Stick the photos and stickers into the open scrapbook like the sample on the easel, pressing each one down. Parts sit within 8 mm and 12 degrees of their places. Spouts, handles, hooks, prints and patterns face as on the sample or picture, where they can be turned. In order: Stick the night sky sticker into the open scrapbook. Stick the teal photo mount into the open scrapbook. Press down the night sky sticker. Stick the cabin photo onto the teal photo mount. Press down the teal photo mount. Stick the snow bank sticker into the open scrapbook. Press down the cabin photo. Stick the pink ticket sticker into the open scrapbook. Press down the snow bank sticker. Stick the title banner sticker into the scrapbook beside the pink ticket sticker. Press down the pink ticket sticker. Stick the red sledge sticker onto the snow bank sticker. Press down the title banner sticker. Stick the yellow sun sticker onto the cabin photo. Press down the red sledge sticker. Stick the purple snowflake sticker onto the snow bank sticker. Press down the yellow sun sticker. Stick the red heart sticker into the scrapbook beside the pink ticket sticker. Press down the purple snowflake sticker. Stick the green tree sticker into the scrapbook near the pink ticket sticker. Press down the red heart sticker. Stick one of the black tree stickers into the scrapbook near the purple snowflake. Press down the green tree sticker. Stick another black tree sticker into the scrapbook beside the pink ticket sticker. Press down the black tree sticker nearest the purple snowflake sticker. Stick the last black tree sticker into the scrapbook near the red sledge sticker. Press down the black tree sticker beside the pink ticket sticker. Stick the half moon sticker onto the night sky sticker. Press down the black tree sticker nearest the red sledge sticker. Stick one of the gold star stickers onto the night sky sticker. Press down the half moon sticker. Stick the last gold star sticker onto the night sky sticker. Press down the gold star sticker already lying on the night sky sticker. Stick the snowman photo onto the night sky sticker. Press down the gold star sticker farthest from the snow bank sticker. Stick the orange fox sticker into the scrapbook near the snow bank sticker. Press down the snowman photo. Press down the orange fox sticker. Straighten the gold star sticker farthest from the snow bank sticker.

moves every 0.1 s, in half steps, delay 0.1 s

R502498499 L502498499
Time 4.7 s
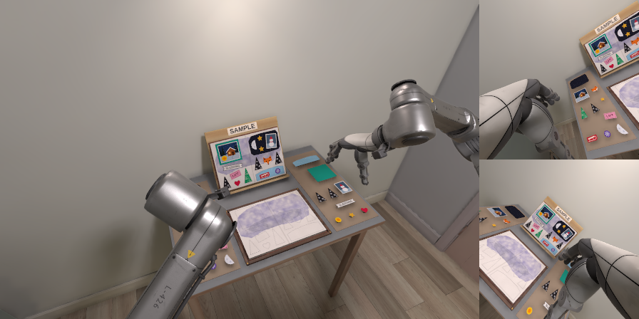C540 R576631390500600500447500585104t509490633i525612635m507613635r489613631e667611395 L462627343500600500553500415104t509510633i525388635m506387635r489387631e448619248

R502496499 L502496499
R502488499e498492501 L502488499e500492503
R502478499e498480501 L503476498e500480503
R502466496e498470501 L502466496e500470503
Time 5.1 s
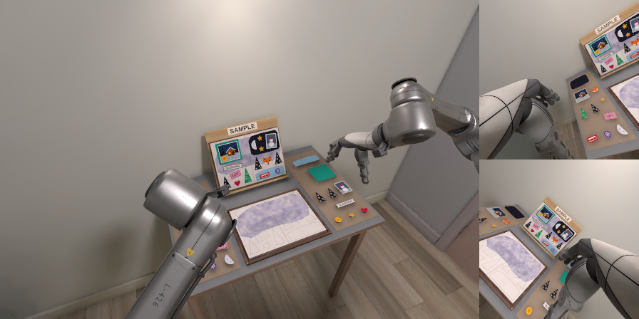C540 R576629391500600500447500585104t509490633i525612635m507613635r489613631e667608395 L462624343500600500553500415104t509510633i525388635m506387635r489387631e448616248

R502458496e498464501 L502458496e501464504
R502450499e496458501 L502450499e500458507
R502448499e496454501 L502446499e500454507
R502450499e497456500 L502450499e499454506
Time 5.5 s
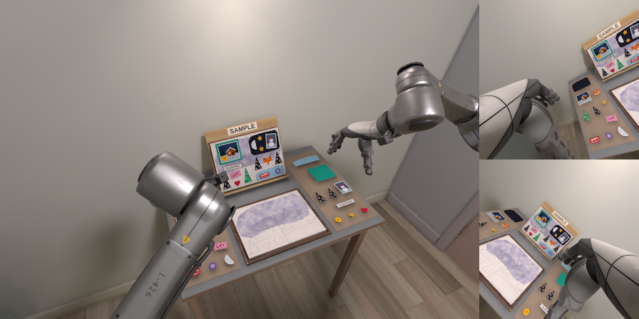C540 R576619391500600500447500585104t509490633i525612635m507613635r489613631e666599395 L462614343500600500553500415104t509510633i525388635m506387635r489387631e448607248

R502454499e497460500 L502454499e501458504
R502462499e498466501 L502462499e501466504
R502462499e498464501 L502460499e499466506
R500458497e498460501 L502456499e501462504
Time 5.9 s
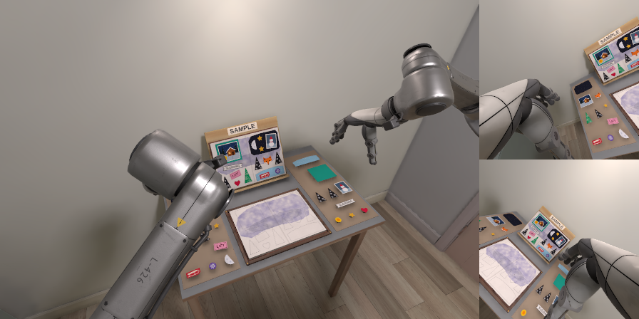C540 R576610391500600500447500585104t509490633i525612635m507613635r489613631e666590394 L462606343500600500553500415104t509510633i525388635m506387635r489387631e448599248

R502460496e498464501 L503460498e500464503
R503462498e498468501 L502462496e500466503
R502462499e498466501 L502462499e500466503
R502462499e498466501 L502460499e501466504
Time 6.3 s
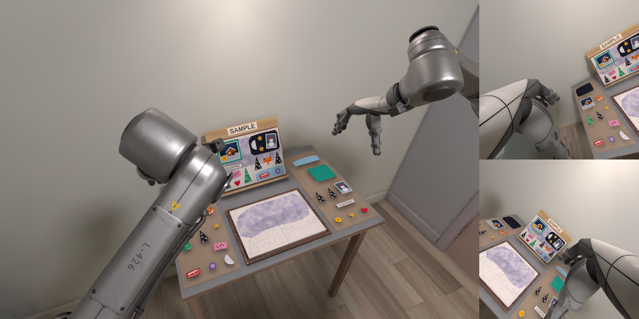C540 R576602391500600500447500585104t509490633i525612635m507613635r489613631e666582394 L462598343500600500553500415104t509510633i525388635m506387635r489387631e448591248

R502464499e498468501 L502464499e501468504
R503464498e497470502 L502464499e501470504
R502464496e497468502 L503464498e500468503
R500462497e498464501 L503460498e500464503
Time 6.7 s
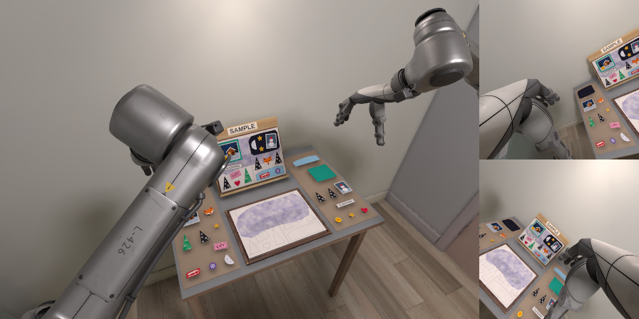C540 R576594390500600500447500585104t509490633i525612635m507613635r489613631e666575395 L462590343500600500553500415104t509510633i525388635m506387635r489387631e448583248

R502462499e498464501 L500462497e500466503
R502458499e498462501 L500460497e501464504
R502460499e498464501 L502460499e501464504
R503464498e498468501 L503462498e501466504
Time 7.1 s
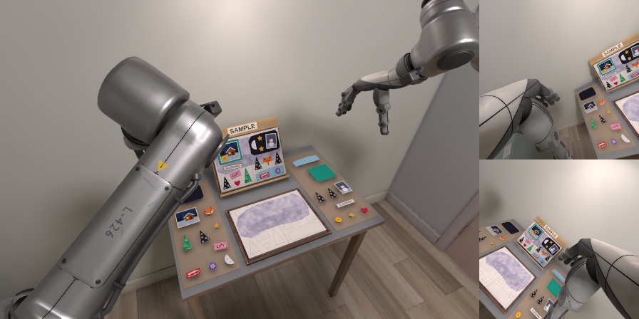C540 R576586391500600500447500585104t509490633i525612635m507613635r489613631e666566394 L462582343500600500553500415104t509510633i525388635m506387635r489387631e448575248

R503464498e498468501 L503462498e499466506
R502460499e498464501 L503460498e501464504
R500464497e498466501 L502464499e501466504
R502472496e498472501 L502472499e500472503
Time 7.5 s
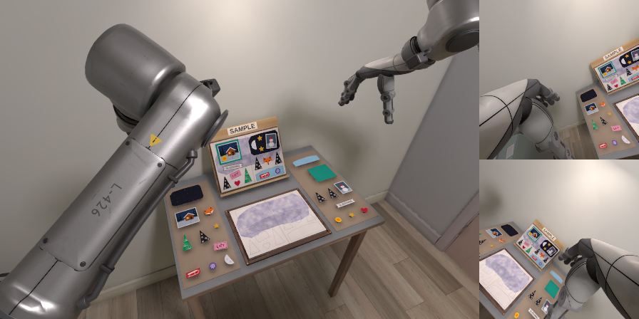C540 R576579391500600500447500585104t509490633i525612635m507613635r489613631e666559394 L462574343500600500553500415104t509510633i525388635m506387635r489387631e448567248

R502482499e500482503 L502482499e498482501
R502492499
hold
hold
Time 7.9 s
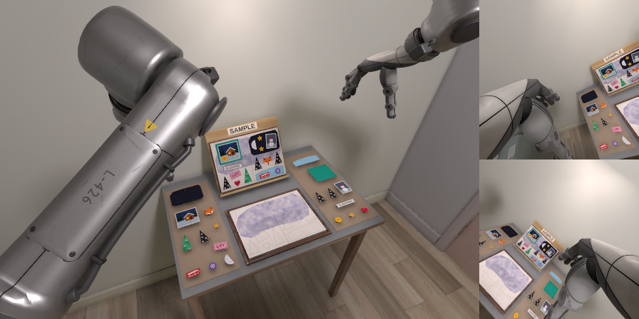C540 R576577390500600500447500585104t509490633i525612635m507613635r489613631e667556395 L462573343500600500553500415104t509510633i525388635m506387635r489387631e448565248

hold
L502498496
B502502497
B509509487
B520521472
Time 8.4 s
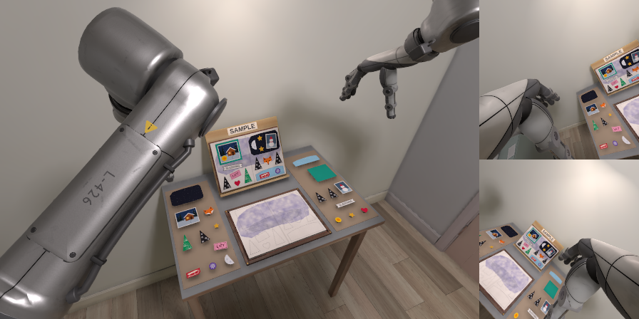C540 R576577391500600500447500585104t509490633i525612635m507613635r489613631e667556394 L462572344500600500553500415104t509510633i525388635m506387635r489387631e446565250

B530531457
B537536449
B538536449
B533532455
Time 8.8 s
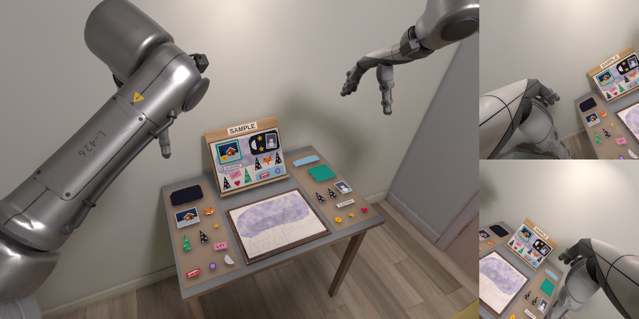C540 R575577398500600500459500591104t509490633i525612635m507613635r489613631e666556390 L456573367501600500542500409104t509510633i525388635m506387635r489387631e428565278

B523524467
B511512483
L514488489
hold
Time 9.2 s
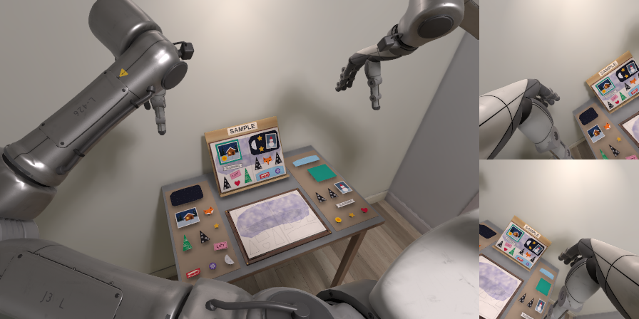C540 R575577403500600500466500594104t509490633i525612635m507613635r489613631e666556387 L454573381501600500534499406104t509510633i525388635m506387635r489387631e420564290

hold
hold
hold
hold
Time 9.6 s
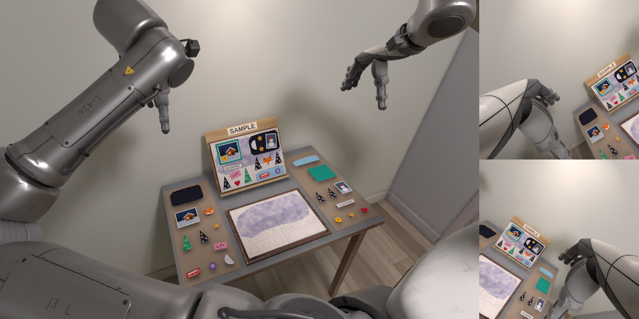C540 R576577402500600500466500594104t509490633i525612635m507613635r489613631e666556387 L455572380500600500534500406104t509510633i525388635m506387635r489387631e421565290

hold
hold
hold
hold
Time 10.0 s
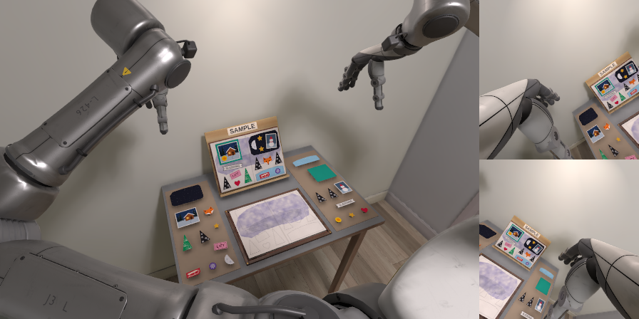C540 R576577402500600500466500594104t509490633i525612635m507613635r489613631e666556387 L455572380500600500534500406104t509510633i525388635m506387635r489387631e421565290

hold
R495502496498500504500
R489506489493502510500
R480510480488504517500e498508501
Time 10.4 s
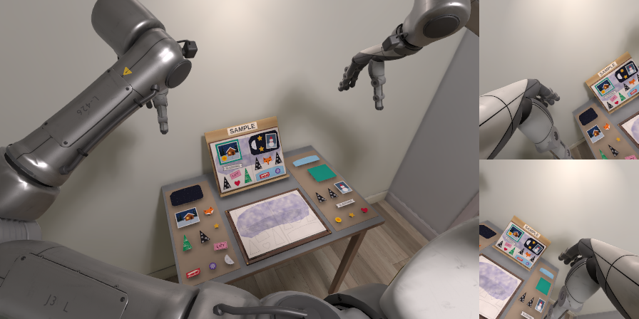C540 R575577402498600499466501594104t509490633i525612635m507613635r489613631e666557387 L455573380500600500534500406104t509510633i525388635m506387635r489387631e421565290

R466514473480506523500e500510503
R456518466472508532500e501516502
R449518456462512539500e504526502
R443514448453516547500e507528500
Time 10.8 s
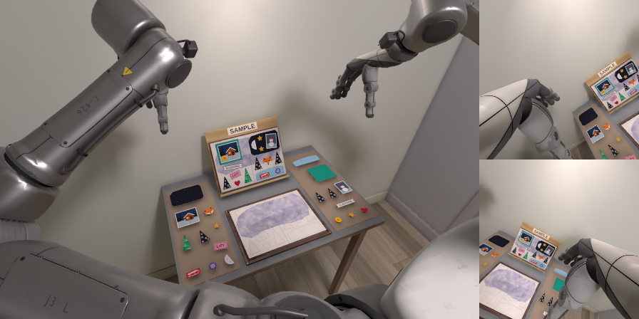C540 R568580397483597486469509595104t509490633i525612635m507613635r489613631e666559388 L455572380500600500534500406104t509510633i525388635m506387635r489387631e421565290

R438506442443522551500e506534501
R435496439430528554500e510538500
R435482439416534555500e510544500
R440468448405540553500e509544498
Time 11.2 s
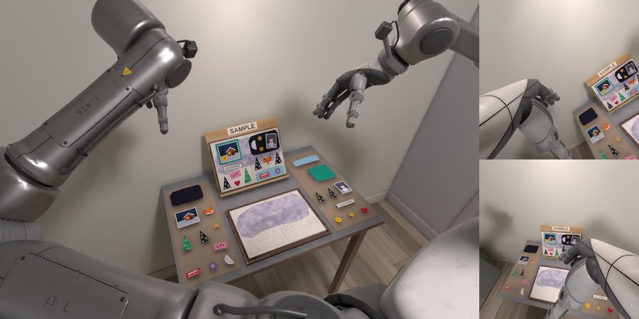C540 R551580382443567452477543587104t509490633i525612635m507613635r489613631e668567388 L455572380500600500534500406104t509510633i525388635m506387635r489387631e421565290

R446456463392546553500e511546494
R454444483378550551500e515550493
R465436510365552548500e514550492
R476436541353554545500e517552489
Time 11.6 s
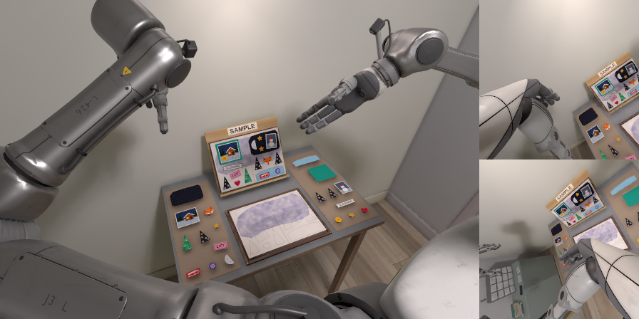C540 R539569376415506448477585548104t509490633i525612635m507613635r489613631e670573387 L455572380500600500534500406104t509510633i525388635m506387635r489387631e421564290

R488440577342556543500e514550489
R504456610336554543500e511552489
R519480637334554544500e513550487
R534514656336556545500
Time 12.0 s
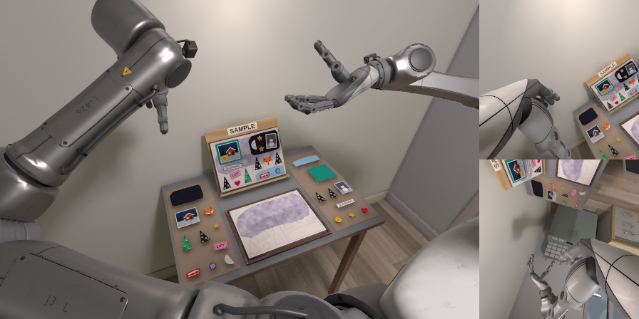C540 R536555397416453526446569451104t509490633i525612635m507613635r489613631e674584384 L455572380500600500534500406104t509510633i525388635m506387635r489387631e421564290

R547548663339558546500
R562586659343560545500
R571620642352562541500
R579644616362564538500
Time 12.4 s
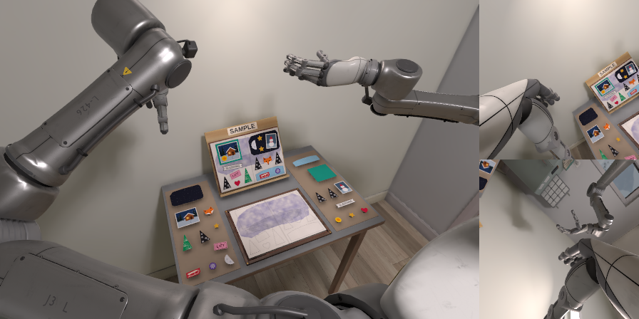C540 R548570434450505587415479452104t509490633i525612635m506613635r489613631e677590381 L455572380500600500534500406104t509510633i525388635m506387635r489387631e421564290

R584662587373568532500
R585670555382570527500
R584668527395570520500e502524493
R580656502408566515500e501520494
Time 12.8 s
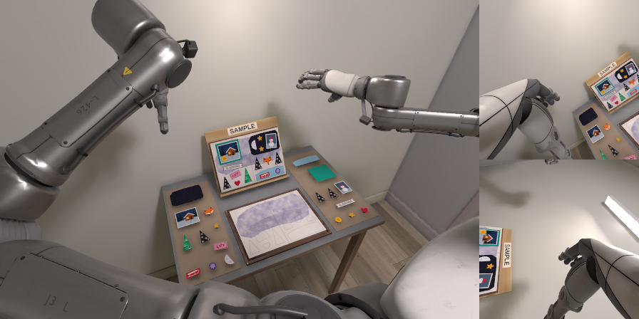C540 R566606450481572566420450532104t509490633i525612635m506613635r489613631e678596379 L455572380500600500534500406104t509510633i525388635m506387635r489387631e421564290

R575640483420560508500e504512495
R568622470431556502500e500512497
R559600465443548498500e497510500
R548578463455540497500e497508500
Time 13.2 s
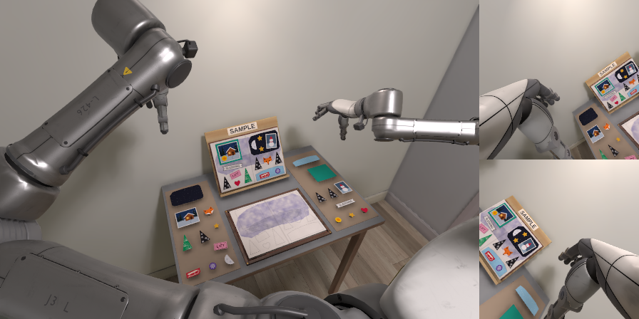C540 R582636445495597523447478582104t509490633i525612635m506613635r489613631e680599377 L455572380500600500534500406104t509510633i525388635m506387635r489387631e421565290

R538556468466530496500
R526538475478520497500
R513520485488512497500
R505506494
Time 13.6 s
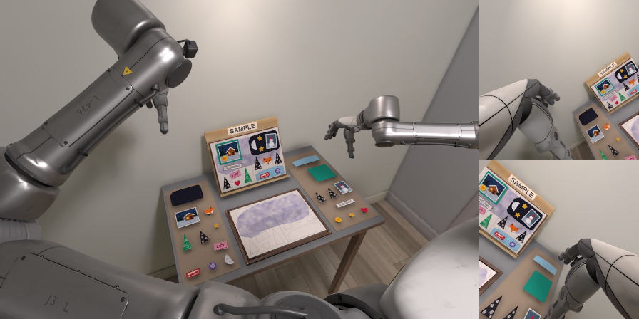C540 R589647439499600502463498593104t509490633i525612635m506613635r489613631e680599377 L455572380500600500534500406104t509510633i525388635m506387635r489387631e421565290

hold
R502498499500500500500
hold
hold
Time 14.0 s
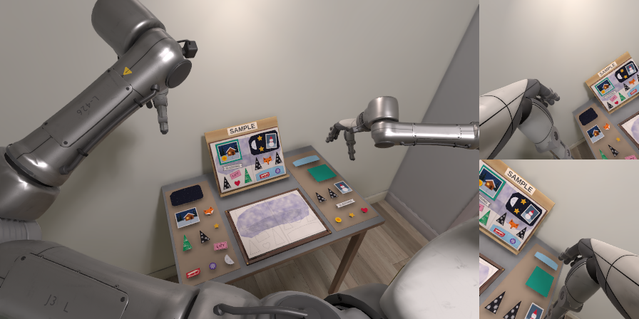C540 R589648438500600500466500594104t509490633i525612635m506613635r489613631e680600377 L455572380500600500534500406104t509510633i525388635m506387635r489387631e421565290

Li498500500m499509500r500503500
Li496500500m499532493r499526500
Li493500500m499556471r499558481
Li493500500m501552453r500563454
Lm502531454r501539446
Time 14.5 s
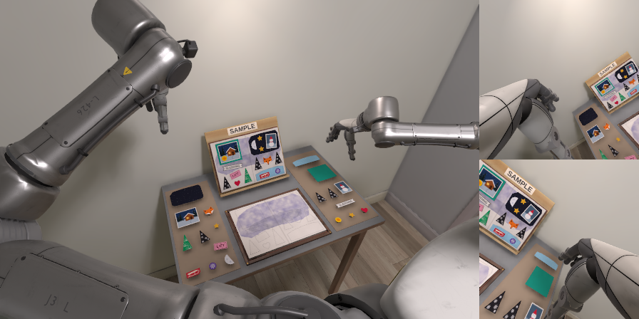C540 R589648438500600500466500594104t509490633i525612635m506613635r489613631e680599377 L455572380500600500534500406083t509510633i519388635m505434618r487432623e421565290

Lr502514463
R500498497 Lr501502486
Lm500501497r501501493
Lr500499495
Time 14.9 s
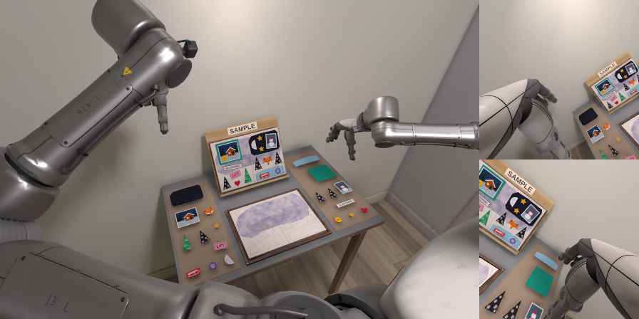C540 R589648438500600500466500594104t509490633i525612635m506613635r489613631e680599377 L455572380500600500534500406073t509510633i516388634m507453581r489457576e421565290

Rm500499500
Ri497500500m499484499r500491501
Ri494500500m498457486r499460495
Ri493500500m499441462r500434467
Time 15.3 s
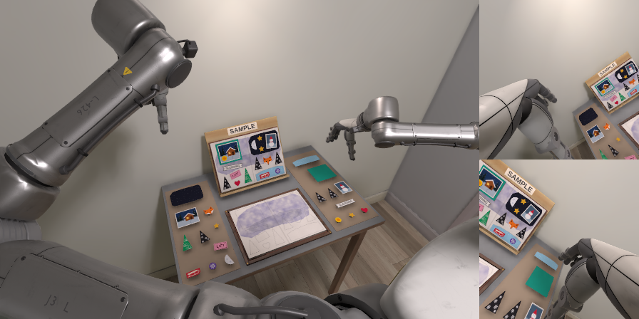C540 R589648438500600500466500594104t509490633i524612635m506609635r489611632e680600377 L455572380500600500534500406073t509510633i516388634m507453580r489456571e421565290

Ri494500499m501454449r500444446
Rm502478461r502472451
Rm501495481
Rm501499494r501499492
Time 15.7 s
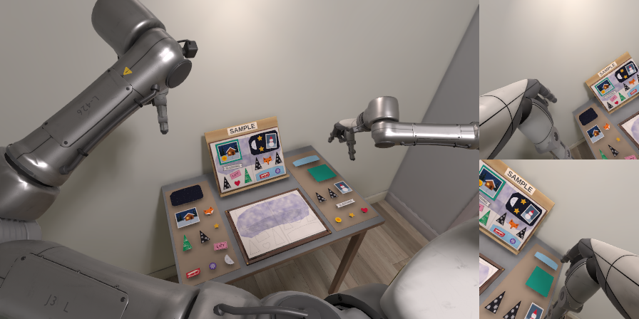C540 R589648438500600500466500594072t509490633i516608635m506548583r489543579e680600377 L455572380500600500534500406073t509510633i516388634m507453580r489456571e421565290

Rr500500495
Rm500500499
Rr500501497
hold
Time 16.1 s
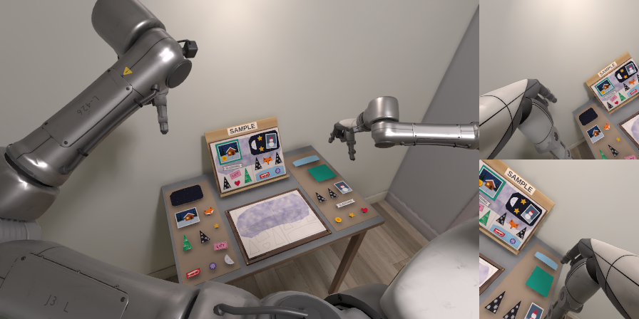C540 R589648438500600500466500594071t509490633i516608636m507547580r489543572e680600377 L455572380500600500534500406073t509510633i516388634m507453580r489456571e421565290

hold
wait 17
L502524499t501495501i500507502
L502552499t500496501i500506502
L500580503t500489502i500513503m500500499r500500499
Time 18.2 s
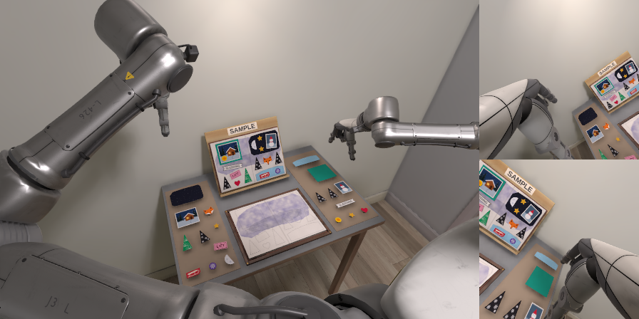C540 R589648438500600500466500594071t509490633i516608636m507547580r489544571e680600377 L455578381500600500534500406067t509506634i516393635m507453580r489456571e420567289

L499596508500498500500t500499500i500501500m500499500r500501500
L497606515t500499500i500499500
L496608521t499491501i500508501m500500499r500500499
L494608525t500479502i501522502m500500496r500500497
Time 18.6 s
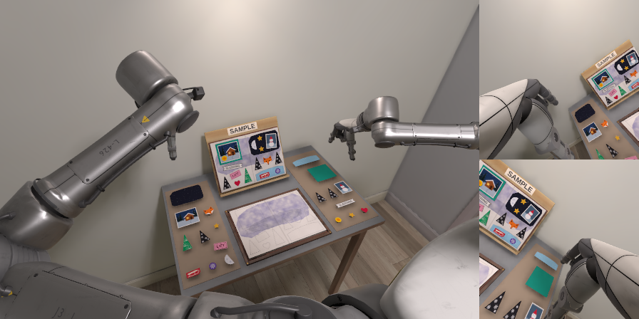C540 R589648438500600500466500594071t509490633i516608636m507547580r489544571e680600377 L454600384500600500535499406061t510502635i516397637m507452580r489457571e420579287

L492606529503498500500t500474501i501527501r500500497
L490606533t499509498i500488498m500500502r500500502
L488604537
L487600543501498502500
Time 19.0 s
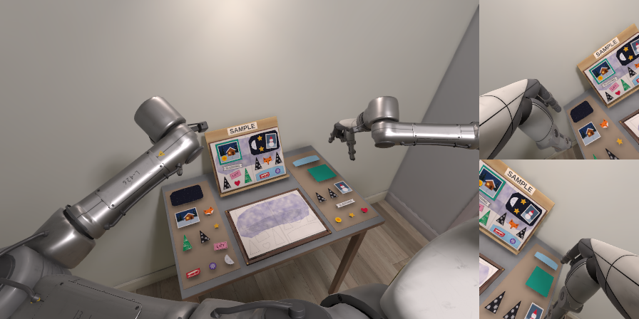C540 R589648438500600500466500594071t509490633i516608636m507547580r489544571e680600377 L452622391500600500536500407053t511496635i516400637m507453579r489457571e421592289

L485598547i500494498e521554527
L485598549e523550530
L483596551503498500500
L480594553
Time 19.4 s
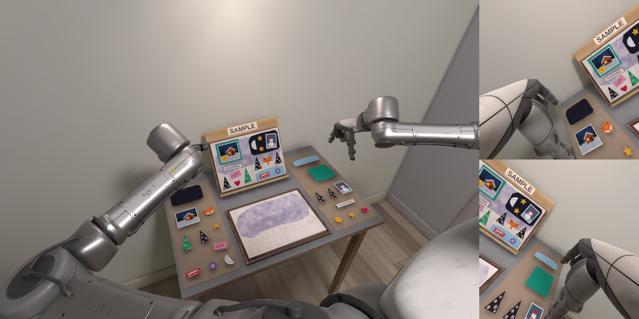C540 R589648438500600500466500594071t509490633i516608636m507547580r489544571e680600377 L449644402500600500537500407063t510503634i516395635m507453580r489457572e426603295

L480592556
L479590559501498502500
L479588561
L478588563503498500500
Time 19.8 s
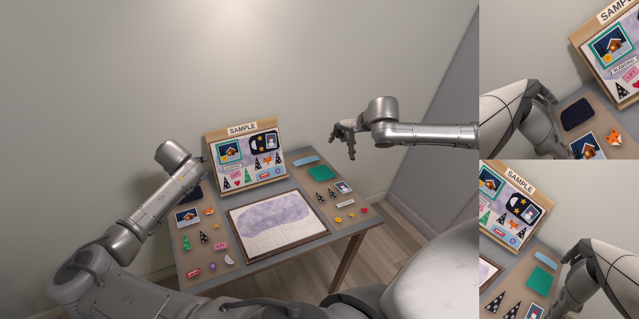C540 R589648438500600500466500594071t509490633i516608636m507547580r489544571e680600377 L444664414500600499537499407064t510504634i516394635m507453580r489457572e434613303

L476584564
L476578561504498502500e554524564
L479568559
L484552545
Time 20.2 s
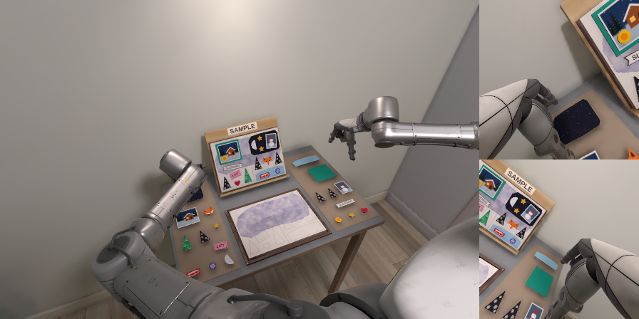C540 R589648438500600500466500594071t509490633i516608636m507547580r489544571e680599377 L439682428500600500538500408064t510504634i516394635m507453580r489457572e445619315

L489534531
L492514516
L496500505
hold
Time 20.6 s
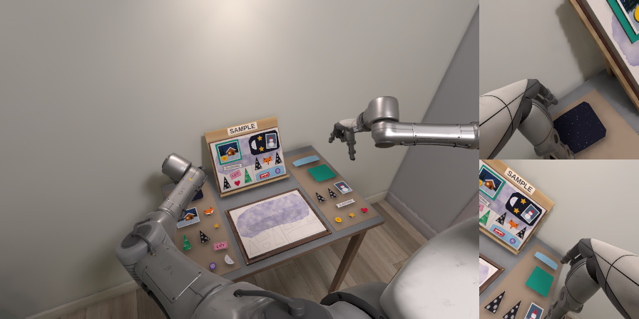C540 R589648439500600500466500594071t509490633i516608636m507547580r489544571e680599377 L438687432500600500538500408064t510504634i516394635m507453580r489457572e449620320

hold
L500496497500498500500
hold
L500506497
L500520497
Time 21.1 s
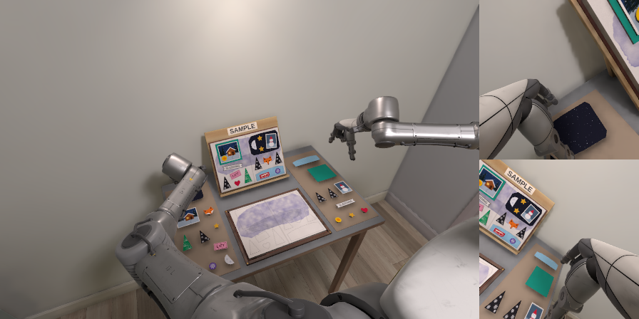C540 R589648438500600500466500594071t509490633i516608636m507547580r489544571e680599377 L438687432500600501539501408064t510504634i516394635m507453580r489457572e450621320

L501534494
L501538494
L502536496
L500528497
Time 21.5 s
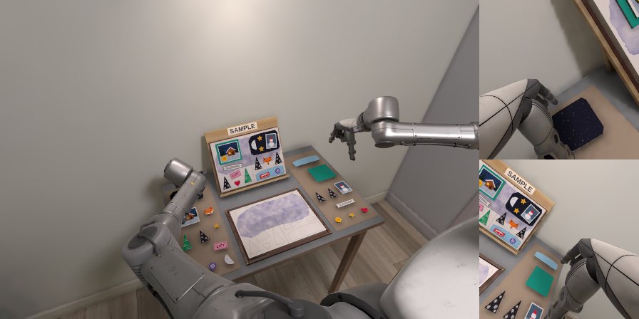C540 R589648438500600500466500594071t509490633i516608636m507547580r489544571e680599377 L438694432500600500539500408064t510504634i516394635m507453580r489457572e453624321

L499518496
L499510496
L500504497
hold
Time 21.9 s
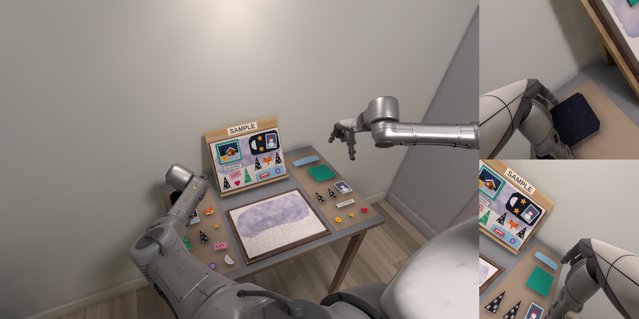C540 R589648438500600500466500594071t509490633i516608636m507547580r489544571e680599377 L438698432500600501539501408064t510504634i516394635m507453580r489457572e455625322

hold
Lt500499500i500503500
Lt501496500i500506500
Li500506500
Lt501496500i500504500
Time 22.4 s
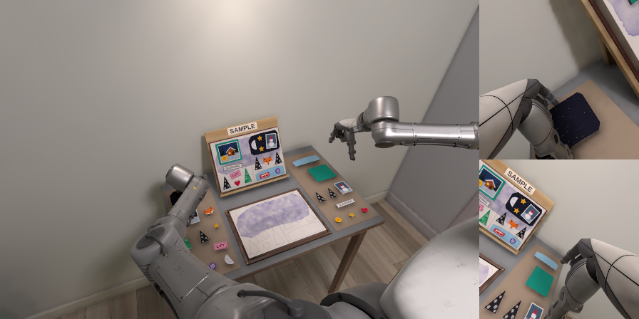C540 R589648438500600500466500594071t509490633i516608636m507547580r489544571e680599377 L438698432500600501539501408058t510501634i516400635m507453580r489457572e455625322

Lt500498500i500503500r500500499
Lt500494501i500507501m500500498r500500498
Lt500491501i500509501m500500496r500500497
Lt500491501r500500497
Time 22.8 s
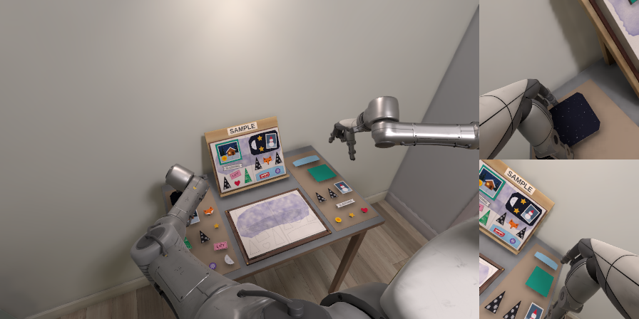C540 R589648438500600500466500594071t509490633i516608636m507547580r489544571e680599377 L438698432500600501539501408057t510500634i516401635m507453579r489457570e455625322

Lt500490501i500509501m500500497r500500497
L502494496t500490501m500500497r500500497
L502490496t500490500i500509500m500500497r500500497
L500488497t500491500m500500497r500500497
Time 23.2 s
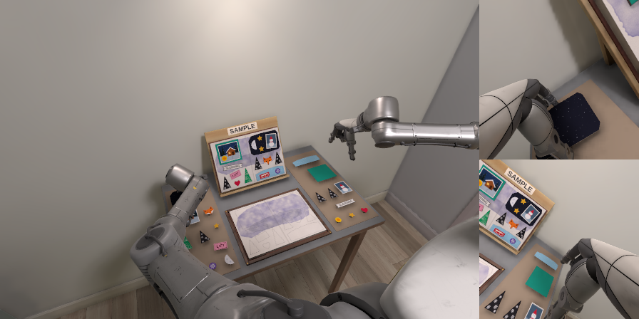C540 R589648438500600500466500594071t509490633i516608636m507547580r489544571e680599377 L438697432500600501539501408056t510499634i516401636m507453574r489457566e455625321

L500486497t500491500m500500497r500499497
L500486497t500491501m500500497r500499497
L500488497t500490500i501510500m500500497r500499497
L502492496t500490500i501509500m500500497r500499498
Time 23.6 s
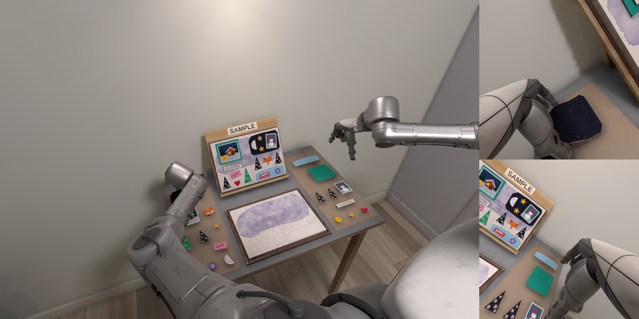C540 R589648438500600500466500594071t509490633i516608636m507547580r489544571e680599377 L438694432499600501539501408049t511495634i516407635m507453571r489456562e453624321

L502494496t499491500m500499497
L502496496t499492500i501508498r500498499
L500496497t498494500
L502496499t498495500i500505498
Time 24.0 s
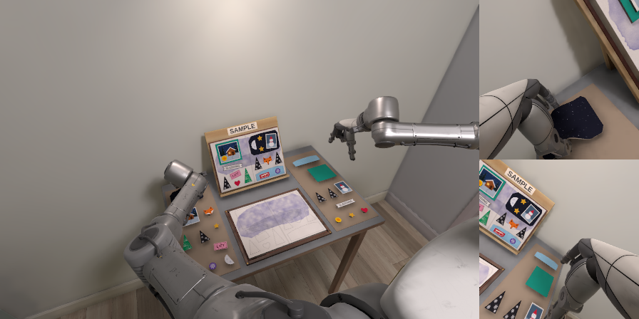C540 R589648438500600500466500594071t509490633i516608636m507547580r489544571e680599377 L438693431500600501539501408040t512489634i517414634m507452568r489454561e453624320

Lt498495499i500502498
L503496498t497495500i500500499
Lt497495500i500499499
L500496497t496497500i500500499
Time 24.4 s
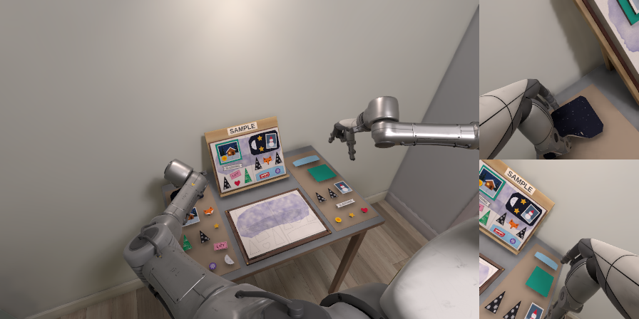C540 R589648438500600500466500594071t509490633i516608636m507547580r489544571e680599377 L438693432500600501539501408034t513485634i517417632m507452568r489453560e452624320

Lt496499499i500501499
L500496497t496500499
L500496497t495499499
L499494496t495499499
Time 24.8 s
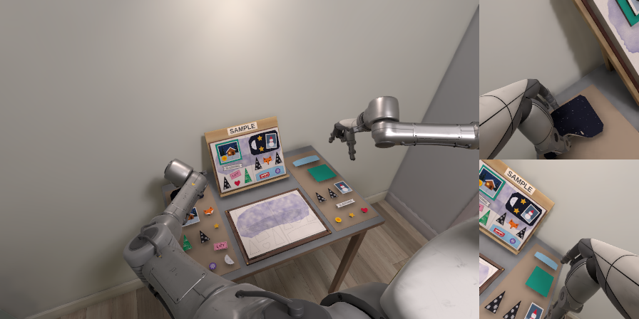C540 R589648438500600500466500594071t509490633i516608636m507547580r489544571e680599377 L438692432500600501539501408034t513484634i517417631m507452568r489453560e452623320

L500492497t495498499
L500490497t495499499
L500484497t495499499
L500480497t495499499
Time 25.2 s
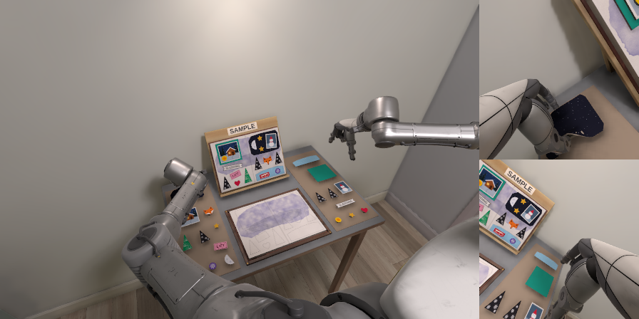C540 R589648438500600500466500594071t509490633i516608636m507547580r489544571e680599377 L438691432500600501539501408033t513484633i517417631m507452568r489453560e452623320

L502478493t495499500
L512482473t495499500e480496480
L524488449t495499500e467506457
L541492428t495499499e464516440
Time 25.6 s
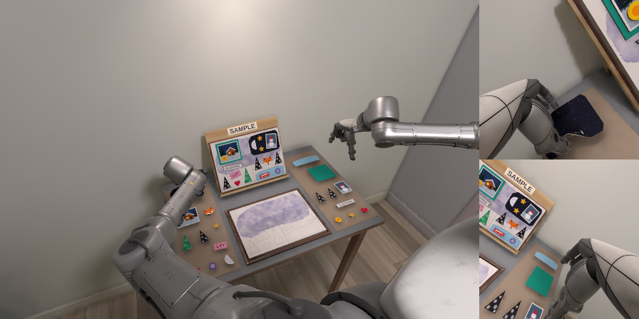C540 R589648439500600500466500594071t509490633i516608636m507547580r489544571e680599377 L440687427499600501539501408033t513484633i517417631m507452568r489453560e446623314

L557494416t495499499e468524432
L573496414t495499499e477526437
L585500420t495499500e489528450
L596500434t495499500e503528468
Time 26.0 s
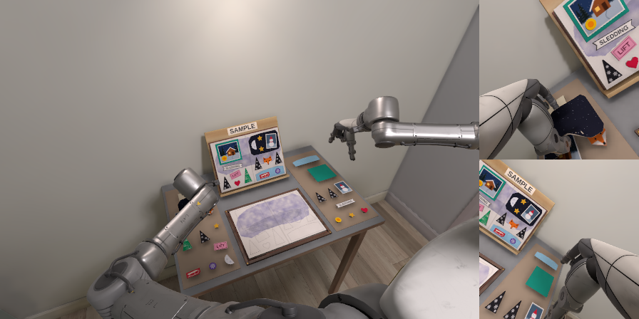C540 R589648438500600500466500594071t509490633i516608636m507547580r489544571e680599377 L455686410499600501539502408033t513484633i517417631m507452568r489453560e441628300

R502502499t500504501i500501500 L603500446t495499500e515530486
R503514500 L609500462t495499499e527532502
R505530504t500507502i500497501m500500499r500500499 L613500473t495498499e536534518
R504548512500502500500t500501500i500501500m500500501r500499500 L616498487t495499499e547532532
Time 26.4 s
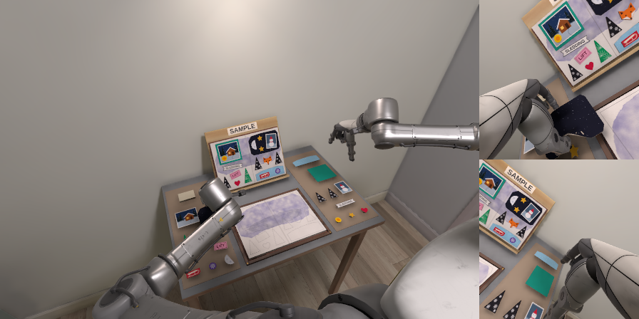C540 R590651439500600500466500594067t509494634i516608636m507547580r489544571e680601376 L477686401499600501539501408033t513484633i517417631m507452568r489453560e445635298

R503560518i500501500m500500501 L616500497t495499500e556530543
R500564523501502502500t499503500i500499500m500500499r500500499 L616500507t495499500e562526551
R496562528503504500500t500508502i500493502m500500496r500500497 L614498513t495499500e568524556
R492562532t500500499i500501500m500499500r500501500 L611498520t495499499e575520558
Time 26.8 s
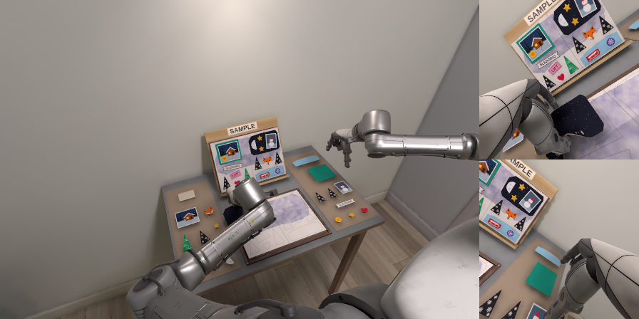C540 R590665444500600500468500595063t510497635i516605636m507547579r489543570e676609376 L502687403500600501539501408033t513484633i517417631m507452568r489453560e457641308

R490560533t499498500i500501500m500500501r500500501 L611498526t495499499e579514560
R488558534503502500500t499501500i500498501m500500501r500501500 L609500530t495499499e585508561
R487554535503504500500t499506501i500492502m500500496r500500497 L606500532t495499500e585504558
R485550537t500507500 L600500534t495499500e585498555
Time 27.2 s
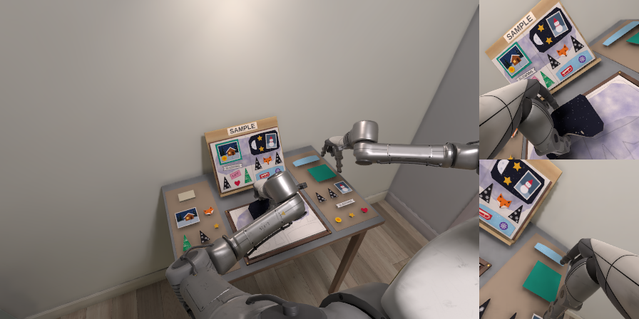C540 R588676451500600500469500595062t510497635i516604637m507547579r489544570e671614377 L522687409499600500539501408033t513484633i517417631m507452568r489453560e470643317

R486544534501502502500t499504500r500500497 L590500535t495499500e581494549
R488534527501502502500t499501500m500500497r500500497 L568502526t495499499e564492537
R491524517t499493498i500510497m500500505r500500504 L546500517t495499499
R495510506t499494499i500510498 L523498507t495499499
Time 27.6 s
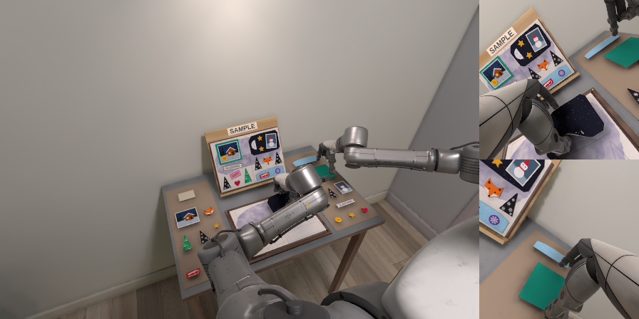C540 R586686459499600500470500595055t510502635i516600637m507547575r489544567e662620379 L540688416499600500539500408033t513484633i517417631m507452568r489453560e488642328

Rt499500499i500503499m500500503r500500503 Lt495499500
Rt500499500i500501500m500501501r500500501 Lt495499500
Rt500498499r500500501 Lt495498500
Ri500502499 Lt495498499
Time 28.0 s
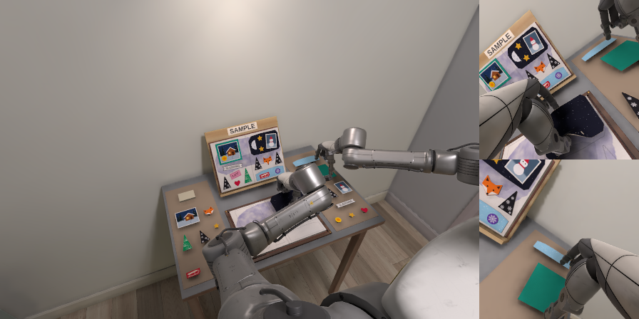C540 R585687459499600501470499595062t510498634i516606636m507547580r489543571e662621379 L541688416500600501539501408033t513484633i517417631m507452568r489453560e489642328

Lt495499499
R499496498 Lt495499499
L498496497t495499500
Lt495499500
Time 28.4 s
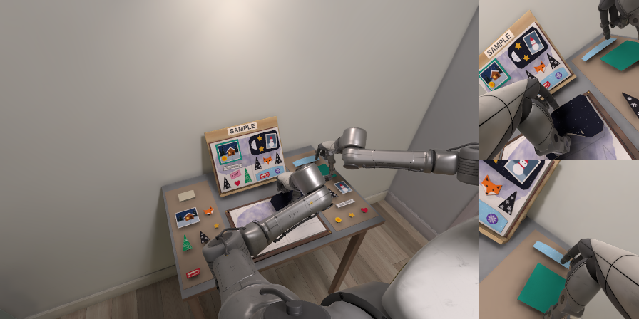C540 R585687459499600501470499596065t510496633i516607635m507547580r489544572e662621379 L541688416500600501539501408033t513484633i517417631m507452568r489453560e489642328

R499496496 Lt495499500
Lt495499499
Lt495499499
R499506498 L498504497t495499499
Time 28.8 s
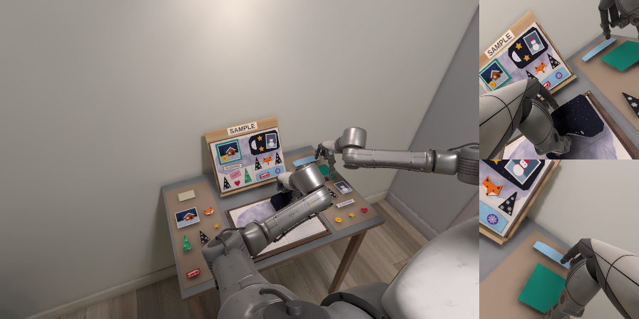C540 R585686459499600501470499595065t510496633i516607635m507547580r489544572e662621379 L541687416500600501539501408033t513484633i517417631m507452568r489453560e489642328

R499520498502502499500 L498514497t495499500
R499532498 L498522497t495499500
R500540497 L500524497t495499500
R499536496 L500522497t495499499
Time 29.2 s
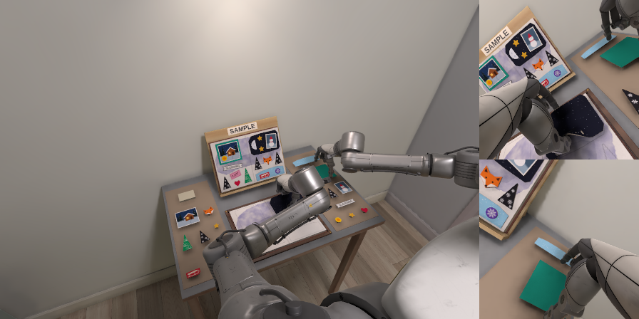C540 R585693459500600501471499596065t510496633i516607635m507547580r489544572e660624377 L541692416500600500539501408033t513484633i517417631m507452568r489453560e490643327

R500528497 L500520497t495499499
R499516498 L499518496t496497499
R499510498 L498518497t496496500i501502500
R499504498t501505500i500496500 L498516497t496495500
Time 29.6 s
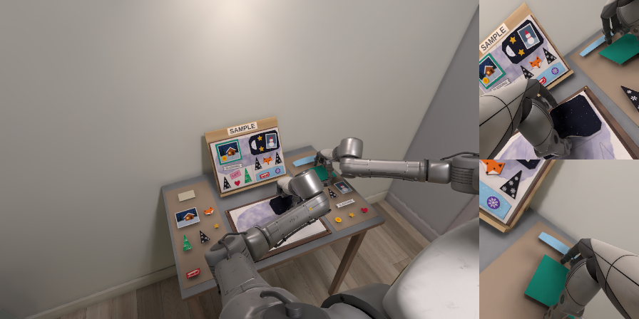C540 R585697459500600501471499596065t510496633i516607635m507547580r489544572e658627376 L541694416500600501539501408040t512489633i517413631m507452568r489453560e490644326

Rt501506500i500494500 L498514497t496494499
Lt498495500i500503500
R499498498t500504501i500497501 L498506497t500498500i499501500
R499496498t500508501i500493501m500500498r500500498 L498502497
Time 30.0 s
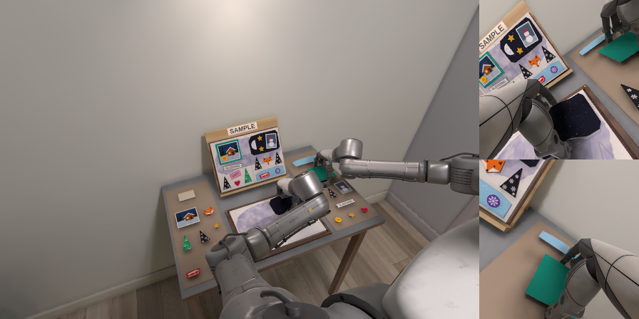C540 R585698459500600501471499596058t510501633i516602635m507547580r489544572e658627376 L541695416500600501539501408043t512491633i517412631m507452568r489453560e491644326

R499492498t500510501i500491501m500500496r500500497 L498496497t500499501i500500501
R499488498t500510501r500500497 L498494497i500500502
R499486498t500510501m500500497r500500497 L498492497t500500501i500499503
R499484496t500510501m500500497r500500497 L498492497t499504501i500495505m500500501
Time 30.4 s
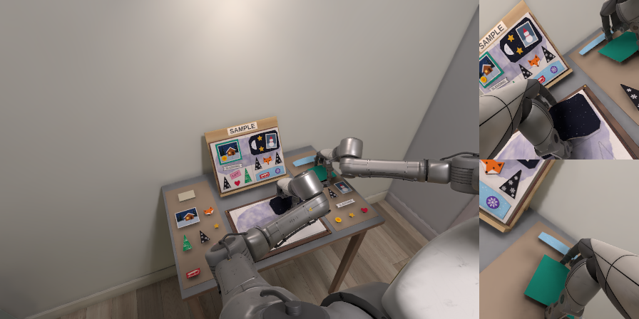C540 R585696459500600501471499596056t510501634i516600636m507547576r489544568e659626376 L541695416500600501539501408043t512491634i516411633m507452568r489453560e490644326

R499486496t500510500m500500497r500500497 Lt498511500i500488503m500501506r500502505
R499488498t500509500m500500497r500500497 Lt497516499i500483501m500502508r500503507
R499490498t500508500i501493501m500500497r500501497 Lt497517498i500484499m500502508r500503507
R498492497t500508500i501492500m500500497r500501497 Lt498509499i500488498m500500506r500501506
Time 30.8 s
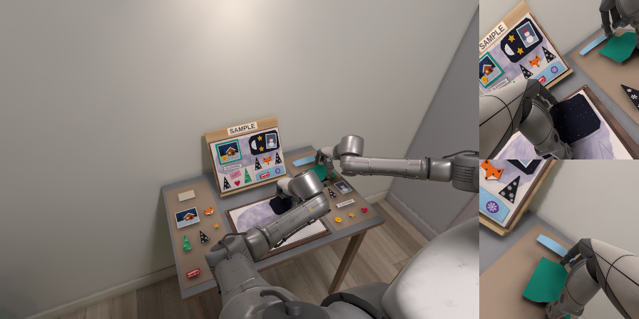C540 R585694459500600501471499596050t511506634i516597636m507547572r489544564e660625377 L541694416500600501539501408066t510505634i516393636m507454575r489456567e490644326

R498494497t499508500m500500497r500501497 Lt500499500i500501500m500499504
R498494497t499507500i500493500m500500497 Lt501495501i500504501m500499503r500500503
Rt499509499i500493500m500501498r500501498 Li500503500
R498496497t499509498i500493500m500501498 Li500499499
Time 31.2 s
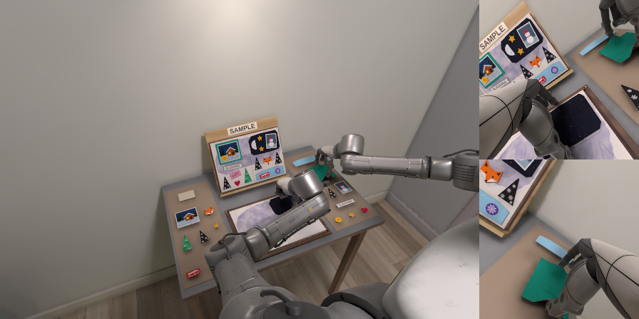C540 R585693459500600501471499596044t512510634i516592636m507548568r489545561e660625377 L541694416500600501539501408062t510504634i517398637m507453580r489457571e490644326

Rt499508499r500502499 Lt500499500i500498498
R498498497t498505499i501494500 Li500496498
R498498497t498503499 Li500495498
R498498497t497503499 Li500495498
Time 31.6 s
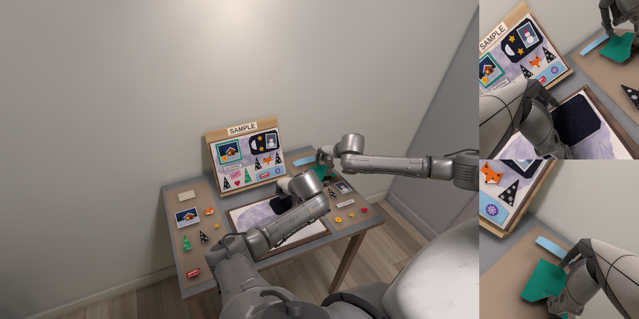C540 R585692459500600501471499596037t513515633i516589636m507548567r489547560e660625377 L541694416500600501539501408060t510503634i517400637m507453580r489457571e490644326

Rt497502499 Li500495498
R499496496t497502499 Li500495498
R499494496t496502499
R500490497t496502499
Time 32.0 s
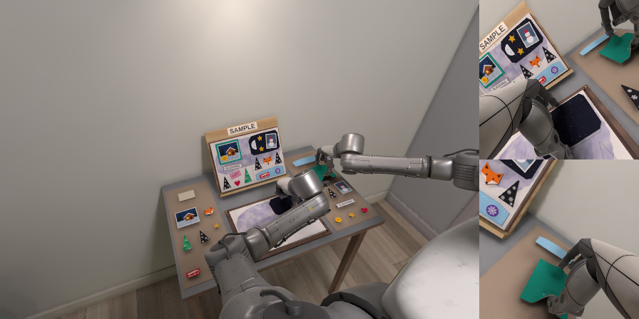C540 R585692459500600501471499596036t513516632i517587636m507548567r489547560e660624377 L541694416500600501539501408060t510503634i517400637m507453580r489457571e490644326

R499486498t496502500e499488508
R499482498t496502500
R498476497t496502500
R498478497t495502499i500499500
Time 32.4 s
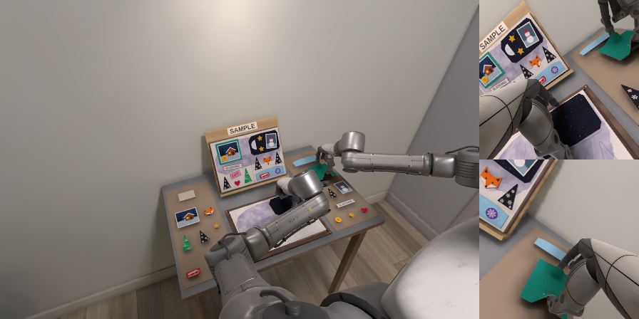C540 R585689459500600501471499596036t513516632i517587636m507548567r489547560e661622378 L541694416500600501539501408060t510503634i517400637m507453580r489457571e490644326

Rt495502499
Rt495502499
Rt495502500
Rt495502500
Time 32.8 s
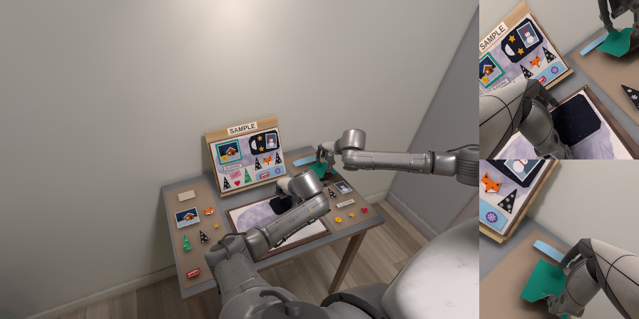C540 R585688459500600501471499596036t513516632i517587636m507548567r489547560e661621378 L541694416500600501539501408060t510503634i517400637m507453580r489457571e490644326

Rt495502500
Rt495502499
Rt495502499
Rt495502499
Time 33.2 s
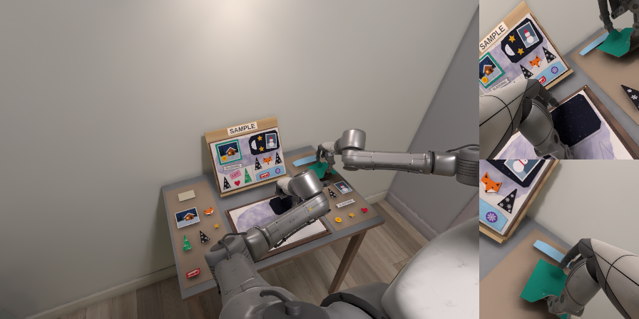C540 R585688459500600501471499596036t513515632i517587636m507548567r489547560e661621378 L541694416500600501539501408060t510503634i517400637m507453580r489457571e490644326

Rt496502500
Rt496502500
Rt496502500
Rt496503499
Rt496502499
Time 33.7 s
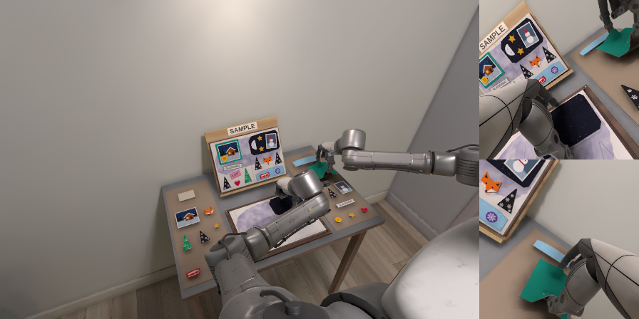C540 R585688459500600501471499596036t513515633i517587636m507548567r489547560e661622378 L541694416500600501539501408060t510503634i517400637m507453580r489457571e490644326

Rt496502499
Rt495502500
Rt496502500
Rt496502500
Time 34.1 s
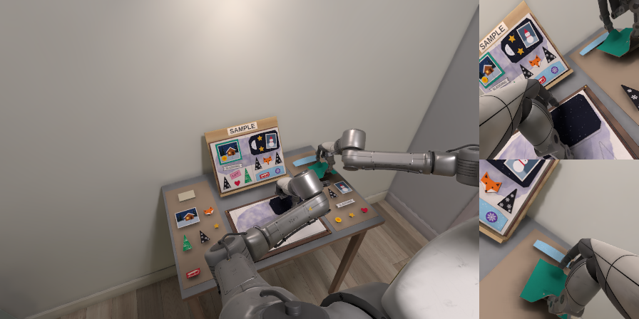C540 R585688459500600501471499596036t513516632i517587636m507548567r489547560e661622378 L541694416500600501539501408060t510503634i517400637m507453580r489457571e490644326

Rt496502499
Rt496502499
Rt496502499
Rt496502500
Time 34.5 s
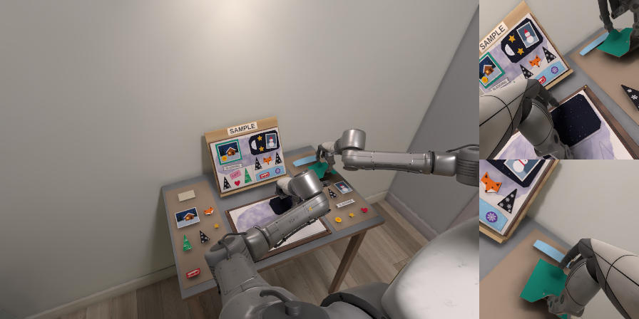C540 R585688459500600501471499596036t513516632i517587636m507548567r489547560e661622378 L541694416500600501539501408060t510503634i517400637m507453580r489457571e490644326

Rt496502500
Rt496502500
Rt496502499
Rt496502499
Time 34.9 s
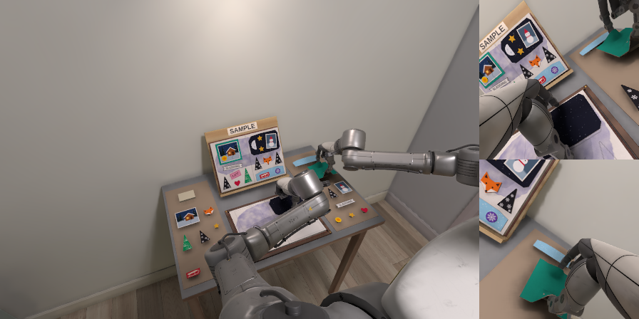C540 R585688459500600501471499596036t513516633i517587636m507548567r489547560e661622378 L541694416500600501539501408060t510503634i517400637m507453580r489457571e490644326

Rt496502499
Rt496502500
Rt496502500 L500496497
Rt496502500 L508488497496498498500
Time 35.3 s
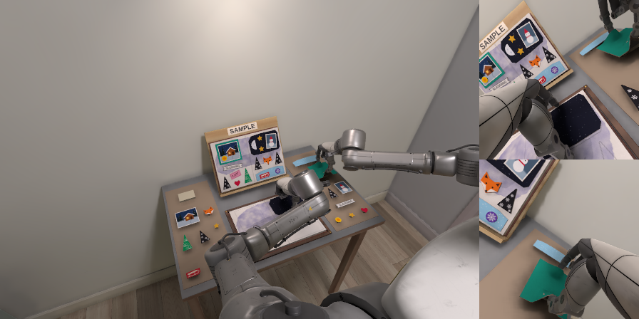C540 R585688459500600501471499596036t513516632i517587636m507548567r489547560e661622378 L541694416500600501539501408060t510503634i517400637m507453580r489457571e490644326

Rt496502500 L519482495495498496500e512488516
Rt496502499 L538484491492500496500
Rt496502499 L551490488492500496500
Rt496502499 L553494490492500496500
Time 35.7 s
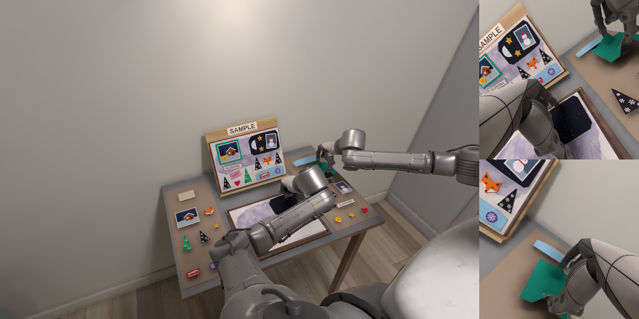C540 R585688459500600501471499596035t513516632i517587636m507548567r489547560e661621378 L549692415502600495540495408060t510503634i517400637m507453580r489457571e495643329

Rt496502500 L541502491493500498500
Rt496502500 L524510492
Rt496502500 L511514494
Rt496502499 L502514496
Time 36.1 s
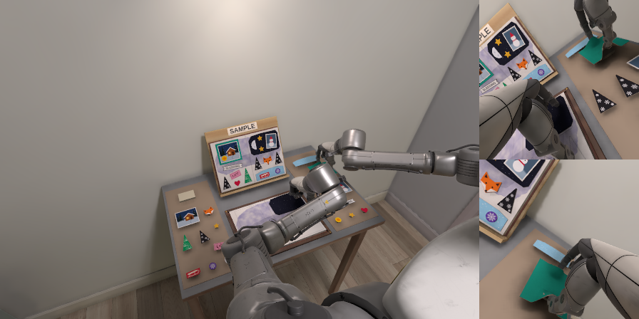C540 R585688459500600501471499596035t513516633i517587636m507548567r489547560e661622378 L555693413503600492540491409060t510503634i517400637m507453580r489457571e500643330

Rt496502499 L491512495i499492498
Rt496502499 L462510484499500498500i500492497
Rt496502500 L433510476i499492496e440508478
Rt496502500 L417508471
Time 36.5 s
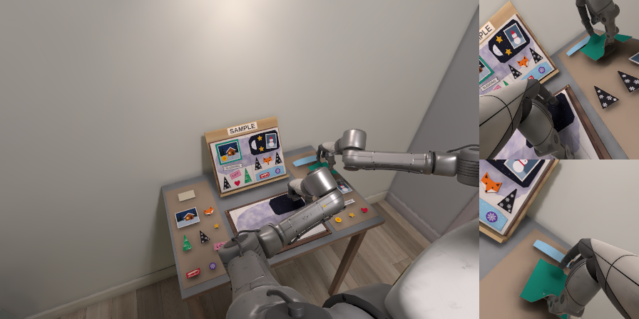C540 R586688459500600501471499596035t513516632i517587636m507548567r489547560e661621378 L551694412504600493539492408063t510503634i518395636m507453580r489457571e498644328

Rt496502500 L414508467i497498496
Rt496502500 L418506469i497501498
Rt496502499 L441506472i498503500
Rt496502499 L501504479i498504501
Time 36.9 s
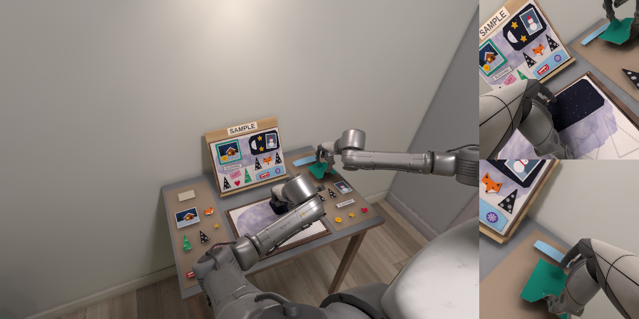C540 R585688459500600501471499596035t513516633i517587636m507548567r489547560e661622378 L535695406504600494539493408065t510503634i516389632m507453580r489457571e484647321

Rt496502499 L558504483i498506502e539502515
Rt496502500 L586504487i500508503e559502525
Rt496502500 L589504487i502510504e565502523
Rt496502500 L589504487i503510504
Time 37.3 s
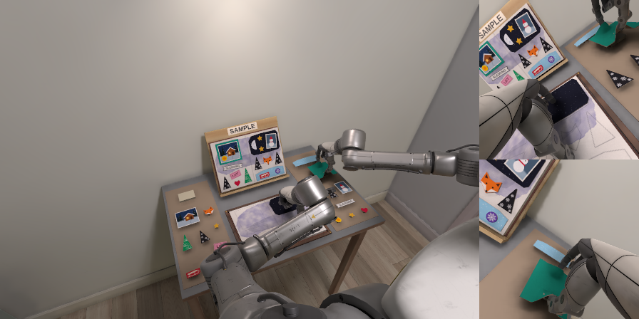C540 R585688459500600501471499596035t513516632i517587636m507548567r489547560e661622378 L548695404503600494540493409066t510503634i512389632m507453580r489457571e491648323

R500496493t496502499 L569504485i505512504
R500494477t496502499 L510504477i505512504
R500492460t496502499 L454506470i505512503
R491492442t496501500 L424508467i502512502e434508470
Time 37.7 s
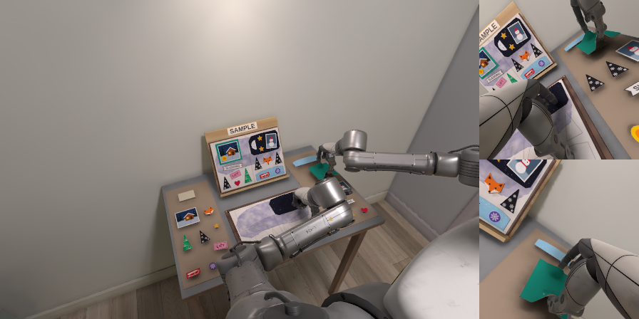C540 R586687455500600501471499596035t513516632i517587636m507548567r489547560e664622377 L553694400503600494540493408063t510503634i519394636m507453580r489457571e493650321

R479494430t496501500 L419508467e431504470
R466496430t496502500 L419510467e436502466
R457498434t496503500 L430504471e447500470
R448500439t496503499 L455488481i498502501
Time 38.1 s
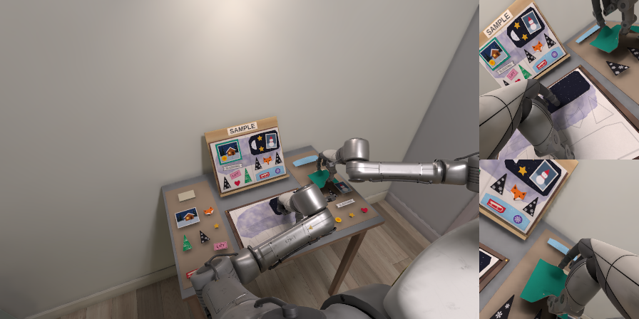C540 R580686440500600502471498596036t513516633i517587636m507548567r489547560e666625373 L538694394504600494539493408060t510503634i519401636m507453580r489457571e480650314

R442500444t496502499 L474474489t500498500i497502499
R440498448t496502499 L470468488t501496500i498499499
R435498449t496501500e455520507 L449476479498500501500t501496500
R432498451t496502500 L421480470501500502500i499500500
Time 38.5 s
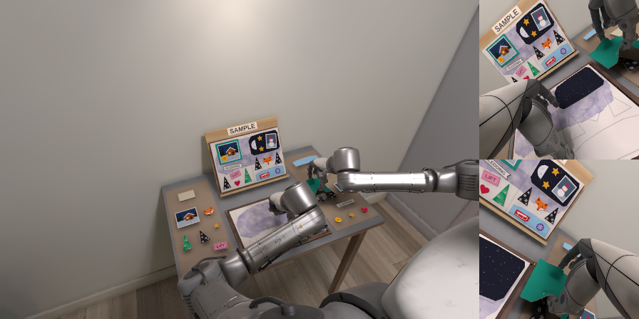C540 R567687429500600501471499596035t513516632i517587636m507548567r489547560e659631373 L530689392504600492540491409056t510499634i517402636m507453580r489457571e473649311

R429498456t496502500 L403482466t500500499i500499500e423486453
R430498461t496502499 L396486466503500500500t500499500i500498500e419482447
R429498464t496502499 L396490469504500502500i500498499e423478443
R429498464t496502499 L392496472e428474439
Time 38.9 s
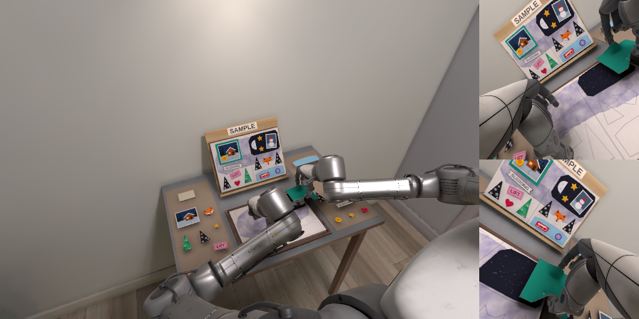C540 R552687421500600501471499596036t513516632i517587636m507548567r489547560e647636374 L509686385503600495540494408055t511498634i516400636m507453580r489457571e457646300

R428496465t496502500 L391498476501500502500e431470440
R429498466t496502500 L390500481501500502500e436466443
R427500468t496502500 L390500488504500502500e443464448
R428498469t496502500 L392498494e449462453
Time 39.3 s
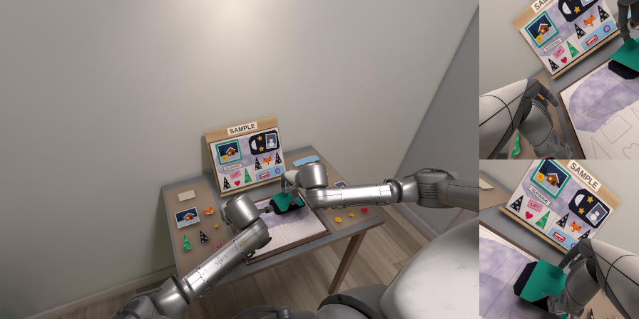C540 R539686415500600501471499596036t513516632i517587636m507548567r489547560e636638375 L489686381502600496540495408055t511498634i516400635m507453580r489457571e446641290

R428498469t496502499 L392498504504498502500e456460463
R428498472t496502499 L394498516
R428500472t496502499 L398498528504500502500
R428502472t496502500e427500493 L403498542
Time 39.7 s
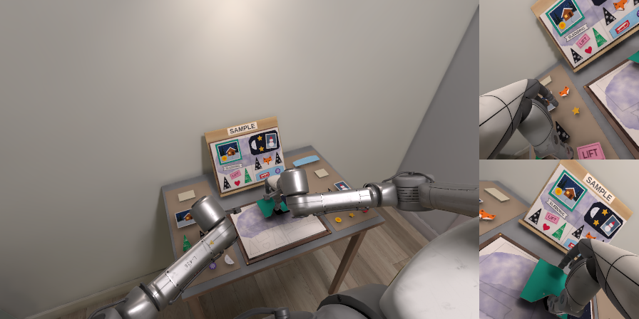C540 R521687408500600501471499596035t513516632i517587636m507548567r489547560e617641373 L463686385501600498540498408055t511498634i516400635m507453580r489457571e435631281

R431502475t496502500e428496495 L410498554504500502500
R435502477t496502500e433496491 L426496564
R441500479t496502499 L443498567
R455500484t496502499 L464498555504500502500
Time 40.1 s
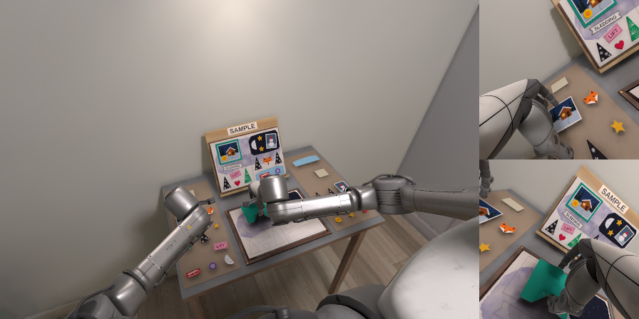C540 R506687403500600501471499596035t513516633i517587636m507548567r489547560e603640371 L445687397501600499540499408055t511498634i516400635m507453580r489457571e434626288

R471498489t496502499 L481498537
R490498493t496502500 L493496518
R499498496t496502500
Rt496502500
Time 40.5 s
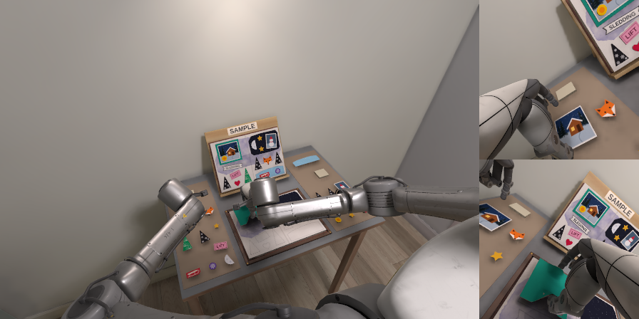C540 R502688402500600501471499596035t513516632i517587636m507548567r489547560e599640370 L442687402501600501540500408055t511498634i516400635m507453580r489457571e435626291

Rt496502500
Rt496502499
Rt496502499
R504498499t496502499 L506498501
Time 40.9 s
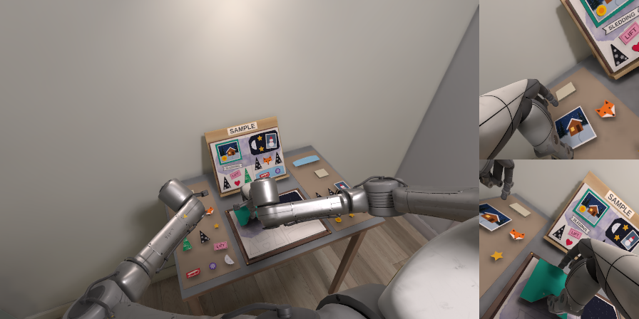C540 R502688402500600501471499596035t513516632i517587636m507548567r489547560e599640370 L442687402500600501540501408055t511498634i516400635m507453580r489457571e435626291

Rt496502500 L507498500
Rt496502500
Rt496502500
Rt496502499
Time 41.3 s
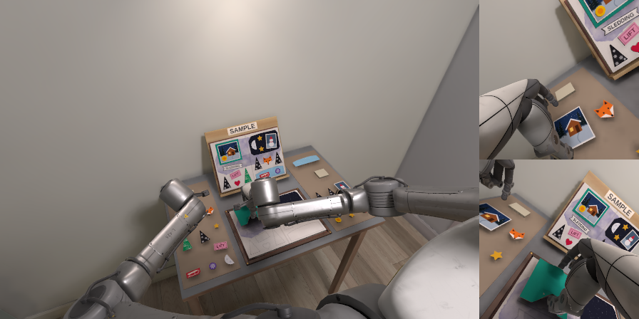C540 R503688402500600501471499596035t513516633i517587636m507548567r489547560e600640370 L443687403500600501540501408055t511498634i516400635m507453580r489457571e436626291

Rt496502499
R504504499t496502499 L503506500
R504512499498498501500t496501500 L503520500500500503500
R504518499t496501500 L503534500
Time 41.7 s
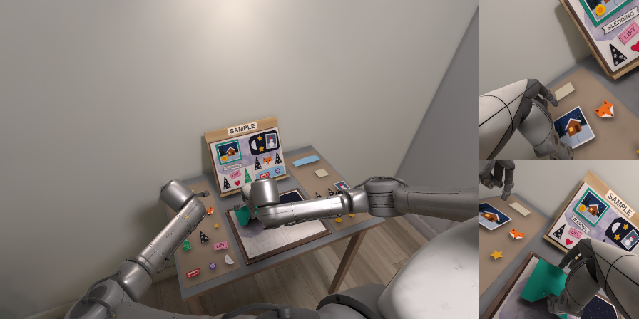C540 R503689402500600501471499596035t513516632i517587636m507548567r489547560e600640370 L443689403500600501540501408055t511498634i516400635m507453580r489457571e436627292

R504520499t496502500 L500540500
R502518499t496503500 L503534500
R502514499t496503499 L502524499
R503516498t496504499 L502516499
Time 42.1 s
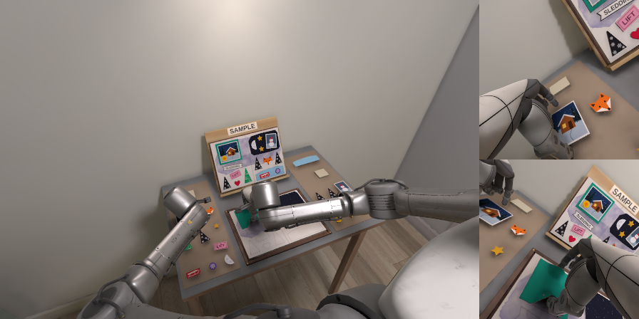C540 R503692402499600501470499595040t513513633i517589636m507548567r489547560e600641369 L443696403499600501540501408055t511498634i516400635m507453580r489457571e439631292

R503516498t497505499 L503510500i500503501
R502516499t497506500 Lt501496500i500506500
R503514500t497505500 L500500500t501495500i500507499
Rt499504500i501496500 Li500505498
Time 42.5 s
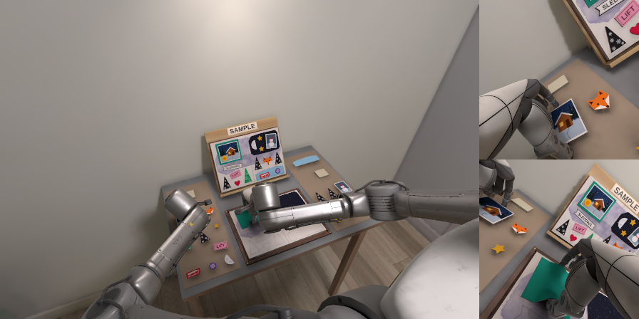C540 R503694402499600501470499595045t512510632i517594635m507548567r489547560e600642368 L443698403499600501540501408049t511495634i516406635m507453580r489457571e440632292

Rt500502500i500499500 Li500502500
R504504499i500499500 Lt500495500i500505501m500500499r500500499
R503500500t500502501i500499501 L502494499t500491500i500509501m500500496r500500497
R503498500t500501501 L502490499t500491500
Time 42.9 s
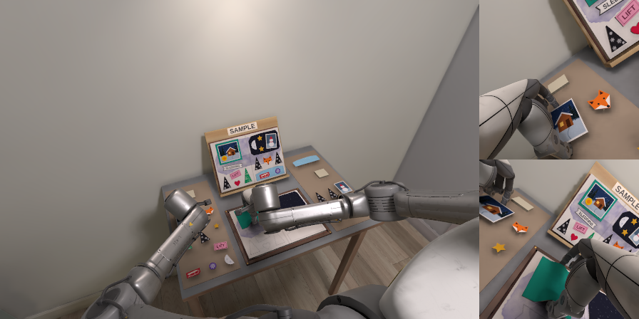C540 R503694402500600500470500595048t512508633i517596635m507548567r489547560e600642368 L443698403499600501540501408047t511494634i516408635m507453579r489457570e440632292

R503496500t500501501i500499501 L503488498t500490500i500509498m500500497r500500497e495490506
Rt499497501i500503500m500500501r500499501 L503486498t500490500m500500497r500500497
Rt499492501i500508500m500499506r500498505 L502488499t500490500m500500497r500500497
Rt498488500i500511499r500497507 L502490499t500491500m500500497r500500497
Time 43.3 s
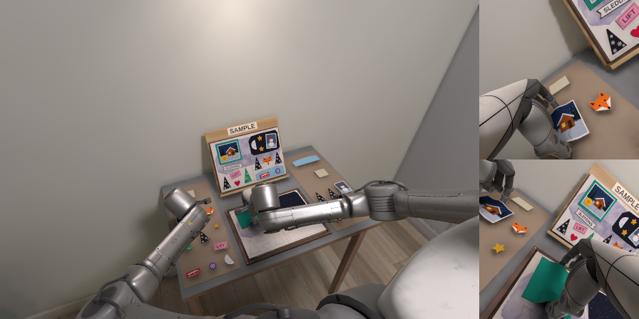C540 R503694402500600500470499596054t511504634i517600636m507548569r489546562e600642368 L443695403499600501540501408044t512492634i516411633m507453574r489457566e438630292

Rt498487499i500507499m500500506r500497507 L502494499t500491500i501506499m500500497r500499497
Ri500502500m500500506r500499506 L503494500t499492500m500500497r500499497
Rt500499500i500499500m500500506 L503496500t499493500m500500497r500499497
Rt501503500m500499505 Lt499494499m500500497
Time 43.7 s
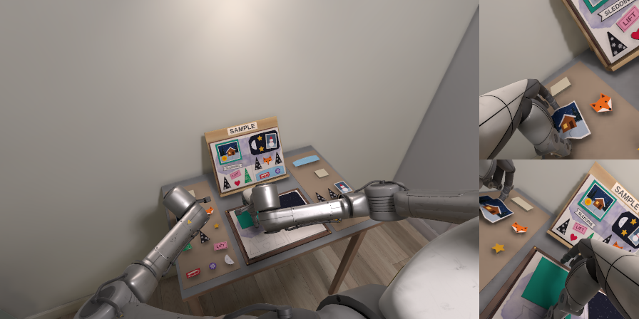C540 R503694402500600501470499596069t509492633i517607636m507547578r489544570e600642368 L443694403499600501540501408038t512488634i516415632m507453570r489456562e438630292

Rr500500501 L503498500t499494499m500499498r500499498
Rt500502500m500500501 Lt498494499m500499498
L503496500t498495499i500502499r500498499
Lt498495500
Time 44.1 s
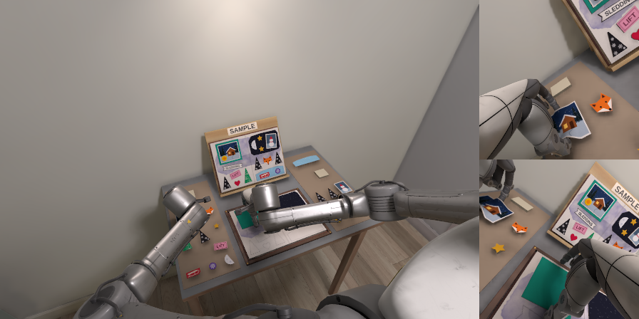C540 R503694402500600500470499595064t510496633i517606635m507547580r489544571e600642368 L443694403499600501540501408036t513486633i517416632m507452568r489454561e438629292

L503496500t498496500
Lt498496500
L503494500t498496499
L503490500t497496499
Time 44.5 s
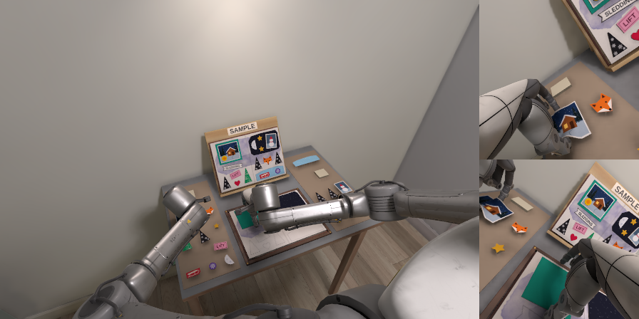C540 R503694402500600500470499596064t510496634i517606635m507547580r489544571e600642368 L443694403499600501540501408034t513484633i516417631m507452568r489453560e438629292

L503486500t497498499i501501500
L503484498t497499500
L503482498t496499500
L503478498t496499500
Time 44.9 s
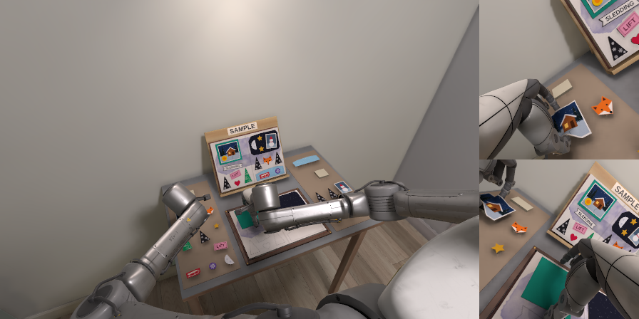C540 R503694402500600500470499596064t510496634i517606635m507547580r489544571e600642368 L443691403499600501540501408033t513484633i517417631m507452568r489453560e437628292

L502476499t496499499
L502480499t496499499
Lt496498499
Lt496498500
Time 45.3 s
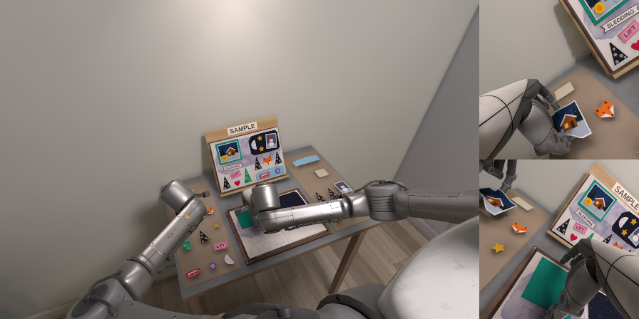C540 R503694402500600500470499596064t510496634i517606635m507547580r489544571e600642368 L443688403499600501540501408033t513484633i517417632m507452568r489453560e436627292

Lt496498500
Lt496499500
R502492496497500500500 Lt496499499
R498484491496500498500e492488509 Lt496499499
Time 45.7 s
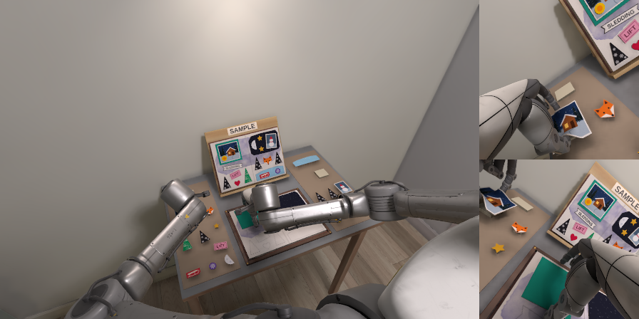C540 R503694402500600500470500596064t510496634i517606635m507547580r489544571e600642368 L443688403499600501540501408033t513484633i517417632m507452568r489453560e436627292

R493482480493500498500 Lt496499499
R489486466490500497500 Lt496498500
R484492459490500497500 Lt496498500
R485498461492500496500 Lt496498500
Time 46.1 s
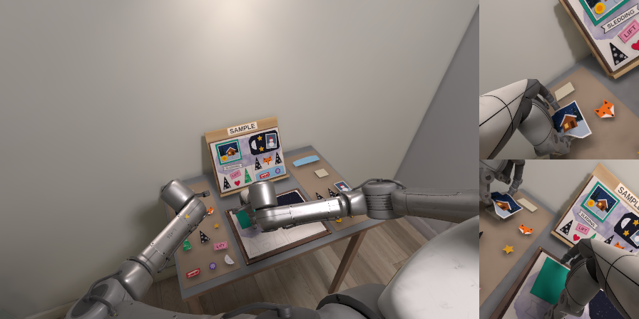C540 R500691396502600494470506595064t510496634i517606635m507547580r489544571e597641368 L443688403499600501540501408033t513484633i517417632m507452568r489453560e436627292

R491506472 L506496495t496499499
R496512485497500500500 L510496490t496499499
R500516493 L512496483t496499499
R502514496 L516496478t496499500
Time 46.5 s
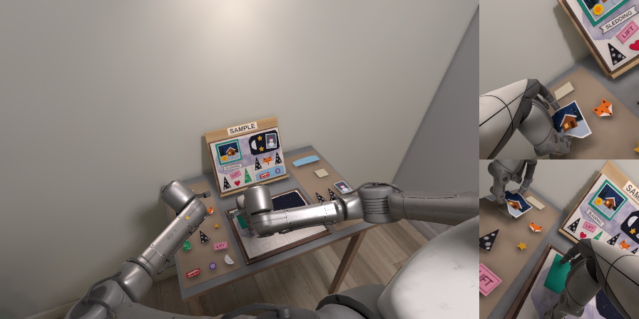C540 R499694392503600491470509595064t510496634i517606635m507547580r489544571e595642366 L444687401499600501540501408033t513484632i517417632m507452568r489453560e436627290

R521510504 L519496475t496498500
R551510517 L523494477t496498500
R574508527e562504518 L525496481t496498500
R580508529i498497501e567502519 L527496482t496499499
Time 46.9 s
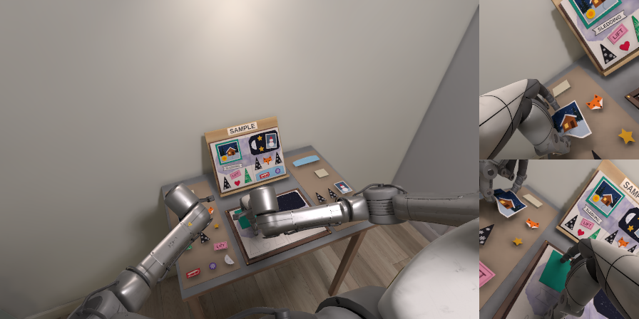C540 R506694394502600493470507595066t510496634i518608635m507547580r489544571e603644368 L448687396499600501540501408033t513484633i517417632m507452568r489453560e435628287

R553508507i497497501e540504507 L527496482t496499499
R509506473i497496501e500508493 L527498482t496499499
R478506449i497493501e469510483 L526500485t496498500
R468504439i499490502e461510479 L529498488t496498500
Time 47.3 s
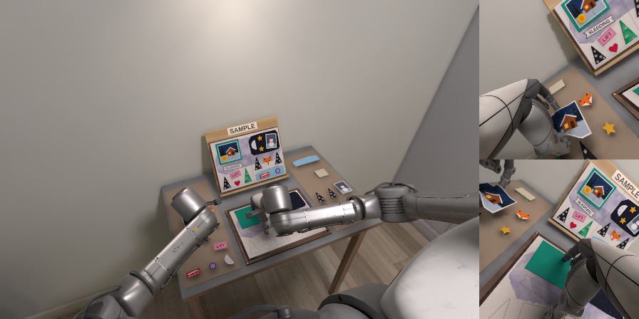C540 R510695391502600493471507595068t510496634i513613633m507547580r489544571e606645367 L454687393499600501540501408033t513484632i517417632m507452568r489453560e435630285

R468504439i502488503 L531496488t496498500
R471504439i503489503 L533498490t496499500
R497504460i504489503 L534498494t496499499
R537504492i504488503 L532498496t496499499e507504512
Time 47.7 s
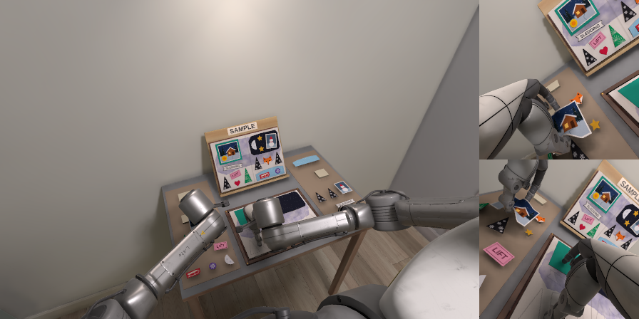C540 R505694381502600493471507595066t510496634i514609634m507547580r489544571e601647363 L460686392499600501540501408033t513484633i517417631m507452568r489453560e437632285

R566506517 L533498497t497498499
R578508526i500490502 L534498499t497498500
R563498520e549496515 L534498499t496499500
R535480509t500501500i498495500e521488517 L533498500t496499500
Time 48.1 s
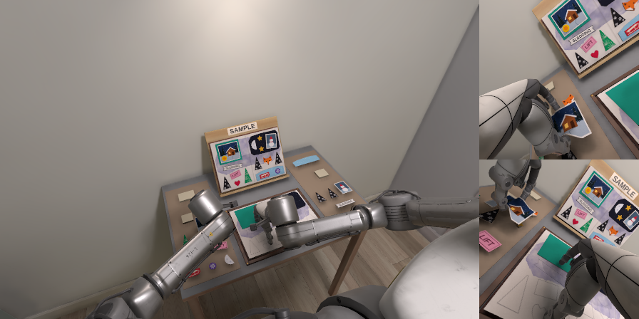C540 R517694385501600493470507595062t510496634i518600637m507547580r489544571e613648365 L467686391499600501540501408033t513484633i517417632m507452568r489453560e439633287

R525472506t501505500i499500499 L531498501t496499500
R539476511t501508500i499500498 L530498502t497498500
R565486523501500502500t502510500i500497499 L531498501t497498499
R587490531t502510497i500493497e587490511 L535496503500500500500t497498499
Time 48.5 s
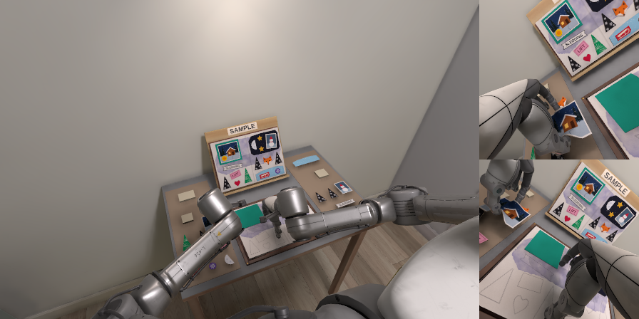C540 R525689388502600492470508595052t511504634i516597635m507547580r489544571e621647368 L473687392499600501540501408033t513483633i517417632m507452568r489453560e441636289

R600494539500500503500t503510493i500491493e601484510 L534498504t496499499
R601494546501500504500t503510490i500490490e603480506 L532498506t496499500
R597498551501498504500t501505494i499495494e602476502 L530498507t496499500
R595498555502498503500t501504495i500496495e597470501 L530498507t496499500
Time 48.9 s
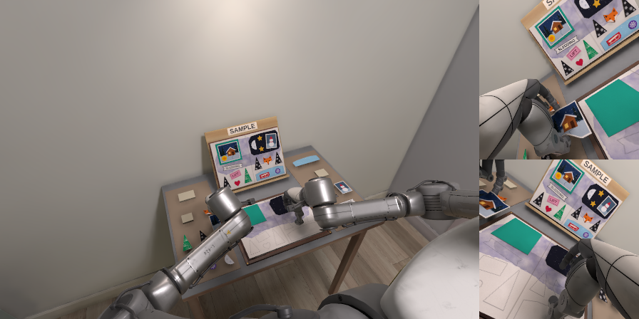C540 R546689397499600493469507595034t514516625i517585626m507547580r489544571e643643369 L479686393499600501540501408033t513484633i517417632m507452568r489453560e445638292

R592498563t501503497i500497497e588466500 L532500506t496499500
R586498570502500503500t500502499i500499499e578462500 L529500505t497498500
R578498576501498504500t499501503i500497500m500500499 L530498507t497498499
R572498584501498504500t500499502i500499500m500500501 L529498508t497498499
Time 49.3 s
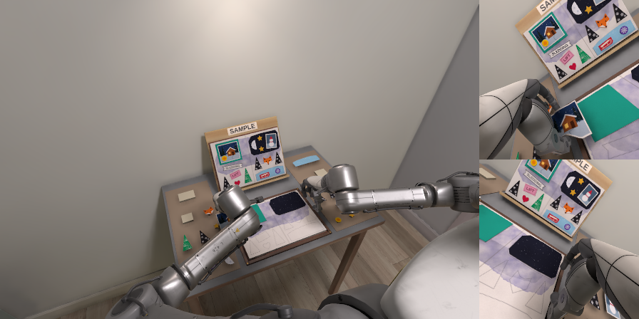C540 R564688412497600494468505595031t514518623i516583624m507547580r489544571e661635369 L486687395499600501540501408033t513483633i517417632m507452568r489453560e448640296

R563500588502500503500i500500499m500500501 L529498508t497499499
R553500595502500503500t500502499i500498499m500500499r500500499 L529500508t496499500
R541498600502500503500t500501498i500500499m500500499r500500501 L527500509t496499500
R531496602504500505500t500502499i500498499r500500501e491470527 L527500509t496499500e517502525
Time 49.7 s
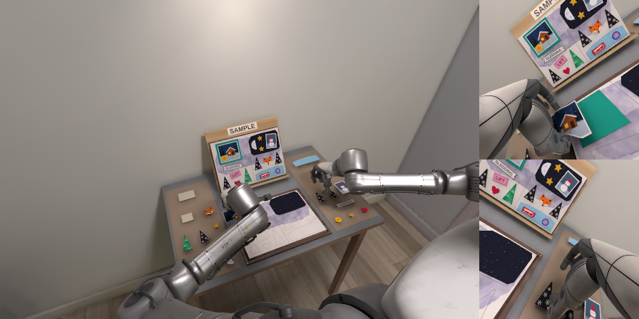C540 R575689433494600494467504594029t514519624i517581623m507547579r489544571e666628371 L492687397499600501540501408033t513484633i517417632m507452568r489453560e452641300

R520496605504500505500t500500498i500501500m500500501r500500501 L527500509t497499500e515500523
R510496608504498505500t500500499 L529498508t497498499
R499496607 L527498509t497498499
R490496606504500502500 L527500509t497498499
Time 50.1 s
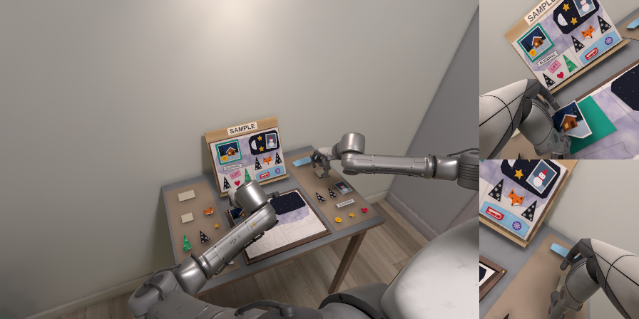C540 R578689453491600495466502594029t515519622i517582623m507547580r489544572e662624377 L497687399499600501540501408033t513483633i517417632m507452568r489453560e455642303

R484498601505500504500 L527500509t496499500
R479500594 L525500509t496499500
R480500576502500503500 L520498507t496499500
R481498555 L514498505t496499500
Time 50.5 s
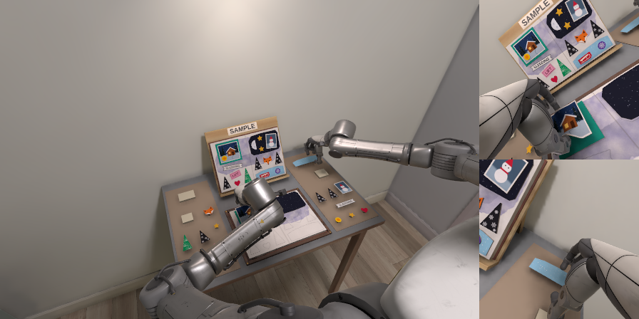C540 R575689476489599496466500594029t515519622i517582623m507547580r489544572e643620386 L503687402499600501540501408033t513484633i517417632m507452568r489453560e460643307

R488498530503500500500 L508498501t496499500
R492498509 Lt497499499
Lt497498499
Lt497498499
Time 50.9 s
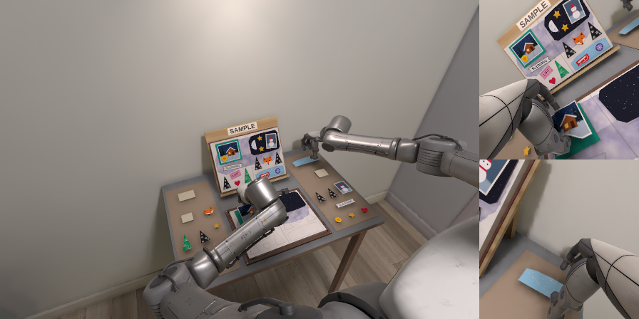C540 R573689481488599497466499594029t515519622i517582623m507547580r489544572e638619387 L504687403499600501540501408033t513484633i517417632m507452568r489453560e461643308

Lt497499500
Lt496499500
Lt496499500
R496498495 L498498497t497498500
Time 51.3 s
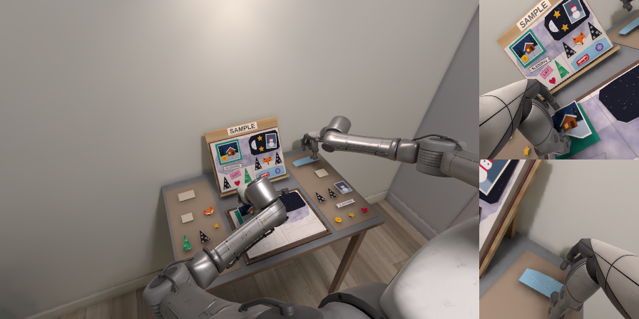C540 R573689481488599497466499594029t515519622i517582623m507547580r489544572e638619387 L504687403499600501540501408033t513484633i517417632m507452568r489453560e461643308

R495498494 Lt497498500
L498498497t497498499
Lt496499499
Lt496499499
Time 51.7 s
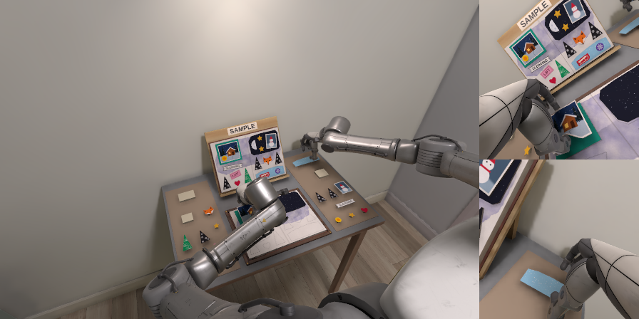C540 R572689480488599497466499594029t515519622i517582623m507547580r489544572e638619387 L504687403499600501540501408032t513483633i517417632m507452568r489453560e460643307

Lt496499500
R500508497 L500508497500498500500t496499500
R500520497 L500518497t496499500
R499530498 L500522497t497499500
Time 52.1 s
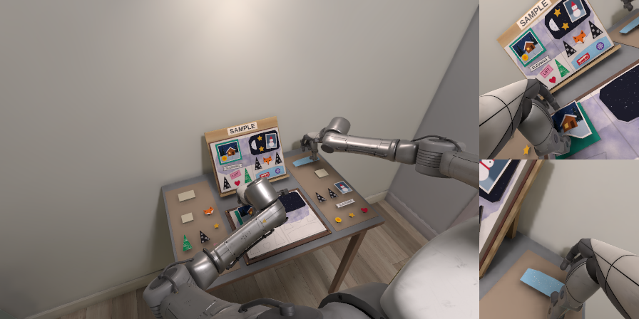C540 R572692480488599497466499594029t515519622i517582623m507547580r489544572e637620387 L504689402499600501541501409033t513484633i517417632m507452568r489453560e461644307

R500532500e470508498 L500522497t497499500
R500526497e474506499 L500520497t497498499
R499518496e480504500 L500518497t497498499
R499510496e482504499 L500512497t497498499
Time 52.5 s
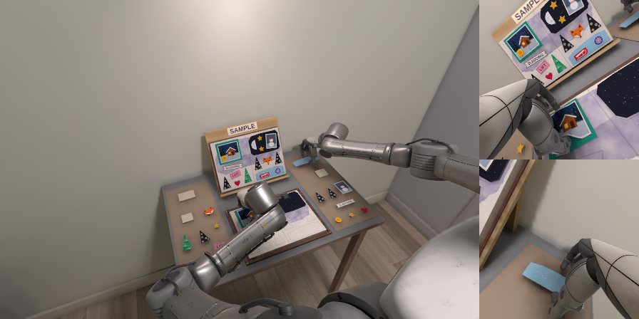C540 R572698481488599497466499594029t515519622i517582623m507547580r489544572e633622386 L504693402499600501541501409036t513486632i517416631m507452568r489453560e462645306

R500506497t500501500i500499500 L500512497t497497500
Rt501504500i501495500 L500512497t497496500
Rt501508500 L500510497499500498500t498496500i500503500
Rt501506500i500495500 Lt499497500i500502500
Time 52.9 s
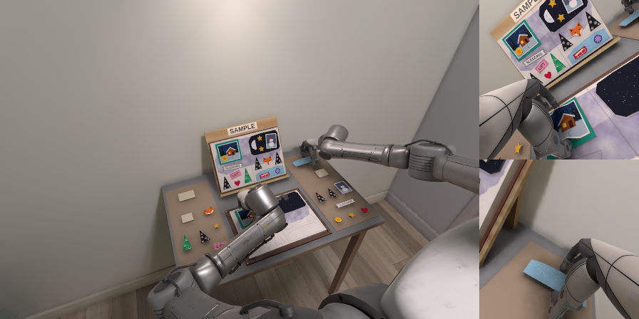C540 R573699481488599497466499594026t515521622i517579623m507547580r489544572e632622386 L504695403499600501541501409041t512490633i517413631m507452568r489453560e462646306

Ri500496500 L499500496t500498500i500502500
Rt500504500i500496500 L499496496t500498501i500501501
Rt500501500i500498500m500500499r500500499 L500494497t500498500i500502500
Rt500504499i501496499m500500497r500500497 L500492497i500501501e495492506
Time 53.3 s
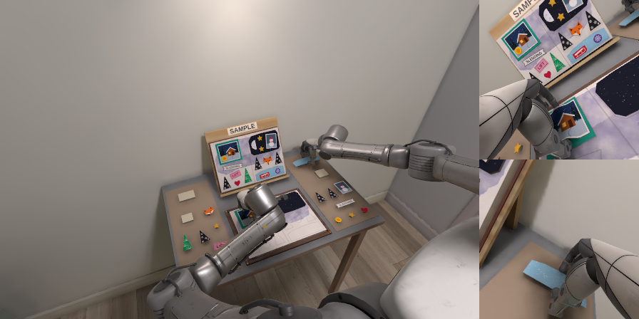C540 R572699481488599497466499594019t516526622i517575624m507547580r489544571e632622386 L504694402500600500541500409041t512489633i517412632m507452568r489453560e462646306

Rt500504499m500500496 L500492497t500501500i500500502
Rt501506499i501495499r500500497 Lt499506501i500496504m500500501
Rt500505499m500500497r500500497 Lt498513501i500490504m500501506r500502505
Rm500500497r500500497 L500496497t497517500i499484501m500502508r500503507
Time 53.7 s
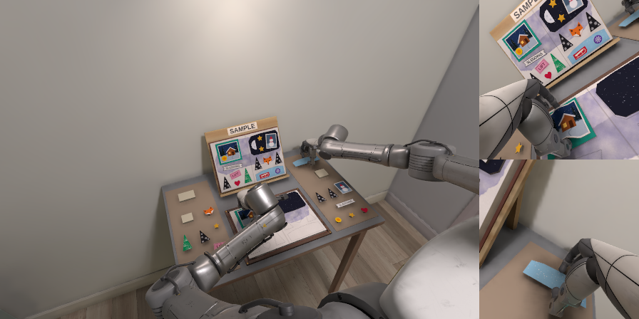C540 R572699481488599497466499594018t516526622i518574624m507547576r489544567e633622386 L504694402500600500541500409043t512490634i517409636m507452569r489454561e462645306

Rt500505499m500500497r500500497 Lt497519499i499483499m500502508r500503507
Rt500506499m500500497r500501497 Lt499508499i500492499m500500506r500501506
R499498496500498500500 L499498498t500498500i500501500m500499504r500500504
Rm500501498 Lt501494500i500504500m500499503
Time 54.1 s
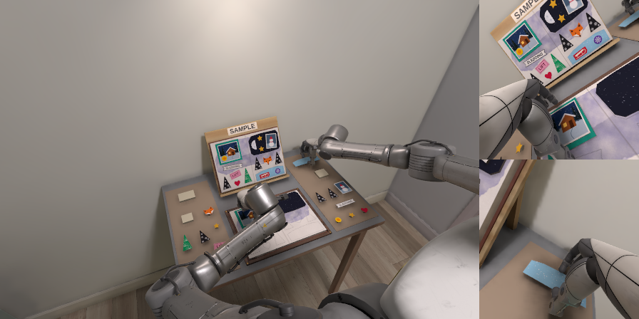C540 R573699481488599497466499594018t516527622i518575624m507547573r489544564e633622386 L504694402500600500541500409066t509506633i516394635m507453578r489457569e462645306

R500496497
Lt500498500r500500501
R500494497
R500492497
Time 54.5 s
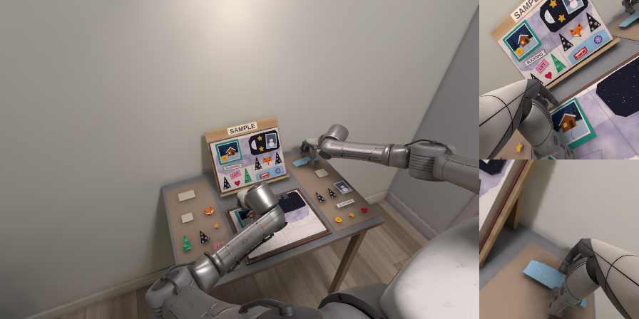C540 R572699481488599497465499594018t516527622i518574624m507548571r489545564e633622386 L504694402500600500541500409059t510501633i516397635m507453580r489456571e461645306

R499490496
R499486496i500496499m500500499r500501499
R500484497i500498500m500499500r500501500
R500478497m500499501r500500501
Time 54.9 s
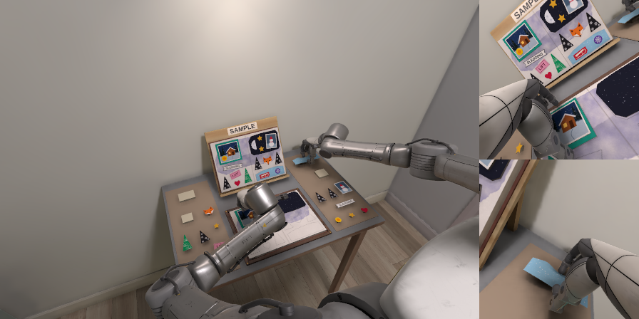C540 R572697481488599497465499594012t516531621i518570623m507548571r489545563e633622387 L504694402500600500541500409059t510500634i516397635m507453580r489456571e461645306

R501476494m500499502
R501482494t500501500m500500503r500499502
Rm500500503r500499502
R500496497m500500503r500499503
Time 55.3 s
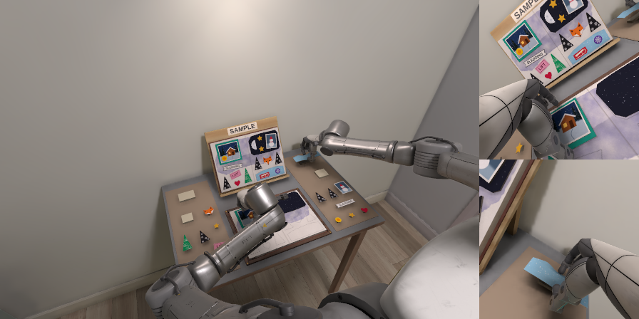C540 R572693481488599497465499594012t517531622i518570623m507547573r489545565e636620387 L504694402500600500541500409059t510500634i516397635m507453580r489456571e461645306

Rt500500501i500499500m500500503
Ri500500501r500500502
Rm500500502r500500502
hold
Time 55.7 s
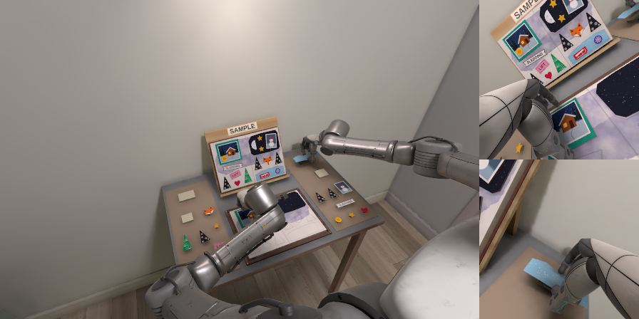C540 R572693481488599497465499594013t516530623i518571624m507547577r489544568e636620387 L504694402500600500541500409059t510500634i516397635m507453580r489456571e461645306

Ri500499499m500500502r500500502
hold
R500496497
hold
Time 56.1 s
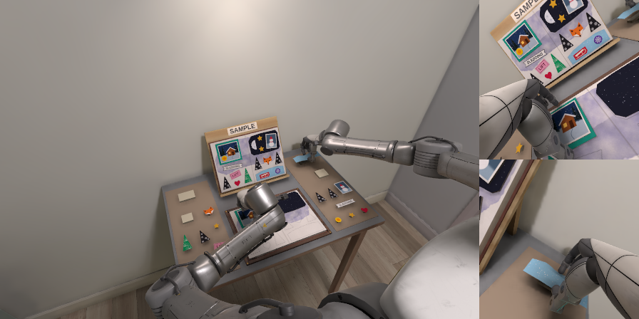C540 R573693481488599497465499594013t516530623i518571624m507547578r489544570e636620387 L504694402500600500541500409059t510500634i516397635m507453580r489456571e461645306

hold
R505494481 L504490495499500498500
R511490461 L511482491495502496500
R517488444 L531484481489502496500
R520488434 L546492472486502495500
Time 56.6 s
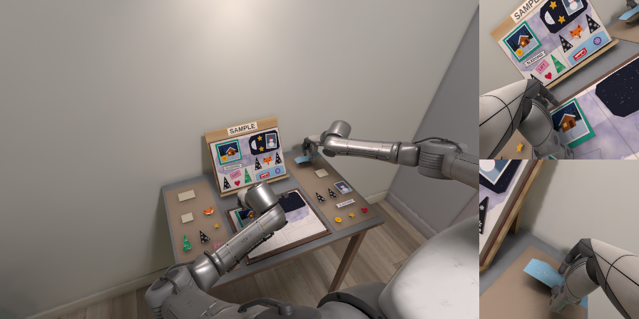C540 R574692476489599497465498594013t516530623i518571624m507547578r489544570e645622384 L506692401502600498540497408059t510500634i516397635m507453580r489456571e462645308

R520490427 L542504476490500497500
R517492424500500500500 L522514486496500498500
R516494422e556508472 L505516494
R513496422e552504473 L496514495
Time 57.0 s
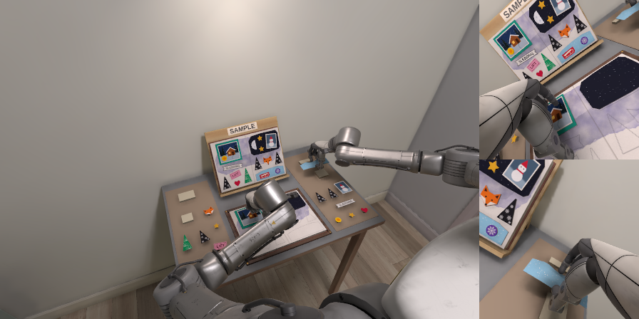C540 R578690461489599498466498594013t516530623i518571624m507547578r489544570e659624378 L513693397504600492540491409059t510500634i516397635m507453580r489456571e465647308

R513498422 L473510488
R510500421 L450510481
R509502423 L435510474e458488469
R505502421 L442510474i498502500
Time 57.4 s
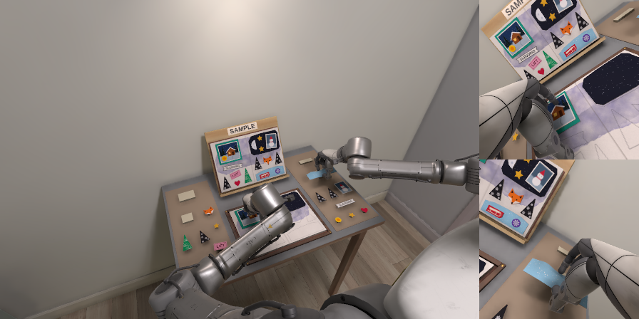C540 R582690445488599498466498594013t516530623i518571624m507547578r489544570e669627370 L507694395504600494539493408060t510500634i518395635m507453580r489456571e459646303

R503500422 L488508471
R502500423 L542508470
R499500423 L574508471i499507501
R497500421e519512475 L571506471i501509502
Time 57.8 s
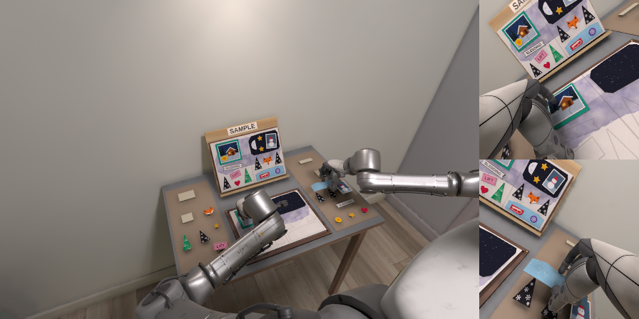C540 R582690429489599498466498594013t516530623i518571624m507547578r489544570e676630363 L508694390504600494540493408062t510500634i514392634m507453580r489456571e461648301

R492500423e515514476 L525506471i502510502
R487500424e507518477 L472506474i503510503e475492481
R477500424e500522477 L442508474i502511502e457484470
R473498425e493526480 L436506473i500509502
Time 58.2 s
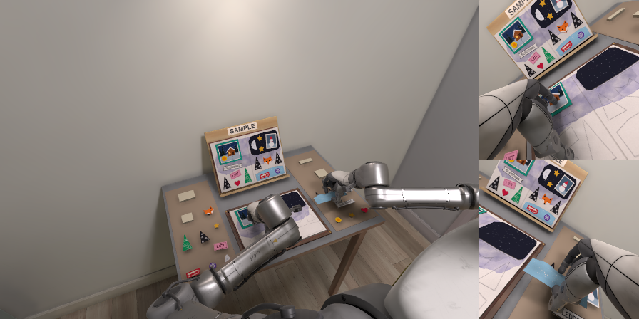C540 R581690413488599498466498594013t516530623i518571624m507547578r489544570e678634357 L511694386503600494539493408060t510500634i517396635m507453580r489456571e459648297

R465498428e485530484 L457490480i499508501
R462500431e477534487 L479476489t500497500i498504500
R455500439e467536490 L477472490499504498500t501494500i499502499
R451500442e458536494 L460482480505510496500t502491498i500503498
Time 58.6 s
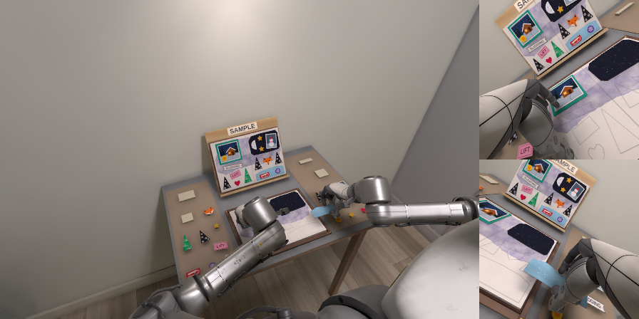C540 R573690398488599498466498594013t516530623i518571624m507547578r489544570e674641354 L503691382504600493539492408054t510499634i516404636m507453580r489456571e453645294

R441500447e448538497 L434488470511514494500t502490495i500506495
R436502453500500500500e442538499 L418494462512518493500t503489492i500509492
R436504463e440534501 L410498461515520493500t503490491i500509490
R442508471e441528502 L412500461515520493500t502490493i500509492
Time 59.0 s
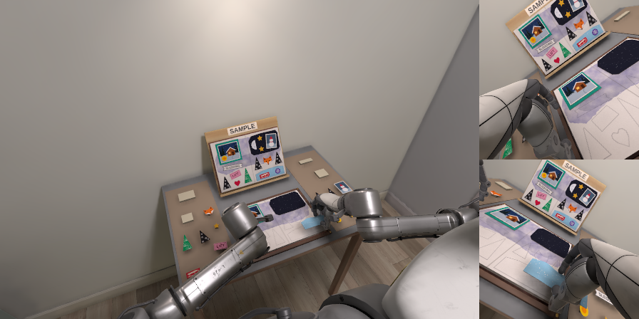C540 R561691388488599498466498594013t516530623i518571624m507547578r489544570e662649353 L489689377507600500528498404036t513486627i516413629m507453580r489456571e439638277

R454508480e454520503 L433500468511516494500t502491496i501509496
R469506486 L457500480506510495500t499502502i500500501
R486502495 L480500490503506498500t499499501i500503499m500500497r500500497
R497500500 Lt499505501i500503500m500500501r500501500
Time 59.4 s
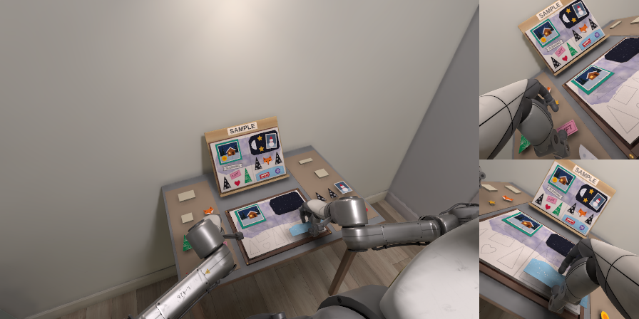C540 R553692384489599498466498594013t516530623i518571624m507547578r489544570e656652353 L477689372511599506518504402024t515478623i517421624m507453580r489456571e433631266

Lt500499498i500501499m500500501r500500501
Lt500498498i500502500
hold
L502498499t500497500
L503498500t500499500
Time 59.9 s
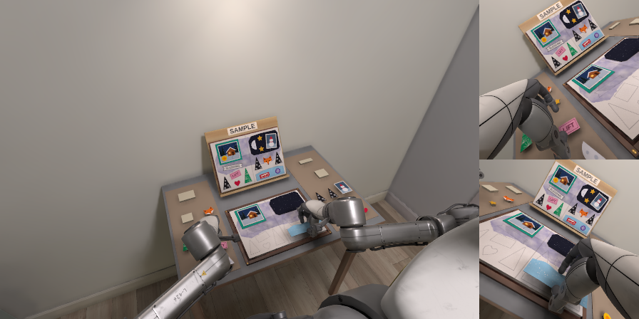C540 R552693384489599498466498594013t516530623i518571624m507547578r489544570e655652353 L476689371511599506517504402023t515478622i517424624m507453580r489456572e433631265

R503500500 Lt500497500i500504499m500500499r500500499
Lt500499500i500501500m499500500
Lm499500500
Lt501498500i500498500m500500501
Li500499500
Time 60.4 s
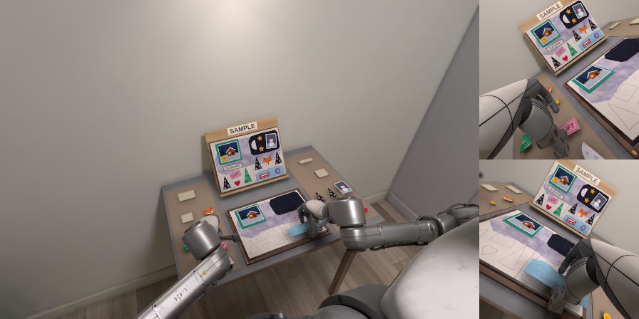C540 R552693384488599498466498594013t516530623i518571624m507547578r489544570e655652353 L476689371511599506517504402021t515476622i517425624m506453580r489456571e433631265

R503504498 L502506499
R503514498 L502518499501498502500
R503520498 L502528499
R503520498 L502534499
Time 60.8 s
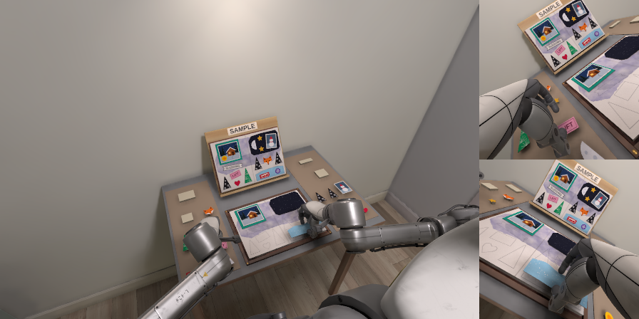C540 R552695384489599498466498594013t516530623i518571624m507547578r489544570e655653352 L476693371510599506518504402020t516474622i517424623m507453581r489456571e434633265

R502514499 L503532498
R502508499 L502524499
R502504499i500499500 L502514499
Rt500501500i500499500 L502510499
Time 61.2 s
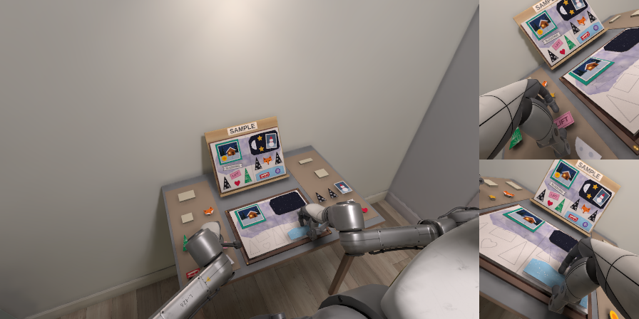C540 R552698384489599498466498594013t516530623i518571624m507547578r489544570e655653351 L476698371511599506518504402020t516474622i517424623m507453581r489456571e436636264

Rt500499500i500501500
L502500499
Rt500499500i500500499 Lt500498500i500502500
Lt501495500i501505500
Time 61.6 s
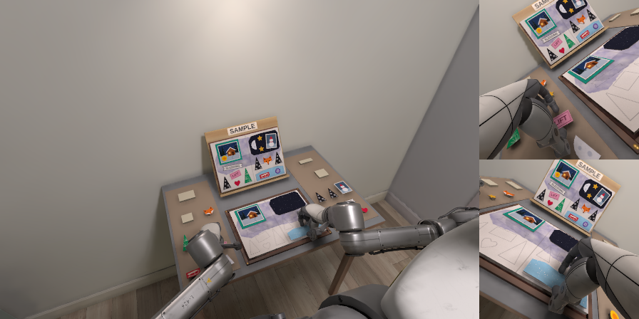C540 R552698384488599498466498594015t516529623i518573624m507547579r489544570e655653351 L476699371511599506518504402019t516474622i517425624m507453581r489456571e437637264

Rt499496500i499503500
Rt499492500i499508500 Lt501495500i501505500
Rt499490500i499510500m500500501r500500501 Lt501495500i500505500
Rt499494500i499505500 Lt501495500i500505500
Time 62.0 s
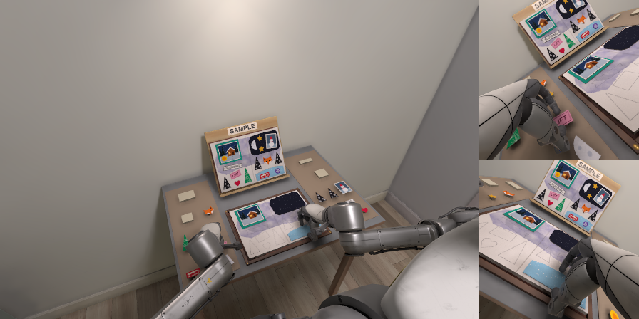C540 R552698384489599498466498594025t515522623i517580624m507547579r489544570e655653351 L476699371511599506518504402010t517469622i518431624m507453581r489456571e437637264

Rt500499500i500501500m500500501 Lt500498499i500501499m500500499
Ri500498500m500500501 Lt500496498i500503498m500500496r500500497
Rt500499500i500501500 Lt500496498
R502498499t500497501i500503501 Lt500495499i500504499m500500496r500500497
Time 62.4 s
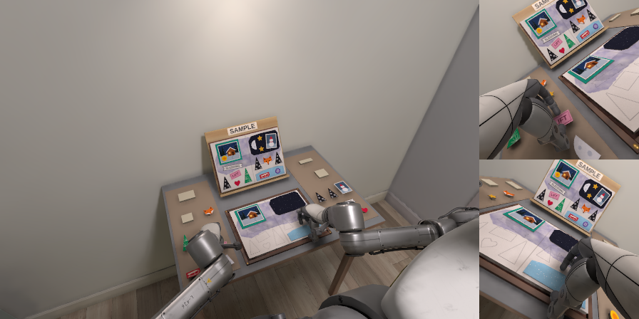C540 R552698384488599498466498594027t515521623i517580624m507547580r489544571e655653351 L476699371511599506518504402009t517467622i518432623m507453577r489456569e437636264

R502496499 Lt500495499m500500497r500500497
R496488495494500499500t500498500 Lt500495499m500500497r500500497
R491480489490498497500 L502498499t500495499m500500497r500500497
R479480476486498495500 L500496500t500495499m500500497r500499497
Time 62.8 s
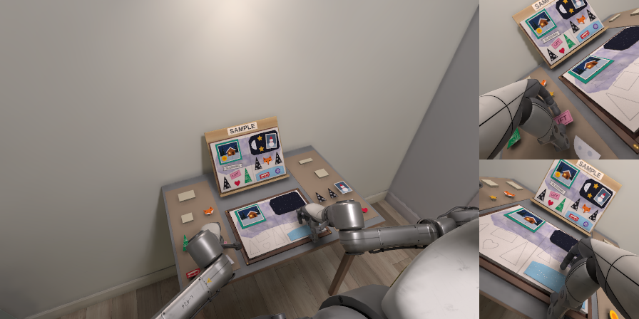C540 R552696383489599494465502594031t514518623i517584625m507547580r489544571e654653352 L476699371510599506518504402008t517467622i518432623m507453574r489456565e437636264

R469486463485498494500e459504519 L500494500t500495499m500500497
R467492460485498494500 L502492499
R473500465486498495500 L502492499t500496499i501504499m500499498r500499498
R483508478 L502488499t500497499
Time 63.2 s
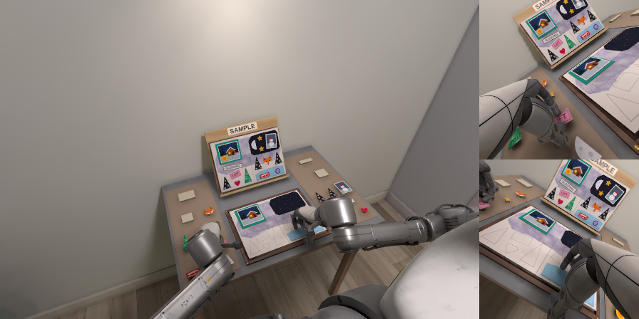C540 R546694376493599485464512593031t514518623i517584625m507547580r489544571e648654355 L476698371511599506518504402004t517464621i519435622m507453571r489455563e436636264

R493514488 L503486498t499497500i500503500
R501516494 L503480498t499497500
R504512499 L504476499t499497500
R525512506 L508478501500498500500t499498500m500500501r500500501
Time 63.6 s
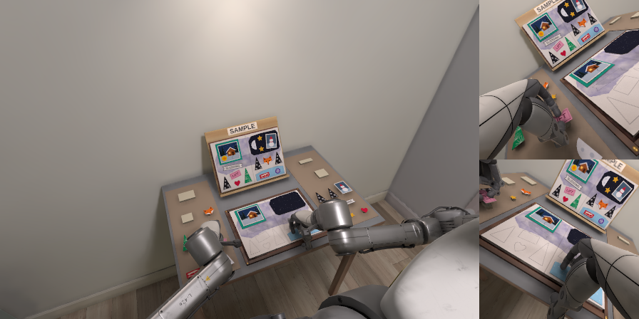C540 R544697374493598483464513592031t514518623i517583623m507547580r489544571e645655353 L477694371511599507518505402002t518462622i519436623m507452570r489455561e435635265

R548510513 L517486502500494500500t499499500m500501502r500500502
R563508520e558480501 L529488505500492500500t499499500i500501500m500501503r500501503
R567508522i498504502e560476502 L539488508500490500500t499499499m500501504r500501504
R567508522e557476499 L542488508500490500500t499499499m500500504r500501504
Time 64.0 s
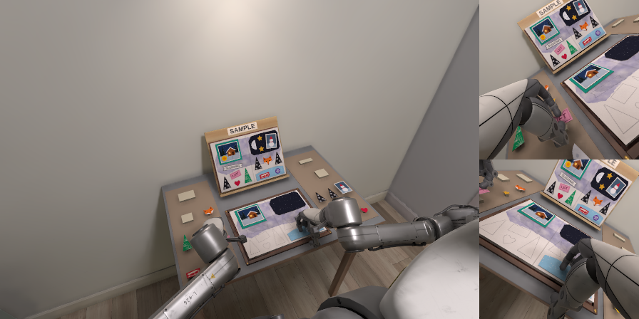C540 R554697378493598483464513592029t514518623i518580623m507547580r489544571e656652353 L481692372511599507524504403001t518462622i519436623m507453573r489455565e438638267

R567508522i497506502e558476496 L542490508500490500500t499500500m500500504
R566508520i497507503e556474495 L540492507500490500500i500501500r500500502
R562504518 L543494507501488502500m500500502r500500502
R543488513i497508503 L543496507500488500500m500500502e532526528
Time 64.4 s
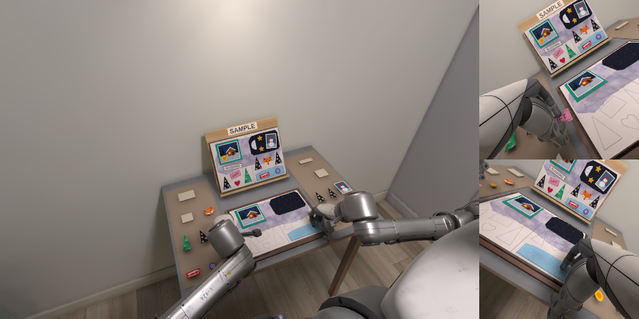C540 R566697382493598484464513592030t514518623i517581623m507547580r489544571e667647352 L490690374510599508531505405002t517463622i519436624m507453576r489456568e444644271

R522474506t500502499i499501501 L543496507498490501500i500501500r500501502
R519468515502502499500t501505499i501492499 L540498507498490501500
R532470531506502501500t502509499i502487498 L540500507500490500500m500500501
R552474548508500504500t502510500i502490499 L540500507501490502500
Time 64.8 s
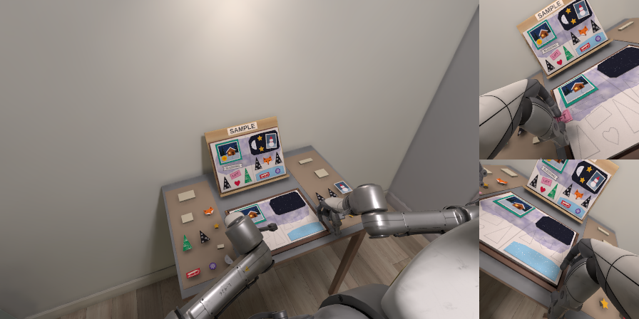C540 R571692385493598484465513593026t515521622i516580625m507547580r489544571e670644353 L498690376509599508538504408002t517463623i519436624m507453578r489457570e449648276

R567478564511500504500e561448501 L542500506501488502500
R575488571512502503500t499496500i500498499m500500499e560448497 L542502506500488500500
R574496574512502503500t500499500i500499500m499500500 L540504507500490500500
R574498574512502506500m500500501 L538506506500490500500
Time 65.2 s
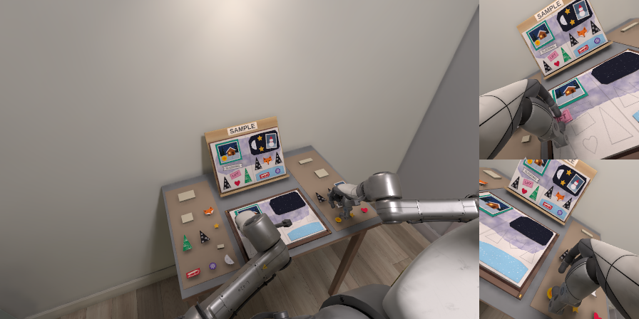C540 R586689401490599493465504594018t516525622i518572623m507547580r489544571e685632352 L507691378508599509546504411002t517463623i519436624m507454578r489457570e460655282

R572500568512502506500t500505499i500497499m500500499 L532506506500490500500e531514521
R556500553510502503500t500506499i500495498m501500496r500500497 L525506503500492500500
R537500535508502501500t500502500i499500500m500501500r500500501 L518504501
R518498517t500501500i500499500m500500501r500500501 L509502498500498500500
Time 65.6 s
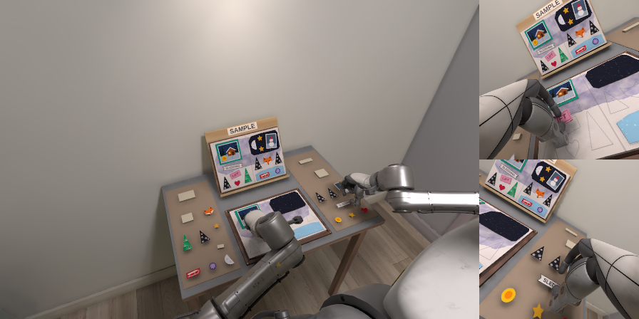C540 R598689414487599499466496594011t516531621i518569622m507547577r489544569e692626350 L513692379508599509551504414002t517463623i519436624m507454578r489457570e466658285

Rt500499501i500503501
R498500497500500500500m500500501
hold
hold
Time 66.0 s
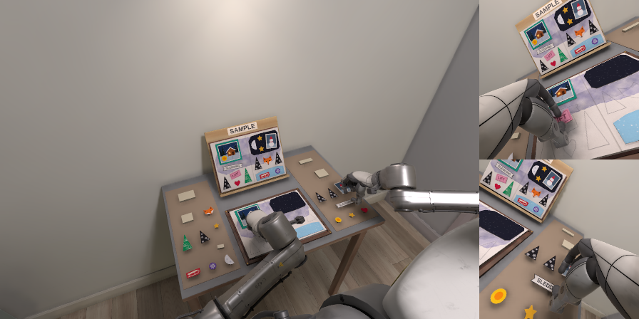C540 R599689414487599500466496594014t516530622i518572623m507547580r489544571e692626349 L514692379507599509551504414002t517463623i519436624m507454578r489457570e466658285

hold
R498496497 L498498497
L496498498
R498498497
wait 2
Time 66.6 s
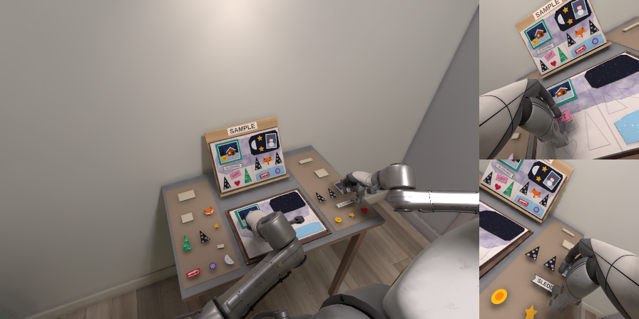C540 R599689414487599500466496594014t516530622i518572623m507547580r489544571e692626349 L513692379507599509551504414002t517463623i519436624m507454578r489457570e466658285

hold
R499510498 L500512497
R497524500 L499522496
R498532497 L499524496502500499500
R498532497 L500518497
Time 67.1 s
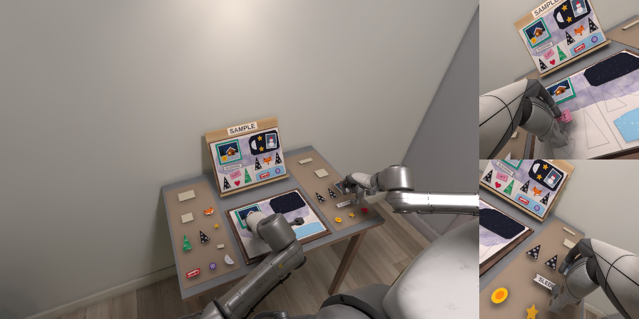C540 R599693414487599500466496594014t516530622i518572623m507547580r489544571e690629348 L513695379507599510551504414002t517463623i519436624m507454578r489457570e466659284

R499526498 L500510497
R499518498 L499506498i500500499
R499512498 Li500500499
R499506498 Lt500501500i500499500
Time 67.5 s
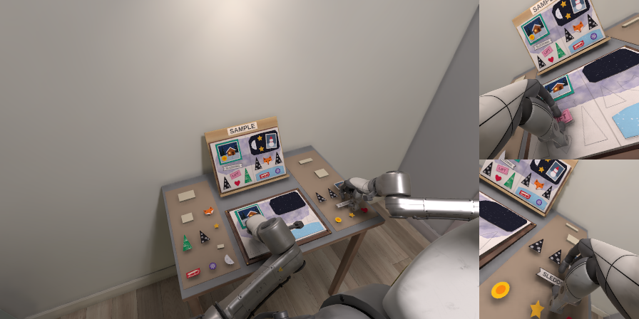C540 R599698414487599500466496594014t516530622i518572623m507547580r489544571e689632347 L513698379508599510551505414002t517463623i519436624m507454578r489457570e467659283

hold
Lt500502500i500499501
Rt500502500i499499500 Lt500501500
Rt501505500i500495500 Lt500502500i500498500
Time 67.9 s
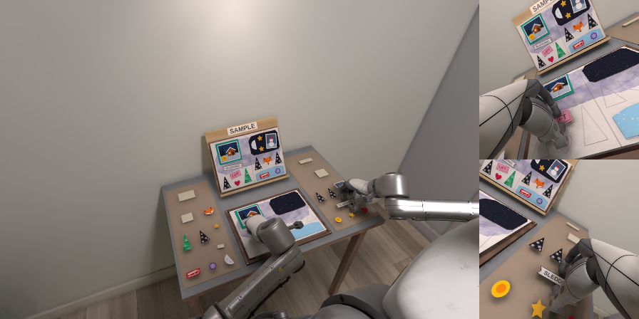C540 R598699414487599500466496594014t516530622i518572623m507547580r489544571e689632347 L513698379508599510551505414004t517465623i519434624m507453578r489457570e467659283

Lt499506499i499494499
Rt501505500i501495500 Lt499508499i499491499m500500501r500500501
Rt501505500i501495500 Li499493499
Ri501495500 Lt500502500i500498500m500500501r500500501
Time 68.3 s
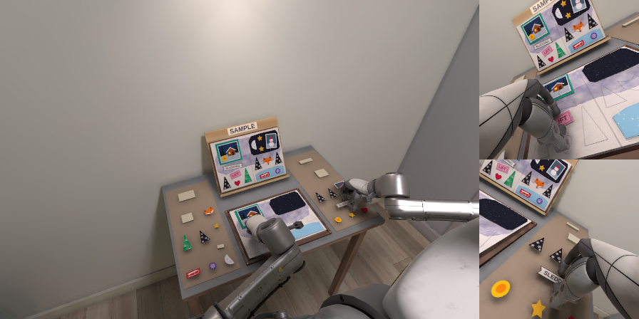C540 R599699414487599500466496594006t517535622i518567624m507547580r489544571e689632347 L513698379508599510551505414014t516471622i518427623m507453579r489457570e467659283

Rt500502499i500498499
Rt500504498i500497498m500500497r500500497 Lm500500501
R499500498t500504498 Lt499503500i499498500
Rt500505499i500496499m500500496r500500497 Li499497500
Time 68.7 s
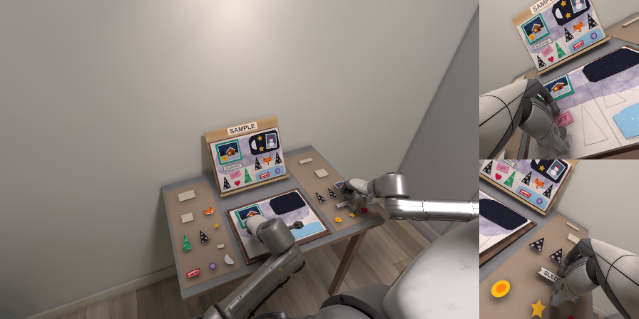C540 R599699414487599500466496594003t517537622i519564623m507547578r489544569e689632347 L513698379508599510551505414016t516472622i518426623m507453580r489457571e467659283

Rm500500497r500500497 L500494497499502498500
R499498498t500505499m500500497r500500497 L500488497495502496500
R499498498m500500497r500500497 L504482495491502495500
R499496498m500500497r500501497e500492510 L514484489483502491500
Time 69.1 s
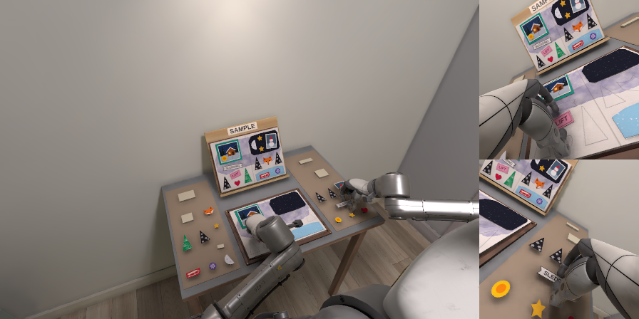C540 R599699414487599500466496594003t517537622i519564623m507547574r489544565e689632347 L514696378510599506550500414020t515475622i517424623m507453580r489457571e466658284

R500494497e500492510 L522492483479502489500
R499492498i501496498m500500497r500501498e499496506 L519504485485502491500
R499492498 L510514490
R499488498 L502516493
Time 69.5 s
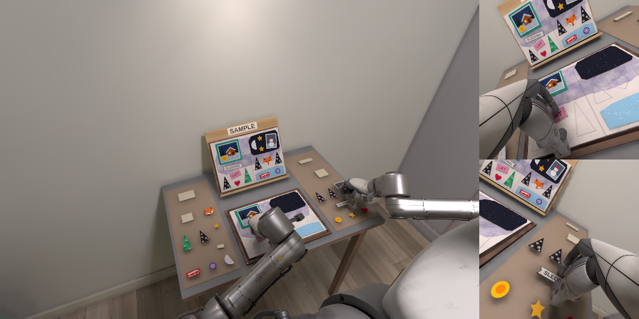C540 R599698414487599500466496594002t518537622i519565624m507547570r489545563e689631348 L518697376516599496549489414020t515475622i517424623m507453580r489457571e468659286

R500484497 L496514495e496498501
R499480498 L487510490i500499501
R495476496 L478508484497500500500
R475474491 L471508479
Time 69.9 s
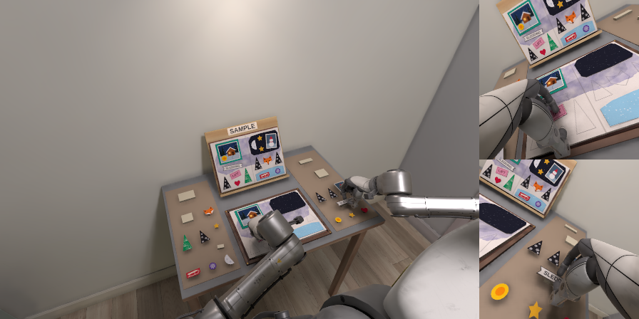C540 R599695414487599500466496594002t517537622i519565624m507547570r489545563e690630348 L517698375516599497549489413019t515475622i518426622m507453580r489457571e467658285

R451478482 L471504479i499496502
R422482474499502498500 L479488486i498495503
R404484470 L488470491t500499500i499498502
R394490468500502500500e420550527 L481460492501502502500
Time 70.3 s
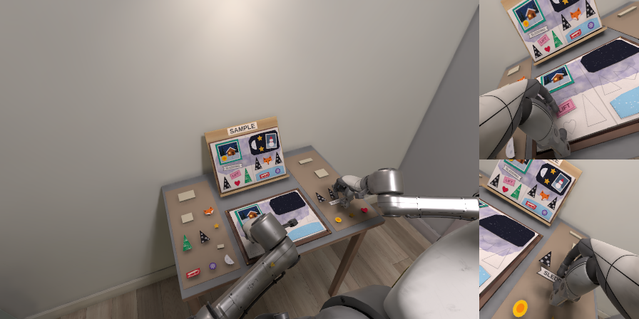C540 R584691410488599499467496594002t517537622i519565624m507547570r489545563e681636352 L512695372516599496549488414021t515475622i517422624m507453580r489457571e463657282

R392494464502504499500e411552525 L465456484504504502500t500497500i501505499m500500499r500500499
R391498463e403552522 L444456473504506502500t500499500i500502499m500499500r500500501
R391498463500502500500e401548518 L426460463504506502500
R390498466500502500500e398540515 L413472459507506502500t500497499i500503499m500500499r500499500e429454434
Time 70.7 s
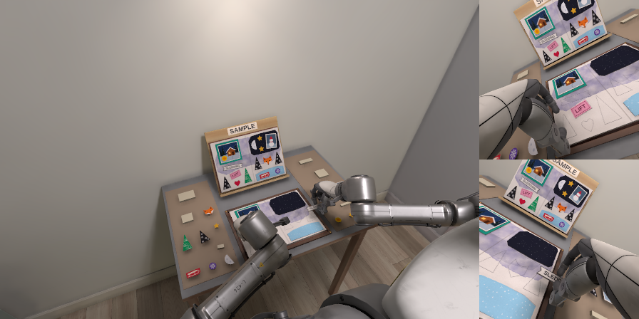C540 R561690403488599500469496595002t518537622i519565624m507547570r489545563e661647357 L501686367515599498546492412018t516473622i517426623m507453580r489457571e453652275

R390498466500504500500e395536510 L406488456507508502500t500499500i500501500m499500500r500499500
R392498464e392530507 L405496455507508502500
R392498464501502502500e392524504 L406498456508508504500t500497500i500503500m500500499r500500499
R395498465501502502500e393518502 L406500456508508504500t500501500i500499500m500500501r500501500
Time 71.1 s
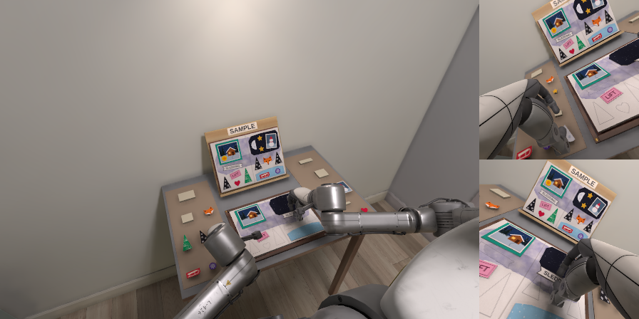C540 R538690395488599500471496596002t518537622i519565624m507547570r489545563e639653358 L481685358513599503541498409015t516472622i518427623m506453579r489456571e439640257

R396498466500502500500e392512497 L406500456505508504500t500498500i500503500m501500500r500501499
R403504469500502500500e397508494 L411500460505506504500t500500501i500499501m500500501r500500501
R412506471501502502500e410504491 L421500463507506502500
R432508477501502502500e430502491 L440502471i500499500
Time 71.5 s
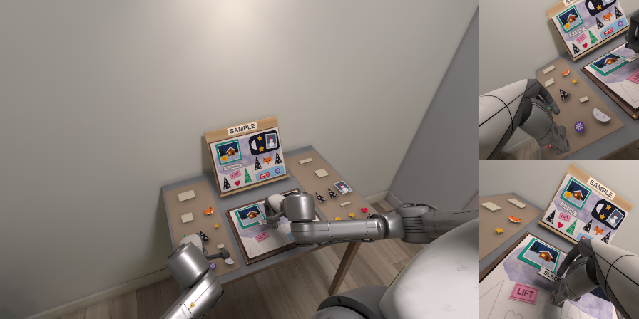C540 R519691390488599501473496596002t518537622i519565624m507547570r489545563e622655357 L464685351511599506536502407014t516471622i518428624m507453580r489457571e433629244

R452506484 L459500479504504502500
R478504491 L480500490
R496500498
hold
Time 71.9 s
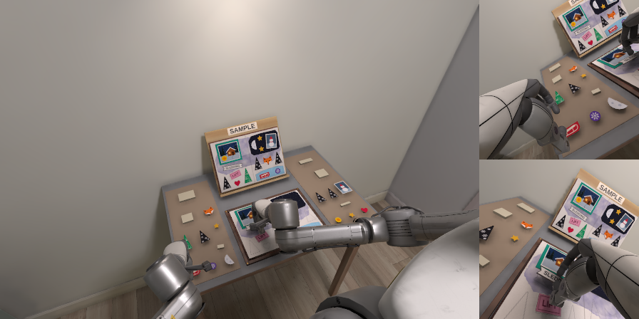C540 R510692387488599501473496596002t518537622i519565624m507547570r489545563e611656356 L455686347510599508534504406014t516471623i518428623m507453580r489456572e430622237

hold
L502498499
hold
R504498499
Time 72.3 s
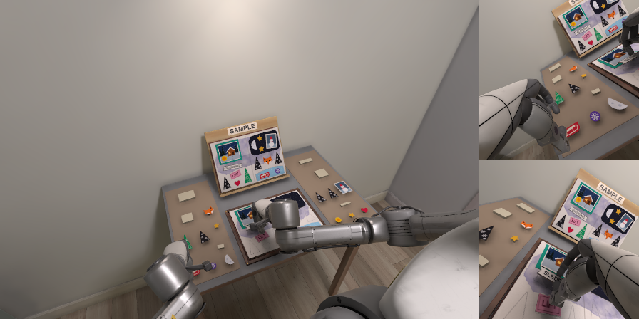C540 R510692387488599501473496596002t518537622i519565624m507547570r489545563e611656356 L455686347510599508534504406014t516471623i518428623m507453580r489456572e430622237

L504496499
hold
hold
hold
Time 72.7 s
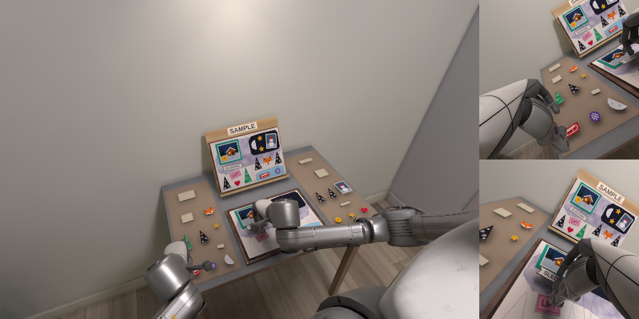C540 R510692387488599501473496596002t518537622i519565624m507547570r489545563e611656356 L456685348510599508534504406014t516471623i518428623m507453580r489456572e430622237

R504510499500502500500 L502518499
R504522499 L502536499
R503524498 L502546499
R503516498498500501500t500504499m500501500r500501499 L503546498498500501500
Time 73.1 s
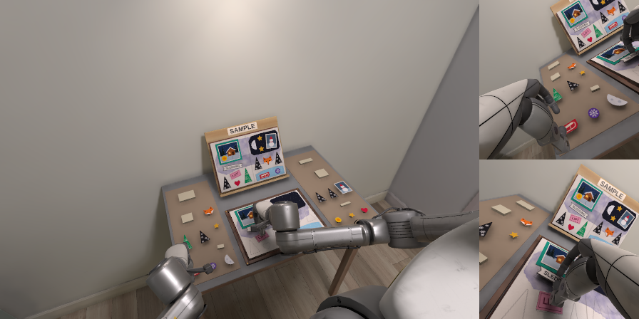C540 R510696387488599501474496597002t518537622i519565624m507547570r489545563e612656354 L456692348510599508534504406014t516471623i518428623m507453580r489456572e432626237

R503510498t500504499 L503540498
R503506500t500503499i501497498 L502528499
Rt500501500i500499500m500499500r500499500 L502516499
Rt500499500i500501500m500499500r500499501 L500508497
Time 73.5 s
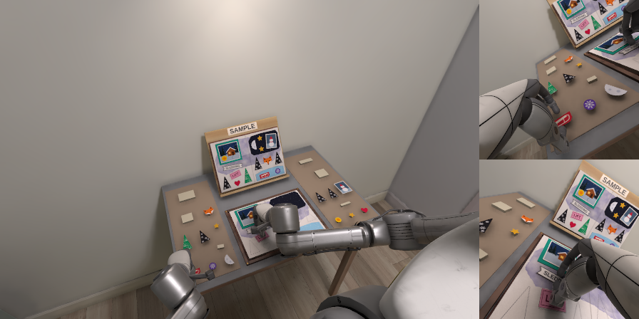C540 R511698387488599500474497597003t517537622i519565623m507548570r489546562e612657354 L456699347510599507534503406014t516471623i518428623m507453580r489456572e435630237

hold
hold
Ri500499500 Lt501497499i500501500
Rt500497500i500501500 Lt501494499i500505500
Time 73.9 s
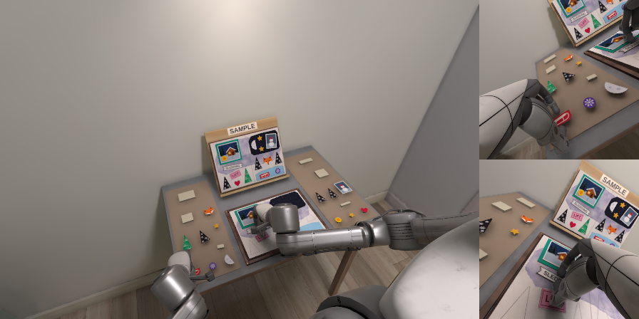C540 R511698387488599500474497597003t517537622i519565624m507547570r489545563e612657354 L455699347510599507534504406014t516470622i518428623m507453580r489456572e435630236

Rt499495500i499503500 Lt501495500i501508501
Rt499494500 Lt501496500i501505500
Lt501496501i501505500
Rt500498500i500501500m500500503r500499502 Lt500499500i500502499
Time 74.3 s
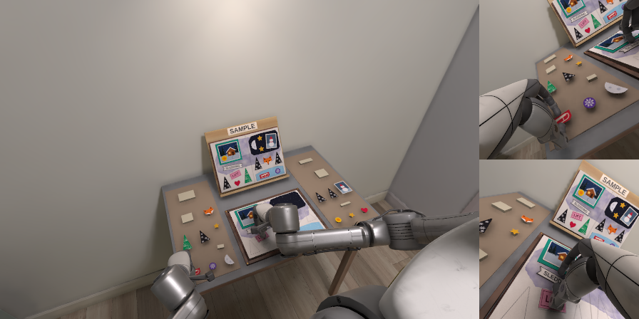C540 R510698387488599500474497597009t517533622i518568624m507547570r489545563e612657354 L455699347510599507534504406005t517465622i519433624m507453580r489456572e435630236

Lt500497499i500505498m500500498r500500498
Lt500497498i500505497m500500496r500500497
Rt500497501i500502500m500500502r500500502 Lt500495499i501506498r500500497
Rt499495501i499504500m500500504r500500504 Lt500496499m500500497r500500497
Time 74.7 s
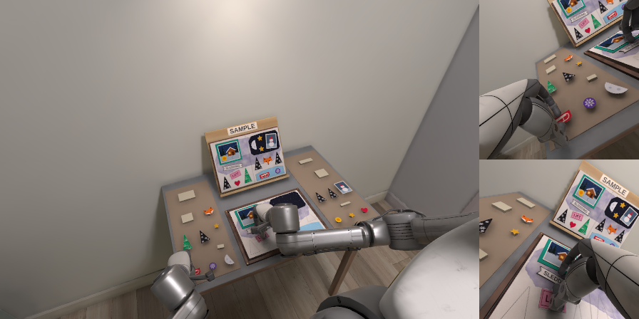C540 R511698387488599500474497597010t517532622i518569624m507547573r489544565e612657354 L455699347510599507534504406003t517464622i519435623m507453577r489456569e435630237

R502496499t499494501m500500505r500499505 Lt500496499m500500497r500500497
R500488497497500500500m500500505r500499504 Lt500496499m500500497r500500497
R495482494490498497500t499496500i500501500r500500503 L503498500t500496499m500500497r500500497
R483484481481498495500t500501500m500500502e470488510 L502496499t500496499m500500497r500499497
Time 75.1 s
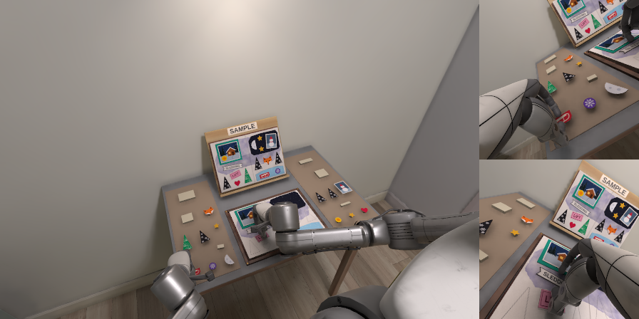C540 R510696387488599499474498597017t516527623i518573624m507547578r489543570e612657354 L455699347510599507534504406003t517463622i519435624m507453573r489456566e435630237

R472490471475498494500r500500501e458486507 L502494499
R479494479484498495500 L502492499m500499498r500499498
L503492500
L504488499
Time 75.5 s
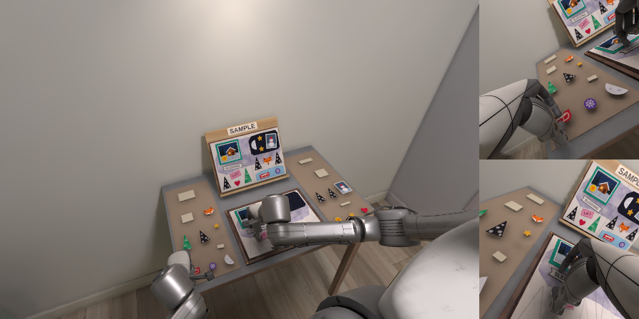C540 R506695382492599485473512595016t516528623i518573624m507547580r489543571e605655355 L455698347510599507534504406001t518462622i519437623m507452570r489455563e435630237

L504484499
L502480499
L502478499t500496499i500504499r500499499
L502484499t500498500i500502500r500499500
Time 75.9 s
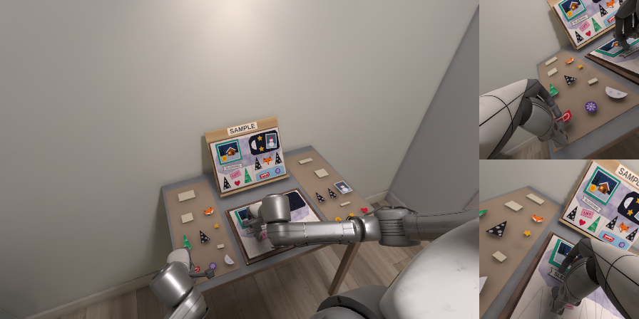C540 R506695382492599486473512595016t516528623i518573624m507547580r489543571e605655355 L456695347510599507534504406000t518462622i519438623m507452570r489455562e434628236

L502492499m500500501r500500501
Lt500498499m500500502r500501502
Lt500497499i500503499m500500503r500501502
R502500499 L504498499t500498499i500502499r500501502
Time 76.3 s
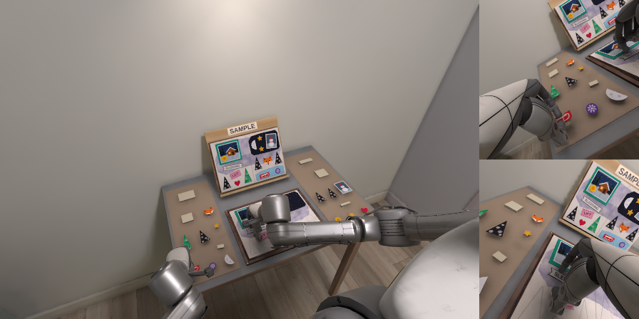C540 R506695382492599486473512595016t516528623i518573624m507547580r489543571e605655355 L456694347510599507534504406000t518461622i519438623m507452572r489455564e433627237

R499508496 L512494503m500500502r500501502
R498514494498498501500 L522490506t500499500i500501500m500501502r500501502
R498516494 L534486512m500501503r500500502
R505514496 L544484514r500500502
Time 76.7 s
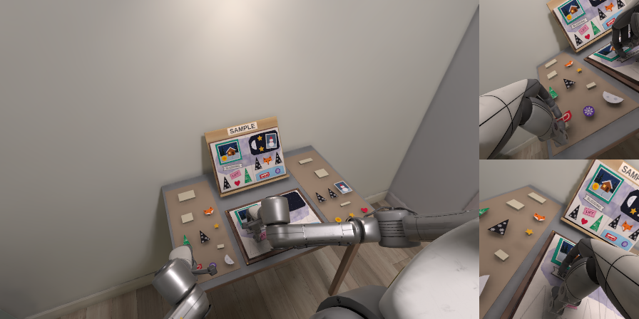C540 R505697381492599485472512595016t516528623i518572623m507547580r489543571e605655354 L459692349510599507534504406000t518462622i519438624m507453574r489456566e434629238

R521510501 L548486516m500500502r500500502e509524525
R539508508500500500500 L549490515e512526529
R549508511 L551492517m500499502r500500501e515530529
R551506511i498504503 L551494517t500499500r500500501e518532529
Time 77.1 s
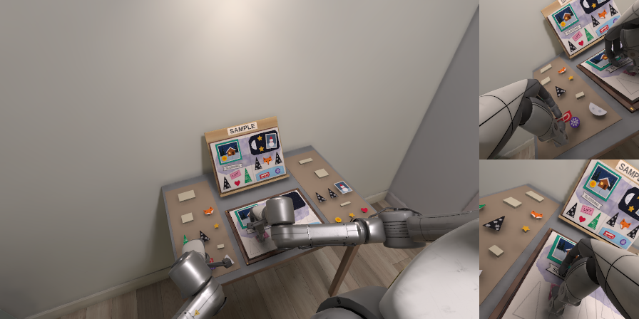C540 R511698383491599486472511595014t516528623i519570622m507547580r489543571e611656355 L469690352510599507534504406000t518462622i519438624m507453576r489456568e437635244

R551506511i498505503 L551496517i500501500m500500502e519530531
R549502511i498506504 L549498518r500500501e522530531
R532488506 L551500517r500500501e523532533
R517472502499500498500i498508503 L549498518501498502500t500499499e523532533
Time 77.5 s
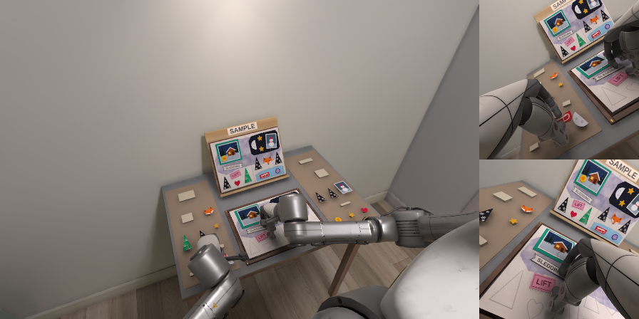C540 R519697385491599486472511595016t516528623i517573624m507547580r489543571e619656355 L480690356510599507534504406000t518462623i519437624m507453578r489456569e441642250

R514466502500492500500 L549498518m500500501
R520468503501482502500i500499499 L549496518r500500501
R532472503501474502500i501497498 L551498514
R541470504500468503500 L551498514
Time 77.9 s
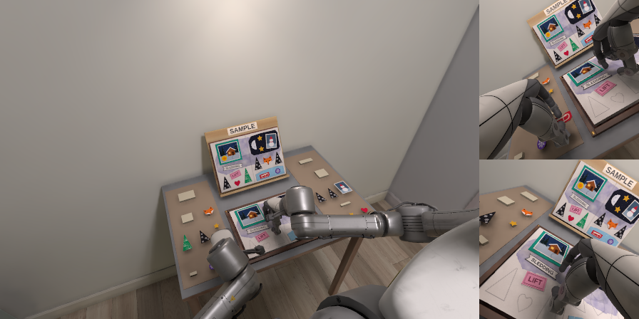C540 R522691385492599485464511593017t516528623i517576625m507547580r489543571e622655358 L488690360509599508535504406000t518462622i519437624m507454579r489456570e446647255

R548470506501464504500 L551498517
R549472508501462504500e576464533 L551498517
R552482508501462504500e576460530 L549498518
R555488506501462504500e577460524 L549498518
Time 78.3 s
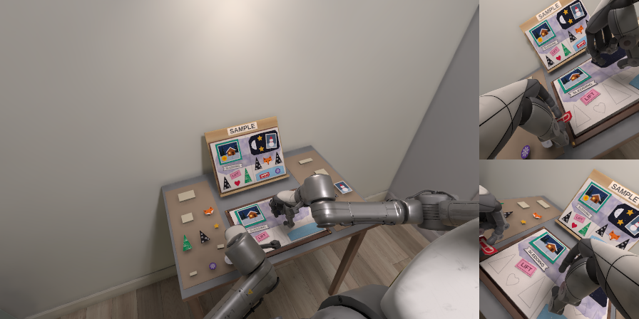C540 R532686387493599485440508580016t516528623i518574623m507547580r489543571e636650364 L499690363509599508535504406000t518462622i519437624m507454579r489456570e452653262

R558494506502462503500e577458519 L548498516
R556498507501462504500 L549498515
R556498507501464504500 L549498515e530514535
R556500507501464504500 L549500515e530514535
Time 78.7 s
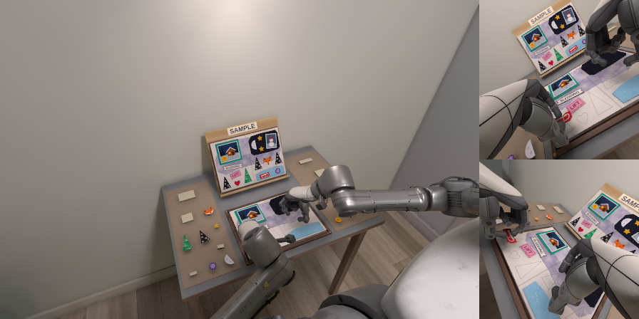C540 R545685389495599485419505558016t516528623i518574623m507547580r489543571e656638369 L510690368509599508535504406000t518462622i519437624m507454579r489456570e461658271

R556500507501462504500 L549500515e532516536
R556500507501462504500 L548498516e534516534
R556498507502462503500 L548498516e536514533
R555498506501462502500 L548498516e537510532
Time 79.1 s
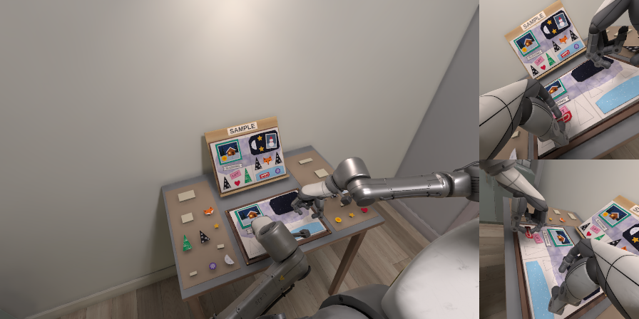C540 R557685391497599486406502533016t516528623i518574623m507547580r489543571e668626372 L520690371509599508535504406000t518462622i519437624m507454579r489456570e468661278

R555498506500462503500 L548498516e537510532
R555498509501464504500 L548500516e536510530
R555500509501464504500 L547500515e536508530
R555500506501462502500 L548498516e536506530
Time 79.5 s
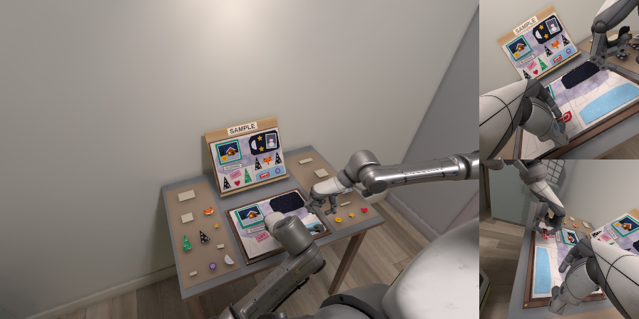C540 R568685393498599486400499506016t516528623i518574623m507547580r489543571e675612375 L531690375509599508535504406000t518462622i519437624m507454579r489456570e476663285

R555500506501462502500 L547500515e538506529
R553500507501462502500 L547502515e536506528
R550500507500464503500 L544504514502500499500
R544498504500468503500 L538504514
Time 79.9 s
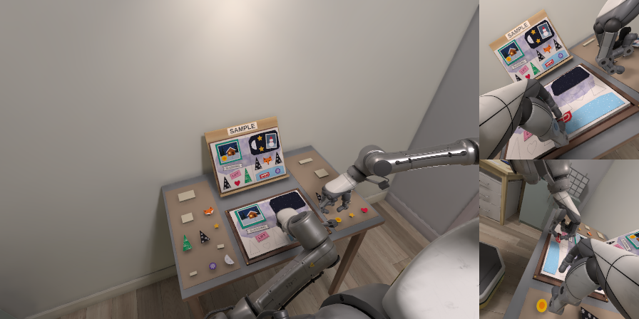C540 R580685395499599487402496479016t516528623i518574623m507547580r489543571e678603377 L541691379509599508535504406000t518462622i519437624m507454579r489456570e484664290

R534500502501474502500 L529504508
R524500502500482500500 L521504504
R512498499500490500500 L511502501
hold
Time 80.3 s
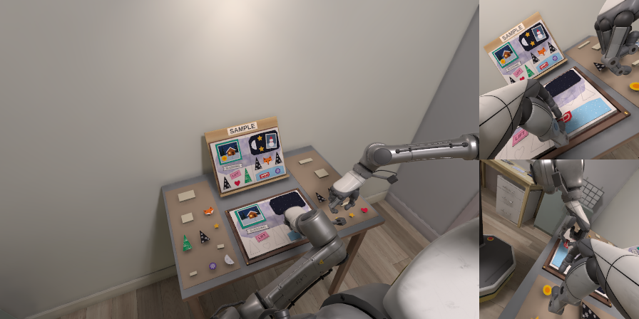C540 R586686395499599488406495466016t516528623i518574623m507547580r489543571e679602376 L546692381509599508535504406000t518462622i519437624m507454579r489456570e488665293

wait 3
L498498497
R498498497
R496498498 L496498498
hold
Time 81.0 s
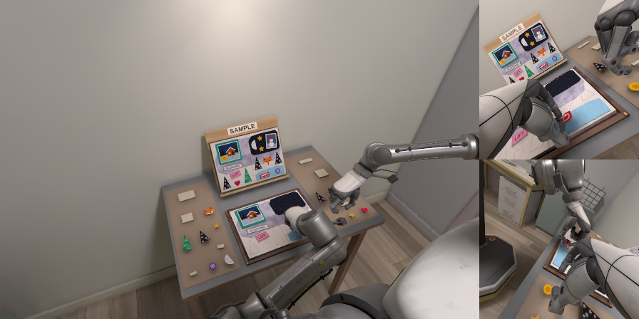C540 R586686395499599488406495466016t516528623i518574623m507547580r489543571e679602376 L546692381509599508535504406000t518462622i519437624m507454579r489456570e488665292

hold
hold
R499516496 L500510497
R499534496499500498500 L501520494
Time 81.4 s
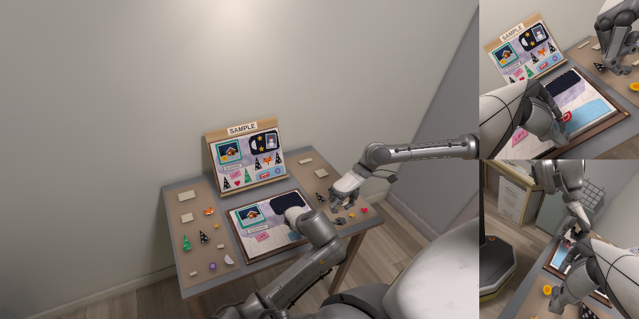C540 R585687395499599488406495466016t516528623i518574623m507547580r489543571e679603376 L545693381509599508535504406000t518462622i519437624m507454579r489456570e488665292

R498546497 L501522494
R497546500500500497500 L500518497
R499540498 L500512497
R500528497 L500506497i500501499
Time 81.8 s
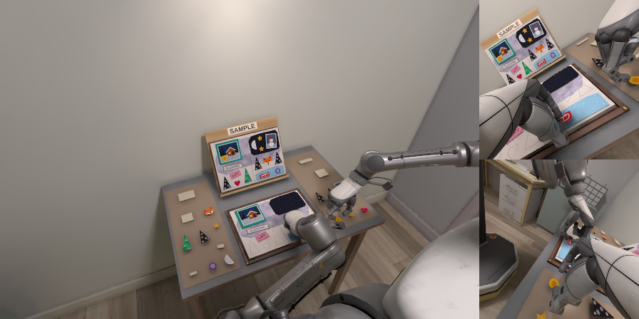C540 R585697395501599487406496466016t516528623i518574623m507547580r489543571e676609376 L546697381509599508535504406000t518462622i519437624m507454579r489456570e489666290

R500516497 Lt500499500i500501500e493496508
R498506497e494500505 Lt500501500i500499500
R499502498
Lt500502500i500499500
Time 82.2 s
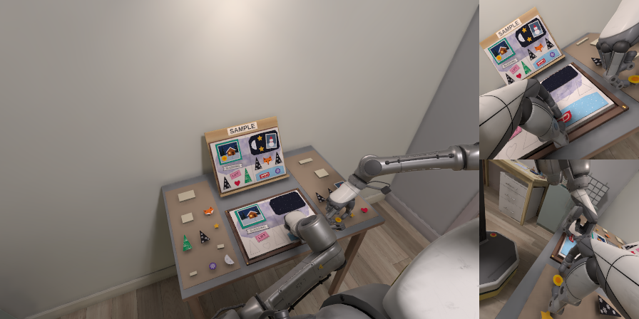C540 R585699395501599487406496466016t516528623i518574623m507547580r489543571e675609377 L546697381509599508535504406002t517463622i519436625m507453579r489456570e488665291

Li500499500
Rt501503499i500499500 Lt500501500i500499500
Rt501506499i500495500 Lt499504500i499495500
Rt501505500i501492501 Li499494500
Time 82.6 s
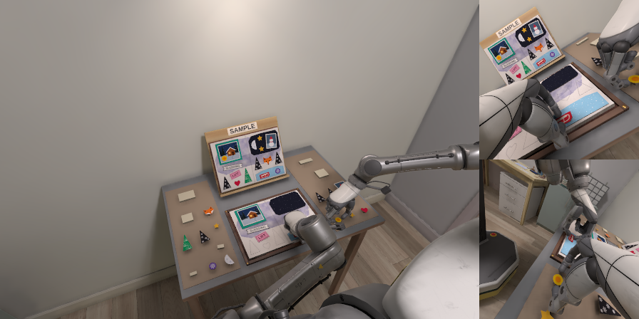C540 R585699395501599487406496466013t516531622i518573623m507547580r489543571e675609377 L546697381509599508535504406005t517465622i519435625m507453579r489456570e488665291

Rt501504500i501495500 Li499496499m500500501r500500501
Rt501504500i501495500
Rt500501500i500498499
Rt500504499i500495498m500500498r500500498
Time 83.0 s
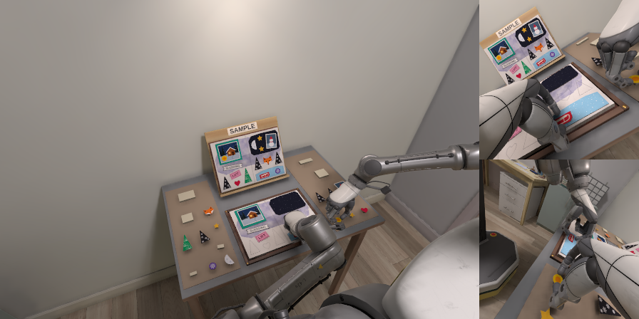C540 R585699395501599487406496466006t517534622i518567624m507547579r489543571e675609377 L546697381509599508535504406010t517468622i518431624m507453580r489456571e488665291

Rm500500496r500500497
Rt500505499i501495498r500500497 Lt500501500i500499500
Rt500505499m500500497r500500497 L499498498t499504500i499496500
Rt500505499m500500497r500500497 L499496498
R498498497t500504499m500500497r500500497 L500488497496502498500
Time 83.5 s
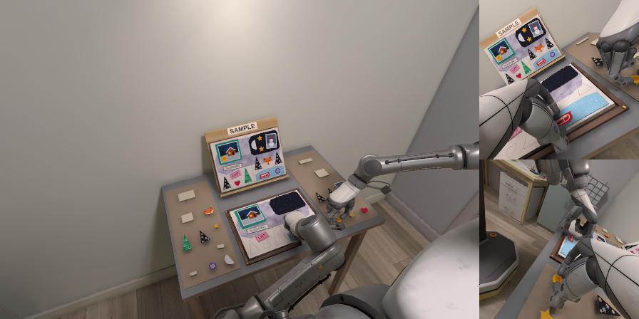C540 R585699395501599487406496466005t517536622i519566623m507547575r489543567e675609377 L546697381509599508535504406014t516471622i517427624m507453580r489456571e488665291

Rt500504499m500500497r500500497 L502482496489502496500i500499500
R499496496t500504499m500500497r500501497 L510484490481502495500
R499494496 L518492484477504493500
R499492498t500504499i500496499m500501498 L516502485484502495500
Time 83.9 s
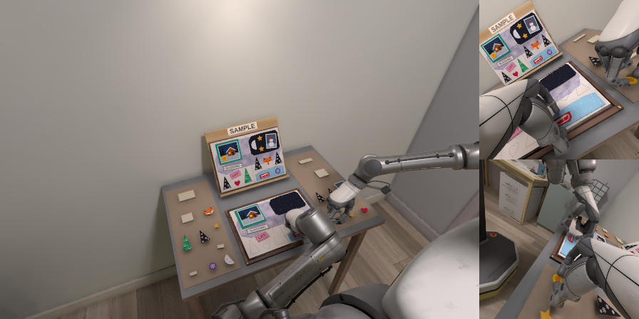C540 R585699395501599487406496466002t518537622i519564623m507547571r489544563e675609377 L548695378514599496533491406016t516472623i517426624m507453580r489456571e490665294

R499492498t500503499r500501499 L505512491493500498500
R499488498t500503499 L501516494
R498486497t500503499i501497499r500501499 L498514497
R499480498t500503499 L487510493
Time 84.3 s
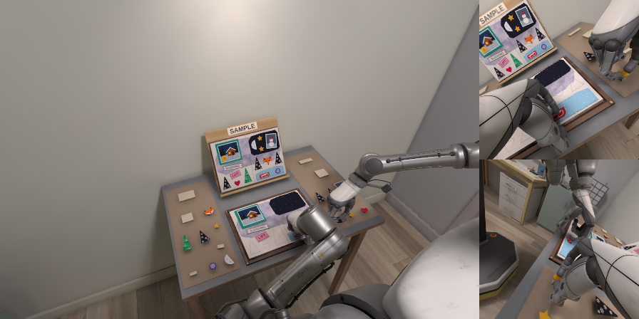C540 R585697395501599487406496466000t518539621i519563623m507548570r489545562e676608377 L549697378515599493533489406015t516472622i518427623m507453580r489456571e491665294

R499476498t499503499 L476510488
R486478498t499502500i500498500 L469508486
R470484498t499502500 L468504484i499497503
R453486498t499501500m500500501r500500501 L479488489i498496503
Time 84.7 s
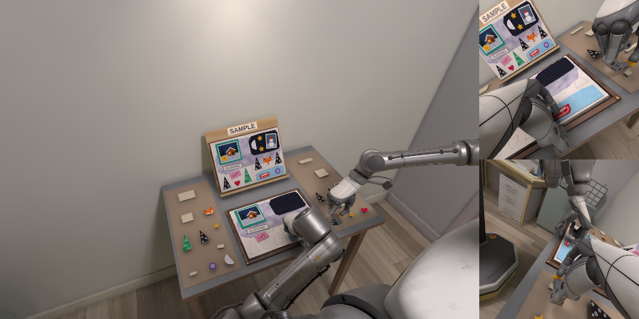C540 R583693395501599487406496466000t518540622i519562623m507548570r489546562e675607378 L544697376515599493532489406014t516472622i518430622m507453580r489456571e487665291

R443486498t499501500r500500502 L488470494500502500500t500501500i498494503e487492510
R439488499t499501500i500499500m500499503r500499503 L486464495502510499500e476486511
R436490499t499500500m500499504r500499503 L475468491502518499500i500499500e460484503
R435494497m500499504r500499503 L462468486502526499500i500501499e441480495
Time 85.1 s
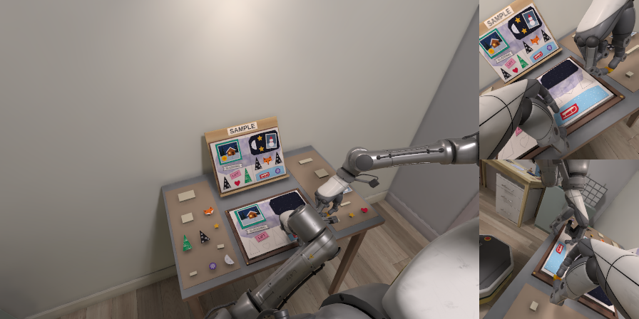C540 R570691395501599487406496466000t518539622i519562624m507547573r489545565e666609382 L541691375515599493526489404018t516473623i517424625m507453580r489456571e482663291

R435496497i500499500m500500503r500499503 L452466484503534498500e424472490
R436498499m500500503r500499503 L445468481503538498500e414464483
R438498498 L440476481503538498500e409458477
R436498499i500500499m500500502r500500502 L436486479503538498500
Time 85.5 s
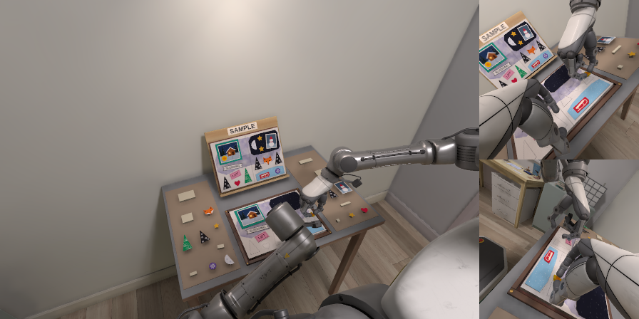C540 R558690395501599487406497466000t518539622i519563624m507547576r489544568e659611385 L531686372514599492504491400017t516473622i517425624m507453580r489456571e469659288

R435498497 L434494480503538498500
R436498499m499500502 L434496480503540498500
R438498498i500499500r500500501 L434498480503540498500
R438498498e440506511 L435498477505538496500
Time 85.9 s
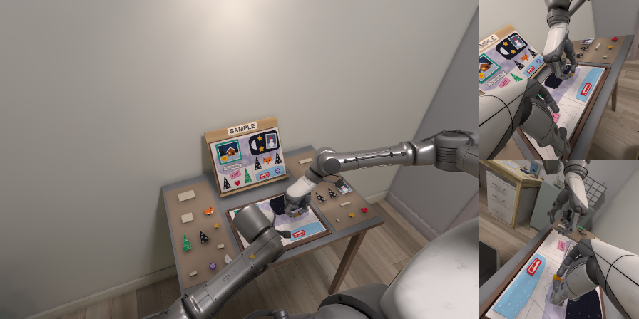C540 R543691395501599487406497466000t518539622i519563623m507547578r489544569e644615388 L516685367512599490471494404017t516473622i517425624m507453580r489456571e447645280

R438498498e440504511 L435500477505538496500
R438500498e439506506 L436500479503538498500
R439498499 L435500482503538498500
R439498499t499500500 L435498482503540498500
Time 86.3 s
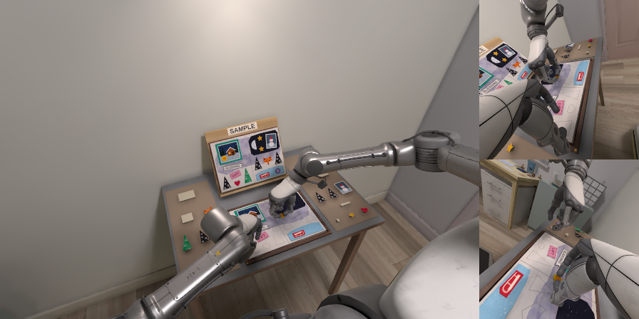C540 R529691395501599487406497466000t518539622i519564624m506547578r489544570e631616390 L502685363511599491446498416017t516473622i517425624m507453580r489456571e433629274

R439498499 L434498480503540498500
R439498499 L436500479503538498500
R439498499 L436500479502538499500
R438498498 L436500479502538499500
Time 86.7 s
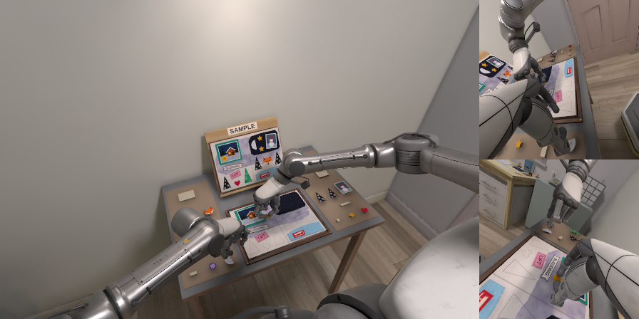C540 R517691395502599487406497466001t518538622i519563624m506547578r489544570e622617389 L490685359509599491426501432017t516473622i517425624m507453580r489456571e425616273

R439500499 L437498480503538498500
R443502498 L441500482503538498500
R450502498 L447500483502534499500
R462500499 L459500486500526500500
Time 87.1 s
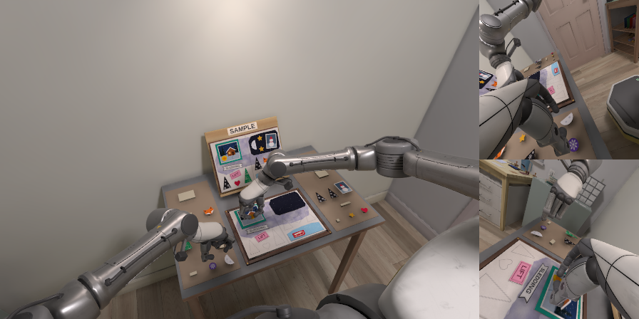C540 R504691395501599487406497466001t518538622i519563624m506547578r489544570e608618388 L476685355508599492411504455017t516473622i517425624m507453580r489456571e422606273

R474500499 L473500491500518500500
R488500497 L488498494500510500500
Re490496500 L498498497
hold
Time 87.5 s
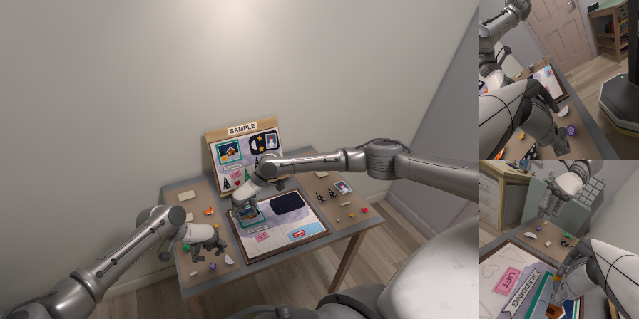C540 R499692395501599487406497466001t518538622i519563624m506547578r489544570e601618386 L471685354508599491406504465017t516473622i517425624m507453580r489456571e421605273

L502500499498500501500
hold
L503498498
hold
R504496499
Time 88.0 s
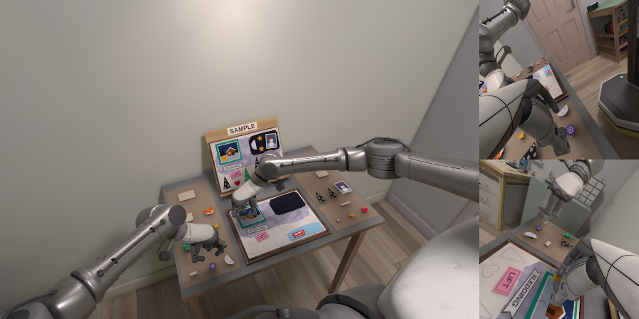C540 R499692395501599487406497466001t518538622i519563624m506547578r489544570e601618386 L471685353508599491406504465017t516473622i517425624m507453580r489456571e421605273

R506496501
hold
hold
hold
R503510498 L503516500
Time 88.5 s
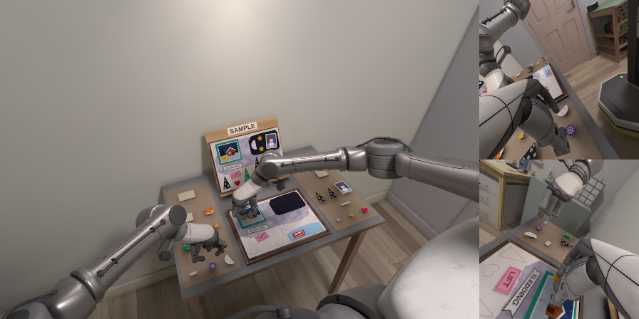C540 R499692396501599487406497466001t518538622i519563624m506547578r489544570e601617386 L471685353508599491406504465017t516473622i517425624m507453580r489456571e421605273

R503520498 L503536500
R503522498501500502500 L504548502
R502516496 L504548502502500499500
R503510498 L506540501
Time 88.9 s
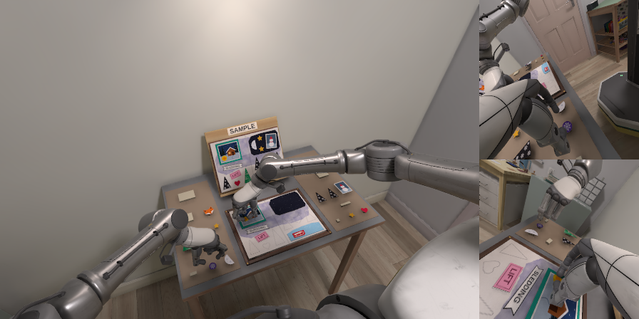C540 R499696396501599487406496466001t518538622i519563624m506547578r489544570e600620385 L471693354508599490406504465017t516473622i517425624m507453580r489456571e424611275

R503504498i500499500 L504528499
L502516499
Rt500499500i500501500 L502508499
R502498499
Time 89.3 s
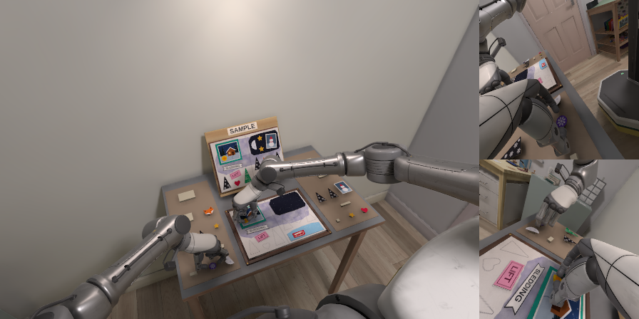C540 R499697395500599488406496466001t518538622i519564624m506547578r489544570e600620385 L471699354509599491406505465017t516473622i517425624m507453580r489456571e425614275

Rt500499500i500501500
Rt500498500i500502500
Lt500498500i500502500
Rt499495500i499505500 Lt501495500i501506500
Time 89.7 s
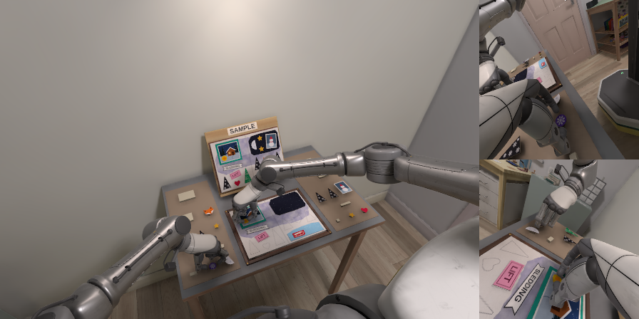C540 R499697395500599488406496466004t517536622i519565624m506547579r489544570e600620385 L471699354508599491406505465017t516473622i517425624m507453580r489456571e425614275

Rt499494500i499506500m500500501r500500501 Lt501495500
Rt499496500i499504500 Lt501495500i501506500
Lt501495500i501505500
Lt500497499i500503499
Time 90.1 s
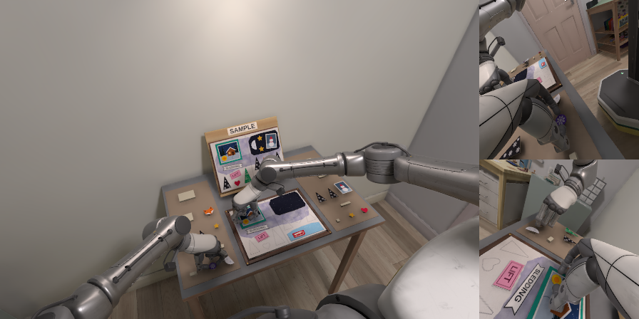C540 R499697395501599488406496466011t516531622i518571624m506547579r489544571e600620385 L471699354508599491406505465009t517468623i518432624m507453580r489456571e425614275

Lt500495498i500505497m500500497r500500497
Rm500500501 Lt500495498
Rt500498500i500501500 Lt501494498i501505498m500500496r500500497
Rt499496500i499504500 Lt500495499m500500497r500500497
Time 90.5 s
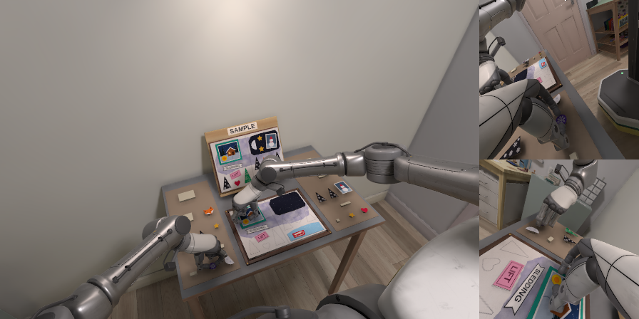C540 R499697395501599488406496466012t516531622i518571624m506547580r489544571e600620385 L471699354508599491406505465006t517466622i518434623m507453577r489456568e425614275

R504494499 Lt500495499m500500497r500500497
R504486499502500496500t499497500 Lt500495499m500500497r500500497
R506482501504498489500 L502498499t500495499m500500497r500499497
R512484506505498481500 L502496499
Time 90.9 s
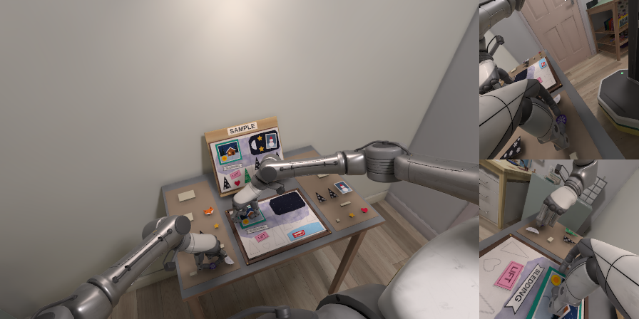C540 R500695396504599489406500465018t516527622i517575624m506547580r489544571e600618386 L471699354508599491406505465006t517466622i518434623m507453573r489456565e425614275

R520490510507496477500 L502494499t500495499m500499497r500499498
R516494508506498485500 L503492500
L504492499t499497499r500499498
R506498498500500497500 L504488499t499498499
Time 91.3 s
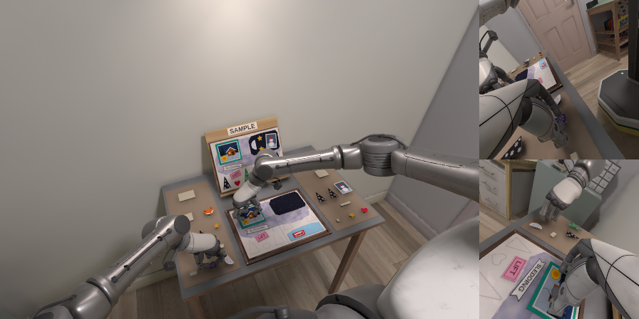C540 R503694398515599493407511464018t516527622i517575624m506547580r489544571e597615387 L471698354508599491406505465002t518463621i519436622m507452570r489455562e425613275

L502484499t499497500i500503500
R502498499500500500500 L502480499t499497500
R502498499 L502478499t499497500e495484506
L502482499t500497499r500500501e496488508
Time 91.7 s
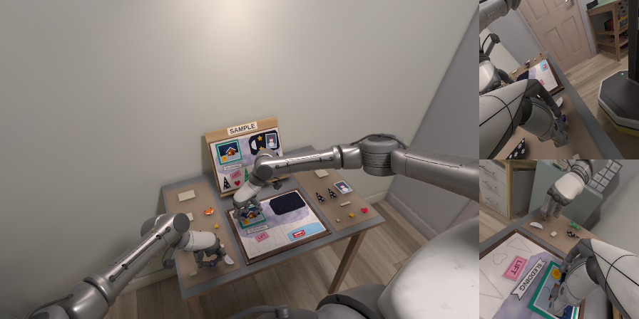C540 R503694398516599493407512464018t516527622i517575624m506547580r489544571e597614387 L471695354508599491406505465001t518462622i519437623m507452570r489454561e423611275

Lt499498500m500500501r500501502
Lt499499500i500501500m500500503r500501503
Lt499500500m500500504r500501503
Lt499500499m500500504r500501503
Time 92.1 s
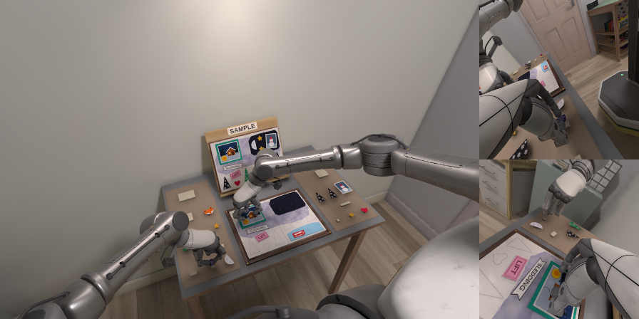C540 R503694398516599493407512464018t516527622i517575624m506547580r489544571e597614387 L471694354508599491406505465001t518462622i519437624m507452572r489455564e423610275

Li500501500m499500503r500501503
L506498498m499500503r500501503
L507498500t500499500m500500503
Lr500500502
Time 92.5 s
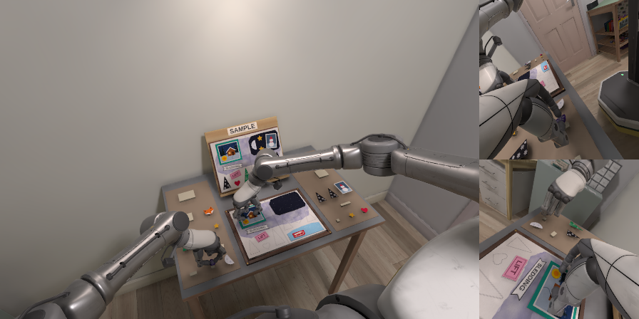C540 R503694398516599493407512464018t516527622i517575624m506547580r489544571e597614387 L472694354508599491406505465002t518463622i519436624m507453576r489456568e423610275

Lm500500502
hold
Li500501500r500500501
R503502498 L508494501m500500501
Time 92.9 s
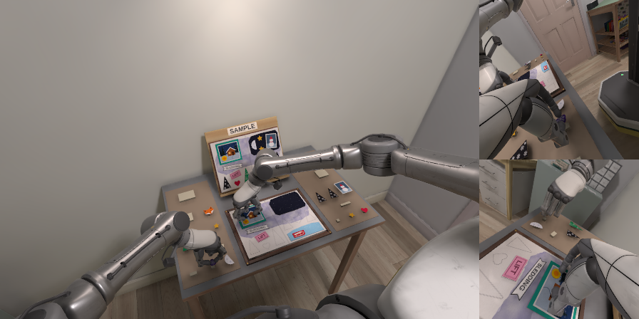C540 R503694398516599493407512464018t516527622i517575624m506547580r489544571e597614387 L472694354508599491406505465002t518463622i519436624m507453578r489456569e423610275

R506510498 L522490506
R506516498 L537486512i500501499m500500501
R506516498 L551484517
R503512498 L557484519r500500501
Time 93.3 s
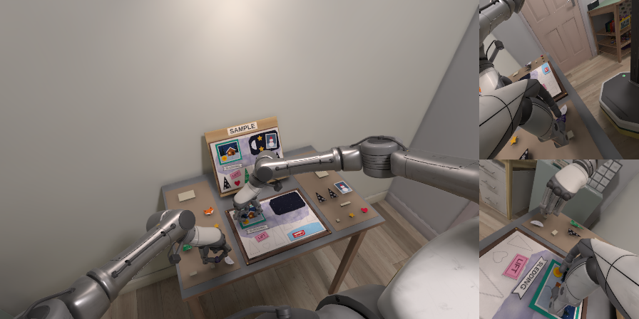C540 R503696397515599493407511464017t516527622i518574623m506547580r489544571e597616386 L478691357508599491406505465002t518463622i519436624m507453578r489456570e424611278

R506510498 L561488521
R506498498 L563492522
R506480498i499503502e500484507 L565496523
R517466499i499503502e517476515 L564498521
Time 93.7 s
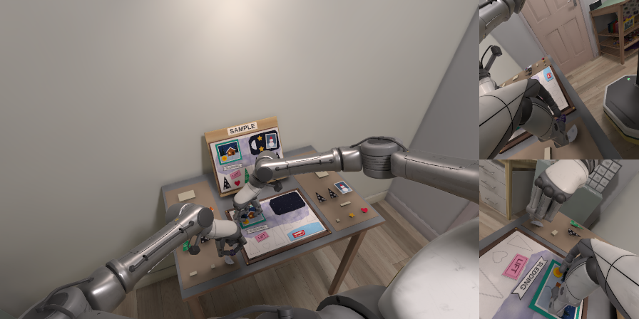C540 R503695397515599493407512464018t516527622i517575624m506547580r489544571e597615387 L491690362508599491406505465002t518463622i519436624m507453579r489456571e427615285

R534460502501504502500i500501500 L563496520
R560466502500506503500 L563496520
R584468504498508504500i500499499 L564498521
R600476506498508504500 L564498521
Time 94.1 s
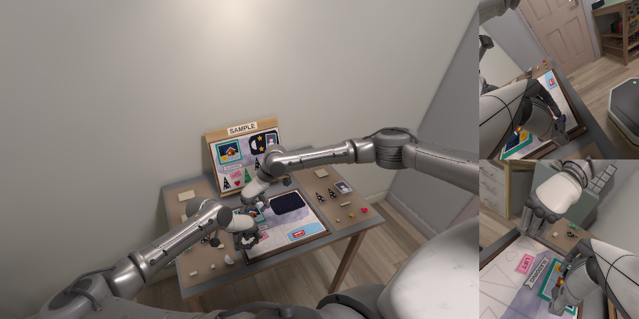C540 R514688398513599492406510468018t516527622i517576624m506547580r489544571e612611391 L504690366508599491406505465002t518463622i519436624m507453579r489456571e432619292

R608488506498510504500e612490508 L564498521
R610498506498510504500e610492499 L563498520500500500500
R609498507498510504500e608492493 L561498521
R609498507498510504500e603492486 L561498521
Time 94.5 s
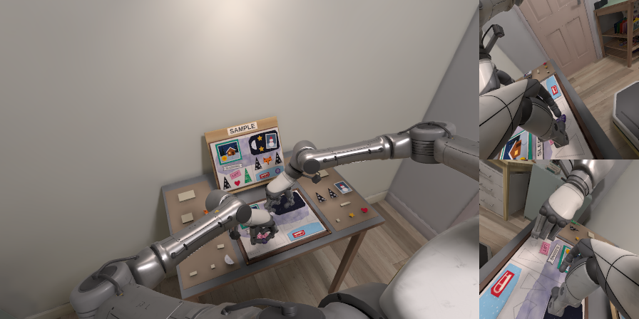C540 R537687400509599491403507475018t516527622i517575623m506547580r489544571e637609392 L517690371508599490406504465002t518463622i519436624m507453579r489456571e438624300

R610500506498510504500e601490480 L563498520
R610500506498508504500 L563498520
R610500506498508504500 L563498520
R609498507500510503500 L561498521
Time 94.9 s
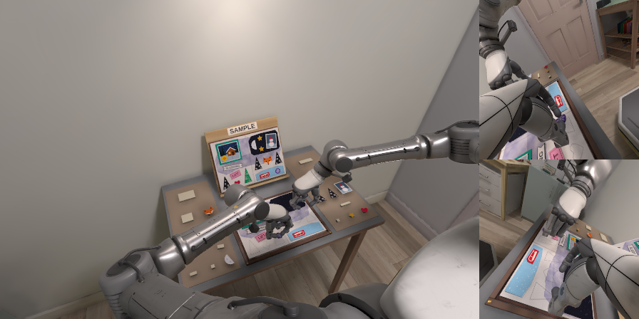C540 R560687402505599490402503481018t516527622i517575623m506547580r489544571e659606386 L530690376508599490406504465002t518463622i519436624m507453579r489456571e446628308

R608498506498510501500 L561498521
R606498507498510504500 L561498521
R606500507498510504500e572472462 L561498521
R608500506498510504500e566468462 L560500519
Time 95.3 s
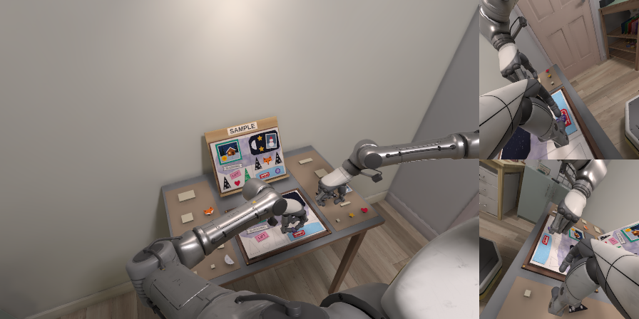C540 R583687404501599489401500489018t516527622i517575623m506547580r489544571e678601378 L544690381508599490406504465002t518463622i519436624m507453579r489456571e455631316

R608498506498510504500e562468460 L560500519
R604498504500508503500 L557502519
R596500504500508503500 L553504517
R581502503498508501500 L544504514
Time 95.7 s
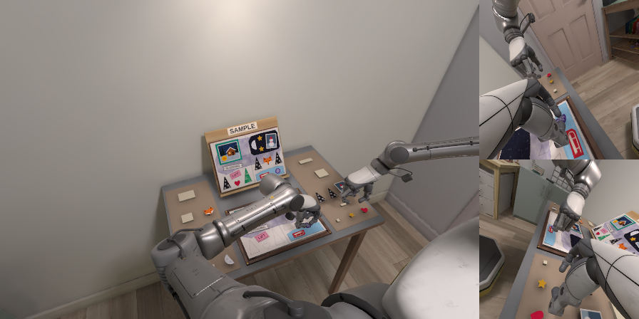C540 R605687405497599489400497496018t516527622i517575623m506547580r489544571e691594368 L556691386508599490406504465002t518463622i519436624m507453579r489456571e465633323

R560500502498506501500 L533504510
R536500500 L519502505
L508500501
hold
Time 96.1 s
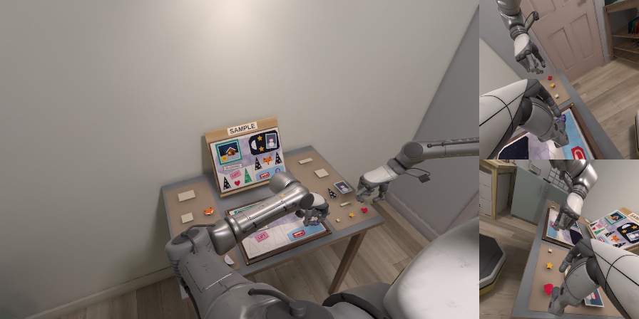C540 R614687406496599488400496498018t516527622i517575623m506547580r489544571e695592365 L561692387508599490406504465002t518463622i519436624m507453579r489456571e469634326

hold
R499498498
hold
L498498497
R498498497 L495498496
hold
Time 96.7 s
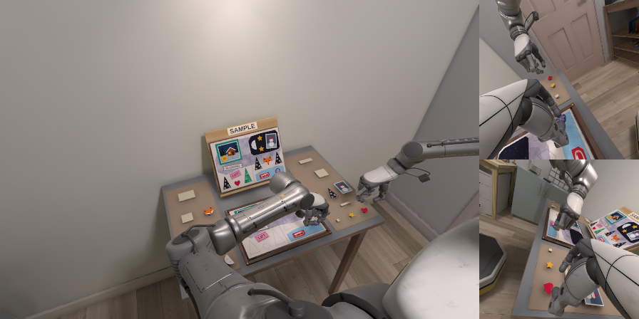C540 R614687406496599488400496498018t516527622i517575623m506547580r489544571e695592365 L561692388508599490406504465002t518463622i519436624m507453579r489456571e469634325

hold
R498498497
hold
R498500497 L499500498
R499512498 L499510498
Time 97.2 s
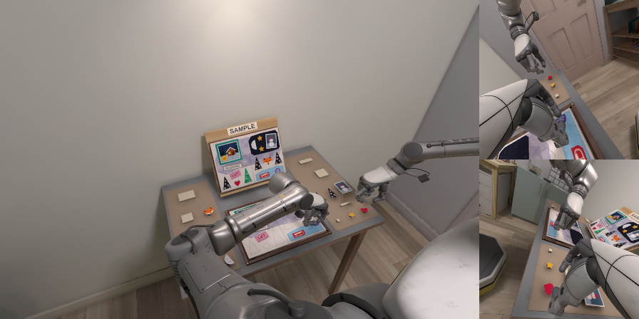C540 R614688406496599488400496498018t516527622i517575623m506547580r489544571e695593365 L561692388508599490406504465002t518463622i519436624m507453579r489456571e469634325

R499528498 L499522498501498502500
R497538500500502500500 L500524500
R497540500 L502518499
R498532497 L499510498
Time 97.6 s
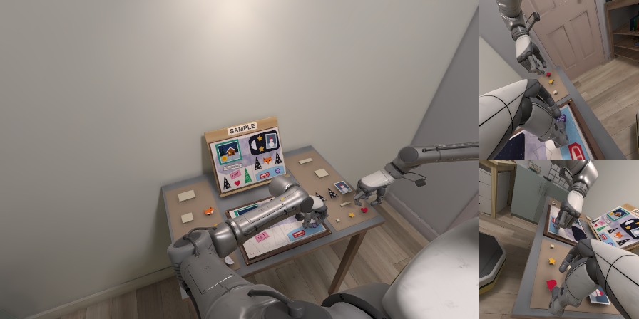C540 R613695406496599488400496499018t516527622i517575623m506547580r489544571e693598365 L561696388508599491407504465002t518463622i519436624m507453579r489456571e471636325

R500522497e487514510 L498506497t500499500
R498512497e490508507 Lt500499500i500501500e500494507
R498506497 Lt500501500i500499500
R500502497
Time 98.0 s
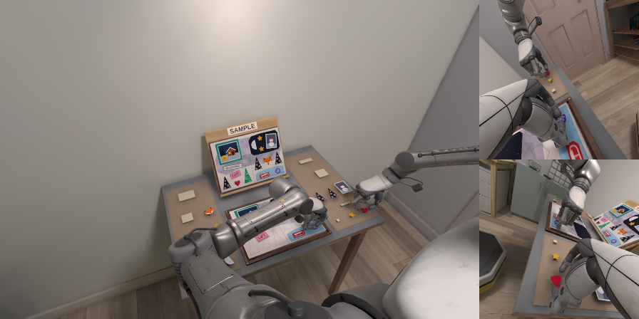C540 R613699406496599488400496499018t516527622i517575623m506547580r489544571e692600366 L561697388507599491407504465002t517463622i518435624m507453579r489456571e470636325

Lt500502500i500499500
L500498497i500499500
Rt500502500i500498500
Rt501505500i501495500 Lt499504499i499495499
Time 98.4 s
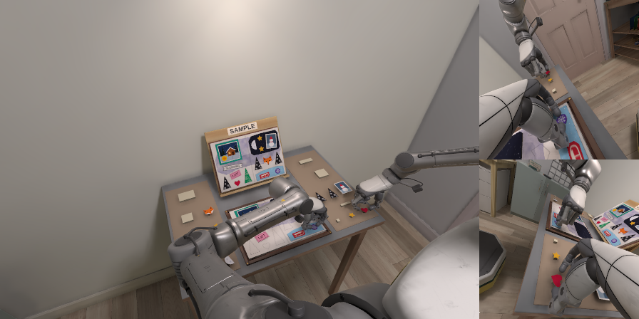C540 R613699406496599488400496499018t516527622i517575623m506547580r489544571e692600366 L561697388508599491407504465005t517465622i519434624m507453579r489456571e470636325

Lt499507499i499493499m500500501
Rt501505500i501495500 Lt499506500
Rt501505500i500495500 Lt500503500i500498500r500500501
Rt500501500i500495500 Lm500500501
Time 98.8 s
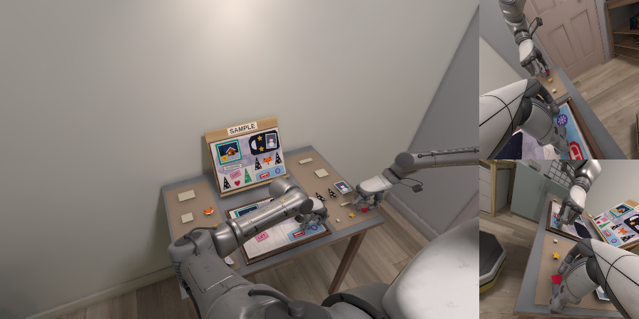C540 R613699406496599488400496499010t517532622i518569624m506547580r489544571e692600366 L561697388508599491407504465015t516471622i518427623m507453580r489456571e470636325

Rt500502499i500499499m500500499
Rt500505498i500497498m500500497r500500497 Li500501500
Rt500505498m500500496 Lt500502500i500498500
Rt500506499i500496499r500500497 Lt499504500i499497500
Rt500505499m500500497r500500497 L499494498
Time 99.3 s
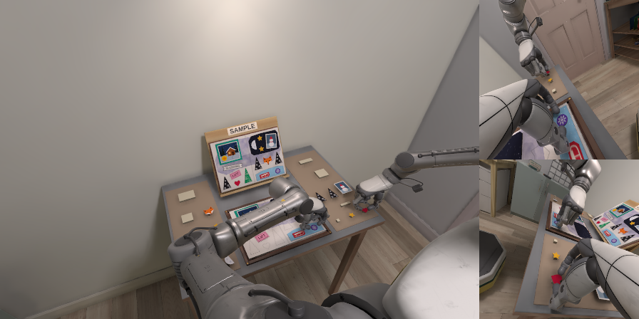C540 R613699406496599488400496499008t517533622i518568623m507547577r489544568e692600366 L561697388508599491407504465015t516472622i518427623m507453580r489456571e470636325

Rt500505499m500500497r500500497 L498488497498500504500
R498498497t500505499m500500497r500500497 L493482498496502511500i500499500
R499496498t500505499m500500497r500501497 L485484497492502519500
R499494498t500505499m500500497 L476490495493502523500
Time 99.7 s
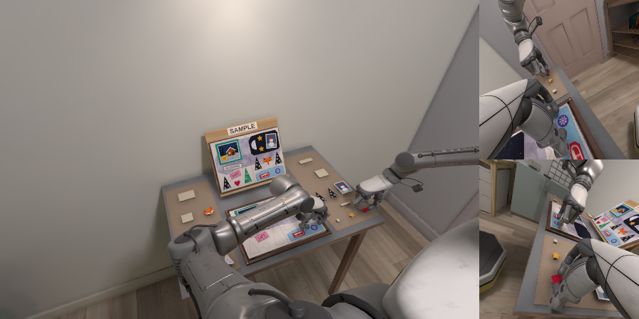C540 R613699406496599488400496499008t517533622i518567623m507547574r489544565e692600366 L560696388504599489406500465019t516475622i517425624m507453580r489456571e470634327

R499492498 L481496495495502516500
R498490497t500503499i501497499m500501498r500501498
R498488497t500503499 L498498497
R498486497t500503499
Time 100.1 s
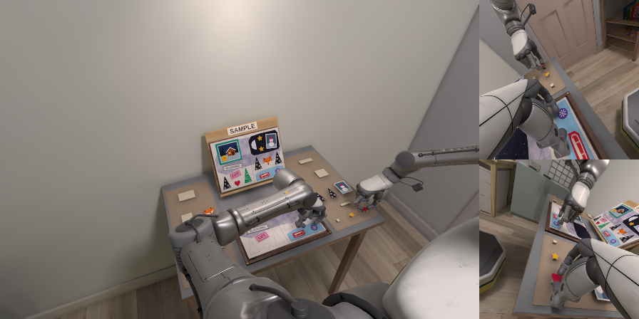C540 R613698406496599488400496499003t517536621i519565622m507547570r489545562e692599366 L556695387493599485407488466020t516475622i517424624m507453580r489456571e471630330

R500480497t500503500
R500476497t500503500
R499482498t500503499i500497499
Rt500503499
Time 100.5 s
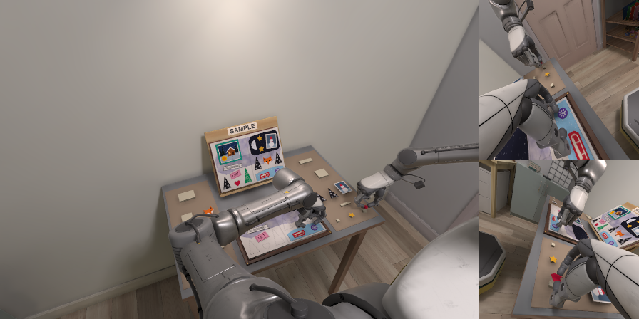C540 R613694406496599488400496499003t518537622i519565622m507548570r489546561e693596365 L556694387493599485407488466020t516475622i517424624m507453580r489456571e471630330

Rt500503500r500500501
Rt500501500i500499501m500500501
R496498495i500500501m500500502r500499502
R485494491500498500500m500500503r500499503 L498506494
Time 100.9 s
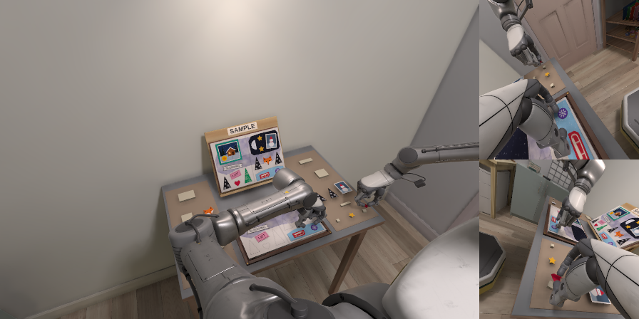C540 R613694406496599488400496499002t518537622i519564623m507548570r489546562e693596366 L556695387493599485407488466020t516475622i517424624m507453580r489456571e471630330

R470488488500496500500t499500500m500500504r500499503 L498514491500502500500
R454484483500494500500i500500499m500500504r500499503 L498516494
R440484478500494500500r500500503 L498514497
R435488474500494500500m500500503r500500503e472506526 L498510497
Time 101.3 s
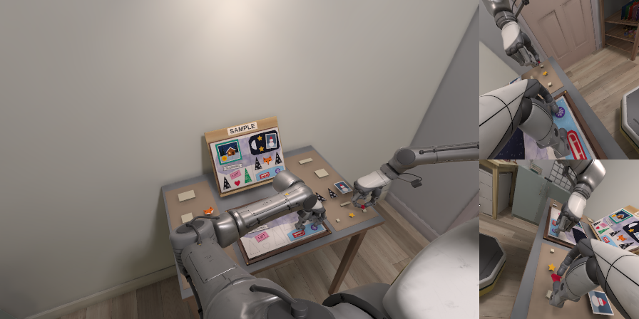C540 R606691404496599488400496496004t517536622i519566623m507547575r489544566e691597368 L557697387493599486406488467019t516475622i518425622m507453580r489456571e471631330

R432492474500494500500e469510526 L496504495
R433494476500494500500m500500502r500499502 L496488495i499498502
R432498474500494500500i500499500 L492472496t500499500i499499502
R434498473500494500500r500500501 L476464495500500500500t500498500i500501500m500500499r500500499
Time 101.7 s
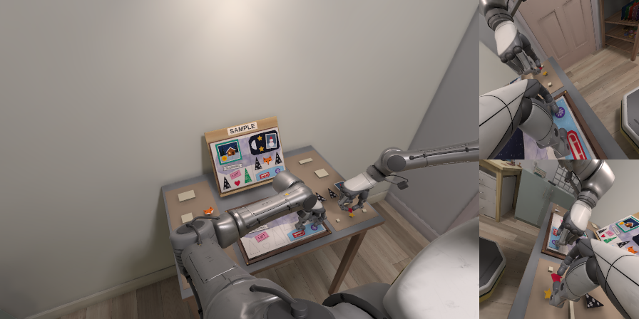C540 R592690399497599487400496491004t517537622i519566623m507547577r489544569e684600373 L556696386493599485406488467020t516475622i517424623m507453580r489456571e470630330

R431496472501492502500 L454468493500500497500t500495499i501505498m500500497r500500497
R432498471501492502500 L429474489t500499501i500501500m499500500r500501500
R431498472500494500500m500500501 L409480487500500497500m500500501
R432496474500494500500 L398488485501500494500t500502501r500500502
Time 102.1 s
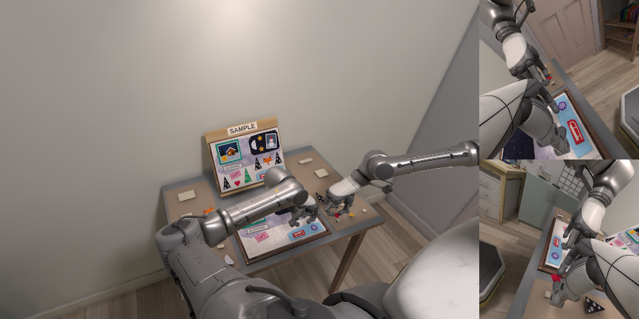C540 R578691393498599487401496486004t517537622i519566623m507547577r489544570e676605377 L545690385494599486406490467016t516472622i518427623m506453579r489457570e459626324

R432498474500494500500e453522524 L393494486
R434498473501494502500e450520523 L392498487500500497500
R435498474501492502500e447522520 L395498488500500497500
R435498474500492500500 L393498486501498494500
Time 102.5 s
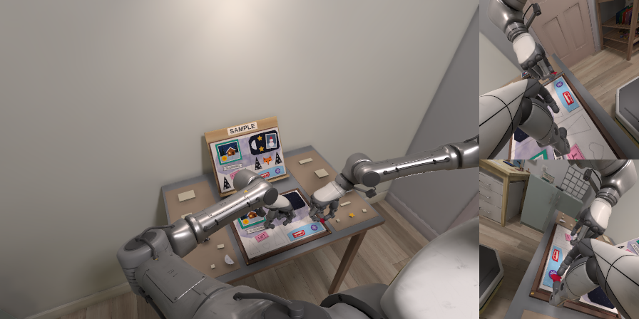C540 R564690388498599487402496482004t517537622i519566623m507547578r489544570e666610382 L522689383497599487406493467018t516473622i517425624m507453580r489456572e445622314

R432498474500494500500m500500501 L393498486
R432498474500494500500r500500501 L392500484500500497500
R434498473501494502500 L392500487500500497500
R435498474501494502500 L395500488502500496500
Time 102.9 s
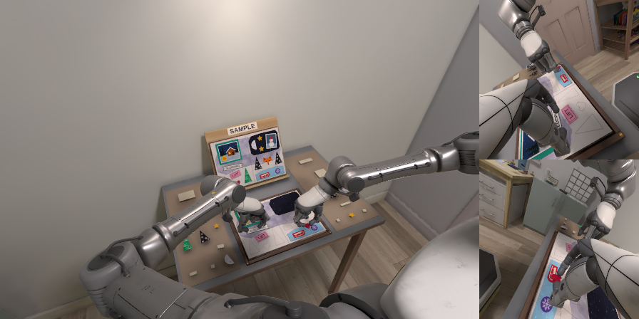C540 R550690383499599486403496476004t517537622i519566623m507547579r489544570e655615385 L500689380501599488406497466018t516473622i517425624m507453580r489456572e435617303

R435498474501494502500 L395498488502500496500
R435498474500492500500 L393498486500500497500
R434498473500492500500 L393500486500500497500
R433500476501494502500 L395498488500500497500e485484484
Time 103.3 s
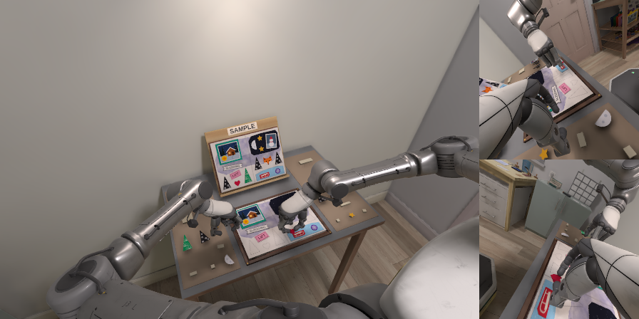C540 R535690378500599486404496471004t517537622i519566623m507547579r489544571e641619387 L477689377504599489406500466018t516473622i517425624m507453580r489456572e430614295

R436502476501494502500 L397498488500500497500e489484489
R441504475500494500500 L403498489500500497500e494490495
R447506477500494500500 L413500489500500497500e499496498
R461506482 L431500490500500497500e502502503
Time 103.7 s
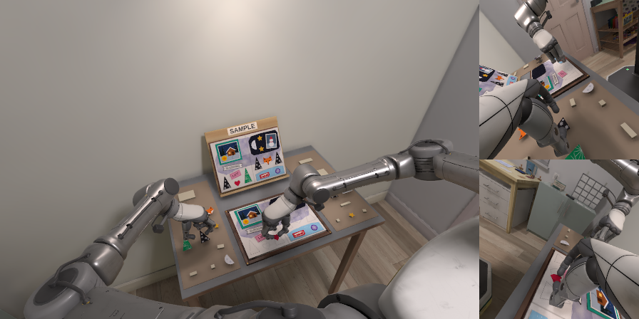C540 R522691373501599486406496467004t517537622i519566623m507547579r489544571e628622387 L455689375507599490406503466018t516473622i517425624m507453580r489456572e428611292

R473504488501498502500 L452500494e505502506
R488502494 L478500497e505500509
R498498497
hold
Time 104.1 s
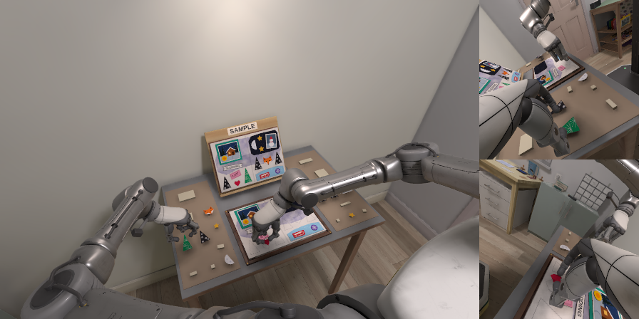C540 R516693371501599487406496465004t517537622i519566623m507547579r489544571e624623386 L446690374508599491406505466018t516473622i517425624m507453580r489456572e428611292

hold
hold
hold
L504496499
R504498499 L507496500
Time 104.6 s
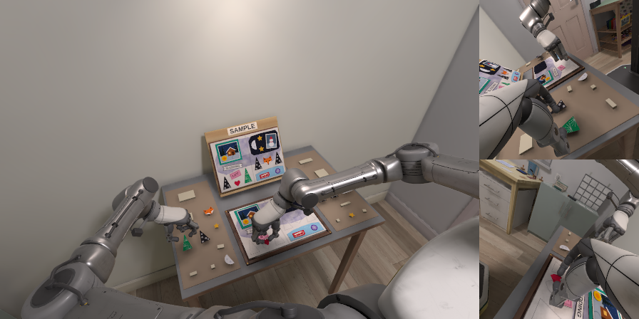C540 R516692371501599487406496465004t517537622i519566623m507547579r489544571e624623386 L446690374508599490406504466018t516473622i517425624m507453580r489456572e428611292

hold
hold
L502498499
hold
R503506498 L502504499
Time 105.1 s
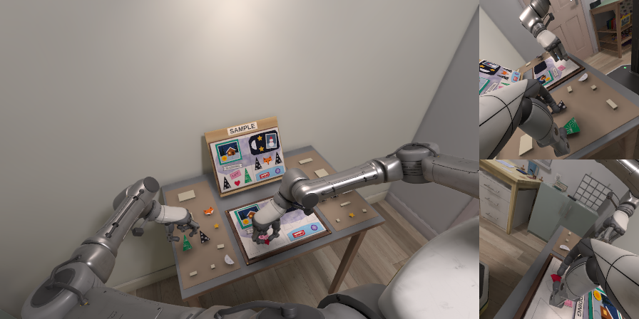C540 R516692371501599487406496466004t517537622i519566623m507547579r489544571e624623386 L447689374508599490406504466018t516473622i517425624m507453580r489456572e428611292

R504516499 L502516499
R504522499 L502528496500498500500
R503520500 L502534496
R502516499 L500530497
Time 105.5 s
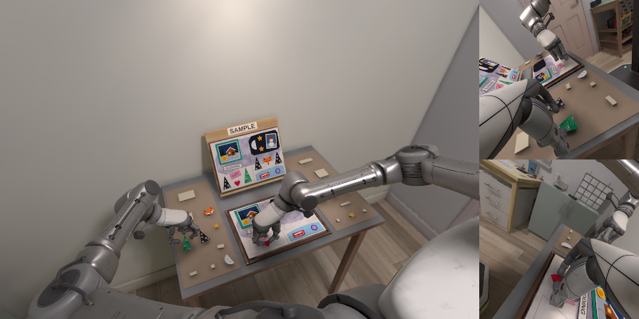C540 R517696371501599487406496465004t517537622i519566623m507547579r489544571e624625385 L447695374508599490406505465018t516473622i517425624m507453580r489456572e429614293

R502510499 L502520499
L503512500
Ri500499500 L502508499
R503498498t500499500i500501500 L502504499
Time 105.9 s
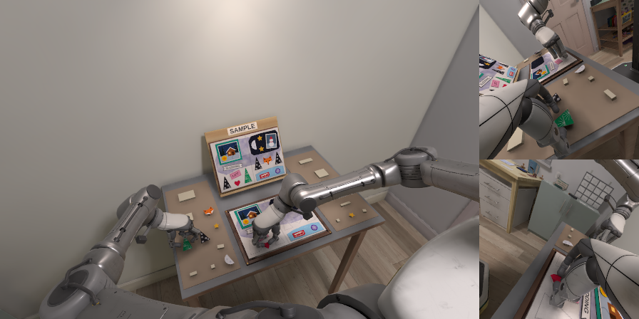C540 R517698371500599487406496466004t517537622i519566623m507547579r489544571e624626385 L446699374508599490406504465018t516473622i517425624m507453580r489456572e431616294

R503498498502498499500
Rt500498500i500502500
R502498499t500498500i500502500
Rt500497500i500503500 Lt501496500i501504500
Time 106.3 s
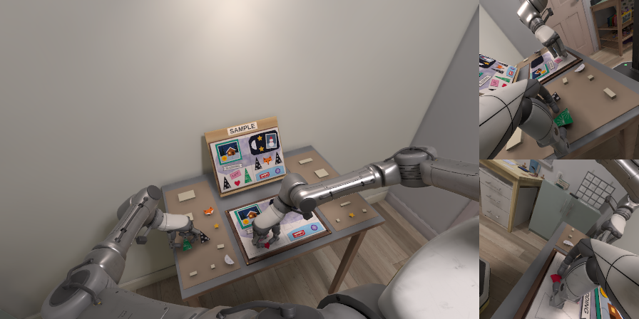C540 R517698371501599487407497465007t517535622i519568624m507547579r489544571e623625385 L446699374508599490406504465018t516473622i517425624m507453580r489456572e431616294

Rt499494500i499505500 Lt501494500i501505500
Ri499504500m500500501 Li501505500
Rr500500501 Lt501495500i500505500
Lt501495500i500505500
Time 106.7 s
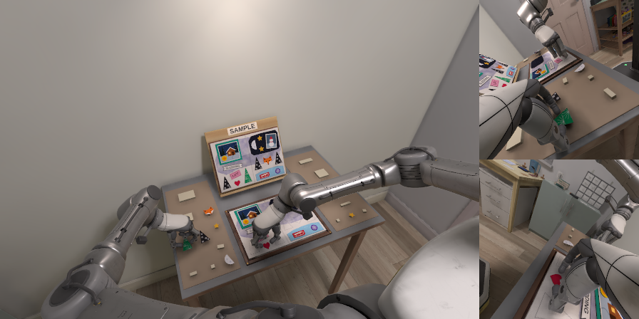C540 R517698371501599487407497465014t516530622i518573624m507547580r489544571e623625385 L446699374508599490406504465009t517467623i518431624m507453580r489456572e431616294

Lt500497499i500503499r500500499
Lt500495498i501505497m500500497r500500497
Lt500495498
Rt499496500i499503500 Lt501495499i501505499m500500496r500500497
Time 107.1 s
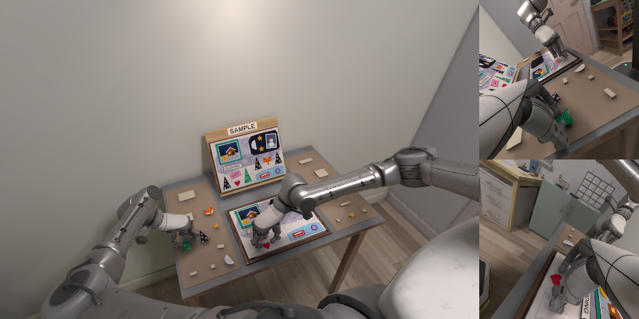C540 R517698371501599487407497465014t516529622i518573624m507547580r489544571e623625385 L446699374508599490406504465004t517464622i519434622m507453578r489456569e431616294

Rt499494500i499504500 Lt500496499m500500497r500500497
R503492500502500499500 Lt500497500m500500497r500500497
R504484499502500493500t499496500 L503496498t500497499i500503499m500500497r500500497
R511482501505498486500t500499500 L503494498m500500497r500499497
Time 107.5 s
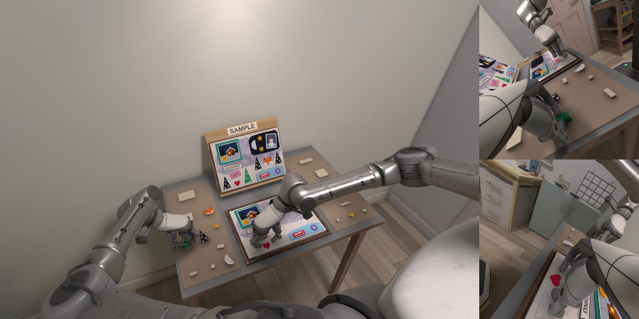C540 R517697371502599488406498465022t515524622i517576624m507547580r489544571e623625385 L446699374508599490406504465001t518462622i519436623m507453574r489456566e431616294

R520488507509498478500t500501500 L502492499t500497500m500500497
R522492509508498481500 L502492499t500498500i500501500m500499498
R514496505504498489500 L502492499t500499500m500499500
Rt500501500 L503490498m500500502r500500501
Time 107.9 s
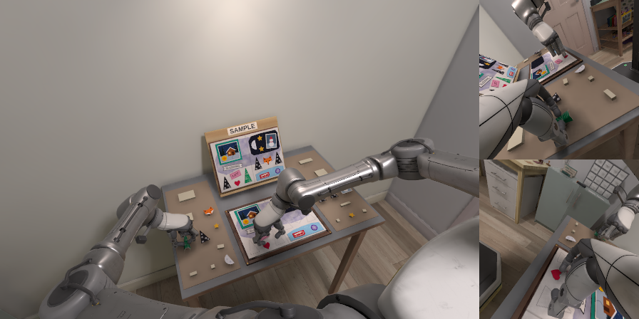C540 R521695373515599493408512464021t515524622i517577624m507547580r489544571e620620388 L446698374508599490406504465001t518461622i519436623m507452571r489455564e431616294

R503498498 L502486499t499500500i500501500m500500503r500500502
L502482499i500499500m500501504r500501503
L503476498r500501503
L503478498m500500503r500501503
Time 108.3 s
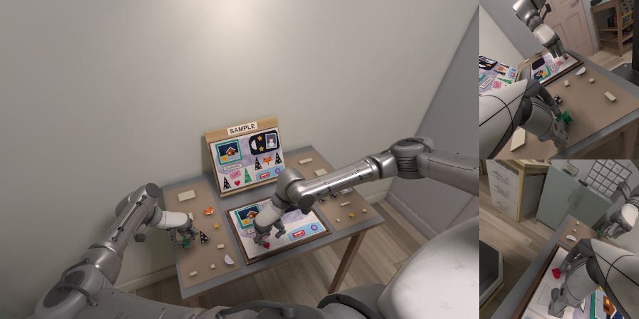C540 R521695373516599493408512463021t515525622i517577624m507547580r489544571e620620388 L446695374508599490406504465002t518462622i519435624m507453575r489456567e429614293

Lt500501500
Lm500500502r500500502
hold
Lt500499500i500502500
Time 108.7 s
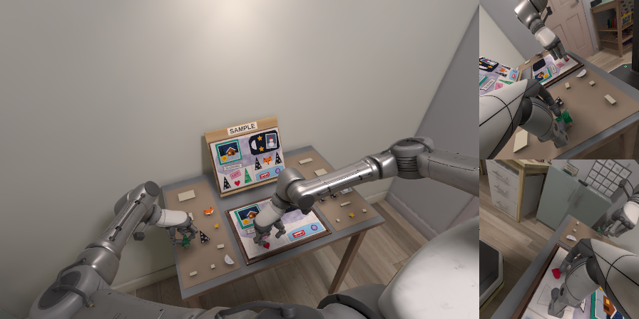C540 R521695373516599493408512463021t515525622i517577624m507547580r489544571e620620388 L446694374508599490406504465003t517463622i519434624m507453577r489456569e429614292

R503502498 L510494500t500498499i500503499r500500499
R503510498 L526488501t500497499m500500498
R503516498500502500500 L543484500t500498499r500499498e498492501
R503516498 L558482501t500499500i500501500e497492500
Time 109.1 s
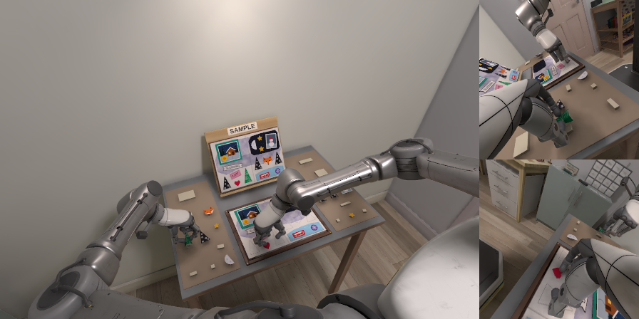C540 R521697373515599493408512463021t515525622i517576623m507547580r489544571e620620388 L450693374508599490406504465001t518462622i519436623m507453577r489456568e429614292

R506514498 L567484502e500498503
L572490502m500500501r500500501
R507498500 L572494502
R506480498i499503503 L574496501m499500502r500501502
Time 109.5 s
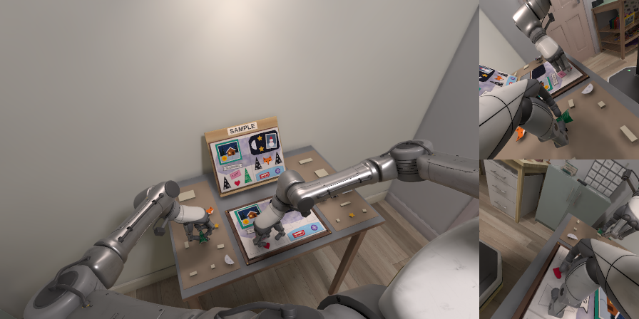C540 R521697373515599493407511464020t515525622i517576622m507547580r489544571e620621387 L465690375508599490406504465002t518462622i518435624m507453576r489456568e429613292

R512466506t500501500i500501501e507474512 L574496501
R526464521501500502500t500504499i500496499m500500499r500500499e522468516 L574496501
R546472537498500504500t500506499i501494498m500500496r500500497 L574496501i500500499m500499501
R562474551496500505500t500501500i500499500m500500501r500499500 L575498503r500500501
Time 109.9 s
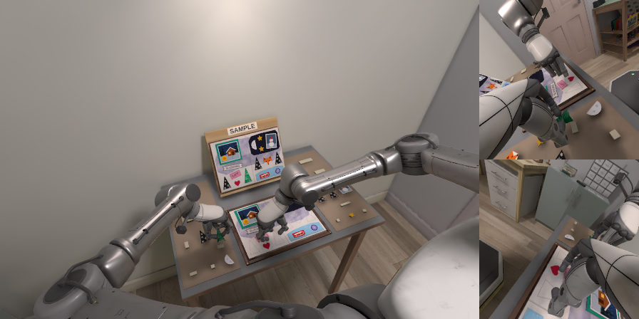C540 R526691377514599493407511464016t516528622i517574623m507547579r489544570e626616390 L480690376508599490406504465002t518462622i519435624m506453578r489456569e430615294

R573480562496500505500m500500502 L574498501
R578490566498500504500r500500502 L572498502i500501500m500500501
R580496567498502504500 L574498501i500503500e517512522
R580498567498502507500 L573498500502500499500t500498499m500500499r500500498e518510527
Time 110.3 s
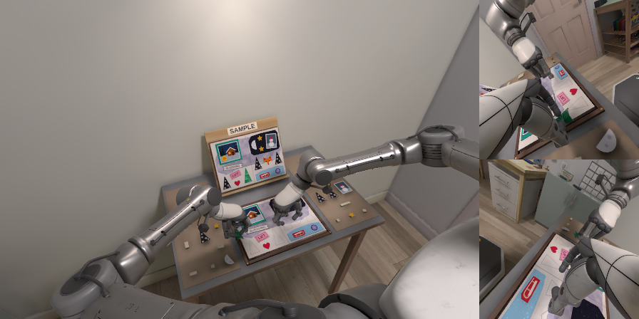C540 R539689389511599491407507464018t516527622i517575623m507547580r489543571e637612391 L494690376508599490406504465002t518462622i518434624m507453578r489456570e433617297

R578498566498502507500 L571498501t499499499m500500498
R580498567498500504500 L572498502
R580500567498500504500 L574498501t499499500i500501499
R580500567496500505500 L571502501t499499500
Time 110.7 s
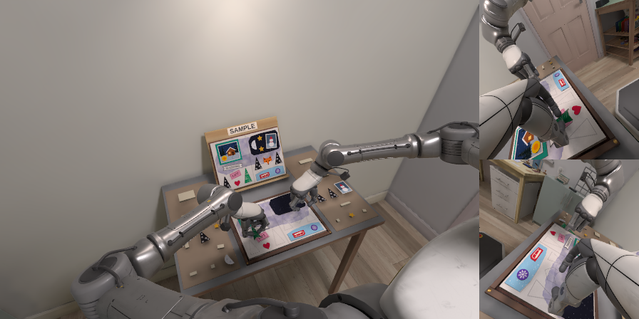C540 R556689404506599489406502465018t516527622i517575623m507547580r489544572e650609389 L509690377508599491406504465002t518462622i519436624m507453577r489456568e436620302

R574500564496502505500 L570504502m500500501
R571500559498502504500e519494495 L566506500r500500501
R561500549500500503500 L554506499
R545500539500500503500 L539506498m500500501
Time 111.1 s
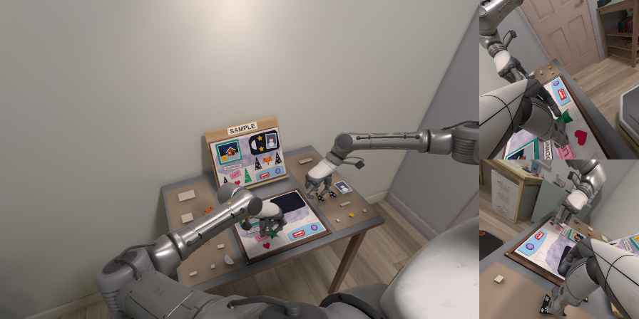C540 R572689418501599487406497466018t516527622i517575623m507547580r489544572e658607387 L525691378508599491406504465002t518463622i519436623m507453577r489457569e444626308

R527500522 L524504499r500500501
Lm500500501
hold
hold
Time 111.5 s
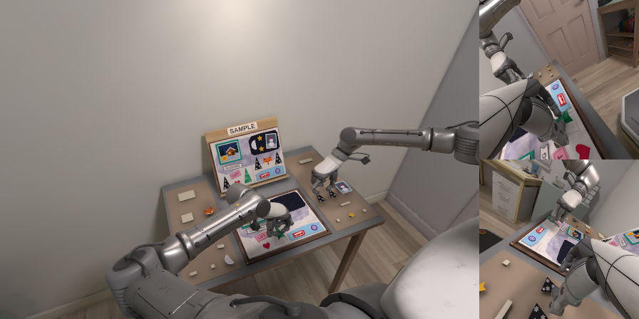C540 R576689422500599487406496466018t516527622i517575623m507547580r489544572e659608386 L528692378508599491406505465002t518463622i519435623m507453578r489457570e445627309

hold
hold
R498498497 L498500497
hold
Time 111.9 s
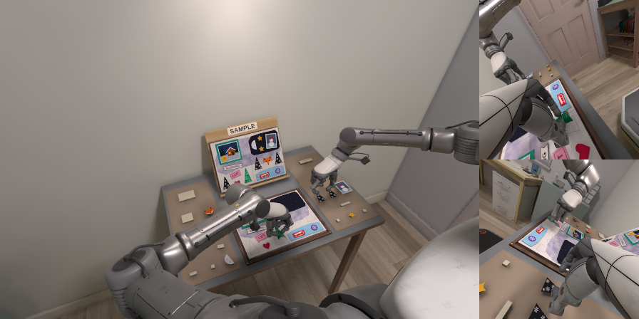C540 R576689422501599487406496466018t516527622i517575623m507547580r489544572e659608386 L528692378508599491406505465002t518463622i519435623m507453578r489457570e445627309

Lm500500501
hold
L499498498
R499500498 L499500498
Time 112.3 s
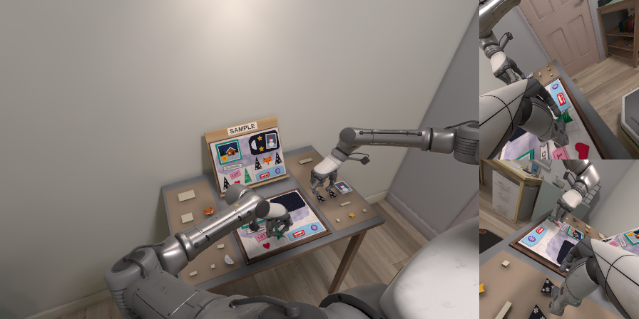C540 R576689421501599487406496466018t516527622i517575623m507547580r489544572e659608386 L527692378508599491406505465002t518463622i519435623m507454579r489457570e445627309

R499510498 L499510496501500502500
R500524500 L499522496
R502532499 L499524496
R502532499 L499518498
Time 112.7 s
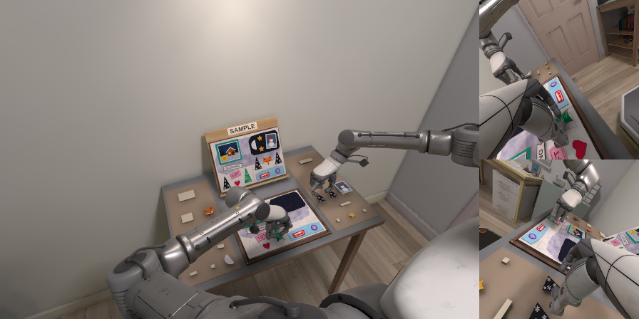C540 R575693422501599487406496466018t516527622i517575623m507547580r489544572e657609386 L527695378508599491406504465002t518463622i519435623m507454579r489457570e446628308

R500526497 L499512498
R499518498 L500506497i500501500
R499510498 L500502497t500499500i500501500
R500506497 Lt500501500i500499500
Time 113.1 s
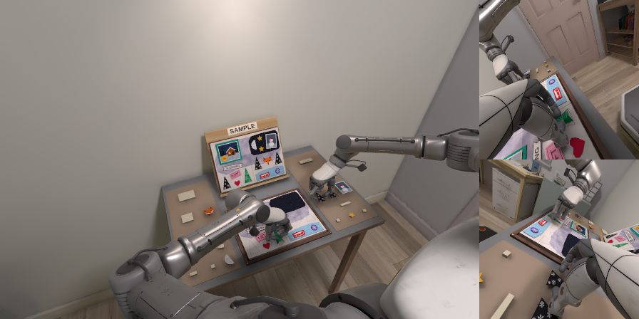C540 R575699422501599487406496466018t516527622i517575623m507547580r489544572e655613385 L527698378508599491406504465002t517463622i519435624m507454579r489457570e447630308

R500502497
Lt500501500i500498500
Rt500502500i500498500 Li500501500
Rt501505500i501495500 Lt500501500i500498500
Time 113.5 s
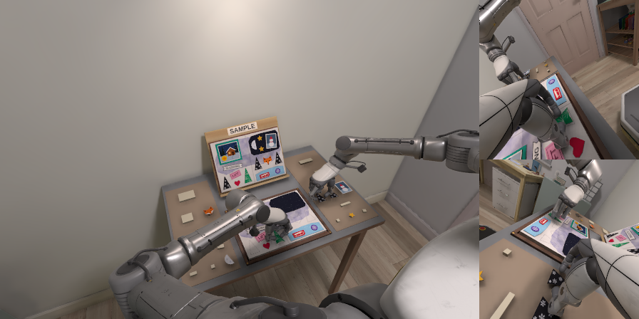C540 R576699422501599487406496466018t516527622i517575623m507547580r489544572e655614385 L527698378508599491406504465004t517464622i519434624m507453579r489457570e447630308

Ri501492500 Lt499506500i499495500
Rt501505500i501495500 Lt499507500i499494500r500500501
Rt501505500i501495500 Li499496500m500500501
Rt500502500i500499500 Lt500502500r500500501
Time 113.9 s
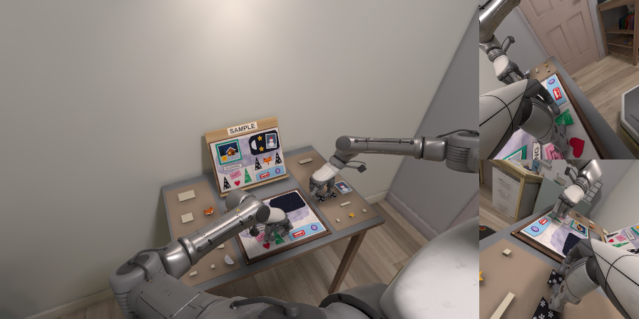C540 R576699422501599487406496466008t517533622i518568624m507547580r489544572e655614385 L527698378508599491406504465013t516470622i518429624m507453579r489457570e447630308

Rt500502499i500496499m500500499r500500499
Rt500504499i500495498m500500496r500500497
Rt500504499 Lt500501500i500498500
Rt500505499i501495498m500500496r500500497 L500496497t499503500i499496500
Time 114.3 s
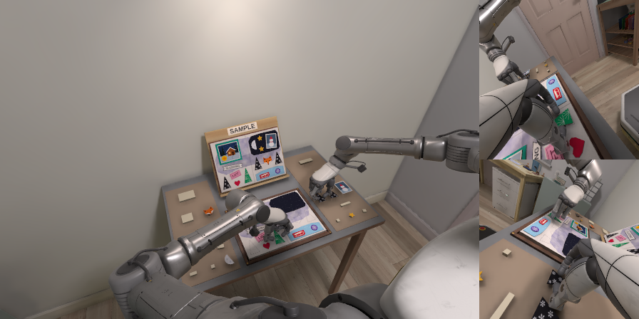C540 R576699422501599487406496466007t517534622i518567624m507547577r489544569e655614385 L527698378508599491406504465014t516471622i518428624m507453580r489457571e447630308

Rm500500497r500500497 L500494497
Rm500500497r500500497 L498488497498500504500i500498500
R500496497m500500497r500500497 L495482494496500511500
R500494497m500500497r500500497 L489484489493502520500
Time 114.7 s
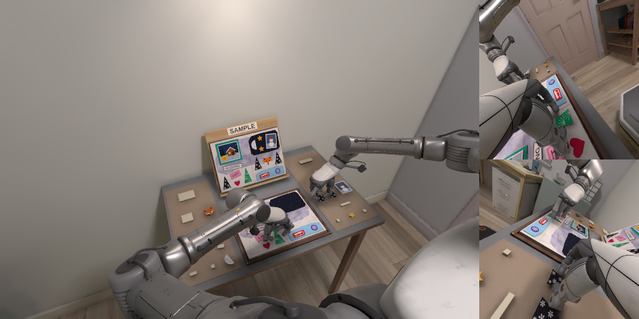C540 R576699422501599487406496466006t517535622i518566623m507547573r489544566e655614385 L527696377504599490406501465018t516473622i517425624m507453580r489457571e446628309

R499494498 L481492482491504525500
R499492498t500503499i500497500m500501497r500501498 L485504484495502516500
R500492497 L493514490
R500488497t499503499r500501499 L498518494
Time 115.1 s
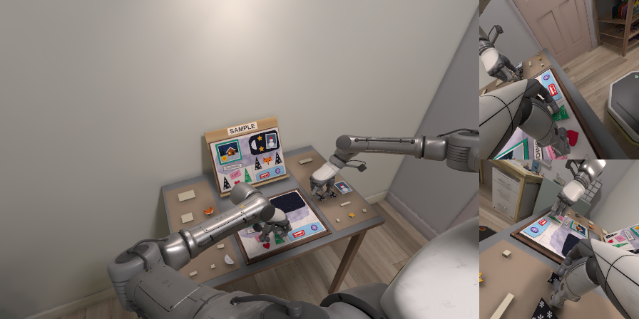C540 R576698422501599487406496466002t518538621i519563623m507548570r489545563e655613385 L523697374493599486406488467018t516474622i517425624m507453580r489457571e446626311

R499484498t499503499i500497499r500501499 L497514500
R499480498t499502500i500498500m500500501r500501500 L491510512
R500478497t499501500i500499500m500500502r500500501e501486504 L487508525498500501500
R495482494t499500500m500499504r500499503e501486504 L484506535i499497502
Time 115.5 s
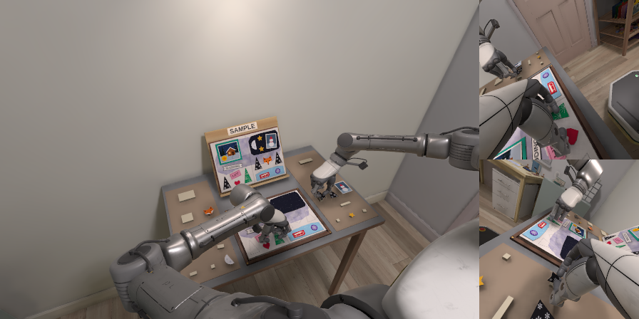C540 R576694422501599487406496466001t518538622i519563624m507548570r489545563e657611386 L523698377493599486406489467017t516474622i518428621m507453580r489457571e447626312

R490488487t499500500i500500499m500499504r500499503 L484502535i498495503
R485488481t499500500m500499504r500499503 L489486521
R482486476t499500500m500500503r500499503 L490470507i498494504
R481488472t499500500i500500501m500500503 L479464499502498499500
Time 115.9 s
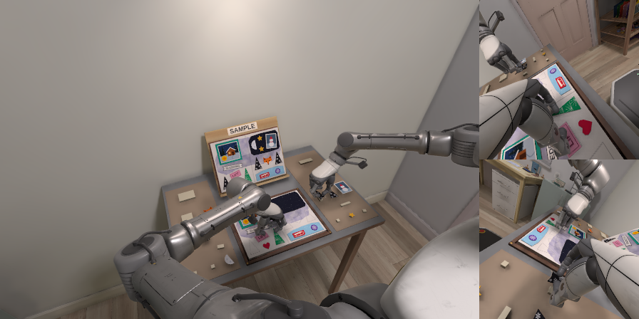C540 R573692419501599487406496466002t518537622i519564623m507547575r489544566e657609386 L520696382493599485406488467019t516474622i517424624m507453580r489457571e448625315

R481488469501500502500r500500502 L459466496503496498500i500501499
R480490470i500499500 L435472494504494495500i501503498
R478494469m500500501r500500501 L418478495502492493500
R478496471r500500501 L404484496502490493500
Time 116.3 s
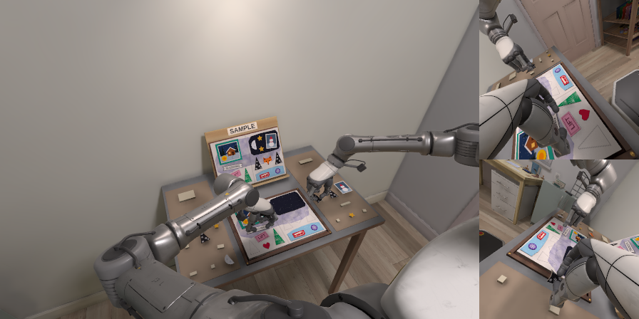C540 R569690413500599488406496466002t517537622i519564624m507547577r489544568e659609386 L508689382497599487407492463018t516474622i517425623m507453580r489457571e440619308

R480498470 L401492496502492493500
R480500470m500501501r500500501 L401498496502492493500e469478463
R480502470 L401500496502490493500
R481502472 L401498496502490493500
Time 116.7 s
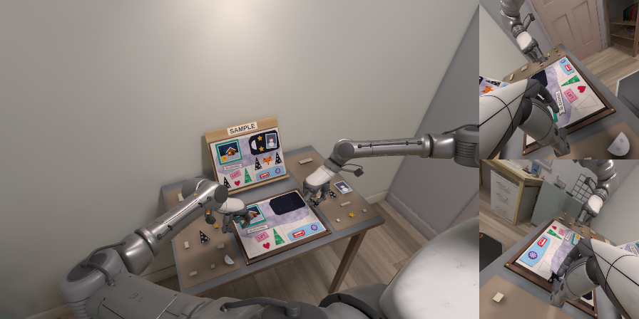C540 R564691407500599488406496466003t517537622i519564624m507547578r489544569e658610386 L487689381503599489410498457018t516474622i518425623m507453580r489457571e432614299

R481502472 L402498494504492495500
R482504473m499500501e488502504 L408500495504492495500
R485504474 L418500498504492495500
R490504480r500500501 L435500497502494496500
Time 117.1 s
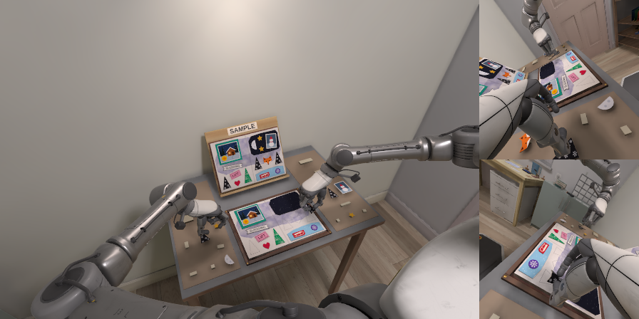C540 R560692401500599487406496466003t517537622i519564624m507547579r489544570e657610386 L467689380508599492413503451018t516474622i518425623m507453580r489457571e429613292

R493502488 L455500497500496497500
R497500492 L479500499
L494500499
hold
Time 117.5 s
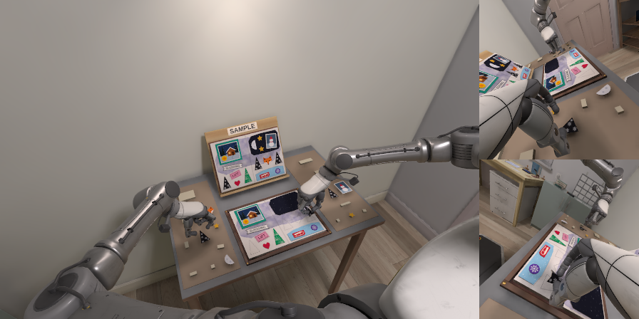C540 R559692400500599487406496466003t517537622i519564624m506547579r489544571e656610386 L461689380510599493414505450018t516474622i518425623m507453580r489457571e428613291

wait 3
L503496498
R504500499
hold
R502498499
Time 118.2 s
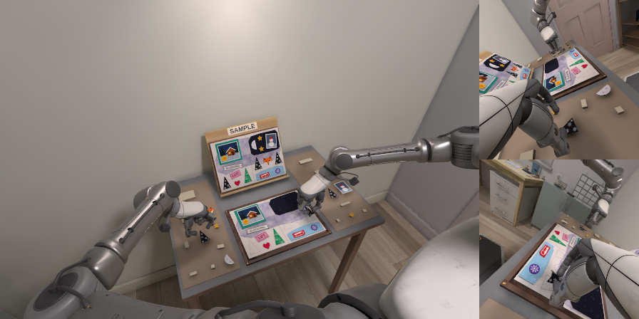C540 R560692400500599487406496466003t517537622i519564624m506547579r489544571e657611386 L461689380509599493414504450018t516474622i518425623m507453580r489457571e428613291

hold
hold
R500510497 L503512500
R501522494500498500500 L503526500
R501524494 L503536500
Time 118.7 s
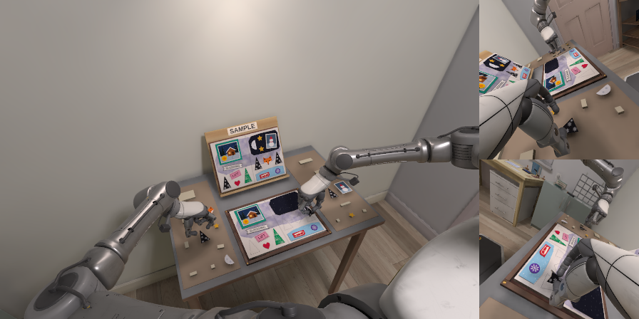C540 R559694400500599487406496466003t517537622i519564624m506547579r489544571e656612386 L461691380509599492414504450018t516474622i518425623m507453580r489457571e429614292

R500518497 L502536499
R502512499 L503528498
R502506499 L502518499
Ri500499500 L500510500e506502511
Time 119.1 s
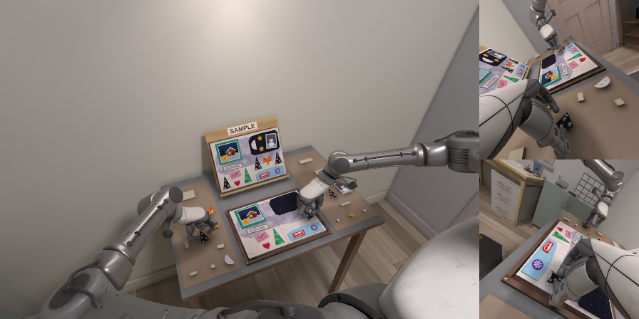C540 R559698400500599487406496465003t517537622i519564624m506547579r489544571e655614385 L461698380510599492414504450018t516474622i518425623m507453580r489457571e431618293

Ri500501500 L502506499
Rt500499500 L502502499
Rt500498500i500502500
Rt500499500i499500500 Lt501496500i500503500
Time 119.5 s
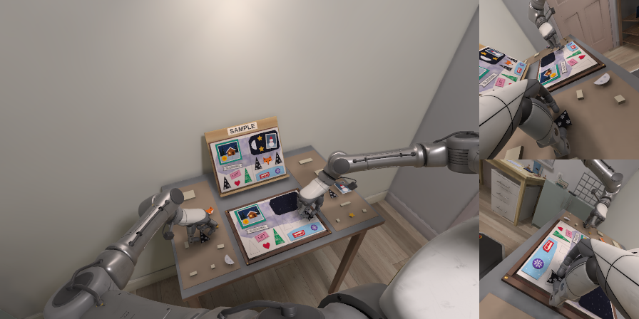C540 R559698400500599487406496465003t517536622i519565624m506547579r489544571e655614385 L461699381509599492414504450018t516474622i518425623m507453580r489457571e431618293

Rt500498500i500502500 Lt501493500i500507500
Rt499495500i499505500 Lt501495500
Rt499493500i499506500 Lt501495500
Rt499496500m500500501r500500501 Lt500498500i500502500
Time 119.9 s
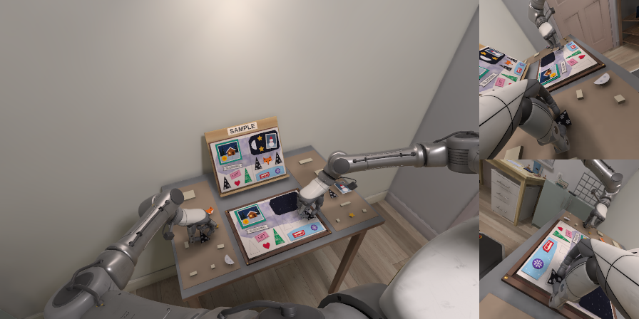C540 R559698400500599487406496465009t517532622i518568624m506547579r489544571e655614385 L461699381509599492414504450010t517468622i518431624m507453580r489457571e431618293

Rt500499500 Lt500497499i500502499m500500499r500500499
Lt501496499i501504499m500500497r500500497
Lt500497499i500503499m500500496
Rt500497500i500504500 Lr500500497
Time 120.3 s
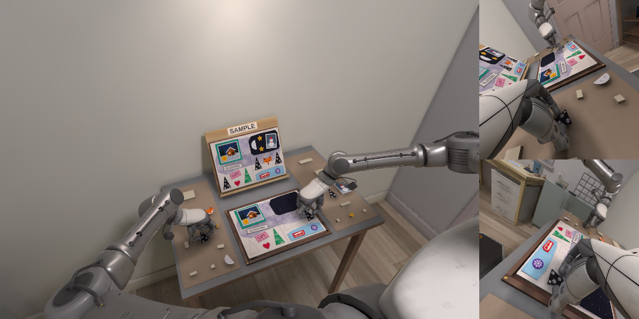C540 R559698400500599487406496465013t516530622i518571624m506547580r489544571e655614385 L461699381509599492414504450005t517465622i519434623m507453578r489456569e431618293

Rt499496500 Lt500498500i500502500m500500497r500499497
R503492498502500496500 Lm500499498
R503484498504500492500 L502496499m500499498
R510482500506498485500 L502494499t500497500
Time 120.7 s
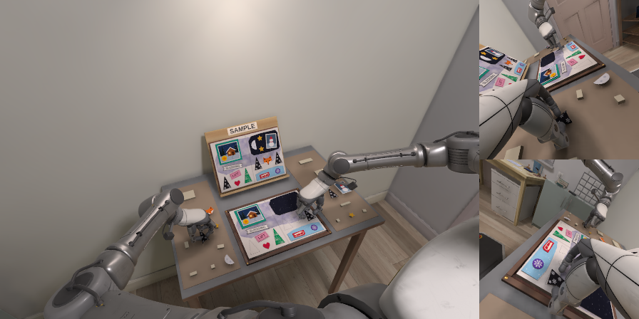C540 R560697400502599488406498465019t516526622i518575624m506547580r489544571e655612386 L461699381509599492414504450004t517464622i519435623m507453574r489456566e431618293

R521488501509498478500 L502494499i500502499
R526498501507498480500 L500494497
R517508499 L500492497t500498499i500503499
R509514498 L502490499t500498499i500502500
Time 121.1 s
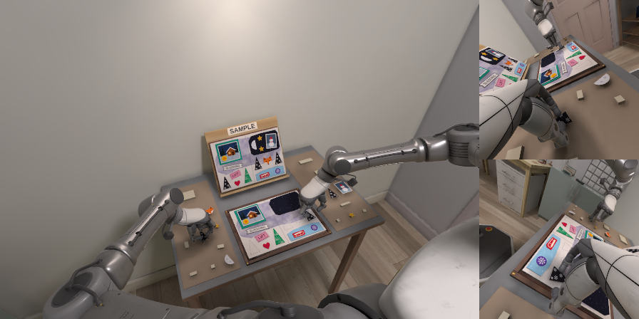C540 R564696400515599493407512464019t516526622i518575624m506547580r489544571e654609388 L461698381509599493414504450002t517463622i519436623m507453574r489455566e431617293

R503516498 L502488499
R500512503 L502482499
R497508515i499501501 L500478497
R494506525 L512476496500502500500t500499500i500501500m500500501r500500501
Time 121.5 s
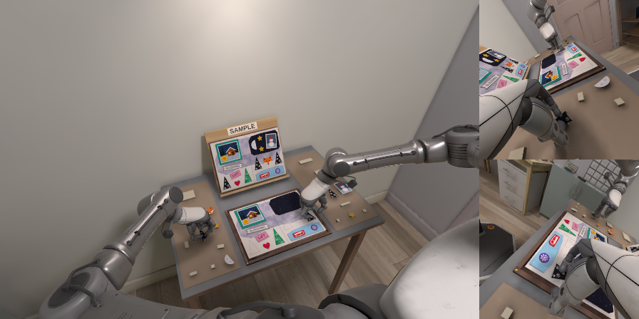C540 R564698400515599493407511464018t516526622i519573622m506547580r489544571e653610387 L461696380509599493414504450002t518462622i519436623m507453574r489455566e430616292

R492506529i498504502 L530478492500504500500m500500502
R494496522i498505503e476494511 L551480488500506500500r500500502
R500478513502500499500i498506503 L570482479499508498500m500500502r500501502
R511464511t500501500i498505503 L582486475499508498500m500500502
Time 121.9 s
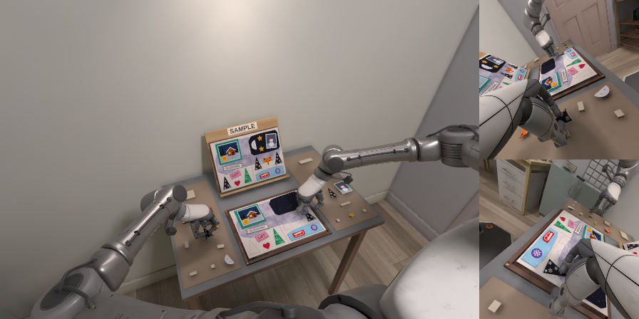C540 R562697406515599493408512464019t516526622i517574623m506547580r489544571e650609389 L469691379509599492412504453001t518462622i519436624m507453575r489456567e429615291

R527462519501504504500i499500500 L588492473500508500500m500500502r500501502
R551468534497506510500i500498499 L590496473500510500500t500500501e509508511
R575474551494508512500 L593498474500510500500i500501500m499500502
R587482564495510514500i500498499 L589502477500510500500i500501500
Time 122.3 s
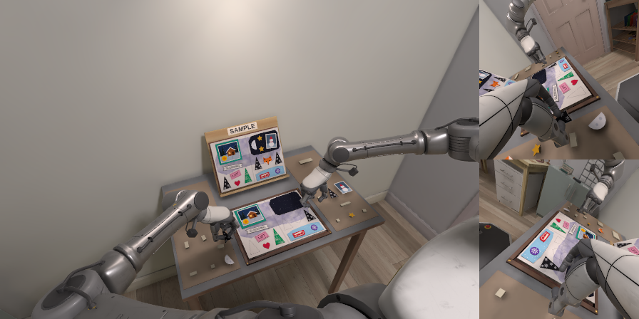C540 R567691410512599492406509466019t516527622i517577624m506547580r489544571e656605388 L485690374509599491409504458001t518462622i519436624m507453577r489457569e430615291

R591494566495510514500 L581508478499508498500t500500499i500499500r500500501
R578500556496508511500i500499500 L567510479500508497500i500500499m500500501
R556500540496506508500 L549508485502506499500
R533500523498504504500 L530506490t500499500i500501500
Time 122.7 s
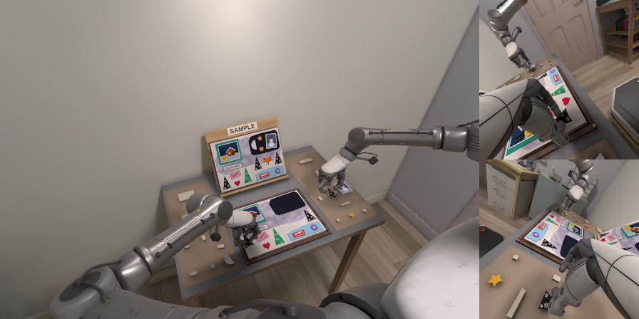C540 R586689425501599488404498473018t516527622i517575624m506547580r489544571e666606384 L503692369508599491407504464002t518463622i519436623m507453579r489457570e433620294

L512502493
R502498499 Lt500498500i500502500m500500499r500500499
R500498497502500499500e495496504
R500498497e495496504
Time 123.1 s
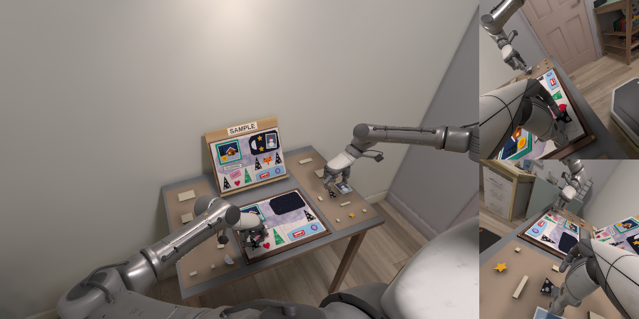C540 R589689427500599487404496474018t516527622i517575624m506547580r489544571e666605383 L506693369508599491407504465001t518462622i519436624m507453578r489457570e434621294

Re494498505
Li500501500
hold
Lt500499500
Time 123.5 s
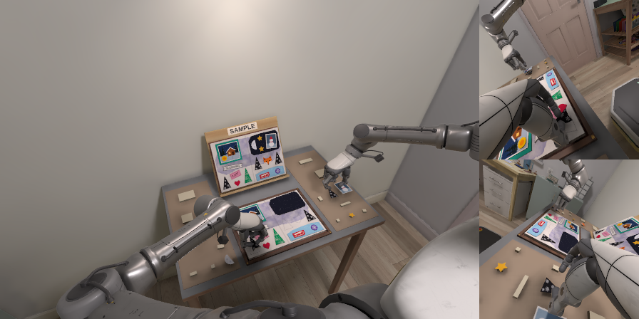C540 R589689427500599487404496474018t516527622i517575624m506547580r489544571e666605384 L506693369508599491407505465001t518462622i519436624m507453578r489457569e434621294

Lm500500501r500500501
R498498497 L499498498
Lt500500499
hold
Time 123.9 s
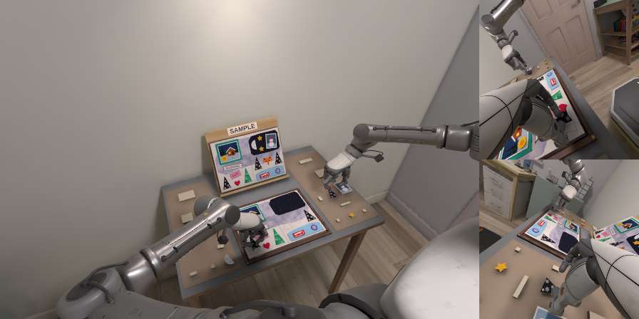C540 R589689426500599487404496474018t516527622i517575624m506547580r489544571e666605384 L506693369508599491407505465001t518462622i519436624m507453578r489457570e434621294

hold
hold
R502512499 L498510497500506500500
R502524499 L498520497500512500500
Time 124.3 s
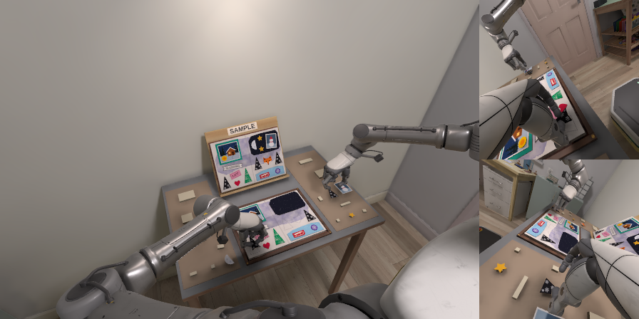C540 R589689427500599487404496474018t516527622i517575624m506547580r489544571e666605384 L505693369508599491406505465001t518462622i519436624m507453578r489457570e434621295

R502534499 L498522497500512500500
R502534499 L499518498
R500528497 L499512498500502500500
R500518497 L500506497t500500501
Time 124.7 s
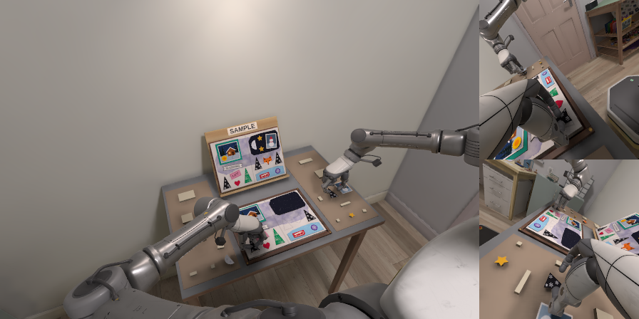C540 R589697427500599487404496474018t516527622i517575624m506547580r489544571e663610383 L505697369508599490404505471001t518462622i519436624m507453578r489457570e435623296

R500510497 Lt500501501i500499500
R499506498 Lt500503501i500497500m500499501r500500501
Lt499504500i499496500m500499502
hold
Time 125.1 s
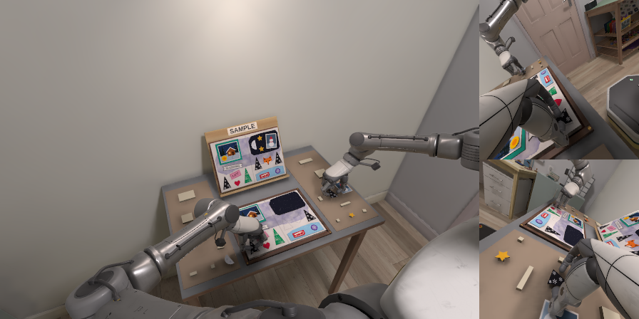C540 R589699427500599487404496474018t516527622i517575624m506547580r489544571e662611383 L505698369508599490404505472004t517464623i519435624m507453579r489457571e435623296

Rt500502500i500498500 Lt500500499i499498500m500500501
Rt501505500i501494500 Lt499502500i499494500
Lt499504500i499492500
Rt501505500i501495500 Li499491500
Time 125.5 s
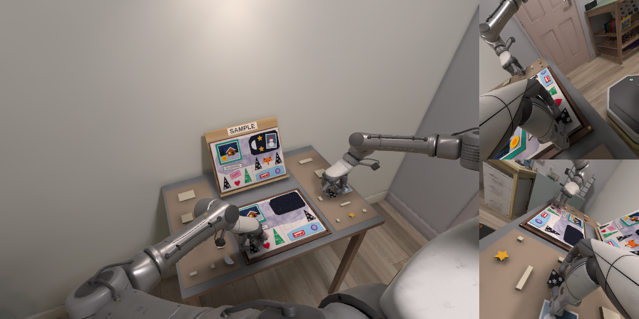C540 R589699427500599487404497474014t516530622i518572624m506547580r489544571e662611383 L505698369508599490404505472008t517467622i518433623m507453580r489457571e435623296

Rt501505500i501495500 Li499492501
Rt501505500i500495500 Li500499501
R500498497t500502500i500497499 Li500503501
Rt500504498i500495497m500500497r500500497 Li500504500
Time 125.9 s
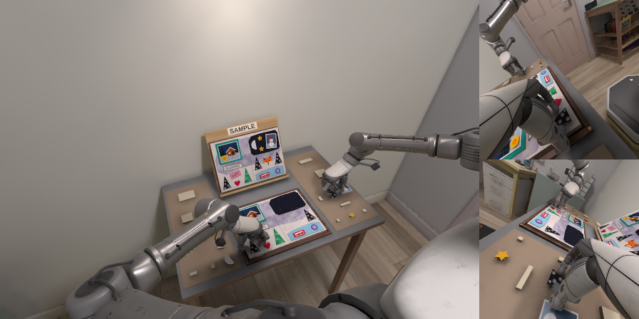C540 R589699427500599487404496474008t517534622i519568624m506547580r489544571e662611383 L505698369508599490404505472015t516470622i517425624m507453580r489457571e435623296

Rt500504498 Lt500503500i500500499
Rt501506498i501494498m500500497r500500497 Lt500504500i500497500
Rt500506499i501495499m500500497r500500497 L499496498500500503500i500497500
R500498497t500506499m500500497r500500497 L498488497499502506500
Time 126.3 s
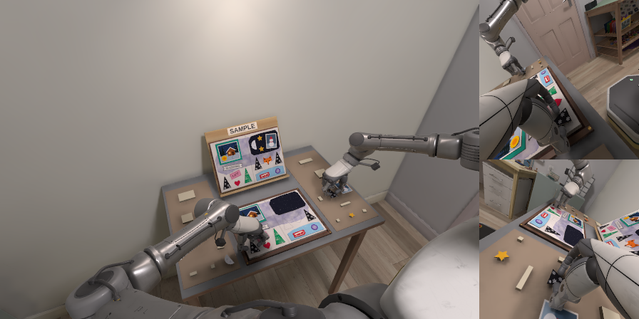C540 R589699427500599487404496474007t517534622i518567623m506547576r489544568e662611383 L505698369507599490404504472017t516473622i518426624m507453580r489457571e435623296

R500496497t500505499m500500497r500500497 L496482495499502511500
R500496497m500500497r500500497 L490484490495502519500
R500494497 L485490487493502523500
R500492497t500503499m500500497r500501498 L487494490495502516500
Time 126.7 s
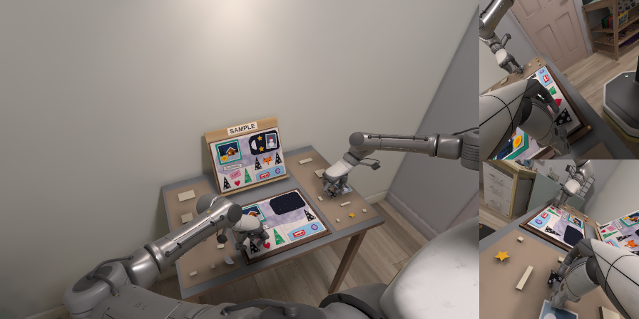C540 R589699427500599487404497474003t517536622i519565623m507547572r489544564e663611383 L503695367497599487404494473019t516474622i518425624m507453580r489457571e434619299

R499490498
R499488498
R499486498m500501499r500501499
R500480497
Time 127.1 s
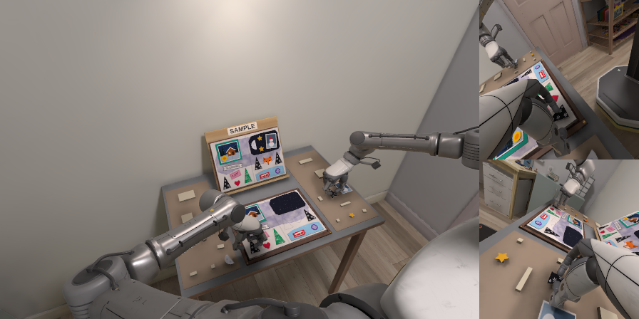C540 R589697427500599487404497474003t517536622i519564623m507547570r489545563e663610383 L501695367492599486404488474019t516474622i518425624m507453580r489457571e434619299

R500476497
R500482497
hold
hold
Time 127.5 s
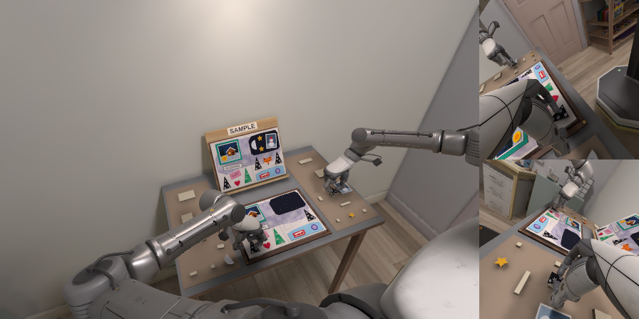C540 R589693427500599488404497474004t517536622i519564623m507548569r489546562e665608383 L501695367492599486404488474019t516474622i518425624m507453580r489457571e434619299

hold
R488494491 L502508496
R475488481e492494506 L504516495
R460486470e489492509 L502518496
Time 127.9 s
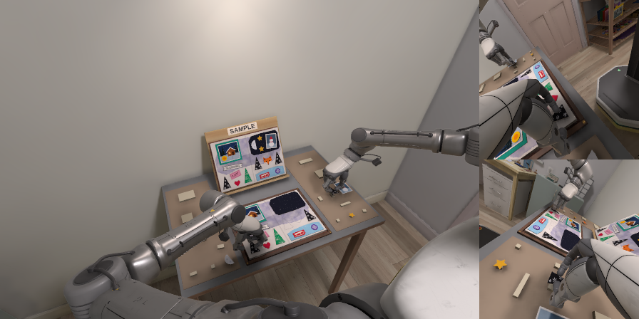C540 R587693426500599487404496474004t517536622i519564623m507548569r489546562e665608383 L502696366492599486404488474019t516474622i518425624m507453580r489457571e435619299

R450484465500498500500e486496508 L500514500
R445488461e482502509 L496510508i499499501
R444492463500496503500e479504509 L489508519i499498502
R442496461t499503499 L485506527i498496503
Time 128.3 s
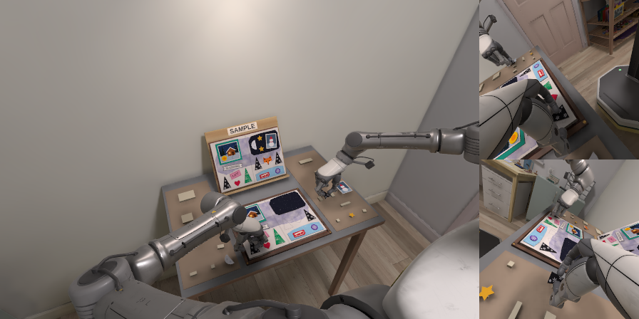C540 R576691417500599487404496472004t517536622i519564623m507548569r489546562e662607385 L502698368493599486404489474017t516474622i518428622m507453580r489457571e436620301

R441496462t499503499 L485504527i498495503
R442498461500498500500t499503499 L491488515i498494503e502486519
R444498463500496500500t499503499 L495470504t500498500i499497503
R442496461t499503499 L494464495502492499500i500502500
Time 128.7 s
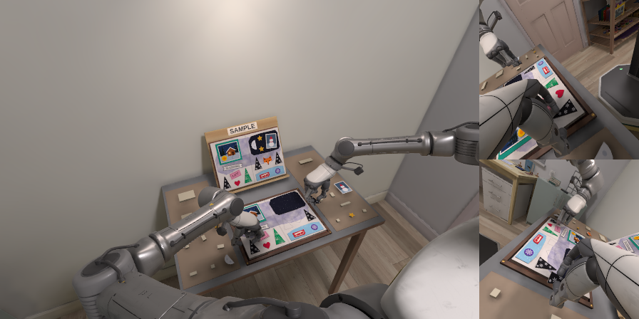C540 R563690410500599487405496470004t517536622i519564623m507548569r489546562e657608387 L500695372492599486404489474019t516474622i517423624m507453580r489457571e436618303

R443496458500498500500t499503499 L486468485502486496500t500495499i501507498m500500497r500499497
R446496459t499503499 L477468477502478493500t500498500i500502499m499500500r500500501
R444498460501498502500t499504499e460506510 L468466472504474492500m500500501r500500501
R444500460501496502500t499504499 L462476466505470491500
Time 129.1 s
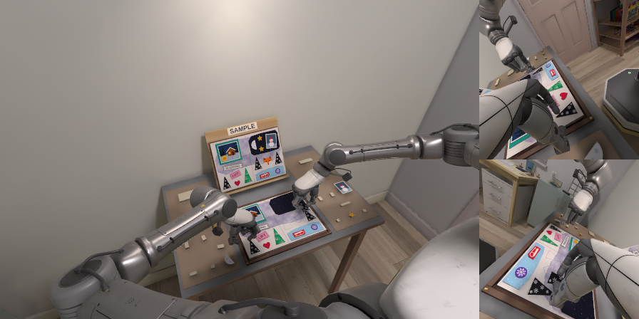C540 R551690402500599487405496469004t517536622i519564623m507548569r489546562e650610389 L495688368498599487409493460014t516471622i518427623m506453580r489457571e430614294

R445502461t499503499 L458486462507470490500
R446504463500498500500t499503499 L457496460505470491500
R452506467500498500500t499503499 L460500460504472489500
R465506474t499503499i500498499m500500501 L470502470504478492500
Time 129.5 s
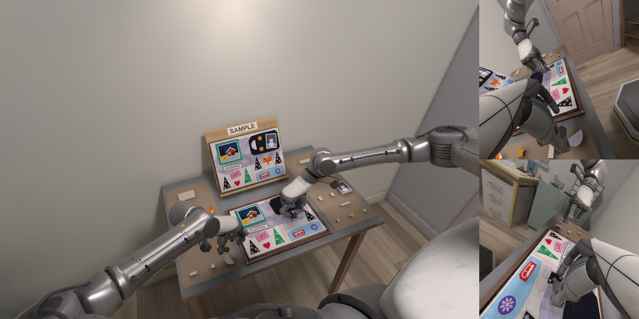C540 R540691394501599487406496467003t517537622i519564623m507548569r489546562e642612390 L487687361508599492419502441015t516471622i517427623m507453580r489457571e424612276

R478506481501498502500t499502499 L480502480502486496500
R490502490t499502499r500500501 L491500492502494499500
Rt499502499m500500501
Rt499503499 L503498498500500500500
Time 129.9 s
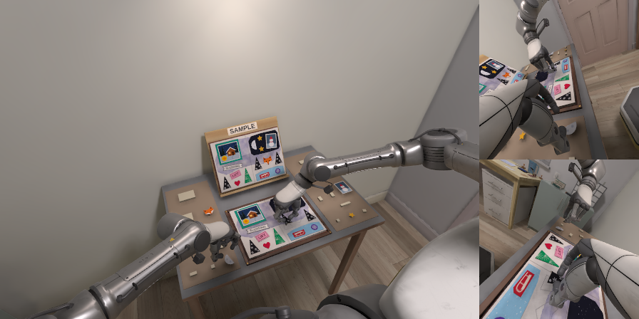C540 R536692392500599487406496466004t517536622i519565623m507548570r489546563e639614390 L484687358511599494423504436015t516471622i517427623m507453580r489457571e423611271

Rt499503498 L503498498
Rt499503498m500500499r500500499
Rt499503499
Rt499503499i501497499
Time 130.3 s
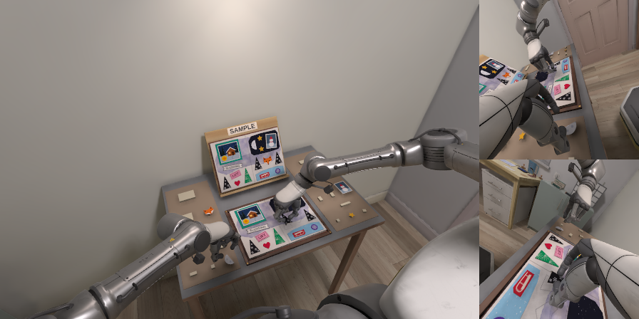C540 R536692392500599487406496466004t517537621i519565623m507548570r489546562e639614390 L484687358511599494423504436015t516471622i517427623m507453580r489457571e423611271

R504498499t499503499 L504500499
Rt499503499
Rt499503499i500497499
Rt499503499
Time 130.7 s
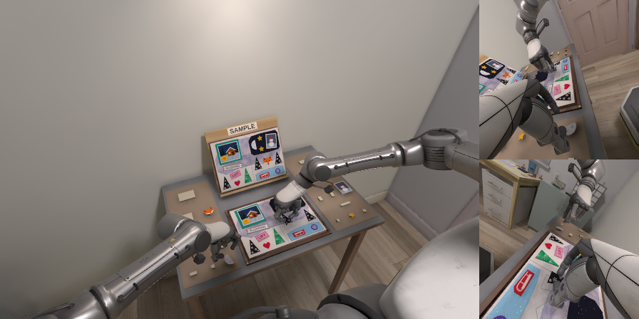C540 R537692392500599487406496466003t517537621i519565623m507548570r489546562e639614389 L484687358511599494423504436015t516471622i517427623m507453580r489457571e423611271

Rt499503499
R503506498500502500500t499503499 L502506499
R504518495500508500500t499503499 L502520499500498500500
R504524495500510500500t499503500 L502534499
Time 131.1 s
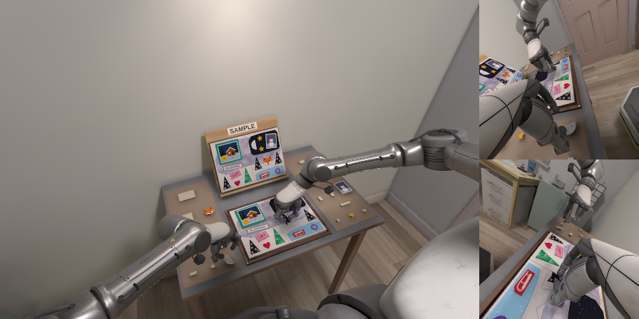C540 R537694392500599487405496468002t518538621i519563623m507548570r489546562e640615389 L484689358511599494424504435015t516471622i517427623m507453580r489457571e424612271

R505520496500508500500t498503500 L502540499
R503514498t498503500i500497500 L500536500
R503510498500502500500t498502500 L502528499
Rt499501500i500499500 L502518499
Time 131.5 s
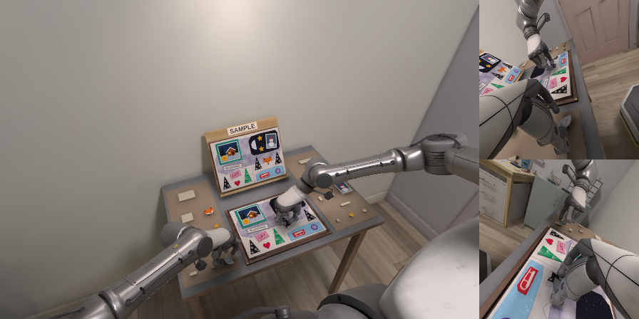C540 R537698391500599487404496472000t518539622i519563624m507548570r489546562e640617388 L484697359511599494424504435015t516471622i517427623m507453580r489457571e426617272

Rt500500499i500500499 L500510497
Rt500499499i500501499 L502504499
Ri500501499
Rt500499500i500502500
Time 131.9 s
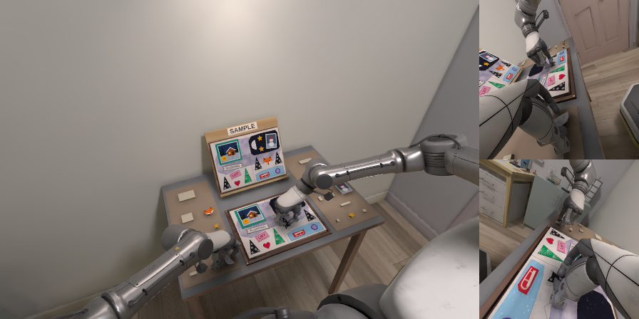C540 R537698391500599487404496472003t518537621i519565623m507548570r489546562e640617388 L484699358511599494424504435015t516471622i517427623m507453580r489457571e426618272

R502500499i500501500 Lt500498500i500502500
Rt499496500i499503500 Lt501495500i501505500
Rt499493501i499506500m500499504r500499503 Lt501495500i501508500
Rt499492501m500500506r500499506 Lt501495500i501505500
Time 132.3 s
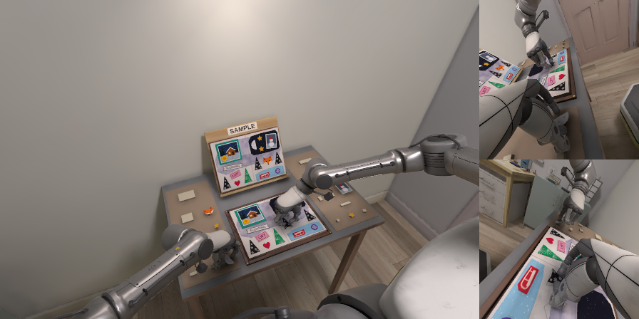C540 R537698391500599487404496472008t517534621i518568623m507548570r489545563e640617388 L484699359511599494424504435009t517467622i518431624m507453580r489457571e426618272

Rt499496501m500499508r500498507 Lt501495500i500505500
Rm500500506r500499505 Lt500498500i500501500
Rm500500504r500499503 Lt500495498i500505498m500500498r500500498
Rr500500502 Lt500495498i501505498m500500496r500500497
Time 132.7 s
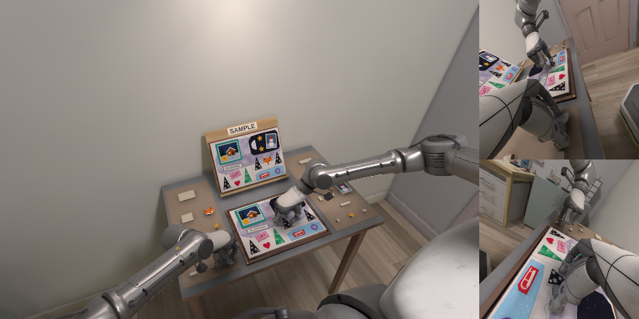C540 R537698391500599487404496472013t516530622i518572623m507547579r489543570e640617388 L484699358511599494424504435004t517464622i518435623m507453580r489456571e426618272

Rt500498500i500502500 Lr500500497
R502496499t499495500i499503500m500500501 Lt500497499m500500497r500500497
R502494499 Lt500499500i500501500m500500497r500500497
R503488498501500494500i500502500 Lm500500497r500500497
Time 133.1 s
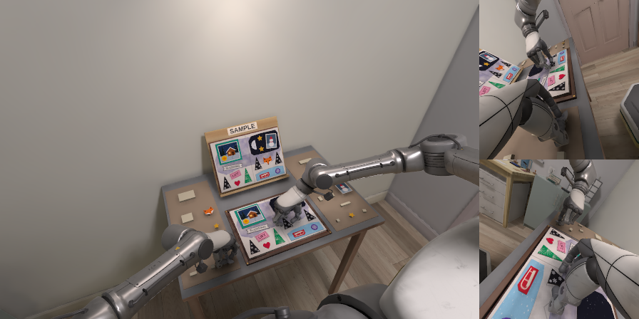C540 R537698391500599487404496472017t516527622i517574623m507547580r489543571e640617388 L484699359511599494424504435000t518461621i519438622m507453576r489456567e426618272

R506482498504500489500t500499500 L502496499m500500497r500499498
R517484499505498481500t500501500 L502494499m500500499
R526490501507496477500t500501500e483468518 L502492499
R518496501505498484500 L502492499
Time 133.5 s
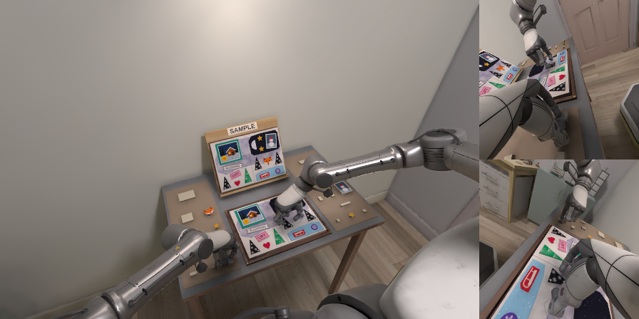C540 R540695392510599490404507471020t516526622i517576623m507547580r489544571e639614389 L484698359511599494424504435000t518461622i519437623m507453573r489456565e426617272

R507496500 L502492499
L502490499
L502486499
L502480499
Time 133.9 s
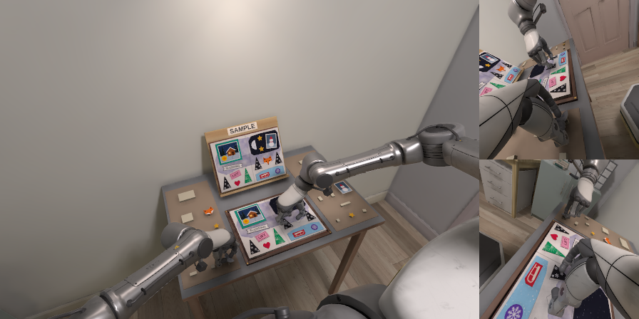C540 R542695392515599492405512471019t516526622i517576623m507547580r489544571e638611391 L484696359511599494424504435000t518461622i519437623m507453573r489456565e425616272

L503476498
L503484498
hold
L502498499
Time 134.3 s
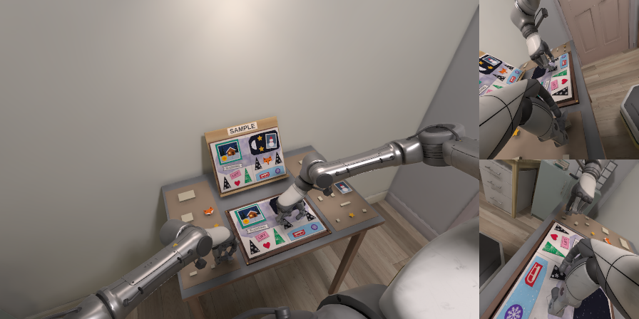C540 R541695392515599492405512471019t516526622i517576623m507547580r489544571e638611391 L484693358511599494424504435000t518461622i519437623m507453573r489456565e425615271

hold
R502500499 L503496500
R503508498500498500500 L512494509500502500500
R505516496 L520490520500504500500
R503516498 L529486531500506500500
R501512502 L535484539500508500500
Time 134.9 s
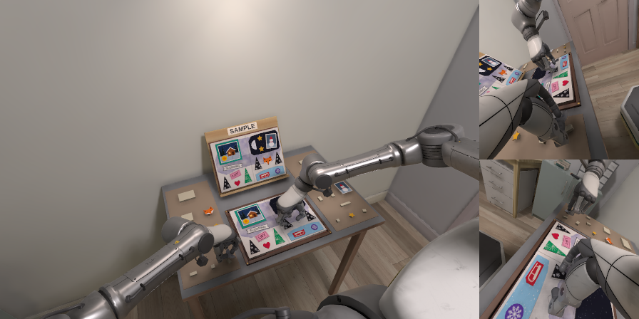C540 R542697392515599492405512470019t516526622i518575623m507547580r489544571e637612391 L486692361511599494423504437000t518461622i519437623m507453573r489456565e426616276

R500510510 L541486544500508500500
R497508522502500499500i499502502 L541490547500508500500
R495508529 L542494548500508500500
R494504528i498504504 L542498548501510502500
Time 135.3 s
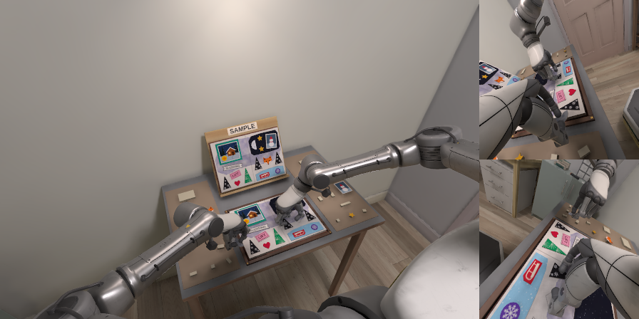C540 R540698394515599492405511470017t516526622i519572621m507547580r489544571e635613391 L494690371511599493419505441000t518461622i519437623m507453573r489456565e430619288

R498486517i498506504 L541498547501510502500
R503470508t500502500i498503503 L541498547500508500500
R518460501500498500500t500501500i500499500 L541496547500508500500
R539456498500494503500t500504499i501494498m500500499r500500499 L543496546501508502500
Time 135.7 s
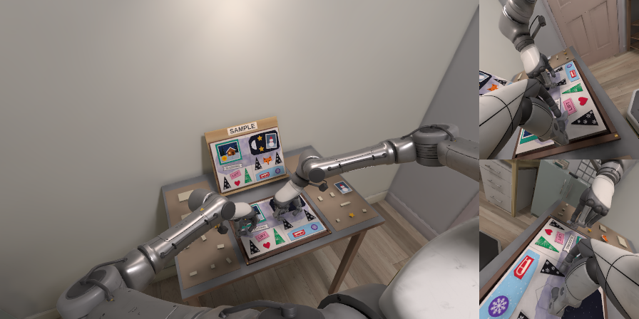C540 R540694398515599492405512470018t516527622i517576625m507547580r489544571e636609392 L503690381510599492415504447000t518461622i519437623m507453573r489456565e436621300

R564456498496490505500t500501500i500497499m500500501r500500501 L544496544501508502500
R583460499496486505500t500501500m500500501e569466495 L543496546500508500500
R595472503495486506500t500504499i500496499m500500499r500500499e574470488 L543498546500510500500
R601486503495486506500t500501500i500499500m500501500r499500500e577478482 L540498545503510500500
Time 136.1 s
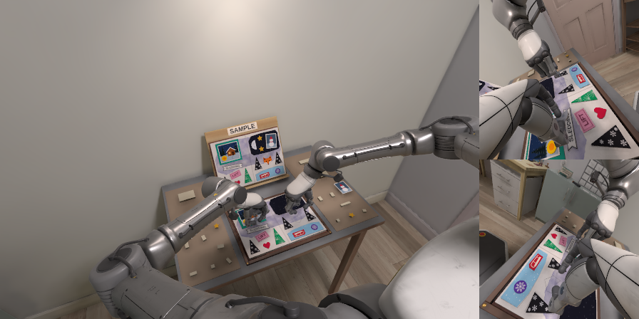C540 R554686398512599492408508462015t516528622i518572623m507547580r489543572e651603391 L511690392509599491412504452000t518461622i519437623m507453573r489456565e445622312

R607496501495486506500t500503499i500497499m500500499r500500499 L540498545503508500500t500498500i500502499
R606498500496484505500t500500501i500501501m500500501r500500501 L540498545500508500500
R606498500496484505500 L541498547500508500500t500497500i501503499m500499499r500499499
R604498501495486506500t500499501 L540500545501508502500t500496499i501504499m500499498r500499498
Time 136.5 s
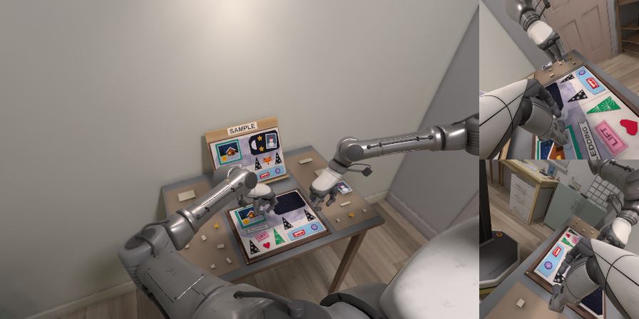C540 R573685399508599491411503454011t517531622i518570623m507547579r489543571e664600386 L519690400509599491409504458000t518461622i519438623m507453573r489456565e452623321

R600500502495486506500 L537502542503508500500t500496499m500499497
R590502502496486505500e539488478 L534504537502508499500t500497499m500500498e553492545
R568502500497490502500 L526504528t500498500i500502500m500501500
R546500500498494501500 L517502519501504502500t500499500i500501500m500501502r500501502
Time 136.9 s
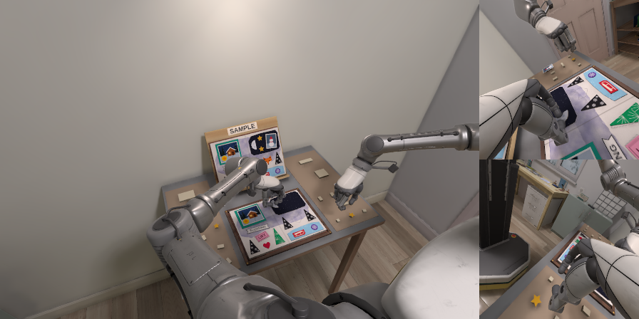C540 R596685399504599489417497444012t516530622i518571624m507547580r489544572e678597379 L528691411508599490407504464000t518460622i519439623m507452570r489455563e465621332

R523498497 L506502508m500501504r500501503
R508498497499498498500 Lt500500499m500500504r500501503
Li500501500m500500504r500501503
hold
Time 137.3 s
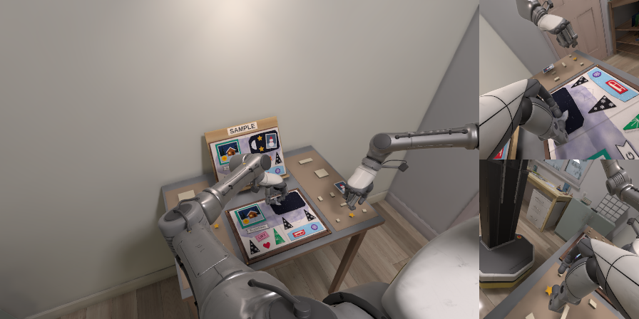C540 R600685400504599488418496442013t516530622i518571624m507547580r489544572e679596378 L529692413508599490406504465000t518461622i519438624m507453574r489456566e467621334

Lm500500502r500500502
Lt500499500i500500499m500500502r500500502
R498498497 L499496496
L498496497
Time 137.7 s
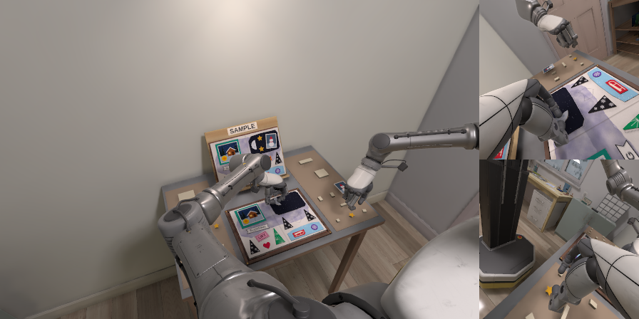C540 R600685400504599488418496442013t516530622i518571624m507547580r489544572e679596378 L529692413508599490406504465000t518461622i519438624m507453577r489456569e467621334

Li500501500m499500501r500500501
hold
hold
R498516497 L498510497502500499500
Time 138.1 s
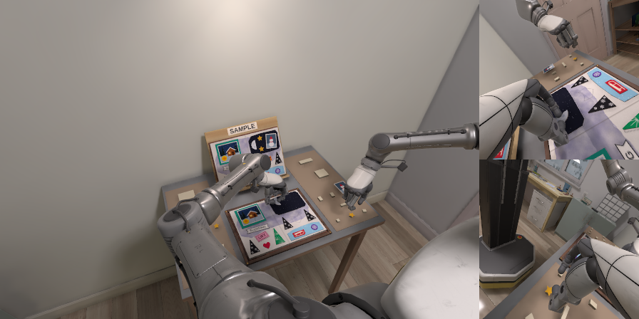C540 R600685400504599488418496442013t516530622i518571624m507547580r489544572e679596378 L529692413508599490406504465000t518461622i519437624m507453578r489456570e466621334

R498536497 L499522498
R498548497500502500500 L499524498
R498548497 L500518497
R499540496 L499512496
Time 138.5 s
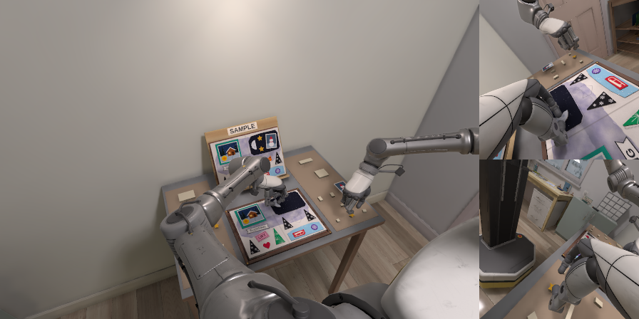C540 R600692399504599487418496443013t516530622i518571624m507547580r489544572e678601378 L529695413508599491406504465000t518461622i519437624m506453578r489456570e468623334

R499528496 L498506497
R500516497 Lt500499500i500501500
R499508496e491504505 Lt500501500i500499500
R499502498 L500498497
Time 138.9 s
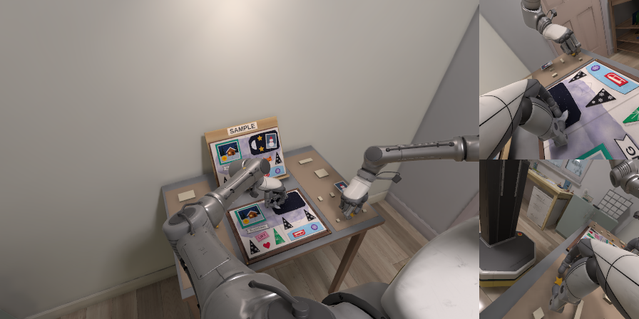C540 R600699399504599488418496443013t516530622i518571624m507547580r489544572e676605378 L529697413508599491406504465000t518461622i519437624m506453578r489456570e469624333

Lt500502500i500499500
Li500499500
Rt500502500i500498500 Lt500501500
Rt501505500i500494500 Lt499505500i499495500
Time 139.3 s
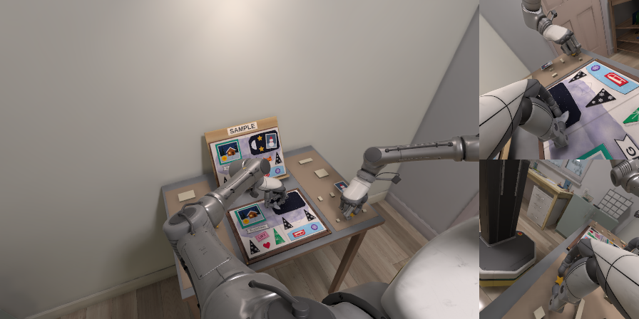C540 R600700399504599488418496443013t516530622i518571624m507547580r489544572e675605378 L529697413508599491406504465002t517463622i519435624m506453578r489456570e469624333

Rt501505500 Lt499506500i499494499m500500501r500500501
Rt501505500i501494500 Lt499504500i499496499
Rt501505500i501494500 Lm500500501
Rt501505500 Lm500500501
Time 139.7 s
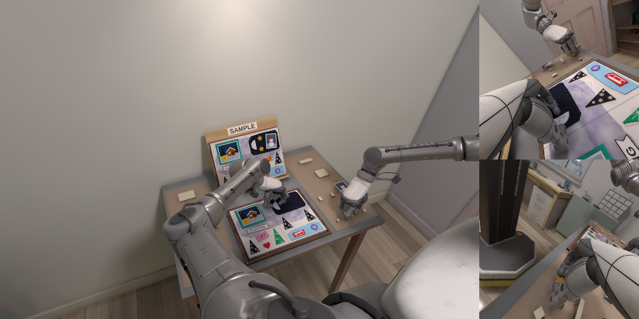C540 R600699399504599488418496443005t517535623i518566624m507547580r489544572e675605378 L529697413508599491406504465010t517468622i518430624m506453579r489456571e469624333

Rt500502499i500498499r500500499
Rt500503499i500497498m500500497r500500497
Lt500502500i500498500
Rt501505499i501496499m500500496r500500497 Lt499504500i499496500
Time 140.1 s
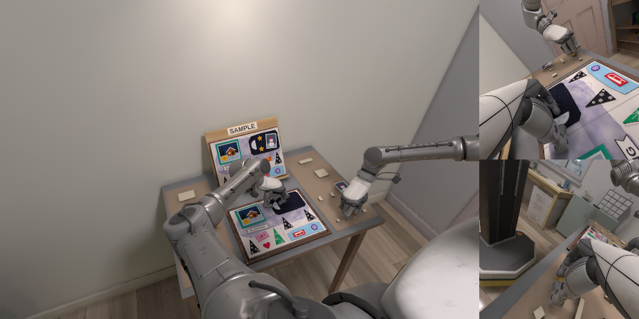C540 R600699399504599488418496443001t518538622i519562624m507547579r489544570e675605378 L529697413508599491406504465010t517468622i518430623m506453580r489456571e469624333

Ri501496499m500500497r500500497 L498494497
Rm500500497r500500497 L498486497498500504500
R499496496m500500497r500501497 L494482499497500510500
Rt500505498i500496498m500500497 L487486503493502518500
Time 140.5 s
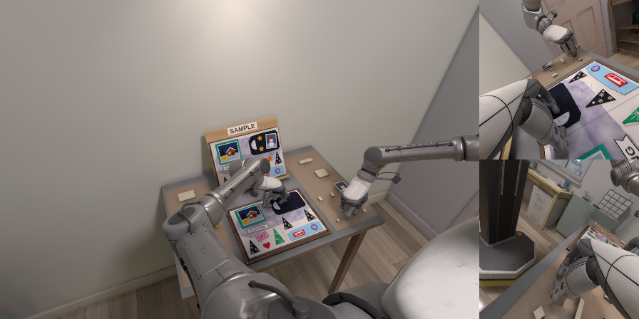C540 R600699399504599488418496443000t518539622i519561624m507547575r489544566e676605378 L529696413506599490406502465016t516472622i517426624m506453580r489456571e469622334

R499494498t500506498i500496498m500500497r500501498 L478492507493504523500
R499494498t500504498i500498499m500501498r500501498 L482502506495502516500
R499490498m500501500r500500499 L490512500498500507500
R498488497t500501500m500500501r500500501 L495516496
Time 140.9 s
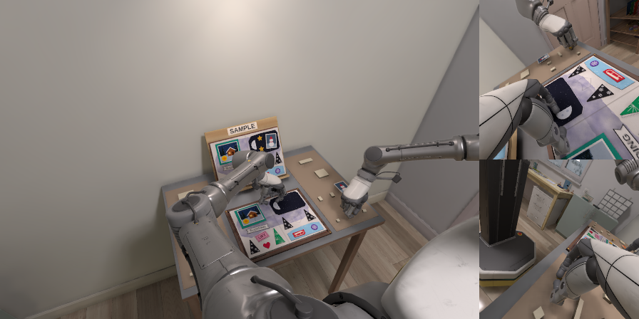C540 R600699399504599488418496443000t518541621i519560623m507548571r489545563e676604378 L525696414494599486406489467016t516472622i517426624m506453580r489456571e471619338

R498484497m500500502 L498512494
R499480498 L504508479
R496476498 L509504465
R480476500500502500500 L507488470i500498502
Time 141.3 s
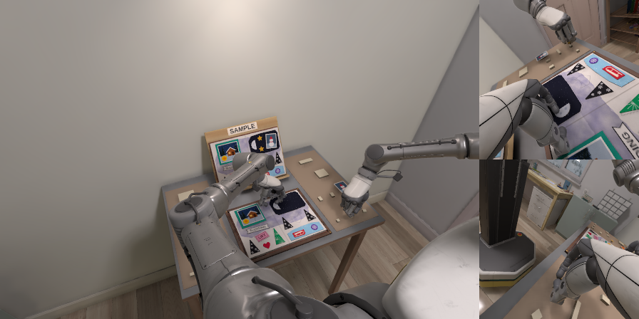C540 R600695399504599488418496443000t518541622i519560623m507548573r489545565e677602378 L525697412494599486406489467015t516472622i518428622m506453580r489456571e470620336

R462480504500504500500 L499470483t500498500i499497502
R442482507500508500500 L481460489500502500500t500497499i500502500
R426484509500510500500e457506526 L466460486500504497500t501494499i501505499m500500497r500500497e467476493
R416488509501510502500e446510529 L444460480501506494500t500499500i500503500m500500501r500500501
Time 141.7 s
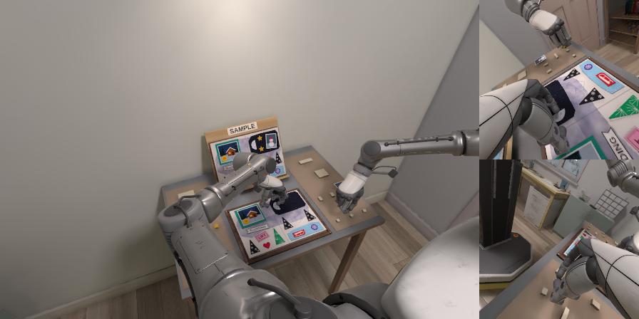C540 R591691401503599487416496446000t518541622i519560623m507548573r489545565e671602382 L524691409493599486406489467014t516470622i517426624m506453580r489456571e463617334

R413492509501510502500 L426462473501508492500t500498500i500502499m500499500r500500501
R413496509500510500500 L414474467501508492500t500502500i500500501m500500502
R415498510500510500500 L409486467501506492500t500502500
R415498510501510502500t499502499i500497499 L406496466501506492500m500500501
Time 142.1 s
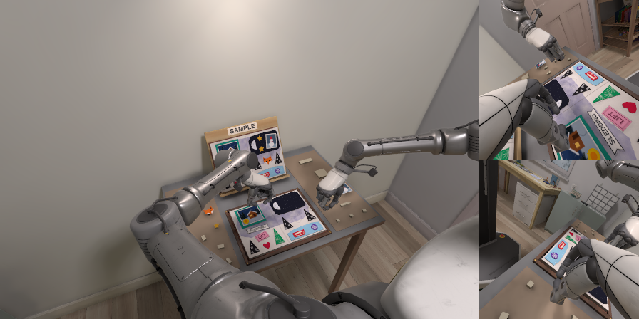C540 R572690403503599487412496452000t518541622i519560623m507548573r489545565e659606387 L508685404498599488404495472011t517468622i518429624m506453580r489456571e451614325

R415498510503510500500t499503499e433512521 L407500468502508493500
R415498510503510500500t500503499m500500499r500500499e430510521 L408500465501508494500
R416500509501510502500t500504499i501496499m500500498e429512516 L409498467501508494500i500500499
R420502508501510502500t500504499r500501498 L413500469500508493500
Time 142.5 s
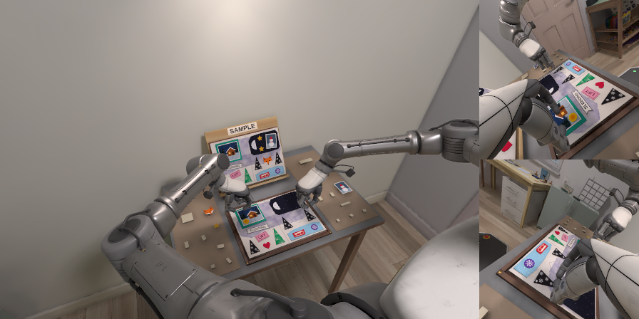C540 R554691406502599487409496459000t518541622i519560623m507548572r489545564e646608390 L489685397503599489403500477013t516470622i518429624m507453580r489456571e442614316

R428504508501510502500t500504499m500500498 L422502471501506494500
R445506507502508499500t499502499 L440502478499504496500
R462504504503506500500t499501499i500498499m500500501r500499501 L458500484500504497500
R481500502t499501500m500500502r500499502 L481498492
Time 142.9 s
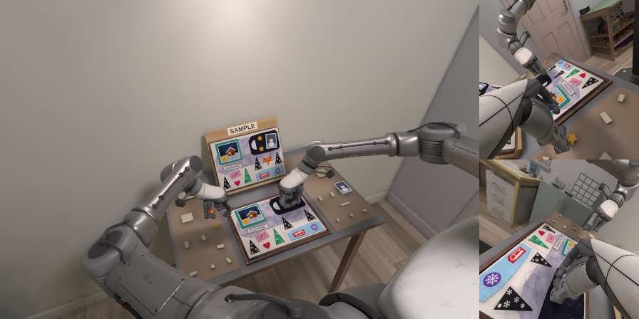C540 R541692407501599487407496464000t518542622i520559624m507548570r489546563e636610391 L475686392506599490402504481013t516470622i518429623m507453580r489456571e439614312

Rt499501500i500499500m500500504r500499503 L496498495
Rt499500500m500500504r500499503
Rt499500500m500500504r500499503
Ri500500499r500499503 L502498499
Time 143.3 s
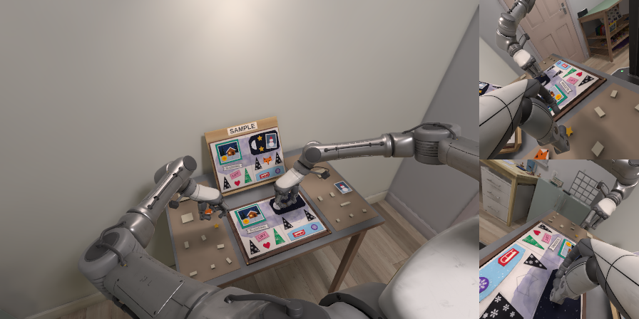C540 R538692408501599488406496465000t518542622i519559624m507547574r489544566e635610392 L472686391507599490402505482013t516470622i518429623m507453580r489456571e439614311

Rm500500502
R503498498m500500502r500500502
hold
Ri500499500
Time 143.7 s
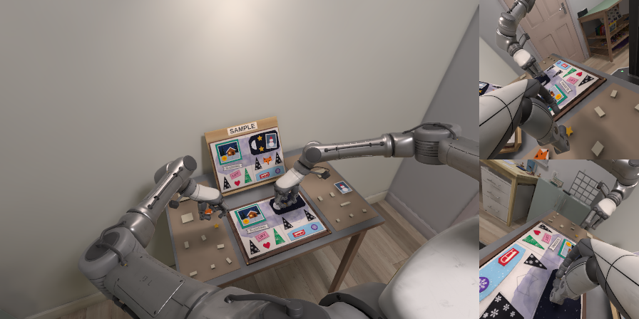C540 R538692408500599488406496465000t518541622i519560623m507547577r489544569e635610392 L472686391507599490402505482013t516470622i518429623m507453580r489456571e439614311

hold
Ri500498500
Ri500499500
R502504499 L502508499e507500512
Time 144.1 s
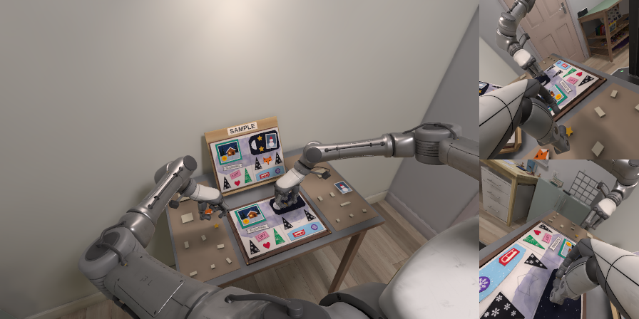C540 R539692408500599488406496465000t518541622i519560624m507547578r489544569e635610392 L472686391507599490402505482013t516470622i518429623m507453580r489456571e439614311

R503516498497500500500 L502524499
R503522498 L503538498
R503520500 L504548499
R502514499m499500501 L503544500498500501500
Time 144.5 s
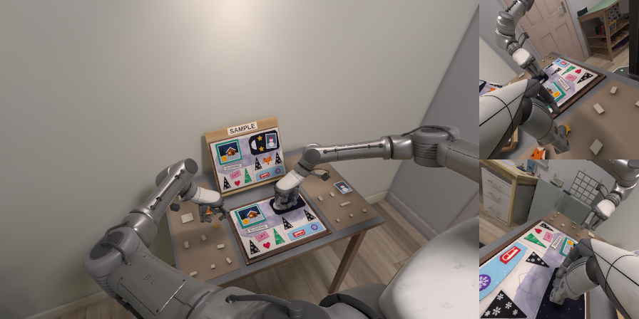C540 R539695408501599486406496466000t518541622i519560624m507547578r489544569e634613391 L472692391507599490402505482013t516470622i518429623m507453580r489456571e441617313

R502510499r500500501 L503534498
L502520496
Rm501500499r500500499 L500512497
Rt500499500i500501500r500500499
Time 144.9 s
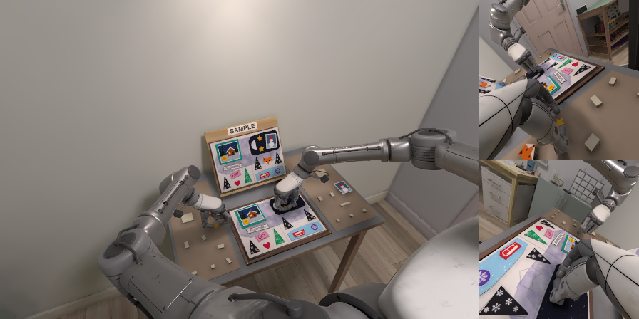C540 R539697408501599486406496466000t518541622i519560624m506547578r489544570e633614390 L472699391506599489402504482013t516470622i518429623m507453580r489456571e444619314

L502500499
Rt500498500i500502500
Rt500500499i500501500 Lt501497500i500503500
Rt499497500i499504500 Lt501496500i500504500
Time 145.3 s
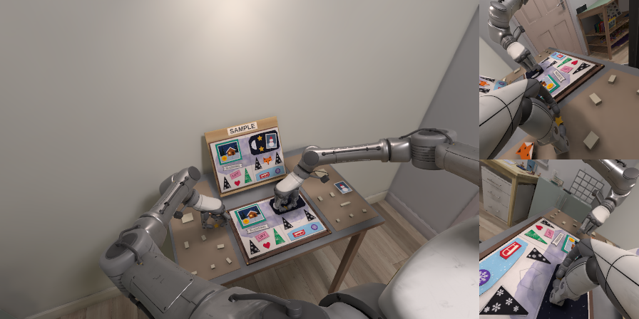C540 R539697408501599486406496466000t518539622i519561624m508547577r489544569e633614390 L472700391506599489402504482013t516470622i518429623m507453580r489456571e444620315

Rt499494500i499507500m499500501r500500501 Lt501496500i500504500
Ri499506500m499500502 Lt500496500i500505500
Rr500500502 Lt500496500i500505500
Rt500499500m500500502 Lt501496500
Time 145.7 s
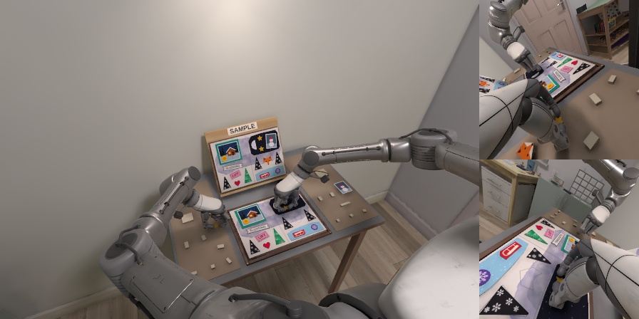C540 R539697408501599486406496466007t517534622i518567624m507547579r489544570e633614390 L472700391506599489402504482005t517465622i518433624m507453580r489456571e444620315

Lt501496500i501505500
Lt500499500i500501500
Lt500497499i501503498m500500498r500500498
Lt500498499i500502498m500500496r500500497
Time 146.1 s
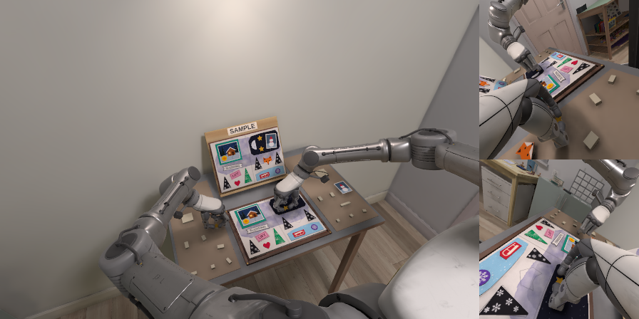C540 R539697408501599486406496465007t517534622i518568624m507547580r489544571e633614390 L472700391506599489402504482001t517463622i519437624m507453580r489456571e444620315

Rt499496500i499503500 Lt500497499i500503499r500500497
Li500502500m500500497r500500497
R502492499500500497500 Lm500500497r500499497
R503484500504498492500i500501500 L502496499
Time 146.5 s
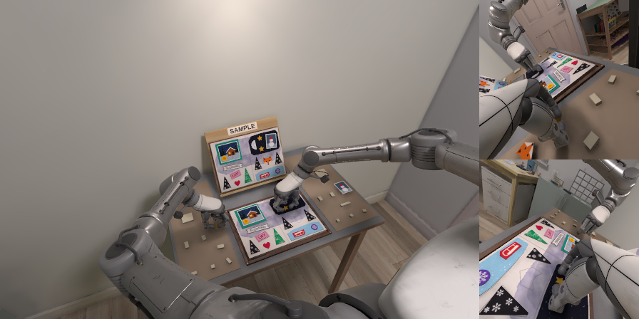C540 R539697408501599487406497465012t516530622i518571624m507547580r489544571e633614391 L472699391506599489402504482001t518462622i519438623m507453575r489456567e444620314

R506482505506498485500 L502494499
R510488513509498478500 L502494499
R511494514507498480500e469472512 L502494499
R506496508504498489500 L502492499t500498500i500501500
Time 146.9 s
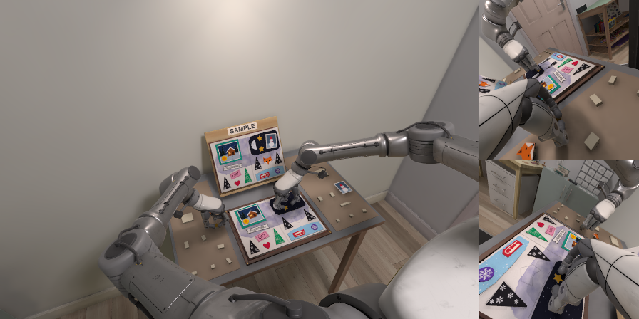C540 R541695411514599492407510464013t516530622i518571624m507547580r489544571e629608393 L472699392506599489402504482000t518461621i519439623m507453574r489455566e444619315

L500490497
L502488496i500502499
L503482498
L502476499t500498500i500503499
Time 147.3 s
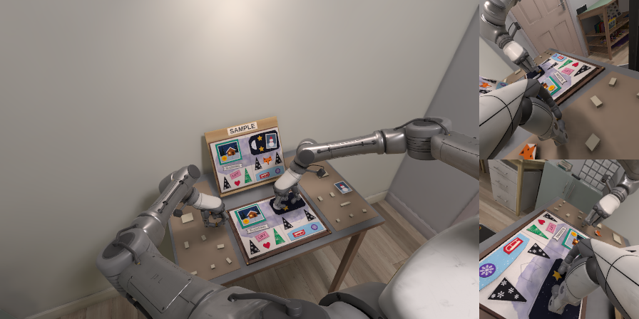C540 R541695411516598492408512464013t516530622i518571624m507547580r489544571e628607393 L472697391506599489402504482000t518460622i519439623m507453574r489455566e443618314

L500478497
hold
Lt500498499m500499500
hold
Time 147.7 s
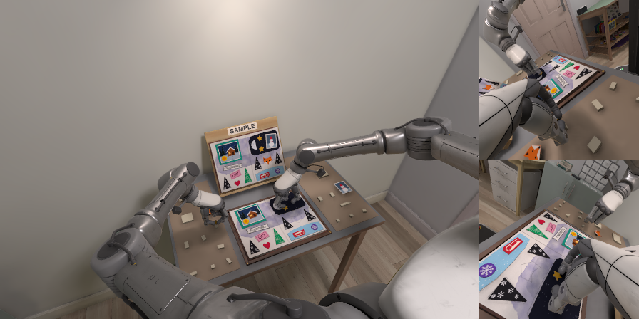C540 R541695411516598492408512464013t516530622i518571624m507547580r489544571e628607393 L472694391506599489402504482000t518460622i519440623m507453574r489455566e442617313

hold
hold
hold
L504498499
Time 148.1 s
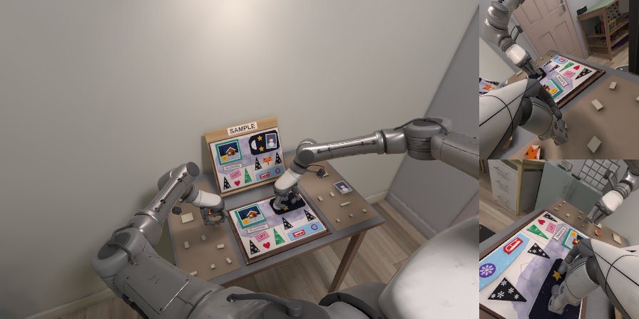C540 R541695411516598492408512464013t516530622i518571624m507547580r489544571e628607393 L472694391506599489402504482000t518460622i519439623m507453573r489455566e442617313

hold
hold
hold
R503506500 L515490503
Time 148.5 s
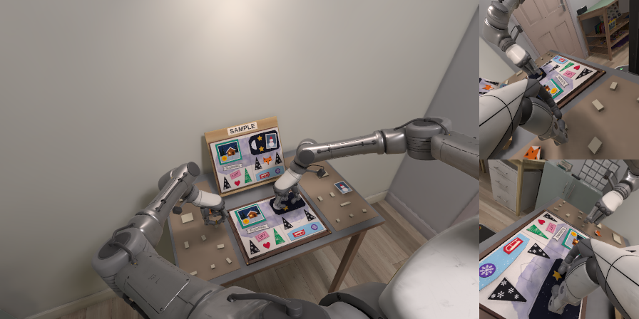C540 R541695411516598492408512464013t516530622i518571624m507547580r489544571e628607393 L473694392506599489402504482000t518460622i519439623m507453573r489455566e442617314

R504514502503500500500 L530484510500498500500
R503516500 L545482516500496500500e510494520
R503514500 L553482520501496502500
Ri499502501 L558484523503496500500
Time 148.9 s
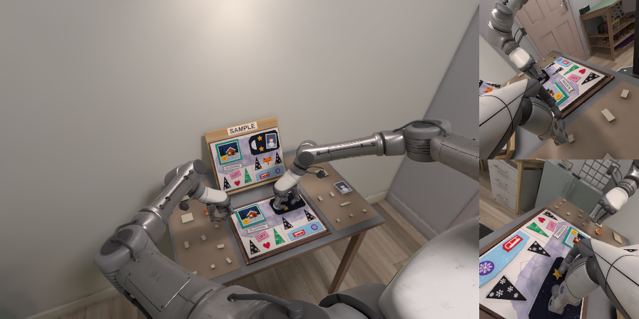C540 R541697412515599493408512464012t516530622i518569622m507547580r489544571e628609393 L481691395506599489402504480000t518460622i519439623m507453573r489455566e443616316

R506506501i499503502 L562490525502494499500
R506490501i499504503 L564496527500494500500
R508472501t499498500i498507503 L564496527500496500500
R523462507498500501500t499494500i498509501 L562496525500496500500
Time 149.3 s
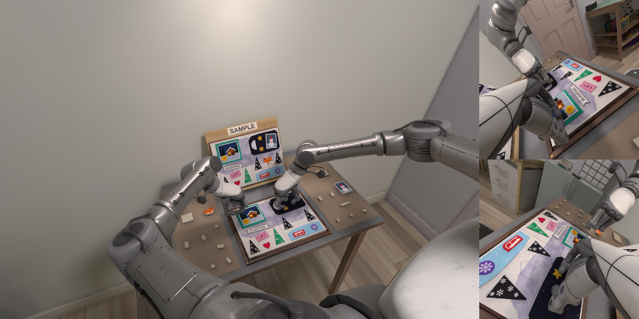C540 R542695412515599493408512464014t516529622i517573624m507547580r489544571e629607393 L494690401507599489403504477000t518460622i519439623m507453573r489455566e448618321

R543460513500500503500t499491500i499508499 L563496522502494499500e533502530
R567464522498502504500t498489502i499508501 L564496521503494500500
R584468531499502506500i499506502e560482497 L563496522501494502500
R598482536498500507500t499495502i500504502e564486491 L564498524500496500500
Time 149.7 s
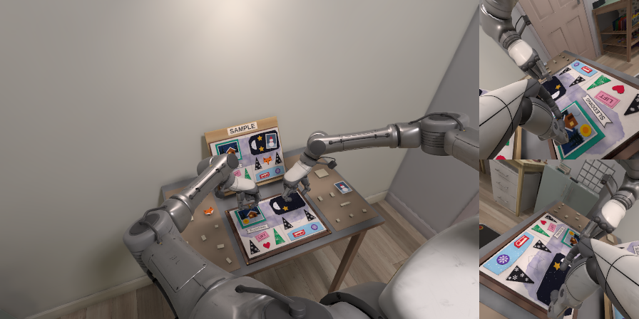C540 R552688416513599492407510464029t515520623i516583625m507547580r489544571e637604394 L505690406507599490404504473000t518460622i519439623m507453573r489455566e453618325

R603492539496500505500 L561498524502496499500
R605500538496502505500 L561498524502494499500
R603498539496502505500 L561498524503494500500
R604498536496502505500e542500486 L561498524501494502500
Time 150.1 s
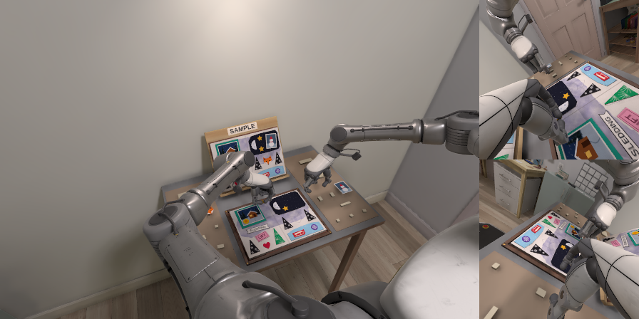C540 R576687426508599490406504465033t514517625i516585626m507547580r489544571e655602389 L520690412508599490405504469000t518460622i519439623m507453573r489455566e462619332

R601500536498500504500e533498487 L560500522
R595504535498500504500e525504486 L556504520502496499500
R587508531498502504500e512510493 L550506519502496499500
R565508523 L539504515502496499500
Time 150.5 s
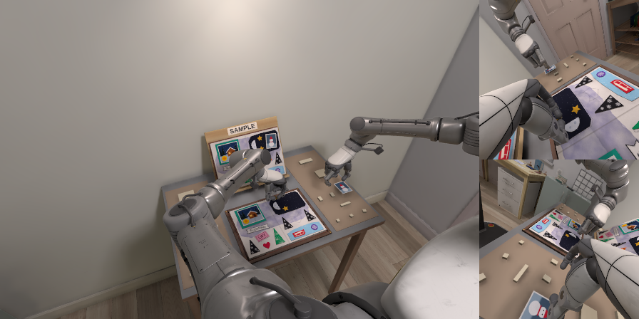C540 R596688433503599489406499466033t514517624i516585626m507547580r489544571e663602386 L532691417508599491406504466000t518460622i519439623m507453573r489455566e472620338

R547508515498500501500 L527502509
R522504506 L511500501
hold
hold
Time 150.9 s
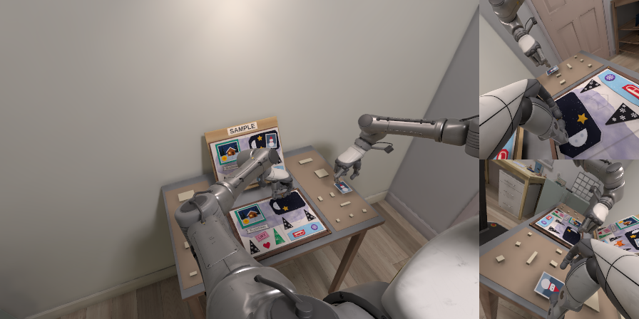C540 R603689436502599488406498466033t514517624i516585626m507547580r489544571e663603386 L536691419508599491406505466000t518460622i519439623m507453573r489455566e475620339

hold
L500498497
R499496498
hold
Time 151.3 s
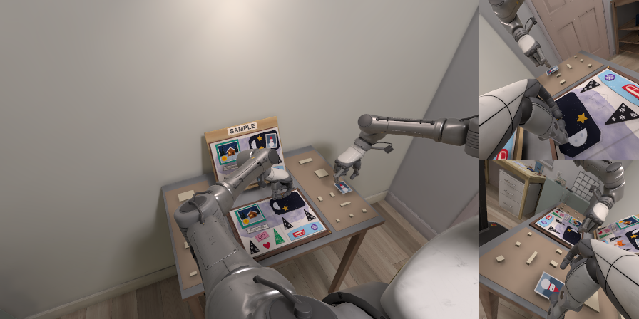C540 R603689436503599488406498466033t514517624i516585626m507547580r489544571e663603386 L536692419508599491406505466000t518460622i519439623m507453573r489455566e475621339

hold
hold
R498498497 L496510498500498500500t499497499i501504498m500500499r500500499
L497522500t499497499
L497524500t499497499m500500498r500500498
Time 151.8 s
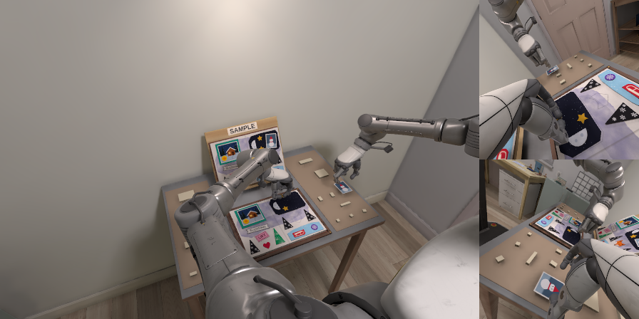C540 R602689436503599488406498466033t514517624i516585626m507547580r489544571e663603386 L536693419508599491407505465000t518459622i519440623m507453573r489455565e476622339

L499516498t499497499
L498510497t499497499i500503499
L498506497t499497499
Lt499497499
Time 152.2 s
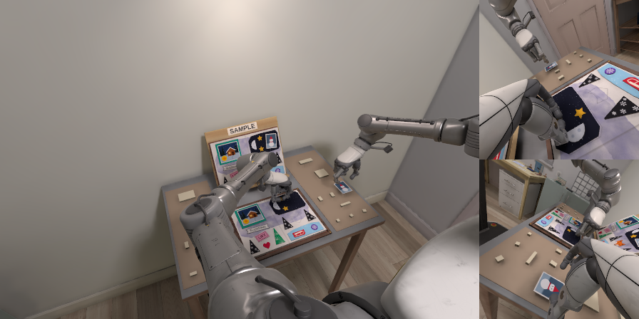C540 R602689436503599488406498466033t514517624i516585626m507547580r489544571e663603386 L536697419508599491407505465000t518459622i519440623m507453571r489455564e478623339

Lt499497499m500500501
L500498497t499497499r500500501
Lt499497499
Lt499497499
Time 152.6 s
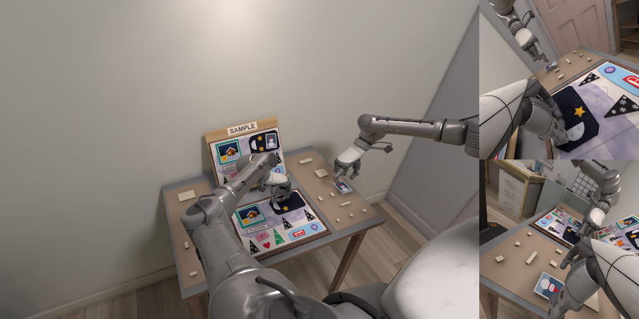C540 R602689436503599488406498466033t514517624i516585626m507547580r489544571e663603386 L535697419508599491407505465000t518460622i519440623m507453572r489455564e478623339

Lt499497499
L499498496t499497499
L496498495t499497499
Lt499497499
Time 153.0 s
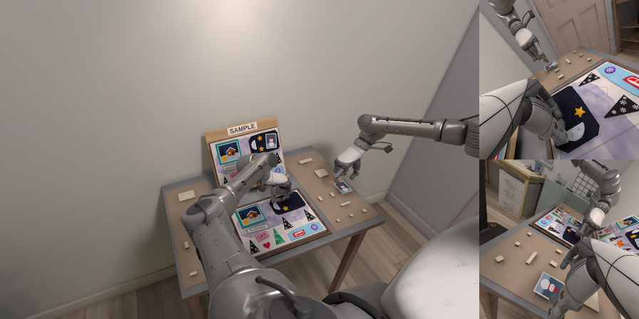C540 R602689436503599488406498466033t514517624i516585626m507547580r489544571e663603386 L535697419508599491407505465000t518459622i519440623m507453572r489455564e478623339

Lt499497499
Lt499497499
Lt499497499
R498504497 L499498496498500501500t499499500i500501500
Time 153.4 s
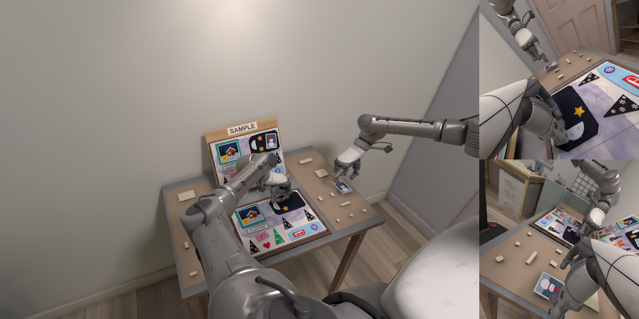C540 R602689436503599488406498466033t514517624i516585626m507547580r489544571e663603386 L535697419508599491407505465000t518459622i519440623m507453572r489455564e478623339

R498516497 Lt500501500i500501500
R498526497503500500500 Li500499500
R496532495 L500498497
R498530497
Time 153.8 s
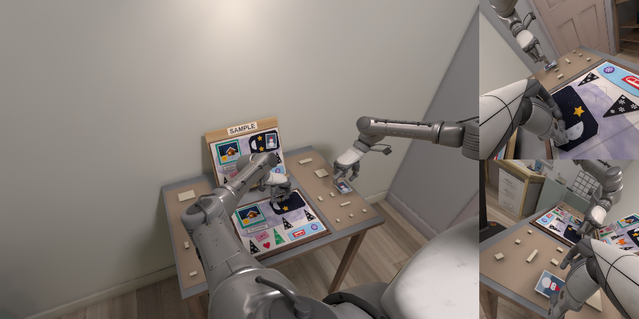C540 R602694436502599489406498466033t514517624i516585626m507547580r489544571e661606386 L535697419508599490406504465000t518461622i519440623m507453572r489455564e478623339

R498522497 L500496497
R498512497 L499490496500500503500t499504500i499496500
R499506496 L498482497497500510500t499509500i499492500m500500502r500501502
R499504496t501504498i500497498 L490482500494502515500t498512500i499490500m500500505r500501504e515470523
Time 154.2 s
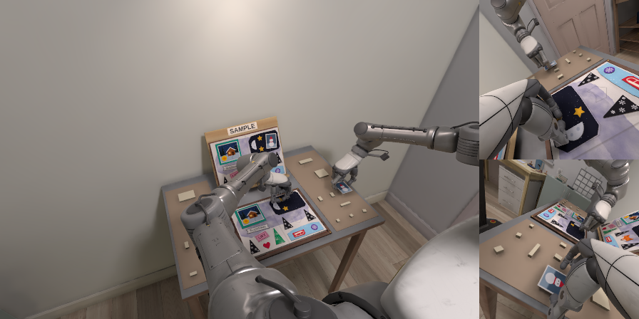C540 R602698436502599489406498466033t514517624i516585626m507547580r489544571e660609385 L535697419506599490406502465001t518462622i519437623m507453572r489455564e478621340

Rt501505498i500495498 L481488502491504522500t498511500i499493500m500500506r500501505e525464529
Rt501504498 L481494502493502520500t499508500m500500505r500500504
Rt499498501i500496499 L490496500r500500503
R498496497i500496499 Lm500500502
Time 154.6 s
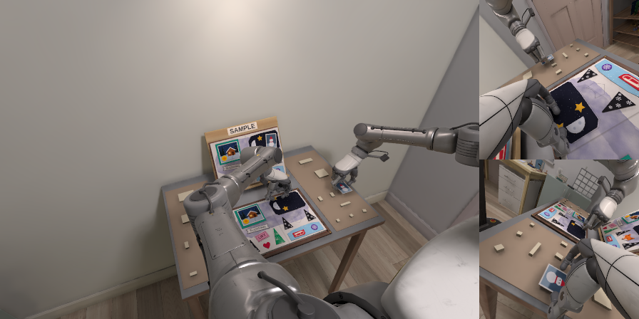C540 R602699436502599489406498466028t515520623i516581624m507547580r489544571e659609385 L532695420494599485406489466017t516474622i518429623m507453578r489456569e480617343

Rt499500501i500497499 Lt500499500
Rt500505499i501495498m500500497r500500498
Rt500506499r500500497 Lt500497500
Rt500505499i500496499m500500496r500500497 Lt500497500
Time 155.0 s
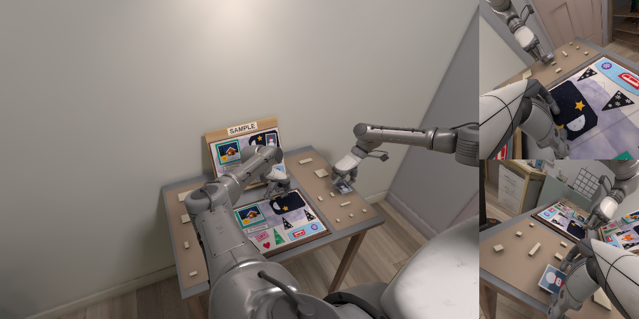C540 R602699436503599489406499466027t514519624i517577623m507547579r489544570e659609385 L531695420493599485407488466018t516475622i518428623m507453580r489456571e480616344

Rt500504499i500496500m500500497r500500497 Lt500497500
Rt500504499m500500497r500500497 Lt500497500
Rt500504499m500500497r500500497
R500498497t500504499i501496499m500500497r500501497
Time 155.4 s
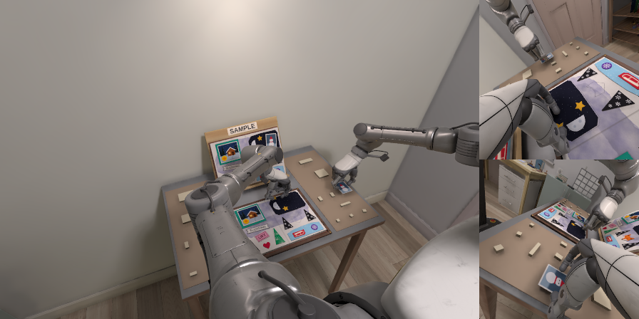C540 R602699436502599489406498466026t515520623i517576623m507547575r489544566e659609385 L531695420493599485407488466014t516471622i518428623m507453580r489456571e480616344

Rt500505499i501494499m500500497r500501497
Rt500505499m500500497
Rt500505499m500501498r500501498
Rt500505499m500501498 Lt500499501
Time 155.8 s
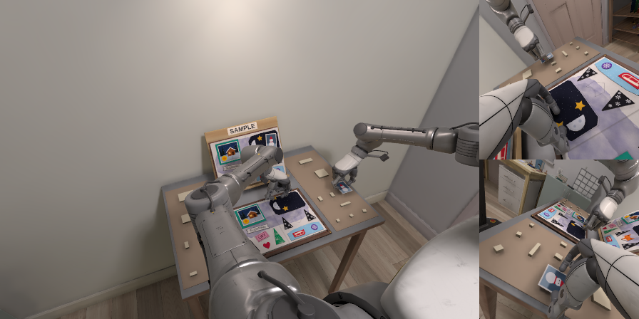C540 R602699436502599489406498466024t515521622i517576624m507547571r489545563e659609385 L531695420493599485407488466014t516471622i518428623m507453580r489456571e480616344

Rt500505499
Rt500504499
R500498497
R500496497
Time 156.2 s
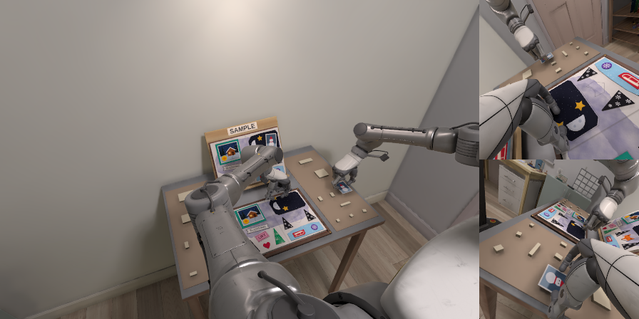C540 R602699436502599489406498466025t515521622i517576624m507548569r489546562e659609385 L531695420493599485407488466013t516470623i518428623m507453580r489456571e480616344

R500494497
R500492497 Lt500501499
R498490497t500505500i500495499
R498488497
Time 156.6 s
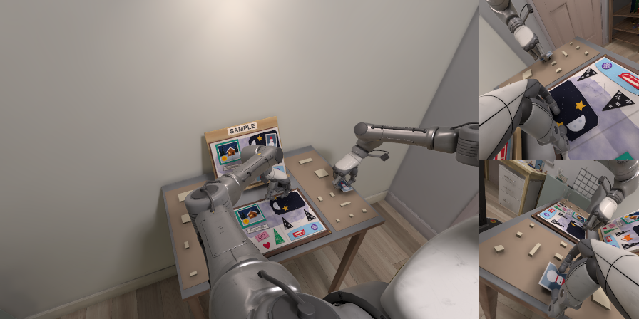C540 R602698436502599489406499466020t515523622i518572623m507548569r489546562e660608385 L531695420493599485407488466013t516470622i518428623m507453580r489456571e480616344

R498486497t500502500i500499500m500500502r500500501
R498482497t500502500i500499500m500499503r500499502
R499476496t500501500m500499504r500499503
R500478497i500499500m500499504r500499504
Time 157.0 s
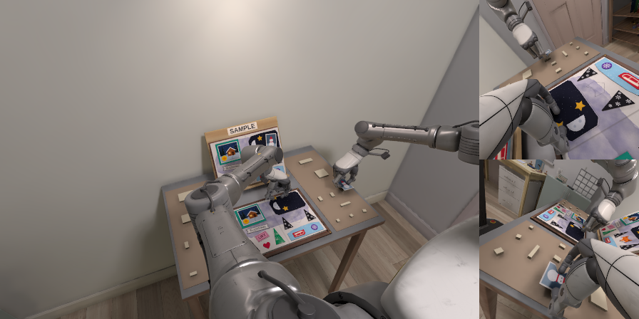C540 R602695436503599489406499466018t516525622i518571623m507548572r489545563e662606385 L531695420493599485407488466014t516471622i518428623m507453580r489456571e480616344

Rm500500504r500499504
Rm500500503
Rt499500500m500500502r500500502
R498496497m500500502r500500502
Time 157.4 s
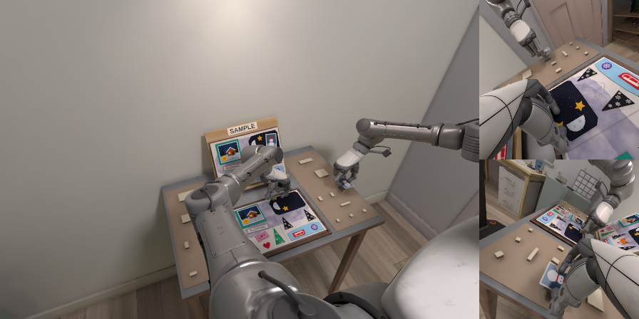C540 R602694436503599489406499466018t516525622i518571623m507547576r489544568e662606385 L531695420493599485407488466014t516471622i518428623m507453580r489456571e480616344

Ri500499500 L502498496502500499500
Rm500500502 L508500497502500493500
Rr500500501 L515502496505500486500
L522504496507498482500
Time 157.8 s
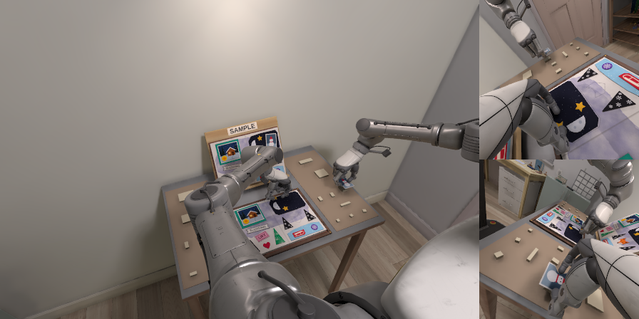C540 R602693436502599489406499466019t515524622i518572624m507547578r489544569e662606385 L533695420496599486406491466014t516471622i518428623m507453580r489456571e480618343

Ri500499500 L522504496507498482500
L516504495506500485500
L510502497504500492500t500500501
L503504498
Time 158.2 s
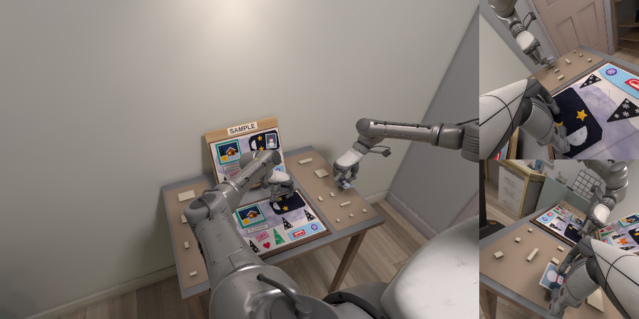C540 R602693436502599489406499466019t515524622i518572624m507547579r489544570e662606385 L537696420507599490406503466014t516471622i518428623m507453580r489456571e480622341

L499504496t500497500i500503500
L495502494502500499500t501494499i501505500
L492498493
L492498493t500499500i500505500
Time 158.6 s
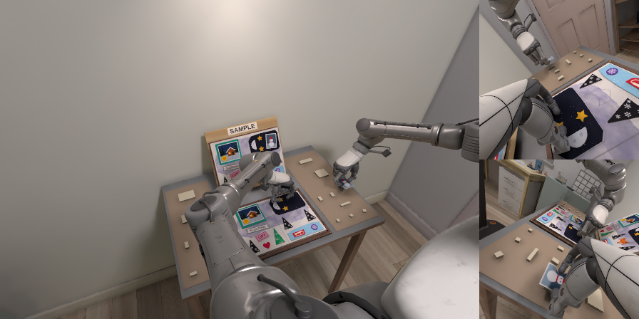C540 R602693436502599489406498466019t515524622i518572624m507547579r489544570e662606385 L537697420508599491406504466010t517468622i518432624m507453580r489456571e479622340

L494498495i500505500
L494498495i500505500
L494496495i501505500
Li501505500
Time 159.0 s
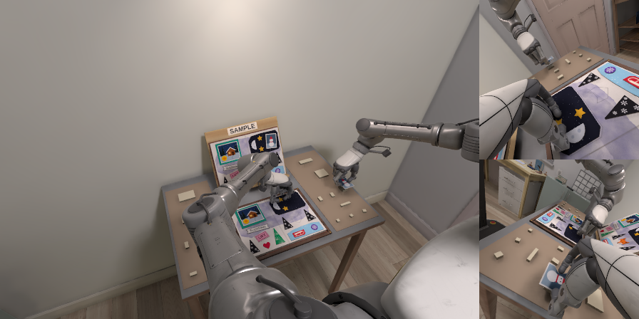C540 R602693436502599489406498466019t515524622i518572624m507547579r489544570e662606385 L536698419508599491406504465006t517467622i519437624m507453580r489456571e478622339

L496498495t500501500i501505500
Li500505500
Lt500498500i500502499
L498496497t500495499i500504497m500500498r500500499
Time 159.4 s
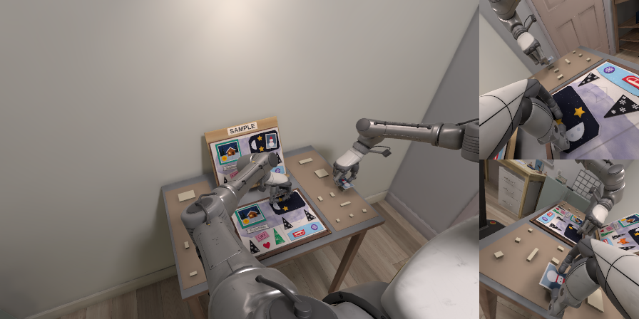C540 R602693436502599489406498466019t515524622i518572624m507547579r489544570e662606385 L536697419508599491406504466005t517468622i519441625m507453580r489456571e478622339

Lt501492498i502507496m500500496r500500497
L498496497t501493498i502508496
Lt500494498i501508496m500500497r500500497
Lt500496499i501509496m500500497r500500497
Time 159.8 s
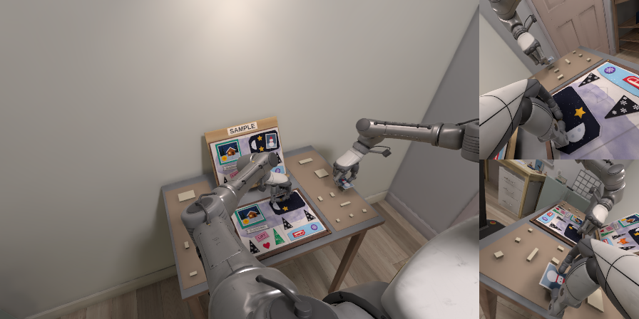C540 R602693436502599489406498466019t515524622i518572624m507547579r489544570e662606385 L536697420508599491406504466000t518460620i520442624m507453576r489456568e478622339

Lt499497500m500500497r500500497
Lt499498500m500500497r500500497
Lt499499500m500500497r500499497
L499498496t499499500m500500497r500499497
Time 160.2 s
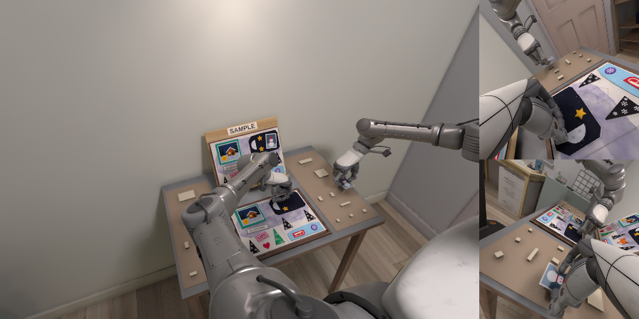C540 R602693436502599489406498466019t515524622i518572624m507547579r489544570e662606385 L536697420508599491406504466000t519457620i520443624m507453573r489456565e478622339

Lt499499500m500500497r500499497
Lt500498499i502509496m500500497r500499498
L496498495t500497499m500499498r500499498
Lt499497499r500499499
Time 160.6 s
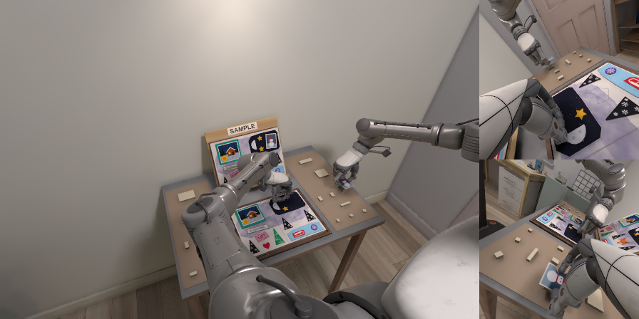C540 R602693436502599489406498466019t515524622i518572624m507547579r489544570e662606385 L536697420508599491406504465000t519457620i520444623m507453569r489455561e478622339

L494500495t499499500i500505497m500500501r500500501
L494502495t500500501i500501499m500501506r500501505
L495500496500498500500t499504502i498492501r500502509
Lt500501502m499500505r500502509
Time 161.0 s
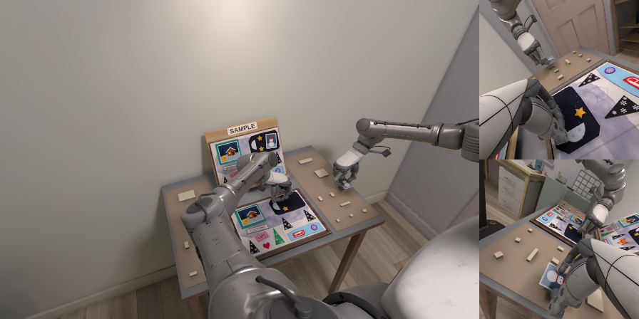C540 R602693436502599489406499466019t515524622i518572624m507547579r489544570e662606385 L535697419508599491406504465000t518458621i520446622m507453570r489455562e478622339

L500494497t499504501i498493501
L499492496t499506500i499493500m500500502
L498488497498500504500t499509500i499491500m500500502
L496484498496502508500t499508500i499492500m500500502
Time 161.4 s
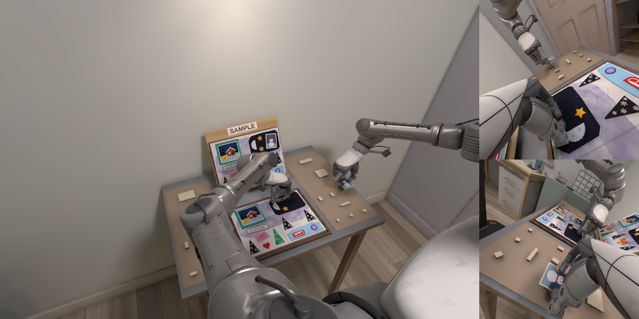C540 R602693436502599489406498466019t515524622i518572624m507547579r489544570e662606385 L535697419508599491407504465001t518462622i519437624m507453575r489457571e477622339

L489486499495502516500m500500502
L477494500493502523500m500500502
L478496501492502519500m500500502
Lm500500502
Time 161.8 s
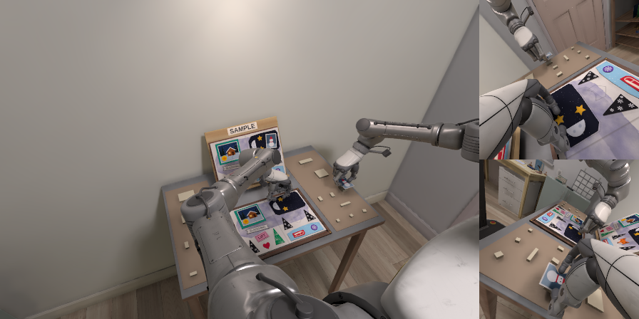C540 R602693436502599489406499466019t515524622i518572624m507547579r489544570e662606385 L532695420495599486406490466013t516470622i518429624m507453578r489457571e480617343

Lm500500502
hold
hold
L499498496502504499500
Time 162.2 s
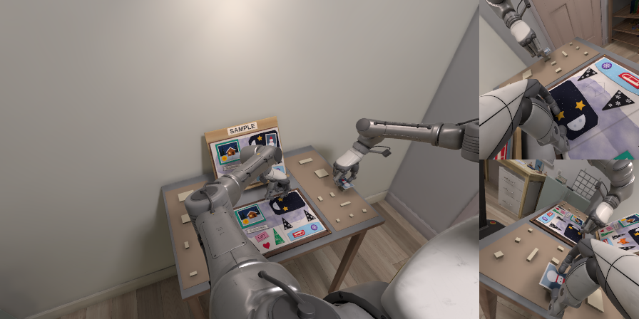C540 R602693436502599489406499466019t515524622i518572624m507547579r489544570e662606385 L531695420493599484406488467013t516470622i518429624m507453580r489457571e480617343

L502496496504512495500
L508496497503520490500
L510498497503524488500
L510500497505526486500
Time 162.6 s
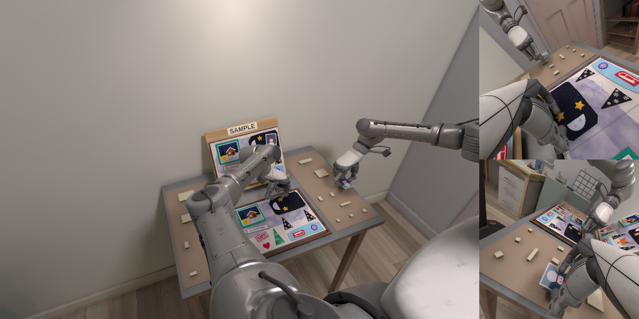C540 R602693436502599489406499466019t515524622i518572624m507547579r489544570e662606385 L532695420496599487403493476013t516470622i518429624m507453580r489457571e484617344

L510502497505528486500
L510502497503524488500
L508500497501516492500
L504502495500508497500
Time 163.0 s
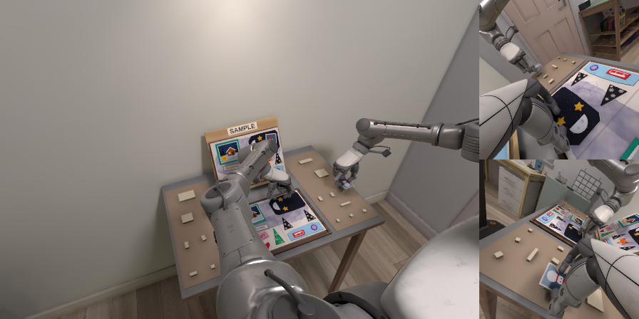C540 R602693436502599489406499466019t515524622i518572624m507547579r489544570e662606385 L534696420503599489400502493013t516470622i518429624m507453580r489457571e491617347

L501506494
L500508493500502500500
L498504494
L498500494
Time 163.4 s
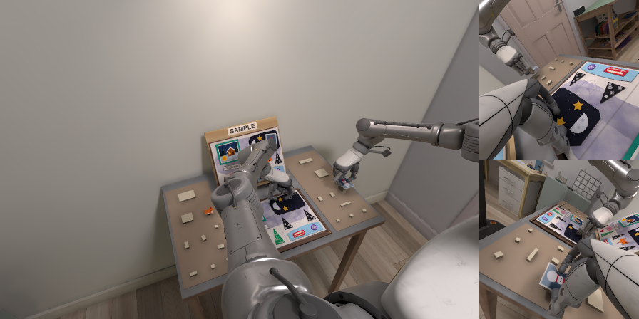C540 R602693436502599489406499466019t515524622i518572624m507547579r489544570e662606385 L535698420504599489400504497013t516470622i518429624m507453580r489457571e497616348

hold
L500498493
Li500501500
Lt501496500i501504500
Li501505500
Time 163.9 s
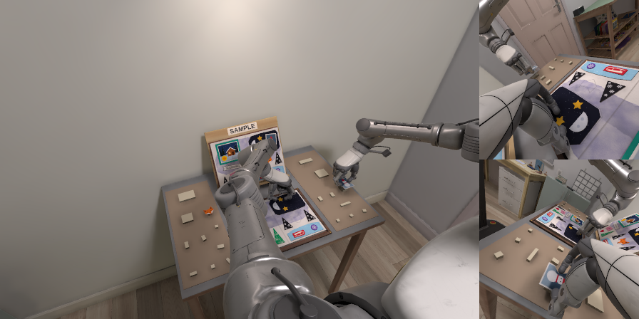C540 R602693436502599489406499466019t515524622i518572624m507547579r489544570e662606385 L535698421504599489400504497012t516470622i518429624m507453580r489457571e498616349

Lt501496500i501505500
Lt501496500i500505500
Lt501496500i500505500
Lt500501500i500505500
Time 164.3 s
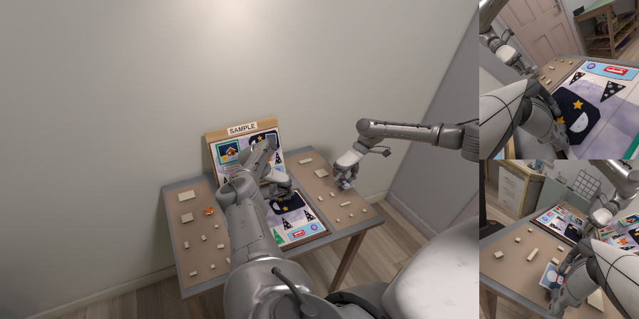C540 R602693436502599489406498466019t515524622i518572624m507547579r489544570e662606385 L535698421504599489400504497006t517466622i519435624m507453580r489457571e498616349

Lt500499500i500501500
Lt500495498i501504497m500500498r500500498
Lt501490497i502508496m500500496r500500497
Lt501488496i502510495r500500497
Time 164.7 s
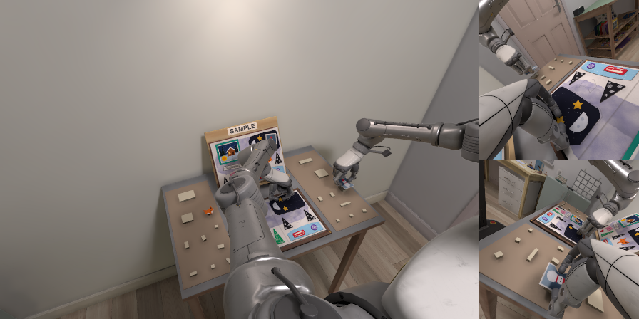C540 R602693436502599489406499466019t515524622i518572624m507547579r489544570e662606385 L535698420504599489400504497003t517465622i519437623m507453578r489457569e498616349

Lt501489497m500500497r500500497
Lt501490497i501509496m500500497r500500497
Lt500490497m500500497r500500497
Lt500490497i501510496m500500497r500500497
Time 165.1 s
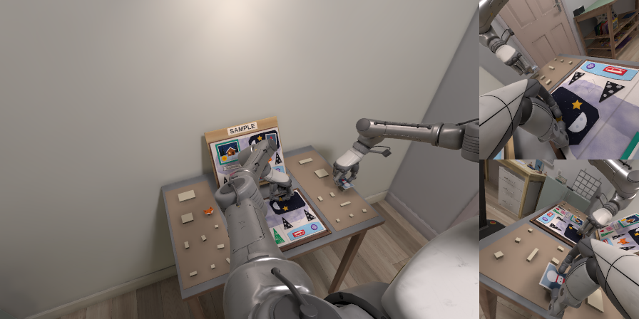C540 R602693436502599489406499466019t515524622i518572624m507547579r489544570e662606385 L535698420504599489400504497001t518462621i519438623m507453574r489457566e498616349

Lt501491497m500500497r500499497
hold
Lt501491497i502510495m500500497r500499497
Lt501491497m500500497r500499498
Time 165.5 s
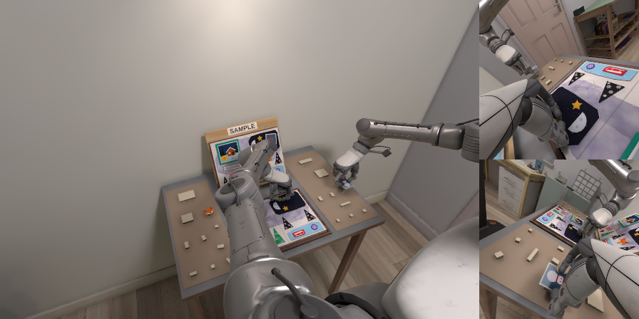C540 R602693436502599489406499466019t515524622i518572624m507547579r489544570e662606385 L535698420504599489400504497000t518462622i519438623m507453571r489456562e498616349

Lt501491497m500499497
L496498495500494500500t500491496r500498499
L496498495500486500500t500491496m500499499
L496498495501480502500t500491496
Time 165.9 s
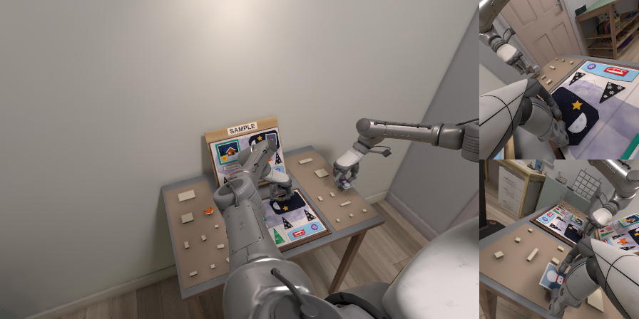C540 R602693436502599489406498466019t515524622i518572624m507547579r489544570e662606385 L535698420505599489400504494000t518462622i519438623m507452568r489454561e497617348

L496498495503474500500t501490497i502511495e445514481
L496498495502472499500t501490497i502510495
L496498495499470498500t500490497
L496500495500472500500t500490496
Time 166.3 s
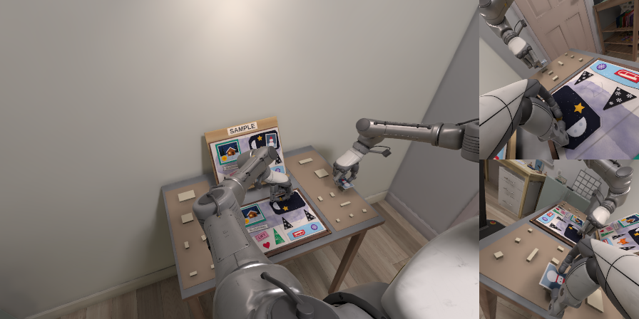C540 R602693436502599489406498466019t515524622i518572624m507547579r489544570e662606385 L535698420507599490404504473001t518462622i520439623m507452568r489453560e483620342

L499500496502478499500t501489496
L499498496502486499500t501489496
hold
hold
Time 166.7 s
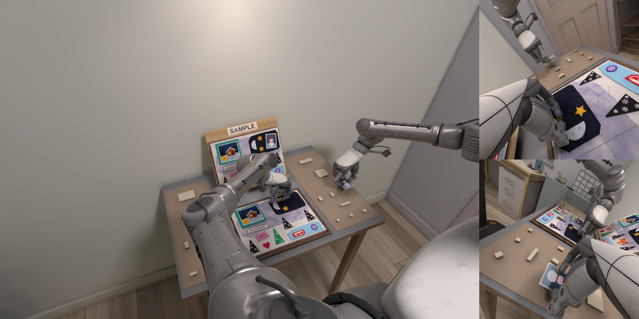C540 R602693436502599489406499466019t515524622i518572624m507547579r489544570e662606385 L535698420508599492407504463001t518462622i520439623m507452568r489453560e478622340

L498500497500506500500
L498502497500514500500t502484494i502515492
L499502498500522500500t502482492i502517490
L499500498500526500500t502482492i502518490
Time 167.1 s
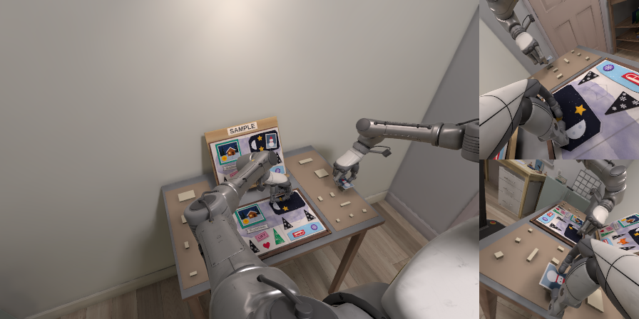C540 R602693436502599489406499466019t515524622i518572624m507547579r489544570e662606385 L535698420507599491405504470000t518462622i522439623m507452568r489453560e480621341

L500500497500528500500t502482493
L499500498500528500500t502482493
L497500500500524500500t502481492
L496500498501518502500t502482492
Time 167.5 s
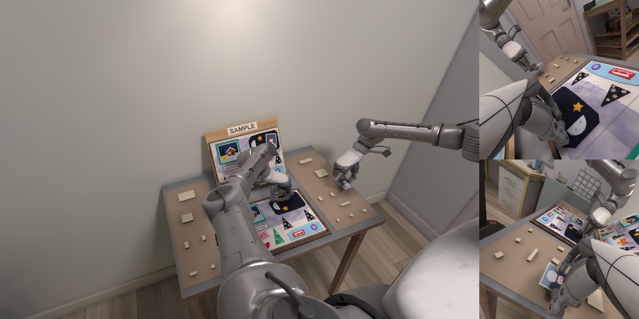C540 R602693436502599489406499466019t515524622i518572624m507547579r489544570e662606385 L535698420505599489400505492000t518461622i519439623m507452568r489453560e493618347

L498500497501510502500t502482492
Lt502482492
Lt502482492
Lt502482492
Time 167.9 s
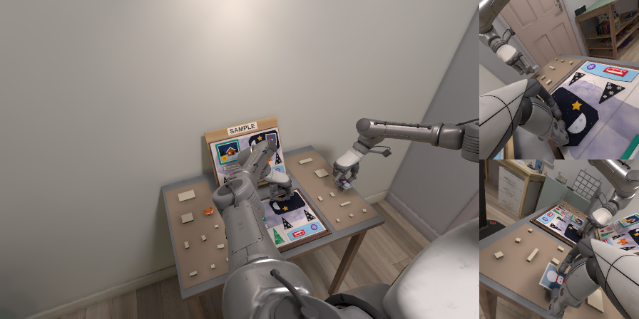C540 R602693436502599489406499466019t515524622i518572624m507547579r489544570e662606385 L535698420505599489400504495000t518461622i519439623m507452568r489453560e496617348

Lt502482492
Lt502482492
Lt502482492
L498498497t502482492
L498496497t502482492
L498494497t502482492
Lt502482492
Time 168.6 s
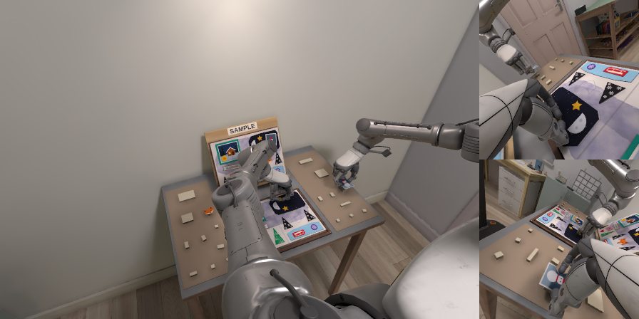C540 R602693436502599489406499466019t515524622i518572624m507547579r489544570e662606385 L535698420505599489400504495000t518461622i519439624m507452568r489453560e495617348

Lt502481492i504519490
Lt502481491
Lt502481491
Lt502481491i504520489
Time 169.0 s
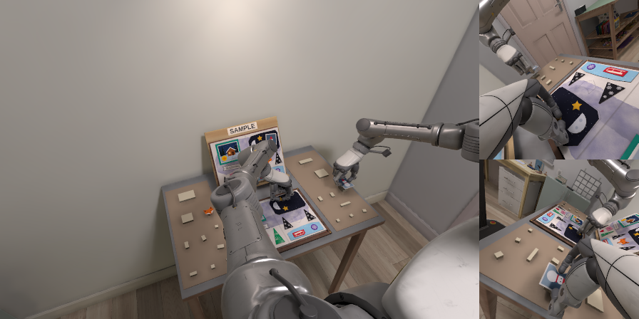C540 R602693436502599489406499466019t515524622i518572624m507547579r489544570e662606385 L535698420505599489400504496000t518460623i519439624m507452568r489453560e495617348

Lt502481491
L498494497t502481491
L496492495t502481491
L496490495t502480490i504521488
L496490495t502480490
L498488494t502480490
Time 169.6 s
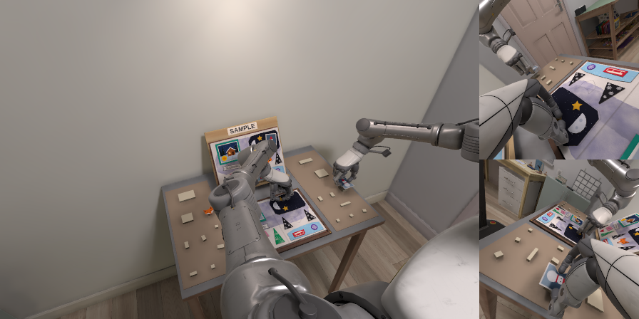C540 R602694436502599489406498466019t515524622i518572624m507547579r489544570e662606385 L535697420505599489400504496000t518460623i519438625m507452568r489453560e494617347

L499488496t502480490
L499490496t502480490i504522487
Lt502480490
Lt502480490
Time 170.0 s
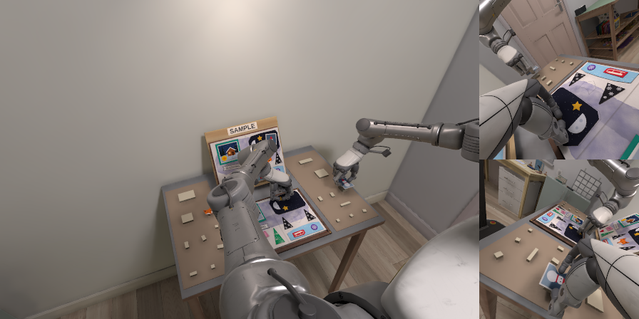C540 R602693436502599489406499466019t515524622i518572624m507547579r489544570e662606385 L535697420504599489400504495000t518460623i519439625m507452568r489453560e493617347

Lt502480490
R498498497 Lt502480490
R488494494500502500500 L499494496t502480490
R478490491 L499496496t501485493i503517491
R469488489500502500500 L499498496t500495498i501506497
R462488486500502500500 L499500496t500501500i500499500
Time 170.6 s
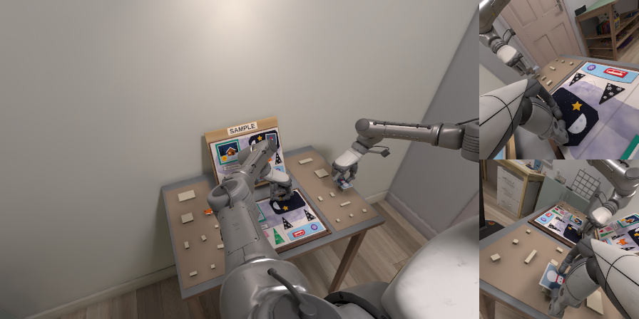C540 R599692435502599489406498467019t515524622i518572624m507547579r489544570e662605386 L535697420505599489400504495000t518460623i519439625m507452568r489453560e494617347

R458488484500504500500
R458490484 L498494497
R457492483500504500500
R457494483 L500490493t500502500i500498500
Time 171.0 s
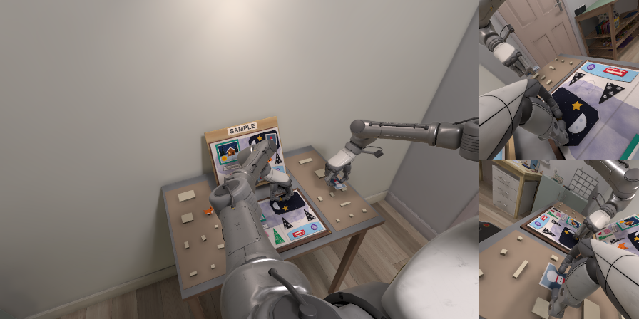C540 R591691433502599489405498469019t515524622i518572624m507547579r489544570e661605386 L535697420504599490400504496000t518461623i519438625m507452568r489453560e495617348

R455496484500504500500e477500510 L500482493t499505500i499495500m500500501
R455498484 L495476491t500501499i500499499m500501505r500502505
R455496484501504502500 L478472484500494500500t500502499i500498499m500502508
R457498483 L456472473500488500500t499504499i499496499m500502508r500501506e415500475
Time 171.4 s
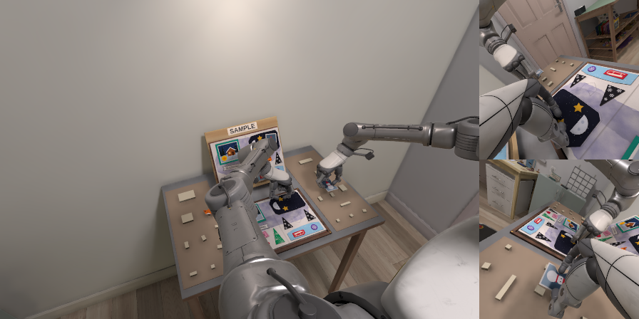C540 R581691430502599488404499471019t515524622i518572624m507547579r489544570e657605388 L534694420504599490400504496004t517464623i519435624m507452571r489455563e487617346

R454496483500502500500 L431468460499484498500t499508500i499492500m500500506r500501506e392498457
R454496483500504500500 L415468452499480498500t498510500i498490500m500499504r500501505e385498445
R455498484 L402472452499478498500t498511500i498490500r500501504e391496437
R458498484500504500500 L399482451499478498500t499509500i499492500m500500502e406496436
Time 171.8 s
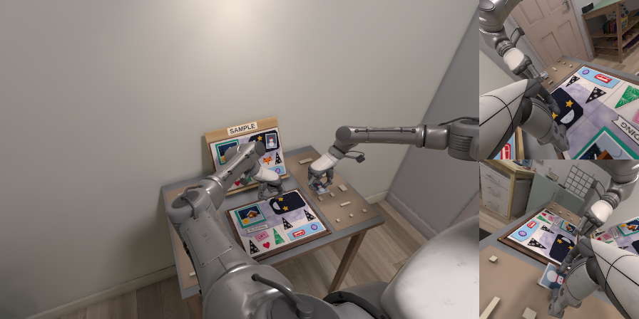C540 R572690426502599488404498474019t515524622i518572624m507547579r489544570e653606389 L520688412505599490402503483016t516472622i517426624m507453579r489456570e462616334

R458498484 L395490455497478500500
R457498483502502499500 L393496459498478501500
R457500483500504500500 L393498466500478500500i500499499
R455500484500504500500 L391500473500476500500
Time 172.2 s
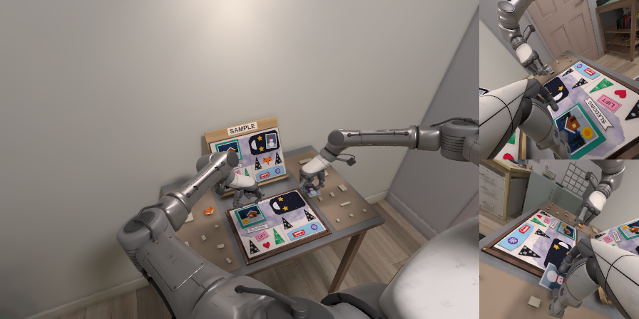C540 R562690424502599488403499475019t515524622i518572624m507547579r489544570e649607390 L497686403506599491406503467027t515479622i517420624m507453580r489456571e445615319

R456500486e468502507 L389500487498476501500e466488466
R458500484501502502500 L390500501498478501500e481486485
R462504486500504500500 L403500522498480501500e500490507
R466504488500504500500 L420500537498482501500e519494528
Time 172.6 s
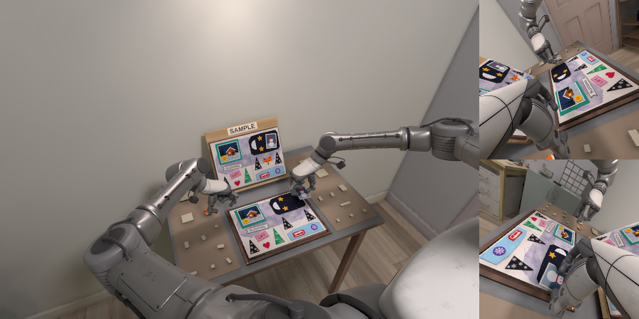C540 R553691421502599488403499478019t515524622i518572624m507547579r489544570e643607391 L474686402508599491413503451027t515479622i517419623m507453580r489456571e440613313

R473502491 L444498543500484500500
R481502492 L468498537501488502500
L487500520
hold
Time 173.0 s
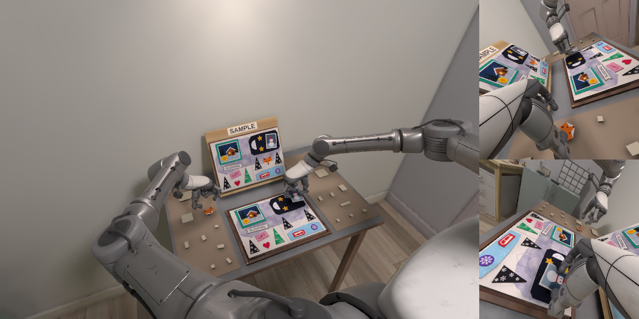C540 R547692419502599488402499479019t515524622i518572624m507547579r489544570e640608392 L463687410509599492418503443027t515479622i517419623m507453580r489456571e444612319

hold
hold
L503496498500500500500
hold
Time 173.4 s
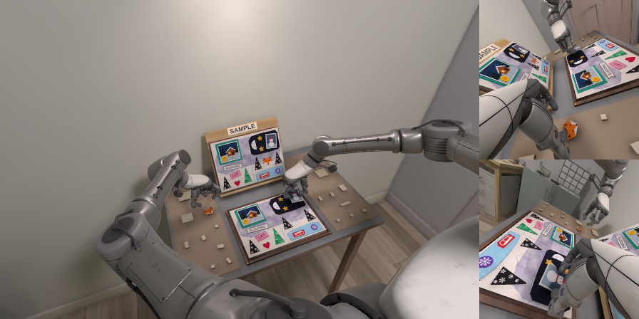C540 R548692419502599488402499479019t515524622i518572624m507547579r489544570e640608392 L463687410509599492418502443027t515479622i517419623m507453580r489456571e444612319

hold
R503498498 L500498497
hold
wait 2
R500510500500504500500 L503514498
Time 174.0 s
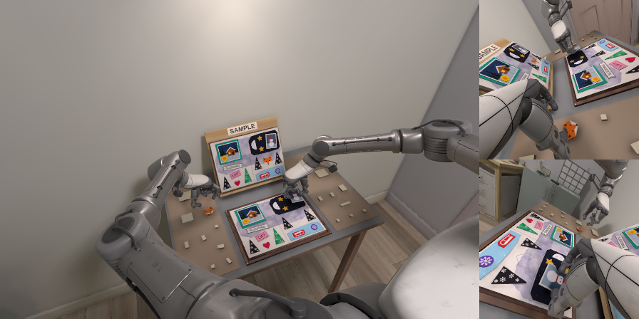C540 R548692419502599488402499479019t515524622i518572624m507547579r489544570e640608392 L463687410509599492418502443027t515479622i517419623m507453580r489456571e444612319

R500520500 L503532498
R499522498501504502500 L504542499
R499516498 L504542499
R500512497 L505534496500498503500
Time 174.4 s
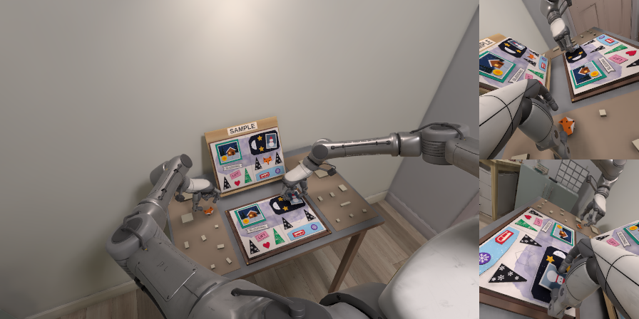C540 R547696419501599488402498481019t515524622i518572624m507547579r489544570e640610391 L463694411509599492418503443027t515479622i517419623m507453580r489456571e447615321

R500506497i500499500 L504524495
Ri500499500 L500514497
Rt500499500i500501500 L500506497
L502500499
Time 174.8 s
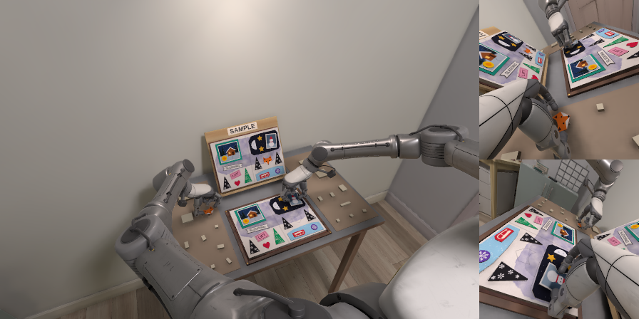C540 R547698419501599488402498482019t515524622i518572624m507547579r489544570e639612390 L463699410508599491418502442027t515479622i517419623m507453580r489456571e450618322

Lt500498500i500501500
Lt501495500i500505500
Rt500498500i500502500 Lt502492500i501508501
Rt499494501i499507500 Lt501495500i501504501
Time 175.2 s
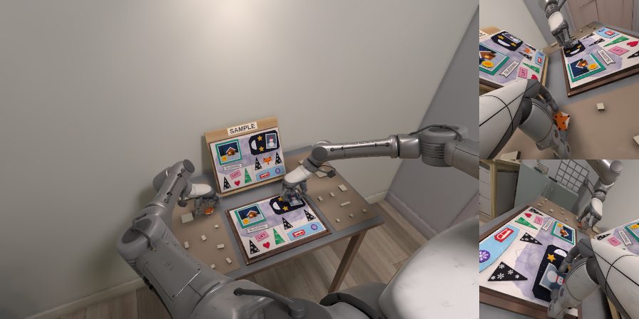C540 R547698419501599488402498482021t515523622i518574624m507547579r489544570e639612390 L463699411508599492418501442021t515475622i517424623m507453580r489456571e450618322

Rt498490503i498513500m500500501r500500501 Lt500501500i501505500
Rt498491503i498513500 Lt500499499i500502499
Rt498492503i499505500 Lt500495499i500505498m500500498r500500498
Rt498493502i500499500m500500501 Lm500500496r500500497
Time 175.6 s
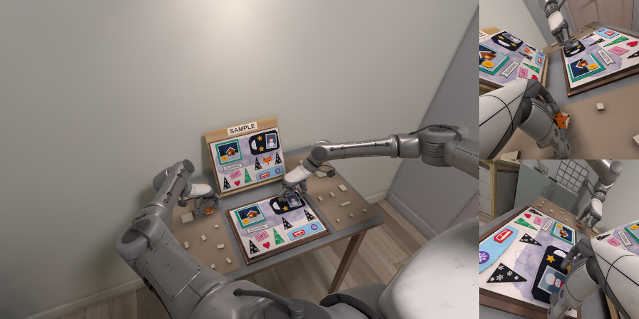C540 R547697419501599488402498482033t514517624i516587624m507547580r489544571e639611391 L463699410508599492419502442018t516474622i517427623m507453580r489456571e450618322

Rt498487504i501499502 Lt500495499r500500497
Rt498489502 Lt500495499i501504499m500500497r500500497
R507502500t497486501 Lt500495499m500500497r500500497
R508496501499500496500t498488499 Lt500495499i501504499m500500497r500500497
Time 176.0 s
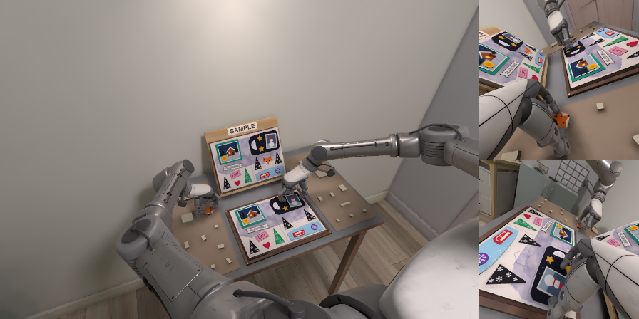C540 R547696419501599489402499481039t513511626i517586626m507547580r489544571e639611391 L463699410508599492419502442016t516473622i518428623m507453575r489456567e450618322

R510488507501500492500t498490500 Lt500496499m500500497r500500497
R516480521503500485500t501506500 Lt500495499m500500497r500499497
R525486529503498480500t502511500 L503498498t500495499m500500497
R520500523502498486500t502512499 L503496498
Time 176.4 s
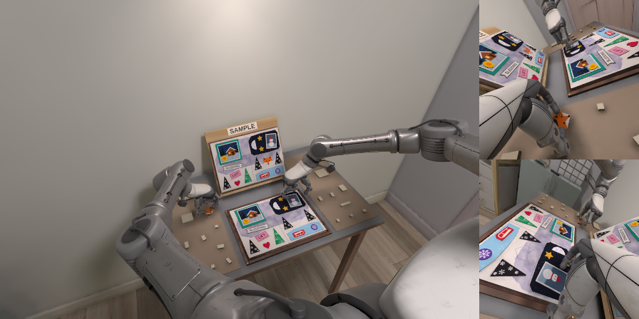C540 R551694423511599490402509481041t513509626i517586626m507547580r489544571e637607393 L463699411508599492419501442016t516473622i518428623m507453571r489455563e450618322

R511512511 L503494498t500495499m500499498r500499499
R507516502 L503492498
R505512494 L503490498
R510512464i499500501e513500497 L503488498t500498500
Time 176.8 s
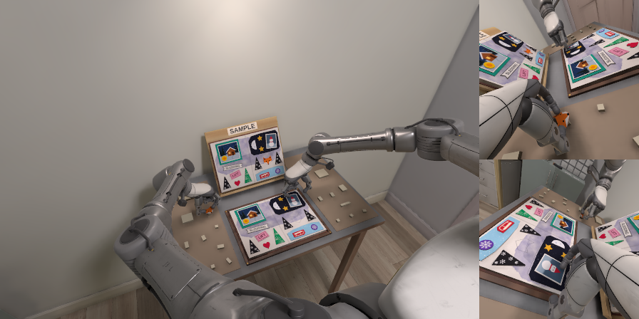C540 R552696425513599490402511481035t514515625i517585625m507547580r489544571e636608393 L463698410508599492419501442012t516470621i518431622m507452569r489455562e449618322

R518512441i499500502e532494496 L502486499t500497500i500503500
R520510464 L500478497t500497500
R519510508i500503503 L502474493t500497500i500503500
R518510537i500503503 L511476479500502500500e477488483
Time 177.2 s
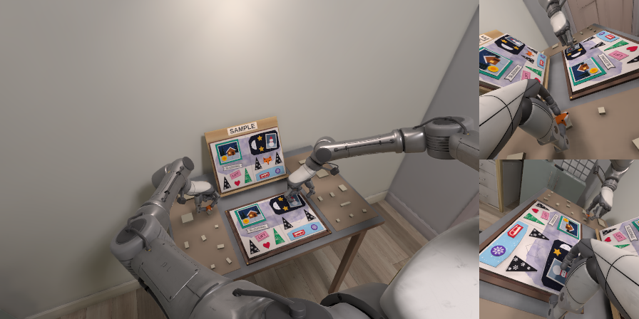C540 R554696420512599491402510481034t514515625i517585625m507547580r489544571e641606392 L463694410508599492419501442008t517467621i518433622m507452569r489454562e447616321

R519512541 L524480462499504498500i500501500m500500501r500500501
R519512495 L539482442499506498500m500500503r500501502
R522508450i498503502 L555484430500508500500t500500501i500500501m500501504r500501503
R520494447i499503502 L572488430500508500500m500501504r500501503
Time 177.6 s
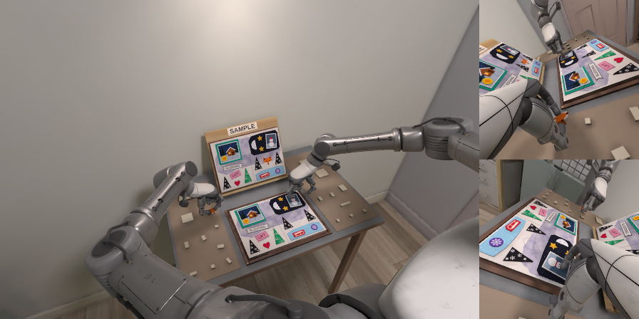C540 R557696421512599491402510481034t514516625i516584626m507547580r489544571e643606392 L471691400507599491416501446007t517467621i518433623m507452572r489455564e438614309

R514478472t501502498i500500499e515480503 L585492437499508498500m500501504r500501503e481502469
R509470495502502499500t501505497i501494497 L592498452499508498500m500500503r500501503e496506488
R512472506501502502500t502508497i502490496 L597500466499508498500m500500503e508510504
R521472511502504503500t502510498i502489498 L600500479500508497500r500500502
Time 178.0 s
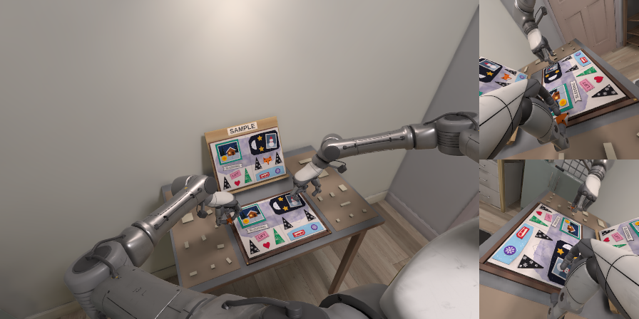C540 R560691418512599491402511482027t515520623i516580624m507547580r489544571e648602392 L490690389507599491413501450007t517467622i518433624m507453576r489457568e435615305

R527470512504506505500i501494499 L604498488499508498500m500500502
R533470517505508506500t501504500i501495500 L603498496500508500500r500500502
R535474519505508506500t500503500i500497500 L604498504500510500500
R537482522505508506500 L603498512502508499500
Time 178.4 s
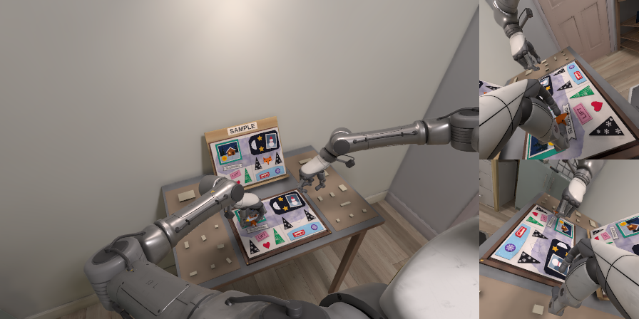C540 R566685422508599494401507487016t516528622i518573624m507547580r489544571e656598390 L511690389506599490410501456007t517467622i518433624m507453578r489457570e442619311

R538492524505506506500i500498500m500500499 L602498518502508499500m500500501
R541498524505506506500t500504499i501495498m500500497r500500497 L600500522500508500500e559514558
R540498522505508506500t500499500i500499500m499500500r500500501 L598504523500508500500e565510558
R539500521506508505500t500501500m500500501 L592506525502508499500
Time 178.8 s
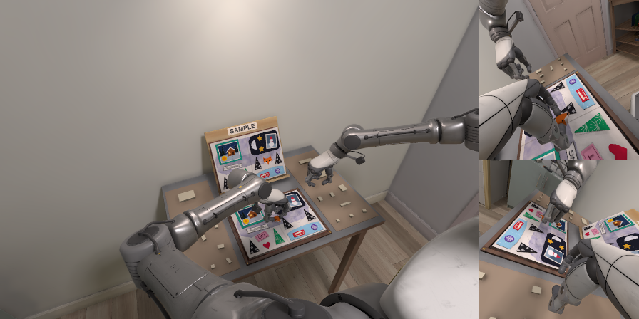C540 R574684428503600497400503493011t516530621i518569622m507547578r489544569e663598387 L533691394506599489408501461007t517467622i518433624m507453579r489457570e454623323

R532500518505506504500i499502501 L581508523502506499500
R524500515502504503500 L562506518502504499500
R517500509502504503500 L543504513502504499500
L519502505
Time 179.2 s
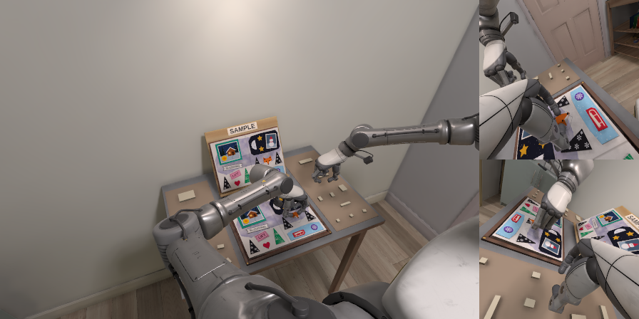C540 R580685432500600499400500496012t516530622i518571624m507547580r489544572e667598385 L547692398506599489406502465007t517467622i518433624m507453579r489457570e465625330

R502496499
L499498498
hold
hold
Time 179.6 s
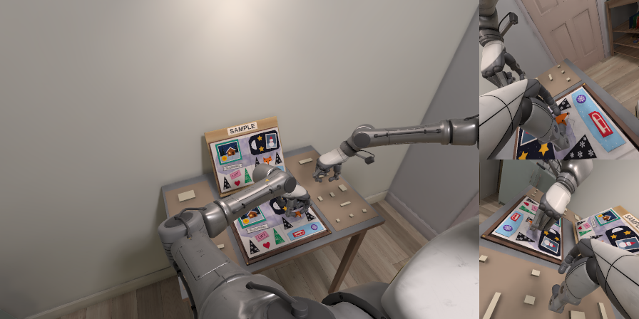C540 R580685432500600500400500497012t516530622i518571624m507547580r489544572e667598385 L548693399506599490406502466007t517467622i518433624m507453579r489457570e466625331

hold
hold
R498498497 L498498497
hold
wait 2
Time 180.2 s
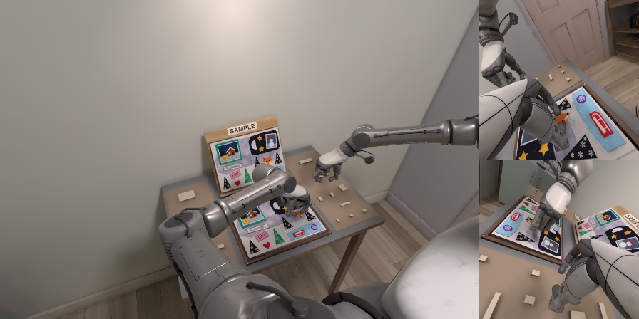C540 R580685432500600500400500497012t516530622i518571624m507547580r489544572e667598385 L548693399506599490406502466007t517467622i518433624m507453579r489457570e466625331

L498508497
L498520497501500502500
L498522497
L498516497
L499510496
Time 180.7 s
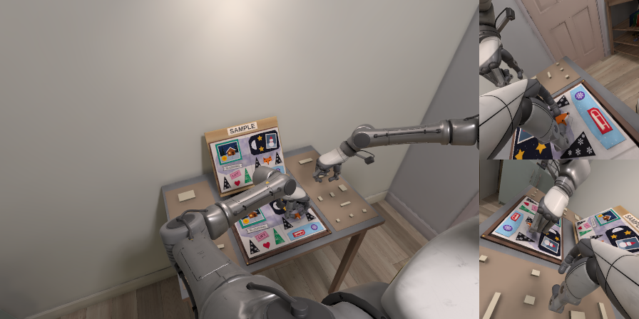C540 R580685432500600500400500497012t516530622i518571624m507547580r489544572e667598385 L547696399505599490406502466007t517467622i518433624m507453579r489457570e467627330

L500506497
Lt500501500i500498500
Lt499504500i499495500m499500501r500500501
Lt499506500i499493500
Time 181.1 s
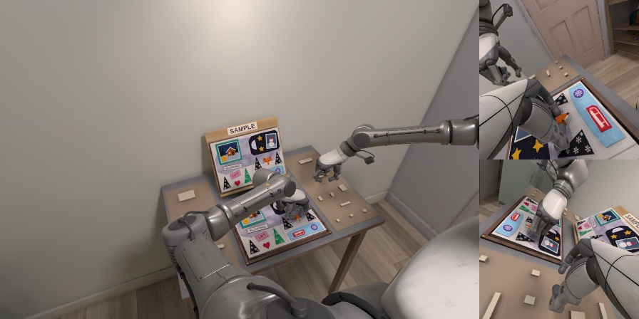C540 R580685432500600500400500497012t516530622i518571624m507547580r489544572e667598385 L547698399505599490406502466008t517467622i518432624m507453579r489457570e468627330

Li499494500m500500501
hold
Li500499500
Lt499504500i499497500
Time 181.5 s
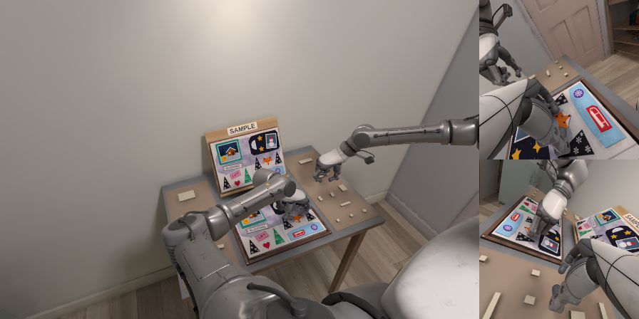C540 R580685432500600500400500497012t516530622i518571624m507547580r489544572e667598385 L547698399505599490406502466017t516473622i517425624m507453580r489457571e468627330

hold
hold
Li500499500
hold
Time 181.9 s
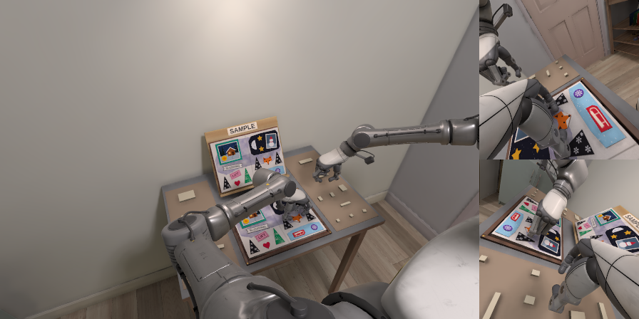C540 R580685432500600500400500497012t516530622i518571624m507547580r489544572e667598385 L547698399505599490406502466023t515477622i517422624m507453580r489457571e468627330

Lt500501500i500499500
Lt499504500i499496500
L498494497
L498488497498500504500
L492480496496500511500
L479482496493502520500
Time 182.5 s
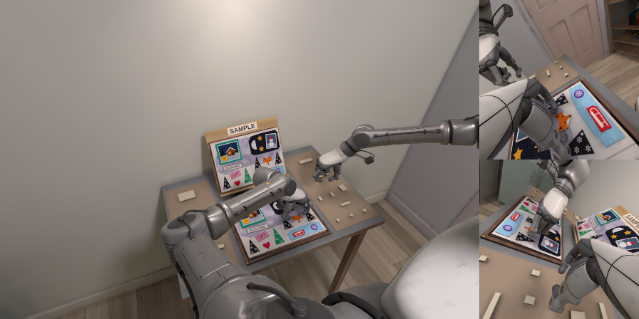C540 R580685432500600500400500497012t516530622i518571624m507547580r489544572e667598385 L547696398502599489406498466028t515480622i516418624m507453580r489457571e467625331

L466490496493504523500
L472502496494502515500
L484512495
L494516495
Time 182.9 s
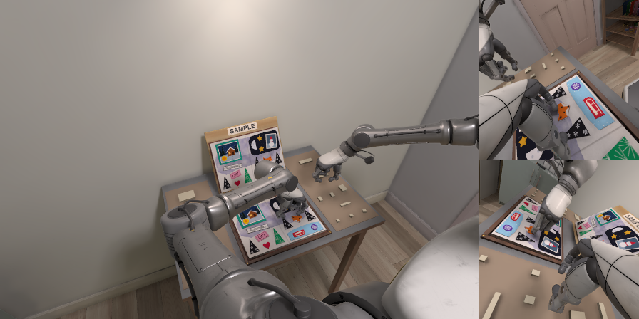C540 R580685432500600500400500497012t516530622i518571624m507547580r489544572e667598385 L541696398491598484407486467028t515480622i516418624m507453580r489457571e467622334

L499514496
L503512485
L506506475i500499501
R498498497 L503488478
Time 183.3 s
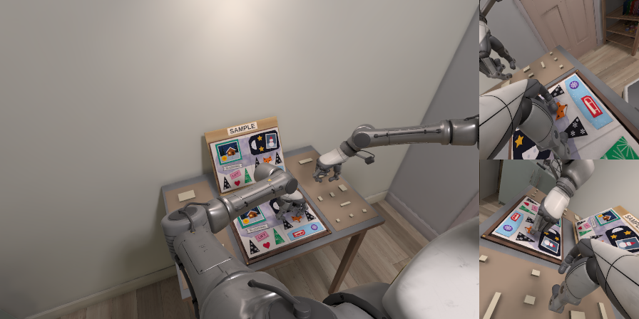C540 R580685432500600500400500497012t516530622i518571624m507547580r489544572e667598385 L542697396491598485407487467027t515480622i517421622m507453580r489457571e467623333

L500472487500502503500i499496502
L499474496i500498501
Li500499500
Li500501500
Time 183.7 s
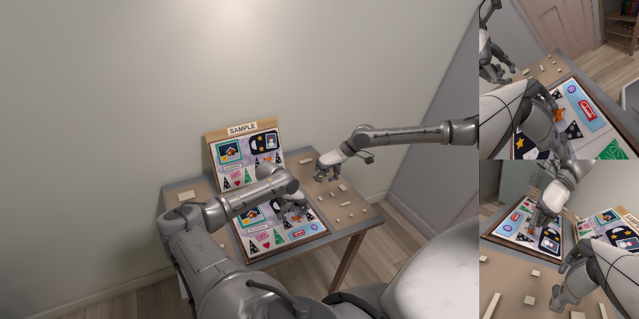C540 R580685432500600500400500497012t516530622i518571624m507547580r489544572e667598385 L542693395490598485406485468029t515480622i516417624m507453580r489457571e465621333

hold
L498498497500498500500t500499500
R491496495 L496496495502490499500t501496500i501504500e493498498
R482496493 L494496492502482499500t501492500i501508500
R471496492497500500500e476504511 L491496489503474498500t501494500i500504500
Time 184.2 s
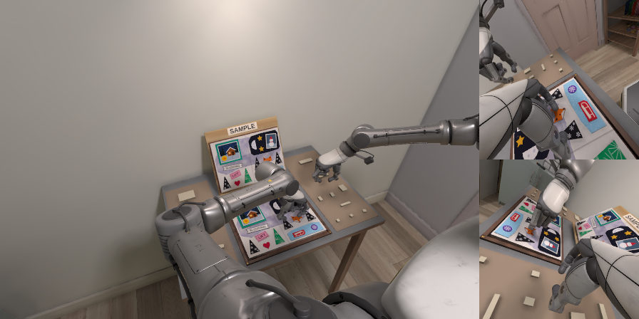C540 R579685431500600500400500497012t516530622i518571624m507547580r489544572e667598385 L542693394491598485408486463025t515478622i517420624m507453580r489457571e464621332

R466496488e471502515 L490498487503468498500t500498499i500504498m500500499r500500499
R463496488498500501500e473502514 L490496487503466498500t500500499i500502500m500500501r500500501
R463496488498500501500 L491496489506464498500t501497500i501504500
R463496488497500502500 L490496490506464498500t500499500i500501500m500499500r500500501
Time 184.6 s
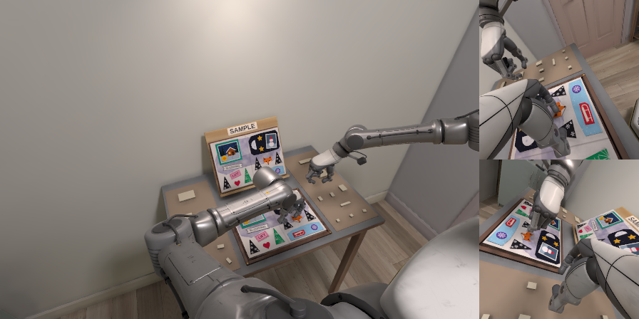C540 R572684430500600498400499497012t516530622i518571624m507547580r489544572e663598387 L540693393496599485419488443018t516474622i517425623m507453580r489457571e460625326

R463498488 L489498489505464496500t500495500i500504499m500500497r500500497
R463498491497500500500 L485500491503464498500t500499500i500501500m499500500r500500499
R461498489497500500500 L487500493504464499500i500501500m500500501
R463498488498500501500 L486502495504464499500t500496499i501504499m500500499r500500499
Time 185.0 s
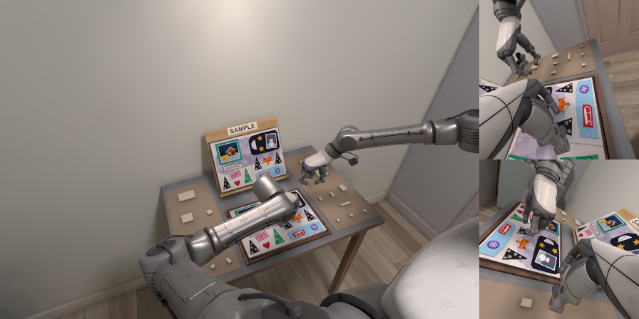C540 R563684428499600495400499497012t516530622i518571624m507547580r489544572e657600390 L537693391502599488440492421014t516471622i518428623m507453580r489457570e457634316

R463498488498500501500 L488502497506464498500t500499500i500500501m500500501r500500501
R463496488498500501500 L488502497506464498500i500500501
R461496489498500501500 L489502499504464499500
R463498488498500501500 L489502499504464499500
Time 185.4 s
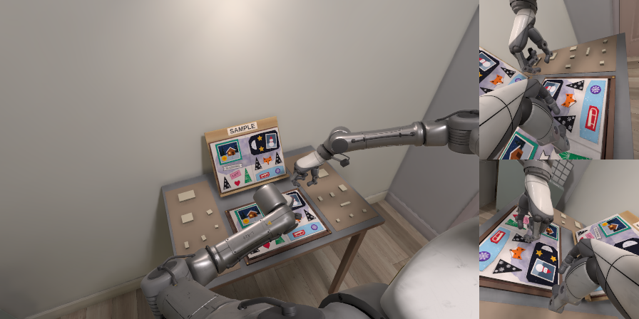C540 R555684425498600494400498497012t516530622i518571624m507547580r489544572e652601391 L535693391506600492463495407012t516470622i518429624m507453580r489457571e460643308

R464500490498500501500 L488502501504464499500
R463500488497500502500 L488504501504464499500
R463500488e463508508 L488504501504464499500
R463504488497500500500e465502507 L491504502506464498500
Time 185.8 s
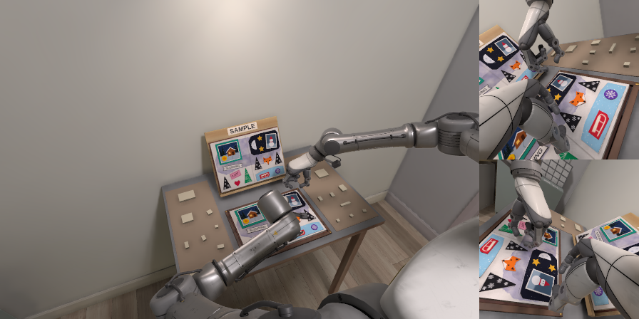C540 R548685423497600492400497497012t516530622i518571624m507547580r489544572e646603392 L533694392509600497489498401012t516470622i518429624m507453580r489457571e465650302

R464506490 L491504502507462500500
R464508490498500501500 L491504502504464499500
R467508490498500501500 L491504502504464499500e534522492
R469510489498500501500 L492504503504466499500
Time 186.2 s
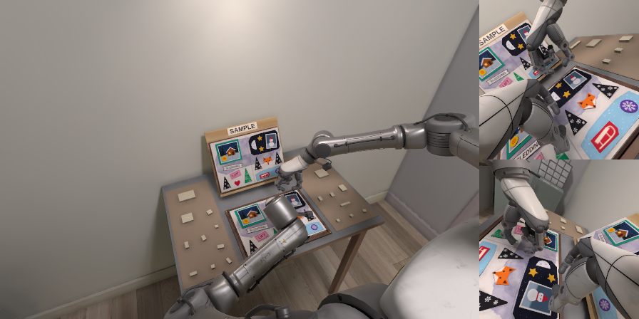C540 R541686422497599490400497497012t516530622i518571624m507547580r489544572e641604393 L531695393510599502512501401012t516470622i518429624m507453580r489457571e471655299

R470510490498500501500 L492504503504470499500
R477508493 L494502502503476500500
R485506494498500501500 L497500500503482500500
hold
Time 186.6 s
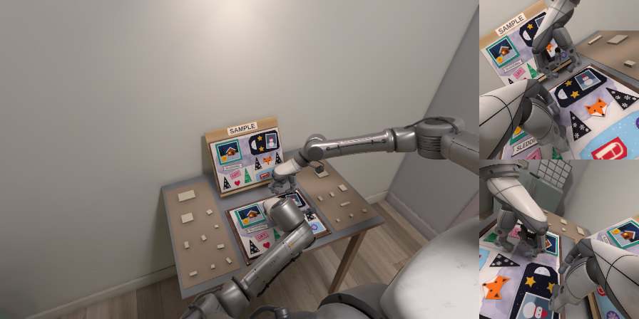C540 R535689420497599488400496497012t516530622i518571624m507547580r489544572e635607393 L529696394510599507534504406012t516470622i518429624m507453580r489457571e478660297

L500498500
hold
R498498497
hold
R500498497
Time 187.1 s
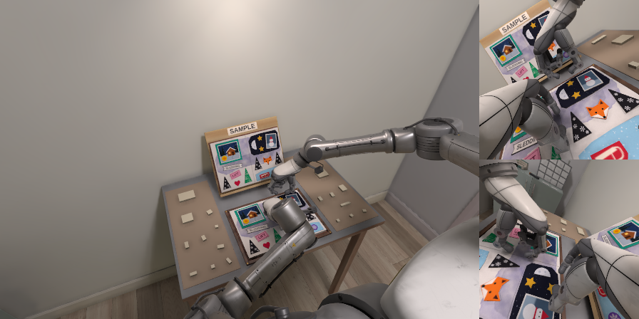C540 R535689420496599488400496497012t516530622i518571624m507547580r489544572e634607393 L529696394510599508535504406012t516470622i518429624m507453580r489457571e478660297

hold
R500498497 L502498499
hold
hold
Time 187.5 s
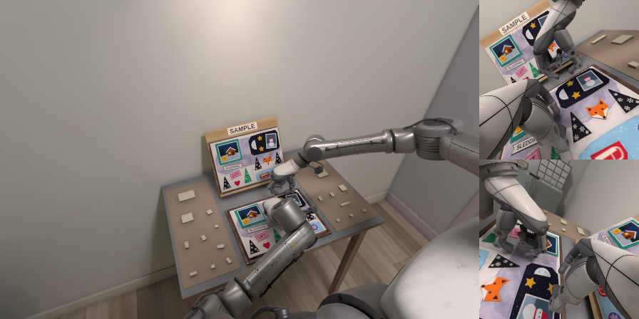C540 R535689420496599488400496497012t516530622i518571624m507547580r489544572e634607393 L529696394510599508535504406012t516470622i518429624m507453580r489457571e479660297

hold
R500510497 L499506498
R502522496 L498512497
R502530496 L499512496
R500528497 L500508497
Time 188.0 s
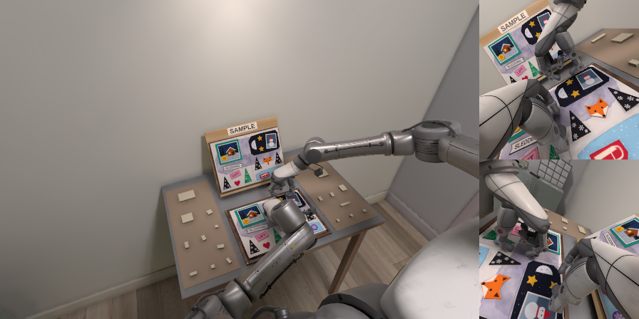C540 R535693420496599488400496497012t516530622i518571624m507547580r489544572e633610392 L529698394510599508535504406012t516470622i518429624m507453580r489457571e479660296

R500524497 L502508499
R500516497 L499508498
R500510497 L500512497t500501501i500499500
R500506497 L500514497
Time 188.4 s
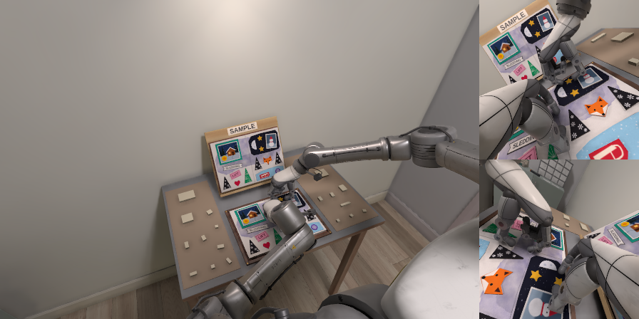C540 R535697420496599488400496497012t516530622i518571624m507547580r489544572e632612391 L529698394510599508535504406012t516470621i518429623m507453580r489457571e479660296

R500504500 L500514497
L499514498i499499501
Rt500502501i500497500
Rt501504501i501495500 Lt500498501i500503500m500500499r500500499
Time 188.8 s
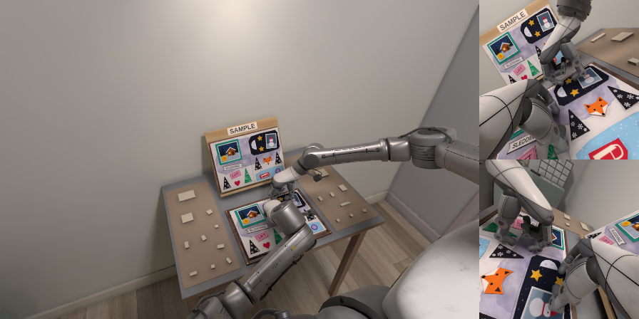C540 R535698420496599488400496497011t517531622i518571624m507547580r489544572e632613391 L529699394510599508534504406013t516470621i518429623m507453580r489457571e479660296

Lt500495500i501505499m500500496r500500497
Rt501504500i501495500 L500514497498498501500t500494499i501506498
Rt500504500i500495500 Lt500494500m500500496r500500497
Rt501504500i500495500 L499512498t500497501i500501500m500500497r500500497
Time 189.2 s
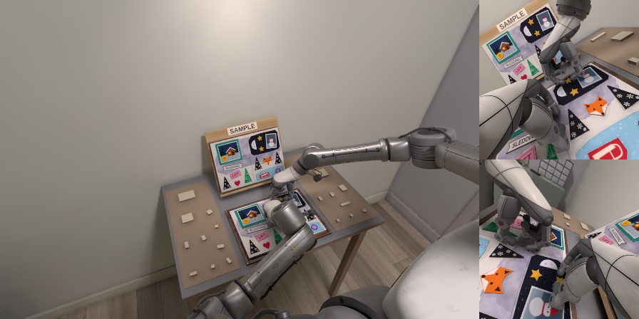C540 R535698420496599488400496497004t517535622i519565624m507547580r489544572e632613391 L529699394510599508535504406007t517467620i519433621m507453577r489457568e479660296

Rt500504500i500495500 Lt499500502i499498501m500500497r500500497
Rt501504500i501495500 Li499497502m500500497r500500497
Rt500499500i501495500 Lt499502502i499496502m500499498r500499498
Rt500504499i500496498r500500499 Lm500499500r500499500
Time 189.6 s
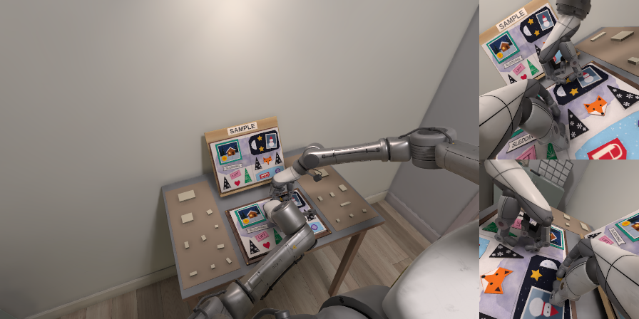C540 R535698420496599488400496497000t518538623i519561624m507547580r489544572e632613391 L529699394510599508535504406007t517467620i519434621m507453572r489456564e480660296

Rt500505498i500496497m500500498r500500498 Li499496502m500500502r500499502
Rm500500497r500500497 Lt499502502m500500503r500500503
Ri501496498r500500497 Li499496502m500500504r500501503
Rt501506498i501495498m500500497 Lt499503502
Ri501494498r500500498 Lr500500502
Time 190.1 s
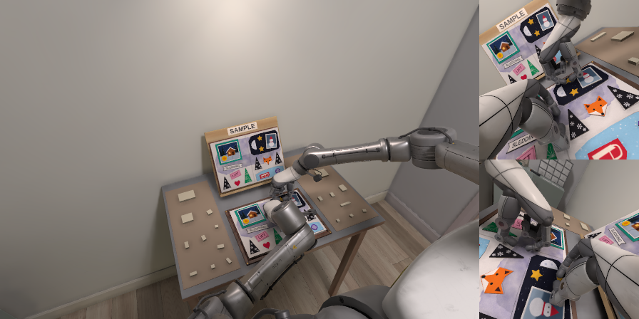C540 R535698420496599488400496497000t518539622i519561623m507547577r489544569e632613391 L529699394510599508535504406008t517467620i519433622m507453575r489456567e480660297

R502498499t500507498i501493497m500500498r500500498 Li499496502m500500502
Rt501508497m500500498
R500496500t501509497i502491496r500501498 Lr500500501
Rt501510496i502489495m500501498
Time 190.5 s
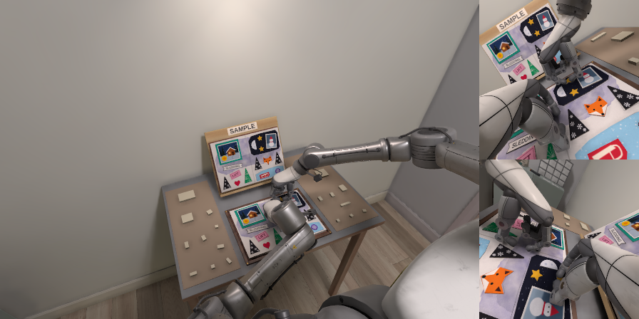C540 R535698420496599488400496497000t518539622i519561624m507547574r489544566e632613391 L529699394510599508535504406008t517467620i518433622m507453578r489456569e480660297

Lm500500501
Rt501512496i502487494r500500499
Rt501513495m500500499
Rt501514495i503486493r500500498
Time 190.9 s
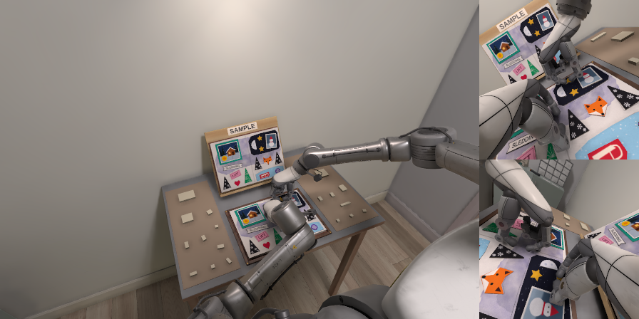C540 R535697420496599488400496497000t518540623i519561624m507548572r489545564e632613391 L529699394510599508535504406008t517467620i518432622m507453579r489456570e480660297

Rt501515494i503484492m500500498
Rt501516493i503484491 L498514497
R499496498t502516492i503482490r500501499 L498516497
Rt502518492i503481489m500500499 L498518497
R500494500t502519491m500500499r500501499 L498520497
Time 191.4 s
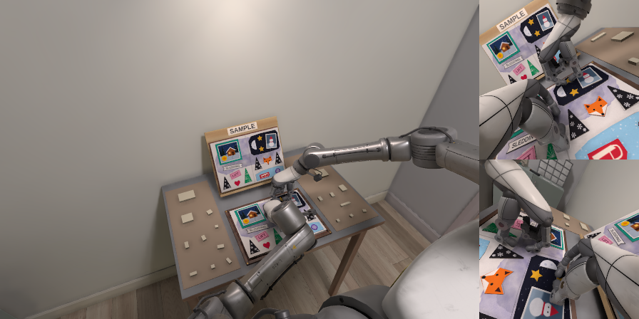C540 R535697420496599488400496497000t518540623i521561625m507548571r489546563e632613391 L529699394510599508535504406008t517467620i518433622m507453579r489456570e480660296

R500492500t502520491i502480488m500500498 L498522497
R500490500t503520490r500500499
R500490500t503521490i504479487m500501499r500500499 L498522497
Rt501515493i503485491
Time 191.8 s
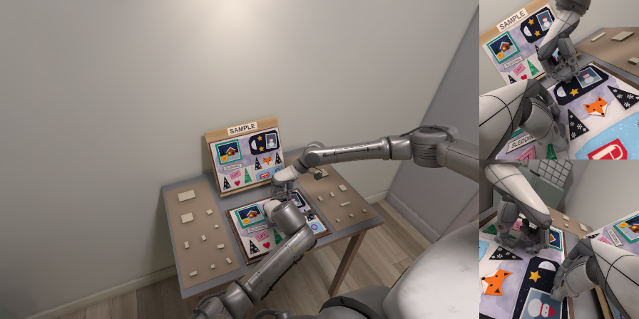C540 R535696420496599488400496497000t519545620i520555622m507548569r489546562e633612391 L529699394510599508535504406008t517468619i518432621m507453579r489456570e480660296

R499498498t501516493m500501499r500501499
R499498498499500498500t501516493 Lt499501503i499497502m500500499
Rt501516493 Lr500500499
Rt501516493 Lm500500498
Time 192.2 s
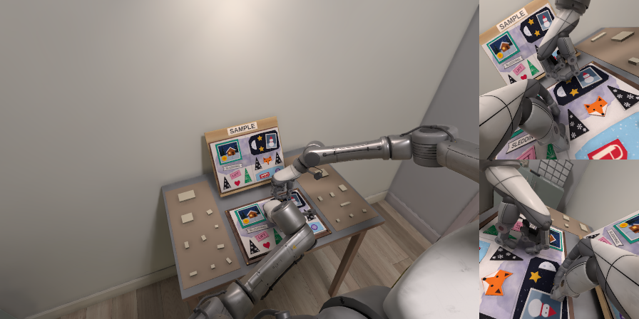C540 R535695420497599488400497497000t519545621i520555622m507549568r489547561e632612391 L529699394510599508535504406008t517468619i518432621m507453578r489456570e480660296

Rt501516493 L500500500500500500500
Rt503515493 Lr500500499
hold
Rt503514493i504486491
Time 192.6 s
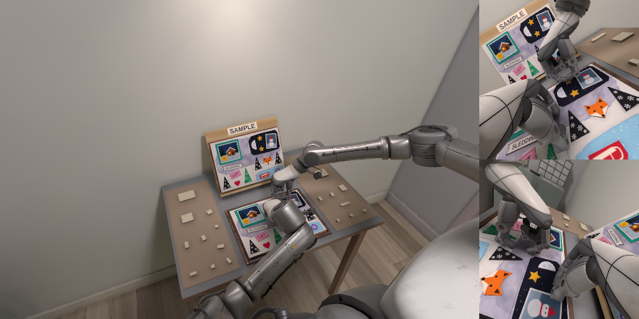C540 R535696420497599488400497497000t519545621i520555622m507549568r489547561e632612391 L529699395510599508535504406010t517468621i518430623m507453577r490456568e480660297

Rt503513493i504487491
hold
R500500500t502507495i503493493m500499501r500499501
Rt499494499i500507499m500499505r500498505 L499508498
R500500503t497481502i498521502m499499508r500496508 L499510498m500500501r500500501
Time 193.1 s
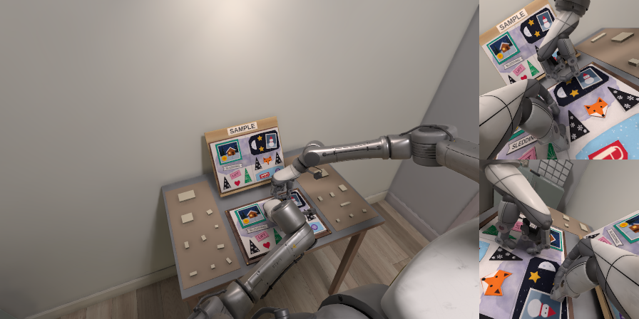C540 R535696420497599488400497497000t519545619i522556621m507548568r489546561e632612391 L530699395510599508535504406010t517468621i518430623m507453577r490456568e480660297

Rt496478503i496523504m499499511r500498508 L500512497t500502501
R500500503t497484502i497516502r500499506
R501500504t499494501i498505501 L500514497i500499501m500500501r500500501
R501500504i499499500 L500516497
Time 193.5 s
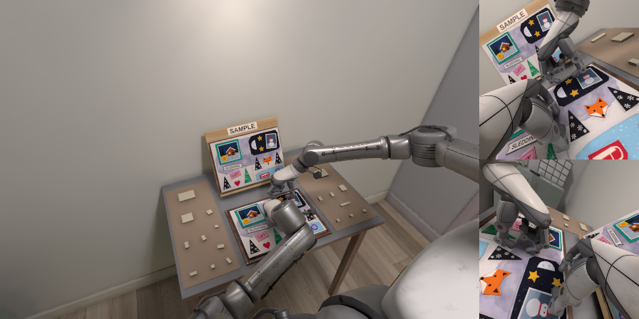C540 R535696421497599488400497497022t515524622i518578624m506547580r489543570e632612391 L530699395510599508535504406010t517468621i518430623m507453578r489456569e480660296

R501500504t500501500 L499518496
R500500503t500502500i500498500 Li500499501
Lt500500501i500500501
R500500500 Li500501500m500500499r500500499
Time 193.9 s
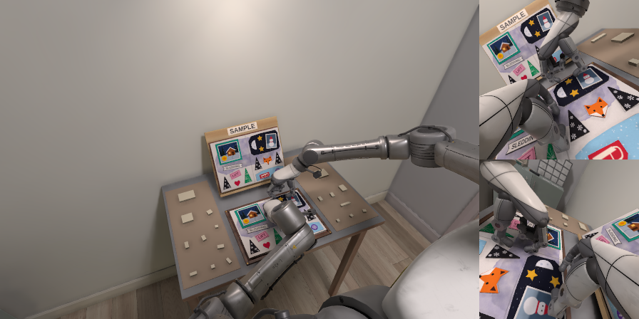C540 R535696422497599488400497497020t516525622i518576624m506547580r489543571e631612391 L529699395510599508535504406010t517468620i518430622m507453578r489456570e480661296

R500502500t500501500i500499500 Lt500499501i500502500m500500497r500500497
R500504500 Lt500498501
R500506500t500501500 Lt500497501i500503500m500500497r500500497
R500506500t500501500i500499500 Lm500500497r500500497
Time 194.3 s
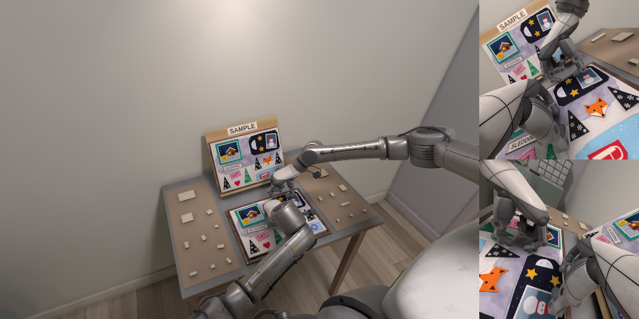C540 R535697422497599488400497497019t516526622i518575624m506547580r489543571e631613391 L530699395510599508535504406009t517468620i518431622m507453575r490456567e480661296

R500506500 Lt500498501m500500497
Lt500499502i500500501m500499497r500499498
R500504497 Lt500501502i500498501m500499499
Rt500502501i500497500 Lm500499501r500500501
Rt501505501i501494500 Lt499502502i499497501m500500503r500500502
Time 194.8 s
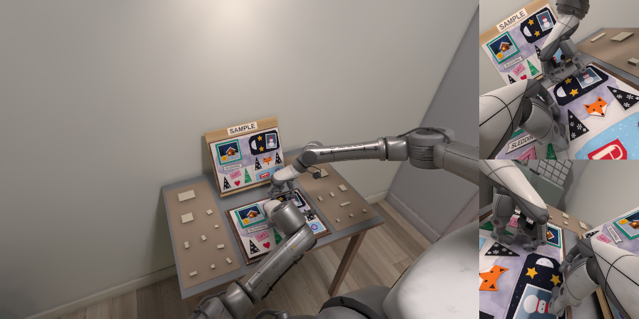C540 R535697422497599488400497497018t516527622i518575624m506547580r489543571e630613391 L530699395510599508535504406008t517467620i519432622m507452572r489455564e480661296

Rt501508501i501491500 Lm500500503r500501503
Rt502511500i501495500 Li499497502m500501503r500501503
Rt501505500i500495500 Lm500500503
Rt501504500i500496500 L499516498
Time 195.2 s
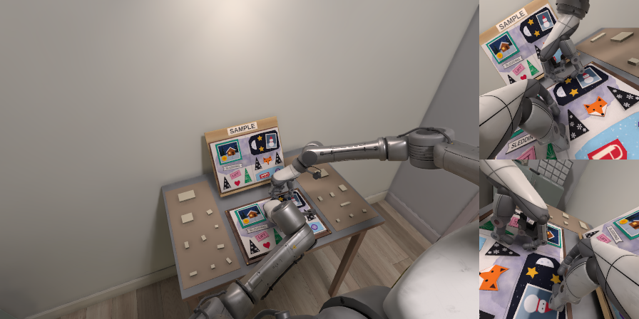C540 R535698422497599488400497497006t517535622i519567624m506547580r489543571e630613391 L530699395510599508535504406008t517467620i518432622m507453575r490456567e480661296

Rt500502499i500497499 Lr500500501
Rt501505498i501495497m500500497r500500498
Rt501506498i501495497r500500497 Lm500500501
Rt501508498i501493497m500500496r500500497 Lr500500501
Rt501508498i501492497m500500497r500500497
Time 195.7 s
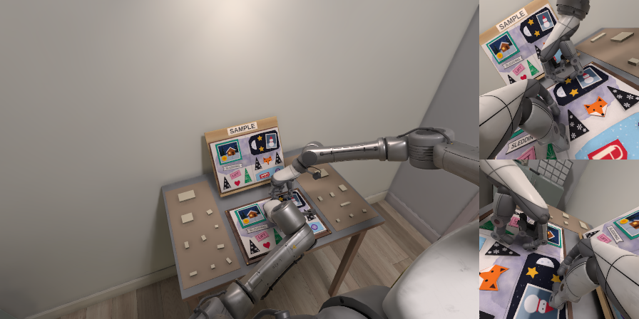C540 R535698422497599488400497497006t517535622i519566624m507547577r489543568e630613391 L530699395510599508535504406009t517468620i518432622m507453577r490456569e480661296

Rt501509498i501491497m500500497r500500497 Lm500500501
Rt501509497m500500497r500500497 Lr500500501
R499500498 Li499496502
R500498500t501509497m500500497r500501497 Lt499502502
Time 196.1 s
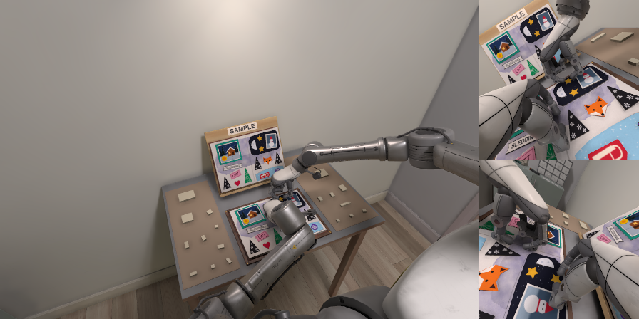C540 R535698422497599488400497497005t517535623i518566624m507547573r489543565e630613391 L530699395510599508535504406009t517468620i518432622m507453578r490456570e480661296

hold
Rt501509497m500500497r500501497
R500496500
Rt501509497m500501497r500501498 Lm500500501
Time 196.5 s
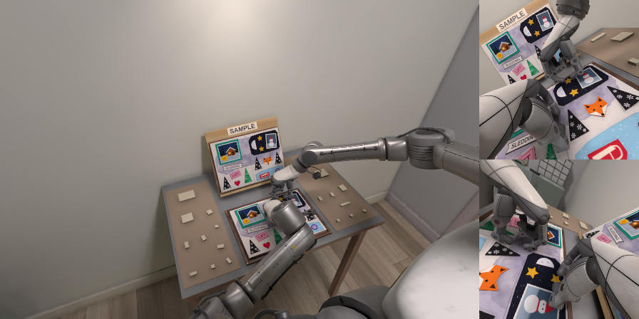C540 R535697422497599488400497497005t517535623i518566624m507547570r489545562e630613391 L530699395510599508535504406009t517468620i518432622m507453578r490456570e480661296

hold
hold
R499498498t501513496i502488494r500501500
Rt502518493i504483491m500500501
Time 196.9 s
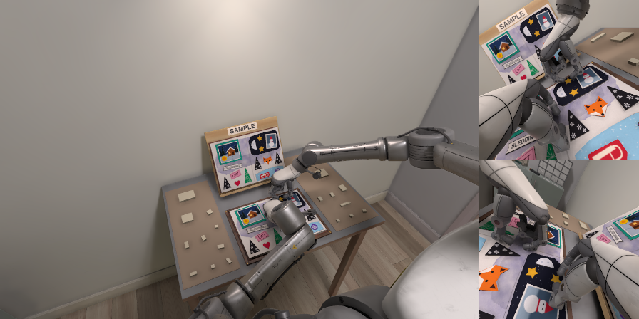C540 R535697422497599488400497497003t517537622i518565624m507548568r489546561e631613391 L530699395510599508535504406009t517468620i518432622m507453579r490456570e480661296

R500500500t501516494i503483491r500500501
Rt501512496i502487494
Rt501513495
Rt501514495i503487494
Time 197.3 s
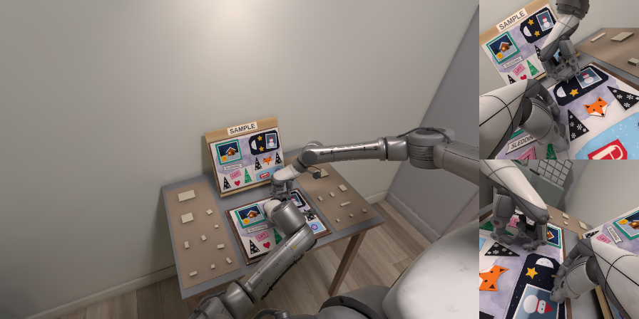C540 R535697422497599488400497497000t519543620i520558621m507548569r489546562e630613391 L530699395510599508535504406009t517468620i518432622m507453579r490456570e480661296

R500500497t501516494i503486493
R500498497t501516493i503485492
Rt502518492i504484491r500501499
R500496500t502519491i504483490m500501500
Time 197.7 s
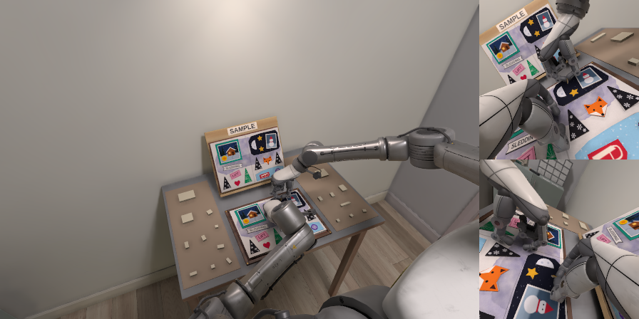C540 R535697422497599488400497497000t519544621i520558622m507548569r489546561e631613391 L530699395510599508535504406009t517468620i518432622m507453579r490456570e480661296

Rt502519491m500501499
Rt502519491i504482490
Rt502519491
Rt502519491
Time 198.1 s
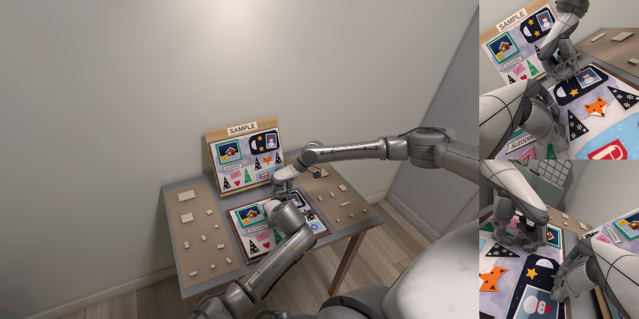C540 R535697422497599488400497497000t519544621i520558622m507549568r489547561e631613391 L530699395510599508535504406009t517468620i518432622m507453579r490456570e480661296

Rt502519491
Rt502519491
Rt502519491
Rt502519491
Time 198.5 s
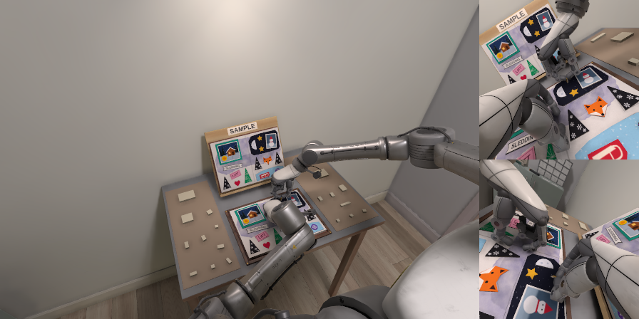C540 R535697422497599488400497497000t519544621i520557622m507549568r489547561e631613391 L530699395510599508535504406009t517468620i518432622m507453579r490456570e480661296

R500502500t502519491
Rt502519490
Rt502519490
Rt502519491
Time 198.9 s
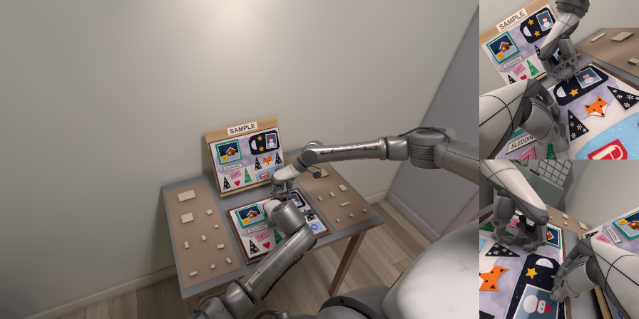C540 R535697422497599488400497497000t519544621i520557622m507549568r489547561e631613391 L530699395510599508535504406009t517468620i518432622m507453579r490456570e480661296

Rt502519491
R499498498t502519491
R500496500t502519491
R500494500501496502500t502519491
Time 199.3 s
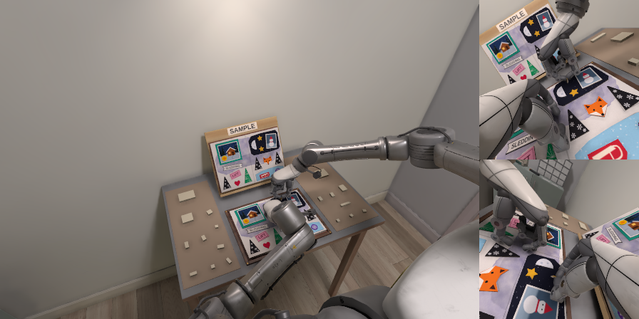C540 R535696422497599488400497497000t519544621i520557622m507549568r489547561e631613391 L530699395510599508535504406009t517468620i518432622m507453579r490456570e480661296

R500492500501492502500t502519490
R500490500500486500500t502519490
R498488501500478500500t502519490
R497490500500472500500t502519491
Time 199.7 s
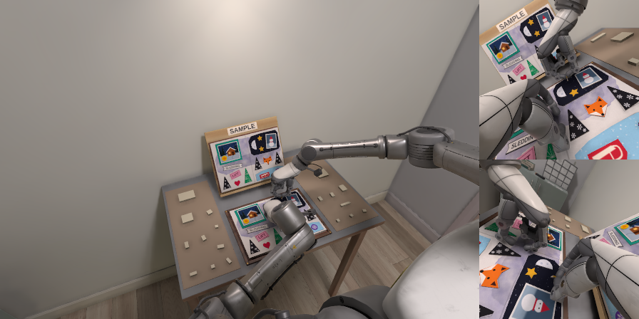C540 R535695423498599488401496487000t519544621i520557622m507549568r489547561e629613391 L530699395510599508535504406009t517468620i518432622m507453579r490456570e480661296

R498492497500472500500t502519491
R499494498499474498500t502519491
R499496498499478498500t502519490
R500496500500486500500t502519490
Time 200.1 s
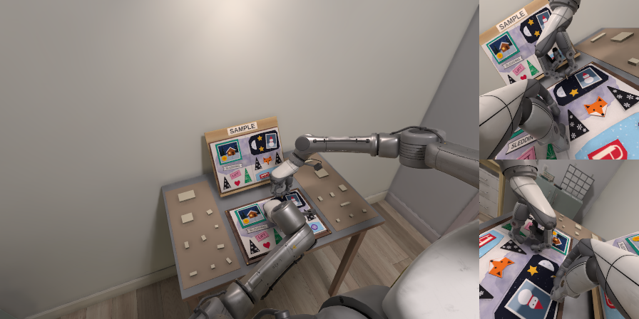C540 R535693422500599487405496470000t519544621i520557622m507549568r489547561e624613391 L530699395510599508535504406009t517468620i518432622m507453579r490456570e480661296

Rt502519490
Rt502519491
Rt502519491
Rt502519491
Rt502519490 L499508498
Rt502519490 L499496498
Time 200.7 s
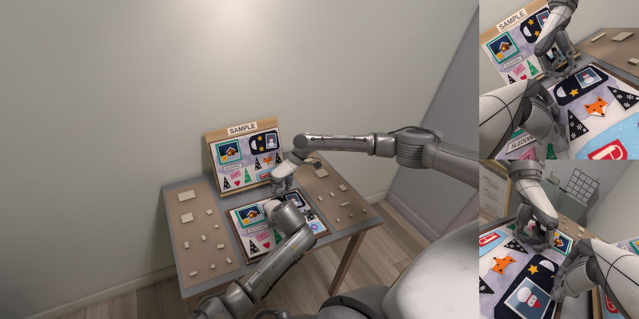C540 R535693422500599488406496466000t519544621i520557622m507549568r489547561e622613391 L530699395510599508535504406009t517468620i518432622m507453579r490456570e480661296

Rt502519490 L486488495
Rt502519491 L468482492
Rt502519491 L444480490t500501501m500500501r500500501e456484489
Rt502519491 L424486493
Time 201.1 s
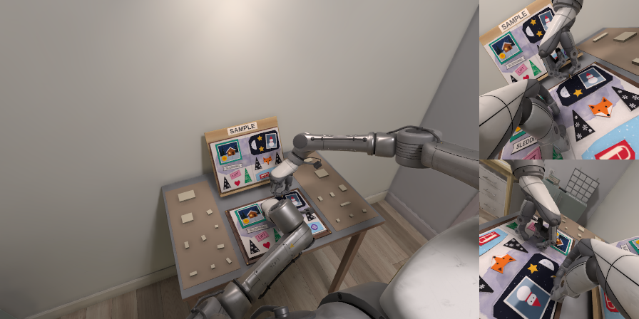C540 R535693423500599487406496466000t519544621i520557622m507549568r489547561e623613391 L525697394510599508535504406012t516469622i518429624m507453579r490456570e475659294

Rt502519490 L410492498
Rt502519490 L409500499
Rt502519490 L427502500
Rt502519491 L449502499
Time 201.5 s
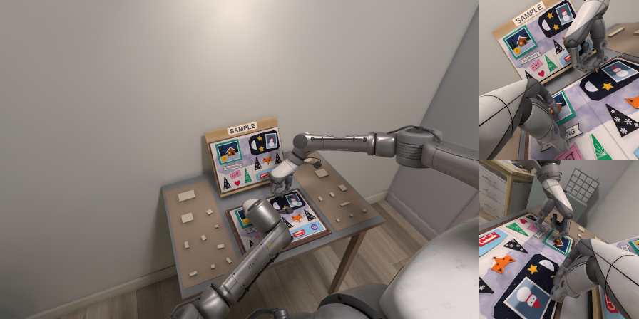C540 R535693423500599488406496466000t519544621i520557622m507549568r489547561e622613391 L509695394510599508535504406013t516470622i518428624m507453580r489456571e466656290

Rt502519491 L473500501e482488499
Rt502519491
Rt502519490
Rt502519490
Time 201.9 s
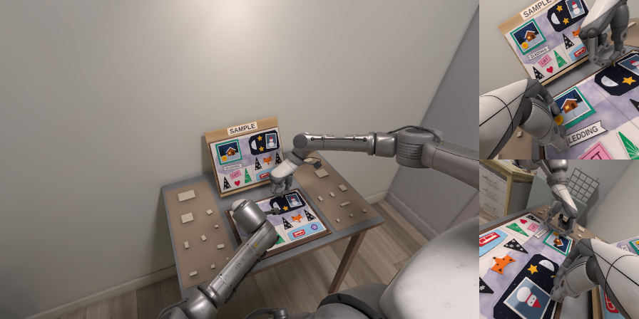C540 R535693423500599488406496466000t519544621i520557622m507549568r489547561e622613391 L502696394510599508535504406013t516470622i518428624m507453580r489456571e462654289

Rt502519490 L500498497
Rt502519491
R500500497500500503500t502519491
R499502496496504511500t502519491
R498504494492506519500t502519490
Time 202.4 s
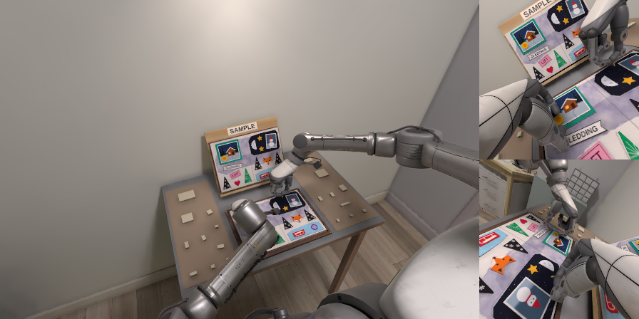C540 R535694423499599487406494466000t519544621i520557622m507549568r489547561e623614391 L501696394510599508535504406013t516470622i518428624m507453580r489456571e462654288

R497506492491508525500t502519490
R497506492489508526500t502519490e508532484
R498508494491506522500t502519491e502528486
R499508496495504516500t502519491e496524488
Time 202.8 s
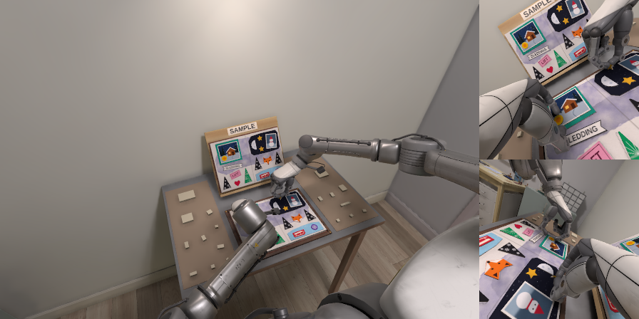C540 R533695421481596481407476472000t519544621i520557622m507549568r489547561e626621388 L502696394510599508535504406013t516470622i518428624m507453580r489456571e462654289

R500508497497502510500t502519491
R503506498t502519490
R503504498t502519490
R504504499t502519490
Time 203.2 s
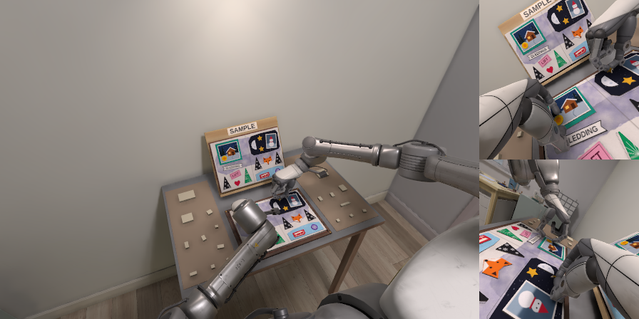C540 R533697421475595479408470474000t519544621i520557622m507549568r489547561e626623386 L501696394510599508535504406013t516470622i518428624m507453580r489456571e462654289

R504506499t502519491
Rt502519491
R503506498t502518491
Rt502518491
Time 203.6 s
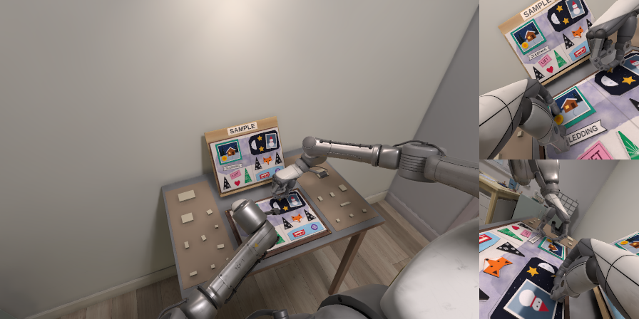C540 R533697421475595479408470474000t519545621i520558623m507549568r489547561e626623386 L501696394510599508535504406013t516470622i518428624m507453580r489456571e462654289

Rt502518491
Rt502518492
R505506496500500497500t501512495i503488493
R506504498503500488500t500503499i500497499
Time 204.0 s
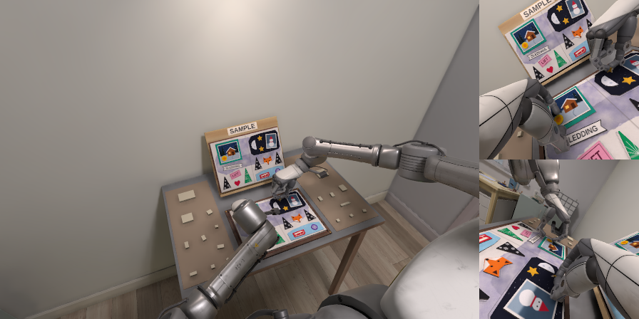C540 R533697421475595479408470474000t519545621i520558623m507549568r489547561e626623387 L501696394510599508535504406013t516470622i518428624m507453580r489456571e462654289

R509504498505500481500t500499500i499500500
R510502497509500478500t500498500
R510500497509500478500i499501500
R509498498509500478500t500499500i499501500
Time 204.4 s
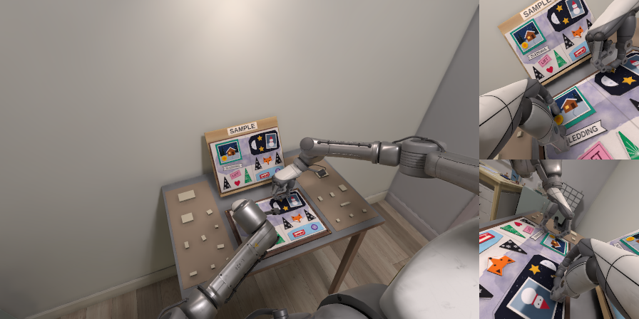C540 R535697422488598483405484473000t519543621i520559623m507549568r489547561e626618389 L501696394510599508535504406013t516470622i518428624m507453580r489456571e462654289

R509496498507500482500t500496500i499504500
R509496498505500486500t498490500i498510500m500499504r500498504
R509496498504500489500t497484501i497516501m500498508r500499506
R507496500t496479501i496520502r500499506
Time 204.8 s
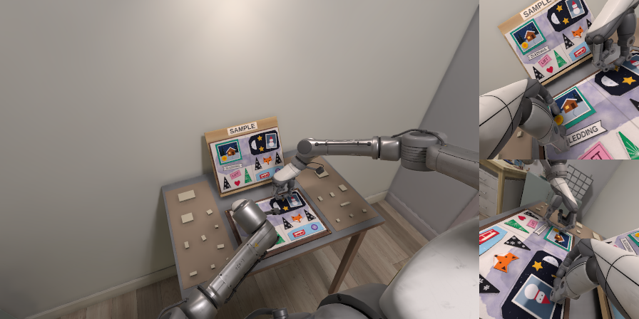C540 R537697422500599487404496473001t518539621i519564622m507548570r489545563e626614391 L501696394510599508535504406013t516470622i518428624m507453580r489456571e462654289

R506496498502500496500t498489501i498508501m500500507r500499506
Rt500498500i500500501m500500505
R502496499t500503500i500496500r500499503
Rm500500502r500499502
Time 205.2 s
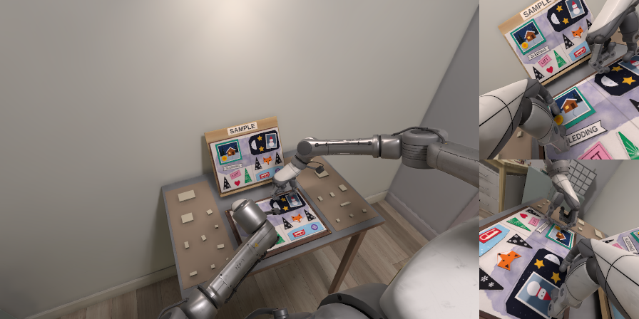C540 R538697422503599489404499473020t516525622i517575624m507547579r489544570e626613391 L502696394510599508535504406013t516470622i518428624m507453580r489456571e462654288

hold
hold
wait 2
R502496496e492494503
hold
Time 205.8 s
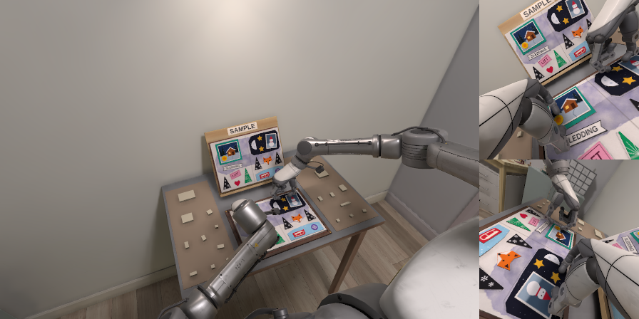C540 R538697422503599488404499473017t516527622i517574624m507547580r489543571e626613391 L501696394510599508535504406013t516470622i518428624m507453580r489456571e462654288

hold
hold
R500492497i500499500 L502494499
R504486495 L503488500t500503500i500497500
R519482488t500504499i501495498m500500499r500500499 L516484511500504500500
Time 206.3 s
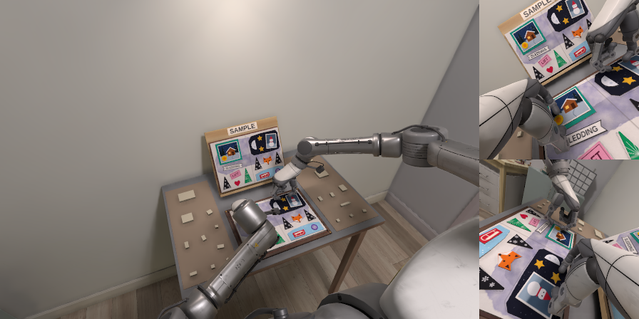C540 R539696422503599488404499473017t516527622i517574624m507547580r489543571e627612392 L502695394510599508535504406013t516470622i518428624m507453580r489456571e462654289

R539484482t500500501i500499500m500500501r500501500 L533484523500510500500
R565486473t500501500i500498500r500501500 L550486535500514500500
R582490465t500507499i501493498m500500499r500500499 L561486544500516500500
R588500460t500501500i500500501m500501500r500499500 L569490550501518502500e531486567
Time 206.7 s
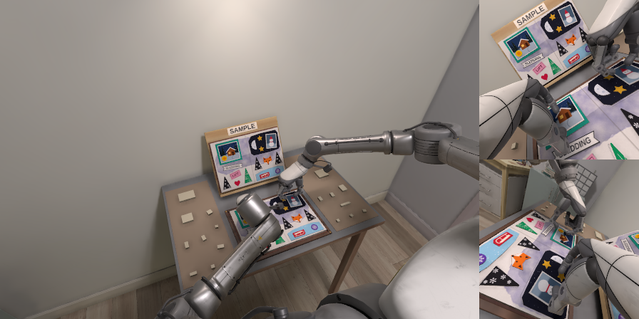C540 R548693418503599489404500473015t516528622i518571623m507547580r489544571e642609391 L509693400511599507528504404017t516473622i518426624m507453580r489456571e466653298

R584510461i500502501m500501500 L571494554501520502500e532482568
R564512471m500500501r500500501 L570498552500520500500
R541512481 L569502550502518499500
R519512488 L564508547502518499500
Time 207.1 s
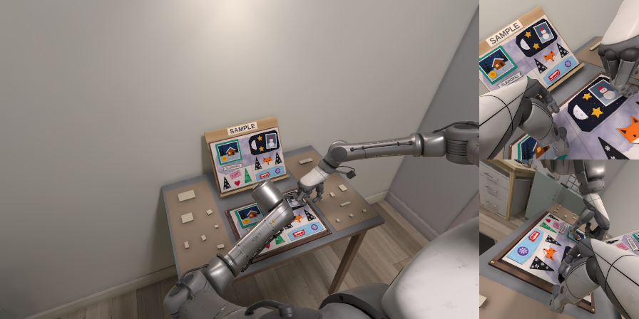C540 R564695411502599489404499473014t516530622i518572624m507547580r489543571e656608387 L524692411511599505514503401017t516473622i518425624m507453580r489456571e474649311

R505512494 L557512542502516499500
L543512533502512499500
L529512521502508499500
L513506510
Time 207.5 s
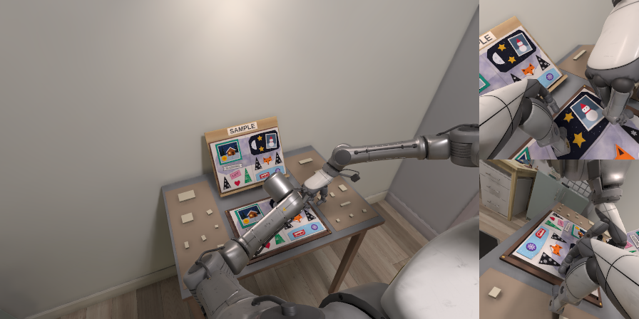C540 R565697411502599488404499473014t516529622i518572624m507547580r489543571e656609387 L535695420511599504503504400017t516473622i518425624m507453580r489456571e481647319

L506500501502502499500
hold
L498498497
hold
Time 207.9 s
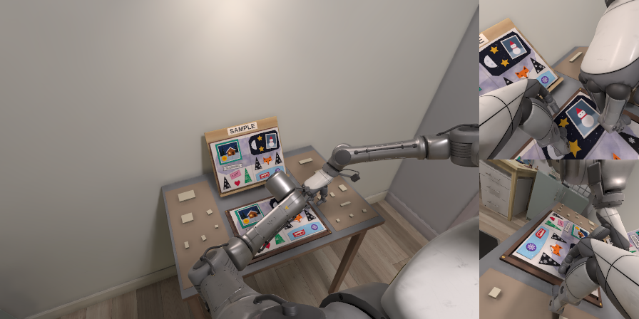C540 R565697410503599488404499473014t516529622i518572624m507547580r489543571e656609387 L537696421512599504502504400017t516473622i518425624m507453580r489456571e482647319

hold
L498498497
hold
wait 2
R499502498e491498505 L499504498
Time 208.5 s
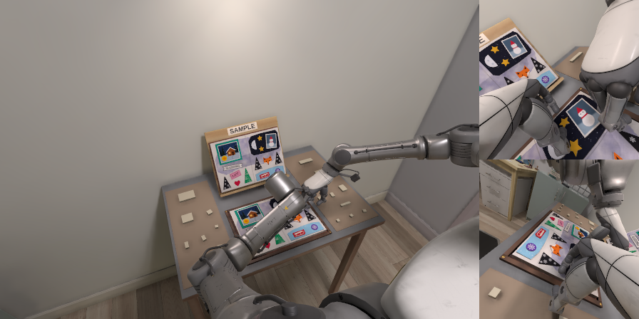C540 R565697411503599488404499473014t516529622i518572624m507547580r489543571e656609387 L536696421512599504502504400017t516473622i518425624m507453580r489456571e481647319

R499504498 L499508498498500501500
R499504498 L499510498
R500504497 L500506497t500498500i500502500
R499506496 Lt501495500i500505500
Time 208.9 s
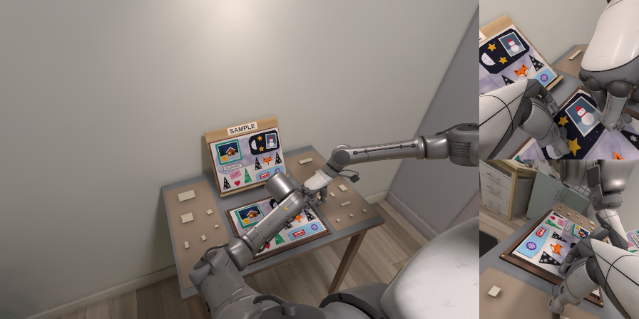C540 R565698411502599488404499473014t516529622i518572624m507547580r489543571e655609387 L536698421511599504502503400017t516472622i518426624m507453580r489456571e482648319

R499508496 Lt501495500i501508500
R500510497 Lt501495500i501505500
R502512496i499501501 Lt501495500i501505500
Lt500499500i500501500
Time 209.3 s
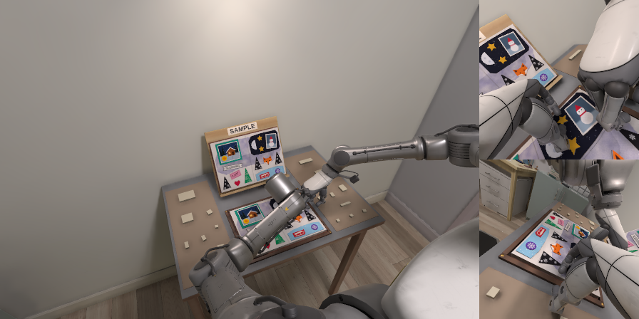C540 R565699411502599488404499473013t516529622i518570622m507547580r489543571e655610387 L536698421511599504502503400008t517467622i519433624m507453580r489456571e482648319

R503512498i499502502 Lt500496498i500505498m500500499r500500499
Ri499503503 Lt500495499i500506498m500500498r500500498
Ri499503504 Lt501494499i501506498m500500497r500500497
L499496498t500495499i501505498m500500497
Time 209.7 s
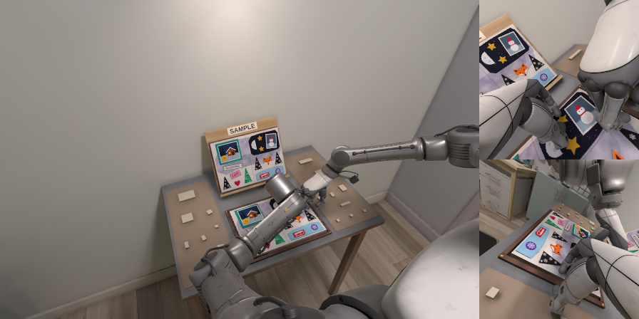C540 R565699410502599488404498473013t516529622i518570621m507547580r489543571e655610387 L536698421511599504502503400001t518462621i519438622m507453578r490456569e482648319

Ri498504505 Lt500495499i501505499m500500497r500499497
Ri498505505 Lt500496499m500500497r500500497
L500498500t500497500i500502500m500500497r500500497
Ri498506505 Lt500499500m500500497r500500497
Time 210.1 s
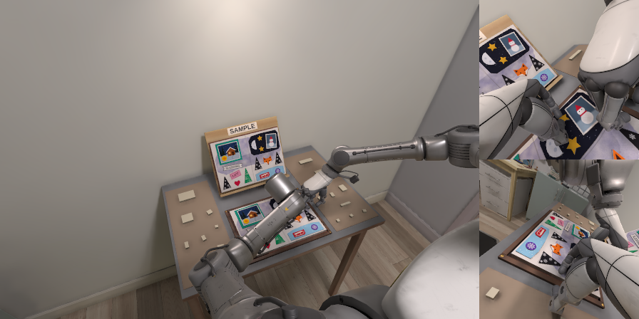C540 R565699410502599488404498473013t516529622i518570622m507547580r489543571e655610387 L536697421511599504502503400000t518459621i520441622m507453574r490456565e482648319

Li500501500m500500497r500499498
Ri498507505 Lm500499499
Lr500499501
Lt500499500m500500501
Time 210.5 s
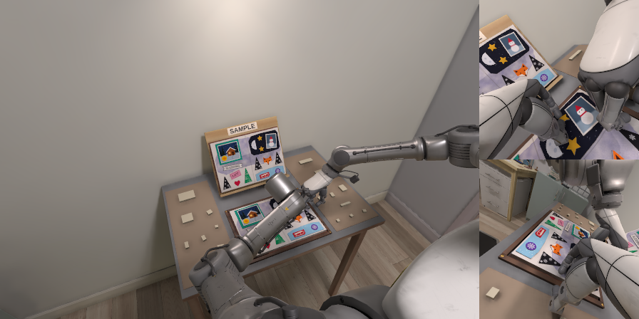C540 R565698410501599488404498473013t516529622i518570623m507547580r489543571e655610387 L536697421511599504502503400000t518460621i519440623m507452572r490455564e482648319

Ri498508505 Lt500500501i500501500m500500502r500500502
Lm499500503r500501502
Ri497509505 Lr500501502
Lm500500503r500501502
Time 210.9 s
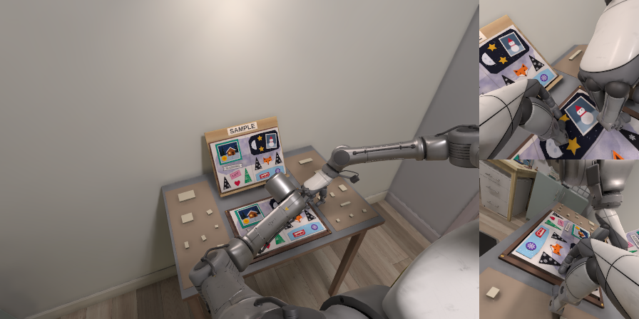C540 R565698411501599488404498473013t516529622i518570623m507547580r489543571e655610387 L536697421511599504502503400000t518460622i519440623m507453574r490456566e482648319

Li500501500r500500502
Ri497510505 L500498500m500500503r500500502
Lr500500502
R500508497 L500496500e496494505
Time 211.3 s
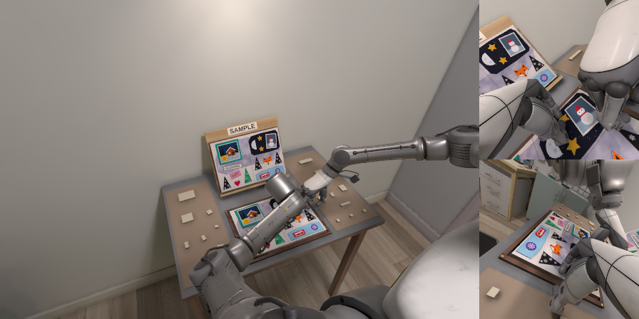C540 R565698411501599488404498473013t516529622i518571623m507547580r489543571e655610387 L537697421511599504502503400000t518460622i519440624m507453577r490456569e482648319

R498498497i497510505 L498494501m500500501e496494505
R498490504i497510505 L494494499r500500501e497496502
R498480514 L492496496502498499500m500500501e496498498
R496476534 L488498494
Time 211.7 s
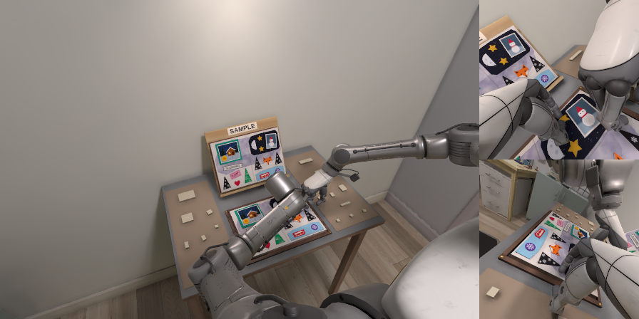C540 R565696412502599488404499473018t516529622i516580628m507547580r489543571e655608388 L536697421511599504503504400000t518460622i519440624m507453578r489456570e481647319

R489478554i501495497 L488498494500498500500
R482486569i502492495 L489500496
R477492575 L494504499500498500500
R479496564i501496498 Lt500501500i500501500
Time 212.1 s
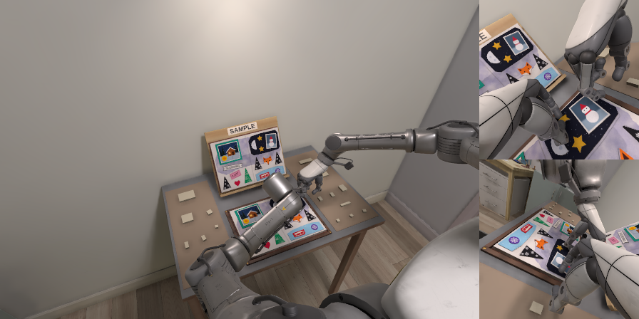C540 R562693424502599488404499473015t516529622i517574625m507547580r489543571e649608390 L534697421511599504504504400000t518460622i519440624m507453578r489456570e480647319

R484498542 L500500497t500499500i500500501
R490498523 Lt500501500i500499500
hold
Lt500502500i500499499
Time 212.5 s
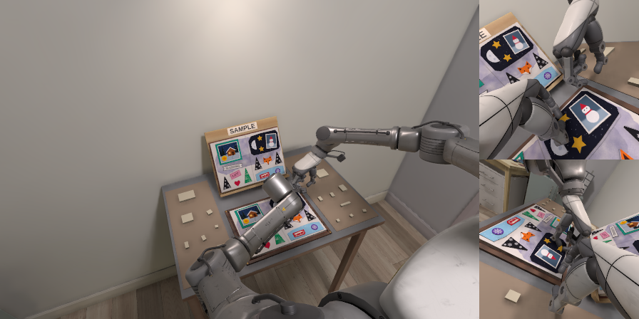C540 R559694433502599488404499473014t516529622i518572624m507547580r489543571e638610391 L534697421511599504504504400000t518461622i519439624m507453578r489456570e480647318

Lt500502500i500498500
Lt499504500i499496500
hold
hold
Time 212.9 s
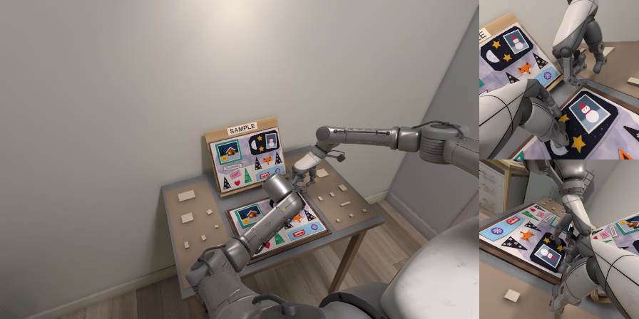C540 R559694433503599488404499473014t516529622i518572624m507547580r489543571e638610391 L534697421511599504504504400004t517464622i519435624m507453579r489456570e480647318

Li500499500
Li500499500m500500501r500500501
hold
L498498497500502500500m500500501
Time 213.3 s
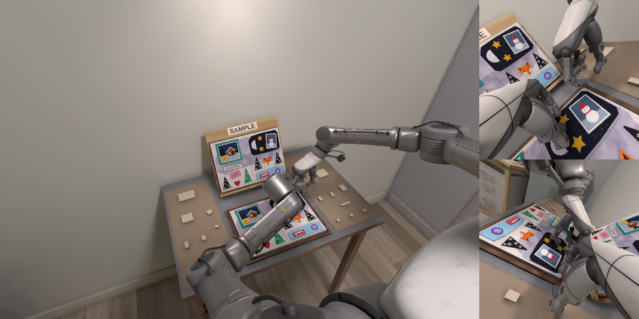C540 R559694433503599488404499473014t516529622i518572624m507547580r489543571e638610391 L534697421511599504504504400005t517465622i519434624m507453579r489456571e480647318

L498498497500508500500
L498498497500510500500t500502500i500497500
Lt499504500i499496500
L499498498
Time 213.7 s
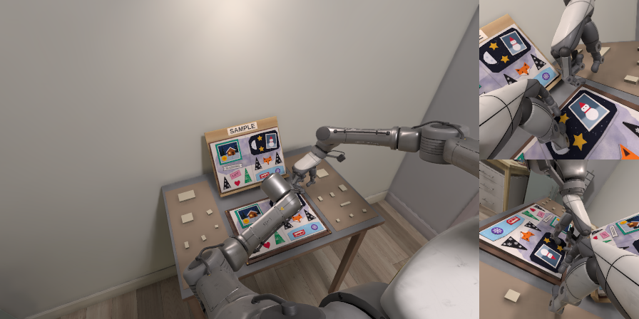C540 R560694433503599488404499473014t516529622i518572624m507547580r489543571e638610391 L534697421511599503499504400007t517466622i519433624m507453580r489456571e479647319

hold
Li500498500
Lt499504500i499496500
hold
hold
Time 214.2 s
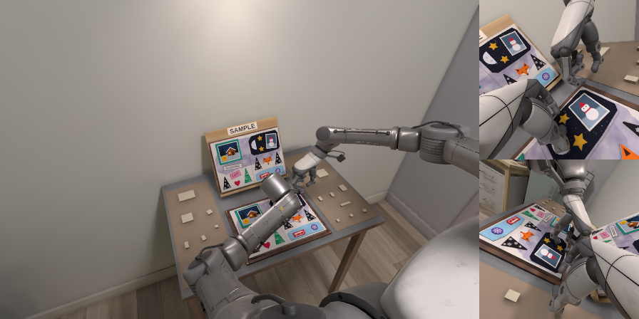C540 R560694433503599488404499473014t516529622i518572624m507547580r489543571e638610391 L534697421511599503499504400013t516470623i518429624m507453580r489456571e479646319

Li500499500
hold
Lt500501500i500499500
L499496498
L499492498
L499486496494502499500
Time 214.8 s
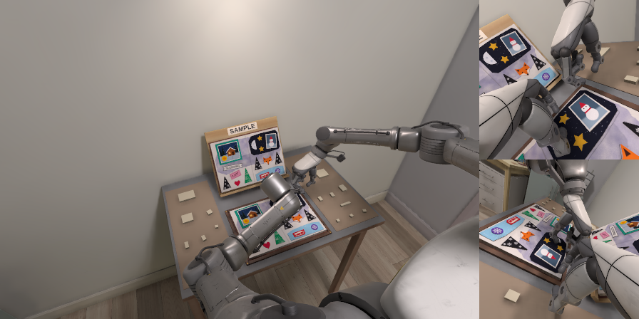C540 R559694433503599488404499473014t516529622i518572624m507547580r489543571e638610391 L534697421512599503499504400018t516474623i517425624m507453580r489456571e479646319

L499484496490502500500
L498488497
L500494497
hold
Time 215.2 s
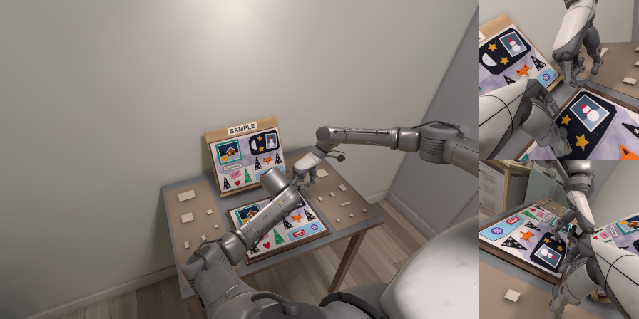C540 R560694433503599488404499473014t516529622i518572624m507547580r489543571e638610391 L534695420511599499498499400018t516474623i517425624m507453580r489456571e478644321

hold
hold
hold
L499498496
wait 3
L500496487488502501500
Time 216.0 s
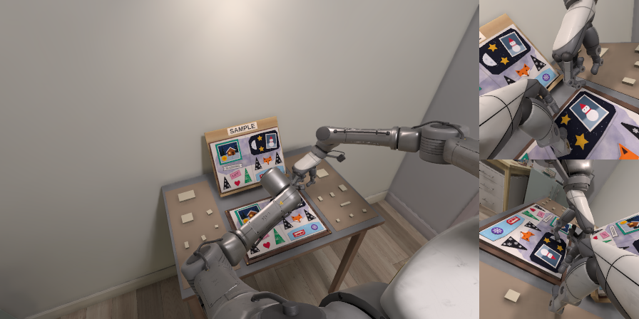C540 R559694433503599488404499473014t516529622i518572624m507547580r489543571e638610391 L534695420511599499498499400018t516474623i517425624m507453580r489456571e478644321

L501496479477502500500
L504504482483502501500
L501514489493502500500
L500516493
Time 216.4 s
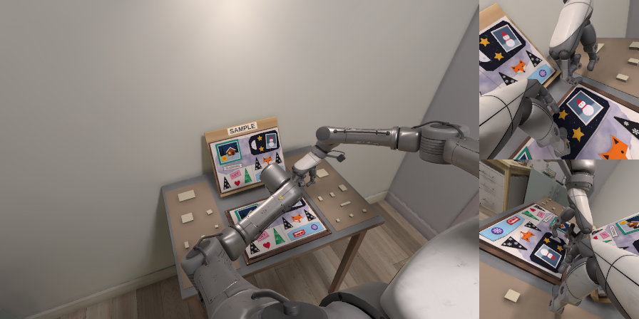C540 R559694433503599488404499473014t516529622i518572624m507547580r489543571e638610391 L534696417511599488497488401018t516474623i517425624m507453580r489456571e478642323

L499512496
L499512496
R499498498 Li500499501
hold
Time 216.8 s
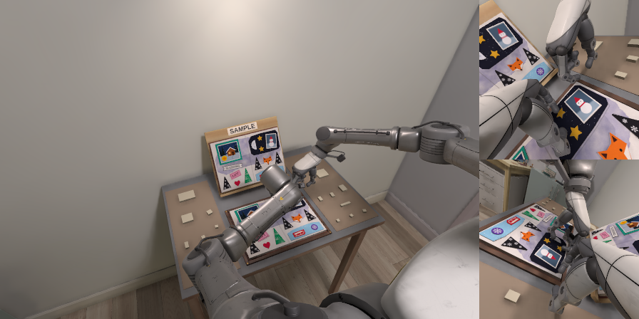C540 R559694433503599489404499473014t516529622i518572624m507547580r489543571e638610391 L534697417511599489497489401018t516474623i518426622m507453580r489456571e479643323

Li499497502
hold
L498510491i499496503
L498510491
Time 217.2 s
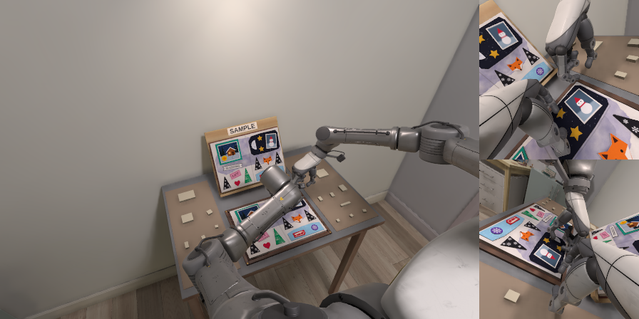C540 R559694433503599489404499473014t516529622i518572624m507547580r489543571e638610391 L534697417511599489497489401018t516474623i518426622m507453580r489456571e479643323

L499510488i499496504
L499508488i499496504
L500492490
L498476491i499497503
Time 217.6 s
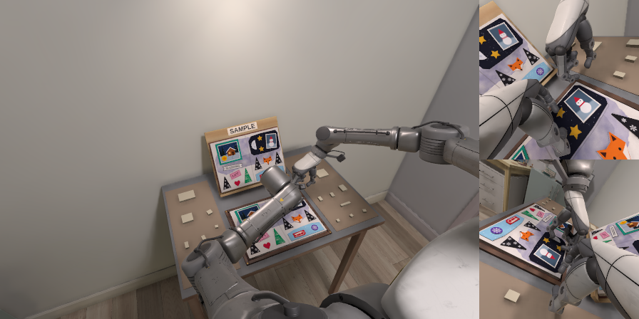C540 R559694433503599489404499473014t516529622i518572624m507547580r489543571e638610391 L535696416511599489497489401019t516474623i517423625m507453580r489456571e478643322

L499476496
Li500502499
Li501503498
hold
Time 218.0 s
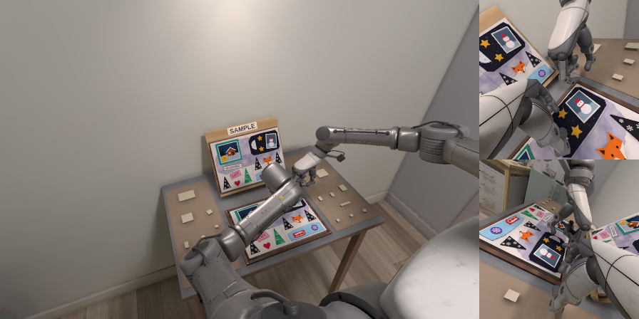C540 R559694433503599489404499473014t516529622i518572624m507547580r489543571e638610391 L535693415511599488497488401019t516474623i517423625m507453580r489456571e477642322

R502496496t500498500i500502500 L496496495t500501500i500501499
R508488491502504499500t499495500i499505500e512488503 L482488483500504500500t499504499i499496499e475492494
R518480484502508499500t499492500i499509500 L464480467503510500500t499508500i499493500e451490479
R526470475504512499500t498490502i498510501 L445470451504514502500t498510503i499490503e432488464
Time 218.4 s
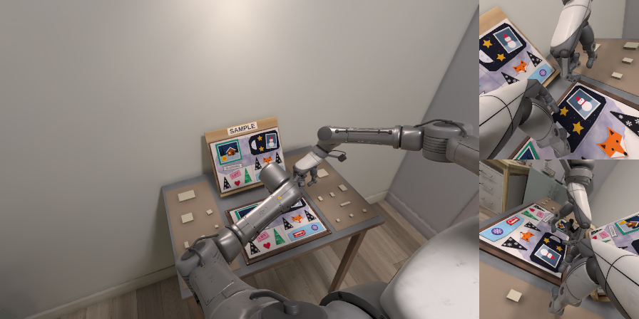C540 R561692432503599489403500475021t515525622i517577624m507547580r489543571e643607391 L531691412510599488493489401024t515477622i517421624m507453580r489456571e472641320

R534464469504516499500t498489505i499511505 L432464438504518502500t497513507i499489507e421486453
R539462465503518500500t497485509i500508507 L426462433504520502500t497512510i500489510e413478446
R540464464503518500500t497490509i500509509 L425464432504520502500t498510507i501494507e412472441
R542466466503518500500t499494505i500506506 L422464431504520502500t499506504i501497504
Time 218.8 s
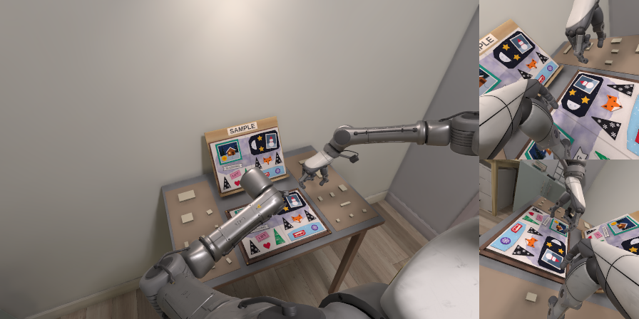C540 R569684425502600492401501488043t512509631i516590632m507547580r489543571e659600389 L516684399507599491480493402046t512492632i516407634m507453580r489456571e454638308

R543466464504518499500t500498502 L422466431504520502500t500501501
R543466464504520499500t500498500 L422468431504522502500t500501500
R542468463504518502500t500499500 L421470430504522502500t500498500
R544470461504518502500t500501500 L420472428504520502500
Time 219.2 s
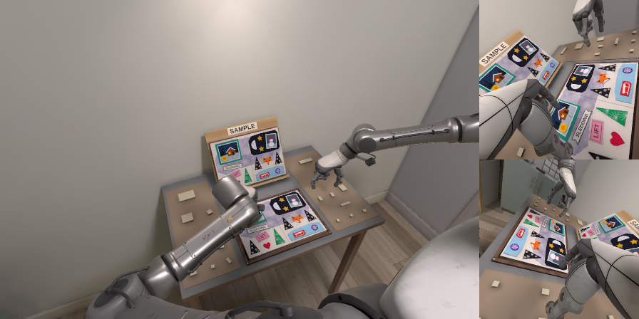C540 R578677418501600495400501502047t512507633i516594635m507547580r489543571e673592383 L500677385504600494466496406048t511493633i517406635m507453580r489456571e437629292

R544472461503518500500t500501500 L421474430504520502500
R546474462503518500500 L421474430504522502500
R546478462503518500500 L421476430504520502500
R543480464504518499500 L424480434504518502500
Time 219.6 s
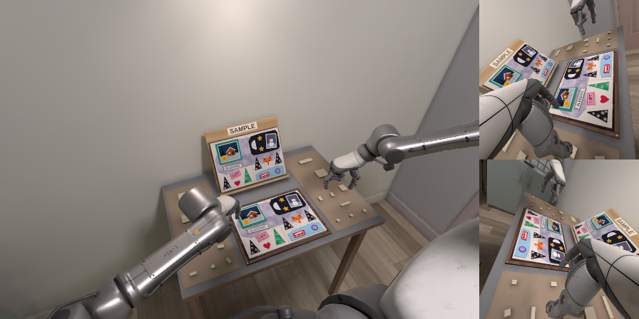C540 R588672411500600498401500515046t512508633i516594635m507547580r489543571e686587375 L483672370501600498452499412046t512492633i517406635m507453580r489456571e425615274

R540484467504516499500 L431484440503518500500
R532488473502512499500 L445488451501514502500
R523492480500508500500 L462492466501510502500
R510496490500504500500 L479496483
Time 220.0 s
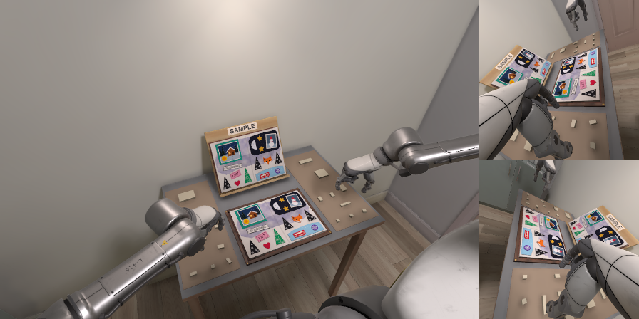C540 R595669406501600500403501524046t512508633i516594635m507547580r489543571e693585369 L472670361500600500444500417046t512492633i517406635m507453580r489456571e420604264

hold
hold
hold
hold
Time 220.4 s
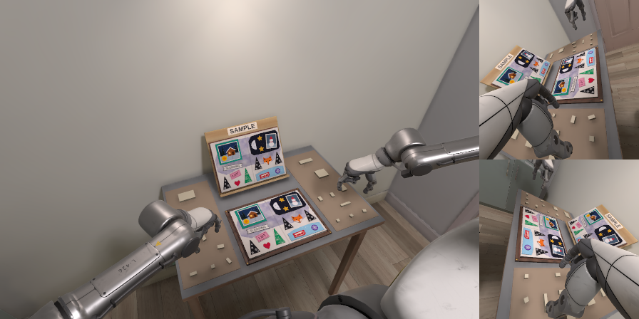C540 R595669405501600500403501525046t512508633i516594635m507547580r489543571e694585367 L470669360500600500443500418046t512492633i517406635m507453580r489456571e419601261

R502498496
L503498498
hold
hold
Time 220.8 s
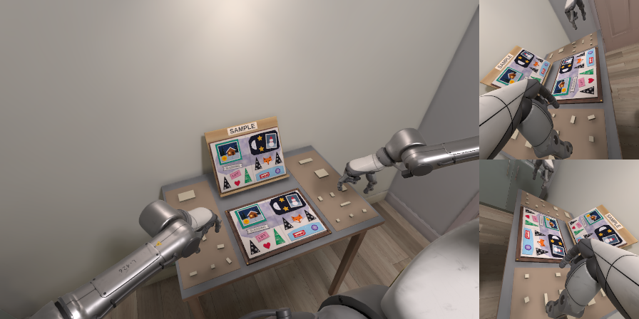C540 R595669405501600500403501525046t512508633i516594635m507547580r489543571e694585367 L471669360500600500443500418046t512492633i517406635m507453580r489456571e419601261

hold
hold
hold
hold
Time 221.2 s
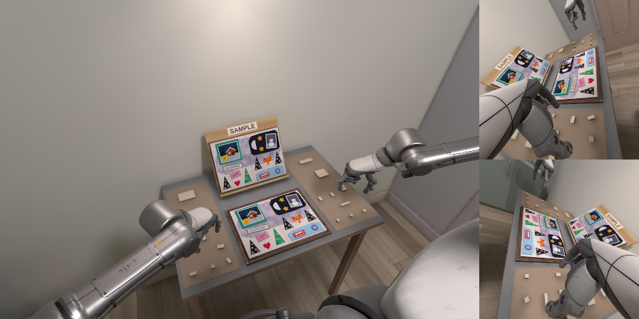C540 R595669405501600500403501525046t512508633i516594635m507547580r489543571e694585367 L471669360500600500443500418046t512492633i517406635m507453580r489456571e419601262

hold
hold
hold
hold
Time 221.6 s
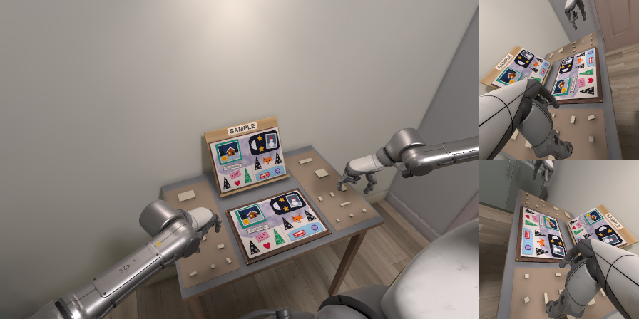C540 R595669405501600500403501525046t512508633i516594635m507547580r489543571e694585367 L471669360500600500443500418046t512492633i517406635m507453580r489456571e419601262

done
